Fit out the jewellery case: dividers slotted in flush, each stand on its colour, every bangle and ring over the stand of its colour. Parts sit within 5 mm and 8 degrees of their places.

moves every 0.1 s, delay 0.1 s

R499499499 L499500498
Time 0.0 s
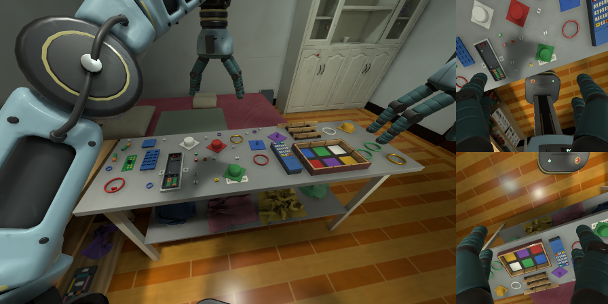C541 R587539305500600500402500522111t519434631i519566631m481566631r481434631e605508235 L493535358500600500598500478112t519566631i519434631m481434631r481566631e460513297

R499499500500499500500
R499500506501496498500
R500500515503490496500e498503515
R500501527504482494500e497507525 L498500499
R500503539505474493500e495512535
R500507549505468492500e493518542
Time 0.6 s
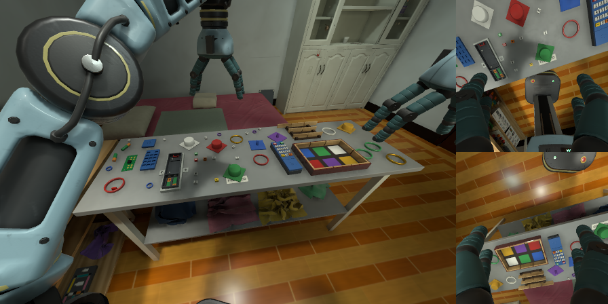C541 R587539312505600503400504507111t519434631i519566631m481566631r481434631e604510243 L494535358500600500598500478112t519566631i519434631m481434631r481566631e460513297

R500513556505463491500e492525548
R500521560505460492500e492533550
R502532560503460494500e491541550
R505544557501461496500e490549548
R510556550498464498500e489555543
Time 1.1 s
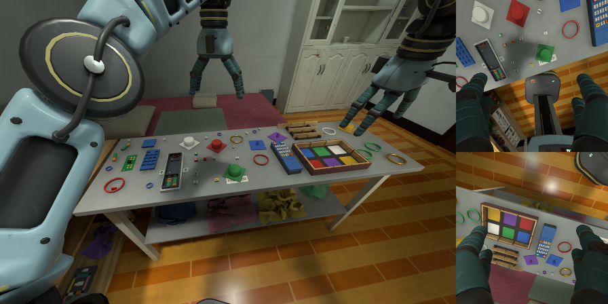C541 R588546335510599512411515457111t519434631i519566631m481566631r481434631e601520260 L494535358500600500598500478112t519566631i519434631m481434631r481566631e460513297

R514567540495467500500e488558536
R516574528493472501500e488557529
R516577517492476502500e489555521
R515572507492481503500e491548514
R511561500493486503500e493538510
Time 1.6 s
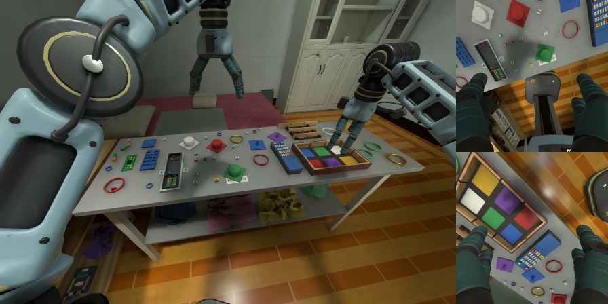C541 R594575352504600507442508419111t519434631i519566631m481566631r481434631e596544275 L494535358500600500598500478112t519566631i519434631m481434631r481566631e460513297

R507543497495491502500e495525506
R503523497497495501500e496513503
hold
hold
hold
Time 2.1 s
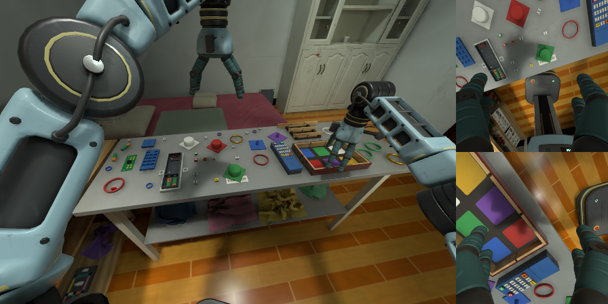C541 R598592352500600500454500411111t519434631i519566631m481566631r481434631e595555277 L494535358500600500598500478112t519566631i519434631m481434631r481566631e460513297

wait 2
R499499498
R499499497
hold
R499499498
hold
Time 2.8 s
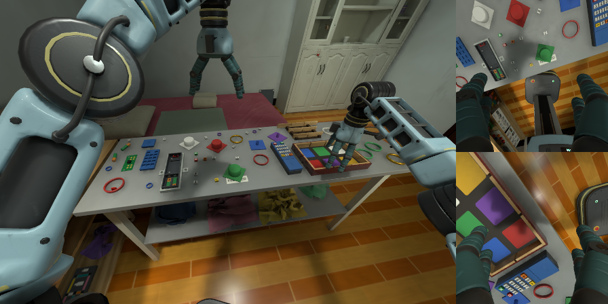C541 R598592352500600500454500411111t519434631i519566631m481566631r481434631e595555277 L494535358500600500598500478112t519566631i519434631m481434631r481566631e460513297

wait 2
B502495504
B505488510
B509480516
B513473522
B517465528
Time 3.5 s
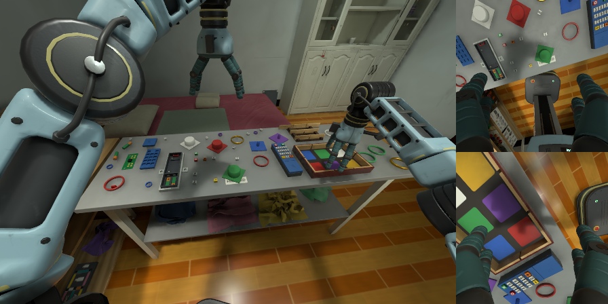C541 R598592352500600500454500411111t519434631i519566631m481566631r481434631e596555278 L494535358500600500598500478112t519566631i519434631m481434631r481566631e461513297

B520459533
B523454537
B525449541
B527445545
B529442548
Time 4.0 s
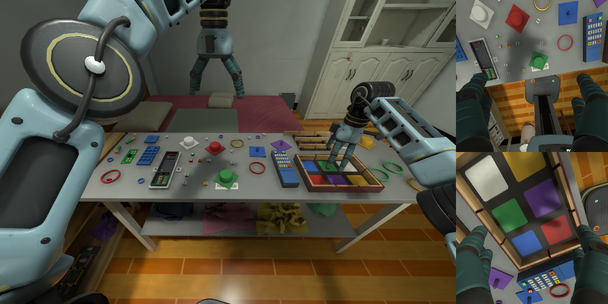C541 R598592352500600500454500411111t519434631i519566631m481566631r481434631e595555278 L494535358500600500598500478112t519566631i519434631m481434631r481566631e461513297

B531440550
B531438551
B531438551
B531438550
B530440549
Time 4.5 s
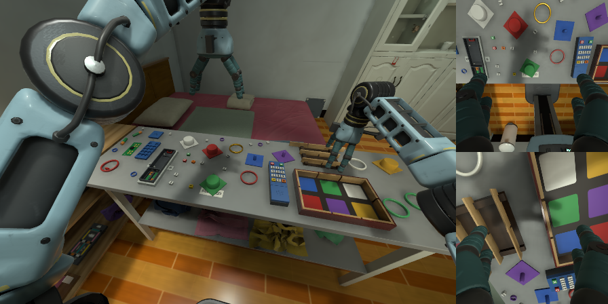C541 R598592352500600500454500411111t519434631i519566631m481566631r481434631e595555278 L494535358500600500598500478112t519566631i519434631m481434631r481566631e460513297

B529443547
B527446544
B525450541
B522456537
B518462531
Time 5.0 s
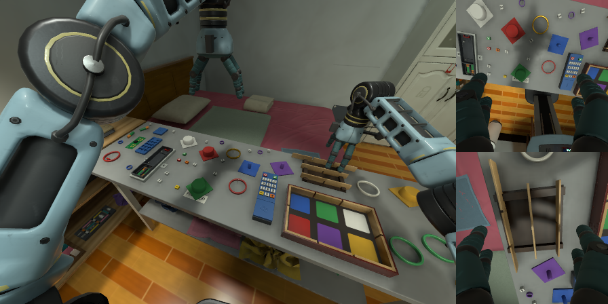C541 R597593352500600500454500411111t519434631i519566631m481566631r481434631e594555277 L493535358500600500598500478112t519566631i519434631m481434631r481566631e460513297

B515468525
B512475520
B508483514
B504491508
R497498498
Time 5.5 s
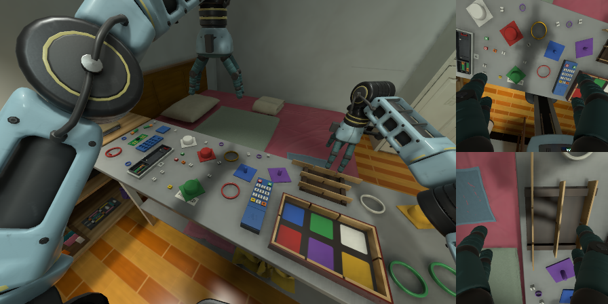C541 R597593352500600500454500411111t519434631i519566631m481566631r481434631e594555277 L493535358500600500598500478112t519566631i519434631m481434631r481566631e459513296

hold
hold
hold
hold
hold
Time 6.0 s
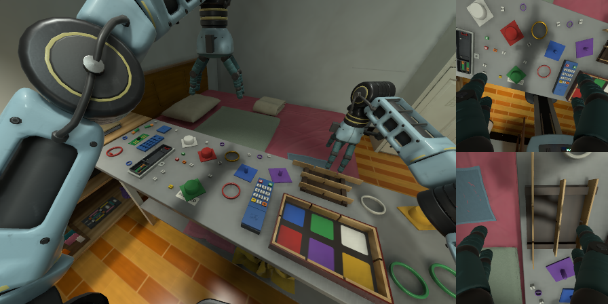C541 R598592352500600500454500411111t519434631i519566631m481566631r481434631e595555277 L494535358500600500598500478112t519566631i519434631m481434631r481566631e460513297

hold
R498505498t500504500i500495500m500496500r500505500
R498513497t500512500i500488500m500488500r500512500
R498525497t500512500
R498533497t500511500i500489500m500489500r500511500
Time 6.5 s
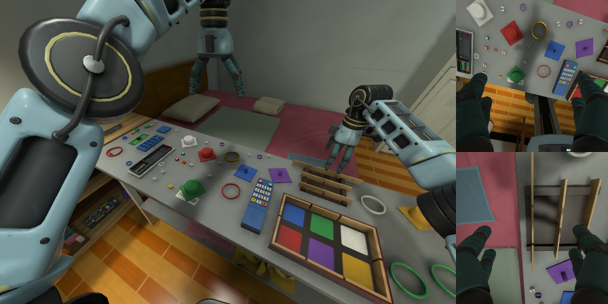C541 R597597352500600500454500411096t519444631i519557632m481557632r481443632e596558276 L494535358500600500598500478112t519566631i519434631m481434631r481566631e460513297

R498536497t500511500i500489500m500490500r500511500
R498533498t500511500i500489500m500489500r500511500
R499525498t500511500i500489500m500489500r500511500
R499516499t500511500i500489500m500489500r500511500
Rt500511500i500489500m500487501r500511500
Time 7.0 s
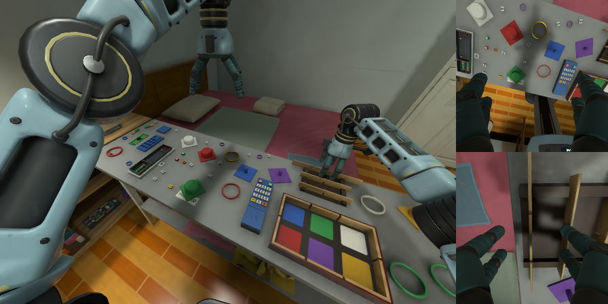C541 R597608352498600499454499411065t519460631i519542632m481546630r481458632e597563277 L494535358500600500598500478112t519566631i519434631m481434631r481566631e461513298

R500513501501500498500t500511500i500489500m500486501r500511500
Rt500512499i500489499m500486501r500511499
Rt500512500i500488500m500485502r500512500
Rt500511500i500487500m500486502r500513500
Rt500505500i500489500r500511500
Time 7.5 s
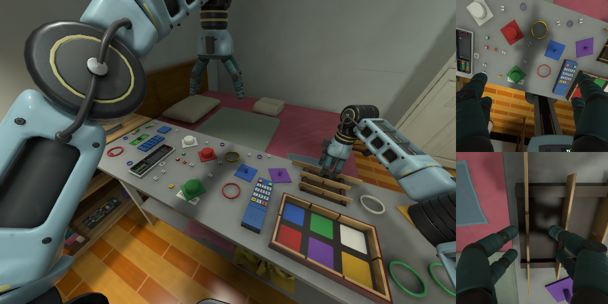C541 R597608352497600498454497411030t519478631i519525631m481541629r481475631e597563277 L494535359500600500598500478112t519566631i519434631m481434631r481566631e461514298

Rt500504500i500494500m500486502r500506500
Ri500496500r500504500
hold
Rt500503499i500495498m500493501r500505498
Rt500510496i500485494m500482499r500515494
Rt500516493i500475489m500469496r500525489
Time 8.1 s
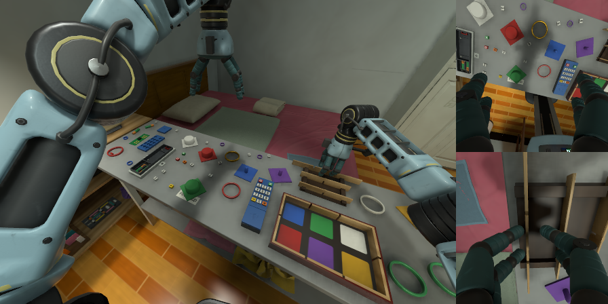C541 R597608352497600498454496411019t519482631i519517631m481541629r481483631e597563278 L494535359500600500598500478112t519566631i519434631m481434631r481566631e461514299

R501508503t500517492i500474486m500463493r500526486
R500495500t500491504i500511504m500505503r500490504
R500490499t500486505i500512504m500502504r500485505
R500488500502500498500t500485505i500514504r500481506
R500489501502500498500t500494501i500507502r500491502
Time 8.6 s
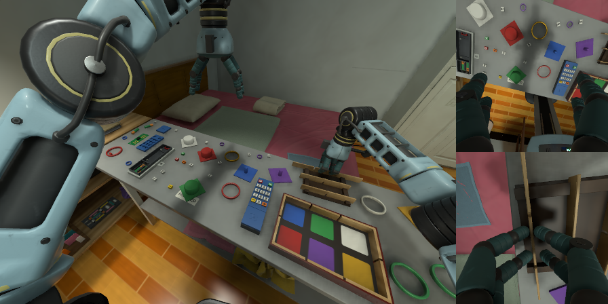C541 R597609351500600500454500411016t519483631i519516631m481522631r481486630e597563275 L493535358500600500598500478112t519566631i519434631m481434631r481566631e460513297

R500492502502500497500t500501500i500501500r500498500
R501495501502500498500
Rm500499500r500502500
Ri500499500
R499499499i500499500
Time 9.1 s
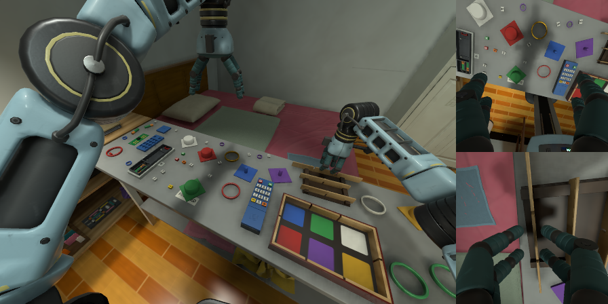C541 R598606352503600502454503412021t519482631i519519631m481519631r481481631e598562275 L494535358500600500598500478112t519566631i519434631m481434631r481566631e460513297

hold
hold
R498500498500498500500
R497501497499496501500
R497504496498494502500
R497508496498493502500
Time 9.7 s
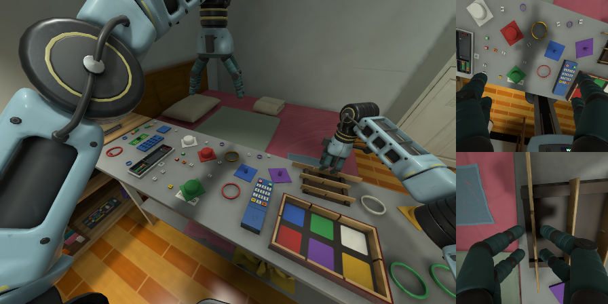C541 R597607352502600502456502410020t519482631i519518631m481518631r481482631e598562275 L494535358500600500598500478112t519566631i519434631m481434631r481566631e460513297

R498510497
R499511498499497501500
R500508498
hold
hold
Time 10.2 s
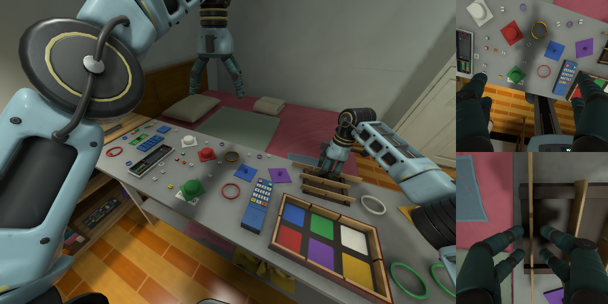C541 R597611351500600500462500408020t519482631i519518631m481518631r481482631e597564275 L494535358500600500598500478112t519566631i519434631m481434631r481566631e460513297

hold
R499500499t500503500i500497500m500498500r500503500
Rt500506500i500495500m500495500r500505500
Ri500495500r500505500
Rt500506500i500495500m500495500r500506500
Rt500506500i500495500m500495500r500506500
Rt500506500i500495500m500495500r500505500
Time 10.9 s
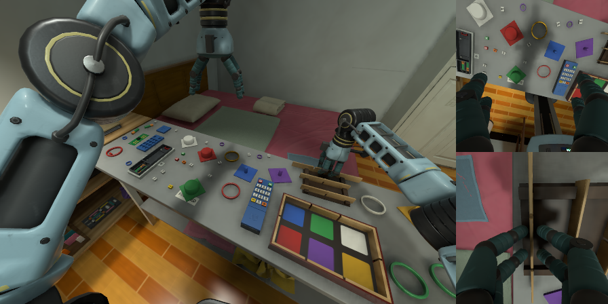C541 R597611351500600500462500408007t519489631i519513631m481513631r481488631e597564275 L494535358500600500598500478112t519566631i519434631m481434631r481566631e460513297

Rt500506500i500495500m500495500r500506500
Rt500501500i500494500m500495500r500506500
Rt500506497i500492497m500492497r500508497
R499499499t500515491i500478487m500479488r500520488
R499493499t500523485i500468477m500468478r500532477
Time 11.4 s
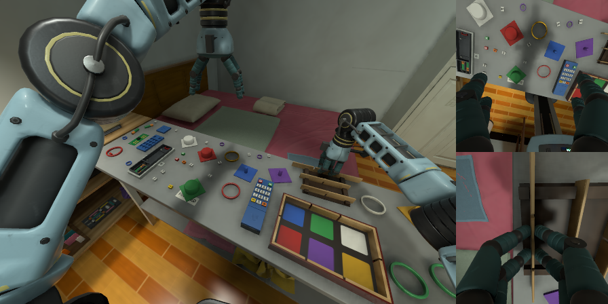C541 R597611351500600500462500408000t519492632i519509632m481509632r481492632e597564275 L494535358500600500598500478112t519566631i519434631m481434631r481566631e460513297

R498485498t500524485i500466475m500467476r500533475
R497471495
R494462489
R487463475501501500500
R481472461500502500500e529496476
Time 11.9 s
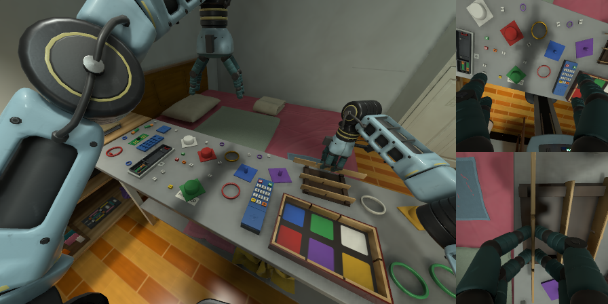C541 R596603350500600500462500408000t519495630i519508631m481508631r481494631e599561274 L494535358500600500598500478112t519566631i519434631m481434631r481566631e460513297

R476484450500502500500e534496469
R473493445499502500500e532493467
R471498443499502500500e528494467
R471500442498503501500e523498469
R471501443e519499472
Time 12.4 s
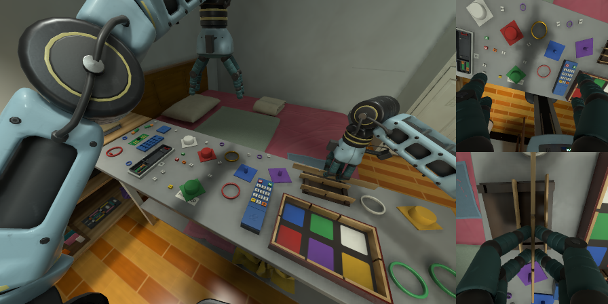C541 R586595331501600502459502409000t519495630i519508631m481508631r481494631e613559261 L493535358500600500598500478112t519566631i519434631m481434631r481566631e460513297

R471501443498503501500e515501475
R471501444
R471501444498502501500
R472504446498502501500
R475508450499502501500
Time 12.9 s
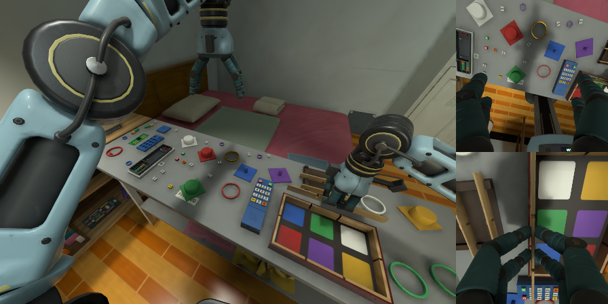C541 R573595306501600501456502410000t519495630i519508631m481508631r481494631e620559248 L494535358500600500598500478112t519566631i519434631m481434631r481566631e461513297

R481511463
R487512476499501501500
R493509488
hold
R498501498t500522487
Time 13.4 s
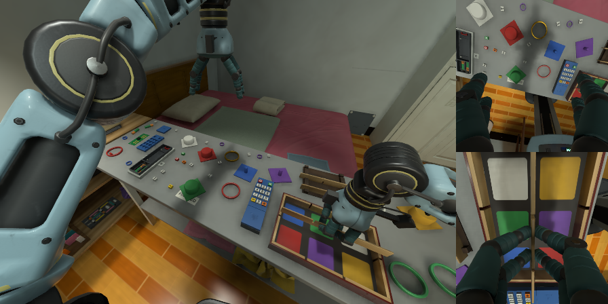C541 R565600291501600501454501411000t519495630i519508631m481508631r481494631e622560243 L494535358500600500598500478112t519566631i519434631m481434631r481566631e461513297

hold
hold
R499503499
R499506498499499500500
R498509498
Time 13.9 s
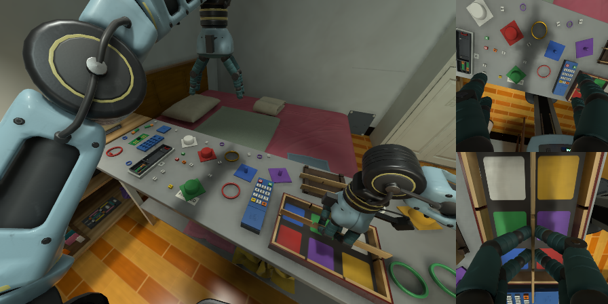C541 R565601291500600500454500411000t519495630i519508631m481508631r481494631e622561243 L494535358500600500598500478112t519566631i519434631m481434631r481566631e461513297

R498508498
R498507499
R499504499
R500502499
R501501499
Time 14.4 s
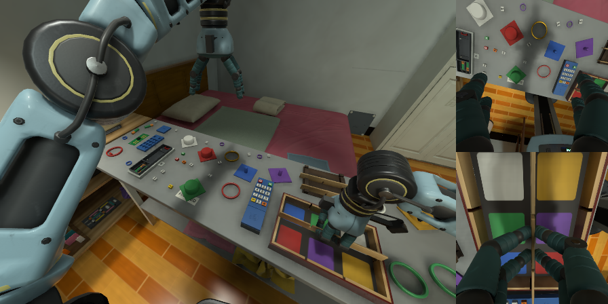C541 R565604291500600499454499411000t519495630i519508631m481508630r481494631e622562243 L494535358500600500598500478112t519566631i519434631m481434631r481566631e461513297

R502502500
R502502501
R502502502
R501502503
R500502503
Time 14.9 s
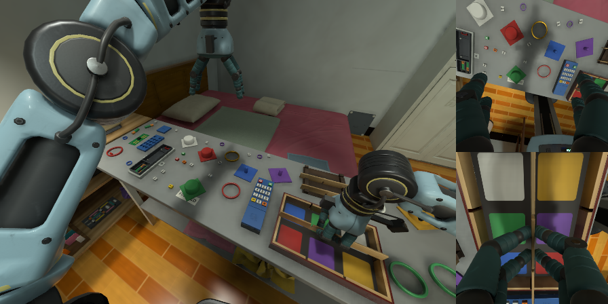C541 R565604291500600499454499411000t519495630i519508631m481508630r481494631e623562242 L494535358500600500598500478112t519566631i519434631m481434631r481566631e461513298

R499502502
R498502501
R497503499
R497503498501500500500
R497503497
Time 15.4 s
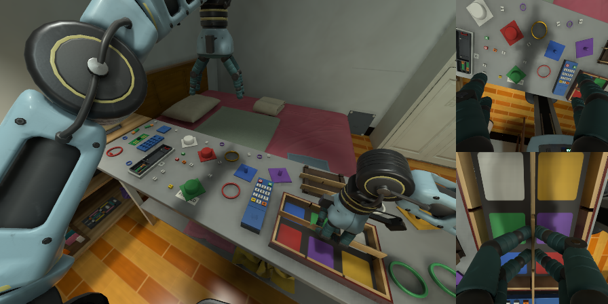C541 R565604292500600500454500411000t519494630i519508631m481508630r481494631e622562243 L494535358500600500598500478112t519566631i519434631m481434631r481566631e461514297

R499503497
R500504498
R500506499
R501507499
R501508499
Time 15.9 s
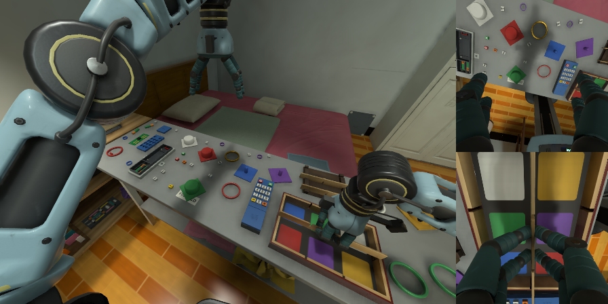C541 R565604291500600501454500411000t519494630i519508631m481507630r481494630e623562243 L494535358500600500598500478112t519566631i519434631m481434631r481566631e461514298

Rt500523486
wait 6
R500504499
R500501499
R500498499
R499495499
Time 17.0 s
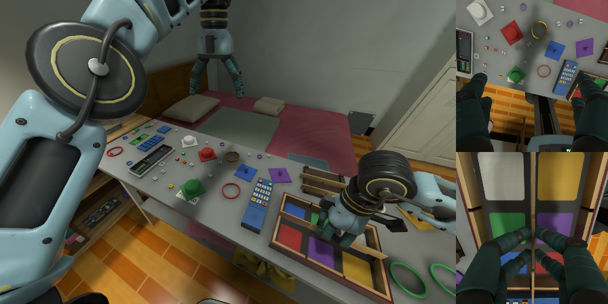C541 R565604291500600500454500411000t519495630i519508631m481508630r481494630e622562242 L494535358500600500598500478112t519566631i519434631m481434631r481566631e461514298

R499493499
R499494499
hold
hold
hold
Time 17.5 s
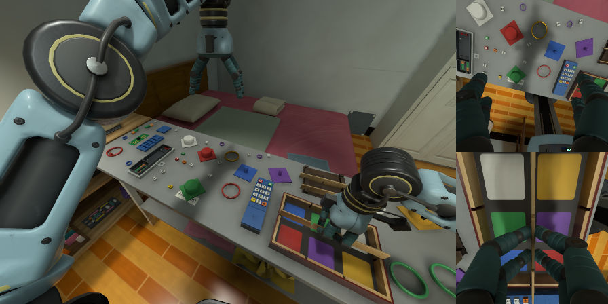C541 R565602291500600500454500411000t519495630i519508631m481508630r481494630e622561242 L494535358500600500598500478112t519566631i519434631m481434631r481566631e461513297

R499502499500500499500
R499505498
R499506498
R499505499
R500503499
R501502500
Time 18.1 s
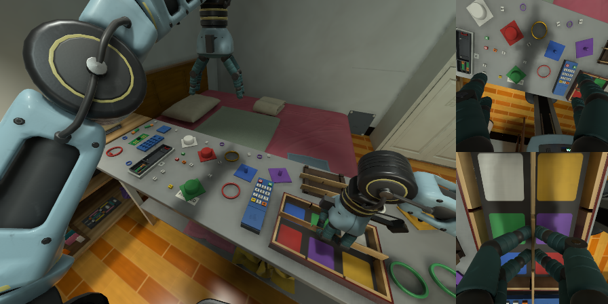C541 R565604291501600500454500411000t519495630i519508631m481508630r481494630e622562242 L494535358500600500598500478112t519566631i519434631m481434631r481566631e461513297

R502502500
R502502501
R502502502
R502502503
R501502503
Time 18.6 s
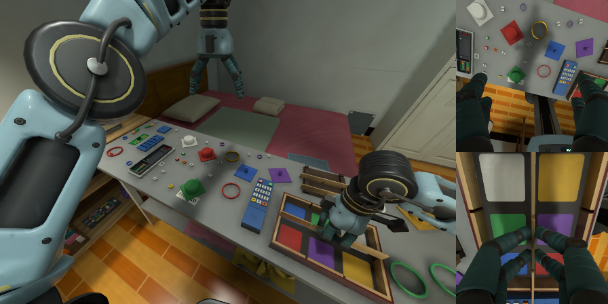C541 R566604291500600500454500411000t519495630i519508631m481508630r481494630e623562242 L494535358500600500598500478112t519566631i519434631m481434631r481566631e461513298

R499500502
R498500502
R497500502
R497500501
R497500499
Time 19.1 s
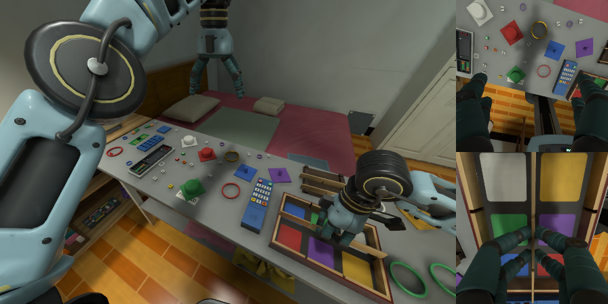C541 R566605292501600499454500411000t519495630i519508631m481508630r481494630e622562243 L494535358500600500598500478112t519566631i519434631m481434631r481566631e461514298

R497500498
R497500497
R498500498
R499500499
R500501499
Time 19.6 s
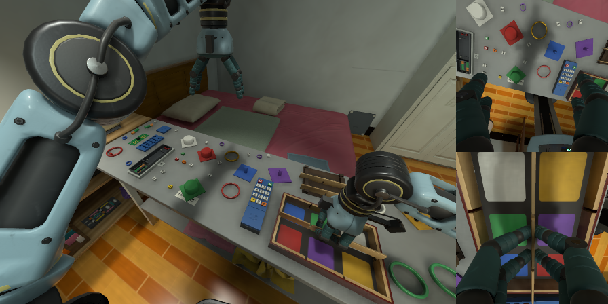C541 R565605291501600500454500411000t519495630i519508631m481508630r481494630e622562242 L493535358500600500598500478112t519566631i519434631m481434631r481566631e460513297

R500502500
R499502500
R499501500
hold
hold
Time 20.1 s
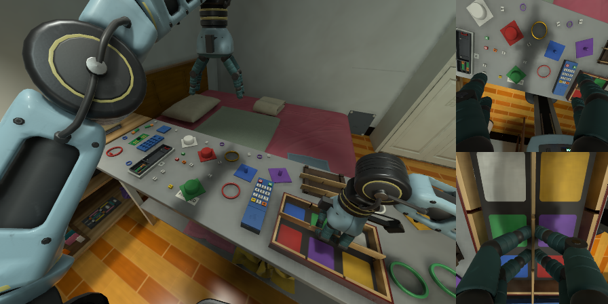C541 R565606292501600500454500411000t519495630i519508631m481508630r481494630e622562242 L494535358500600500598500478112t519566631i519434631m481434631r481566631e461513297

R499501499
R499503499
R499505499
R499506499
R499506499
R499506499
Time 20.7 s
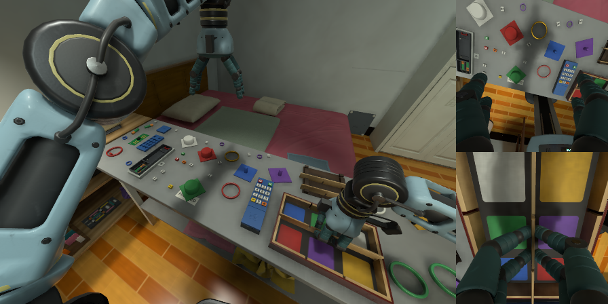C541 R565608292500600500454500411000t519495630i519508631m481508630r481494630e622563242 L494535358500600500598500478112t519566631i519434631m481434631r481566631e461513297

R499505499
R499505499
hold
hold
hold
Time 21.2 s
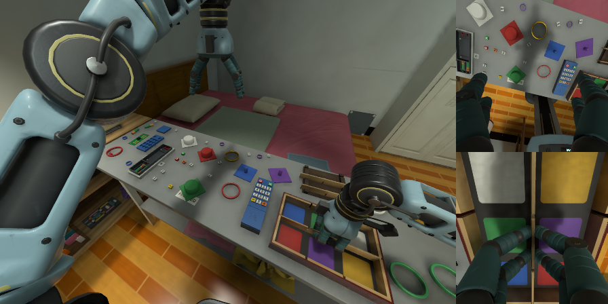C541 R565610292500600500454500411000t519495630i519508631m481508630r481494630e622564241 L494535358500600500598500478112t519566631i519434631m481434631r481566631e461513297

R499500499
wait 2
R499499499t500512494i500481490m500482491r500518490
Rt500501500i500500499m500501500r500500501
Rt500498500i500502500m500502500r500498500
Rt500496500i500504500m500504500r500496500
Rt500492500i500507500m500507500r500492500
Rt500491500i500507500m500508500r500491500
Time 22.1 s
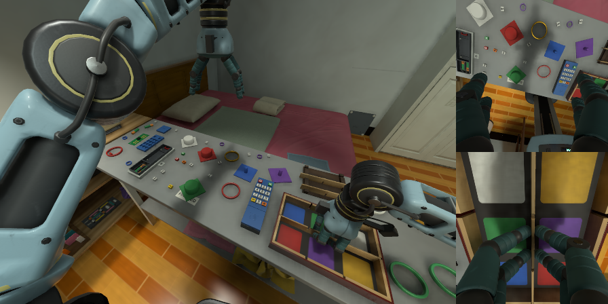C541 R565610291500600500454500411004t519491631i519511631m481511631r481491631e622564241 L494535358500600500598500478112t519566631i519434631m481434631r481566631e461513297

R499499500t500494500i500504500m500504500r500494500
R499497500t500496500i500503500m500503500r500496500 L497500498
R500491500 L492501495
R501482501 L483502491e468482493
R506472509r500499500 L470502484e446478490
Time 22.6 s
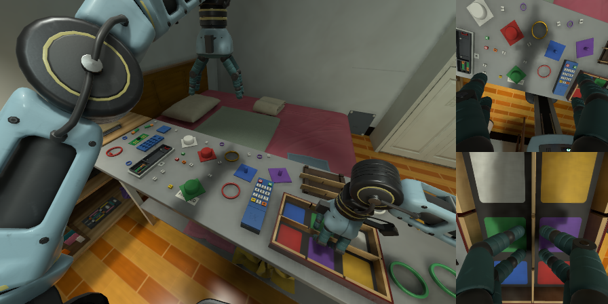C541 R565609292501600500454500411018t519483631i519517631m481517631r481483631e622564242 L493535358500600500598500478112t519566631i519434631m481434631r481566631e459512297

R512467520500499500500 L459503477e432482489
R520473535 L451503472
R528483545500498500500 L447504470
R533493551500497500500 L446505470e434502481
R535498553501497499500 L446506470e438510483
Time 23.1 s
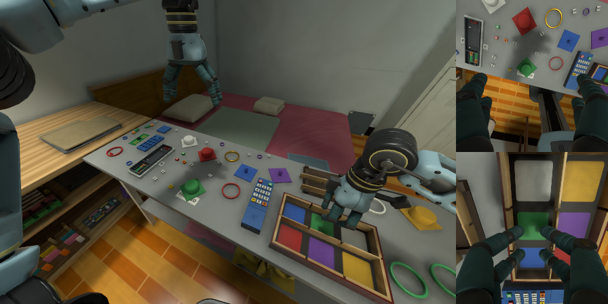C541 R574598305500600499456499410019t519482631i519518631m481518631r481482631e620561248 L473537348500600501598500478112t519566631i519434631m481434631r481566631e425504288

R535500554501497499500 L447507471e442519486
R535501554501497499500 L451509473
R533504552501497499500 L462511479
R531507548 L475511486
R525511537502498499500 L487508493
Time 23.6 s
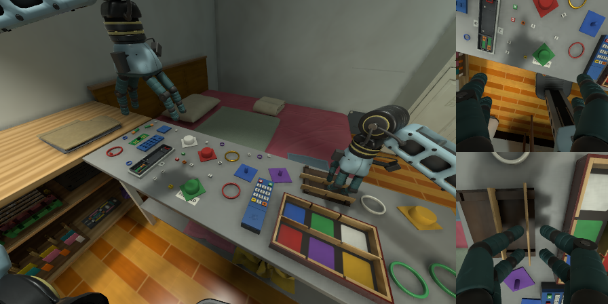C541 R590598329499600499460498408019t519482631i519518631m481518631r481482631e614560260 L453541337501600501598500478112t519566631i519434631m481434631r481566631e404512282

R517513524
R509509512 L499501498
hold
R501501500
hold
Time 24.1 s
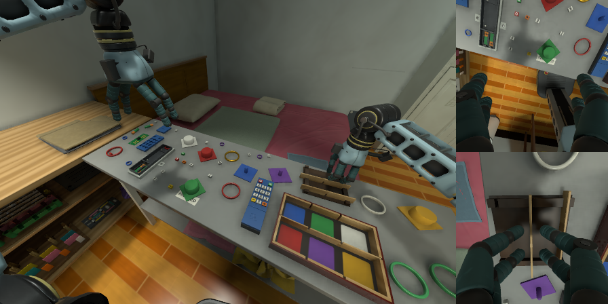C541 R595602337499600500462500408019t519482631i519518631m481518631r481482631e611560263 L450543336500600500598500478112t519566631i519434631m481434631r481566631e402512281

R500500499500500499500
hold
hold
hold
hold
L499499498
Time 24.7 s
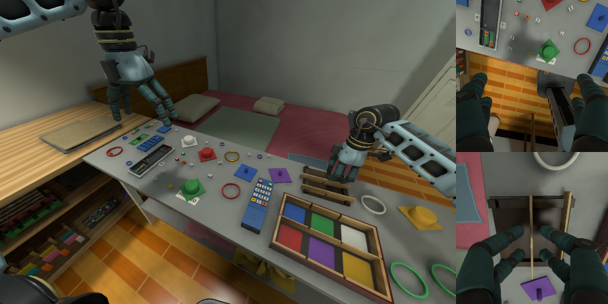C541 R596602337500600500462500408019t519482631i519518631m481518631r481482631e611560263 L451543336500600500598500478112t519566631i519434631m481434631r481566631e402512281

hold
hold
L500499498
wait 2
R493502502
R487505504
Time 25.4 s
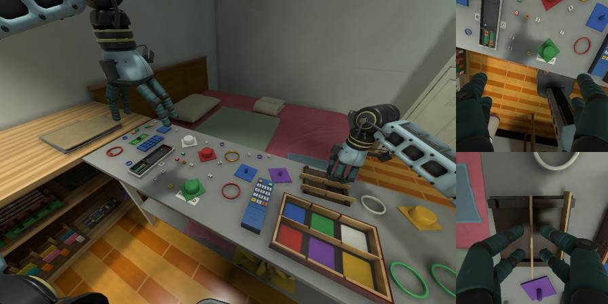C541 R595602337500600500461500408019t519482631i519518631m481518631r481482631e611561264 L450542336500600500598500478112t519566631i519434631m481434631r481566631e402512281

R484514506
R486521505
R491521502
R496516500
R499509499
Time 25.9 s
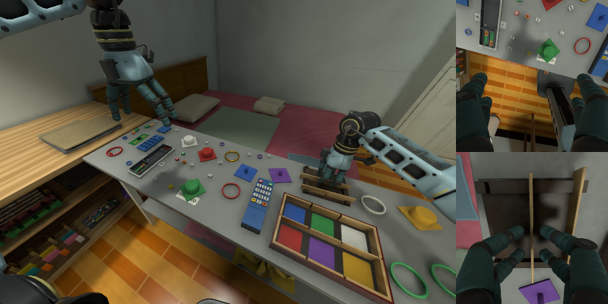C541 R590610339501600500462500408019t519482631i519518631m481518631r481482631e608563266 L450542336500600500598500478112t519566631i519434631m481434631r481566631e402512281

hold
hold
hold
Rt500505500i500495500m500496500r500505500
R500500499501499501500
Rt500505500i500495500m500496500r500505500
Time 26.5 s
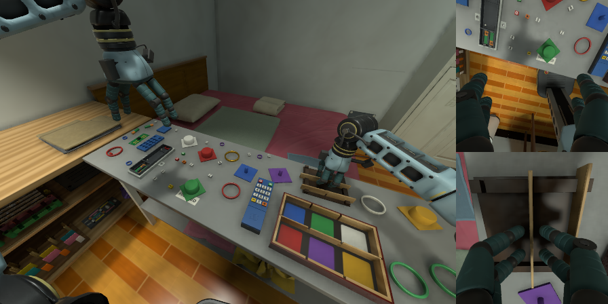C541 R590611340500600500462500408015t519485631i519516631m481516631r481484631e608564266 L450542336500600500598500478112t519566631i519434631m481434631r481566631e402512281

Rt500505500i500495500m500496500r500505500
R500499499500500500500t500505500i500495500m500496500r500505500
Rt500505500i500495500m500496500r500505500
Rt500505500i500495500m500496500r500505500
Rt500501500i500499500m500496500r500505500
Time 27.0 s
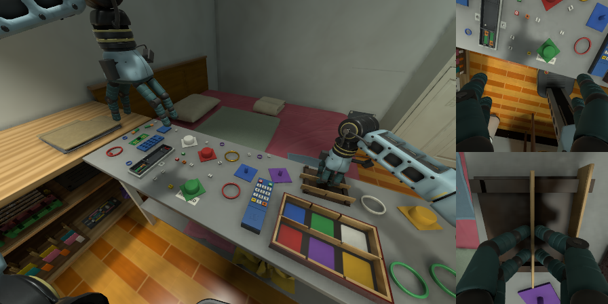C541 R590611340500600500462500407002t519492631i519510631m481511631r481491631e609564265 L450542336500600500598500478112t519566631i519434631m481434631r481566631e402512281

Rt500499500m500496501r500501500
R499499499t500507497i500490495m500492496r500509495
R499493499t500516492i500476487m500479488r500523487
R499485499t500524486i500466477m500469478r500534476
R498472496500496500500t500524485i500465476m500468477r500534475
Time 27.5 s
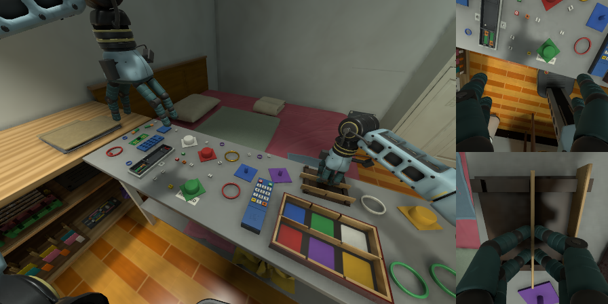C541 R590609340500600500462500407000t519494630i519508631m481508630r481494631e609563265 L450542336500600500598500478112t519566631i519434631m481434631r481566631e402512281

R495464491500492500500
R489467484500486500500
R484477478500482500500t500522486m500468477e508490492
R482487475500479500500
R482493474499478500500
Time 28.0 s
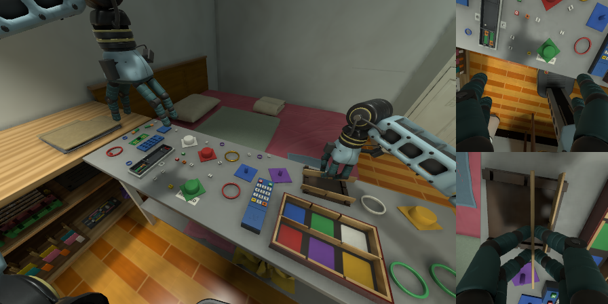C541 R586597334500600501479501402000t519494630i519508631m481508630r481494631e611559264 L450542336500600500598500478112t519566631i519434631m481434631r481566631e402512281

R483497475499478500500
R484499477499478500500
R484500478500478500500
R485500478500478500500
R485499479499478501500
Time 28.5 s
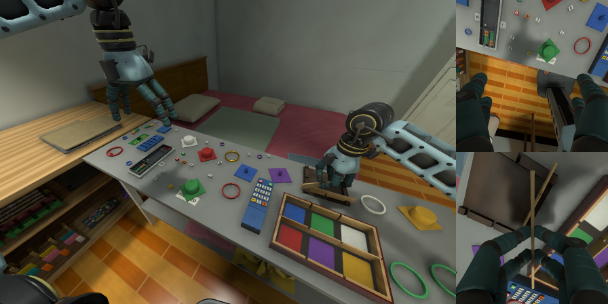C541 R578596324501600501513501401000t519494630i519508631m481508630r481494631e614559259 L450543336500600500598500478112t519566631i519434631m481434631r481566631e402512281

R486499479499478501500
R486500480499478500500
R485500479500478500500
R485500479500478500500
R485499479499478500500
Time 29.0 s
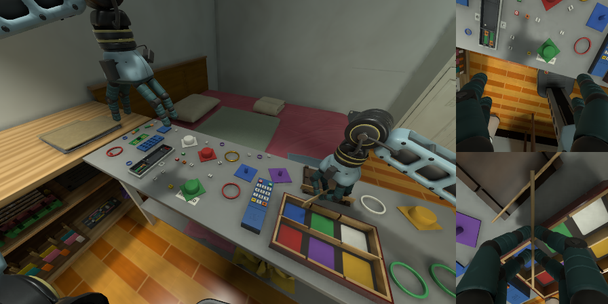C541 R571596314500600501549501413000t519494630i519508631m481508630r481494631e617560255 L450543336500600500598500478112t519566631i519434631m481434631r481566631e402512281

R485500478499478500500
R484500478499478501500
R483501477500478501500
R482501475500478500500
R481503474500479500500
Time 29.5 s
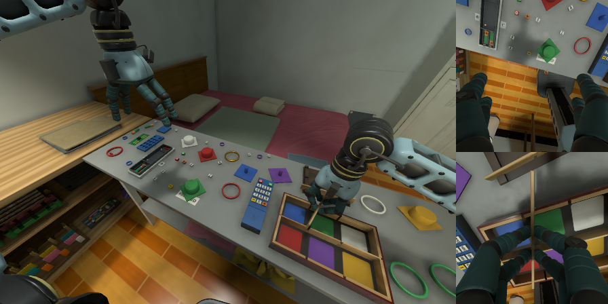C541 R564597306500600500573500432000t519494630i519508631m481508630r481494631e617560254 L450543336500600500598500478112t519566631i519434631m481434631r481566631e402512281

R481505473499480500500
R484508478499484501500
R489509484499489501500
R494507491500494500500
hold
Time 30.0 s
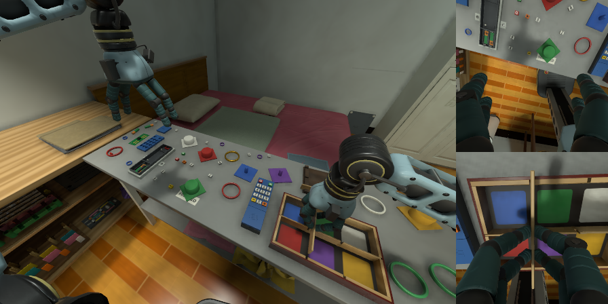C541 R557600296500600500588500453000t519494630i519508631m481508630r481494631e618561253 L450543336500600500598500478112t519566631i519434631m481434631r481566631e402512282

R499500498500499500500
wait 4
R501500499
Rt500522487m500467476
hold
R500500500
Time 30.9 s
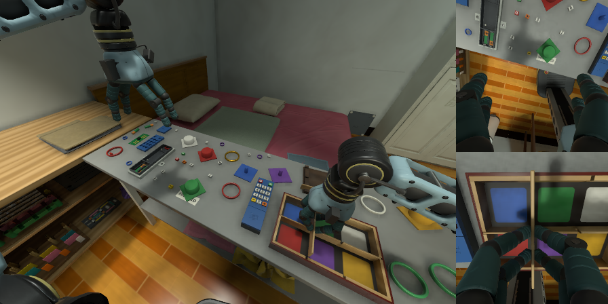C541 R557600296500600500589500454000t519494630i519508631m481508630r481494631e618562253 L450543336500600500598500478112t519566631i519434631m481434631r481566631e402512281

hold
hold
hold
R501503498
R502506497
R502508497
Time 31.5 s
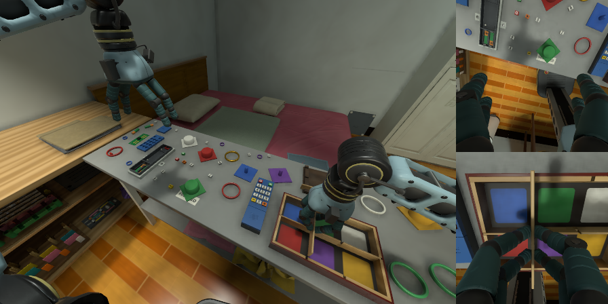C541 R557601296500600500589500454000t519494630i519508631m481508630r481494631e618562252 L450543336500600500598500478112t519566631i519434631m481434631r481566631e402512281

R502508498
R501506499
R500504499
R500503500
R499502501
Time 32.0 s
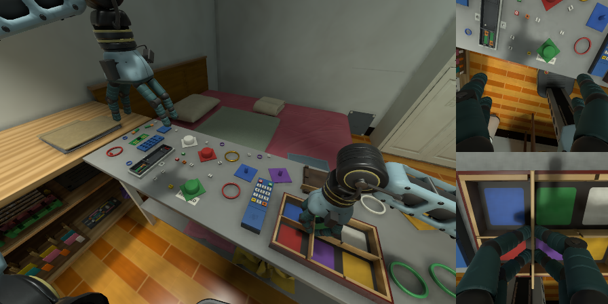C541 R558604296500600500589500454000t519494630i519508631m481508630r481494631e618563251 L450543336500600500598500478112t519566631i519434631m481434631r481566631e402512281

hold
R498501502
R497502501
R497502501
R498501499
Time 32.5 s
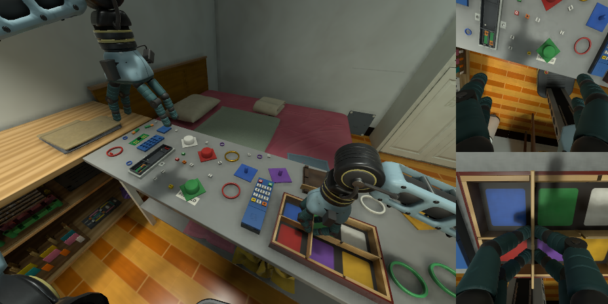C541 R557604296500600500589500454000t519494630i519508631m481507630r481494631e618563253 L450543336500600500598500478112t519566631i519434631m481434631r481566631e402512282

R498500498
R499501498
R499501497
R500500497
R501500497
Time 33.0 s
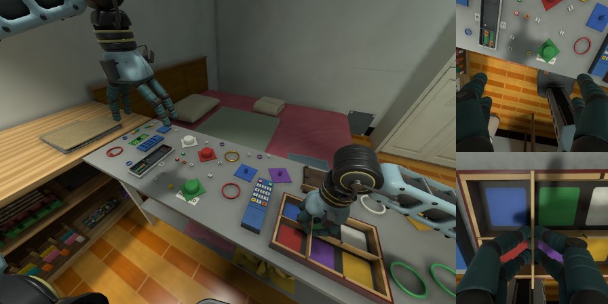C541 R557605296500600500589500454000t519494630i519508631m481508630r481494631e618564252 L450543336500600500598500478112t519566631i519434631m481434631r481566631e402512281

R502500499
R501501500
R500503500
R500504500
R500503500
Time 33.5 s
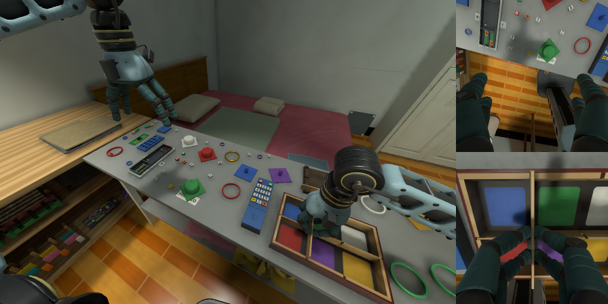C541 R557605296500600500589500454000t519494630i519508631m481508630r481494631e618564252 L450543336500600500598500478112t519566631i519434631m481434631r481566631e402512281

hold
R500500499t500521488m500467475
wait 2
R500501499
R500503499
R500505499
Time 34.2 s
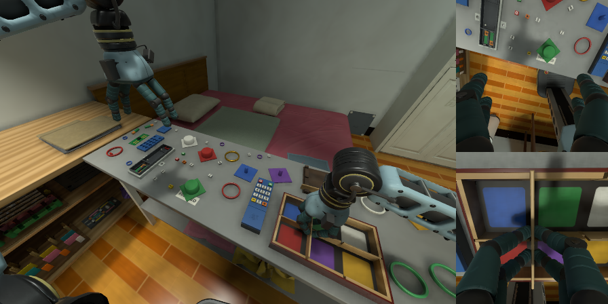C541 R557606296500600500589500454000t519494630i519507631m481507630r481494631e618564252 L450543336500600500598500478112t519566631i519434631m481434631r481566631e402512281

R500506499
R500506499
R500506499
R500506499
R500505499
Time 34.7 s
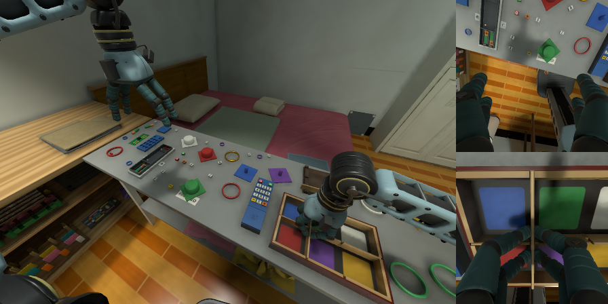C541 R557609296500600500589500454000t519494630i519507631m481507630r481494631e618565251 L450543336500600500598500478112t519566631i519434631m481434631r481566631e402512281

R500504499
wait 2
R500500499t500516491i500473483m500474482r500526483
R500499499t500506498i500490496m500490496r500510496
Rt500499500i500501500m500501500r500499500
Rt500497500i500503500m500503500r500497500
Rt500495500i500505500m500505500r500495500
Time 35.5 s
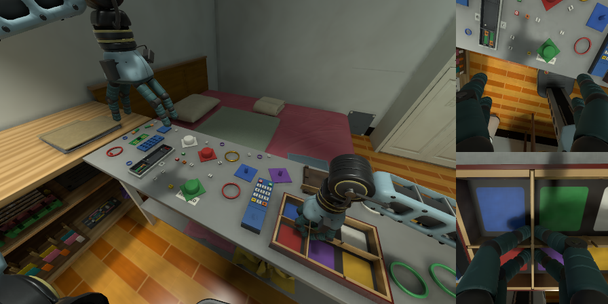C541 R557610296500600500589500454001t519492631i519509631m481509631r481492631e618566251 L450543336500600500598500478112t519566631i519434631m481434631r481566631e402512282

Rt500492500i500507500m500508500r500492500
Rm500506500r500493500
Ri500503500m500503500
Rr500498500
hold
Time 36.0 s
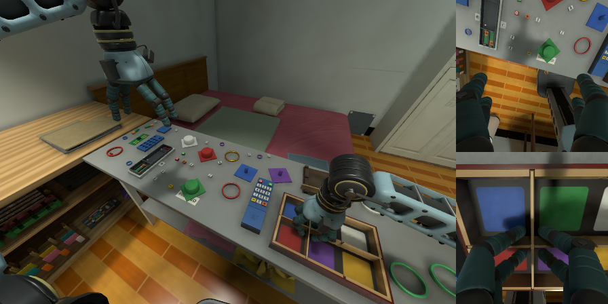C541 R557610296500600500589500454015t519484631i519516631m481516631r481484631e618566251 L450543336500600500598500478112t519566631i519434631m481434631r481566631e402512282

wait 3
R500490499t500498500i500502500m500502500r500498500
R501481500500501500500
R505474504500507500500
R510474509500514500500
R515480514500519500500
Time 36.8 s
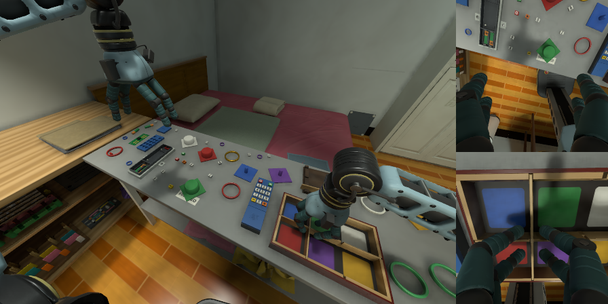C541 R557605296500600500588500452019t519482631i519517631m481518631r481482631e618564252 L450543336500600500598500478112t519566631i519434631m481434631r481566631e402512282

R518487516500522500500
R518493516500523500500
R518496516500523500500e501495499
R517497515501523500500
R516498514501523499500
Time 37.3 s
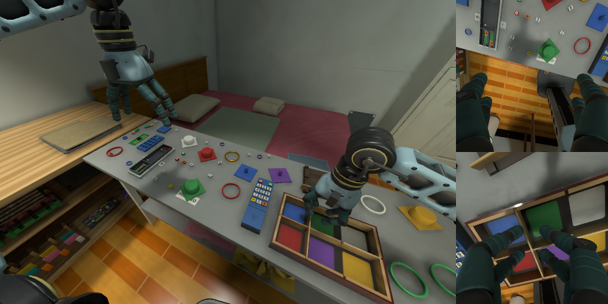C541 R566599304499600499565500424019t519482631i519518631m481518631r481482631e619561251 L450543336500600500598500478112t519566631i519434631m481434631r481566631e402512281

R515499514501523499500
R515500514500523500500
R515500513500523500500
R515500513500523500500
R515499513500524499500
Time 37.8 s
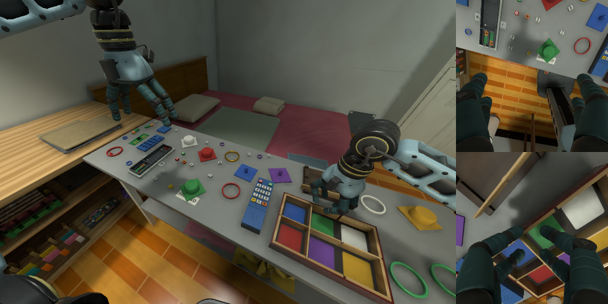C541 R572599310499600500537500407019t519482631i519518631m481518631r481482631e619560251 L450542336500600500598500478112t519566631i519434631m481434631r481566631e402512281

R515499514501524499500
R515500514501523500500
R515500514501523500500
R516501514500523500500
R518501515500523499500
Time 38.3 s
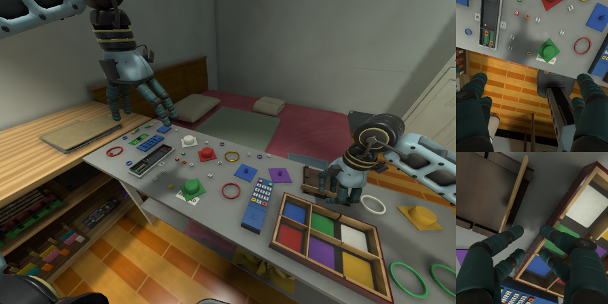C541 R580599317500600500497500400019t519482631i519518631m481518631r481482631e618561253 L450542336500600500598500478112t519566631i519434631m481434631r481566631e402512281

R519503517500523499500
R519504517501521500500
R516507514501517500500
R512508510501513500500
R506506505
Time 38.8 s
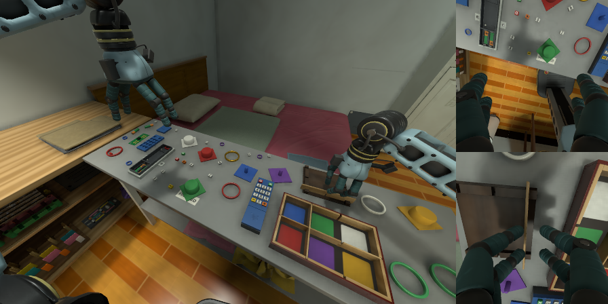C541 R588601324500600500466500406019t519482631i519518631m481518631r481482631e617561255 L450542336500600500598500478112t519566631i519434631m481434631r481566631e402512281

hold
hold
hold
R495502501
R491507502
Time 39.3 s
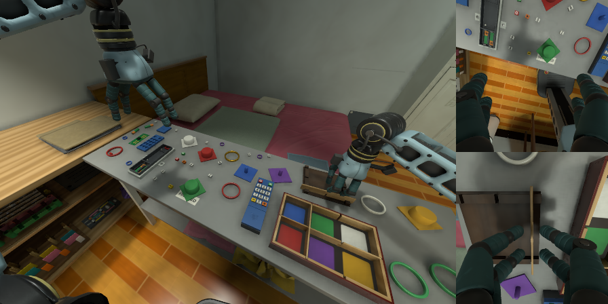C541 R588602325500600500462500407019t519482631i519518631m481518631r481482631e616562255 L450542336500600500598500478112t519566631i519434631m481434631r481566631e402512281

R491515502
R494521501
R498520500
R499514499
R500507499
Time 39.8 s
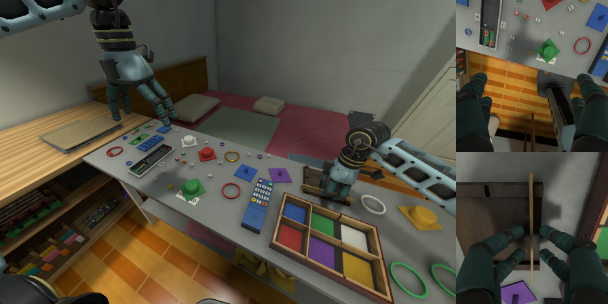C541 R586610326500600500462500407019t519482631i519518631m481518631r481482631e616564256 L450542336500600500598500478112t519566631i519434631m481434631r481566631e402512281

hold
hold
hold
R500500499t500505500i500495500m500496500r500505500
hold
Ri500495500m500496500r500505500
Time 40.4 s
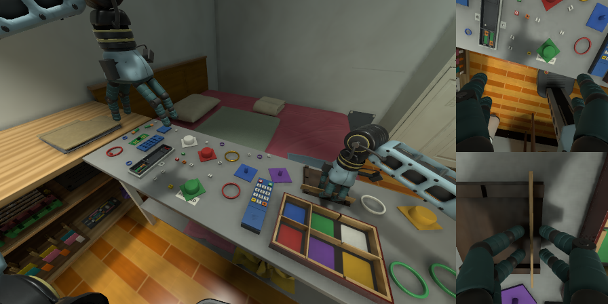C541 R586611326500600500462500407013t519485631i519515631m481516631r481485631e616565256 L450542336500600500598500478112t519566631i519434631m481434631r481566631e402512281

Rt500505500i500495500m500496500r500505500
Rt500505500i500495500m500496500r500505500
Rt500505500i500495500m500496500r500505500
Rt500505500i500495500m500496500r500505500
Rt500505500i500497500m500496500r500505500
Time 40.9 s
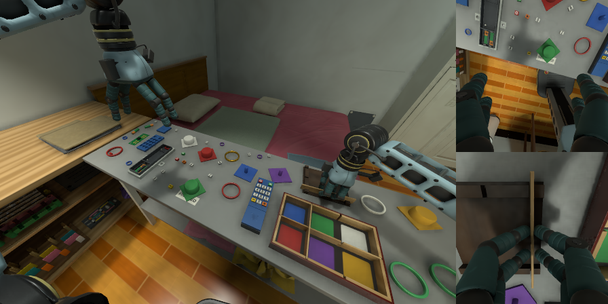C541 R586611326500600500462500407001t519492631i519509632m481510631r481491631e616565256 L450542336500600500598500478112t519566631i519434631m481434631r481566631e402512281

Rt500499500i500499500m500496501r500501500
R500499499t500504498i500491497m500495498r500507497
R500493499t500514493i500477488m500481490r500521489
R500485499500499499500t500523487i500467478m500470480r500533478
R499474497500496499500t500524485i500464474m500467477r500535474
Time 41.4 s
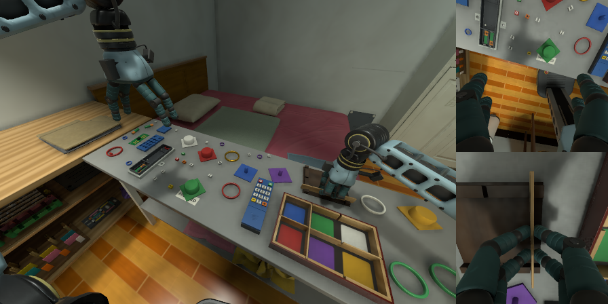C541 R586609326500600500462500407000t519493631i519507632m481508631r481493631e616564256 L450542336500600500598500478112t519566631i519434631m481434631r481566631e402512281

R498467493500491500500m500468476
R496471486500486500500i500465474
R495480480500482500500
R494489477499479500500
R494493477499478500500
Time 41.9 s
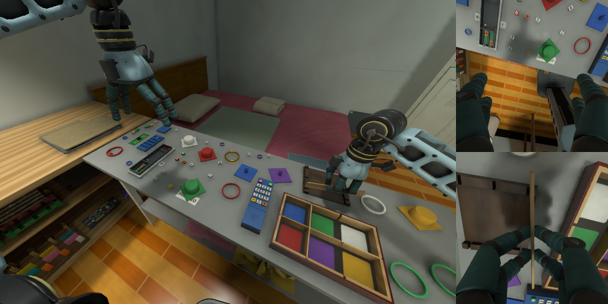C541 R585599321500600501480501402000t519494630i519507631m481507630r481494631e617561254 L450542336500600500598500478112t519566631i519434631m481434631r481566631e402512281

R494496479499478500500
R495497479500478500500
R495498480500478500500e506497488
R495499480499478500500e506497488
R495500481499478500500e504497491
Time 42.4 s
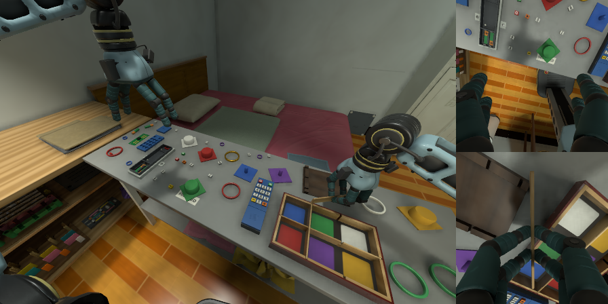C541 R582597312501600501514501401000t519494630i519507631m481507630r481494631e620560249 L450543336500600500598500478112t519566631i519434631m481434631r481566631e402512281

R495500481499478501500
R495499482500478501500
R495499481500478500500
R495500481500479500500
R495500481500479500500
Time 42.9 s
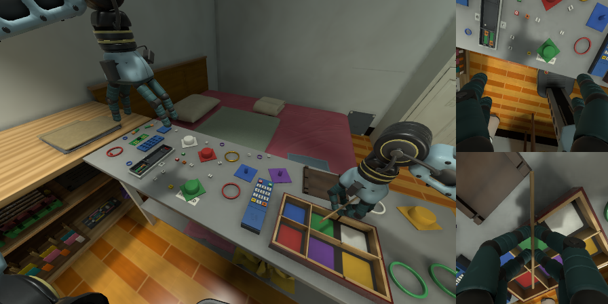C541 R580597304500600501547500412000t519494630i519507631m481507630r481494631e622559243 L450543336500600500598500478112t519566631i519434631m481434631r481566631e402512282

R495500481499479500500
R494500480499478500500
R494500478499478500500
R494501477500478500500
R494502476500479500500
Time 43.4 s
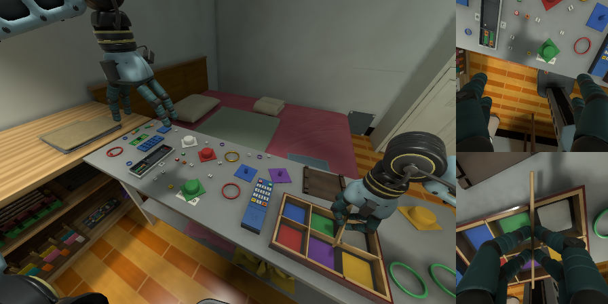C541 R577598294500600500576500435000t519494630i519507631m481507630r481494631e624559236 L450543336500600500598500478112t519566631i519434631m481434631r481566631e402512282

R494504476500480500500
R494505480500484501500
R496506485499489501500
R498505491499494500500
hold
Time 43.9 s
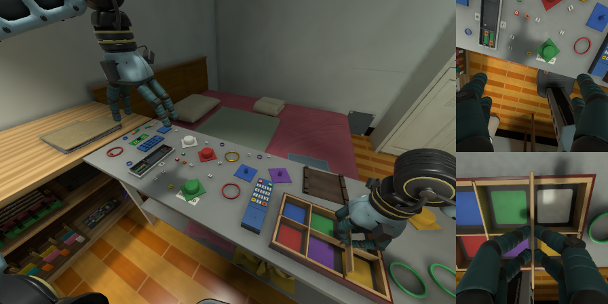C541 R575600287500600500588500453000t519494630i519507631m481507630r481494631e626559231 L450543336500600500598500478112t519566631i519434631m481434631r481566631e402512282

hold
hold
R500503499
R501506499500501500500
R501508498
R501508498
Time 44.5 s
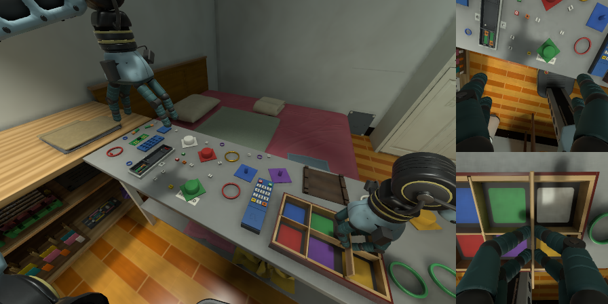C541 R575602287500600500589500454000t519494630i519507631m481507630r481494631e626559230 L450543336500600500598500478112t519566631i519434631m481434631r481566631e402512282

R500507499t500522487i500465473
R500505499
R499502500
R499501501
hold
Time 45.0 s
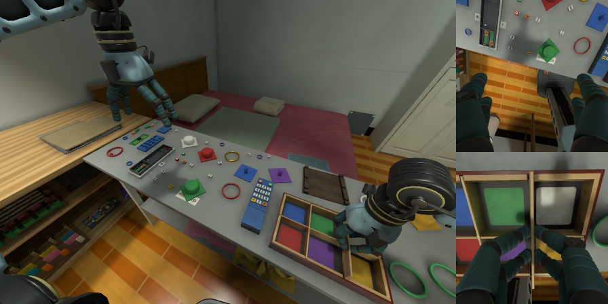C541 R575604287500600500588500453000t519494630i519507631m481507630r481494631e626559230 L450543336500600500598500478112t519566631i519434631m481434631r481566631e402512282

R498502502
R497502501
R496502501
R497500499
R498500498
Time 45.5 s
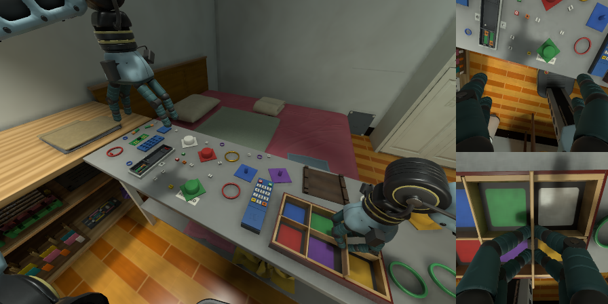C541 R574604287500600500588500453000t519494630i519507631m481508630r481494631e625560231 L450543336500600500598500478112t519566631i519434631m481434631r481566631e402512282

R498500497
R499500497
R500500497
R501500498
R501501499
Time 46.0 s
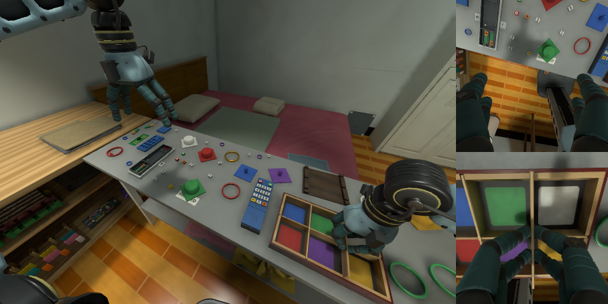C541 R574605286500600500588500453000t519494630i519507631m481507630r481494631e625560230 L450543336500600500598500478112t519566631i519434631m481434631r481566631e402512281

hold
R500503500
R500504500
hold
hold
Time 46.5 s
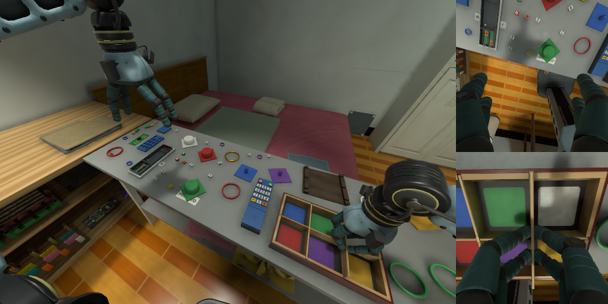C541 R575606287500600500588500453000t519494630i519507631m481507630r481494631e626560230 L450543336500600500598500478112t519566631i519434631m481434631r481566631e402512282

R499500499
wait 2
R500500499
R500502499
R500504499
R500505499i500465474m500467476r500533476
R500506499
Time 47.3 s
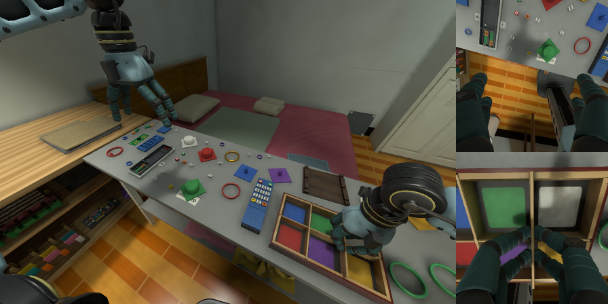C541 R575607287500600500588500453000t519494630i519507631m481507630r481494631e626560230 L450543336500600500598500478112t519566631i519434631m481434631r481566631e402512282

R500506499
R500506499
R500505499
R500505499
hold
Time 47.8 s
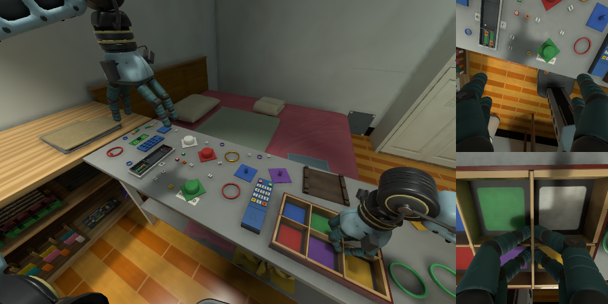C541 R575610287500600500588500453000t519494630i519507631m481507630r481494631e626561230 L450543336500600500598500478112t519566631i519434631m481434631r481566631e402512282

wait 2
Rt500511495i500480490m500482490r500519490
R500499500t500501500i500501500m500501500r500501500
Rt500498500i500502500m500502500r500498500
Rt500496500i500504500m500504500r500496500
R500500499t500492499i500507499m500507499r500491499
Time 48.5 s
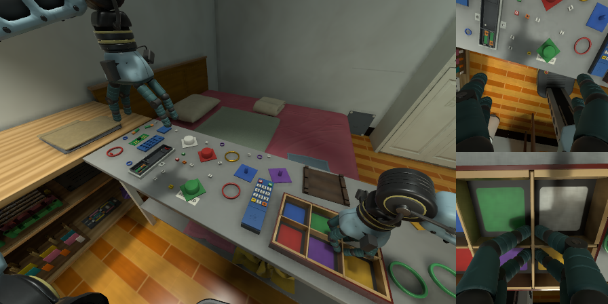C541 R575610287500600500588500453003t519491631i519510632m481511631r481491631e626561230 L450543336500600500598500478112t519566631i519434631m481434631r481566631e402512282

Rt500492500i500507499m500508500r500491499
Rt500495500i500505499m500504500r500494499
R500498499t500494501i500506500m500505501r500494500
R500491499t500484500i500516500m500515500r500484500
R501482500500501500500t500483500i500517500m500517500r500483500
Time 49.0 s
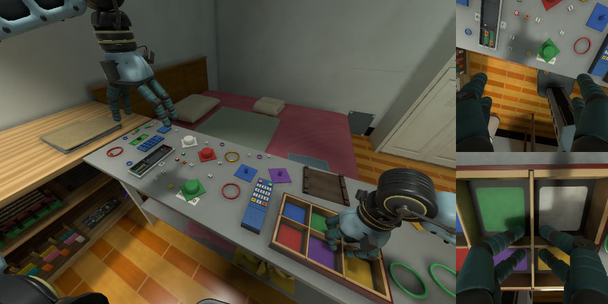C541 R575609287500600500588500453025t519479631i519521631m481520631r481480631e625561230 L450543336500600500598500478112t519566631i519434631m481434631r481566631e402512282

R511471502500504500500t500487500m500514500r500486500
R523465506500509500500r500493500
R539471510500514500500
R550482513500519500500
R555492514500521500500
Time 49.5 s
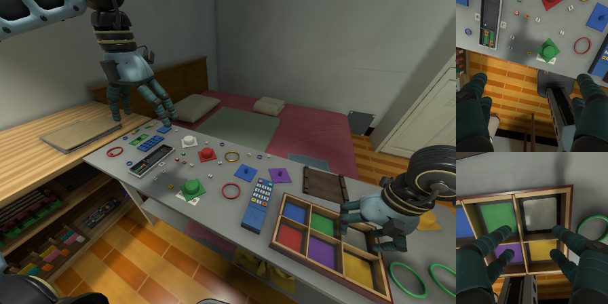C541 R584598289500600500582500443051t519466631i519534631m481534631r481467631e626558228 L450543336500600500598500478112t519566631i519434631m481434631r481566631e402512282

R555497513500522500500
R552499513500523499500
R550500512501523499500 L499500499
R548500512501523499500
R548500512501523499500
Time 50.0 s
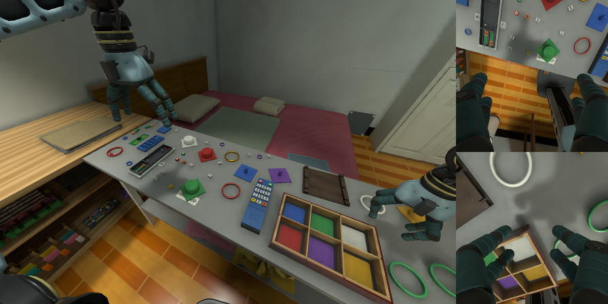C541 R610597296499600500555501416051t519466631i519534631m481534631r481466631e626557222 L450543336500600500598500478112t519566631i519434631m481434631r481566631e402512282

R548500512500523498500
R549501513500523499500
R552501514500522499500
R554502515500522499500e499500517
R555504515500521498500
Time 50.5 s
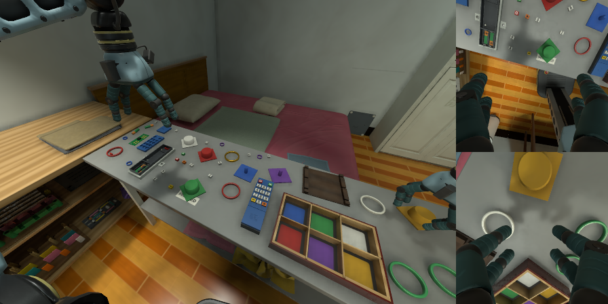C541 R630597301498600500526500403051t519466631i519534631m481534631r481466631e626557225 L450543336500600500598500478112t519566631i519434631m481434631r481566631e402512282

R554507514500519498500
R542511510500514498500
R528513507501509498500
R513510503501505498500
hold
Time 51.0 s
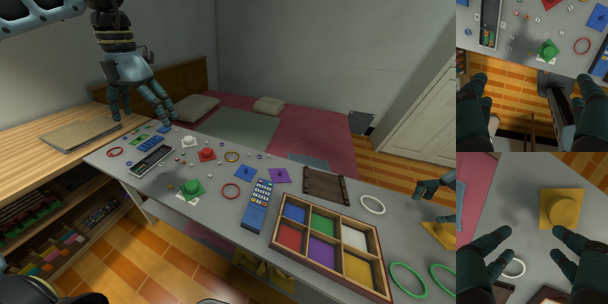C541 R649601306499600500503500400051t519466631i519534631m481534631r481466631e625558234 L450543336500600500598500478112t519566631i519434631m481434631r481566631e402512281

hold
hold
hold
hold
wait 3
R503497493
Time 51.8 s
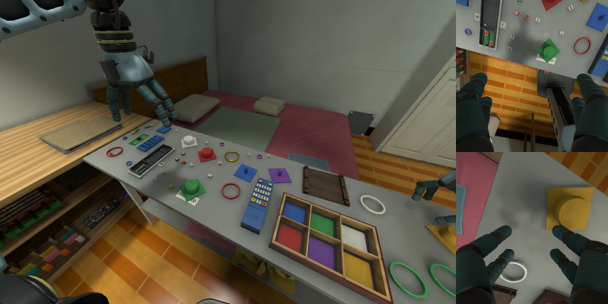C541 R650602306500600500502500400051t519466631i519534631m481534631r481466631e625558234 L450543336500600500598500478112t519566631i519434631m481434631r481566631e402512282

R507495484
R514495471500499500500
R519498462
R519501463500499500500
R515503472500499500500
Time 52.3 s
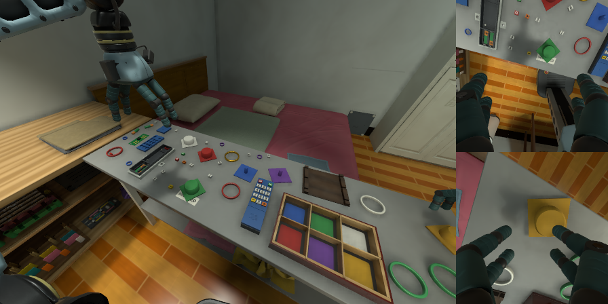C541 R656601294500600501503501400051t519466631i519534631m481534631r481466631e626557224 L450543336500600500598500478112t519566631i519434631m481434631r481566631e402512282

R508502484
R503501493
hold
hold
hold
R499504499
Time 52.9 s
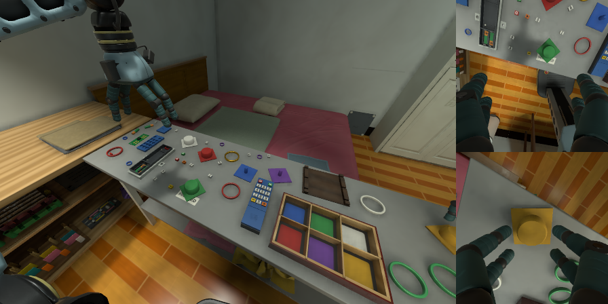C541 R658602290500600500504500400051t519466631i519534631m481534631r481466631e626556221 L450543336500600500598500478112t519566631i519434631m481434631r481566631e402512282

R499509499
R499516499
R499519499
R499516499
R499511499
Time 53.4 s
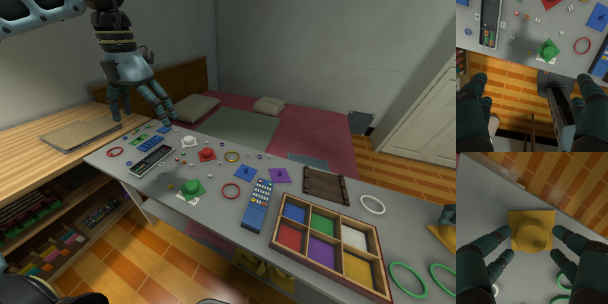C541 R658608290500600500504500400051t519466631i519534631m481534631r481466631e626557220 L450543336500600500598500478112t519566631i519434631m481434631r481566631e402512282

hold
R499501500
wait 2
R499500499t500512500i500488500m500488500r500512500
Rt500506499i500490499m500491499r500509499
R499500499t500503500i500497500m500497500r500503500
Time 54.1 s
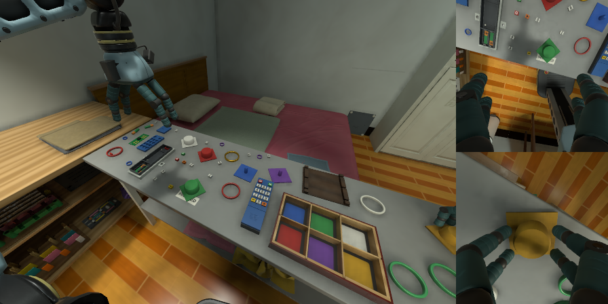C541 R658610290500600500504500400042t519472631i519529631m481529631r481471631e626557220 L450543336500600500598500478112t519566631i519434631m481434631r481566631e402512282

Rt500501500i500501500m500499500r500505500
Rt500510498i500487497m500487497r500514497
Rt500520494i500471490m500472490r500528490
Rt500519493i500470488m500470488r500528488
Rt500517494i500473490m500474490r500526490
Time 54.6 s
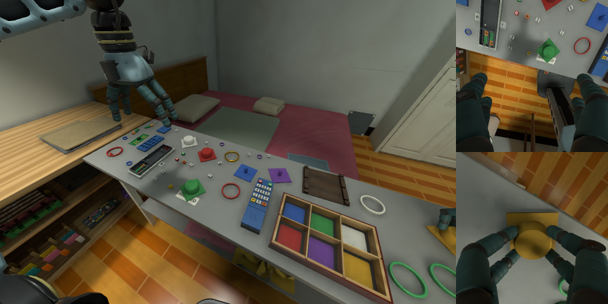C541 R658610290500600500504500400034t519476631i519526631m481525631r481476631e626557220 L450543336500600500598500478112t519566631i519434631m481434631r481566631e402512282

Rr500525490
Rm500474490
R500493499i500473490m500473490r500526490
R500485499i500472489m500473489r500527489
R500471498500501500500
R503460495500502500500t499517494i500471488m500472488r500528488
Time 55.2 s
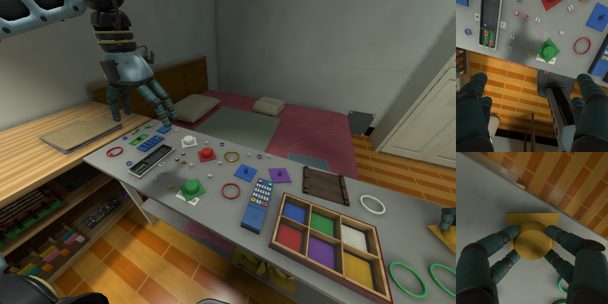C541 R658609290500600500504500400032t519476630i519525631m481524630r481477630e626557220 L450543336500600500598500478112t519566631i519434631m481434631r481566631e402512282

R511457485500504500500t499519493i500469487m500470487r500529487
R521462473500507500500t499521492i500466484m500467484r500533484
R531474463500509500500t500523491i500463482m500464482r500535482
R536486457499510500500
R538494455499510500500
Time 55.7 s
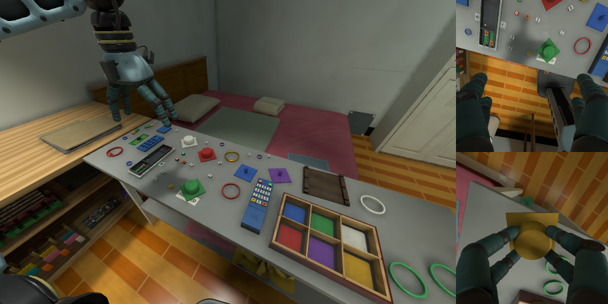C541 R667592280500600501494501400032t519477630i519525630m481524630r481477630e626554217 L450543336500600500598500478112t519566631i519434631m481434631r481566631e402512282

R538499454499510500500
R536502455500510499500
R533504459500508499500
R525506468500506499500
R517507479
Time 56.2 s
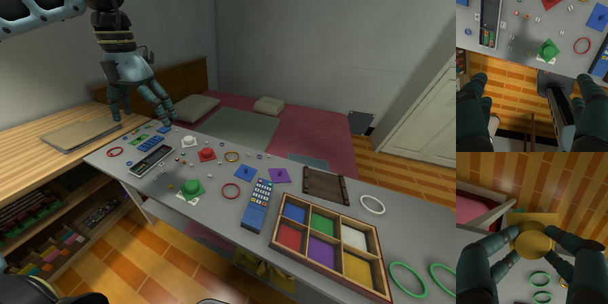C541 R682592262499600500481500402032t520477630i519525631m481524630r481477630e626553213 L450543336500600500598500478112t519566631i519434631m481434631r481566631e402512282

R508505489t499522492i500464483m500465483r500534483
hold
hold
hold
hold
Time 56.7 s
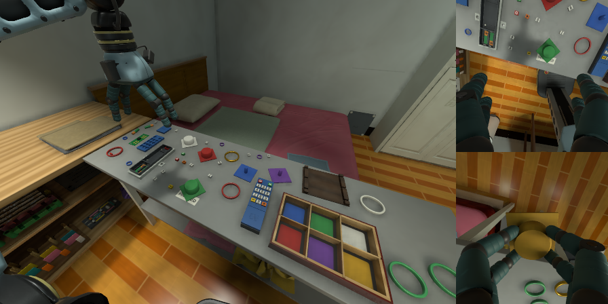C541 R686595257500600500478500402032t519477630i519525631m481524630r481477630e626553212 L450543336500600500598500478112t519566631i519434631m481434631r481566631e402512282

B501504499
B502511497
R498498500 B504520494
B505528492
B507535490
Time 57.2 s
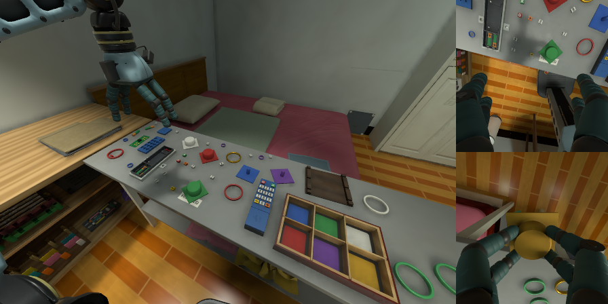C541 R686595257500600500478500402032t519477630i519525631m481524630r481477630e626553212 L450543336500600500598500478112t519566631i519434631m481434631r481566631e402513281

B508541488
B509547486
B511553485
B512558483
B513562482
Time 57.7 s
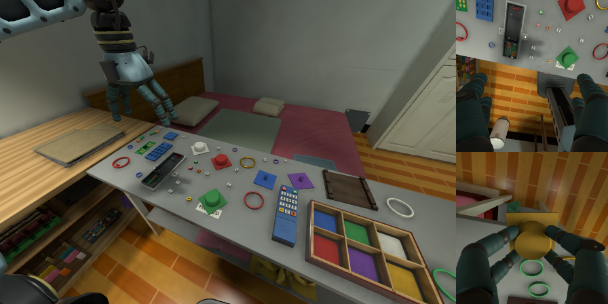C541 R686595257500600500478500402032t519477630i519525631m481524630r481477630e628553212 L450543336500600500598500478112t519566631i519434631m481434631r481566631e404513280

B513565481
B514567481
B514568480
B514569480
B514568480
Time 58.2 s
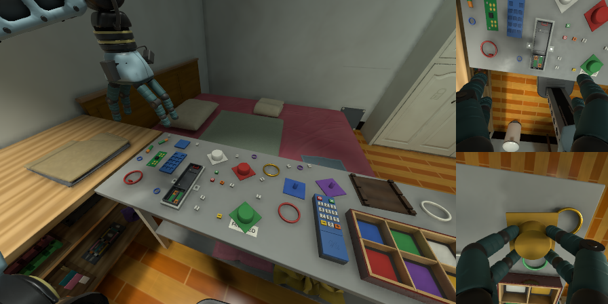C541 R686595257500600500478500402032t519477630i519525631m481524630r481477630e626553212 L450543336500600500598500478112t519566631i519434631m481434631r481566631e402512282

B514566481
B513564482
B512561483
B511556484
B510551485
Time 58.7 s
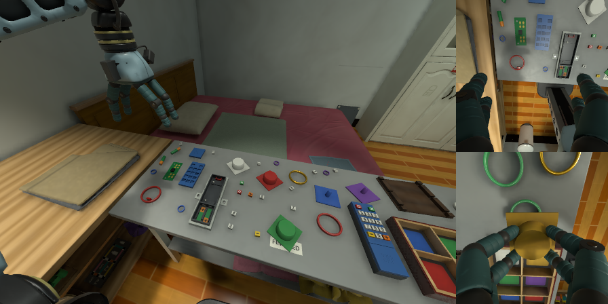C541 R687594257500600500478500402032t519477630i519525631m481524630r481477630e626553212 L450543336500600500598500478112t519566631i519434631m481434631r481566631e402512282

Rt499521492i501464482m501465483r501534483 B509545486
B508539488
B507532491
Rt499522492i501464482m501465483r501535483 B505525493
Ri501464482m501464483r501535483 B503517495
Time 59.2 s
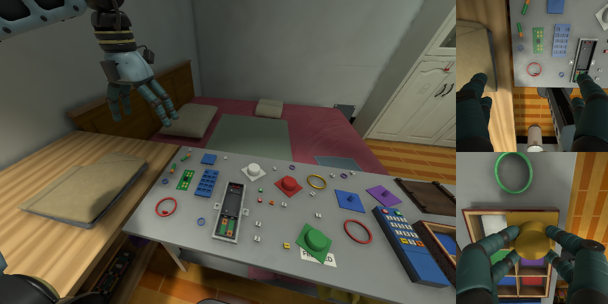C541 R687594257500600500478500402032t519476630i519525630m481524630r481477630e628553212 L450543336500600500598500478112t519566631i519434631m481434631r481566631e403512281

Ri501464482m501464483r501535483 B501509498
Ri501464482m501464483r501535483
Ri501464482m501465483r501535483
Ri501464482m501465483r501535483
Ri501464482m501465483r501534483
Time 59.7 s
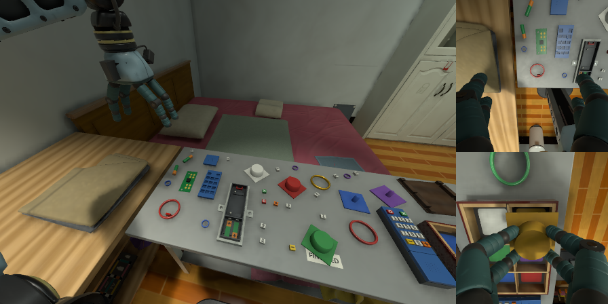C541 R686595257500600500478500402032t519477630i519525630m481524630r481477630e625553212 L450543336500600500598500478112t519566631i519434631m481434631r481566631e401512282

Ri501464482m501465483r501534483
Ri501464482m501465483r501534483
Ri501464482m501465483r501534483
Ri501464482m501465483r501535483
Ri501464482m501465483r501535483
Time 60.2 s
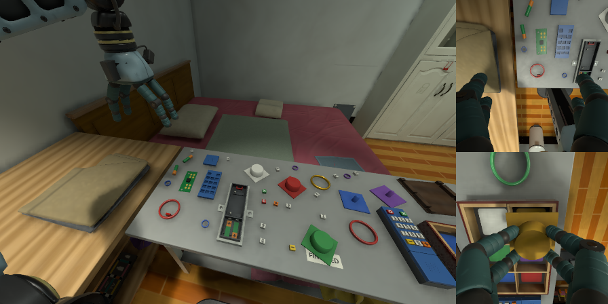C541 R686595257500600500478500402032t519477630i519525630m481524630r481477630e626553212 L450543336500600500598500478112t519566631i519434631m481434631r481566631e402512282

Ri501464482m501465483r501535483
Ri501464482m501465483r501534483
Ri501464482m501465483r501534483
R499503500i501464482m501465483r501534483
R499510500i501464482m501465482r501535483
R499516500i501464482m502465482r502535483
R499517500i502464482m502465482r502535483
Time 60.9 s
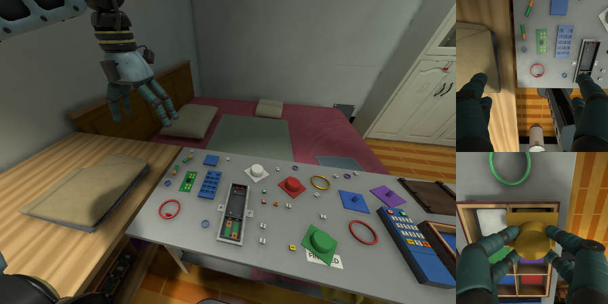C541 R686598257500600500478500402032t519477630i519525630m481524630r481477630e626553212 L450543336500600500598500478112t519566631i519434631m481434631r481566631e402512282

R500514500i502464482m502465483r502535483
R499509500i502464482m502465482r502535483
R499505499i502464482m502465482r502535483
R499502499i502464482m502465482r502535483
Ri502464482m502465482r502535483
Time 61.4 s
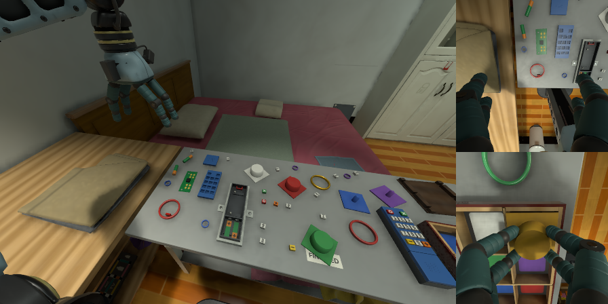C541 R687603257500600500478500402032t519477630i519525630m481524630r481477630e626554211 L450543336500600500598500478112t519566631i519434631m481434631r481566631e402512282

Ri502464482m502465482r502535483
Ri502464482m502465483r502535483
Ri502464482m502465483r502535483
Ri502464482m502465483r502535483
Ri502464482m502465483r502535483
R499502499i502464482m502465483r502534483
R499507499i502464482m502465483r502534483
R499511499i502464482m502465483r502535483
R499513500i502464482m502465483r502535483
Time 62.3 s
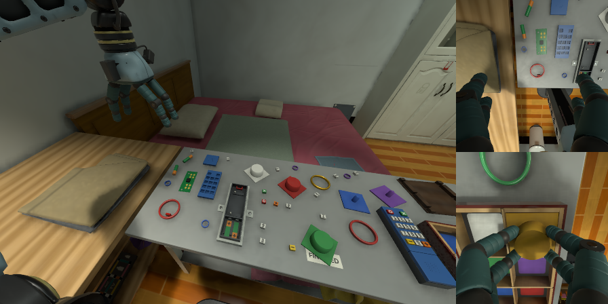C541 R687604257500600500478500402032t519476630i519525630m481524630r481477630e626554211 L450543336500600500598500478112t519566631i519434631m481434631r481566631e402512282

R499511500i502464482m502465483r502535483
R499507500i502464482m502464483r502535483
R499504499i502464482m502465483r502535483
Ri502464482m502465483r502535483
Rt499521493i502464482m502465483r502534483
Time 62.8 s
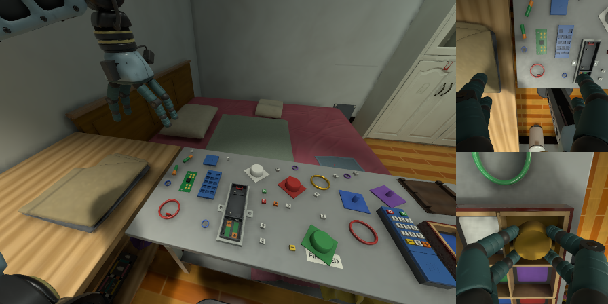C541 R687609258500600500478500402032t519476630i519525630m481524630r481477630e626554211 L450543336500600500598500478112t519566631i519434631m481434631r481566631e402512282

Ri502464482m502465483r502535483
Ri502464482m502465483r502535483
Ri502464482m502465482r502535483
Rt500511497i501480494m501481494r501519494
R499498499t501500500i500501500m500500501r500500499
Rt500498500i500502500m500502500r500498500
Rt500498500i500502500m500502500r500498500
Rt499499500
hold
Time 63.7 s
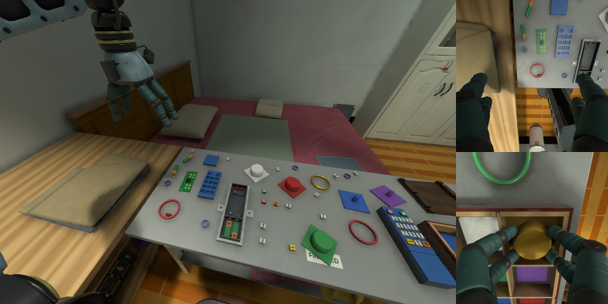C541 R687608257500600500478500402038t519473630i519528631m481527631r481474631e625554211 L450543336500600500598500478112t519566631i519434631m481434631r481566631e402512282

hold
R498490500
R497480501
R491469511500498498500m500499499
R484465523499496496500
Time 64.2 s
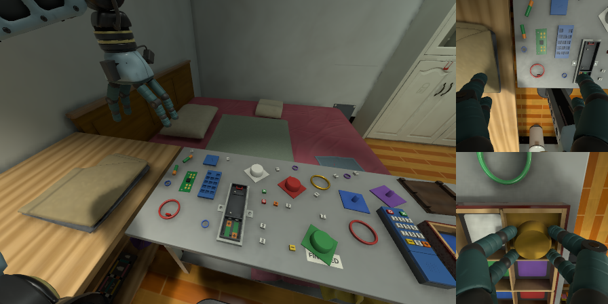C541 R686603259501600500479500402038t519473631i519528631m481527631r481474631e625554211 L450543336500600500598500478112t519566631i519434631m481434631r481566631e402512282

R475471538499492494500
R469482548499490493500t500499500m500501500r500499500
R465492554499489492500m500502501r500498500
R463497555499488491500
R463499556500487490500t500499501i500501501
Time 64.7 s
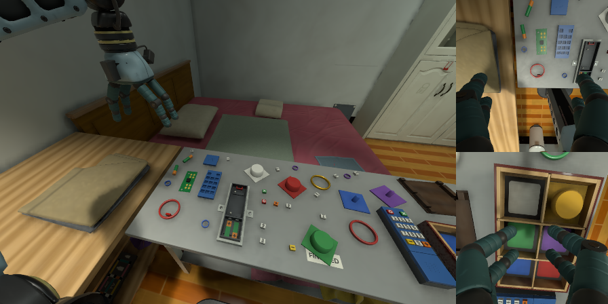C541 R674595280512599499493500400039t519473631i519528631m481528631r481472631e626555217 L450543336500600500598500478112t519566631i519434631m481434631r481566631e402512282

R463499556501486490500i500501500
R463499556501486490500
R463499556501486490500
R463500556502486490500
R463501555502487491500e493505537
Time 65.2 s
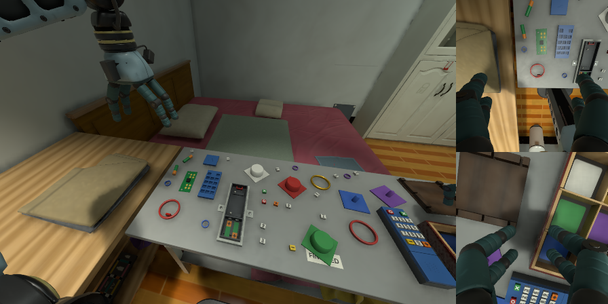C541 R658595305527596504515499401041t519472631i519529631m481528631r481472631e625558230 L450543336500600500598500478112t519566631i519434631m481434631r481566631e402512282

R464504553502489492500e491503537
R467506550502491493500e489503536
R475510538502493495500e490506528
R483512525502495497500
R492510511
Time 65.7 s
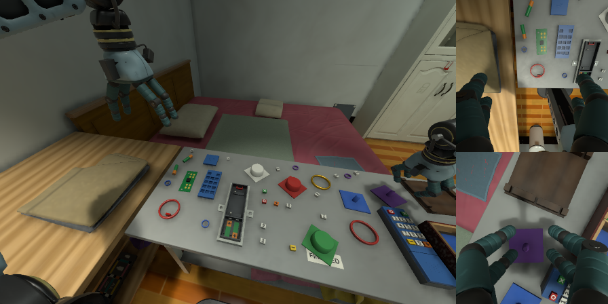C541 R646599325536593510528499404041t519472631i519529631m481528631r481472631e622560244 L450543336500600500598500478112t519566631i519434631m481434631r481566631e402512281

R497505503
hold
hold
R499504498t500506499i500496500m500495500r500504500
R500510498
R500516498i500496500m500495500r500504500
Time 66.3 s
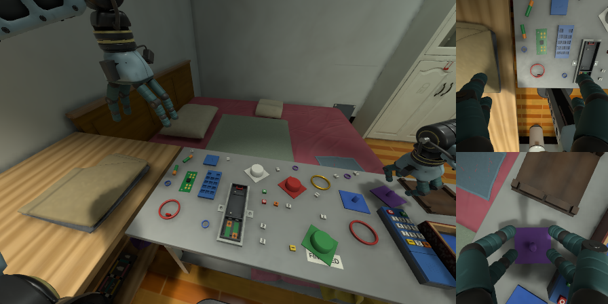C541 R645601326536593511529500404036t519474631i519527631m481526631r481473631e622561244 L450543336500600500598500478112t519566631i519434631m481434631r481566631e402512281

R500519498t500504500i500496500m500495500r500504500
R499517498i500496500m500496500r500504500
R499511499i500496500r500504500
R499506499t500502499i500496499m500496499r500504499
Rt500508498i500488497m500488496r500511497
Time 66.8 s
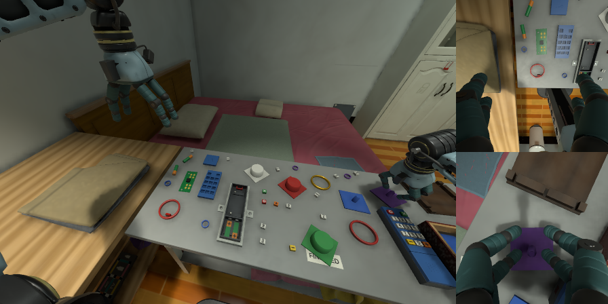C541 R645608326536593511529500404026t519480631i519522631m481521631r481478631e622563244 L450543336500600500598500478112t519566631i519434631m481434631r481566631e402512281

Rt500502500i500497500m500497500r500502500
Rt500505499i500492498m500492498r500507498
Rt500496502i500505502m500506502r500495502
Rt500502501i500498501m500499501r500501501
R500499499t500502501i500499502m500499502r500501502
R500500499t500505500i500497501
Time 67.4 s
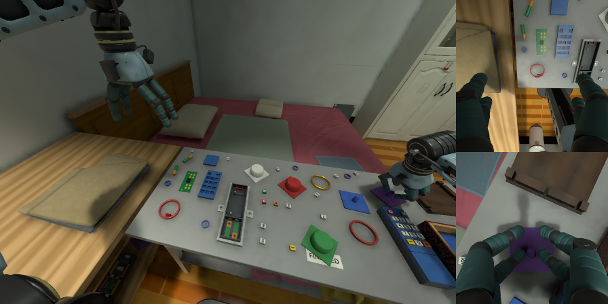C541 R645608326536593511529500404014t519485631i519515631m481515631r481484631e622563244 L450543336500600500598500478112t519566631i519434631m481434631r481566631e402512281

R500500499500501500500t500505500i500496500m500496500r500504500
Rt500505500i500495500m500495500r500505500
Rt500505500i500495500m500499500r500501500
Rt500505500i500495500r500499500
Rt500505500i500495500r500500499
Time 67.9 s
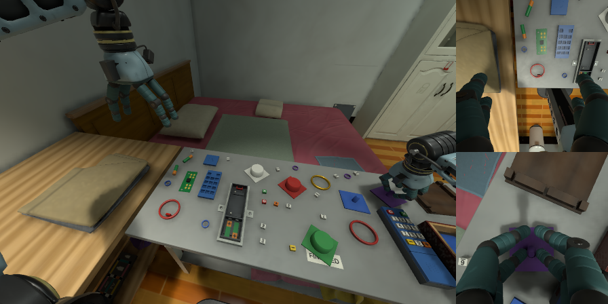C541 R645609326536593510528500404002t519491631i519510631m481513632r481485632e622563244 L450543336500600500598500478112t519566631i519434631m481434631r481566631e402512281

Ri500495500
Rt500504497i500492496m500489496r500511496
Rt500506496i500489494m500486494r500514495
Rt500501499i500497498m500494498r500506499
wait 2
R500492499t500502499r500506498
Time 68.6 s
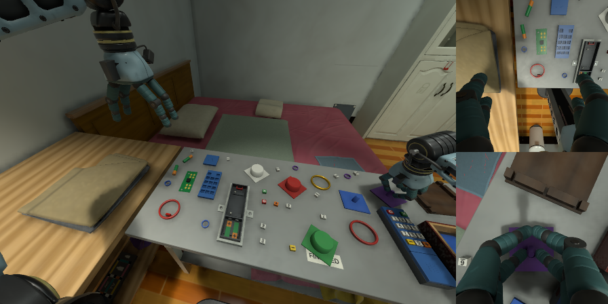C541 R645609326536593510528500404000t519494631i519507631m481512631r481486631e622563244 L450543336500600500598500478112t519566631i519434631m481434631r481566631e402512281

R500484499
R501469495500501500500
R503460489500503500500
R509460474500506500500
R516469459500509500500
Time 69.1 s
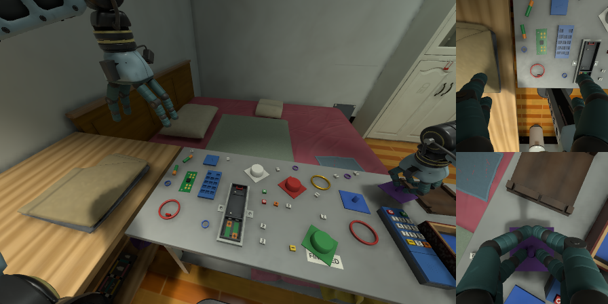C541 R646598324536593510526500403000t519494630i519507631m481512631r481486631e622561243 L450543336500600500598500478112t519566631i519434631m481434631r481566631e402512281

R521482448500511500500
R523492443500513500500
R523498441499514500500
R523499441499515500500
R523500441499515500500
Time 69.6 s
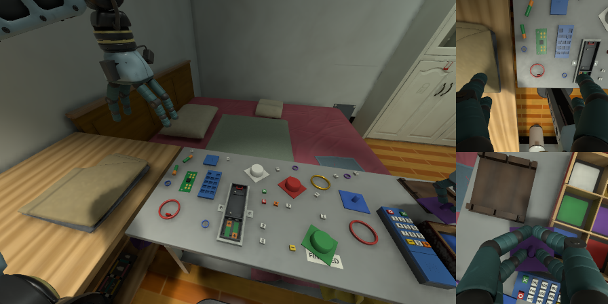C541 R656592298538593503506500400000t519494630i519507631m481512631r481486631e626556222 L450543336500600500598500478112t519566631i519434631m481434631r481566631e402512282

R524499441500515500500
R523500440500514500500
R523501441500513500500
R522504443499512500500
R520507448499510501500
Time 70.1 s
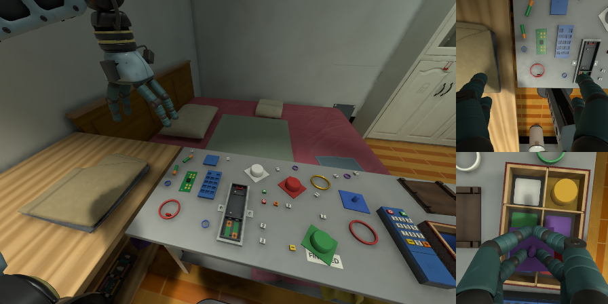C541 R666592275538593496487501401000t519494630i519507631m481512631r481486631e625552206 L450543336500600500598500478112t519566631i519434631m481434631r481566631e402512282

R514510461499507501500e492496475
R509511475500505500500e495498486
R504508488
hold
hold
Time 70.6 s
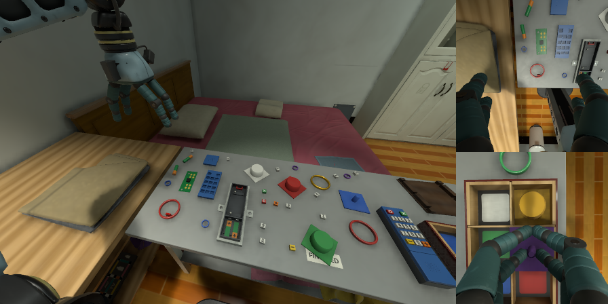C541 R671597261537593492477501403000t519494630i519507631m481512631r481486631e621549195 L450543336500600500598500478112t519566631i519434631m481434631r481566631e402512282

hold
R498503499
R498507499499499500500
R498508499
R498508500
R498506500
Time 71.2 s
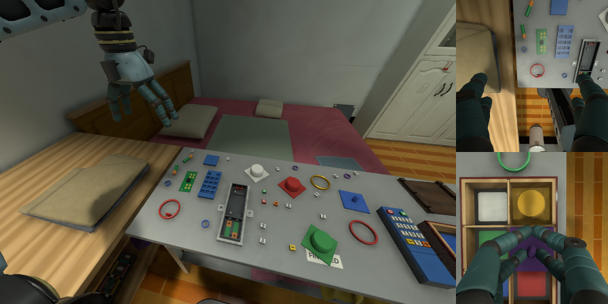C541 R671599261537593491478499402000t519494630i519507631m481512631r481486631e621549195 L450543336500600500598500478112t519566631i519434631m481434631r481566631e402512282

R499505500
R499504499
R499503499
hold
hold
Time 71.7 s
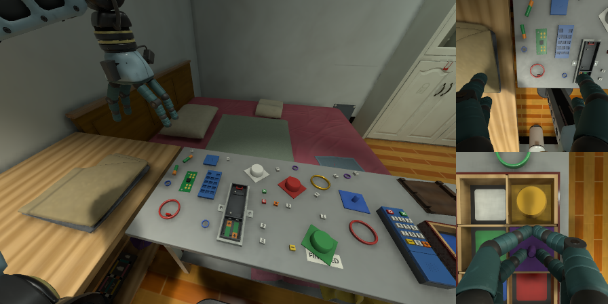C541 R671601261537593491478499402000t519494630i519507631m481512631r481486631e621549195 L450543336500600500598500478112t519566631i519434631m481434631r481566631e402512282

hold
R499504499
R499508499
R499511499
R499511499
R499509500
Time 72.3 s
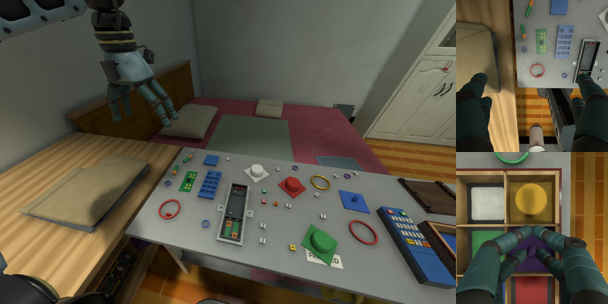C541 R671604261537593491478499402000t519494630i519507631m481512631r481486631e621549195 L450543336500600500598500478112t519566631i519434631m481434631r481566631e402512282

R499506500
hold
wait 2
R500499499t500500499i500498499m500495498r500505498
Rt500495500i500504500m500500499r500501499
Rt500490501i500510501m500505500r500496500
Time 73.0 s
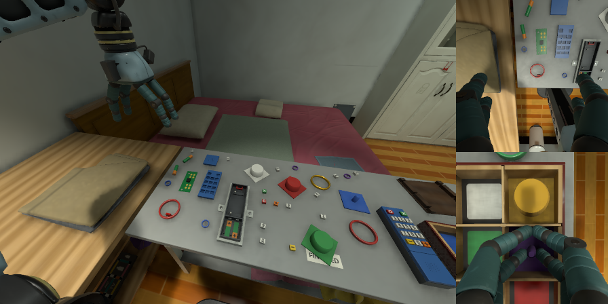C541 R671607261537593491478499402000t519494630i519507631m481512631r481486631e621549195 L450543336500600500598500478112t519566631i519434631m481434631r481566631e402512282

R499499499t500489501i500512501m500507500r500495500
Rm500507500r500495500
Rt500496500i500505500m500504500r500497500
Rm500501500r500499500
R499498499t500498500i500502500m500501500r500499500
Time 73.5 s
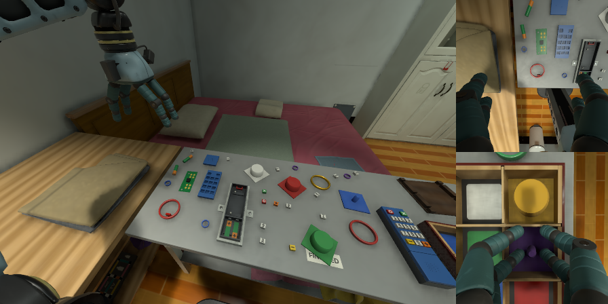C541 R671607261537593491478499402021t519481631i519519631m481519631r481481631e621549195 L450543336500600500598500478112t519566631i519434631m481434631r481566631e402512282

R499491499
R498483501
R492473507
R483467515
R472472526500501500500
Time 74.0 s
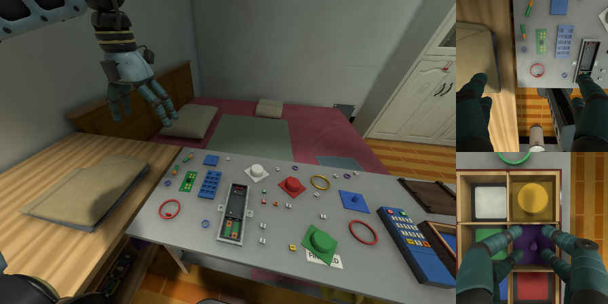C541 R669600263537593492478500402024t519480631i519520632m481520631r481480631e621548195 L450543336500600500598500478112t519566631i519434631m481434631r481566631e402512282

R463482535
R458492541500502500500
R456497542
R455499543500502500500
R455499542
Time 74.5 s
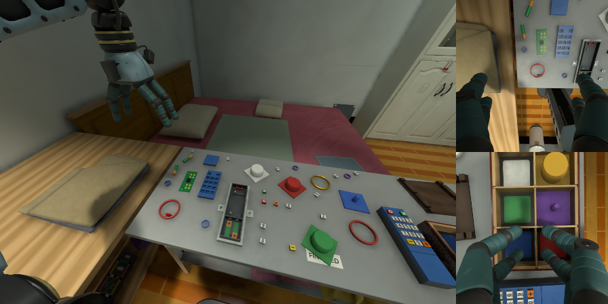C541 R653594279537593491476500403024t519480631i519520632m481520631r481480631e625552207 L450543336500600500598500478112t519566631i519434631m481434631r481566631e402512282

R455499542500502500500
R455499542e500510550
R455499542501502500500e495510551
R455499543e491510553
R455501542e488507552
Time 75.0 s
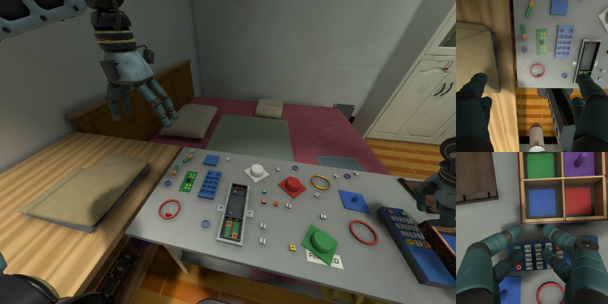C541 R633594299537592490474500404024t519480631i519520632m481520631r481480631e626558228 L450543336500600500598500478112t519566631i519434631m481434631r481566631e402512282

R455502542500501501500e485501550
R457506540e483494547
R461510536500501500500e483489540
R472513526501501500500e487489528
R483514515e492492516
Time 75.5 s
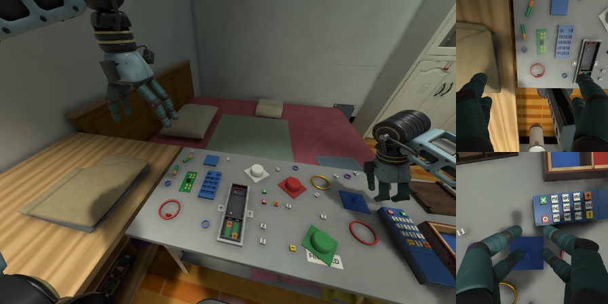C541 R615597317536593488472499404024t519480631i519520632m481520631r481480631e620558250 L450543336500600500598500478112t519566631i519434631m481434631r481566631e402512281

R493510506e496496508
hold
hold
R499500499
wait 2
R500504498
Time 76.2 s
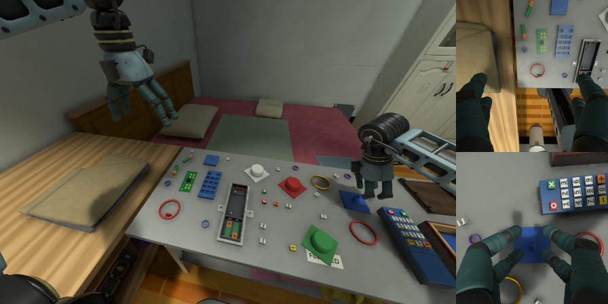C541 R612600320536593489472500404024t519480631i519520632m481520631r481480631e618555254 L450543336500600500598500478112t519566631i519434631m481434631r481566631e402512281

R500510498500499500500
R500516498
R500519498
R501517499
R501512499
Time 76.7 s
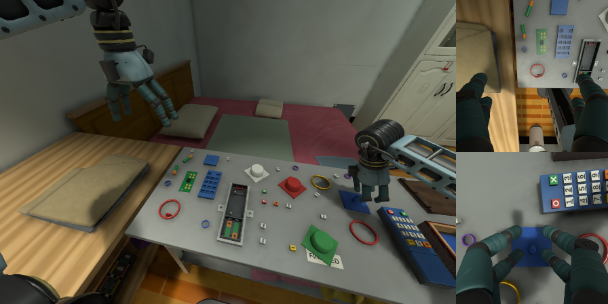C541 R612605319536593489472500404024t519480631i519520632m481520631r481480631e618557253 L450543336500600500598500478112t519566631i519434631m481434631r481566631e402512281

R500506499
hold
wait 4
R500499499
R501499499
hold
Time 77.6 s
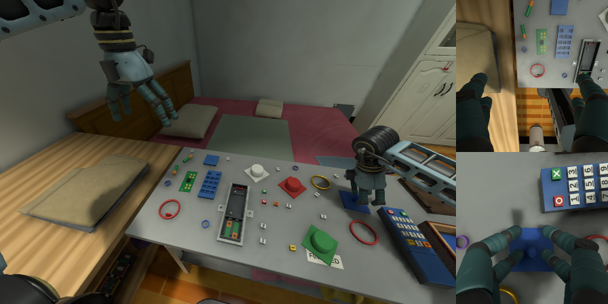C541 R612608319536593489472500404024t519480631i519520632m481520631r481480631e618558253 L450543336500600500598500478112t519566631i519434631m481434631r481566631e402512281

hold
hold
R499500499t500505500i500494500m500494500r500505500
hold
Rt500505500i500494500m500494500r500505500
R500500499t500505500i500494500m500494500r500505500
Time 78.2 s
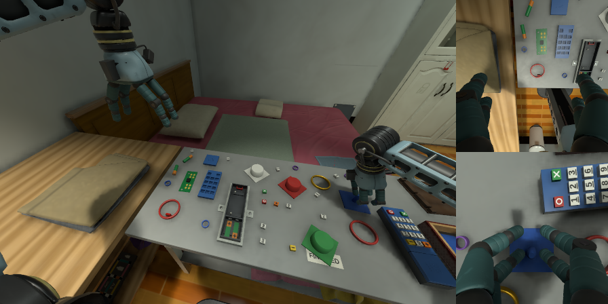C541 R612608319536593489472500404016t519484631i519516632m481516631r481484631e618558253 L450543336500600500598500478112t519566631i519434631m481434631r481566631e402512281

Rt500505500i500494500m500494500r500505500
Rt500505500i500494500m500499500r500503500
Rt500505500i500494499r500500499
Rt500505500i500494499r500500499
Rt500505500m500499499
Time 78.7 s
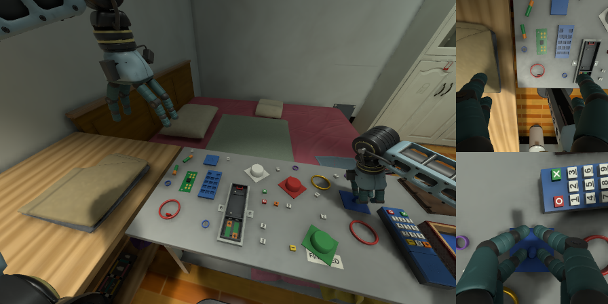C541 R612609319536593489472500404001t519491631i519508631m481514632r481485631e618558253 L450543336500600500598500478112t519566631i519434631m481434631r481566631e402512281

Rt500503498i500495498m500492497r500507498
Rt500509494i500485491m500481491r500519492
Rt500504497i500492496m500489496r500511496
Rt500501499i500497498m500494498r500506498
R499498499t500501500
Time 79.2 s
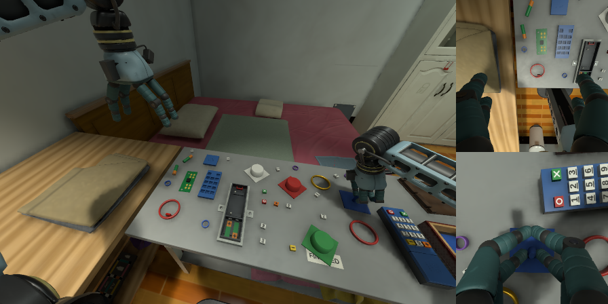C541 R612609319536593489472500404000t519494630i519505630m481512631r481487631e618558253 L450543336500600500598500478112t519566631i519434631m481434631r481566631e402512281

R499493499t500501500i500498499
R500486499
R503473497
R508462493e503483495 Le501500502
R520463484500499499500i500497499r500506498e508481484
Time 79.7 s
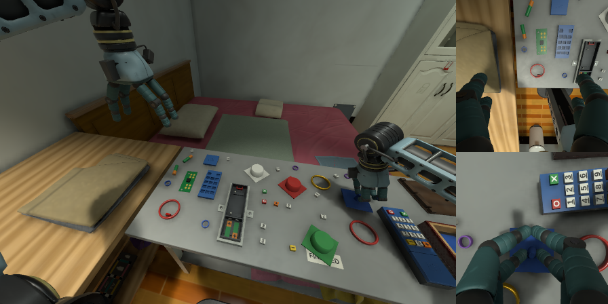C541 R613602319536593490472500404000t519492631i519506630m481513631r481486631e619555252 L450543336500600500598500478112t519566631i519434631m481434631r481566631e402512281

R532471474e513485471
R542483466500498500500
R546492463
R548497463500498500500
R547499463
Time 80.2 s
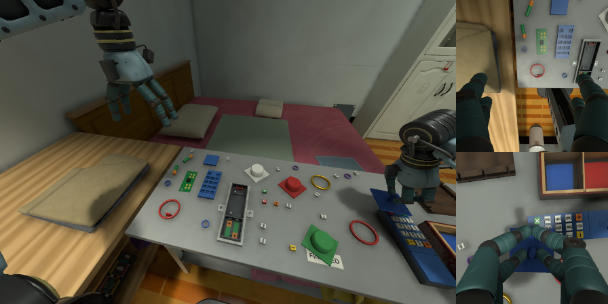C541 R628593307536593491475500403000t519492631i519506630m481513631r481486631e625552235 L450543336500600500598500478112t519566631i519434631m481434631r481566631e402513282

R547500463499498499500
R547501463
R545503464500498500500
R541505467
R531508475
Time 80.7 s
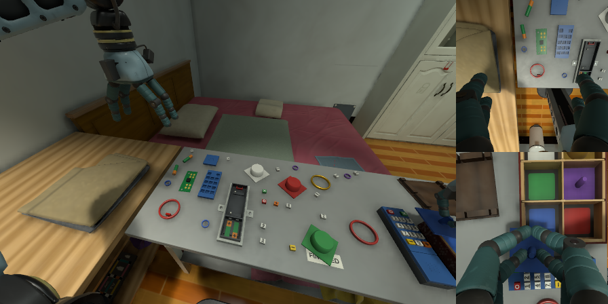C541 R649594290536593492477500403000t519492631i519506630m481513631r481486631e626554218 L450543336500600500598500478112t519566631i519434631m481434631r481566631e402513282

R520509483
R509507491
hold
hold
hold
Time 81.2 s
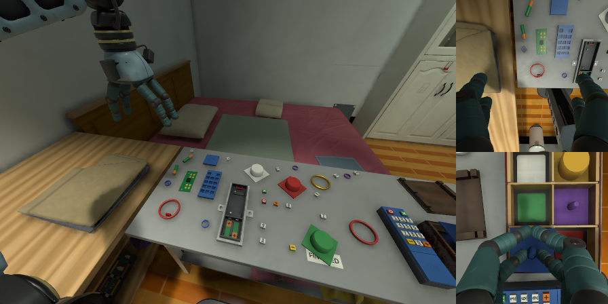C541 R656597285536593492478500403000t519492631i519506630m481513631r481486631e626554214 L450543336500600500598500478112t519566631i519434631m481434631r481566631e402513282

hold
hold
hold
R499498500
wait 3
R498503499500498500500
R498506499
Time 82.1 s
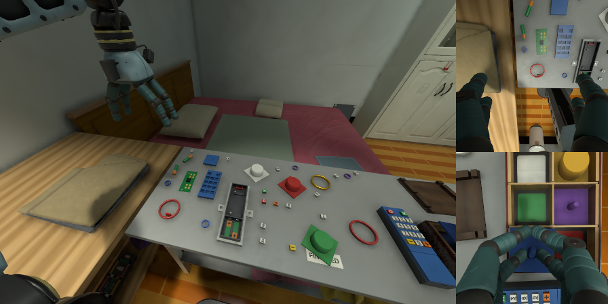C541 R656597285536593492478500402000t519492631i519506630m481513631r481486631e626554214 L450543336500600500598500478112t519566631i519434631m481434631r481566631e402513282

R498508499500497499500
R499507499
R499506499
R499505500
R499504500
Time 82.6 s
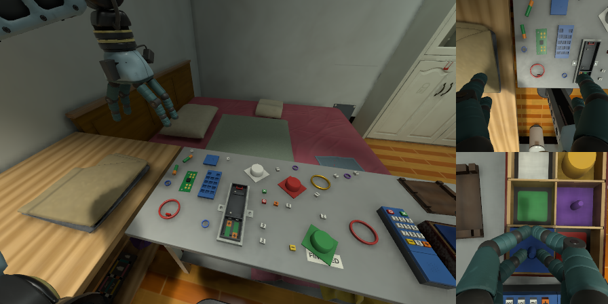C541 R656600285537592493481500402000t519492631i519506630m481513631r481486631e626555213 L450543336500600500598500478112t519566631i519434631m481434631r481566631e402513282

R499503500
R499502499
hold
hold
hold
R499504499
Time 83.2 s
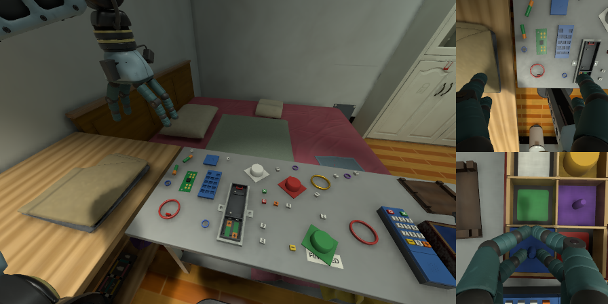C541 R656601285537592493481500402000t519492631i519506630m481513631r481486631e626555213 L450543336500600500598500478112t519566631i519434631m481434631r481566631e402513282

R499508499
R499511499
R499511500
R499508500
R499505500
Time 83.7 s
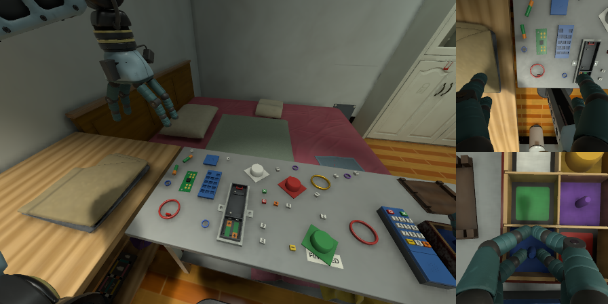C541 R656606285537592493481500402000t519492631i519506630m481513631r481486631e626555213 L450543336500600500598500478112t519566631i519434631m481434631r481566631e402513282

R499502499
hold
R499500499
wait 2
R499499499t500501499i500498499m500495498r500505498
Rt500496500i500504500m500500499r500501499
Rt500490501i500511501m500505500r500496500
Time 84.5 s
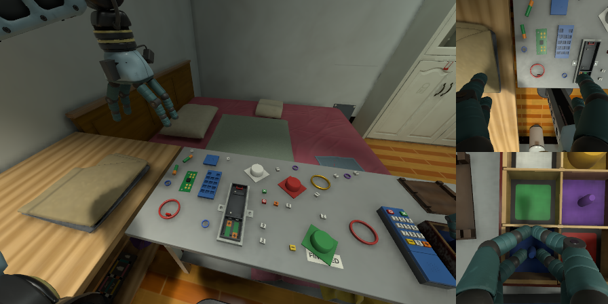C541 R656607285537593493481500402000t519492630i519506630m481512631r481486631e626555213 L450543336500600500598500478112t519566631i519434631m481434631r481566631e402513282

Rt500489501i500513501m500506500r500495500
Rm500506500r500495500
Ri500505500r500497500
Rm500502500r500499500
R500497499t500495500i500506500m500505500r500495500
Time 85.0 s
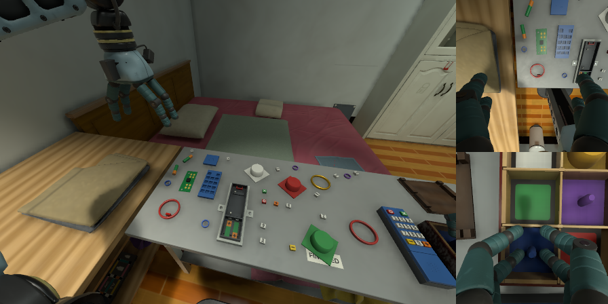C541 R656607285537592493481500402021t519481631i519519631m481519631r481481631e626555213 L450543336500600500598500478112t519566631i519434631m481434631r481566631e402513282

R500490499t500485500i500515500m500515500r500485500
R498482500500499500500
R489472505500498501500
R477467511500496502500
R462472519500493504500i500502500
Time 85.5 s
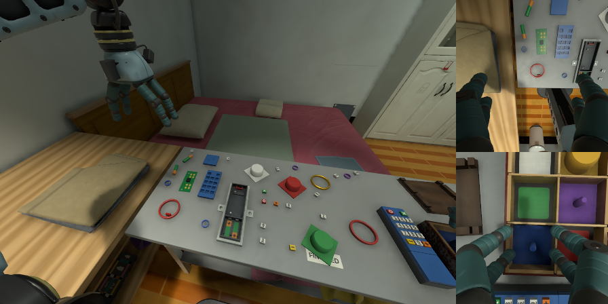C541 R653598287536593494483500401050t519466631i519533631m481533631r481467631e626554214 L450543336500600500598500478112t519566631i519434631m481434631r481566631e402513282

R452483524500491505500
R445492527500489506500
R444497528500488506500
R443499529500487507500
R443500529500486507500e496496531
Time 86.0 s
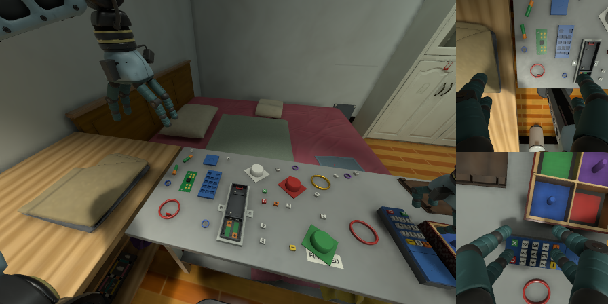C541 R630594299529596499500499400051t519466631i519533631m481534631r481466631e626554225 L450543336500600500598500478112t519566631i519434631m481434631r481566631e402512282

R443500529500486508500
R443499529500485508500
R443500529499485508500
R443500529499485508500
R443500529498485508500
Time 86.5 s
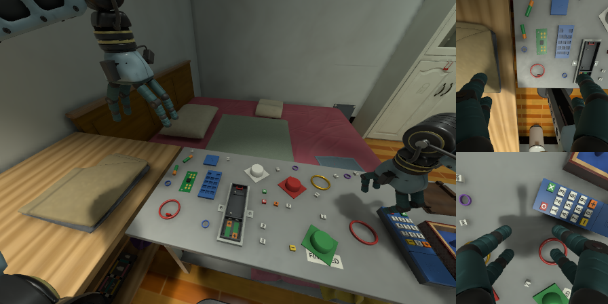C541 R605594313518598504522499403051t519466631i519533631m481534631r481466631e623553241 L450543336500600500598500478112t519566631i519434631m481434631r481566631e402513282

R443500529498485508500
R443499528498485508500e480497540
R444499529498486507500
R444500529498487506500
R444504529498488506500
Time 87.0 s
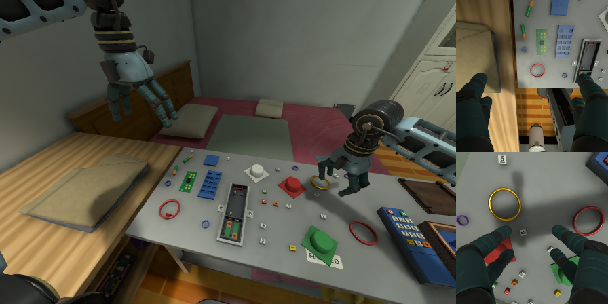C541 R582594325508600502542499409051t519466631i519533631m481534631r481466631e616552256 L450543336500600500598500478112t519566631i519434631m481434631r481566631e402513282

R446509527499490505500
R452515524499491504500
R466518517499494503500
R480519510500496502500
R492513504
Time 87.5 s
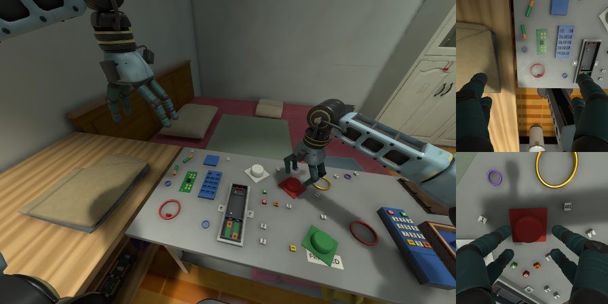C541 R561600336501600499554499416051t519466631i519533631m481534631r481466631e602554273 L450543336500600500598500478112t519566631i519434631m481434631r481566631e402513281

R498506501501499501500
hold
R501500499
hold
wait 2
R501500498
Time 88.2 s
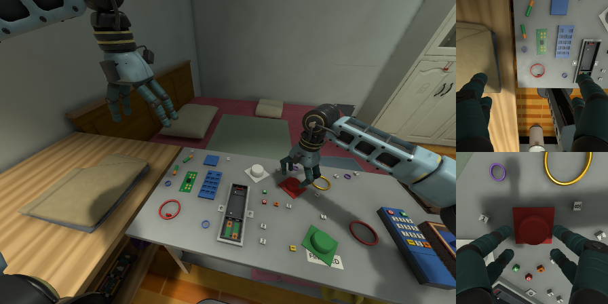C541 R560602337500600500555500417051t519466631i519533631m481534631r481466631e602555273 L450543336500600500598500478112t519566631i519434631m481434631r481566631e402513281

hold
hold
R501500499
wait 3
R501504498
R501509497
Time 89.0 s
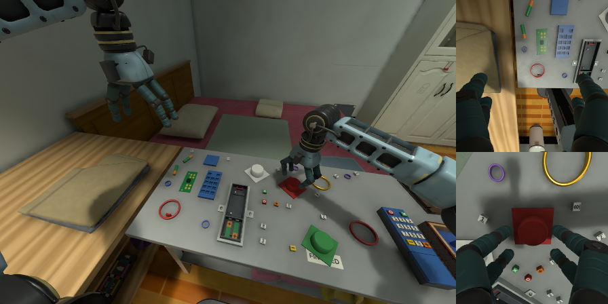C541 R560602337500600500555500417051t519466631i519533631m481534631r481466631e602555273 L450543336500600500598500478112t519566631i519434631m481434631r481566631e402513281

R501516497
R501519498
R501517499
R501511499
R500506499
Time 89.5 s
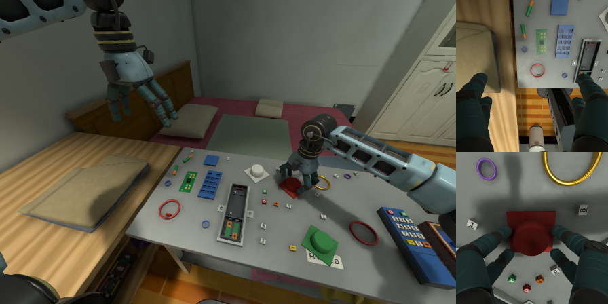C541 R561609336500600500555500417051t519466631i519533631m481534631r481466631e603558272 L450543336500600500598500478112t519566631i519434631m481434631r481566631e402513281

hold
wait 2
Rt500506500i500494500m500494500r500506500
R500500500t500503500i500496500m500496500r500504500
Rt500511498i500483497m500483497r500517497
Rt500505500i500494500m500495500r500505500
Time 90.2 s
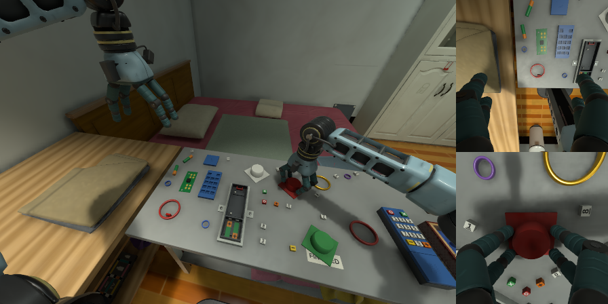C541 R561611336500600500555500417044t519470631i519530631m481530631r481470631e603559272 L450543336500600500598500478112t519566631i519434631m481434631r481566631e402513281

Rt500505500i500495500m500496500r500505500
Rt500506499i500490498m500491498r500510498
Rt500516495i500475491m500476492r500525492
Rt500524490i500463482m500464483r500536483
Rt500524490i500463481m500464482r500537482
R500498499t500522491m500465483r500535482
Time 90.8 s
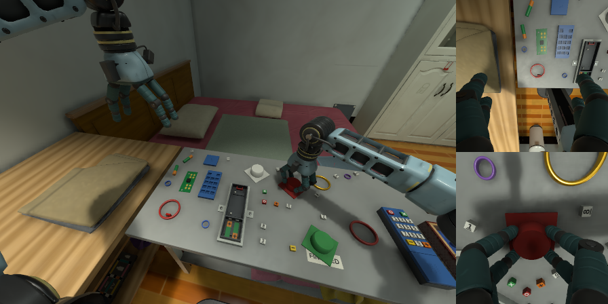C541 R561611336500600500555500417032t519476630i519524631m481524630r481476631e603559272 L450543336500600500598500478112t519566631i519434631m481434631r481566631e402513281

R500492499i500464482r500535483
R501483498t499521492
R505468495500502500500
R512457490500504500500
R526460479500506500500
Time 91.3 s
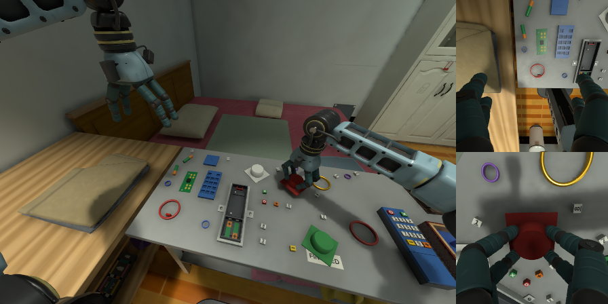C541 R562603335500600500554500416032t519476630i519524631m481524630r481476630e603557272 L450543336500600500598500478112t519566631i519434631m481434631r481566631e402513281

R539471468500509500500
R548484461499511500500
R552493458499512500500
R554498458499513500500
R553500457499515500500
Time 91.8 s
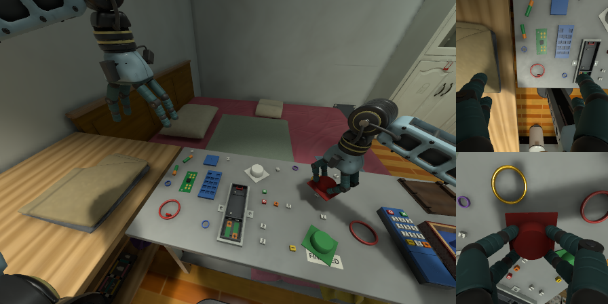C541 R582593319500600501539501408032t519476630i519524631m481524630r481476630e618553253 L450543336500600500598500478112t519566631i519434631m481434631r481566631e402513281

R553500457499516500500
R553500457499516500500
R553500457499516500500
R553500457499516500500
R553500457499516500500
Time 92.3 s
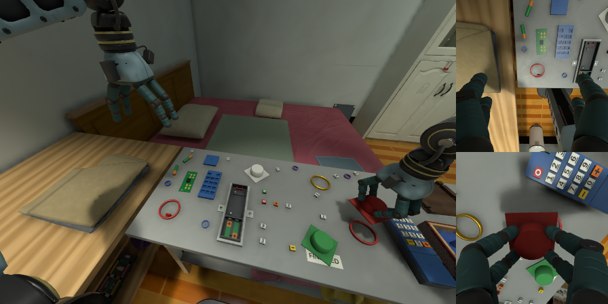C541 R603593302500600501518501402032t519476630i519524631m481524630r481476630e625554233 L450543336500600500598500478112t519566631i519434631m481434631r481566631e402513282

R553500458499516500500
R553500458499516499500
R553500457499515499500
R553500457500514499500
R552501458500513499500e493502464
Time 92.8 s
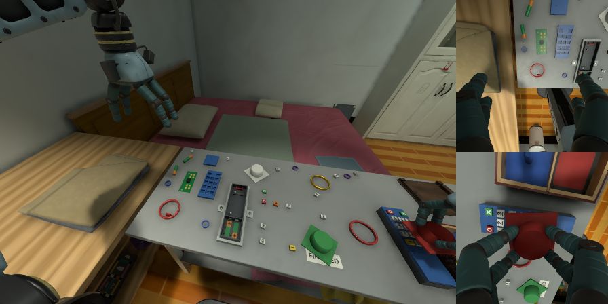C541 R629594282499600500492500400032t519476630i519524631m481524630r481476630e625553206 L450543336500600500598500478112t519566631i519434631m481434631r481566631e402513282

R550503459500511499500e493503469
R547507462499509499500e493503474
R536511470499507500500e494501481
R523513480499505500500
R511509490
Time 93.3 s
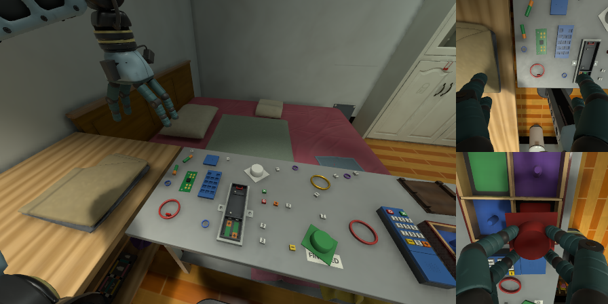C541 R646596268499600500479500402032t519476630i519524631m481524630r481476630e622554197 L450543336500600500598500478112t519566631i519434631m481434631r481566631e402513282

hold
R500501499500500499500
hold
hold
hold
hold
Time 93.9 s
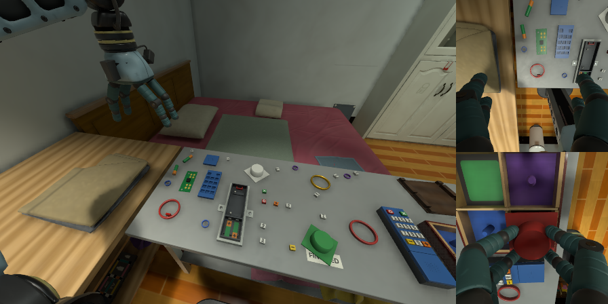C541 R648599266500600500478500402032t519476630i519524631m481524630r481476630e621554195 L450543336500600500598500478112t519566631i519434631m481434631r481566631e402513282

R498498500
hold
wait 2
R498503500
R498506500
R499508499
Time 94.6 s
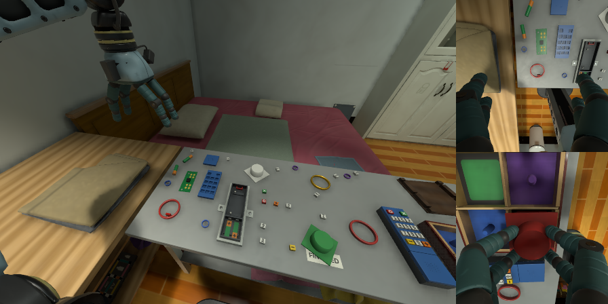C541 R648599266500600500478500402032t519476630i519524631m481524630r481476630e621554195 L450543336500600500598500478112t519566631i519434631m481434631r481566631e402513282

R499507499
R499506499
R499504499
R499503499
Rt499520493i501464482m501465483r501535483
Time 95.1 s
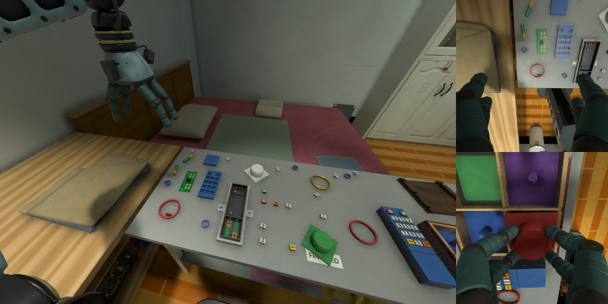C541 R648602266500600500478500402032t519476630i519524631m481524630r481476630e621554195 L450543336500600500598500478112t519566631i519434631m481434631r481566631e402513282

Ri501464482m501465483r501535483
R499500499i501464482m501465483r501535483
Ri501464482m501465483r501535483
Ri501464482m501465483r501535483
Ri501464482m501465483r501535483
R499500500i501464482m501465483r501535483
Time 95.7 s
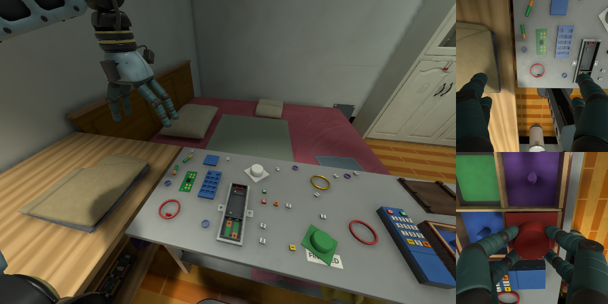C541 R648603266500600500478500402032t519476630i519524631m481524630r481476630e621554195 L450543336500600500598500478112t519566631i519434631m481434631r481566631e402513282

R499504500i501464482m501465483r501535483
R499509499i501464482m501465483r501535483
R499512499i501464482m501465483r501535483
R499513499i501464482m501465483r501535483
R499510499i501464482m501465483r501535483
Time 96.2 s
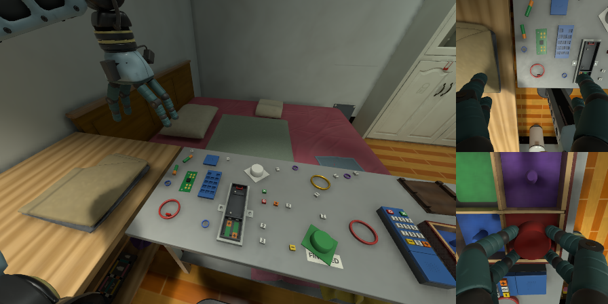C541 R648606266500600500478500402032t519476630i519524631m481524630r481476630e621554195 L450543336500600500598500478112t519566631i519434631m481434631r481566631e402513282

R499506499i501464482m501465483r502535483
Ri502464482m502465483r502535483
Ri502464482m502465483r502535483
Ri502464482m502465483r502535483
Ri502464482m502465483r502535483
Ri502464482m502465483r502535483
Rt499515496i501472488m501473489r501527489
Rt500505499i500490497m500490497r500510497
Rt500499500i500501500m500501500r500499500
Rt500498500i500503500m500503500r500498500
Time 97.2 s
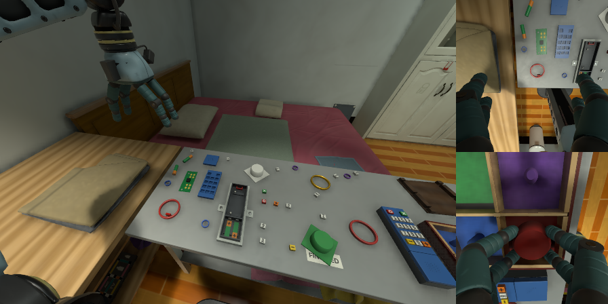C541 R648608266500600500478500402033t519475630i519525631m481524630r481475631e621554194 L450543336500600500598500478112t519566631i519434631m481434631r481566631e402513282

Rm500502500
hold
hold
R499490500
R497481501i500499500
R488471507500499500500
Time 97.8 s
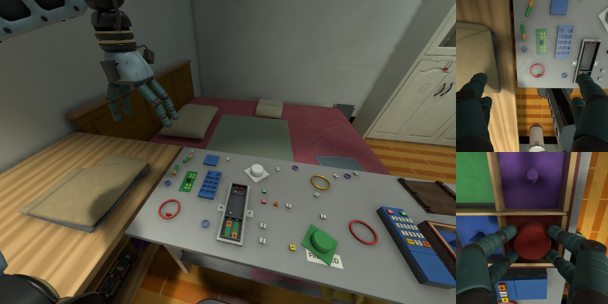C541 R648606266500600500478500402038t519473630i519528631m481527631r481473631e621553195 L450543336500600500598500478112t519566631i519434631m481434631r481566631e402513282

R477468515500497500500t500500499m500499500
R464474525500495500500i500501500m500501500r500499500
R454485533500493500500t500499500
R449493537500492500500t500499501
R447498537500491500500r500499500
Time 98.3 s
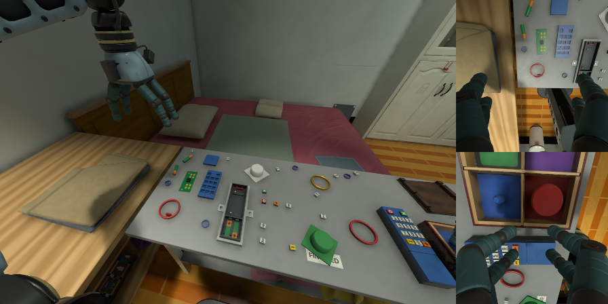C541 R635596276501600500484500401039t519473630i519528631m481527631r481473631e623553200 L450543336500600500598500478112t519566631i519434631m481434631r481566631e402513282

R446499537500491501500
R446499537501490501500
R446499537501490501500t499499500
R447499537501489501500e500499548 Le500500500
R447500537500489501500
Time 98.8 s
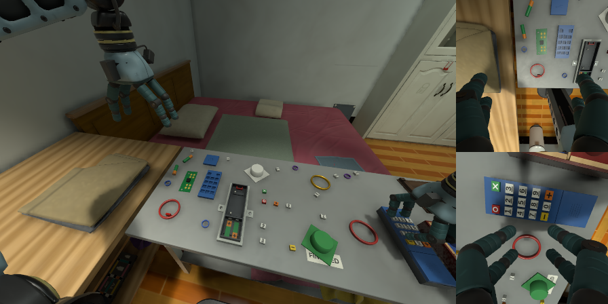C541 R611596294500600500499500400040t519472631i519528631m481528631r481472631e626554218 L450543336500600500598500478112t519566631i519434631m481434631r481566631e402513282

R447499537500488500500
R447500537501488500500
R447500537501488500500
R447500537501488501500
R447499537501489501500
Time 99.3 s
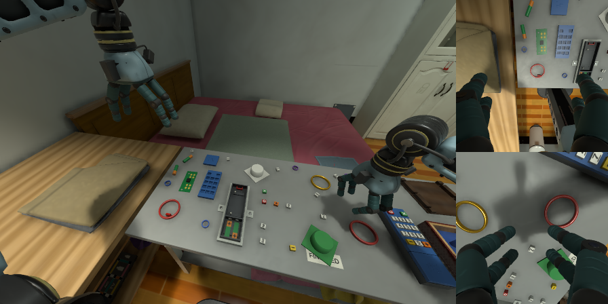C541 R586596312501600499519499402040t518471631i519528631m481528631r481472631e621554246 L450543336500600500598500478112t519566631i519434631m481434631r481566631e402513282

R447499538501489501500e471495551
R447499538501489500500e467495549
R447499538501489500500
R448500537501489500500
R448500537501489500500
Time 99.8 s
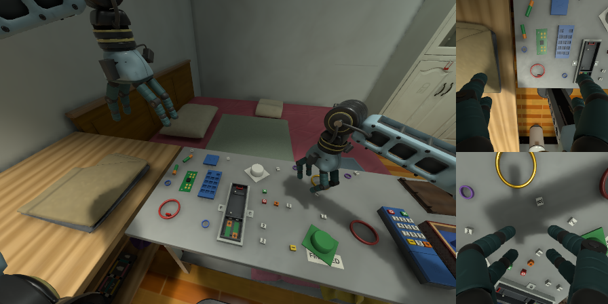C541 R562596330500600499536499407040t518471631i519528631m481528631r481472631e606552269 L450542336500600500598500478112t519566631i519434631m481434631r481566631e402512281

R448500537501490500500
R448500537501491501500
R448501537501492501500
R450505536502493500500
R455509533502494500500
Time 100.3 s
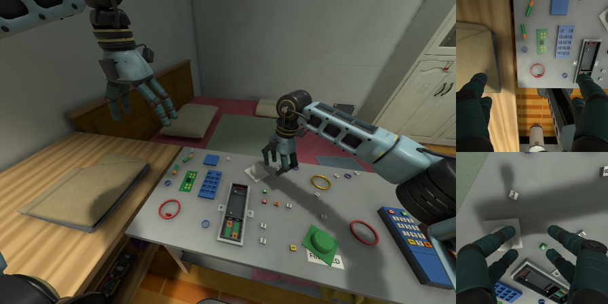C541 R541596345500600498548498412040t518471631i519528631m481528631r481472631e587551282 L450542336500600500598500478112t519566631i519434631m481434631r481566631e402512281

R467513525502495500500
R480514515
R492510507
hold
R501501500
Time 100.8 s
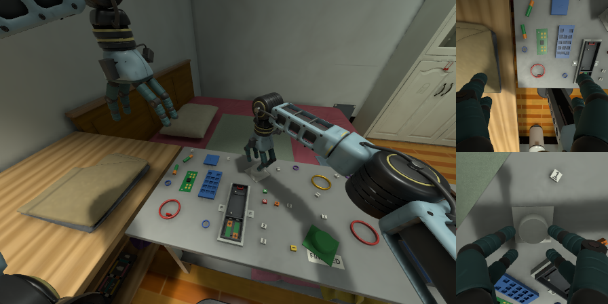C541 R529601354500600499552499415040t518471631i519528631m481528631r481472631e568552288 L450542335500600500598500478112t519566631i519434631m481434631r481566631e402512281

hold
hold
hold
hold
R502500498
R503500498
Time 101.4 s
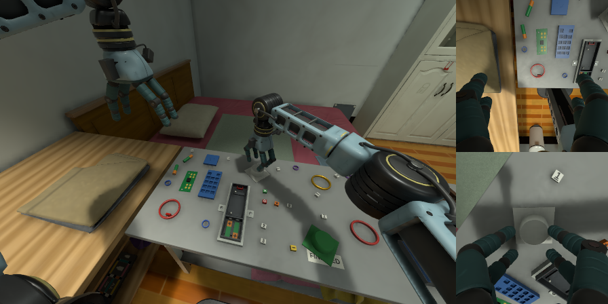C541 R529601354500600500552500415040t518471631i519528631m481528631r481472631e568552288 L450542335500600500598500478112t519566631i519434631m481434631r481566631e402512281

hold
hold
hold
R501504497500499500500t500495500i500506500m500506500r500494500
R501509496
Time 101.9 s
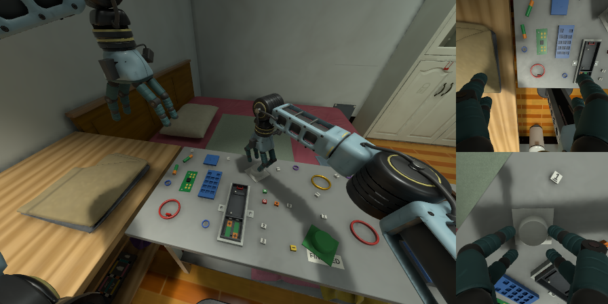C541 R530602354500600500553500415042t518470631i519529631m481529631r481471631e569552288 L450542335500600500598500478112t519566631i519434631m481434631r481566631e402512281

R502516497
R502519498
R501517499
R501512498
hold
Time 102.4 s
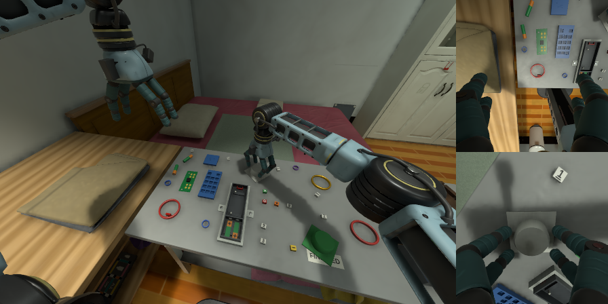C541 R530609354500600500553500415051t518466631i519534631m481533631r481466631e569556288 L450542335500600500598500478112t519566631i519434631m481434631r481566631e402512281

R501502498
hold
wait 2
Rt500511500i500488500m500489500r500511500
R501500499500500501500t500506500i500491499m500491499r500509499
Rt500503500i500497500m500497500r500503500
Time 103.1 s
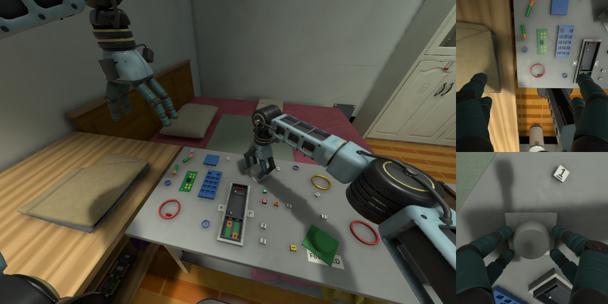C541 R530610353500600500553500415042t518471631i519529631m481529631r481471631e570556288 L450542335500600500598500478112t519566631i519434631m481434631r481566631e402512281

Rt500499500i500499500m500499500r500504500
R500500499t500509498i500487497m500487497r500513497
Rt500519494i500472490m500473490r500527490
Rt500522492i500467486m500468486r500532486
Rm500469487
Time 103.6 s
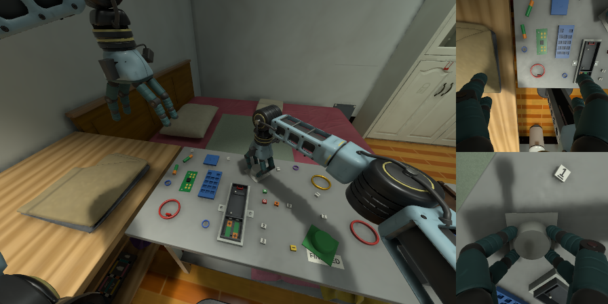C541 R530610354500600500553500415034t518475630i519525630m481525630r481475630e570556288 L450542335500600500598500478112t519566631i519434631m481434631r481566631e402512281

Ri500468486m500469487
R501498499t500520493i500467485m500468486r500532486
R501491499t500521492i500466484r500533485
R501482498m500467485
R503466497500501500500t500522492i500465483m500466484r500534484
R507453495500502500500i500464483
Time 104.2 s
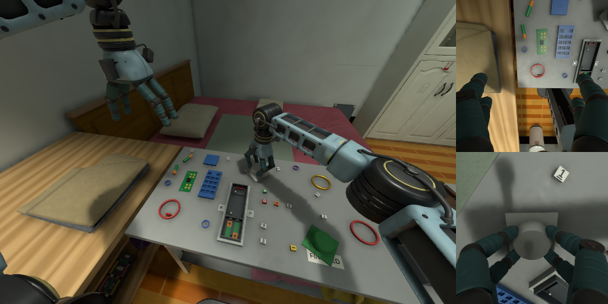C541 R530606354500600500553500415032t519476629i519524630m481524630r481476630e570554287 L450542335500600500598500478112t519566631i519434631m481434631r481566631e402512281

R522452488500504500500
R538460480500506500500
R552475474500507500500
R559487471500507500500
R561496469499508500500
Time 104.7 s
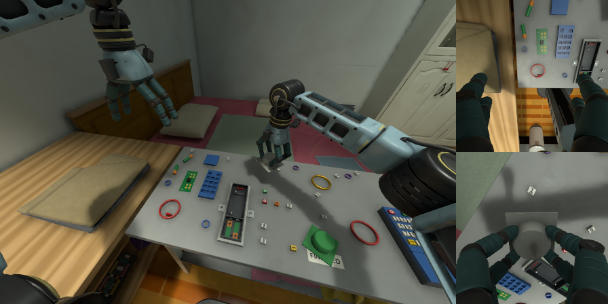C541 R544589347500600501547501411032t519476629i519524630m481524630r481476630e588548281 L450542335500600500598500478112t519566631i519434631m481434631r481566631e402512281

R561499469499509500500
R561500468499510500500
R562500468499510500500t499522492r501535483
R562500468499510500500
R562500469499511500500
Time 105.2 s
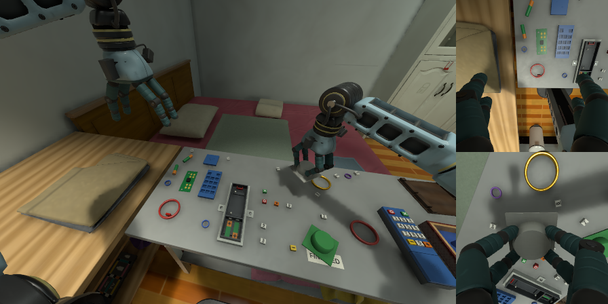C541 R570589333500600501534501406032t519476630i519524630m481524630r481476630e609550265 L450542336500600500598500478112t519566631i519434631m481434631r481566631e402512281

R562501469499511500500
R561501469499511500500
R561501469499511499500
R561500469499511499500
R561500469499511499500
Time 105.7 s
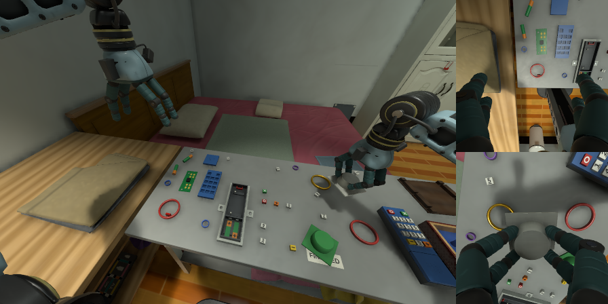C541 R595589321499600501519501402032t519476630i519524630m481524630r481476630e619551250 L450542336500600500598500478112t519566631i519434631m481434631r481566631e402512281

R561499469499511500500
R561499469500511500500
R560499469500511500500
R560500469500511499500e505497470
R560500469499510499500i501464482m501466483r501535483
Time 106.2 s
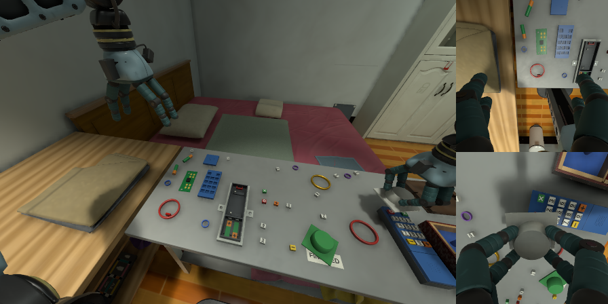C541 R625589306499600501500501400032t519476630i519524630m481524630r481476630e626552230 L450542336500600500598500478112t519566631i519434631m481434631r481566631e402512282

R560500469499510499500
R560499469500509499500
R560499470500508499500i501464482m501466483r501535483
R559500470500508499500i501464482m501466483r501535483
R557504471500507499500i501464482m501466483r501535483
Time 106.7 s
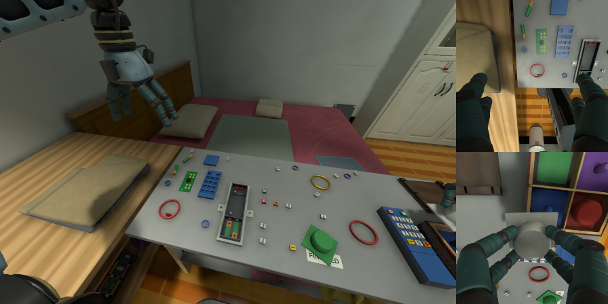C541 R649589294499600500487500401032t519476630i519524630m481524630r481476630e626552223 L450543336500600500598500478112t519566631i519434631m481434631r481566631e402513282

R553507472500506499500i501464482m501466483r501535483
R541511478500504499500i501464482m501466483r501535483
R526512486500503499500i501464482m501466483r501535483
R513509494i501464482m501466483r501535483
R504504498i501464482m501466483r501535483
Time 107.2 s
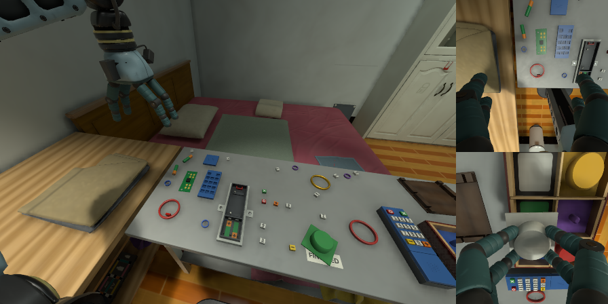C541 R670594282499600501479500402032t519476630i519524630m481524630r481476630e626553222 L450543336500600500598500478112t519566631i519434631m481434631r481566631e402513282

Ri501464482m501466483r501535483
Ri502464482m502466483r502535483
R499499499500500499500i502464482m502466483r502535483
Ri502464482m502466483r502535483
Ri502464482m502466483r502535483
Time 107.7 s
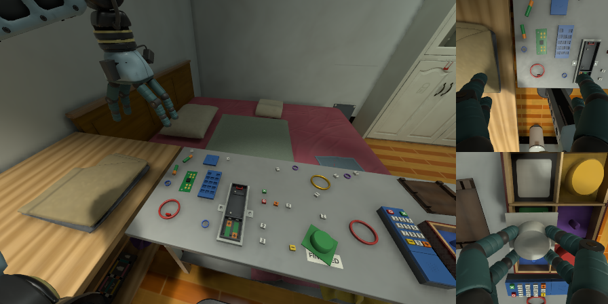C541 R671595282500600500478500402032t519476630i519524630m481524630r481476630e626553221 L450543336500600500598500478112t519566631i519434631m481434631r481566631e402513282

Ri502464482m502466483r502535483
Ri502464482m502466483r502535483
R497498500i502464482m502466483r502535483
R496498500i502464482m502466483r502535483
Ri502464482m502466483r502535483
Ri502464482m502466483r502535483
Ri502464482m502466483r502535483
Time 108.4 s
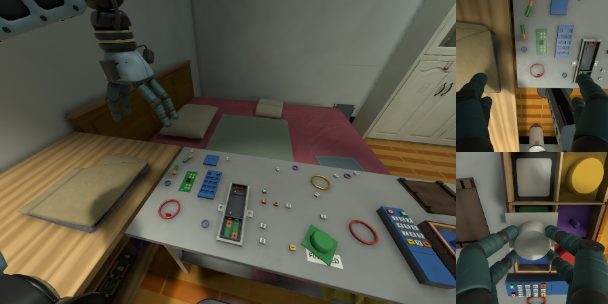C541 R671594282500600500478500402032t519476630i519524630m481524630r481476630e626553221 L450543336500600500598500478112t519566631i519434631m481434631r481566631e402513282

Ri502464482m502466483r502535483
Ri502464482m502466483r502535483
Ri502464482m502466483r502535483 B500497500
Ri502464482m502466483r502535483 B500487500
Ri502464482m502466483r502535483 B499472499
Ri502464482m502466483r502535483 B499461499
R505503498500500501500i502464482m502466483r502535483 B499458499
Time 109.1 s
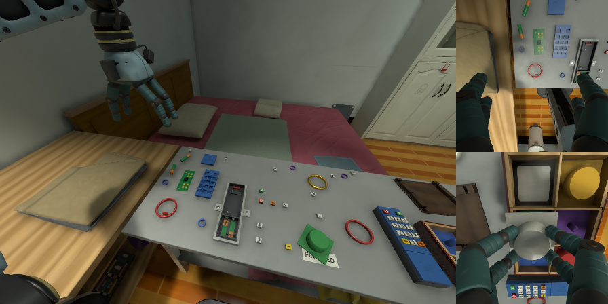C541 R671593282501600500478500402032t519476630i519524630m481524630r481476630e628553220 L451543336501600500598499478112t519566631i519434631m481434631r481566631e404513281

R502501499i502464482m502466483r502535483 B499464499
Ri502464482m502466483r502535483 B500478500
Rt499521493i502464482m502466483r502535483
Ri502464482m502465483r502535483
Ri502464482m502466483r502535483
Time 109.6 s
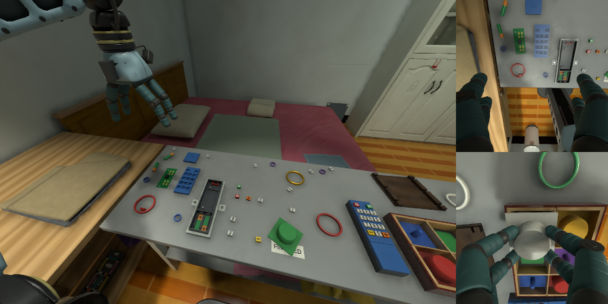C541 R670594283500600500478500402032t519476630i519524630m481524630r481476630e625553222 L449543336500600500598500478112t519566631i519434631m481434631r481566631e400513282

Ri502464481m502466483r502535483
Ri502464481m502466483r502535483
Ri502464482m502466483r502535483
Ri502464482m503466483r503535483
Ri503464482m503466483r503535483
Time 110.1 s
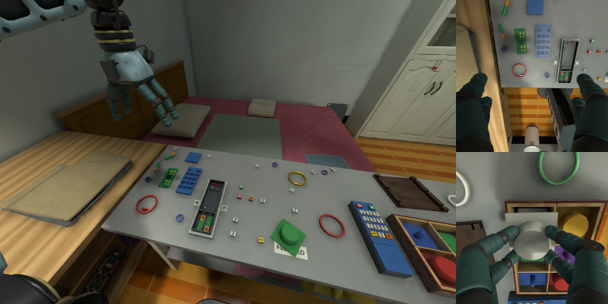C541 R671595283500600500478500402032t519476630i519524630m481524630r481476630e626553222 L450543336500600500598500478112t519566631i519434631m481434631r481566631e401512282

Ri503464482m503466483r503535483
Ri503464482m503466483r503535483
Ri503464482m503466483r503535483
Ri503464482m503466483r503535483
R499502499i503464482m503466483r503535483
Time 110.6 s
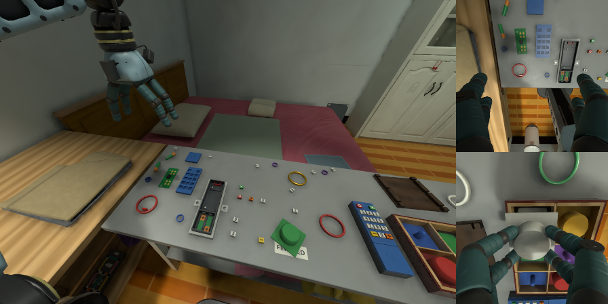C541 R671594282500600500478500402032t519476630i519524630m481524630r481476630e626553222 L450543336500600500598500478112t519566631i519434631m481434631r481566631e402513282

R500510498i503464482m503466483r503535483
R500516498i503464482m503466483r503535483
R500518498500501500500i503464482m503466483r503535483
R500515498i503464482m503466483r503535483
R499510498i503464482m503466483r503535483
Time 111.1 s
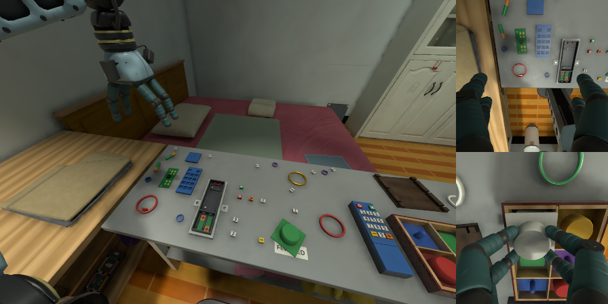C541 R671600282500600500478500403032t519476630i519524630m481524630r481476630e626554220 L450543336500600500598500478112t519566631i519434631m481434631r481566631e402513282

R499505499i503464482m503466483r503535483
R499502499i503464482m503466483r503535483
R499501499i503464482m503466483r503535483
Ri503464482m503466483r503535483
Ri503464482m503466483r503535483
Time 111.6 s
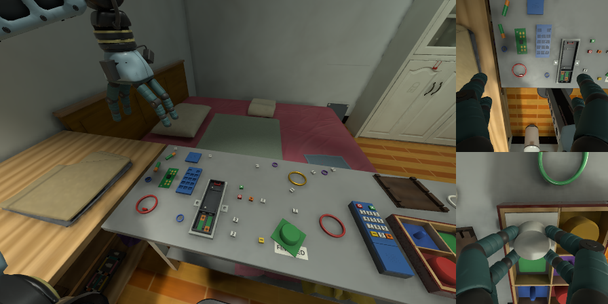C541 R671603282500600500477500403032t519476630i519524630m481524630r481476630e626555220 L450543336500600500598500478112t519566631i519434631m481434631r481566631e402513282

Ri503464482m503466483r503535483
Ri503464482m503466483r503535483
Ri503464482m503466483r503535483
R499501500i503464482m503466483r503535483
R499506500i503464482m503466483r503535483
R499510499i503464482m503466483r503535483
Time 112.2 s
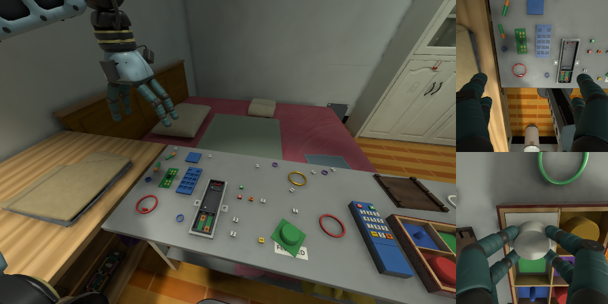C541 R671603282500600500477500403032t519476630i519524630m481524630r481476630e626555220 L450543336500600500598500478112t519566631i519434631m481434631r481566631e402513282

R499513499i503464482m503466483r503535483
R499511499i503464482m503466483r503535483
R499508499i503464482m503466483r503535483
R499504499i503464482m503466483r503535483
Ri503464482m503466483r503535483
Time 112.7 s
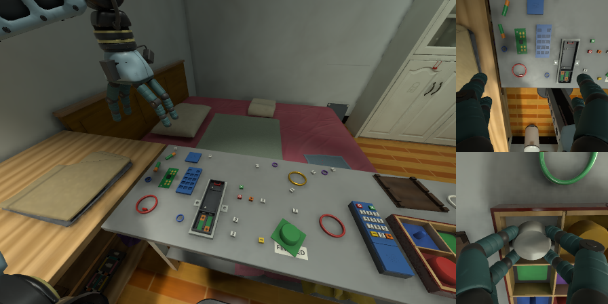C541 R671608282500600500477500403032t519476630i519524630m481524630r481476630e626555220 L450543336500600500598500478112t519566631i519434631m481434631r481566631e402513282

Ri503464482m503466483r503535483
Ri503464482m503466483r503535483
Ri503464482m503466483r503535483
Ri503464482m503466483r503535483
Rt499512497i502479492m502480493r502521493
Rt500501500i500498500m500498500r500502500
Rt500498500i500502500m500502500r500498500
R499499500
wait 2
R499490499
R497481499
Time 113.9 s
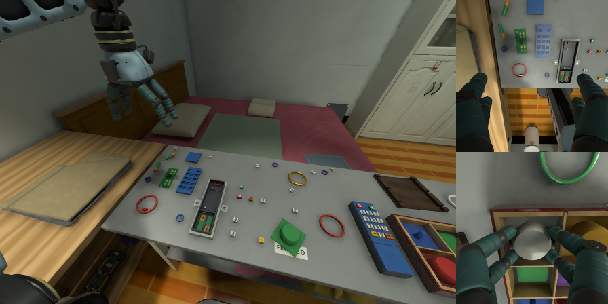C541 R671608282500600500477500403037t519473630i519527630m481526630r481473630e626555220 L450543336500600500598500478112t519566631i519434631m481434631r481566631e402512282

R485471500500497499500t500501500m500499500r500501500
R469467501500494499500i500498500
R452474503500491500500
R441484504500489500500t500499500i500501500m500501500r500499500
R435493504500487501500t500498501m500502501
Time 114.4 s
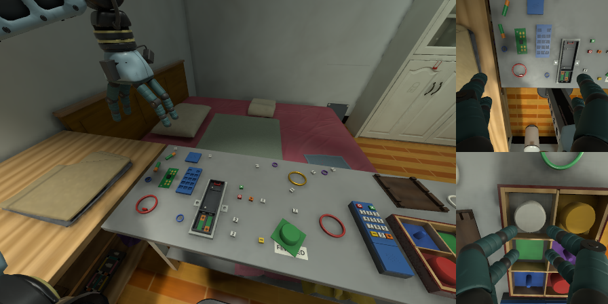C541 R662598283501600500483501401035t519474630i519526630m481526630r481474630e626554216 L450543336500600500598500478112t519566631i519434631m481434631r481566631e402513282

R432498504499486501500i500503501r500498501
R431499504499485501500m500502501
R431500504500484501500
R432500505500482502500
R432500505500482502500
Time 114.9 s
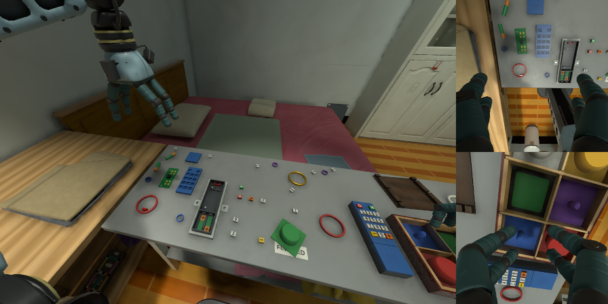C541 R630596286502600500507500400040t519472631i519529631m481528631r481472631e626554210 L450543336500600500598500478112t519566631i519434631m481434631r481566631e402512282

R432500504500481502500
R431500504500481501500
R431500504499481501500
R431500504499482501500e501499532 Le500500500
R432500504500482502500
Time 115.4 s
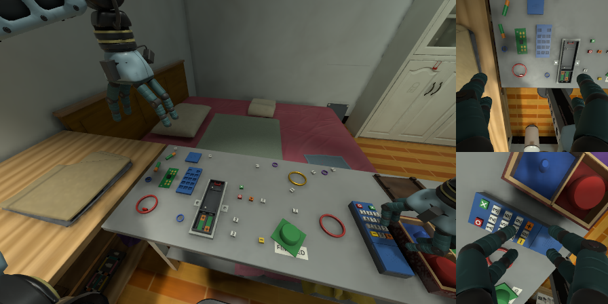C541 R604596288501600500533500406040t519472631i519529631m481528631r481472631e626554216 L450543336500600500598500478112t519566631i519434631m481434631r481566631e402512282

R432500504500482502500
R432500504500483501500
R432500505500484501500
R431500504500485501500
R432501504500485501500e479498558
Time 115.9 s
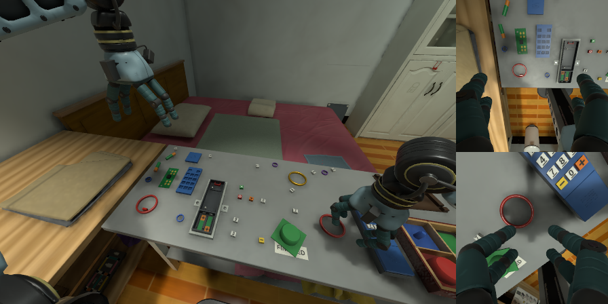C541 R574596291501600500556500417040t519472631i519529631m481528631r481472631e625554235 L450543336500600500598500478112t519566631i519434631m481434631r481566631e402512282

R434505503500487501500e475497556
R439509503500489501500
R453513502500492501500
R469514501500495501500
R485511500
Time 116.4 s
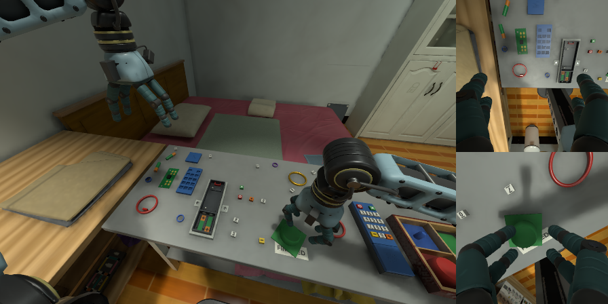C541 R547599293501600500571499429040t519472631i519529631m481528631r481472631e615553259 L450543336500600500598500478112t519566631i519434631m481434631r481566631e402513281

hold
hold
hold
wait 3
R501500499
hold
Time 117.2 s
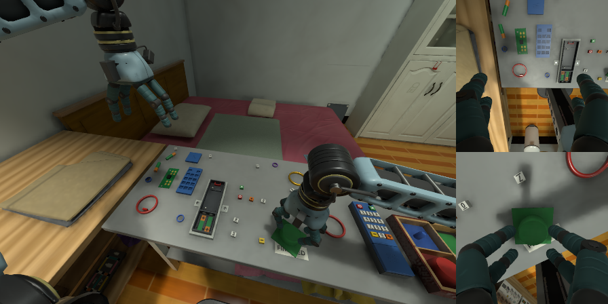C541 R543602293500600500572500431040t519472631i519529631m481528631r481472631e612555262 L450543336500600500598500478112t519566631i519434631m481434631r481566631e402513282

hold
R501500499
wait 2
R500505498500499501500t500494500i500505500m500506500r500494500
R500510497
R500516498
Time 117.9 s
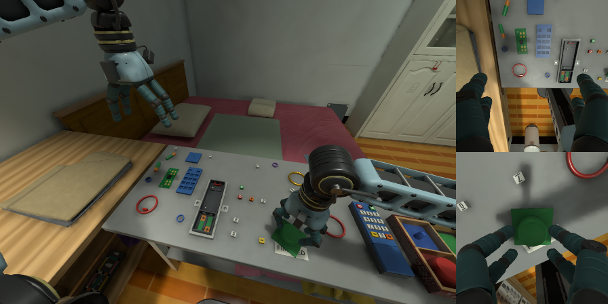C541 R544604293500600500573500431047t519468631i519531631m481532631r481468631e613555261 L450543336500600500598500478112t519566631i519434631m481434631r481566631e402513282

R501519498
R500517499
R500512499
R500506499
hold
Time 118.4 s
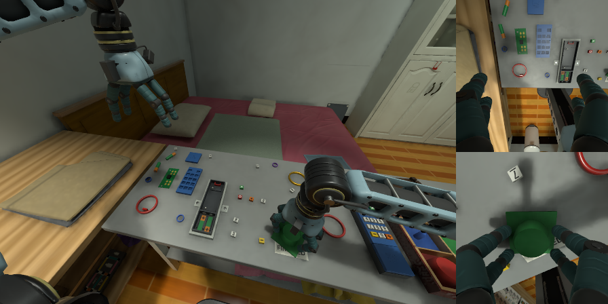C541 R544610293500600500573500431051t519466631i519533631m481534631r481466631e613558261 L450543336500600500598500478112t519566631i519434631m481434631r481566631e402513282

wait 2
R500500499t500512500i500489500m500488500r500512500
R500501499t500506499i500490498m500490498r500510498
Rt500503500i500496500m500496500r500504500
Rt499500500m500495500r500501500
Rt500509498i500486497m500487497r500514497
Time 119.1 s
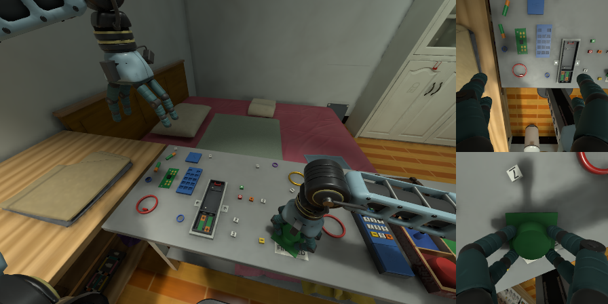C541 R544611293500600500573500431039t519472631i519527631m481527631r481473631e613559261 L450543336500600500598500478112t519566631i519434631m481434631r481566631e402513282

Rt500520494i500472490m500472490r500529490
Rt500520493i500470488m500472488r500530488
Rt500517494i500473489m500474489r500527489
Ri500472489m500473489r500527489
R501498500t499517495i500471488m500472488r500528489
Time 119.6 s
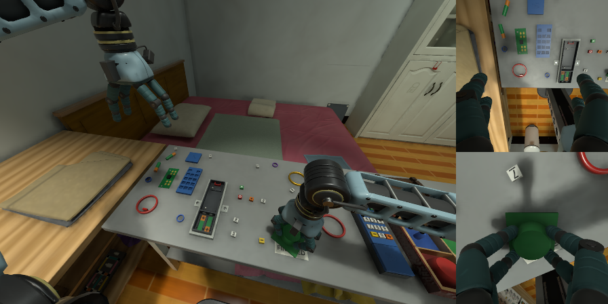C541 R544611293500600500573500431033t519476630i519525631m481524631r481476631e613559261 L450543336500600500598500478112t519566631i519434631m481434631r481566631e402513282

R501492499r500528488
R501484499t499518494i500470487m500471487r500529487
R505470499500502499500t500519494i500469487m500470487r500530487
R513459499500504499500i500469486m500469486
R530461498500508500500t500521493i500467485m500467485r500532486
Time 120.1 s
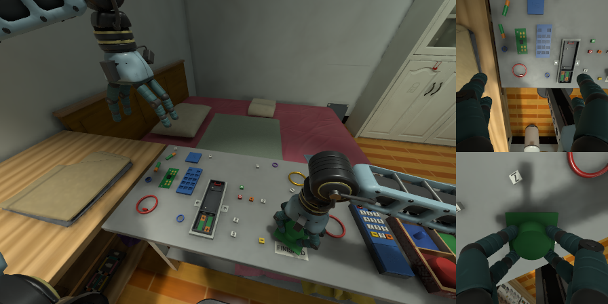C541 R546601293500600500571500430032t519476630i519524631m481524631r481476631e614555260 L450543336500600500598500478112t519566631i519434631m481434631r481566631e402513281

R546471496500511500500t499523492i500463482m500464482r500536483
R559484495500514500500t499523491r500536482
R564492495500516500500m500465482
R566498496499517500500t499522492i500464482r500535483
R566499496499519499500
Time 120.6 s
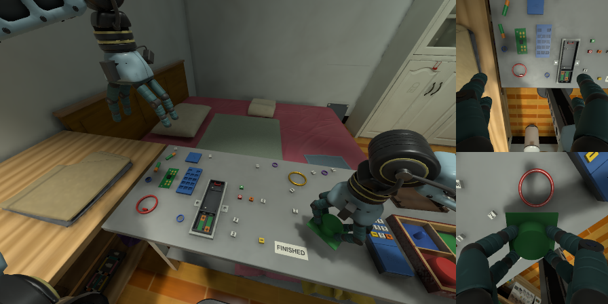C541 R570594292499600501555501416032t519476630i519524631m481523631r481476630e624553239 L450543336500600500598500478112t519566631i519434631m481434631r481566631e402513282

R566500496499520499500
R565500495500520499500
R565500495500521499500
R566500495500521499500
R566500495500521499500
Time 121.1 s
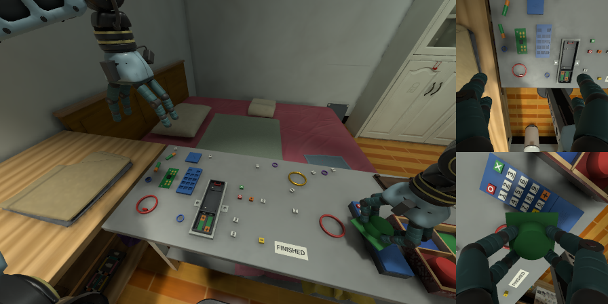C541 R599594290499600500527501404032t519476630i519524631m481523631r481476631e626554220 L450543336500600500598500478112t519566631i519434631m481434631r481566631e402513282

R566501495500521499500
R566501495500520498500
R566501496500519498500
R566500496500518499500
R565501496500517499500
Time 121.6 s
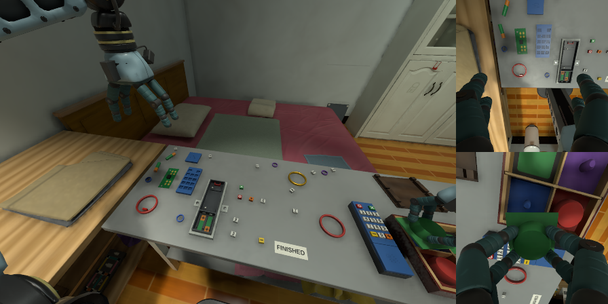C541 R628594288499600500497500400032t519476630i519524631m481523631r481476630e626554213 L450543336500600500598500478112t519566631i519434631m481434631r481566631e402513282

R563504495499515499500
R558508495499513498500
R544512496500509498500
R529514497500506498500
R514510498
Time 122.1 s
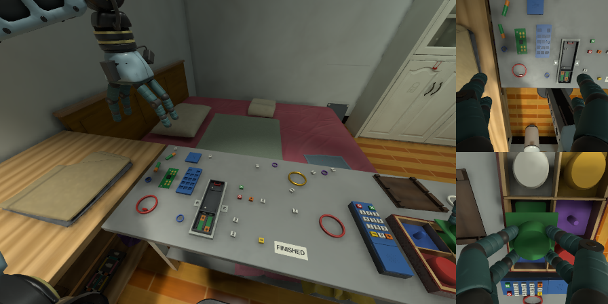C541 R650597286499600500479500402032t519476630i519524631m481523631r481476630e626554215 L450543336500600500598500478112t519566631i519434631m481434631r481566631e402513282

hold
hold
hold
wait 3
R498499500
hold
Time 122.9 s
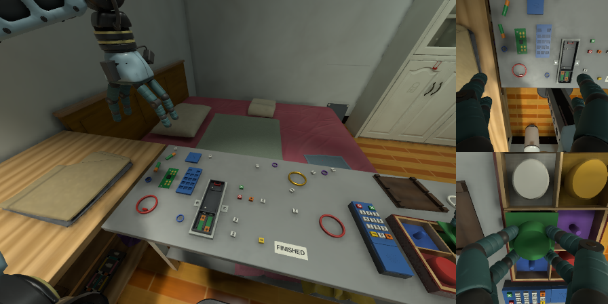C541 R652599286500600500478500402032t519476630i519524631m481523631r481476630e626554215 L450543336500600500598500478112t519566631i519434631m481434631r481566631e402513282

hold
hold
R499502499
R499505499
R499507499
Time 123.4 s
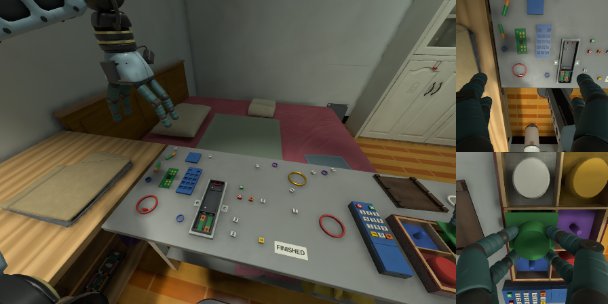C541 R652599286500600500478500402032t519476630i519524631m481523631r481476630e626554215 L450543336500600500598500478112t519566631i519434631m481434631r481566631e402513282

R499507499
R499505499
R499504499
R499503499
R499502499
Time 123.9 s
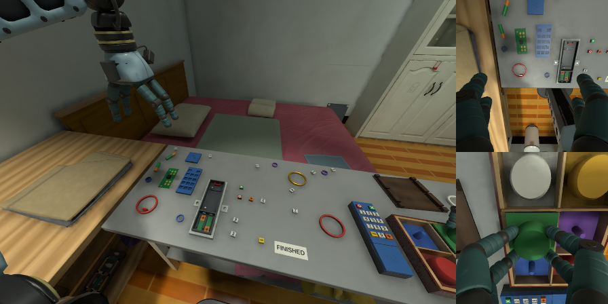C541 R652602286500600500478500402032t519476630i519524631m481523631r481476630e626555214 L450543336500600500598500478112t519566631i519434631m481434631r481566631e402513282

hold
hold
hold
R499504499
R499509499
R499513499
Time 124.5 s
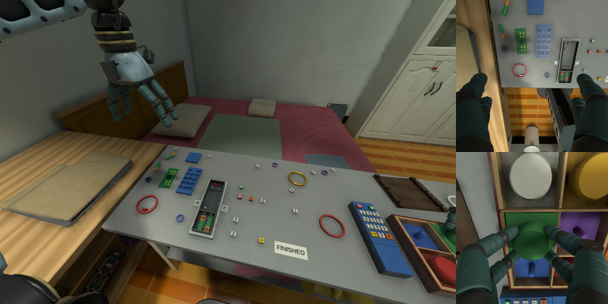C541 R652604286500600500478500402032t519476630i519524631m481523631r481476631e626555214 L450543336500600500598500478112t519566631i519434631m481434631r481566631e402513282

R499513499
R499510499
R499506499
hold
hold
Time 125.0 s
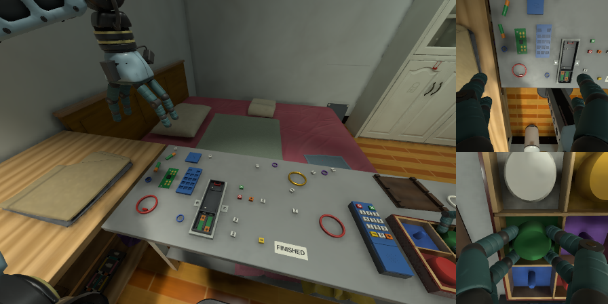C541 R651609286500600500478500402032t519476630i519524631m481523630r481476631e626555214 L450543336500600500598500478112t519566631i519434631m481434631r481566631e402513282

hold
Rt500511497i501480493m501481493r501519493
Rt500501500i500501500m500501500r500501500
R500498499t500498500i500502500m500502500r500498500
Rt500498500i500502500m500502500r500498500
hold
R499499500
hold
R499498500
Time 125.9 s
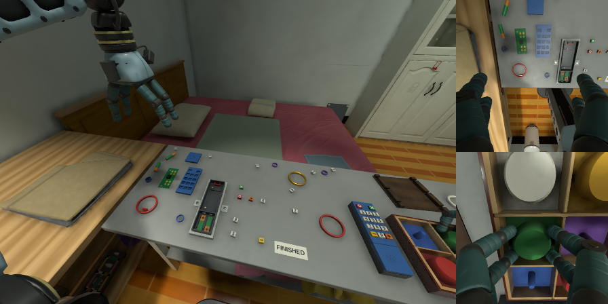C541 R652609286500600500478500402038t519473630i519527631m481527631r481473631e626555214 L450543336500600500598500478112t519566631i519434631m481434631r481566631e402513282

R499491499
R497483499
R487473501
R474468504r500501500
R458473507r500500499
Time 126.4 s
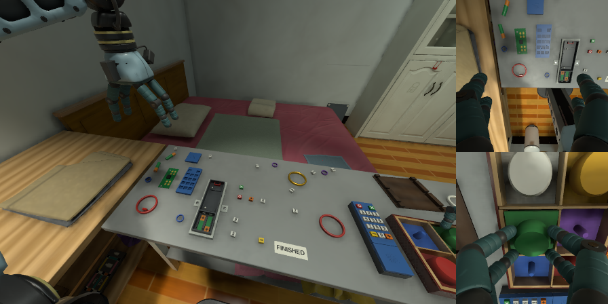C541 R648601287500600500478500402038t519473630i519527631m481527631r481473631e626554214 L450543336500600500598500478112t519566631i519434631m481434631r481566631e402513282

R446483509i500501500m500501500r500499500
R439492510t499499500m500502500
R437497510t499499501
R437500510
R436500510
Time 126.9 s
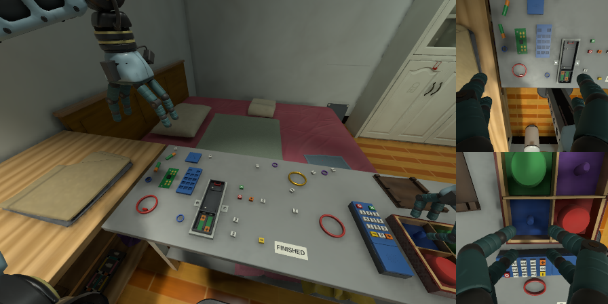C541 R623596292501600500478500402040t518472631i519528631m481528631r481472631e626554216 L450543336500600500598500478112t519566631i519434631m481434631r481566631e402513282

R436500510
R436500510
R436501511e498502532 Le500501501
R437502511
R439506510
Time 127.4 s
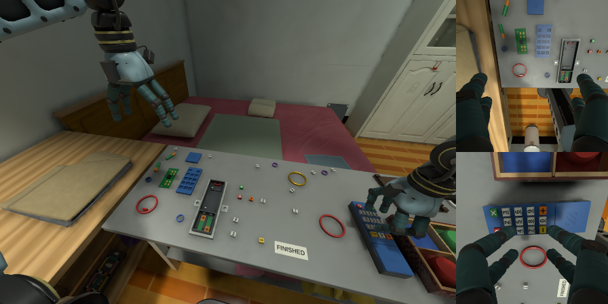C541 R595597297501600500478500402040t518472631i519528631m481528631r481472631e626556229 L450543336500600500598500478112t519566631i519434631m481434631r481566631e402513282

R444510508
R458514506
R474515503
R488511501501501501500
hold
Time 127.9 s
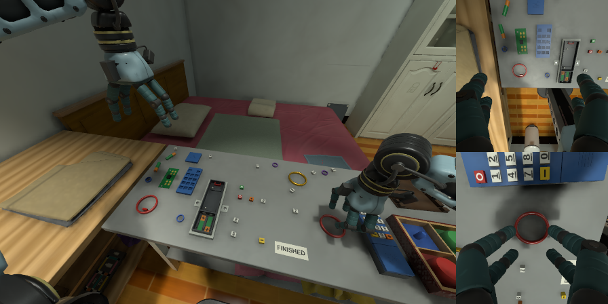C541 R579602300501600500478500402040t518472631i519528631m481528631r481472631e624558239 L450543336500600500598500478112t519566631i519434631m481434631r481566631e402513282

hold
hold
R500503499t500494500i500506500m500506500r500493500
R500508499t500487500i500514500m500513500r500486500
R500511499
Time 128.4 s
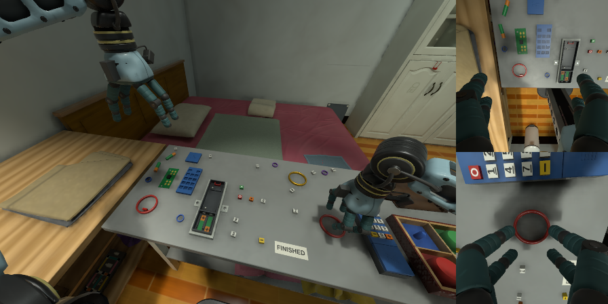C541 R578604300500600500477500403050t518466631i519533631m481533631r481467631e624559239 L450543336500600500598500478112t519566631i519434631m481434631r481566631e402513282

R500513499i500509500
R500516499m500504500r500496500
R500518499
R499516499
R500513499
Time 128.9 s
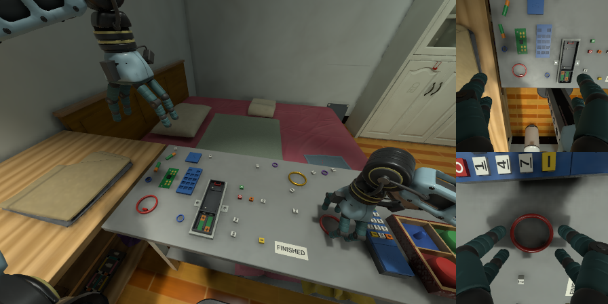C541 R578611300500600500477500403066t518459631i519541631m481541631r481459631e624561239 L450543336500600500598500478112t519566631i519434631m481434631r481566631e402513282

R500509499500500500500
R500507499
hold
hold
hold
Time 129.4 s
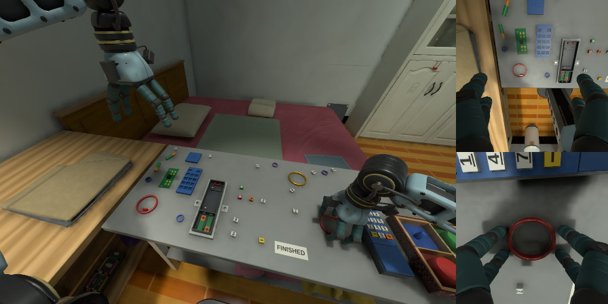C541 R578614300500600500477500403066t518459631i519541631m481541631r481459631e624562239 L450543336500600500598500478112t519566631i519434631m481434631r481566631e402513282

hold
R500500500t500505500i500495500m500495500r500505500
R500501500
Rt500505500i500495500m500495500r500505500
Rt500505500i500495500m500495500r500505500
Rt501500500i500499500m500499500r500505500
Rr500505500
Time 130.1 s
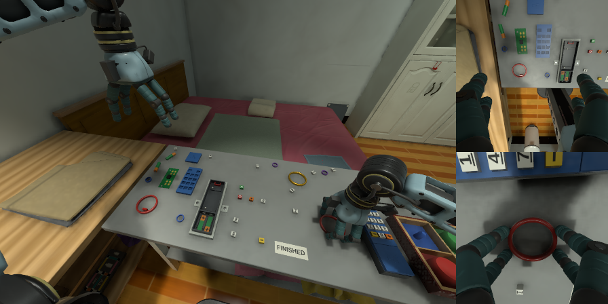C541 R578614300500600500477500403057t518464631i519537631m481537631r481464631e624562239 L450543336500600500598500478112t519566631i519434631m481434631r481566631e402513282

Rt500502500i500498500m500498500r500502500
Rt499506499i500492499m500492499r500506499
Rt499507499i500490499m500490499r500509499
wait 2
R500499499
R500497499
R499492499
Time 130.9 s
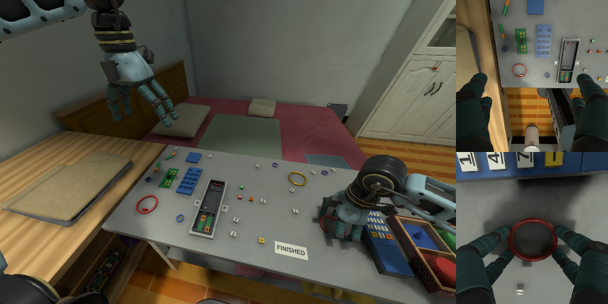C541 R578614300500600500477500403056t518465631i519537631m481536631r481466631e624562239 L450543336500600500598500478112t519566631i519434631m481434631r481566631e402513282

R500486499
R503474497
R509463494
R522463486
R536471478
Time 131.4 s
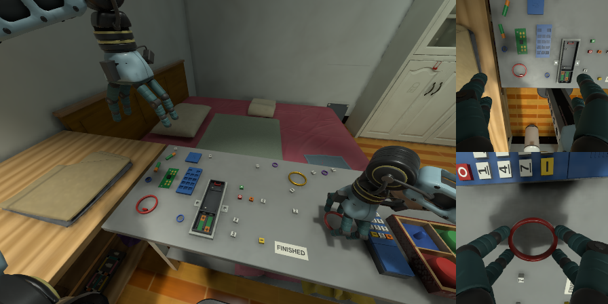C541 R579606300500600500477500403056t518465631i519537631m481536631r481467631e624559238 L450543336500600500598500478112t519566631i519434631m481434631r481566631e402513282

R547483472
R552491470
R553497469
R553499469
R553500469
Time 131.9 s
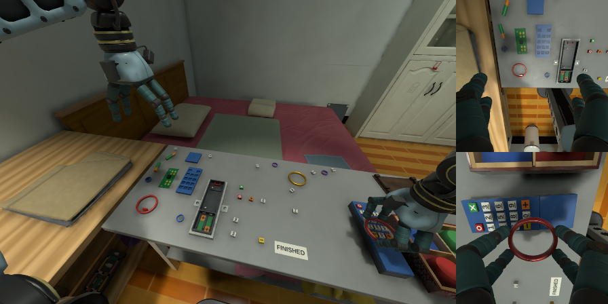C541 R601598287500600501477500403056t518465631i519537631m481536631r481467631e626554213 L450543336500600500598500478112t519566631i519434631m481434631r481566631e402513282

R552501469
R550504470e492496463
R546506472
R535508479
R523510485
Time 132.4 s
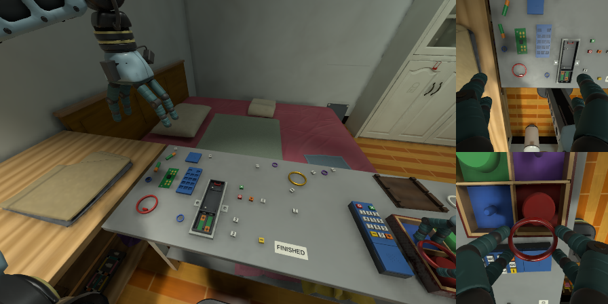C541 R622599275499600501477500403056t518465631i519537631m481536631r481467631e623552199 L450543336500600500598500478112t519566631i519434631m481434631r481566631e402513282

R511507493
hold
R500500499
hold
hold
R500503500
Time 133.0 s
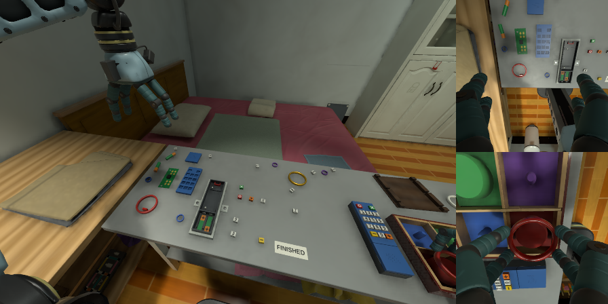C541 R628602271500600500477500403056t518465631i519537631m481536631r481467631e621551195 L450543336500600500598500478112t519566631i519434631m481434631r481566631e402513282

R500507501
R499509501
R499507500
R499504500
Rt501505499i499491499m499491499r499508499
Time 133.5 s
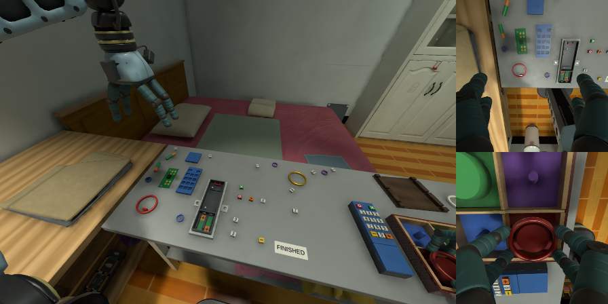C541 R628605272500600500477500403056t518465631i519537631m481536631r481467631e621551195 L450543336500600500598500478112t519566631i519434631m481434631r481566631e402513282

Ri499491499m499491499r499508499
Ri499491499m499491499r499508499
Rt500505500i499491499m499491499r499508499
Rt500504500i499493499m499493499r499506499
Rt500501500i500498500m500498500r500502500
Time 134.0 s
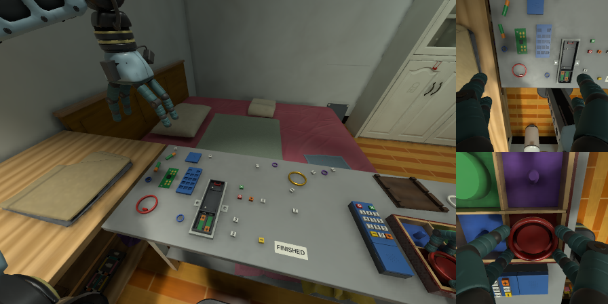C541 R628605272500600500477500403056t519465631i519537631m481536631r481466631e622551196 L450543336500600500598500478112t519566631i519434631m481434631r481566631e402513282

R499498499t500499500i500501500m500501500r500499500
Rt500497500i500503500m500503500r500497500
Rm500503500
Ri500502500
Ri500500501m500501500r500497500
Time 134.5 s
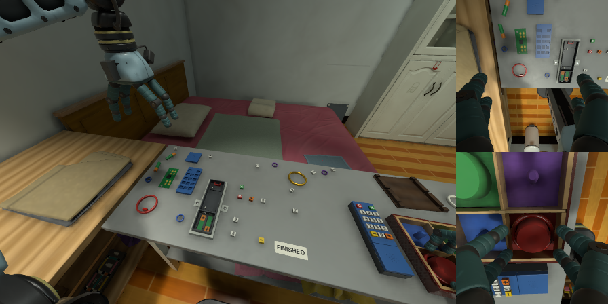C541 R628605272500600500477500403061t519462631i519539631m481539631r481464631e622551195 L450543336500600500598500478112t519566631i519434631m481434631r481566631e402513282

Ri500499500
R500498499t499497500i500502500m500502500r500495500
R499491500
R497482503
R486476515
R475476529
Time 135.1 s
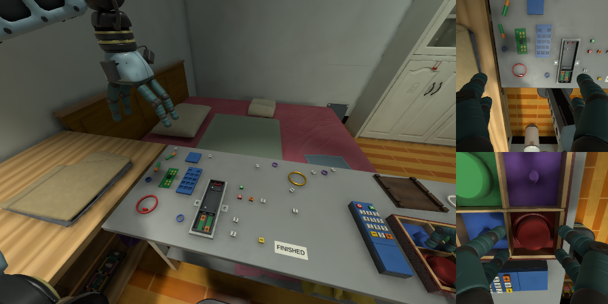C541 R627603272500600500477500403066t518459631i519541631m481541631r481459631e622551196 L450543336500600500598500478112t519566631i519434631m481434631r481566631e402513282

R465482541
R460490548
R457496551
R457499551
R457500550e496507563
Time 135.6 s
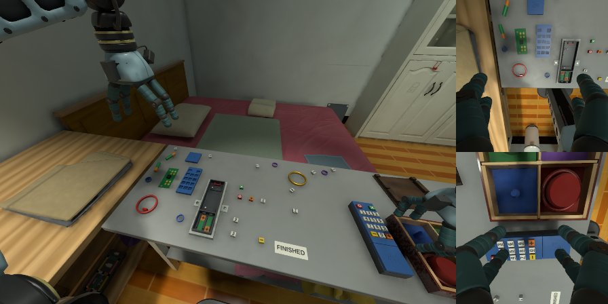C541 R612596292500600500477500403066t518459631i519541631m481541631r481459631e626555222 L450543336500600500598500478112t519566631i519434631m481434631r481566631e402513282

R457499551e491503563
R457499551
R457499551
R457500551
R457500551
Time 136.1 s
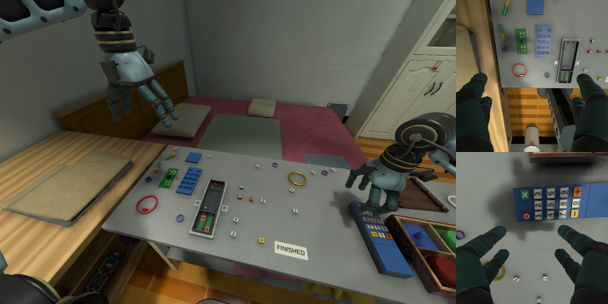C541 R595596313500600499477499403066t518459631i519541631m481541631r481459631e622557244 L450543336500600500598500478112t519566631i519434631m481434631r481566631e402513282

R457500551
R457502550
R459506549
R463511545
R473516533
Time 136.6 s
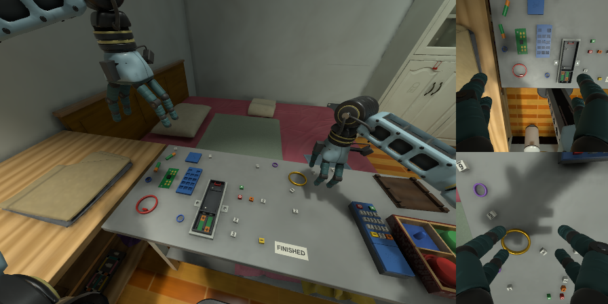C541 R576597336500600499477499403066t518459631i519541631m481541631r481459631e607557268 L450543336500600500598500478112t519566631i519434631m481434631r481566631e402513281

R484517520
R494513509
hold
hold
hold
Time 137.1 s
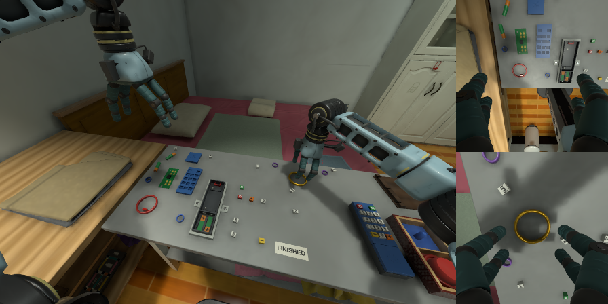C541 R568602346500600499477500403066t518459631i519541631m481541631r481459631e598558276 L450543335500600500598500478112t519566631i519434631m481434631r481566631e402513281

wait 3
R501500498
hold
hold
R501499499
hold
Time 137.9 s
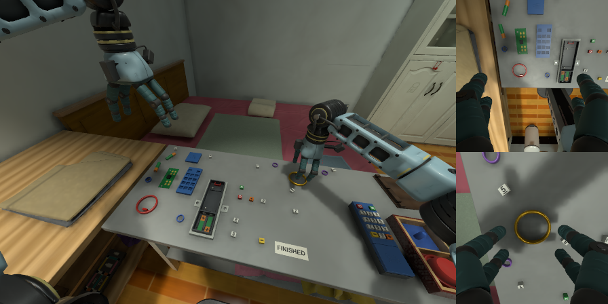C541 R569603346500600500477500403066t518459631i519541631m481541631r481459631e598558276 L450543336500600500598500478112t519566631i519434631m481434631r481566631e402513281

hold
R500506498
R501513497
R501523497
R501527497
R501524498
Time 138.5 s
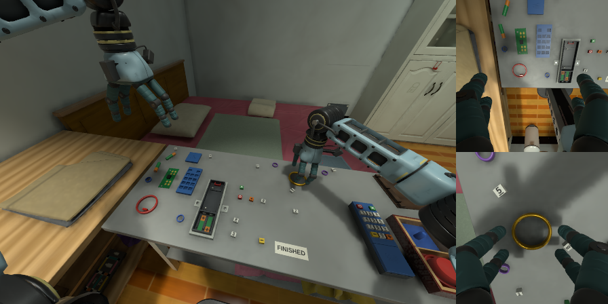C541 R569609345500600500477500403066t518459631i519541631m481541631r481459631e599561275 L450543336500600500598500478112t519566631i519434631m481434631r481566631e402513281

R500517498
R500508499
hold
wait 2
R499500500t500506500i500495500m500495500r500505500
R499501500
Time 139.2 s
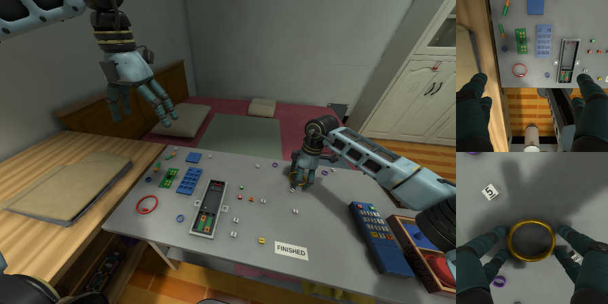C541 R569614345500600500477500403066t518459631i519541631m481541631r481459631e599563275 L450543336500600500598500478112t519566631i519434631m481434631r481566631e402513281

Ri500495500m500495500r500505500
Rt500505500i500495500m500495500r500505500
Rt500500501i500499500m500495500r500505500
Rm500499500r500501500
Rt500504500i500494500m500494500r500505500
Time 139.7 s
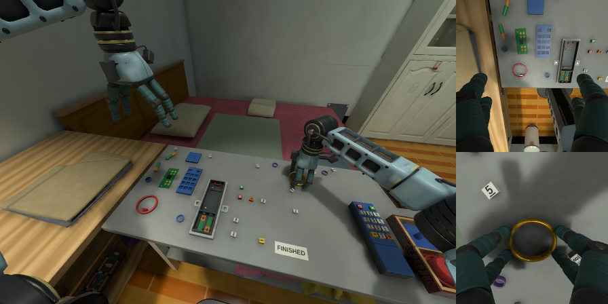C541 R569614346500600500477500403057t518464631i519537631m481536631r481464631e598563275 L450543336500600500598500478112t519566631i519434631m481434631r481566631e402513281

Rt500507499i500490499m500491499r500508499
Ri500491499r500509499
hold
hold
R500498499
R500496499
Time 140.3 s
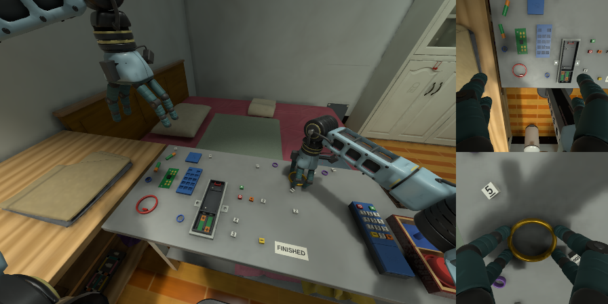C541 R569614346500600500477500403054t519465631i519536631m481535631r481465631e598563275 L450543336500600500598500478112t519566631i519434631m481434631r481566631e402513281

R500489499
R501480498
R507467493
R515457486
R529462475
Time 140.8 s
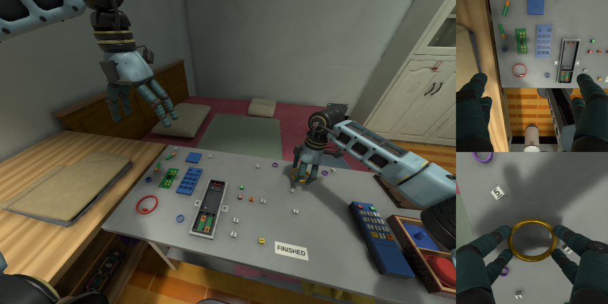C541 R570606344500600500477500403054t519465631i519536631m481535631r481465631e599561274 L450543335500600500598500478112t519566631i519434631m481434631r481566631e402513281

R541474465
R550487458
R553494456
R553498455
R553500455
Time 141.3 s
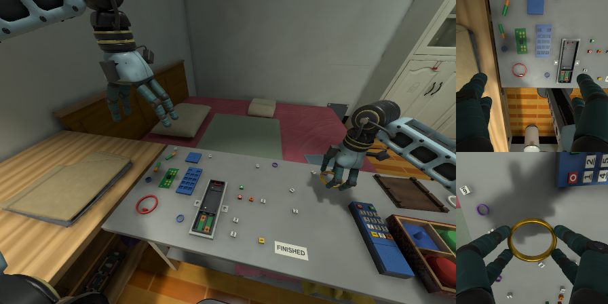C541 R589597329500600501477501403054t519465631i519536631m481535631r481465631e614557260 L450543336500600500598500478112t519566631i519434631m481434631r481566631e402513282

R553500454
R553500455
R553500455
R553500455
R553500455
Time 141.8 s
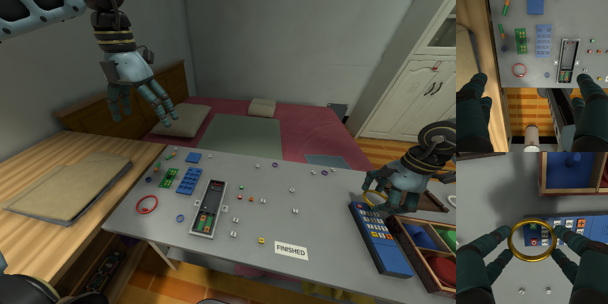C541 R612597309500600501477501403054t519465631i519536631m481535631r481465631e624557237 L450543336500600500598500478112t519566631i519434631m481434631r481566631e402513282

R553500455
R552499455
R552499455
R552499455
R552499456
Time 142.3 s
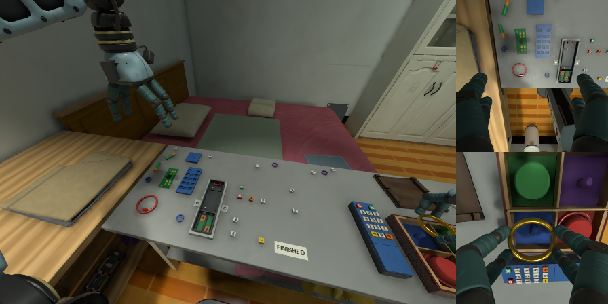C541 R636597289500600501477501403054t519465631i519536631m481535631r481465631e626554215 L450543336500600500598500478112t519566631i519434631m481434631r481566631e402513282

R551500456
R551501456
R550503457e497499481
R547506460
R536510469
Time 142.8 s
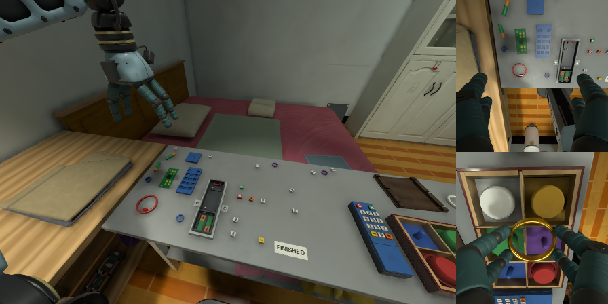C541 R661599268499600501477500403054t519465631i519536631m481535631r481465631e623552201 L450543336500600500598500478112t519566631i519434631m481434631r481566631e402513282

R523513479
R511510490
R503504496
hold
hold
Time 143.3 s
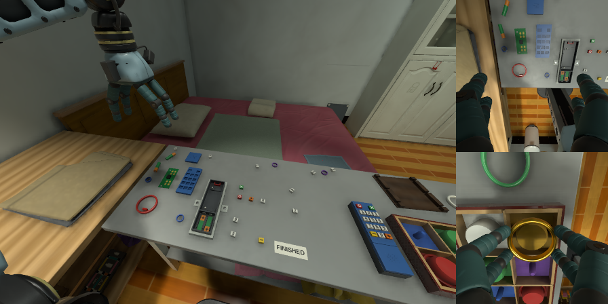C541 R667602262500600500477500403054t519465631i519536631m481535631r481465631e623552200 L450543336500600500598500478112t519566631i519434631m481434631r481566631e402513282

hold
hold
R498499500
hold
R498499500
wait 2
R498502500
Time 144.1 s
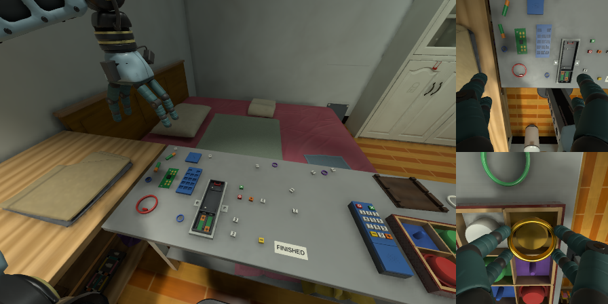C541 R667602263500600500477500403054t519465631i519536631m481535631r481465631e623552200 L450543336500600500598500478112t519566631i519434631m481434631r481566631e402513282

R498506499
R498507499
R499506499
hold
hold
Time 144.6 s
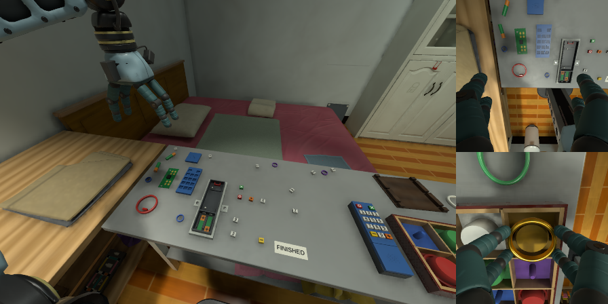C541 R666605263500600500477500403054t519465631i519536631m481535631r481465631e623552200 L450543336500600500598500478112t519566631i519434631m481434631r481566631e402513282

hold
Rt500504499i500494499m500494499r500506499
Rt500501500i500498500m500498500r500502500
Rt500499500i500501500m500501500r500499500
Rt500497500i500503500m500503500r500497500
Rt500497500i500503500m500503500r500497500
hold
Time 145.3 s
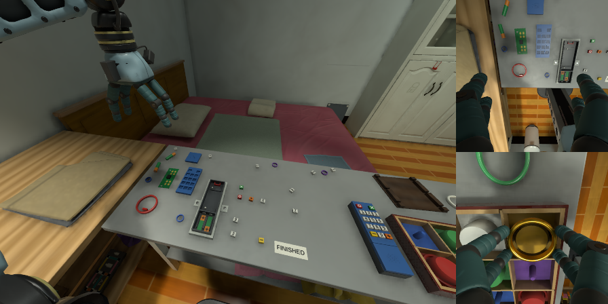C541 R667605263500600500477500403059t519463631i519538631m481537631r481463631e623552199 L450543336500600500598500478112t519566631i519434631m481434631r481566631e402513282

Rt500498500i500501500
R499497500t500506500i500494500m500494500r500506500
R499490500t500512500i500488500m500488500r500512500
R496481503500501500500t500512500i500488500m500488500r500512500
R486476516500503500500t500510500i500488500m500489500r500511500
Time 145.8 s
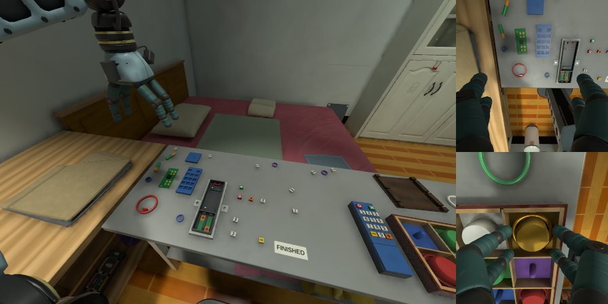C541 R666603263500600500477500403047t519469631i519532631m481532631r481468631e623552200 L450543336500600500598500478112t519566631i519434631m481434631r481566631e402513282

R475475531500506500500t500506498i500490498m500490498r500510498
R466482543500508499500t500504500i500496500m500496500r500504500
R461490549499510499500t500507498i500489497m500489497r500510497
R458496552499511499500t500514496i500479493m500479493r500520493
R458499553500512500500t500503499i500495499m500495499r500505499
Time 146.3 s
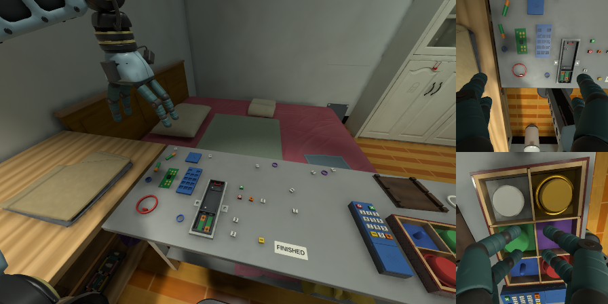C541 R655596279501600499467500406022t519480630i519519630m481519630r481481629e625553208 L450543336500600500598500478112t519566631i519434631m481434631r481566631e402513282

R458499553500513499500t500494502i500507502m500508502r500493502
R458499553500514499500t500491503m500513504r500488504
R457499553500515499500
R457499553500515499500i500504501e493502551
R458499553500515499500r500498501
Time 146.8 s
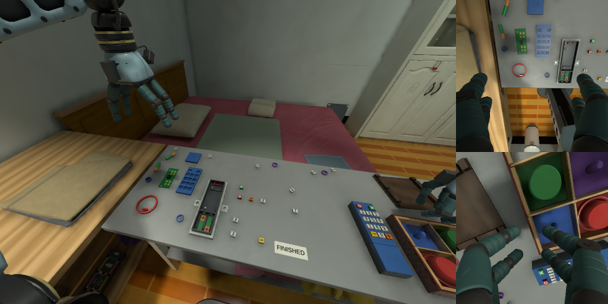C541 R636596303502600498447499415027t519478631i519521630m481521631r481479630e626556228 L450543336500600500598500478112t519566631i519434631m481434631r481566631e402513282

R458499553501514499500
R458500552500514499500
R458499552500513499500
R458500553500513499500
R459501553501512499500
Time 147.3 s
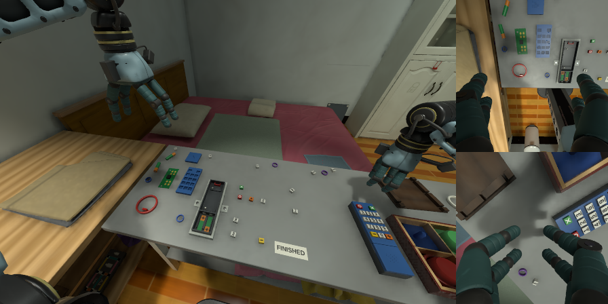C541 R616596330503600496429499430028t519478631i519522631m481522631r481477631e616556257 L450543336500600500598500478112t519566631i519434631m481434631r481566631e402513282

R460506551501510499500
R463511546501509499500
R472515534501506500500
R483516520501504500500
R493512509
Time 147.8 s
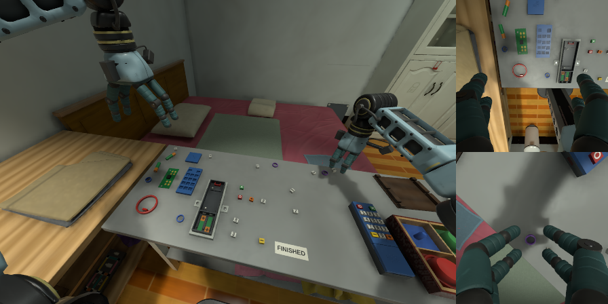C541 R602600348503600495420499439028t519478631i519522631m481522631r481477631e599556275 L450543335500600500598500478112t519566631i519434631m481434631r481566631e402513281

hold
hold
hold
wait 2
R501500498
R501500497
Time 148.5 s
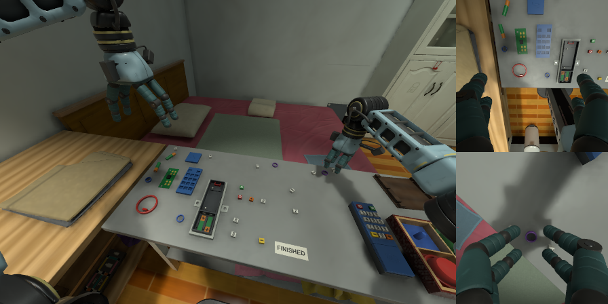C541 R602602350503600496420500440028t519478631i519522631m481522631r481477631e598556275 L450543335500600500598500478112t519566631i519434631m481434631r481566631e402513281

R501500497
R501500498
hold
hold
hold
R500506499
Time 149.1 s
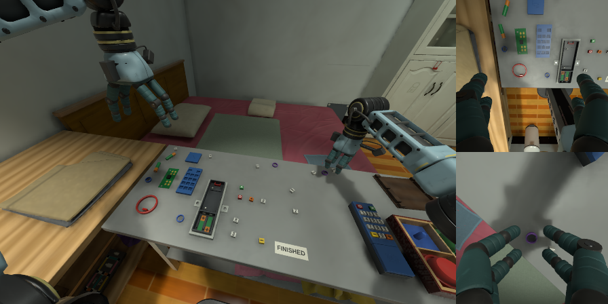C541 R602602349503600496420500440028t519478631i519522631m481522631r481477631e599556275 L450543335500600500598500478112t519566631i519434631m481434631r481566631e402513281

R500513499
R500523499
R500527499
R500524498
R500516498
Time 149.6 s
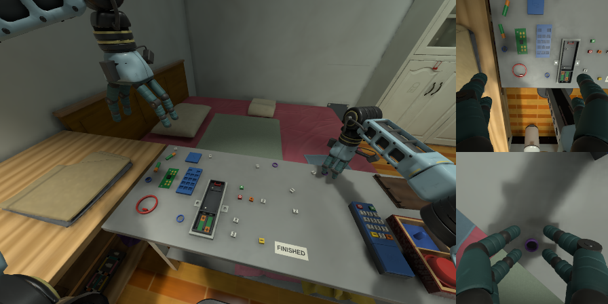C541 R602612349503600496420500440028t519478631i519522631m481522631r481477631e599560275 L450543335500600500598500478112t519566631i519434631m481434631r481566631e402513281

R500508498
R500503499
hold
hold
hold
R500500499t500504500i500496500m500496500r500505500
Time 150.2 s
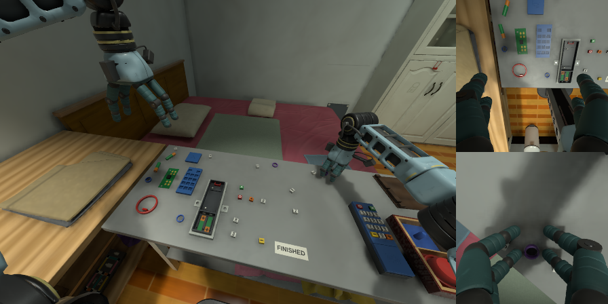C541 R602614349503600496420500440028t519478631i519522631m481522631r481477631e599561275 L450543335500600500598500478112t519566631i519434631m481434631r481566631e402513281

R500501499
Rt500504500i500496500m500496500r500505500
R500501498t500504500i500496500m500496500r500505500
Rt500504500i500496500m500496500r500506499
Rt500504500i500496500m500501500r500501499
Rt500504500i500496500m500501500
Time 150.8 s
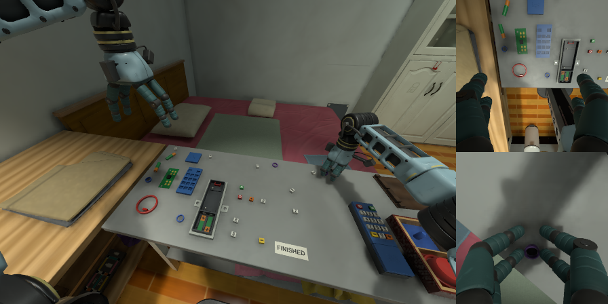C541 R602614350503600496420500440015t519484631i519516631m481518631r481481632e599562275 L450543336500600500598500478112t519566631i519434631m481434631r481566631e402513282

Rt500504501i500496501
Rt500504500i500496500
Rt500505500i500496500r500499500
R500500499t500506500i500495500
R500499499t500505500i500495500
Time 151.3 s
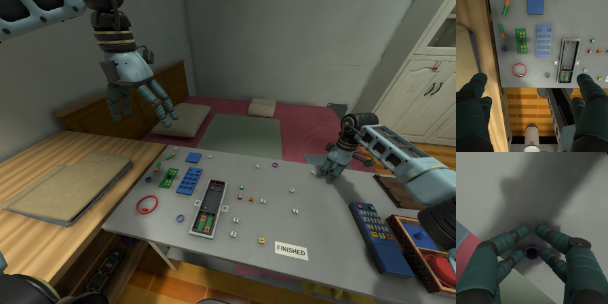C541 R602614349503600496420500440005t519490631i519511631m481519631r481481631e599562275 L450543336500600500598500478112t519566631i519434631m481434631r481566631e402513282

Rt500504500i500495500
R500498498t500501499i500499499m500499500r500501500
R499496498t500501499i500498499m500498500r500502500
R499495499t500502499m500497500r500503500
Ri500497499m500497499
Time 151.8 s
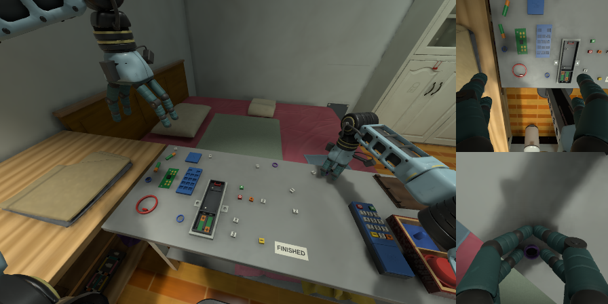C541 R602614349503600496420500440000t519494631i519508631m481519631r481480631e599561275 L450543336500600500598500478112t519566631i519434631m481434631r481566631e402513281

R500498499
hold
hold
hold
R500492498
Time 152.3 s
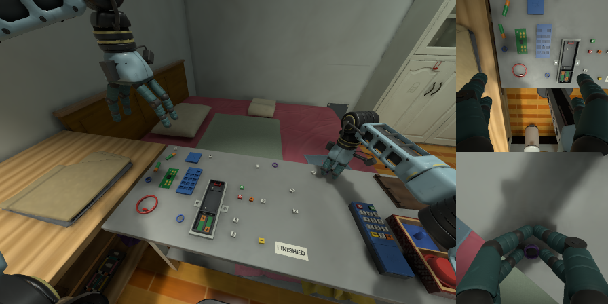C541 R602613349503600496420500440000t519494631i519508631m481518631r481480631e599561275 L450543335500600500598500478112t519566631i519434631m481434631r481566631e402513281

R500483497
R503469493
R508459485
R516462470
R524473456
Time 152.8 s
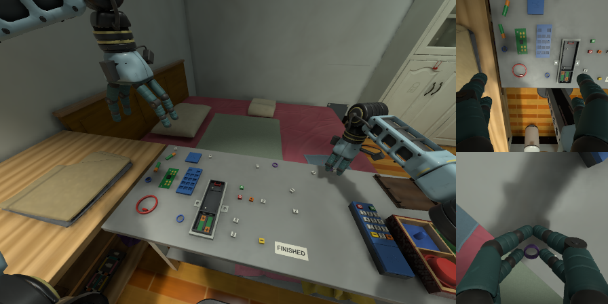C541 R603604347503600496420500440000t519494631i519508631m481518631r481480631e601558273 L450543335500600500598500478112t519566631i519434631m481434631r481566631e402513281

R530486446
R533494442
R533498440
R532500441
R532500441
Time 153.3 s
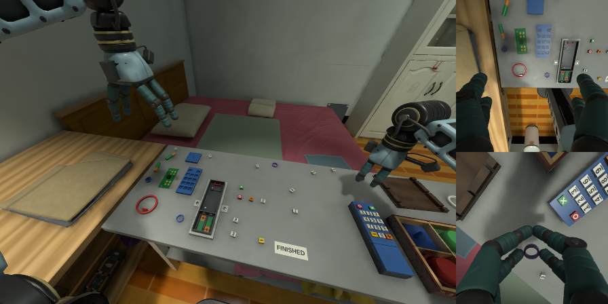C541 R616597326503600497420501440000t519494631i519508631m481518631r481480631e618557252 L450543336500600500598500478112t519566631i519434631m481434631r481566631e402513282

R532500441
R533500441
R532500441
R532500441
R532500441
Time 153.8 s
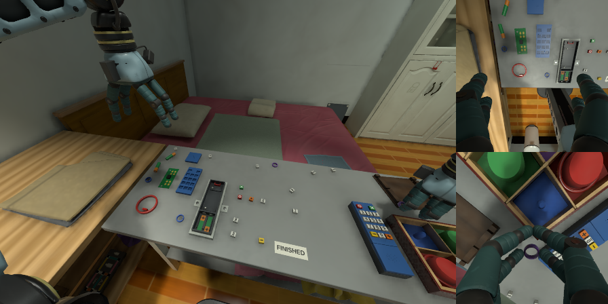C541 R630597300503600497420501440000t519494631i519508631m481518631r481480631e626556226 L450543336500600500598500478112t519566631i519434631m481434631r481566631e402513282

R532500441
R532501442
R531503444
R528506448e489494460
R521511460
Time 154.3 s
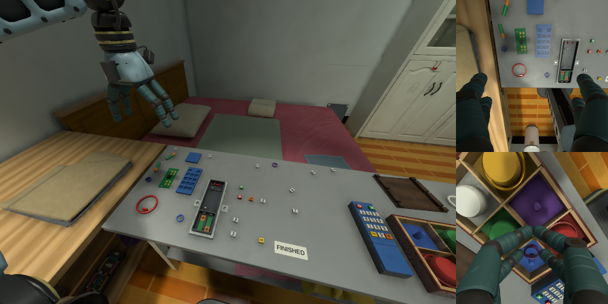C541 R645598272503600497420500440000t519494631i519508631m481518631r481480631e623551199 L450543336500600500598500478112t519566631i519434631m481434631r481566631e402513282

R513513474
R506509488
R502504495
hold
hold
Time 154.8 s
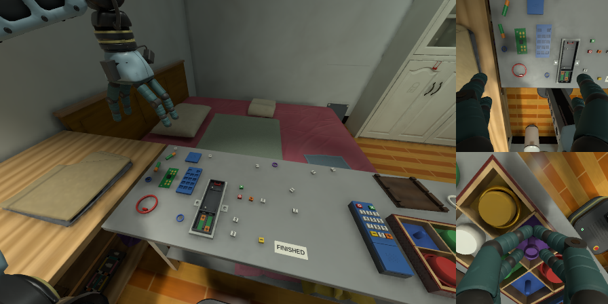C541 R650601263503600496420500440000t519494631i519508631m481518631r481480631e621550194 L450543336500600500598500478112t519566631i519434631m481434631r481566631e402513282

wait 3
R498499500
hold
R498499500
R499499500
hold
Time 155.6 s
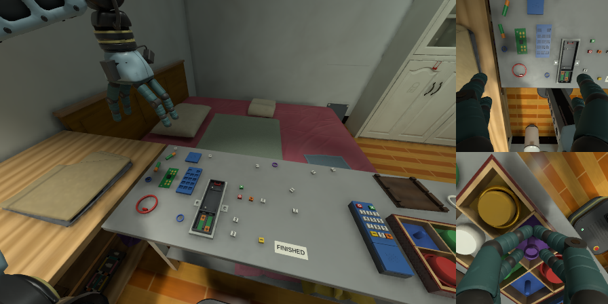C541 R650601263503600496420500440000t519494631i519508631m481518631r481480631e621550194 L450543336500600500598500478112t519566631i519434631m481434631r481566631e402513282

hold
R499504499
R499508499500500499500
R499509500498500498500
R499507501495500496500
R498505502490500492500
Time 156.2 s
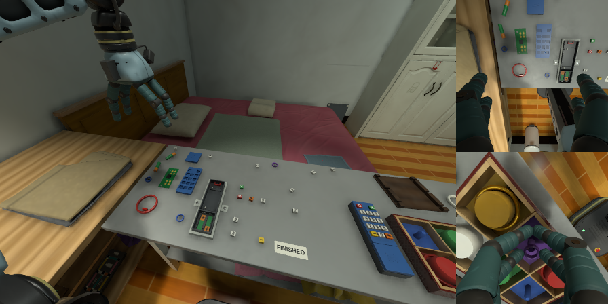C541 R650604263504600494420500440000t519494631i519508631m481518631r481480631e621550194 L450543336500600500598500478112t519566631i519434631m481434631r481566631e402513282

R497504502486500489500
R496504503484500487500
R496504503484500488500
R497502502489500491500
hold
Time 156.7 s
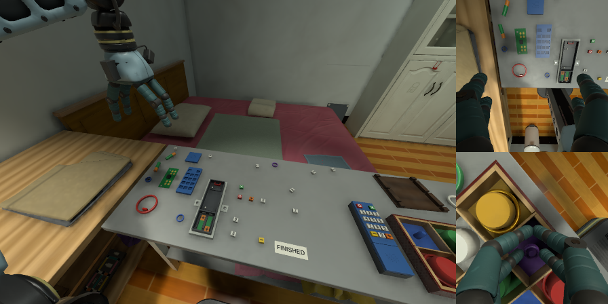C541 R649606264521594472420500440000t519494631i519508631m481518631r481480631e624552204 L450543336500600500598500478112t519566631i519434631m481434631r481566631e402513282

hold
hold
hold
Ri500498499
Rt500497500i500502500m500499500r500501499
Rt500489500i500509500m500503500r500499499
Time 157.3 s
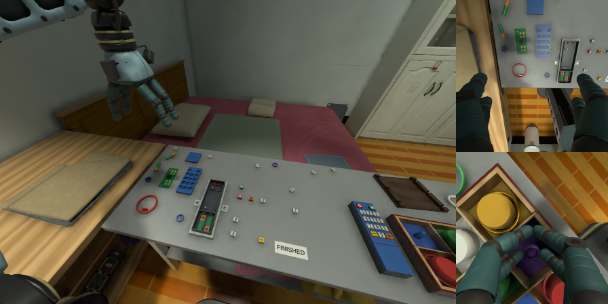C541 R649606264522593471420500440000t519494631i519508631m481518631r481480631e624552205 L450543336500600500598500478112t519566631i519434631m481434631r481566631e402513282

R499498499t500484500i500514500m500505500r500497500
hold
hold
Rt500497500
R500498499 Lt500494500i500506500m500506500r500494500
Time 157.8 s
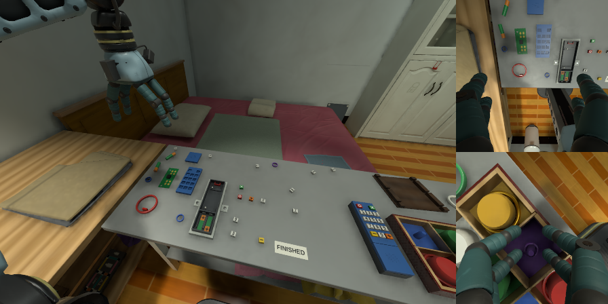C541 R649606264522593471420500440027t519478631i519521631m481522631r481478631e624552205 L450543336500600500598500478112t519566631i519434631m481434631r481566631e402513282

R500491499 L499499499t500488500i500512500m500512500r500488500
R499480499 Lt500488500i500512500m500512500r500488500
R496463497504500503500 Lt500489500i500511500m500511500r500489500
R492449494508500506500 L499499499t500489500i500511500m500511500r500489500
R484443486512500510500 Lt500489500i500511500m500511500r500489500
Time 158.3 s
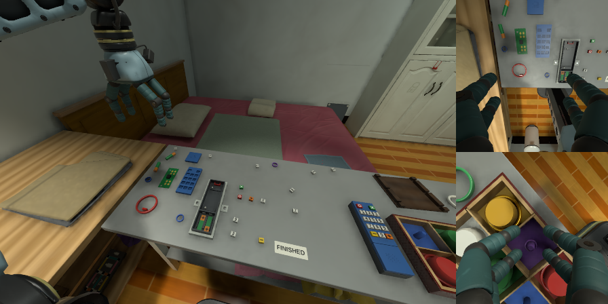C541 R648598264520594474420500440028t519477631i519522631m481523631r481478631e624552204 L450543336500600500598500478087t519551631i519448631m481448631r481552631e402513282

R475445479515500512500 Lt500489500i500511500m500511500r500489500
R468449474516500513500 Lt500489500i500511500m500511500r500489500
R465454473515500512500e482488462 Lt500489500i500511500m500511500r500489500
R470464478511500509500e483484470 Lt500488500i500511500m500511500r500489500
R477474484506500506500e486483478 Lt500488500i500512500m500512500r500488500
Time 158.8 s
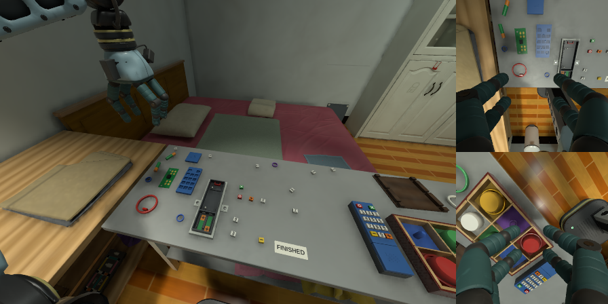C541 R635574255504600497420501440028t519477631i519522631m481523631r481478631e617547187 L450542336500600500598500478051t519532631i519465632m481465632r481535632e402513282

R487486491503500504500e492490489 Lt500494500i500512500m500512500r500488500
R494494496e496494495 Lt500494500i500506500m500506500r500494500
Li500506499m500506499r500494499
Lt500493499i500508498m500508498r500492498
Lt500499499i500502499m500502499r500498499
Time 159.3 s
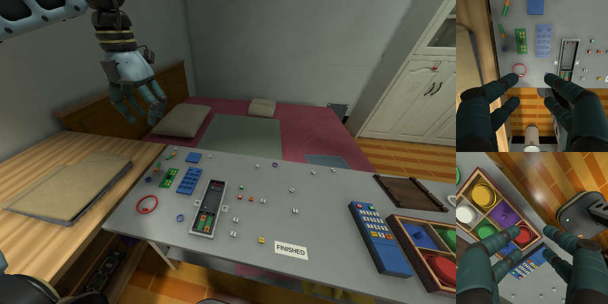C541 R632570253500600500420500440028t519477631i519522631m481523631r481478631e615544184 L450543336500600500598500478029t519522631i519477631m481477631r481523631e402513282

Lt500501500i500501500m500501500r500499500
L499503500500502500500
L500509503499507499500
L500519507499515498500e496514511
L500531511498523497500e493523516
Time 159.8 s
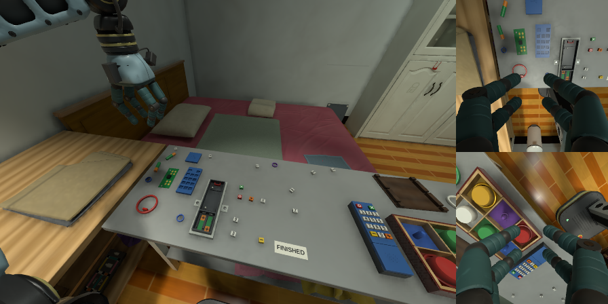C541 R632570253500600500420500440028t519477631i519522631m481523631r481478631e615544184 L451545337500600499596499473029t519523631i519478631m481478631r481522631e402513283

L499542515498530496500e490533519
L496551516499536494500e488540520
L492557516500539493500e484546515
L487561514501541493500e482550510
L481563512503541493500e481551504
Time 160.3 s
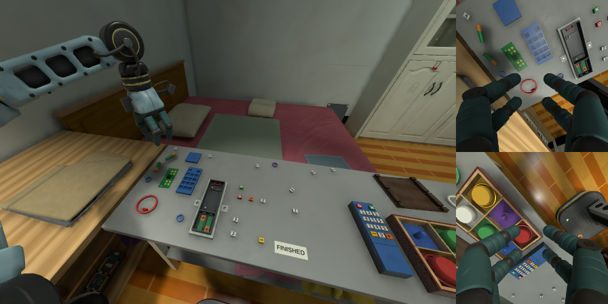C541 R632570253500600500420500440028t519477631i519522631m481523631r481478631e615544184 L450565343506600495571492430029t519523631i519478631m481478631r481522631e397528290

L475562509504540494500e480549496
L469559506505537496500e480543489
L465553502506533499500e481539485
L463546500506529501500e483531483
L465538497505525503500e485523483
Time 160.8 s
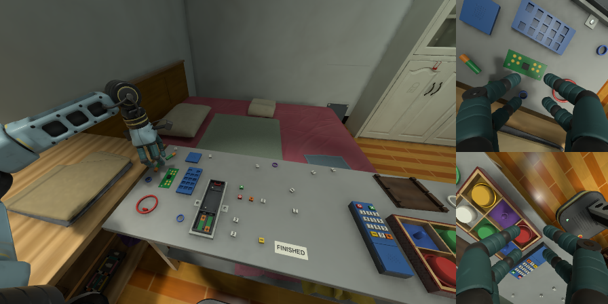C541 R632570253500600500420500440028t519477631i519522631m481523631r481478631e615544184 L438592347510599497520495402029t519523631i519478631m481478631r481522631e389548289

L470529497504520504500e488514484
L478519497503515503500e491509488
L486511497502509502500e495505493
Le498502497
L498501499500501501500
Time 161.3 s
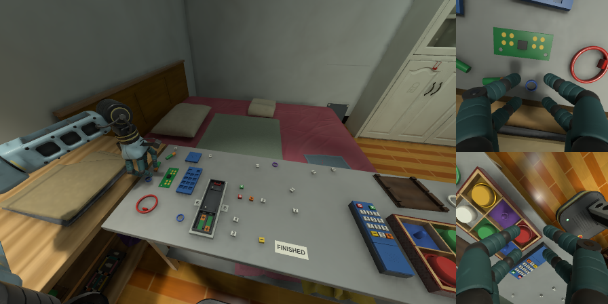C541 R632570253500600500420500440028t519477631i519522631m481523631r481478631e615544184 L427602347506600500495500400029t519523631i519478631m481478631r481522631e384555282

hold
hold
L500506500
L501513500
L501523500
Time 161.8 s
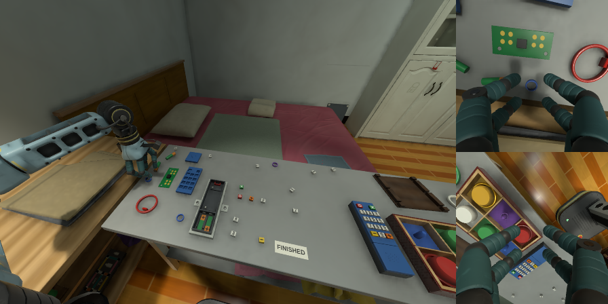C541 R632570253500600500420500440028t519477631i519522631m481523631r481478631e615544184 L427604347505600499495500400029t519523631i519478631m481478631r481522631e384555282

L500528499
L500524499
L500517499
L500508499
hold
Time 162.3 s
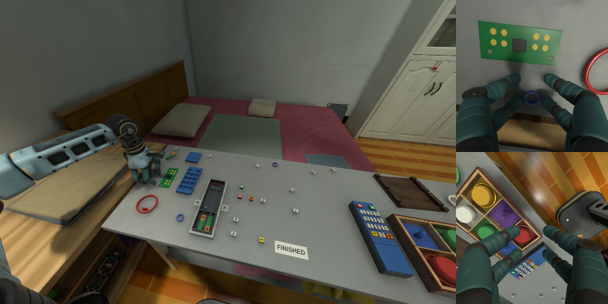C541 R632570253500600500420500440028t519477631i519522631m481523631r481478631e615544184 L427613347505600499495500400029t519523631i519478631m481478631r481522631e384557282

hold
L499501499t500495500i500504500m500504500r500496500
L499502500
Lt500494500i500504500m500504500r500496500
L500502499t500494500i500504500m500504500r500496500
Lt500494500i500504500m500505500r500496500
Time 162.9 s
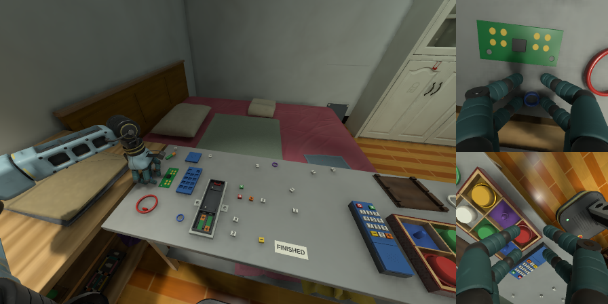C541 R632570253500600500420500440028t519477631i519522631m481523631r481478631e615544184 L427614347505600500495500400019t519517631i519482631m481480631r481519631e384557282

Lt500494500i500504500r500496500
Lt500494500i500504500m500501500r500500501
Lt500494500i500504500m500500499r500501500
L499502499500500499500t500494500i500504500m500500499
Li500504500m500501500r500501500
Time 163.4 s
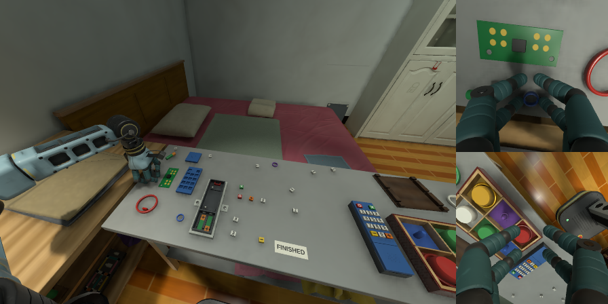C541 R632570253500600500420500440028t519477631i519522631m481523631r481478631e615544184 L427613347505600500495500400004t519508631i519487631m481480631r481517631e384557283

Li500504500m500499500
L500501499i500504500
L500500499i500505500
L500499499i500505500
L500497499t500497499i500502499m500502500r500499500
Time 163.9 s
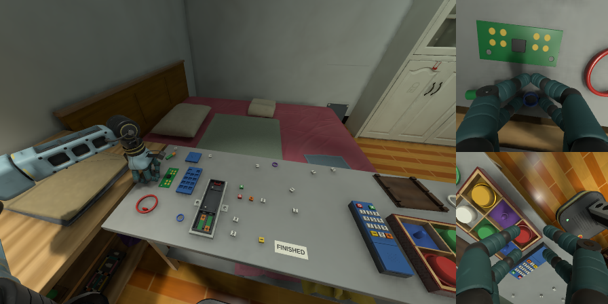C541 R632570253500600500420500440028t519477631i519522631m481523631r481478631e615544184 L427614347505600500495500400000t519505632i519491631m481479631r481517631e384557282

L499496499m500502500
Lr500498500
Lt500497499i500503499
Li500503499
Lr500498499
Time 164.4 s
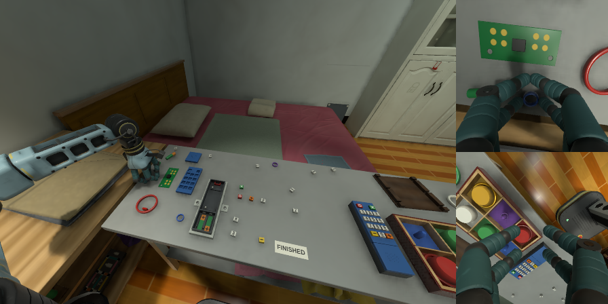C541 R632570253500600500420500440028t519477631i519522631m481523631r481478631e615544184 L427613347505600500495500400000t519504631i519491631m481480631r481517631e384557282

hold
L500498499
L500493499
L500484499
L502469499
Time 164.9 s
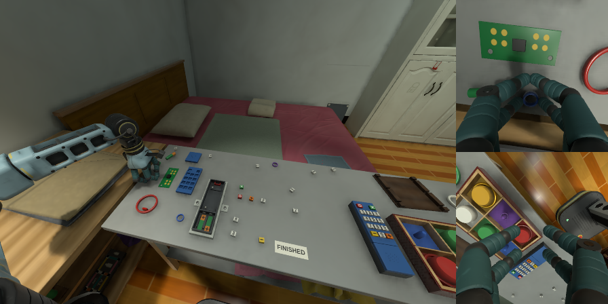C541 R632570253500600500420500440028t519477631i519522631m481523631r481478631e615544184 L427611347505600500495500400000t519504631i519491631m481480631r481517631e384557282

L507457498500499500500
L521455494500498500500
L537462489500497500500
L550475485500496500500
L557487483500496500500
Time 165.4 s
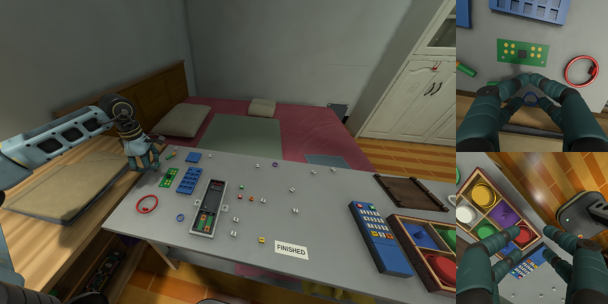C541 R632570253500600500420500440028t519477631i519522631m481523631r481478631e615544184 L436594345505600501497501400000t519504631i519491631m481480631r481517631e387554286

L560495482499495500500
L562498481499495500500
L562499481500495499500
L562500481500495499500
L561500481500494499500
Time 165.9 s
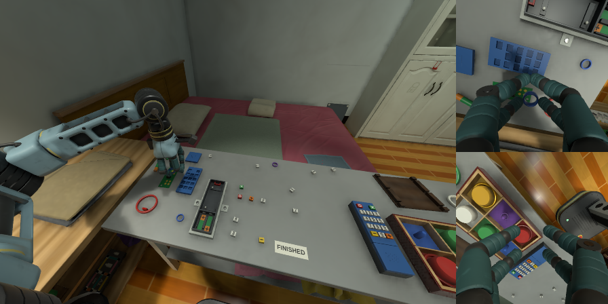C541 R632570253500600500420500440028t519477631i519522631m481523631r481478631e615544184 L463592336504600501505500400000t519504631i519491631m481480631r481517631e398554299

L561500481500494499500e539496528
L561500482500494499500e541494526
L561500482500494499500
L561500481500494499500
L561500481500494499500
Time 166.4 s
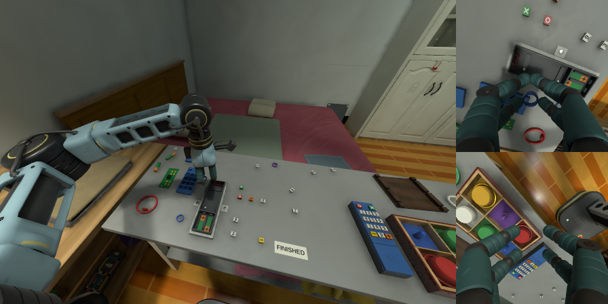C541 R632570253500600500420500440028t519477631i519522631m481523631r481478631e615544184 L488593329504600501513500401000t519504631i519491631m481480631r481517631e413553308

L561500482500495499500
R499499499 L561500482500495499500
L561500482501495499500
L561500482501495499500
L561500482501495499500
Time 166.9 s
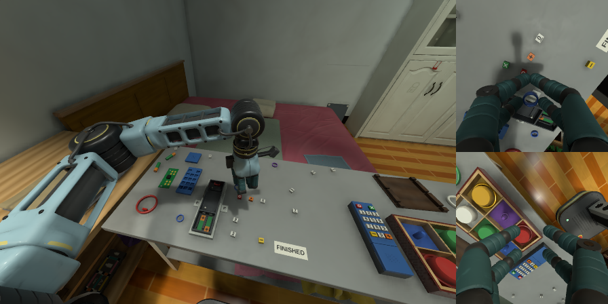C541 R632570253500600500420500440028t519477631i519522631m481523631r481478631e614544184 L518593320504600501523500403000t519504631i519491631m481480631r481517631e443551315

L561501482500495499500
L559504483500496499500
L554508484
L540511488501498498500
L525513492
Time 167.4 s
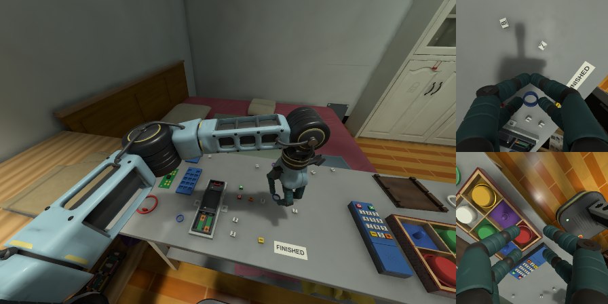C541 R632570253500600500420500440028t519477631i519522631m481523631r481478631e614544184 L544595312504600501528500404000t519504631i519491631m481480631r481517631e467550310

L511510497
hold
hold
hold
hold
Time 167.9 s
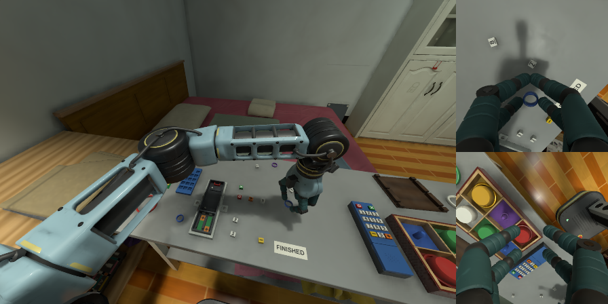C541 R632570253500600500420500440028t519477631i519522631m481523631r481478631e614544184 L549598310505600502529500404000t519504631i519491631m481480631r481517631e469551309

hold
hold
L498499500
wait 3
B500498500
B500492500
B500484500
B500475500
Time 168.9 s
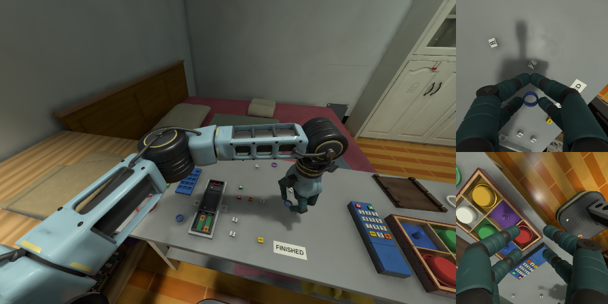C541 R632570253500600500420500440028t519477631i519522631m481523631r481478631e615544184 L549598310505600502529500404000t519504631i519491631m481480631r481517631e470551309

B500467500
L501500499 B501460500
B501454500
B500449500
B500445500
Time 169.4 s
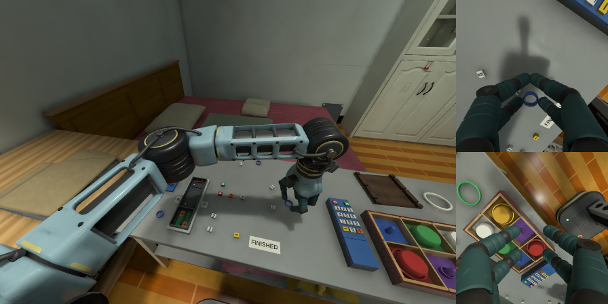C541 R632570253500600500420500440028t519477631i519522631m481523631r481478631e618544183 L549598310505600502529500404000t519504631i519491631m481480631r481517631e473551308

B501442500
B501441499
B500441499
B500442500
B501444500
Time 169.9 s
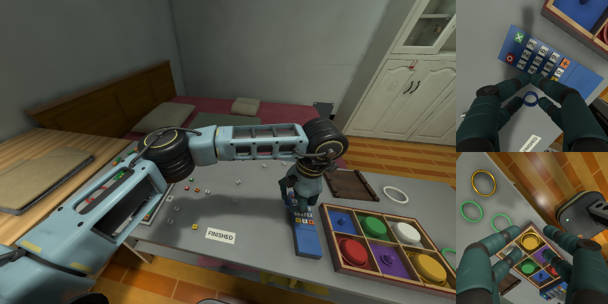C541 R632570253500600500420500440028t519477631i519522631m481523631r481478631e617544183 L548598311505600502529500404000t519504631i519491631m481480631r481517631e472551308

B501448500
B500453500
B500459500
B500466500
B501474500
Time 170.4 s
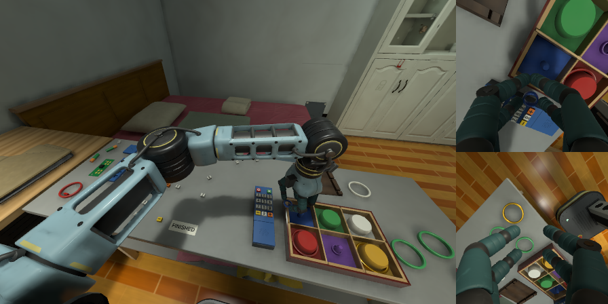C541 R631571253500600500420500440028t519477631i519522631m481523631r481478631e614544184 L548598311505600502529500404000t519504631i519491631m481480631r481517631e468551309

B500482500
B500491500
hold
hold
hold
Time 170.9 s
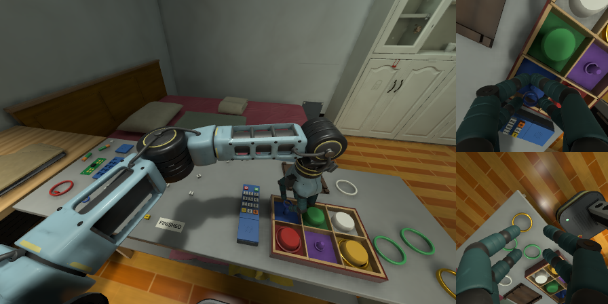C541 R631570253500600500420500440028t519477631i519522631m481523631r481478631e614544184 L548598311505600502529500404000t519504631i519491631m481480631r481517631e468551309

hold
hold
hold
hold
hold
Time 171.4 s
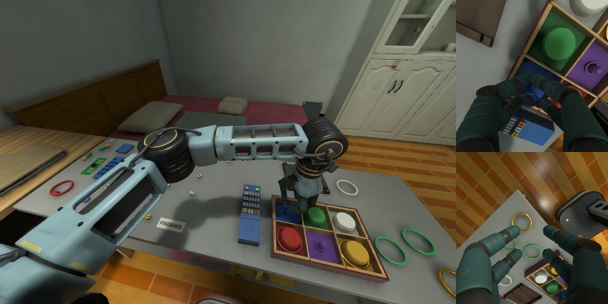C541 R632570253500600500420500440028t519477631i519522631m481523631r481478631e614544184 L548598311505600502529500404000t519504631i519491631m481480631r481517631e469551309

hold
hold
L502506499
L504512498
L504516498
L503515499
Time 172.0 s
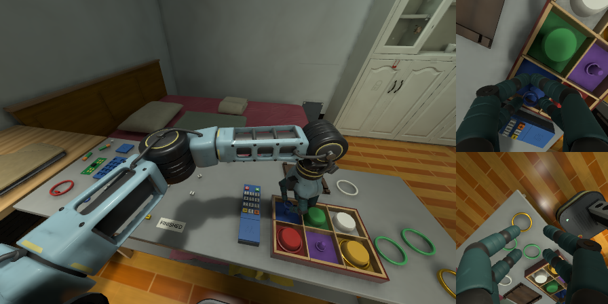C541 R632570253500600500420500440028t519477631i519522631m481523631r481478631e614544184 L550601310505600502529500404000t519504631i519491631m481480631r481517631e470553309

L500512499501500497500
L498509499502500494500
L496506499504500488500
L495505499505500484500
L495504498506500480500
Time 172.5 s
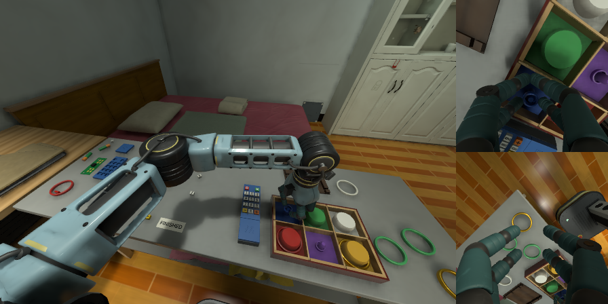C541 R632570253500600500420500440028t519477631i519522631m481523631r481478631e614544184 L550606310514599505529501404000t519504631i519491631m481480631r481517631e464556311

L494504497506500480500
L496502497504500486500
hold
hold
hold
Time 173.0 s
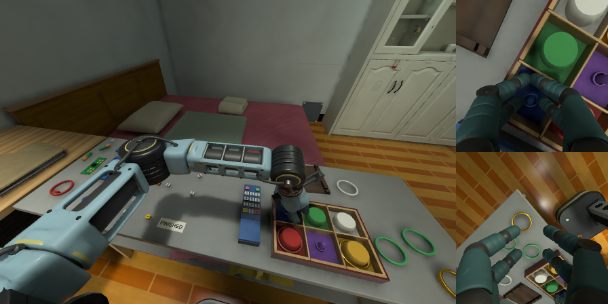C541 R632570253500600500420500440028t519477631i519522631m481523631r481478631e615544184 L549607310535593511529500404000t519504631i519491631m481480631r481517631e454559314

hold
hold
hold
Lt500498499
L499498500t500503500i500499499m500501500r500501500
Lt500512500i500492500m500499500r500503500
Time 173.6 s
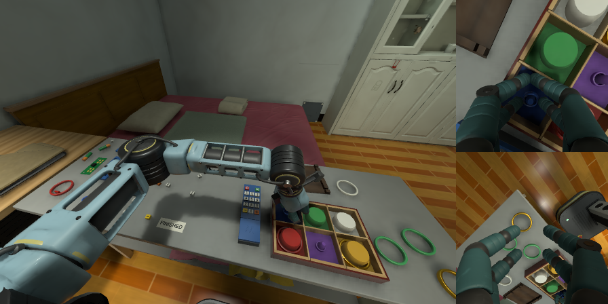C541 R632570253500600500420500440028t519477631i519522631m481523631r481478631e614544184 L549607310535593511529500404000t519504631i519491631m481480631r481517631e454559314

Lt500515500i500487500m500498500r500505501
Lt500515499r500505500
hold
Lt500504500r500502500
L499498499t500506500i500494500m500495500r500505500
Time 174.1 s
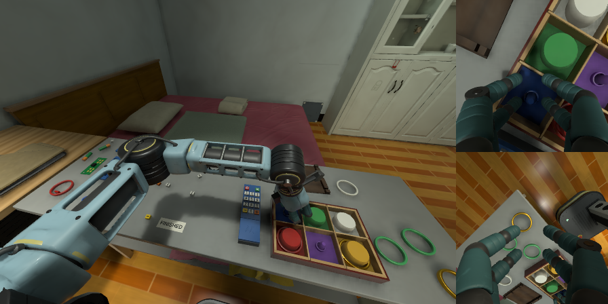C541 R632570253500600500420500440028t519477631i519522631m481523631r481478631e614544184 L549607310535593511529500404027t519522631i519479631m481478631r481522631e454559314

L499491499t500517500i500483500m500483500r500516500
L497482499t500518500i500481500m500481500r500518500
L485472501500497500500r500515500
L471468503500493501500t500506500
L454474504499490501500m500497500
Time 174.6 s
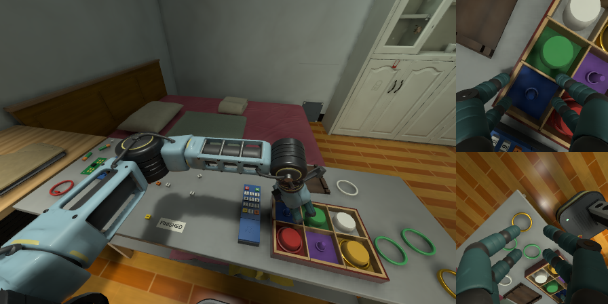C541 R632570253500600500420500440028t519477631i519522631m481523631r481478631e614544184 L548601310535593511530500405062t519539631i519462632m481461631r481538631e453557314

L443484506499488502500
L436493507499487503500
L434497507499485503500
L433500507498484503500
L433501507497482504500
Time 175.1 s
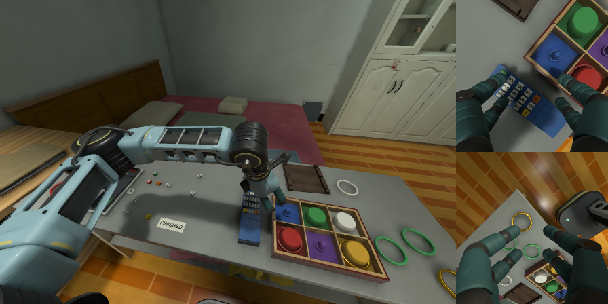C541 R632570253500600500420500440028t519477631i519522631m481523631r481478631e614544184 L524594313530594516547500412066t519541631i519459631m481459631r481541631e432553314

L433500507497481504500
L434500507497481504500
L434500507497480504500
L433500508497479504500
L433500507497478503500
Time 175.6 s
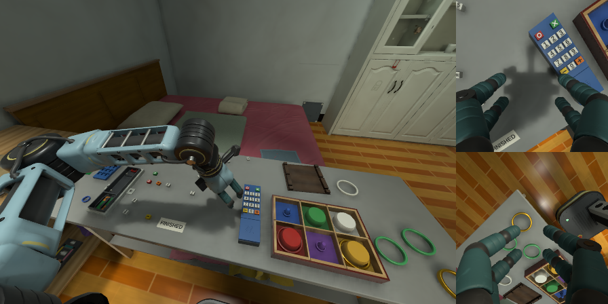C541 R632570253500600500420500440028t519477631i519522631m481523631r481478631e615544184 L492594318520596520572499431067t519541631i519459631m481459631r481541631e403554303

L433500507497478503500
L434500507496477503500
L434500508496477503500
L434501507496477503500
L435500507496477502500
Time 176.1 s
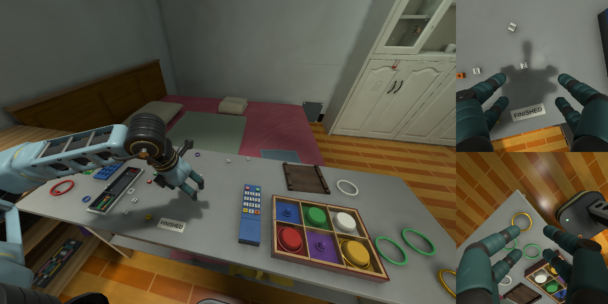C541 R632570253500600500420500440028t519477631i519522631m481523631r481478631e615544184 L463594322510597520591499459067t519541631i519459631m481459631r481541631e385554284

L435500507496477502500
L435500507496477502500
L435500508496477502500
L435500508496477501500
L434500508496477501500
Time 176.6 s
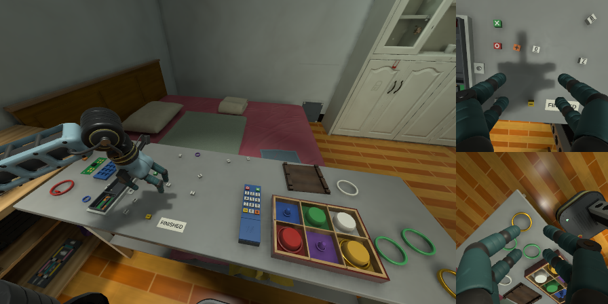C541 R632570253500600500420500440028t519477631i519522631m481523631r481478631e615544184 L435594326502599516600499493067t519541631i519459631m481459631r481542631e377553266

L434500507496477501500
L433500507496478501500e495500479
L433500508496478500500e497502484
L433500508496478500500e498502489
L433500508496479500500e499501493
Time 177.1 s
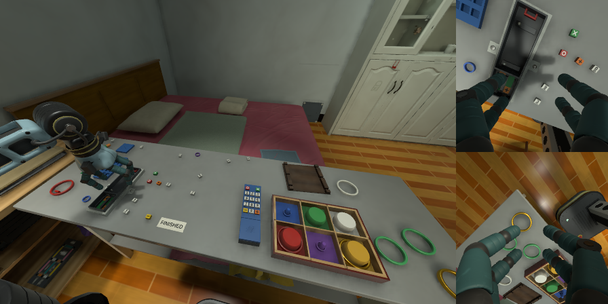C541 R632570253500600500420500440028t519477631i519522631m481523631r481478631e615544184 L406594330498600510596499527067t519541631i519459631m481459631r481542631e375553257

L433500507497480500500e500499498
L433500507497481499500e500500501
L433500507498481499500e500501506
L433500508498482500500
L433501508498484500500
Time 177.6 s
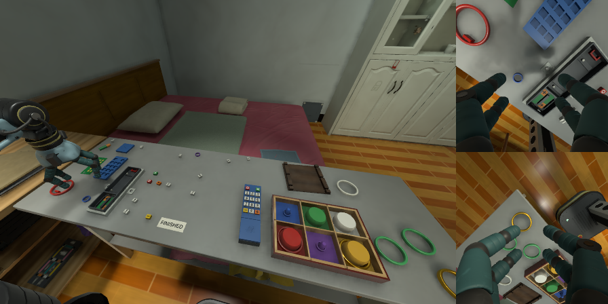C541 R632570253500600500420500440028t519477631i519522631m481523631r481478631e615544184 L379594334499600504586499551067t519541631i519459631m481459631r481542631e375553257

L434504507498485500500
L437510507498486500500
L443516506499488500500
L459521504499491501500
L476521502500494501500
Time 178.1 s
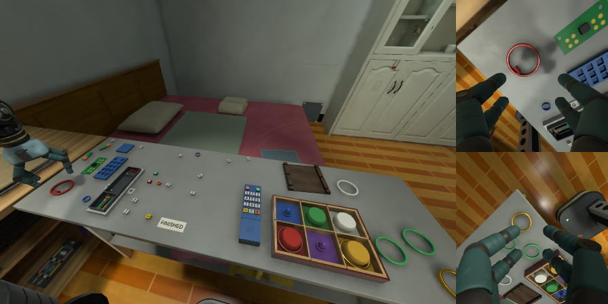C541 R632570253500600500420500440028t519477631i519522631m481523631r481478631e615544184 L351597338501600500572499570067t519541631i519459631m481459631r481542631e377554267

L489514500
hold
hold
L500499499500500501500
hold
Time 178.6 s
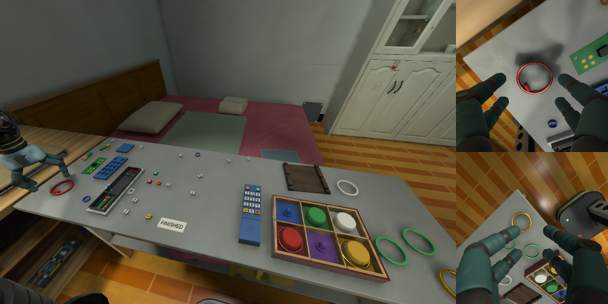C541 R632570253500600500420500440028t519477631i519522631m481523631r481478631e615544184 L345603339500600500568500573067t519541631i519459631m481459631r481542631e378554270

hold
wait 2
L501500499
L502500499
hold
L501499499
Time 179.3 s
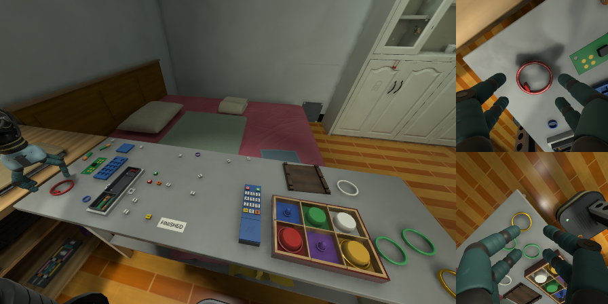C541 R632570253500600500420500440028t519477631i519522631m481523631r481478631e615544184 L345603339500600500568500573067t519541631i519459631m481459631r481542631e378554270

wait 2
L502505499
L505513499
L505522499
L503527499
L501524499
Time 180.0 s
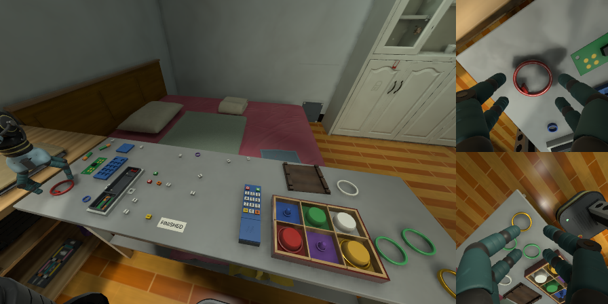C541 R632570253500600500420500440028t519477631i519522631m481523631r481478631e615544184 L346607339500600500568500573067t519541631i519459631m481459631r481542631e378555269

L501517499
L501508499
hold
hold
hold
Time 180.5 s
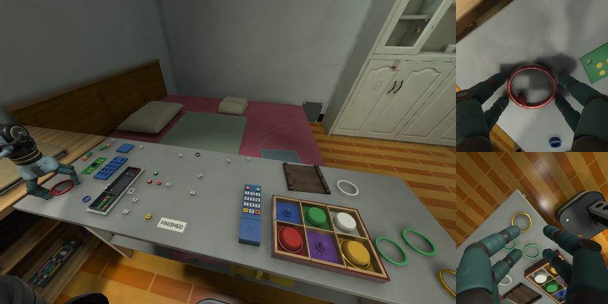C541 R632570253500600500420500440028t519477631i519522631m481523631r481478631e615544184 L347614339500600500568500573067t519541631i519459631m481459631r481542631e378556269

L499500499t500495500i500504500m500505500r500495500
L498501499
Lt500495500i500504500r500495500
Lt500495500i500504500m500505500r500495500
Lt500495500i500505500m500505500r500495500
Lt500495500m500505500r500495500
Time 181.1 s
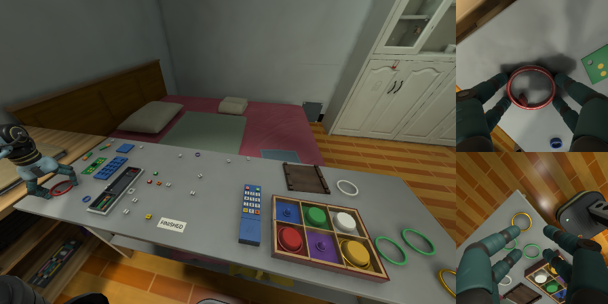C541 R632570253500600500420500440028t519477631i519522631m481523631r481478631e615544184 L346614339500600500568500573057t519535631i519463631m481464631r481535631e378556269

Lt500501500i500500499m500500499r500495500
Lt500501500r500495500
Lt500497499i500505499m500505499
Lt500493499i500510499m500510499r500491499
hold
Lr500490499
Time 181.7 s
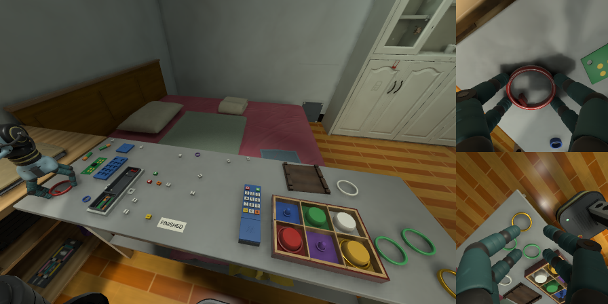C541 R632570253500600500420500440028t519477631i519522631m481523631r481478631e615544184 L346614339500600500568500573055t519535631i519464631m481465631r481534631e378556269

L500499499r500491499
L500497499
L500490499
L501480499
L509466498
L519456496
L536461491500501500500
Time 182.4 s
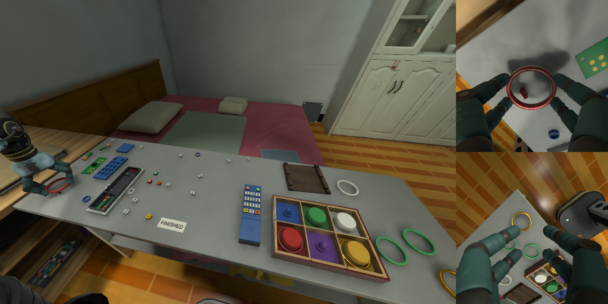C541 R632570253500600500420500440028t519477631i519522631m481523631r481478631e615544184 L348606338500600500568500573054t519535631i519464631m481465631r481533631e377554267

L551472487
L561486484
L566494483499502499500e495499476
L567499483e496503481
L568500483
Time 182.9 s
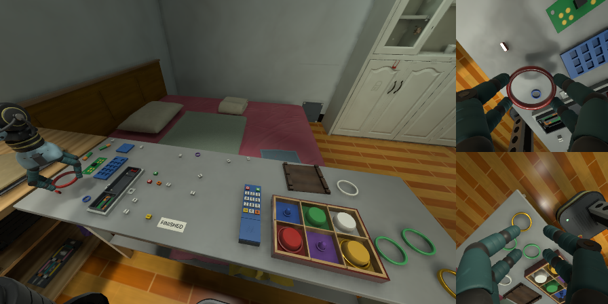C541 R632570253500600500420500440028t519477631i519522631m481523631r481478631e615544184 L372597332499600501569501572054t519535631i519464631m481465631r481533631e375553256

L568500483500502498500
L568500483
L568500483499502498500
L568500484499502499500
L567501484499502499500
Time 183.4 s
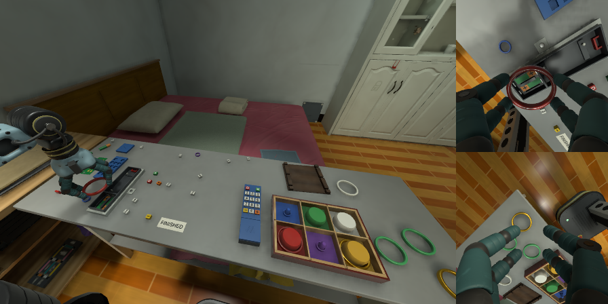C541 R632570253500600500420500440028t519477631i519522631m481523631r481478631e615544184 L401597325499600501571500570054t519535631i519464631m481465631r481533631e374553255

L567501483499502499500
L567500483499502498500
L568500483499502498500
L568500483500502498500
L568500483500502499500
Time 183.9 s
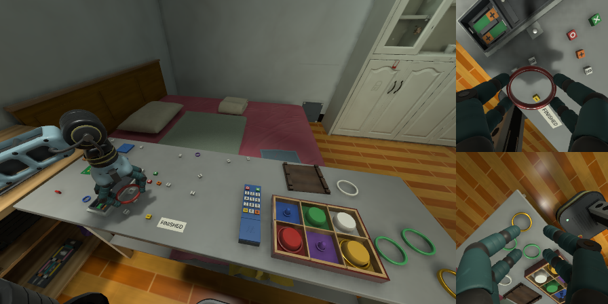C541 R632570253500600500420500440028t519477631i519522631m481523631r481478631e615544184 L428597318499600500573501568054t519535631i519464631m481465631r481533631e376553264

Re500501500 L567500483500502499500e522501551
L567500483499502499500
L567500483499502499500
L568500483499502499500
L568500483500502499500
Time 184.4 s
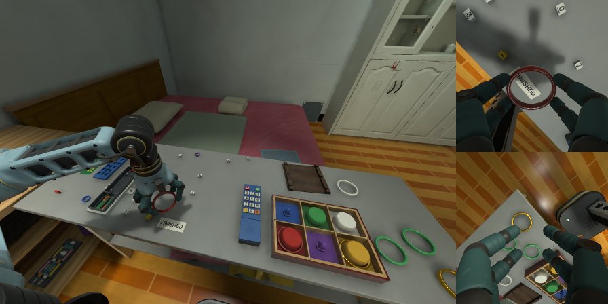C541 R632570253500600500420500440028t519477631i519522631m481523631r481478631e615544184 L461597310499600500575501566054t519535631i519464631m481465631r481533631e391554292

L567500483500502499500
L567500483500502499500e560496544
L567500482499502498500
L567500482499502498500
L567501482499502499500
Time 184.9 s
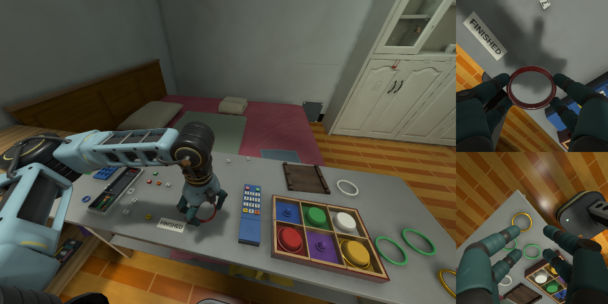C541 R632570253500600500420500440028t519477631i519522631m481523631r481478631e615544184 L490597303499600500577501564054t519535631i519464631m481465631r481533631e418553311

L567500483500502499500
L567500483
L567500483500502498500
L567501482
L565504483
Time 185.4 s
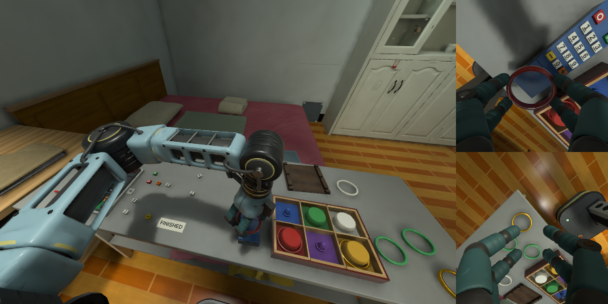C541 R632570253500600500420500440028t519477631i519522631m481523631r481478631e614544184 L520597296499600500579501561054t519535631i519464631m481465631r481533631e450551314

L560508484500501499500
L546512488
L530514491
L514510495
L505505497
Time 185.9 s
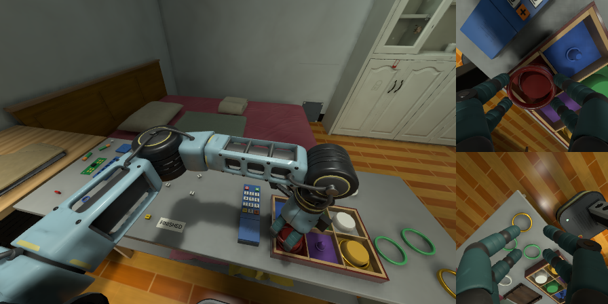C541 R632570253500600500420500440028t519477631i519522631m481523631r481478631e614544184 L540601290499600500580501561054t519535631i519464631m481465631r481533631e467552310

hold
L500500499
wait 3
L498500499
hold
hold
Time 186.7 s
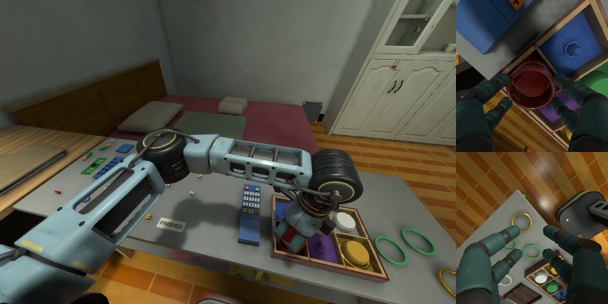C541 R632570253500600500420500440028t519477631i519522631m481523631r481478631e614544184 L542602290500600500580500561054t519535631i519464631m481465631r481533631e468552310

hold
L499503499
L500507499
L500508499
L499507499
L499504499
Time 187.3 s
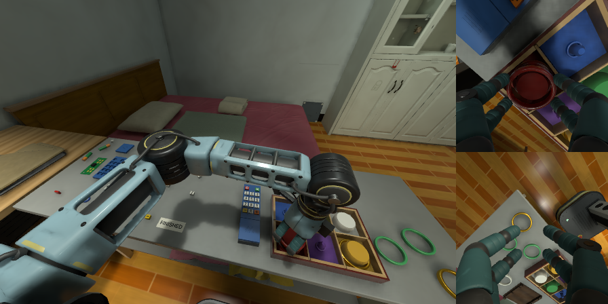C541 R632570253500600500420500440028t519477631i519522631m481523631r481478631e614544184 L542605290500600500580501560054t519535631i519464631m481465631r481533631e468554310

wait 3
Lt500497500i500504500m500504500r500496500
Lt500501500i500501500m500501500r500501500
Lt500502500i500498500m500498500r500502500
Lt500504500i500496500m500496500r500504500
hold
Lt500502500r500502500
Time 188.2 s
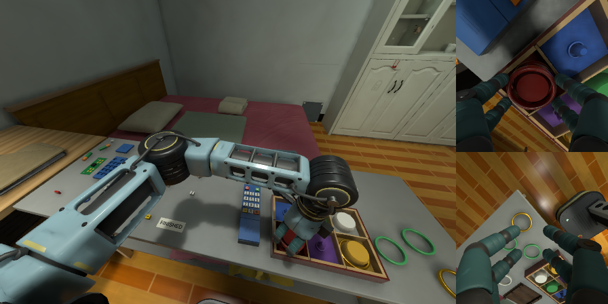C541 R632570253500600500420500440028t519477631i519522631m481523631r481478631e614544184 L542605290500600500580500560060t519538631i519461631m481462631r481536631e468554310

Li500501500m500499500r500502500
L499497499t500494500i500506500m500506500r500494500
L498491500t500488500i500512500m500512500r500488500
L495483500t500488500i500512500m500512500
L480477504501499500500t500489500i500512500m500512500r500489500
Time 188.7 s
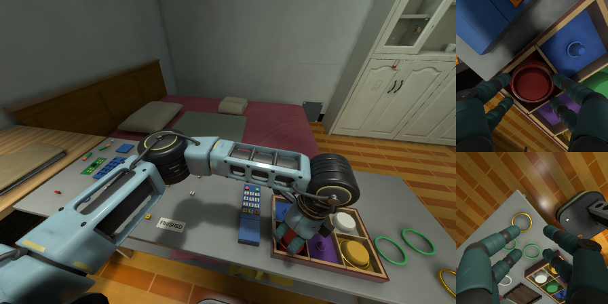C541 R632570253500600500420500440028t519477631i519522631m481523631r481478631e614544184 L542604290500600500580500561048t519531631i519467631m481468631r481531632e468553310

L463475507t500495500i500505500m500505500r500494500
L448482511t500496500i500505500m500505500
L439489512500499500500t500497499i500504499m500504499r500495498
L436496513500499501500t500493498i500511497m500511497r500488496
L435499513500498501500t500498500i500503500m500503500r500496499
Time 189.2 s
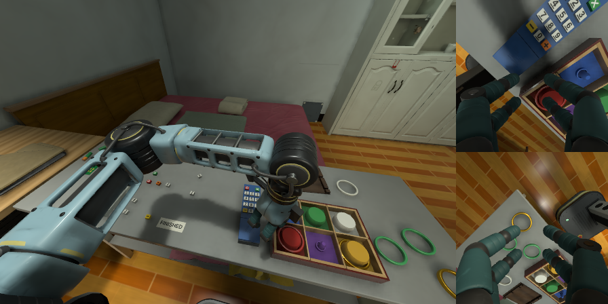C541 R632570253500600500420500440028t519477631i519522631m481523631r481478631e614544184 L521596295501600501579499562026t519521630i519478630m481479630r481520630e447550315

L435500513500498502500t500502501i500499501m500498501r500503501
L434500513500498502500
L434500513500498502500m500497501
L434500513
L434500513500498501500
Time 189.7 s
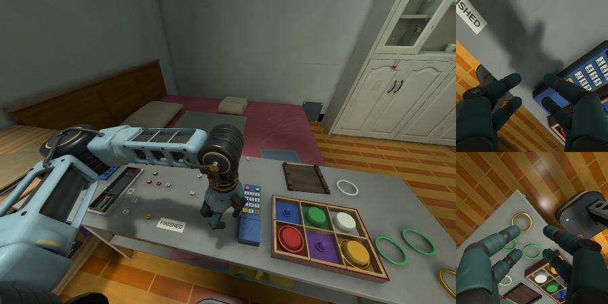C541 R632570253500600500420500440028t519477631i519522631m481523631r481478631e615544184 L495595301500600501577499564028t519523631i519478631m481478631r481522631e423552312

L434500513500498502500
L434500513500497502500
L434500513
L434500513501498501500
L434500513501498501500
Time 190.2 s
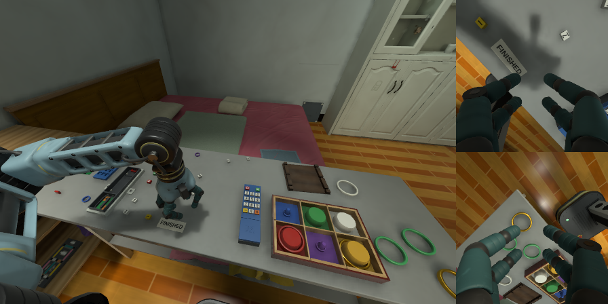C541 R632570253500600500420500440028t519477631i519522631m481523631r481478631e615544184 L467595307500600502575499566029t519523631i519478631m481478631r481522631e395554296

L434500512501498502500
L434500513500498502500
L434500513500497502500
L434500513
L434500513501498501500
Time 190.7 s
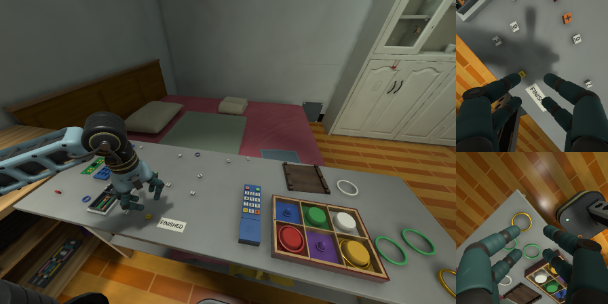C541 R632570253500600500420500440028t519477631i519522631m481523631r481478631e615544184 L438595314499600502573500569029t519523631i519478631m481478631r481522631e378554271

L434500513501498501500
L434500513501498502500e493500466
L435500513501498502500e497501475
L435500513501498501500e498502480
L435500513501498501500
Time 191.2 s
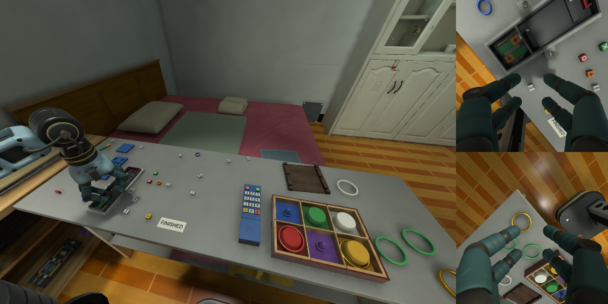C541 R632570253500600500420500440028t519477631i519522631m481523631r481478631e615544184 L407595321498600503570499571029t519523631i519478631m481478631r481522631e374553252

L434501513501498501500
L435503513
L437508513501499502500
L442512511500499502500
L457516508
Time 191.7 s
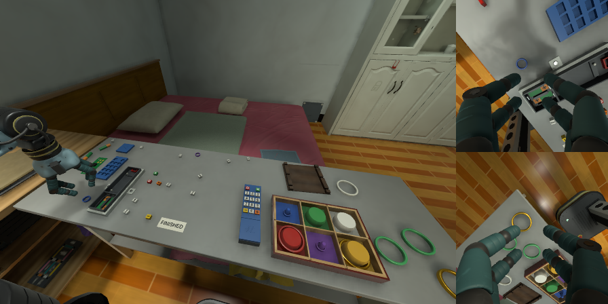C541 R632570253500600500420500440028t519477631i519522631m481523631r481478631e615544184 L382597327498600503569499572029t519523631i519478631m481478631r481522631e374553250

L473517504
L488513502501499501500
hold
hold
hold
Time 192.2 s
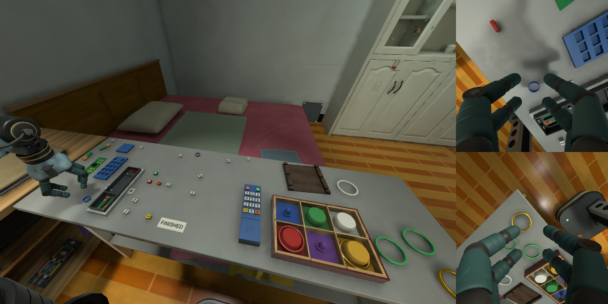C541 R632570253500600500420500440028t519477631i519522631m481523631r481478631e615544184 L372603329497600504568500573029t519523631i519478631m481478631r481522631e374552251

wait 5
L503506500
L505513500
L505523500
L503527499
L501525499e499505500
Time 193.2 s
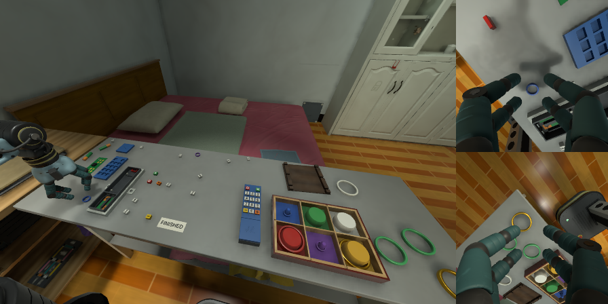C541 R632570253500600500420500440028t519477631i519522631m481523631r481478631e615544184 L374607329496600504568500573029t519523631i519478631m481478631r481522631e374552251

L500517499e500504500
L500508500
hold
hold
L500501499t500495500i500505500m500505500r500495500
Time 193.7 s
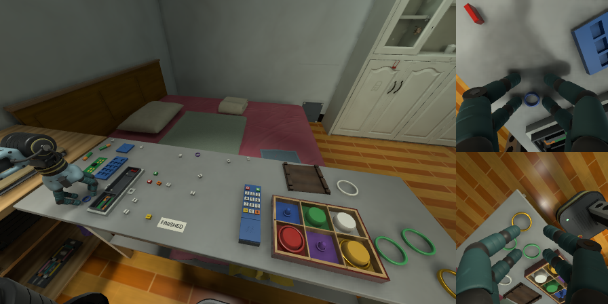C541 R632570253500600500420500440028t519477631i519522631m481523631r481478631e615544184 L374614329497600504568500573029t519523631i519478631m481478631r481522631e374553251

L500502499
Lt500495500i500505500m500505500
Lt500495500i500505500m500505500r500495500
Lt500495500i500505500m500505500r500495500
Lt500495500i500505500m500501500r500499500
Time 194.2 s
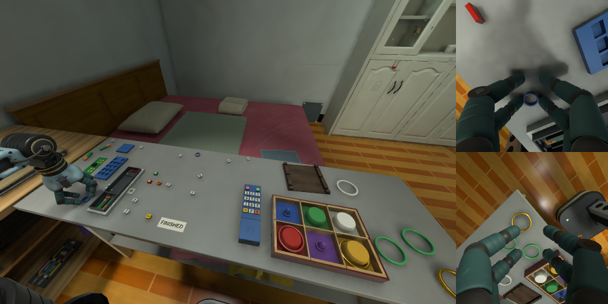C541 R632570253500600500420500440028t519477631i519522631m481523631r481478631e615544184 L374614329496600503568500573016t519516631i519484631m481480631r481517631e374553251

Lt500495500i500505500r500501500
Lt500495500i500505500
Lt500495500i500505500
Lt500495500i500505500
Lt500495500i500505500
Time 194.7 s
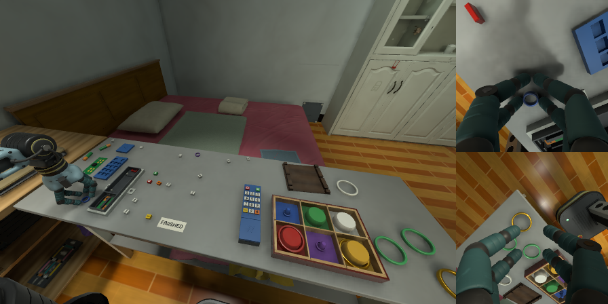C541 R632570253500600500420500440028t519477631i519522631m481523631r481478631e615544184 L374614329497600503568500573000t519507631i519492631m481480631r481517631e374553251

L500501500t500499499i500502499m500503499r500497499
L500500500
L500499500t500498499i500503498m500505499r500496499
L500497500i500503499
L500496500t500498500
hold
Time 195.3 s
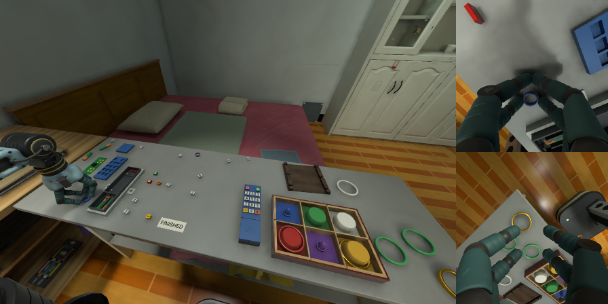C541 R632570253500600500420500440028t519477631i519522631m481523631r481478631e615544184 L374614329497600504568500573000t519506631i519493631m481481631r481517631e374553251

hold
Lr500496499
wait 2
L500492499
L501482499
L508468499500501501500
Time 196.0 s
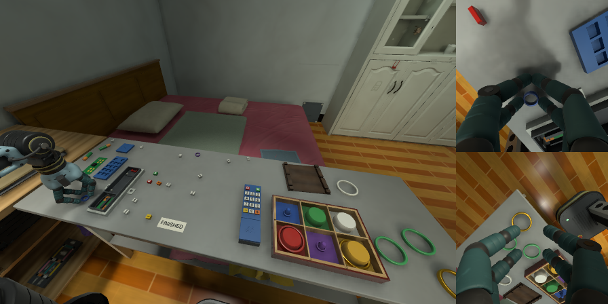C541 R632570253500600500420500440028t519477631i519522631m481523631r481478631e615544184 L374611329497600504568500573000t519506631i519493631m481481631r481517631e374553251

L518459498500503501500
L535463497500504500500
L550473496500505500500
L561486495499506500500
L566494494499506499500
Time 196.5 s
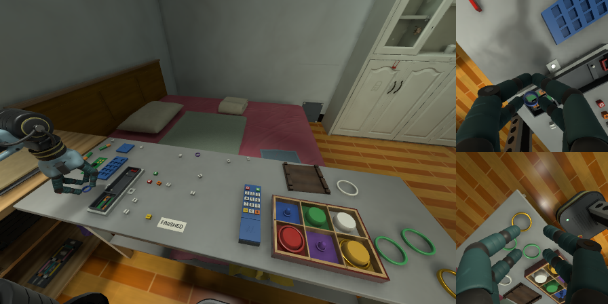C541 R632570253500600500420500440028t519477631i519522631m481523631r481478631e615544184 L390597328495600504572500569000t519506631i519493631m481481631r481517631e374552252

L567498494500506499500
L568500494500507499500
L568500494500508499500
L568501494499508499500
L568501494499509499500
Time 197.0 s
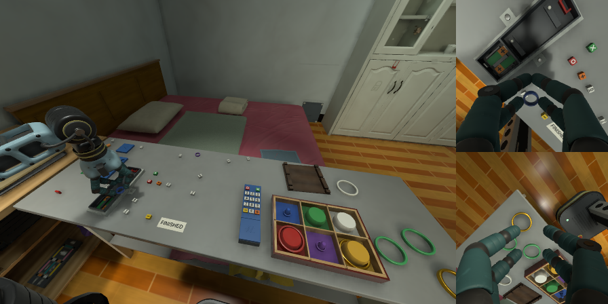C541 R632570253500600500420500440028t519477631i519522631m481523631r481478631e615544184 L417597326496600505579500562000t519506631i519493631m481481631r481517631e375553260

L568500494500509499500
Re500501500 L568500493500509499500e519502547
L568500493500509499500
L567500494500509499500
L567500494500509499500
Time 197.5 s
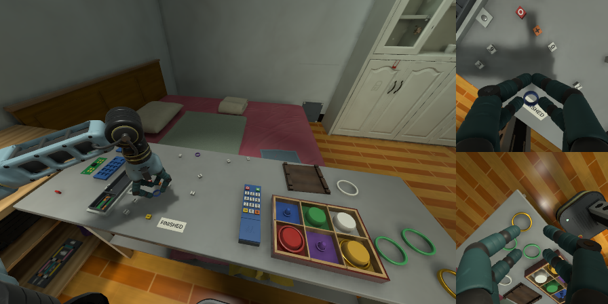C541 R632570253500600500420500440028t519477631i519522631m481523631r481478631e615544184 L450597323496600505587501549000t519506631i519493631m481481631r481517631e385554284

L568500494500510499500
L568500493500510499500
L568500493500510499500e551499544
L568500493500509498500e555498539
L568500493500509498500e559496533
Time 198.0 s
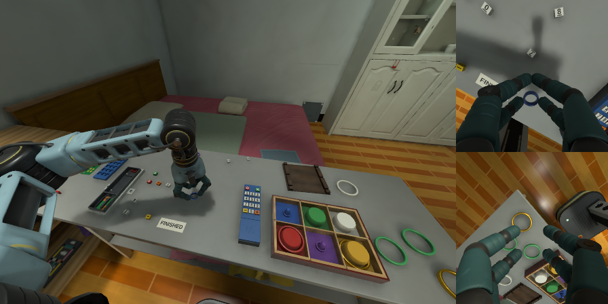C541 R632571253500600500420500440028t519477631i519522631m481523631r481478631e615544184 L477597320497600505593501537000t519506631i519493631m481481631r481517631e402555302

L567501493500509499500
L567500494500508499500
L567500494500508499500
L567500494500508499500
L567500493500508499500
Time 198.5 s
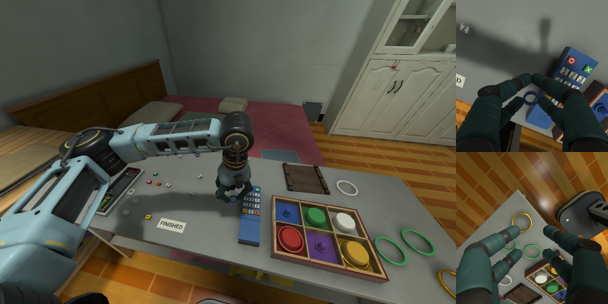C541 R632571253500600500420500440028t519477631i519522631m481523631r481478631e614544184 L507597317498600505597501525000t519506631i519493631m481481631r481517631e429554314

L567501493501507499500
L567502493501506498500
L565504494501505498500
L560507494501505498500
L545511495501504499500
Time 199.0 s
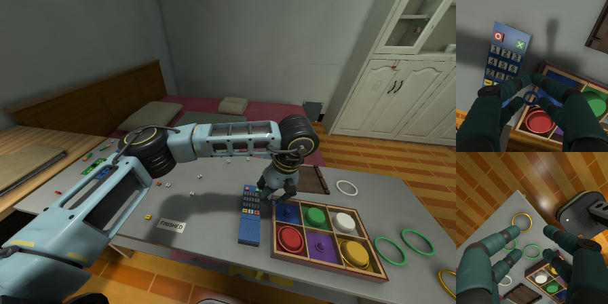C541 R632571253500600500420500440028t519477631i519522631m481523631r481478631e614544184 L538598314498600505599501515000t519506631i519493631m481481631r481517631e463552311

L530514497
L514510498
L505505499
L501501499500501499500
hold
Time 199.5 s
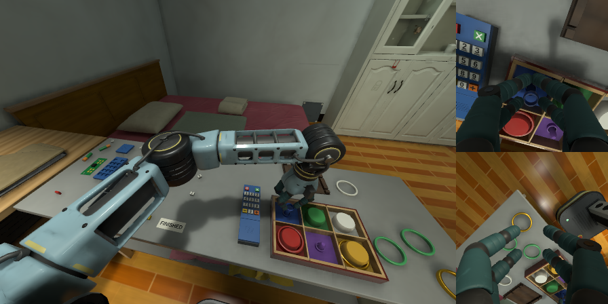C541 R632571253500600500420500440028t519477631i519522631m481523631r481478631e614544184 L546602313499600505599501512000t519506631i519493631m481481631r481517631e471554309

hold
L498504500
L498508500
L498509499503500500500
L499508498507500500500
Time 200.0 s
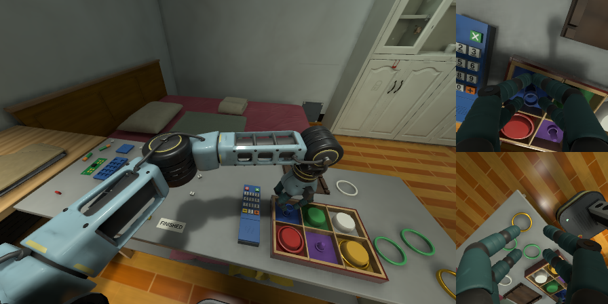C541 R632571253500600500420500440028t519477631i519522631m481523631r481478631e614544184 L546604314499600506599500512000t519506631i519493631m481481631r481517631e470555309

L499506496512500501500
L499504495517500502500
L500504495520500502500
L500503495520500502500
L500502496514500502500
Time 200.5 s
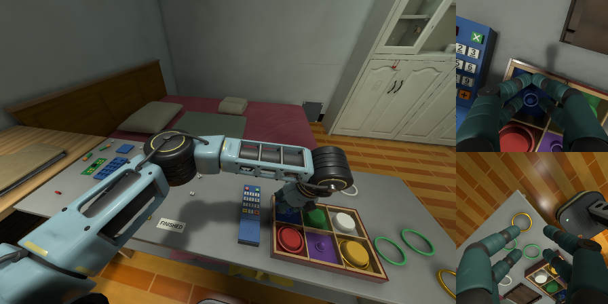C541 R632571253500600500420500440028t519477631i519522631m481523631r481478631e614544184 L546607313497595530599500512000t519506631i519493631m481481631r481517631e472552308

hold
L499500499
L498500499501500500500
hold
hold
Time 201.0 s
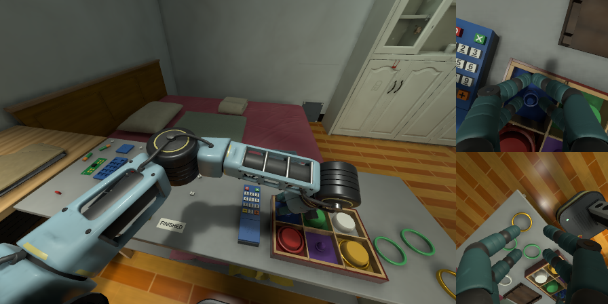C541 R632571253500600500420500440028t519477631i519522631m481523631r481478631e614544184 L546607312496593537599500512000t519506631i519493631m481481631r481517631e474551307

hold
L499499500i500502499
Lt500503500i500498500m500502500r500498500
Lt500510500i500490500m500499500r500503500
L499499499t500515500i500486500m500497500r500505500
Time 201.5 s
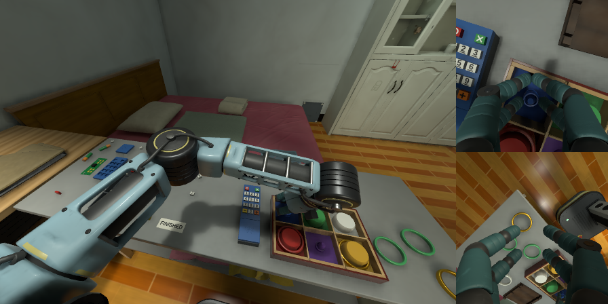C541 R632571253500600500420500440028t519477631i519522631m481523631r481478631e614544184 L546607312496593537599500512003t519510631i519490631m481480631r481517631e473551307

Lt500513500i500487500r500506500
Lr500504500
Lr500502500
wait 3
L498499499
hold
hold
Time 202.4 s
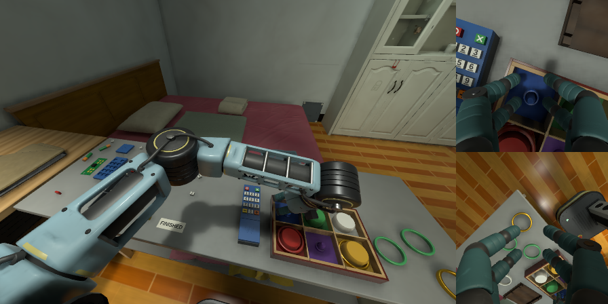C541 R632571253500600500420500440028t519477631i519522631m481523631r481478631e614544184 L546607312496593537599500512029t519523631i519478631m481478631r481523631e473551307

hold
L499491499
L497482501
L489471508499500500500
L478467518498500500500
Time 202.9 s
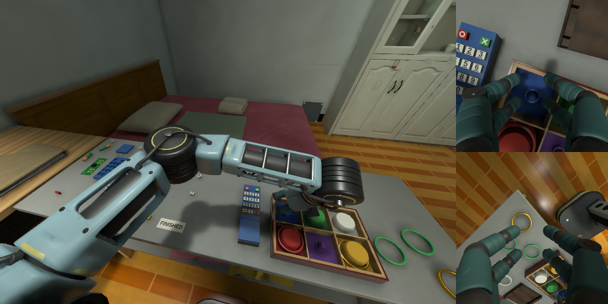C541 R632571253500600500420500440028t519477631i519522631m481523631r481478631e614544184 L546603313496593537599500512029t519523631i519477631m481478631r481523631e473550307

L466474529497500499500
L457484538496500499500
L452493542495500500500
L450497543495500500500
L450499543495499500500
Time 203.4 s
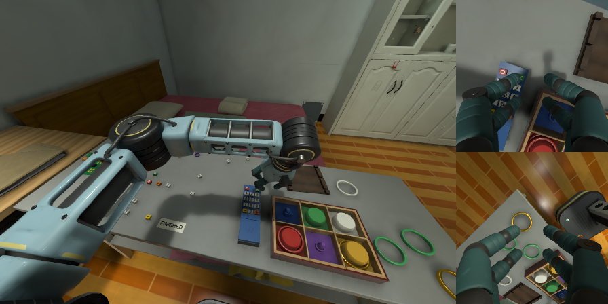C541 R632571253500600500420500440028t519477631i519522631m481523631r481478631e614544184 L530595328497595531599500512029t519523631i519477631m481478631r481523631e457546312

L450499543495499499500
L450499543494500500500
L450500543494500500500
L451500543494500499500
L451500544494500499500
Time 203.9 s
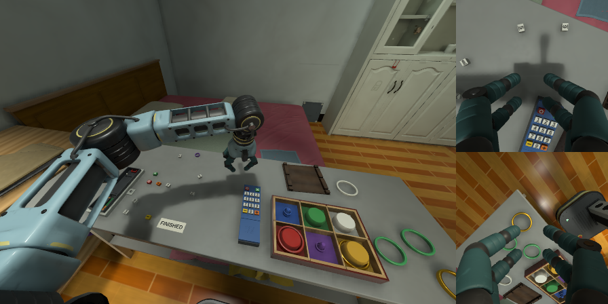C541 R632571253500600500420500440028t519477631i519522631m481523631r481478631e614544184 L506595349498598521599500512029t519523631i519477631m481478631r481523631e435548314

L450499543495500499500
L450499543495500500500
L450499543495499500500
L450500543495500500500
L450501543495500499500
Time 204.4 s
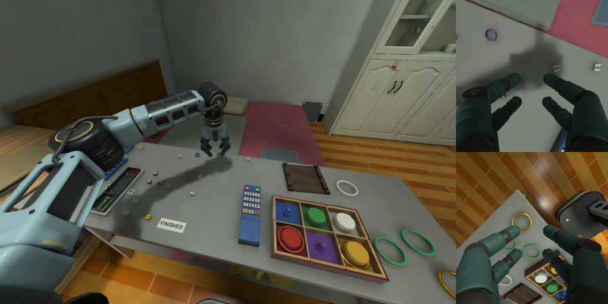C541 R632571253500600500420500440028t519477631i519522631m481523631r481478631e614544183 L485595369499599512599500512029t519523631i519477631m481478631r481523631e428550313

L451503543496500499500
L454509540497500500500
L458515536498500500500
L470519526499500500500
L482520515
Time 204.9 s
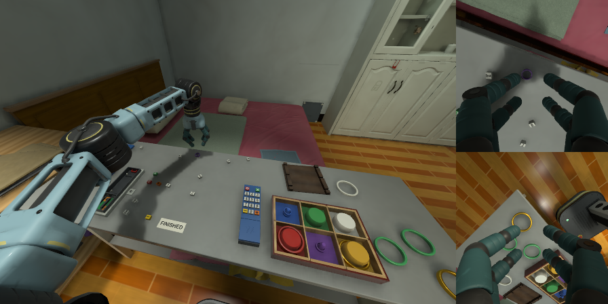C541 R632571252500600500420500440028t519477631i519522631m481523631r481478631e614544183 L467598385500600506599499512029t519523631i519477631m481478631r481523631e432551314

L493514506500500501500
hold
hold
hold
hold
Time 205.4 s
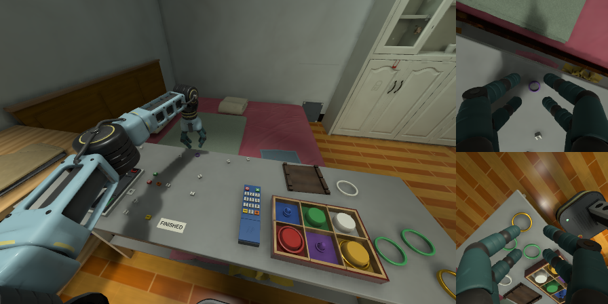C541 R632571252500600500420500440028t519477631i519522631m481523631r481478631e614544183 L464603388499600505599500512029t519523631i519477631m481478631r481523631e436553314

hold
L501506498
L502513498
L502522498
L501527499
L500525498
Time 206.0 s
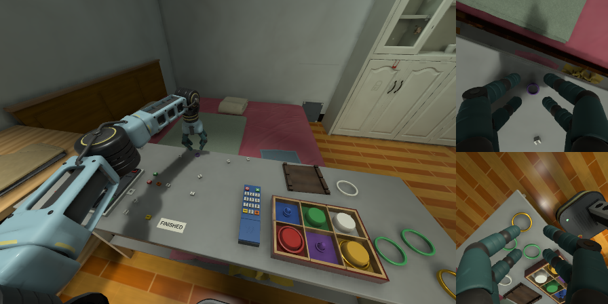C541 R632571252500600500420500440028t519477631i519522631m481523631r481478631e614544183 L465607388499600505599500512029t519523631i519477631m481478631r481523631e436554314

L500517499
hold
hold
L499500499
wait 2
L499501499t500495500i500505500m500506500r500494500
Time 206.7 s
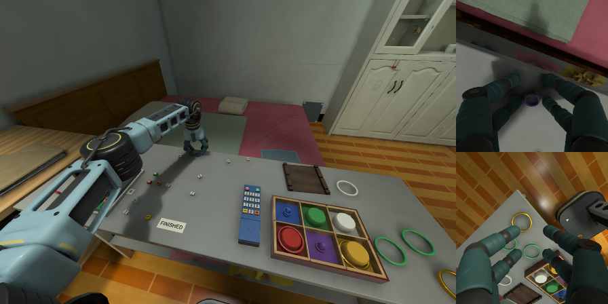C541 R632571252500600500420500440028t519477631i519522631m481523631r481478631e614544183 L465614388499600505599500512029t519523631i519477631m481478631r481523631e436558314

L499502499
Lt500495500i500505500
Lt500495500i500505500m500506500r500494500
L499502499t500495500i500505500m500501500r500499500
Lt500495500i500505500
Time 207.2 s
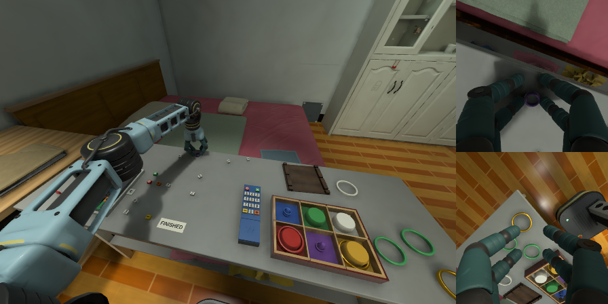C541 R632571253500600500420500440028t519477631i519522631m481523631r481478631e614544184 L465614388499600505599500512014t519515631i519484631m481482632r481519632e436558315

Lt500495500i500505500m500501499
Lt500495500i500505500
Lt500495500i500505500
Lt500494500i500505500
Li500505500m500501500
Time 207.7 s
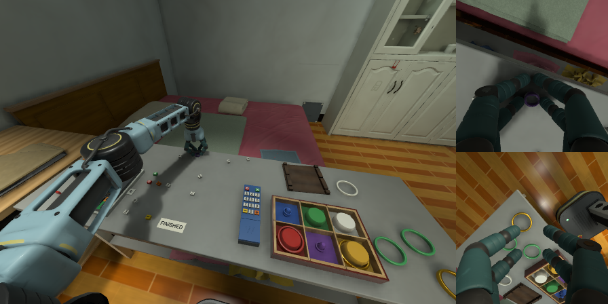C541 R632571253500600500420500440028t519477631i519522631m481523631r481478631e614544184 L465614388500600505599500512001t519508631i519491631m481481631r481518631e436558314

L499501499t500499499i500502499m500503499r500497499
L499500499t500500499
L499499499
L499498499
L499496499
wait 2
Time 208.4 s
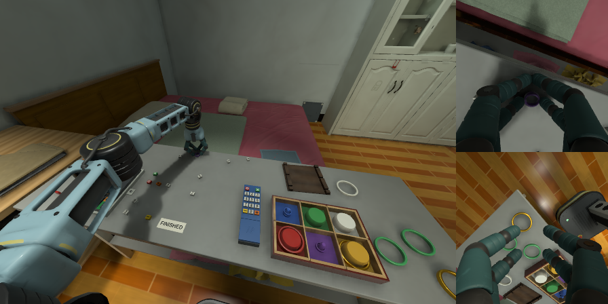C541 R632571252500600500420500440028t519477631i519522631m481523631r481478631e614544183 L465614388499600505599500512000t519507631i519492631m481482631r481518631e436558314

hold
hold
L499492499
L499482498
L501465497500501500500
L505454493500503500500
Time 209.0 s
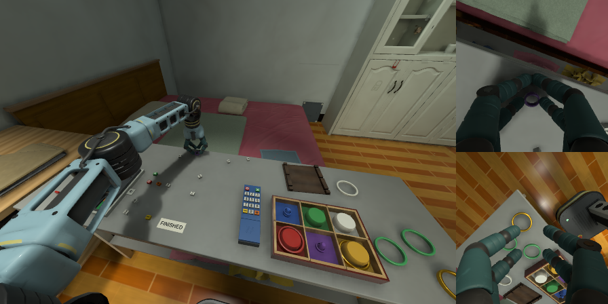C541 R632571252500600500420500440028t519477631i519522631m481523631r481478631e614544183 L465611388499600505599500512000t519507631i519492631m481482631r481518631e435556314

L517453482500505500500
L530462470500507500500
L541477460500508500500
L546489456499509499500
L549496453499510499500
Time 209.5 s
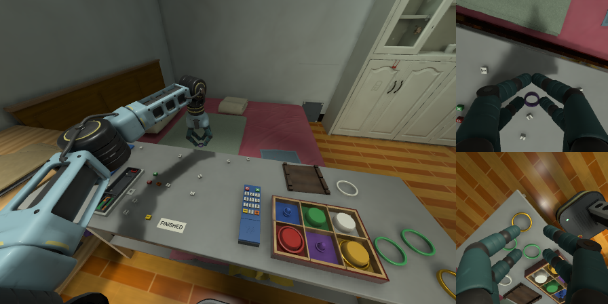C541 R632571252500600500420500440028t519477631i519522631m481523631r481478631e614544183 L475594379499600506600500504000t519507631i519492631m481482631r481518631e431549314

L549499453499511499500
L549500452499512500500
L549501452499513500500
L550501452499513499500
L550501453499513499500
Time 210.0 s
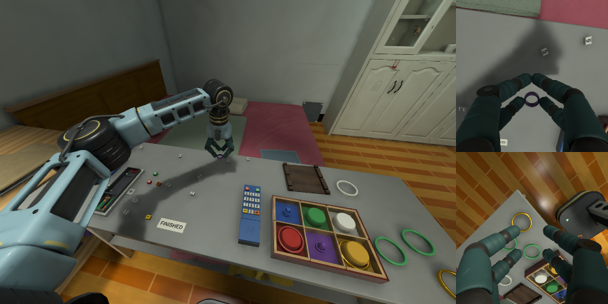C541 R632571253500600500420500440028t519477631i519522631m481523631r481478631e614544184 L496593359500600506599501487000t519507631i519492631m481482631r481518631e432549314

L550500453499513499500
L549500453499512500500
L549500453499512500500
L548500453499512499500
L548500453500512499500
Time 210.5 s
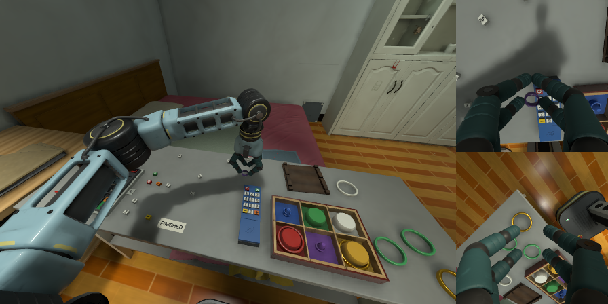C541 R632571253500600500420500440028t519477631i519522631m481523631r481478631e614544184 L518593338501600505595501468000t519507631i519492631m481482631r481518631e445549314

L548499453500511499500
L549500454500510499500
L548501454499510499500
L547504455500509499500
L543507458500507499500
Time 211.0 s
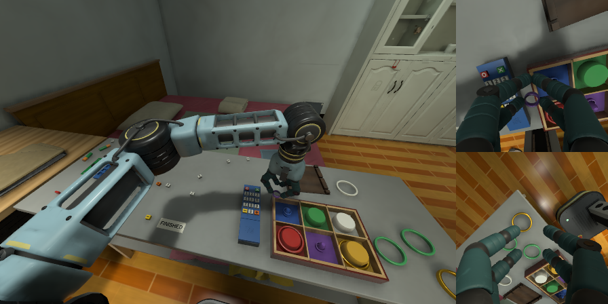C541 R632571253500600500420500440028t519477631i519522631m481523631r481478631e614544184 L540593317502600505588500452000t519507631i519492631m481482631r481518631e463548311

L533510468500505499500
L521512479
L509510489500502499500
hold
hold
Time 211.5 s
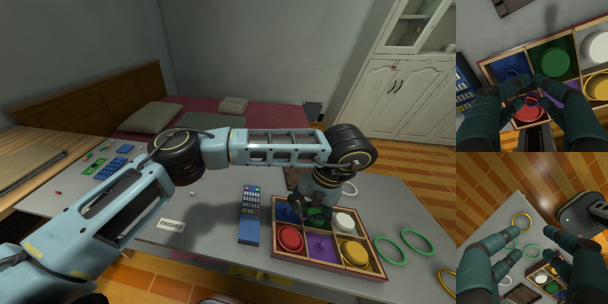C541 R632571253500600500420500440028t519477631i519522631m481523631r481478631e614544184 L554598304503600504584500446000t519507631i519492631m481482631r481518631e476550306

L499499500
hold
hold
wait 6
B495495500
B485485499
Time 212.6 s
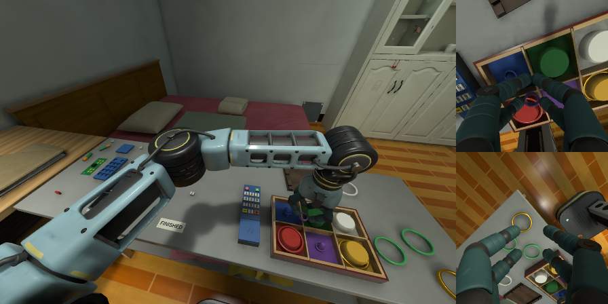C541 R632571253500600500420500440028t519477631i519522631m481523631r481478631e615544183 L554598304503600504584500445000t519507631i519492631m481482631r481518631e476550305

B475475499
B472472499
B477476499
B487487499
hold
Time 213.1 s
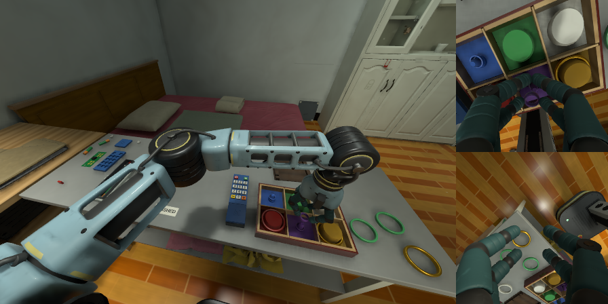C540 R631571253499600501420500440028t519477631i519522631m481523631r481478631e613544186 L554598304503600505584500445000t519507631i519492631m481482631r481518631e475550307

hold
hold
hold
hold
hold
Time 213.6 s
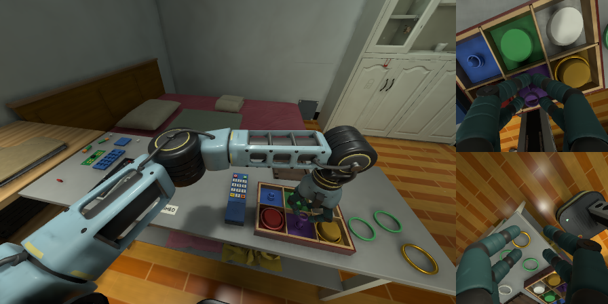C541 R632571253500600500420500440028t519477631i519522631m481523631r481478631e614544183 L554598303503600504584499445000t519507631i519492631m481482631r481518631e476550305

hold
hold
R499499499
hold
hold
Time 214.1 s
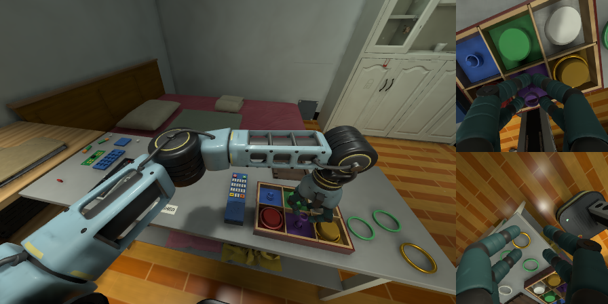C541 R632571253500600500420500440028t519477631i519522631m481523631r481478631e614544184 L554598304503600504584500445000t519507631i519492631m481482631r481518631e476550306

hold
hold
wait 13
L499506500
L498513500
L498517501
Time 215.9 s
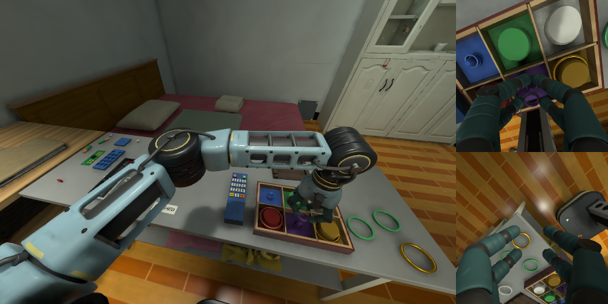C541 R632571253500600500420500440028t519477631i519522631m481523631r481478631e614544184 L554600304503600504584500445000t519507631i519492631m481482631r481518631e476551306

L498516500
L498513499502500499500
L498509498505500497500
L498506498511500493500
L497504497515500491500
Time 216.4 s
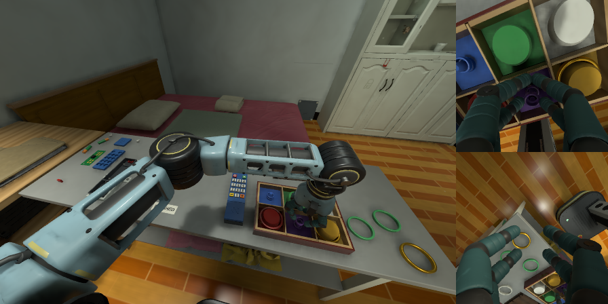C541 R632571253500600500420500440028t519477631i519522631m481523631r481478631e614544184 L554606304507599510584500446000t519507631i519492631m481482631r481518631e474553307

L496504496517500489500
L496504495517500489500
L497502496512500492500
hold
hold
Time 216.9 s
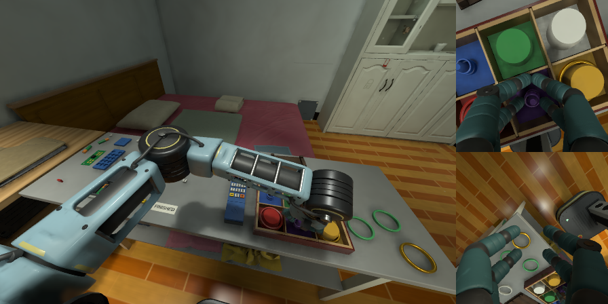C541 R632571253500600500420500440028t519477631i519522631m481523631r481478631e614544184 L553607303520593531584500446000t519507631i519492631m481482631r481518631e469551309

L499500499
hold
hold
hold
hold
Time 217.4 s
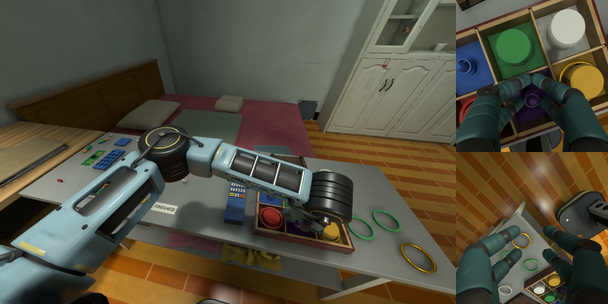C541 R632571253500600500420500440028t519477631i519522631m481523631r481478631e614544184 L553607303520593531584500446000t519507631i519492631m481482631r481518631e469551309

hold
L499499499
Lt500502500i500498500m500502500r500498500
Lt500509501i500492501m500499500r500501500
Lt500514500i500487500m500496500r500504500
Lt500513500i500487500m500496500
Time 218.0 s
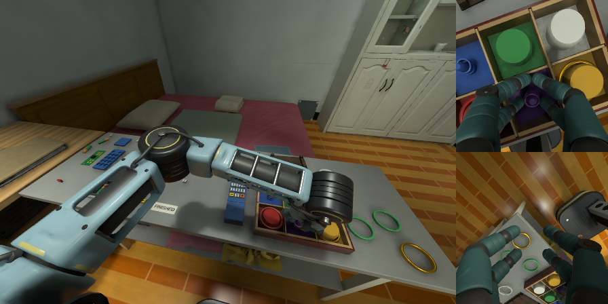C541 R632571253500600500420500440028t519477631i519522631m481523631r481478631e614544184 L553607303520593531584500446003t519509631i519490631m481481631r481519631e469551309

Lr500503500
hold
R498500501t500494500i500506500m500506500r500494500 L499497500
R496501507t500482500i500518500m500518500r500482500e502497504 L499490500
R493504515500499500500t500482500i500518500m500518500r500482500 L498480500
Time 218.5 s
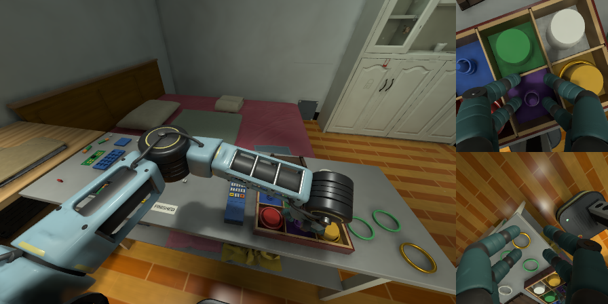C541 R632571253500600500420500440030t519476631i519523631m481524631r481477631e614544184 L553607303520593531584500446028t519522631i519478631m481478631r481522631e469551309

R489507529500498500500i500514500 L491466502499499500500
R485511542500497500500 L482455506498497501500
R482514552500496500500 L467456512496495502500
R480515556501495500500 L454463517495494503500
R479515557501494500500 L444473520494493504500
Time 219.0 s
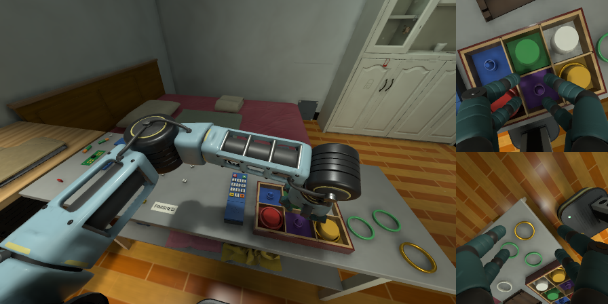C541 R627575267500600499422499437066t519459631i519541631m481541631r481459631e620546196 L548593305518594529585499448029t519522631i519477631m481478631r481522631e464545311

R479515557501493499500 L440479521493493504500
R479516557501493499500 L438483522492492505500
R479515558501493499500 L437485522491491505500
R479515558501493500500e495518560 L437485522491491505500
R479515558501493500500e491507556 L437485522491491504500
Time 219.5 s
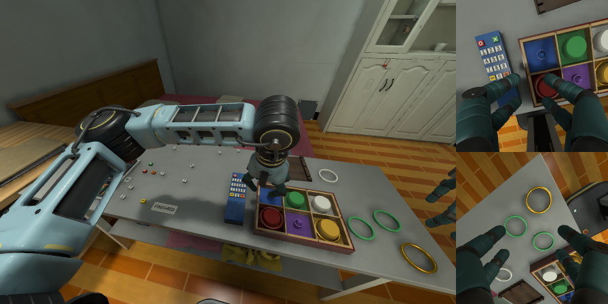C541 R618583295500600499430499429066t519458631i519541631m481541631r481459631e625559229 L520582316509598519591499459029t519522631i519477631m481478631r481522631e437543313

R479515557501493499500e488500551 L437485522491491504500
R480515557501493499500e484497551 L436486522491491504500e454497488
R480515557501493499500e481494550 L436486522492492504500e454493484
R480515558502493499500e476495550 L437486522493492503500e458493482
R480515558502493499500 L439485522493493502500e461491480
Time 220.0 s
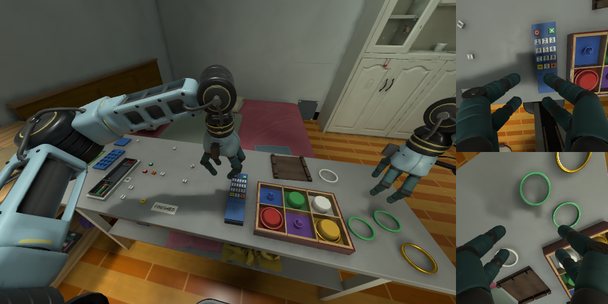C541 R611589319499600498437498422066t519458631i519541631m481541631r481459631e621558247 L495577325503600508596499470029t519522631i519477631m481478631r481522631e420542309

R481516557502494499500 L442486521494494502500e467493481
R482519554501495499500 L452489517496496502500
R484521549502496499500 L465492511497497502500
R488520536502497499500 L481496506
R494518522502498499500
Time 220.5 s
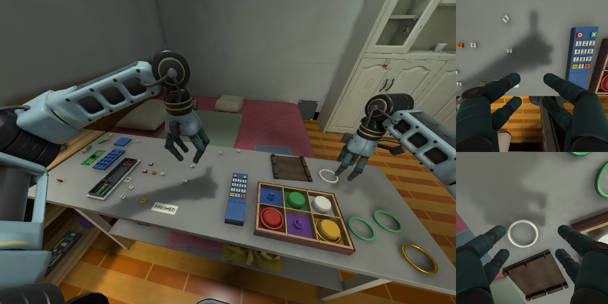C541 R603598344499600499444498417067t519458631i519541631m481541631r481459631e606558269 L472571333501600500598499478029t519522631i519477631m481478631r481522631e406540302

R498511509
L500499498
hold
hold
hold
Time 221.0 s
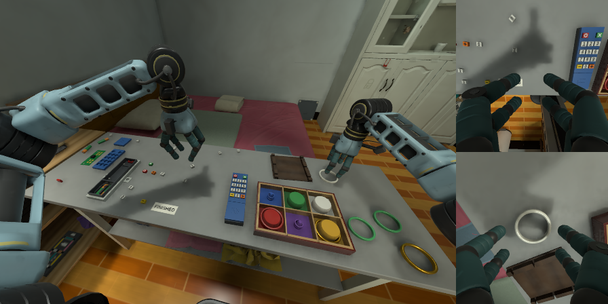C541 R601603350500600500446500416067t519458631i519541631m481541631r481459631e601558273 L470571334500600500598500479029t519522631i519477631m481478631r481522631e405540301

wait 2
L501500499
hold
R501500498
hold
L500499499
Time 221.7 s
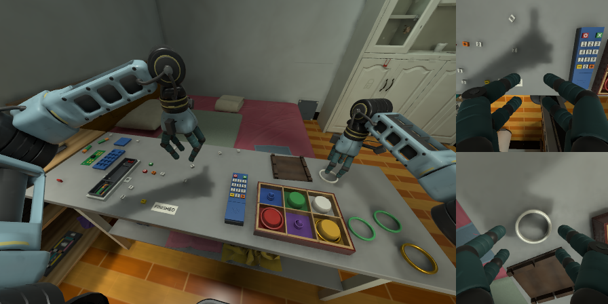C541 R601603349500600500446500416067t519458631i519541631m481541631r481459631e601558273 L471571334500600500598500479029t519522631i519477631m481478631r481522631e405540301

R499499499
hold
R499502499
R498509498
R497518497
R498526497
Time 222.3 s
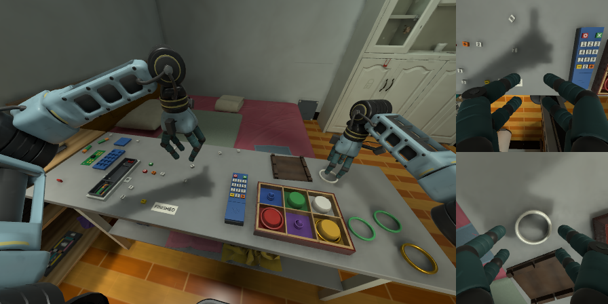C541 R601604349500600500446500416067t519458631i519541631m481541631r481459631e601559273 L471571334500600500598500479029t519522631i519477631m481478631r481522631e406540302

R498526498
R499520498
R499512498
hold
R500501499
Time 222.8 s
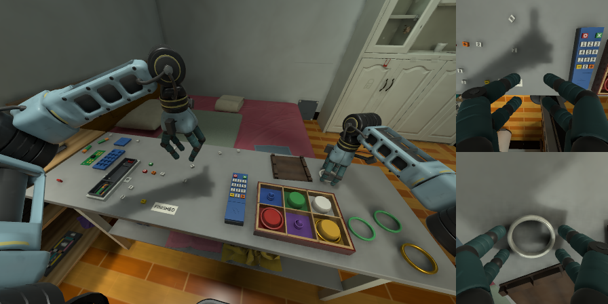C541 R600614349500600500446500416067t519458631i519541631m481541631r481459631e602563272 L471571334500600500598500479029t519522631i519477631m481478631r481522631e405540301

hold
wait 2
R500500499t500505500i500495500m500495500r500505500
hold
Rt500505500m500495500
Rt500505500i500495500m500495500r500505500
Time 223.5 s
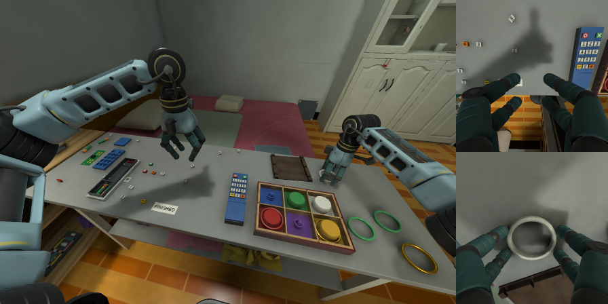C541 R601614349500600500446500416059t519463631i519538631m481537631r481463631e602564272 L471571334500600500598500479029t519522631i519477631m481478631r481522631e406540301

R499500498t500500499i500500499m500495500r500505500
Rt500499500m500495500r500505500
Rt500502500i500497500m500498500r500502500
Rt500506500i500491500m500493499r500508499
Rt500507499i500490499m500491499r500509498
Ri500491499
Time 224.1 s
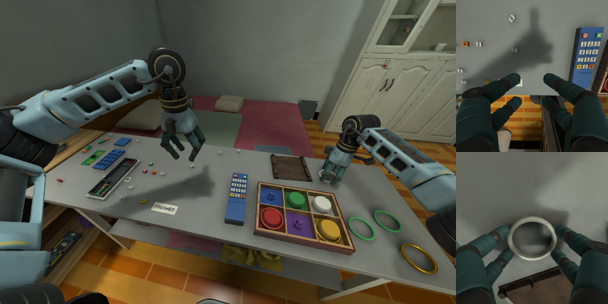C541 R601615349500600500446500416055t519465631i519536631m481534631r481466631e602564272 L471571334500600500598500479029t519522631i519477631m481478631r481522631e406540302

hold
R500499499r500508499
R500498499
R500496499
R500491499
R499483498500499500500
R495470492500498500500
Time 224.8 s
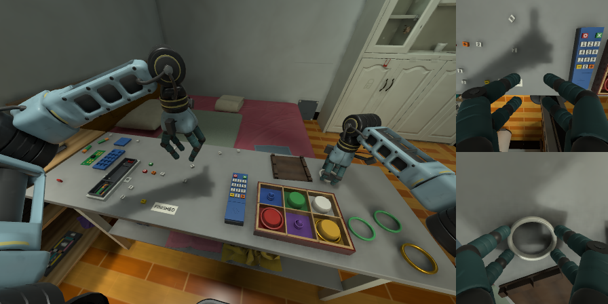C541 R601613349500600500446500416055t519465631i519536631m481534631r481466631e602563272 L471571334500600500598500479029t519522631i519477631m481478631r481522631e405540301

R489461483500497500500
R479465469500496500500
R470476456500494500500
R464489448499492500500
R463496445499492500500
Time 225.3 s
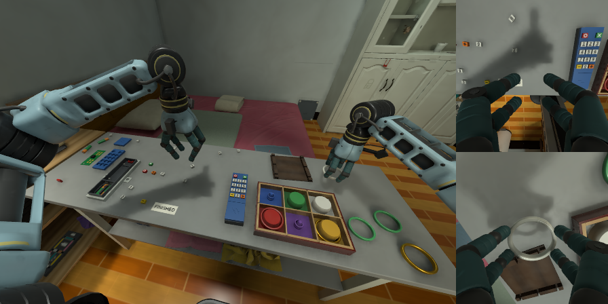C541 R592600338501600501451501413055t519465631i519536631m481534631r481466631e611561263 L471571334500600500598500479029t519522631i519477631m481478631r481522631e405540302

R463501446499492501500
R465504449499493501500
R472507460498495501500
R481509472498497501500
R489507485
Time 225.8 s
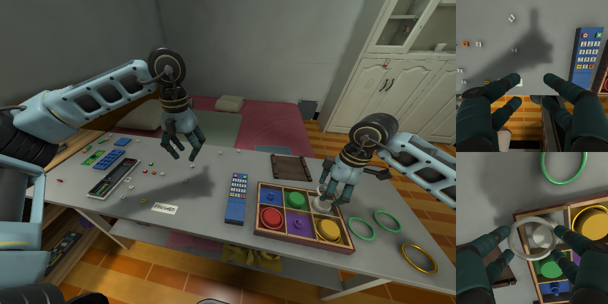C541 R579601319501600501460502408055t519465631i519536631m481534631r481466631e617563254 L471571334500600500598500479029t519522631i519477631m481478631r481522631e406540302

hold
hold
hold
hold
R499503500
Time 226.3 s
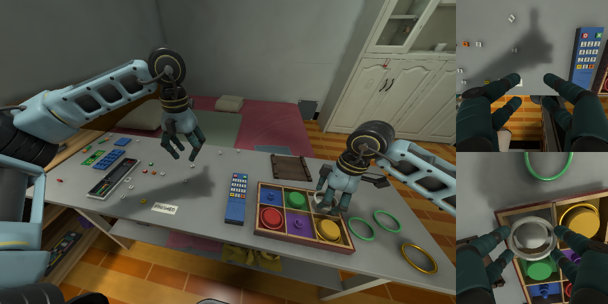C541 R576602315500600500461500408055t519465631i519536631m481534631r481466631e617564253 L471571334500600500598500479029t519522631i519477631m481478631r481522631e406540302

R499507500
R499509500
R499508500
R500505499
R500502499
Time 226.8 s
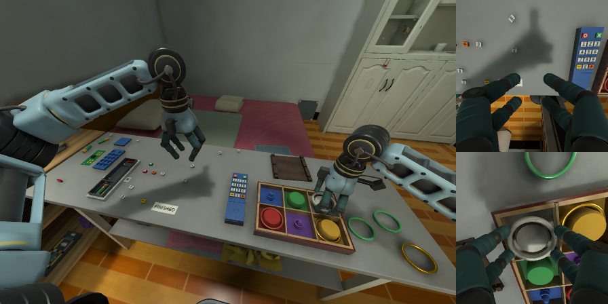C541 R575606315500600500461500408055t519465631i519536631m481534631r481466631e617565253 L471571334500600500598500479029t519522631i519477631m481478631r481522631e406540302

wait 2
Rt500504500i500493500m500494500r500506500
Rt500501500i500498500m500498500r500502500
R499498499t500499500i500501500m500501500r500499500
Rt500497500i500503500m500503500r500497500
Rt500497500i500503500m500503500r500497500
hold
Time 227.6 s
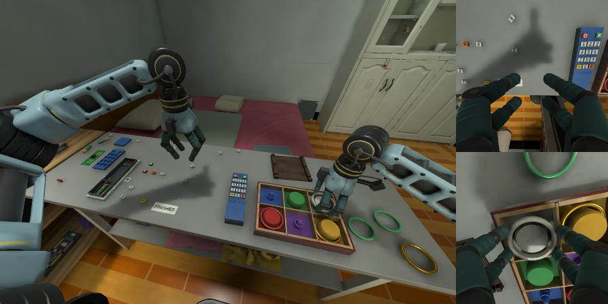C541 R575606315500600500461500408059t519463631i519538631m481536631r481464631e617565253 L471571334500600500598500479029t519522631i519477631m481478631r481522631e406540302

Ri500501500m500502500r500497500
R500499499t500497500i500502500m500504500r500495500
R501493499m500504500
R503487498500499500500
R512483490500497500500
R524483481500495500500
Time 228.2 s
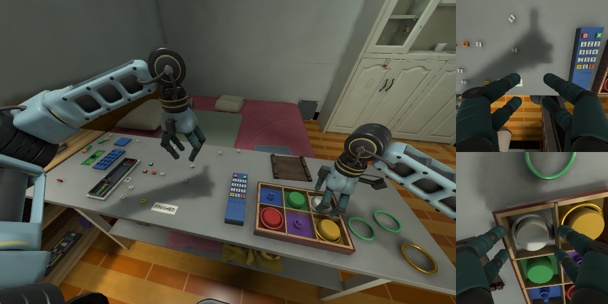C541 R576603315500600500461500408066t519459631i519541631m481541631r481459631e618564252 L471571334500600500598500479029t519522631i519477631m481478631r481522631e406540302

R535488473500492500500
R542494469500490500500
R542500469500490500500
R538504471500492500500
R528509478499494499500
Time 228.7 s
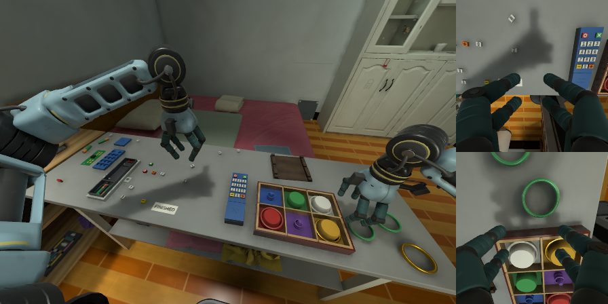C541 R592600303499600501474501404066t519459631i519541631m481541631r481459631e625560233 L471571334500600500598500479029t519522631i519477631m481478631r481522631e405540302

R518510486499496499500
R508508494
hold
R500501499
hold
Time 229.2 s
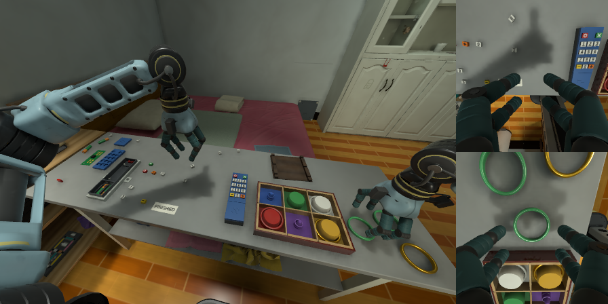C541 R598603299500600500478500402066t519459631i519541631m481541631r481459631e626560228 L471571334500600500598500479029t519522631i519477631m481478631r481522631e406540302

hold
R501506499
R502513499
R503522498
R502527498
R501524499
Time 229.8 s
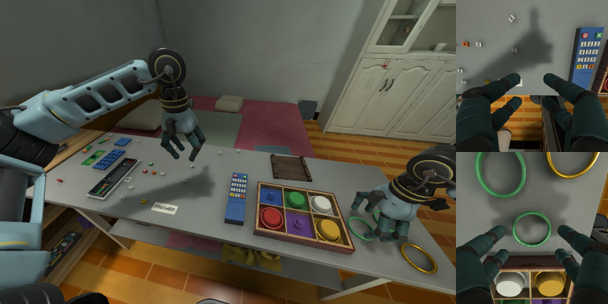C541 R599607298500600500478500402066t519459631i519541631m481541631r481459631e626560227 L471571334500600500598500479029t519522631i519477631m481478631r481522631e406540302

R500517499
hold
hold
hold
hold
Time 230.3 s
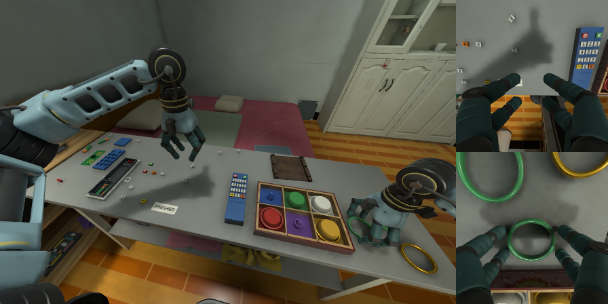C541 R599614298500600500478500402066t519459631i519541631m481541631r481459631e626561226 L471571334500600500598500479029t519522631i519477631m481478631r481522631e406540302

hold
R499500500
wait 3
R499500500t500505500i500495500m500495500r500505500
R498500500
Rt500505500i500495500m500495500r500505500
R499500499t500505500i500495500m500495500r500505500
Rt500500501i500499500m500495500r500505500
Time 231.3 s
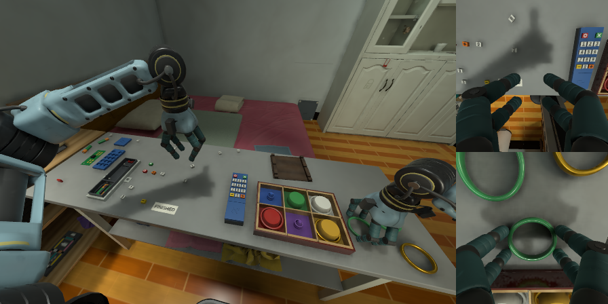C541 R599615299500600500478500402057t519463631i519537631m481537631r481463631e626562227 L471571334500600500598500479029t519522631i519477631m481478631r481522631e406540302

Rm500500499r500505500
Rt500503500i500496500m500496500r500504500
Rt500508499i500490499m500491499r500508499
Rt500507499m500490499r500509499
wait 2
R499498499
R499497499
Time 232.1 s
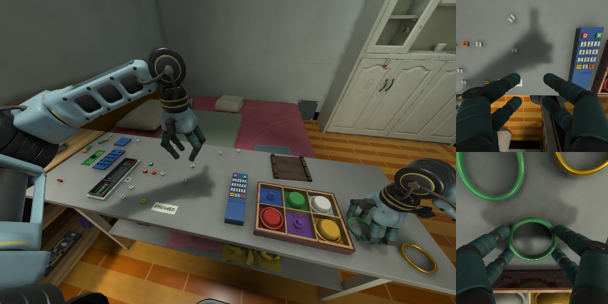C541 R599615298500600500478500402056t519464631i519536631m481536631r481465631e626562227 L471571334500600500598500479029t519522631i519477631m481478631r481522631e406540302

R499492499
R499486500
R495473501
R489463504
R474465511
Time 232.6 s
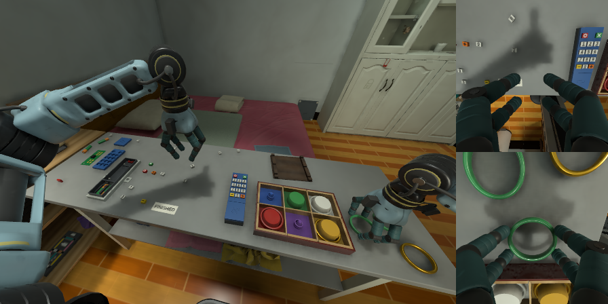C541 R599610299500600500478500402056t519464631i519536631m481536631r481466631e626561227 L471571334500600500598500479029t519522631i519477631m481478631r481522631e405540302

R460474518e492502539
R449485524
R445493525
R443498525
R444500524
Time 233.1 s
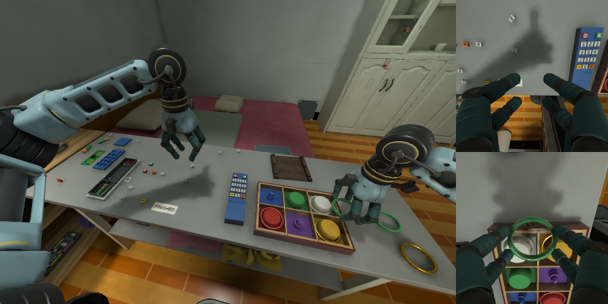C541 R582600307501600500478500402056t519464631i519536631m481536631r481466631e622562244 L471571334500600500598500479029t519522631i519477631m481478631r481522631e406540302

R446502524e473497545
R450504522e474495538
R461507517e479496528
R474508511
R487507505501500501500
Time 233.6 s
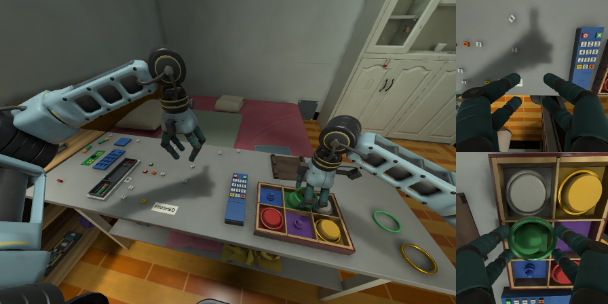C541 R559601318501600499478499402056t519464631i519536631m481536631r481466631e610562264 L471571334500600500598500479029t519522631i519477631m481478631r481522631e406540302

hold
hold
hold
hold
hold
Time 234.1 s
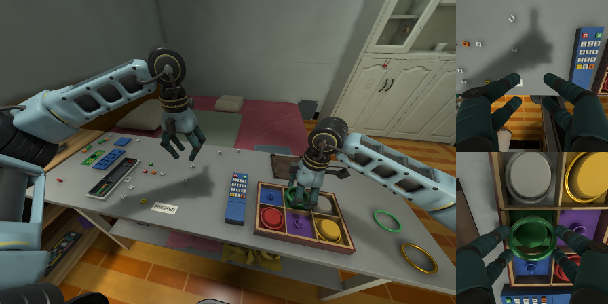C541 R556603319500600500478500402056t519464631i519536631m481536631r481466631e609562266 L471571334500600500598500479029t519522631i519477631m481478631r481522631e406540302

hold
R501499499
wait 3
R500503500
R500507501
R500509501
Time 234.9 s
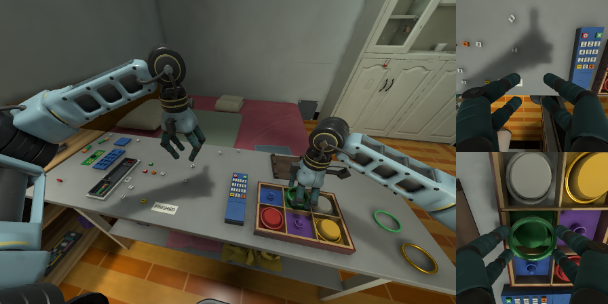C541 R556603319500600500478500402056t519464631i519536631m481536631r481466631e609562266 L471571334500600500598500479029t519522631i519477631m481478631r481522631e406540302

R500507500
R500504499
hold
hold
hold
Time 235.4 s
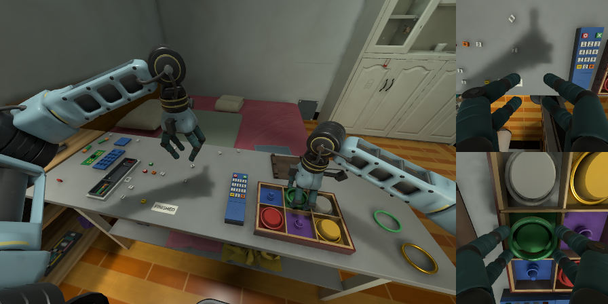C541 R556606320500600500478500402056t519464631i519536631m481536631r481466631e609563265 L471571334500600500598500479029t519522631i519477631m481478631r481522631e406540302

Rt500503500i500495500m500496500r500504500
R500499499t500499500i500499500m500499500r500500501
Rt500498500i500502500m500502500r500498500
Rt500497500i500503500m500503500r500497500
hold
Rt500499500r500498500
Ri500501500
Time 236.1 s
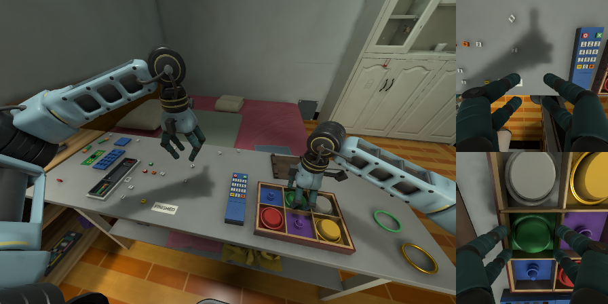C541 R556606320500600500478500402061t519461631i519539631m481538631r481463631e609563265 L471571334500600500598500479029t519522631i519477631m481478631r481522631e406540302

R500498499t500497500i500502500m500503500r500496500
R501491499
R504483498i500502500
R518477495
R535475491
R551481487
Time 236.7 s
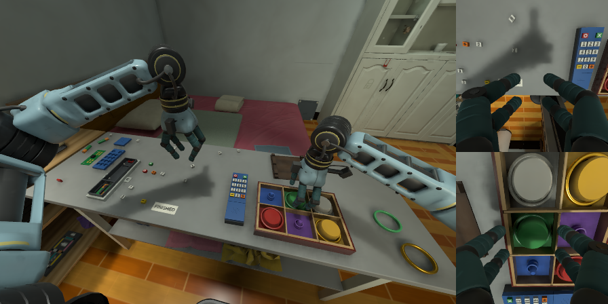C541 R560600319500600500478500402066t519458631i519541631m481541631r481459632e612561262 L471571334500600500598500479029t519522631i519477631m481478631r481522631e406540301

R559489485
R562496485
R563499485
R563500485
R563500484
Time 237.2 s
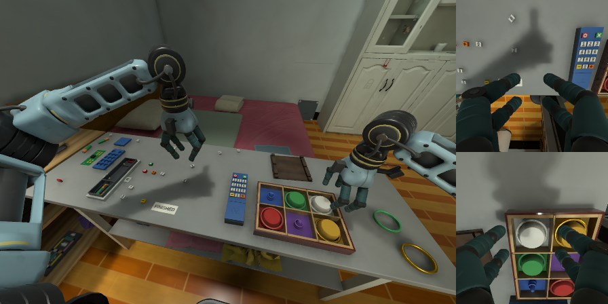C541 R583596313499600500478500402067t519458631i519541631m481541631r481459631e620559248 L471571334500600500598500479029t519522631i519477631m481478631r481522631e406540302

R563500485
R563502485
R561506486
R555511486
R540515489
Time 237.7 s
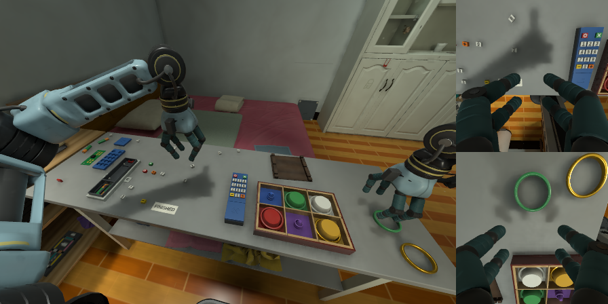C541 R614598306499600500478500402067t519458631i519541631m481541631r481459631e625558231 L471571334500600500598500479029t519522631i519477631m481478631r481522631e405540302

R524516493
R510512497
R503506499
hold
hold
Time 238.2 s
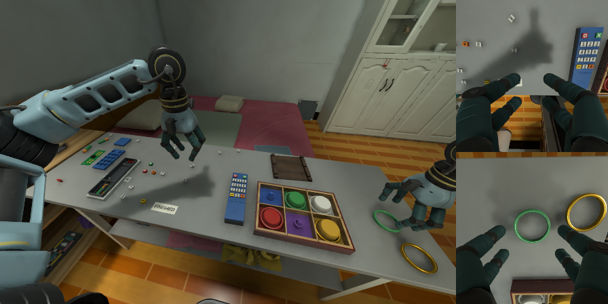C541 R623603304500600500478500402067t519458631i519541631m481541631r481459631e626558228 L471571334500600500598500479029t519522631i519477631m481478631r481522631e406540302

hold
hold
hold
R498499499
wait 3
R500505499
R501513498
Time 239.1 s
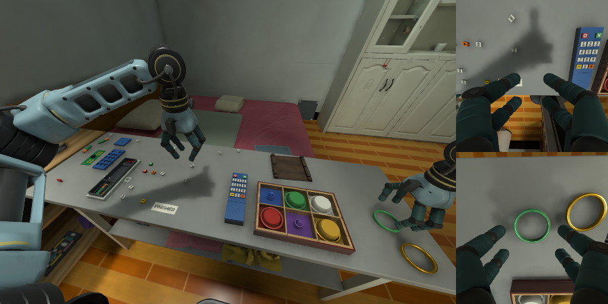C541 R622603304500600500478500402067t519458631i519541631m481541631r481459631e626558228 L471571334500600500598500479029t519522631i519477631m481478631r481522631e406540302

R501522498
R501527498
R500523499
R500516499
R499508499
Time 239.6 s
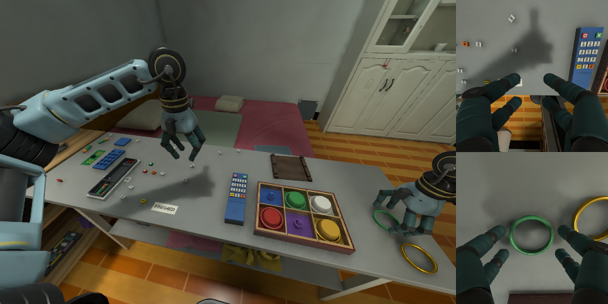C541 R623613303500600500478500402067t519458631i519541631m481541631r481459631e626560227 L471571334500600500598500479029t519522631i519477631m481478631r481522631e405540302

hold
hold
hold
R499500500t500504500i500495500m500495500r500504500
hold
R499501500t500505500m500495500r500504500
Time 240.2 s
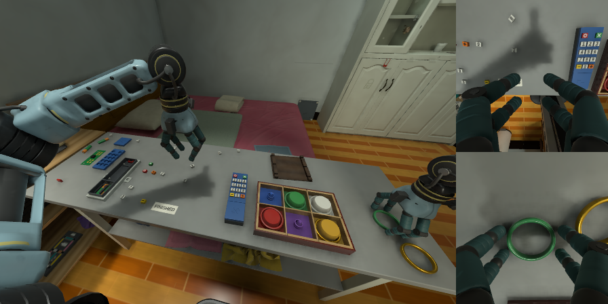C541 R623614304500600500478500402063t519460631i519540631m481540631r481460632e626560227 L471571334500600500598500479029t519522631i519477631m481478631r481522631e405540302

R499500500t500505500i500495500m500495500r500505500
Rt500505500i500495500m500495500
Rt500499500i500500499m500499500r500505500
Rt500502499i500497499m500497499r500503499
Rt500506499i500491499m500491499r500508499
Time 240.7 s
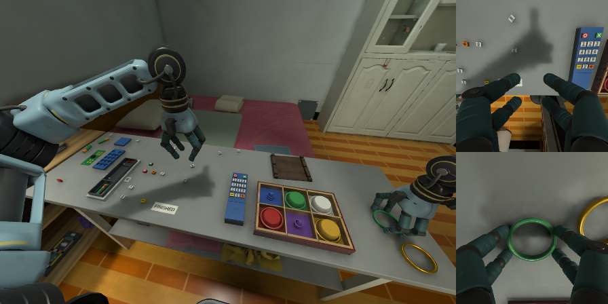C541 R623615304500600500478500402057t519463631i519537631m481536631r481464631e626560227 L471571334500600500598500479029t519522631i519477631m481478631r481522631e405540302

Ri500490499
Rm500491499r500508499
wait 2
R499498499
R499496499
R499492499
R499486499
R496473500
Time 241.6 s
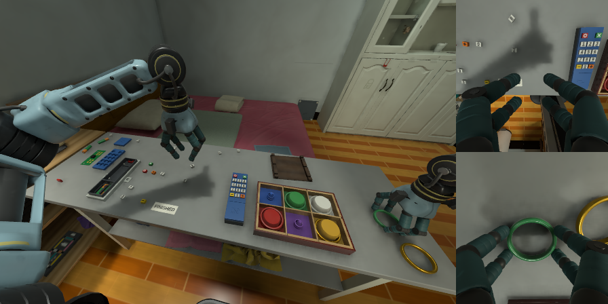C541 R623613304500600500478500402056t519464631i519536631m481535631r481465631e626560227 L471571334500600500598500479029t519522631i519477631m481478631r481522631e405540302

R489462502
R474461505e499493513
R458469508
R446481511
R441491512
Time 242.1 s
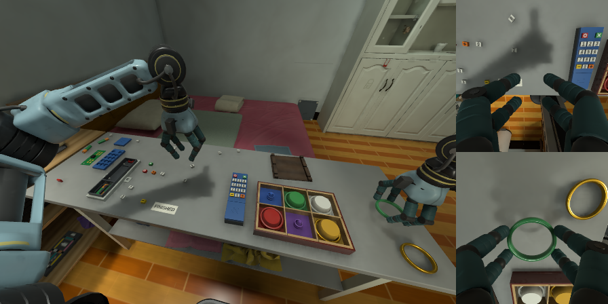C541 R615600306500600500478500402056t519464631i519536631m481535631r481465631e625558231 L471571334500600500598500479029t519522631i519477631m481478631r481522631e405540302

R440497513
R439499512
R439499512
R439499512
R439500513
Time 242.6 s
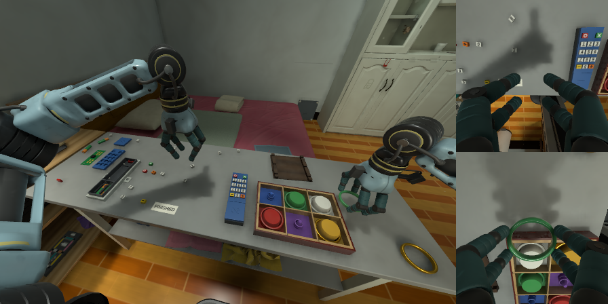C541 R589598312501600500478500402056t519464631i519536631m481535631r481465631e622560245 L471571334500600500598500479029t519522631i519477631m481478631r481522631e406540302

R439502512
R442504511e476501537
R447507510
R461510508
R475512505
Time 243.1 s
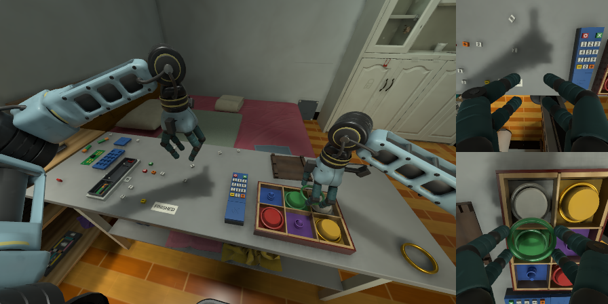C541 R563599318501600500478500402056t519464631i519536631m481535631r481465631e612560262 L471570334500600500598500479029t519522631i519477631m481478631r481522631e406540302

R488509502
hold
hold
hold
hold
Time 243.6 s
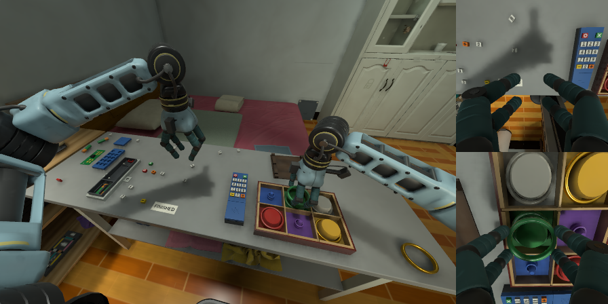C541 R556602319500600500478500402056t519464631i519536631m481535631r481465631e609562266 L471570334500600500598500479029t519522631i519477631m481478631r481522631e406540302

hold
hold
R501500499
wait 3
R500503499
R500506500
R500508500
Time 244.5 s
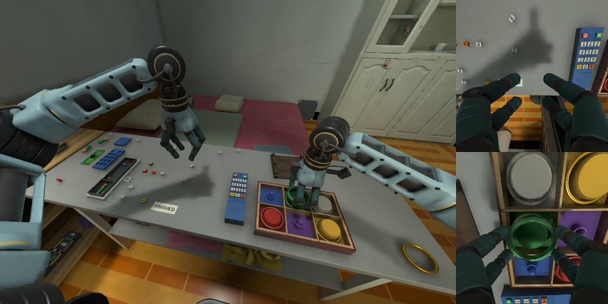C541 R556603319500600500478500402056t519464631i519536631m481535631r481465631e609562265 L471570334500600500598500479029t519522631i519477631m481478631r481522631e406540302

R500506500
R500504499
hold
hold
hold
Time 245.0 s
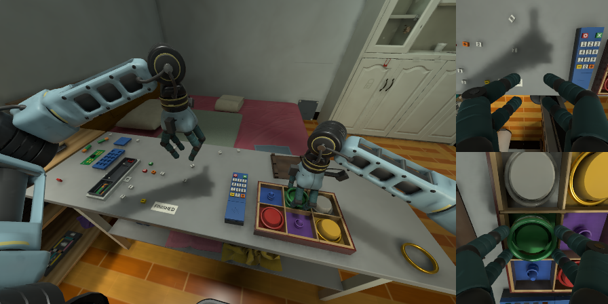C541 R556605319500600500478500402056t519464631i519536631m481535631r481465631e609563265 L471570334500600500598500479029t519522631i519477631m481478631r481522631e406540302

R500499499t500504500i500494500m500494500r500506500
R500498499t500501500i500498500m500498500r500502500
Rt500499500i500501500m500501500r500499500
Rt500497500i500503500m500503500r500497500
hold
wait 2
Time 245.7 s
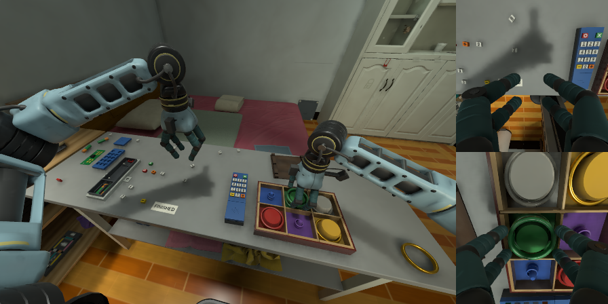C541 R556605319500600500478500402061t519461631i519538631m481538631r481462631e609563265 L471570334500600500598500479029t519522631i519477631m481478631r481522631e406540302

R500492499t500498500i500503500m500504500r500497500
R503483497
R516476490m500503500r500497500
R531475481
R545482473
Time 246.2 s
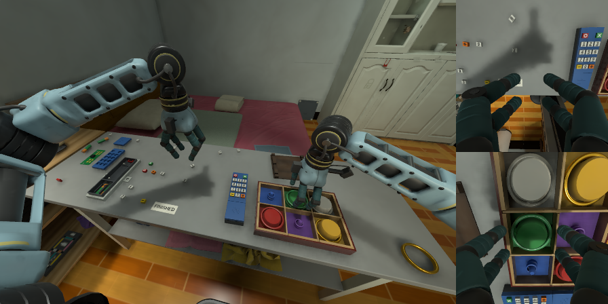C541 R558600318500600500478500402065t519459631i519541631m481541631r481459631e610561264 L471570334500600500598500479029t519522631i519477631m481478631r481522631e406540302

R552489469
R556496467
R556499466
R556500466
R556499466
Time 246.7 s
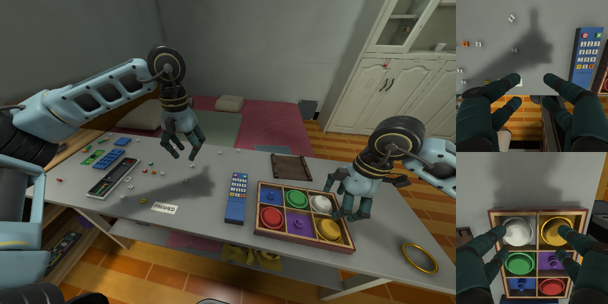C541 R582596304500600501478501402066t519459631i519541631m481541631r481459631e624558239 L471570334500600500598500479029t519522631i519477631m481478631r481522631e406540302

R556500466
R557500467
R556501467
R555502467
R553506468
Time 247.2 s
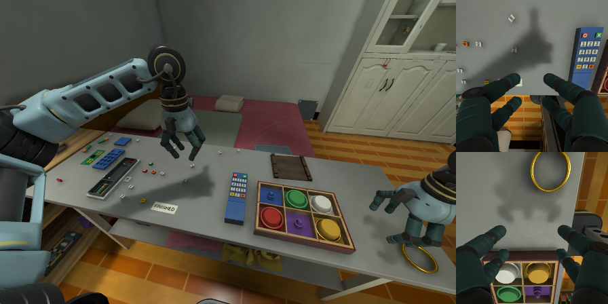C541 R607596289499600500478500402066t519459631i519541631m481541631r481459631e626554214 L471570334500600500598500479029t519522631i519477631m481478631r481522631e406540302

R548511471
R535515478
R521516486
R509511493
hold
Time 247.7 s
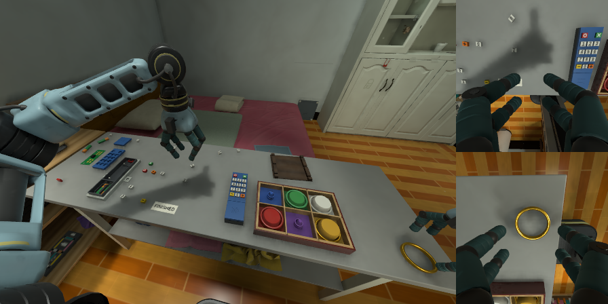C541 R624601280499600500478500402066t519459631i519541631m481541631r481459631e624551203 L471570334500600500598500479029t519522631i519477631m481478631r481522631e406540302

R500501499
hold
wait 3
R498499500
hold
R498499500
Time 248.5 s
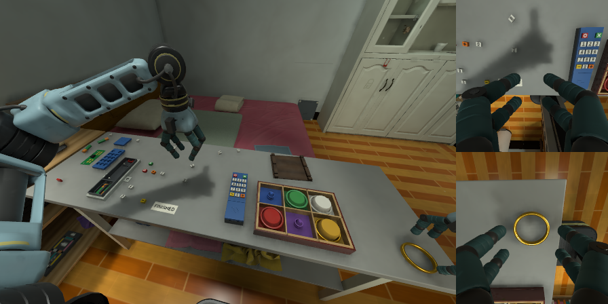C541 R625602279500600500478500402066t519459631i519541631m481541631r481459631e624551202 L471570334500600500598500479029t519522631i519477631m481478631r481522631e406540302

hold
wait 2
R499506499
R498513499
R498522499
R499527499
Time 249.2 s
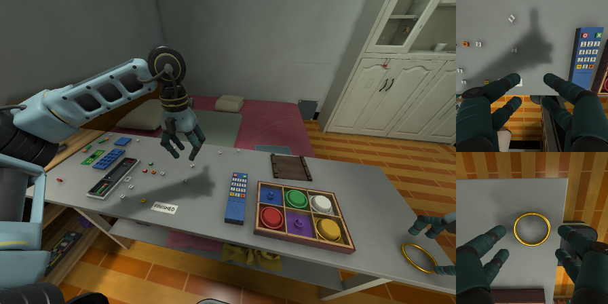C541 R624605279500600500478500402066t519459631i519541631m481541631r481459631e624551203 L471570334500600500598500479029t519522631i519477631m481478631r481522631e406540302

R499524499
R499516499
R499508499
hold
hold
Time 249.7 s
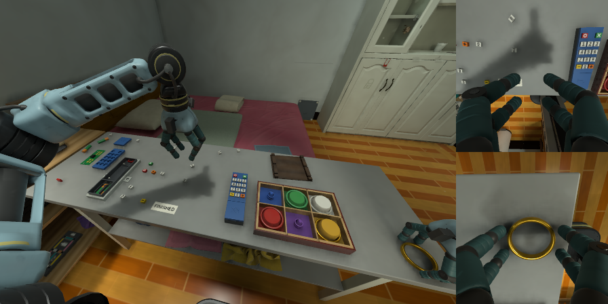C541 R624614279500600500478500402066t519459631i519541631m481541631r481459631e624551203 L471570334500600500598500479029t519522631i519477631m481478631r481522631e406540302

hold
R499500500t500505500i500495500m500495500r500505500
hold
Rt500505500i500495500m500495500
R500500499t500505500i500495500m500495500r500505500
Rt500505500i500495500m500495500r500505500
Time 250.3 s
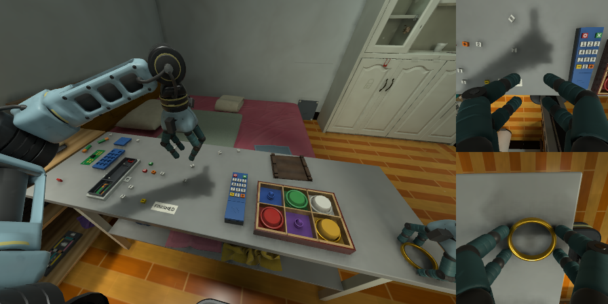C541 R624614279500600500478500402058t519463631i519537631m481537631r481463631e624552203 L471570334500600500598500479029t519522631i519477631m481478631r481522631e406540302

Rt499500500i500499500m500495500r500505500
Rt500502500i500496500
Rt500506499i500490499m500491499r500508499
hold
Ri500491499
Ri500492499
hold
R499498499
R499496499
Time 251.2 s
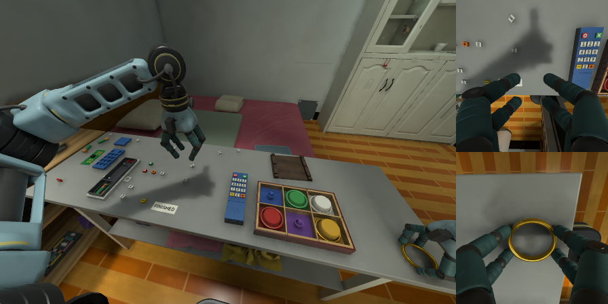C541 R624614279500600500478500402053t519466631i519535631m481535631r481465631e624551203 L471570334500600500598500479029t519522631i519477631m481478631r481522631e406540302

R499489499
R498481500
R490469502
R480460505
R463465510
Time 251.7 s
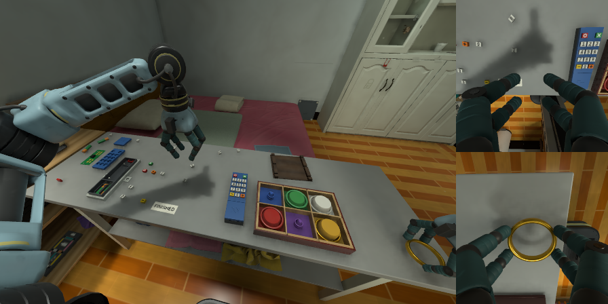C541 R621604280500600500478500402053t519466631i519535631m481535631r481465631e624551203 L471570334500600500598500479029t519522631i519477631m481478631r481522631e406540302

R448477515500500500500
R439489518
R435495518e505510542
R435499518e502510548
R435500518e499510552
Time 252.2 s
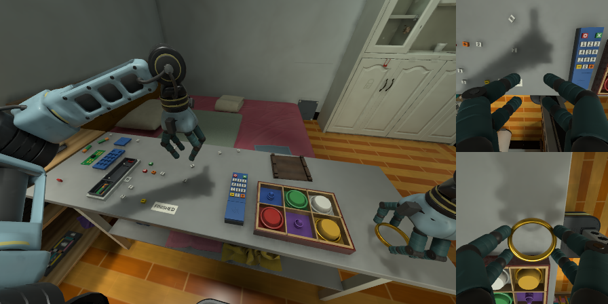C541 R596599288501600500478500402053t519466631i519535631m481535631r481465631e626556219 L471571334500600500598500479029t519522631i519477631m481478631r481522631e406540302

R436503517e495511554
R440505516
R453508512
R468510508
R483508504
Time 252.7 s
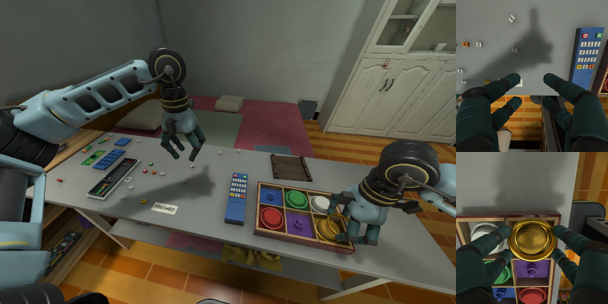C541 R574601295501600500478500402053t519466631i519535631m481535631r481465631e624559237 L471571334500600500598500479029t519522631i519477631m481478631r481522631e406540302

hold
hold
hold
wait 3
R501500499
hold
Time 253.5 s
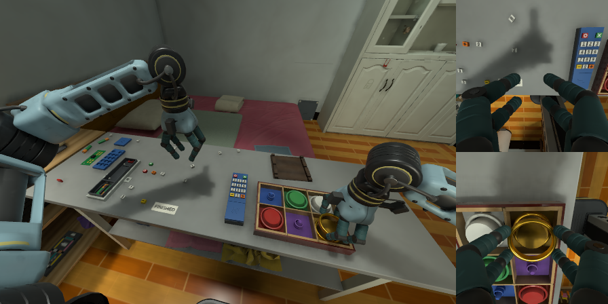C541 R571603296500600500478500402053t519466631i519535631m481535631r481465631e623561241 L471571334500600500598500479029t519522631i519477631m481478631r481522631e406540302

hold
hold
R499503499
R499507499
R499508499
R499507499
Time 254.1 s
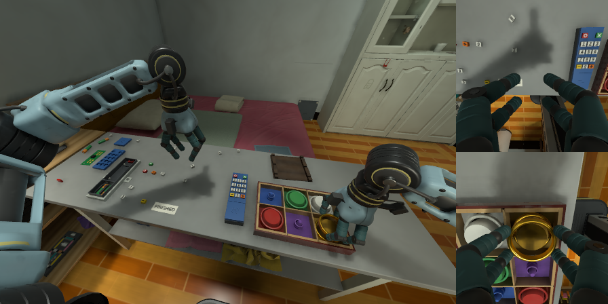C541 R571604296500600500478500402053t519466631i519535631m481535631r481465631e623561240 L471571334500600500598500479029t519522631i519477631m481478631r481522631e406540302

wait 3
Rt500504500i500494499m500494499r500506499
R500499499t500501500i500498500m500498500r500502500
Rt500499500i500501500m500501500r500499500
Rt500497500i500503500m500503500r500497500
Rt500496500i500503500m500504500r500496500
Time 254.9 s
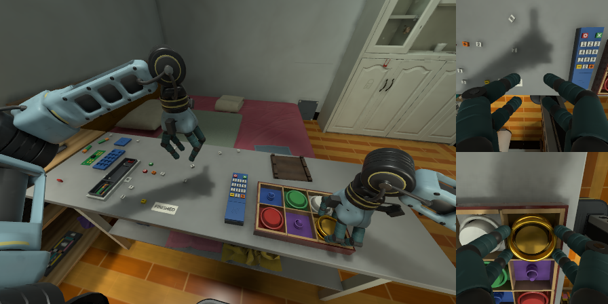C541 R571606295500600500478500402056t519465631i519537631m481536631r481464631e623562240 L471571334500600500598500479029t519522631i519477631m481478631r481522631e406540302

Rt500497500i500503500m500503500r500497500
Ri500501500
R500498499
R500492499
R500484499
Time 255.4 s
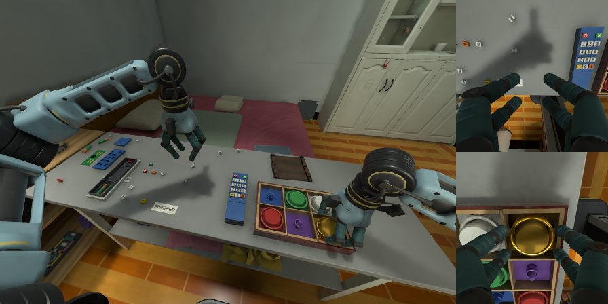C541 R571605295500600500478500402061t519461631i519539631m481539631r481461631e623562240 L471571334500600500598500479029t519522631i519477631m481478631r481522631e406540302

R502470499
R507459498
R517453496
R526453493
R533457492
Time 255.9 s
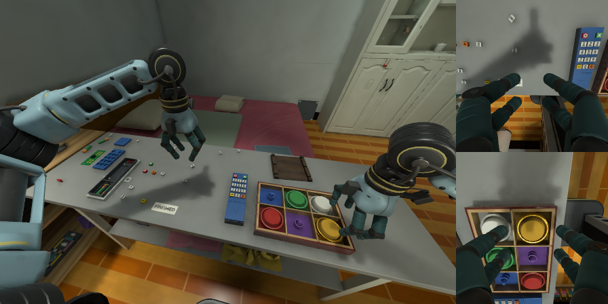C541 R575590295500600500478500402061t519461631i519539631m481539631r481461631e623558240 L471571334500600500598500479029t519522631i519477631m481478631r481522631e406540302

R534462491
R529471493
R521479495
R511489497
hold
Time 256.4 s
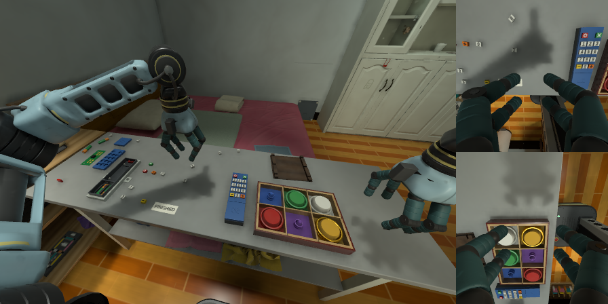C541 R588576292500600500478500402061t519461631i519539631m481539631r481461631e625553233 L471571334500600500598500479029t519522631i519477631m481478631r481522631e406540302

hold
hold
hold
R500499499
hold
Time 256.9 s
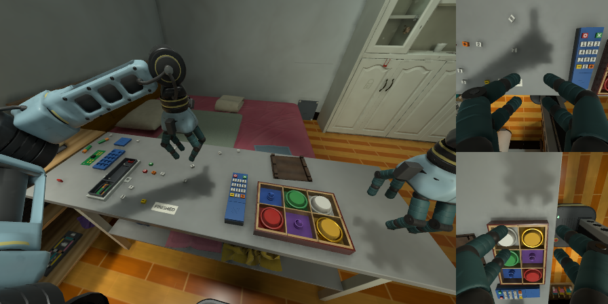C541 R588576292500600500478500402061t519461631i519539631m481539631r481461631e625553233 L471571334500600500598500479029t519522631i519477631m481478631r481522631e406540302

hold
hold
hold
hold
hold
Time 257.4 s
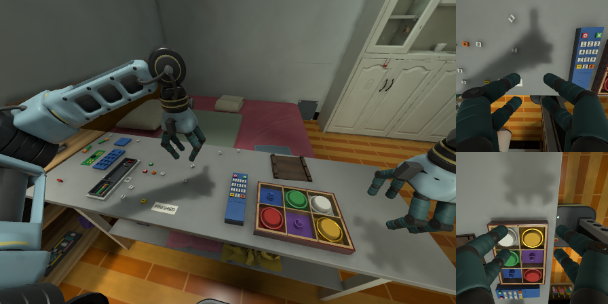C541 R588576292500600500478500402061t519461631i519539631m481539631r481461631e625553233 L471571334500600500598500479029t519522631i519477631m481478631r481522631e406540302

done
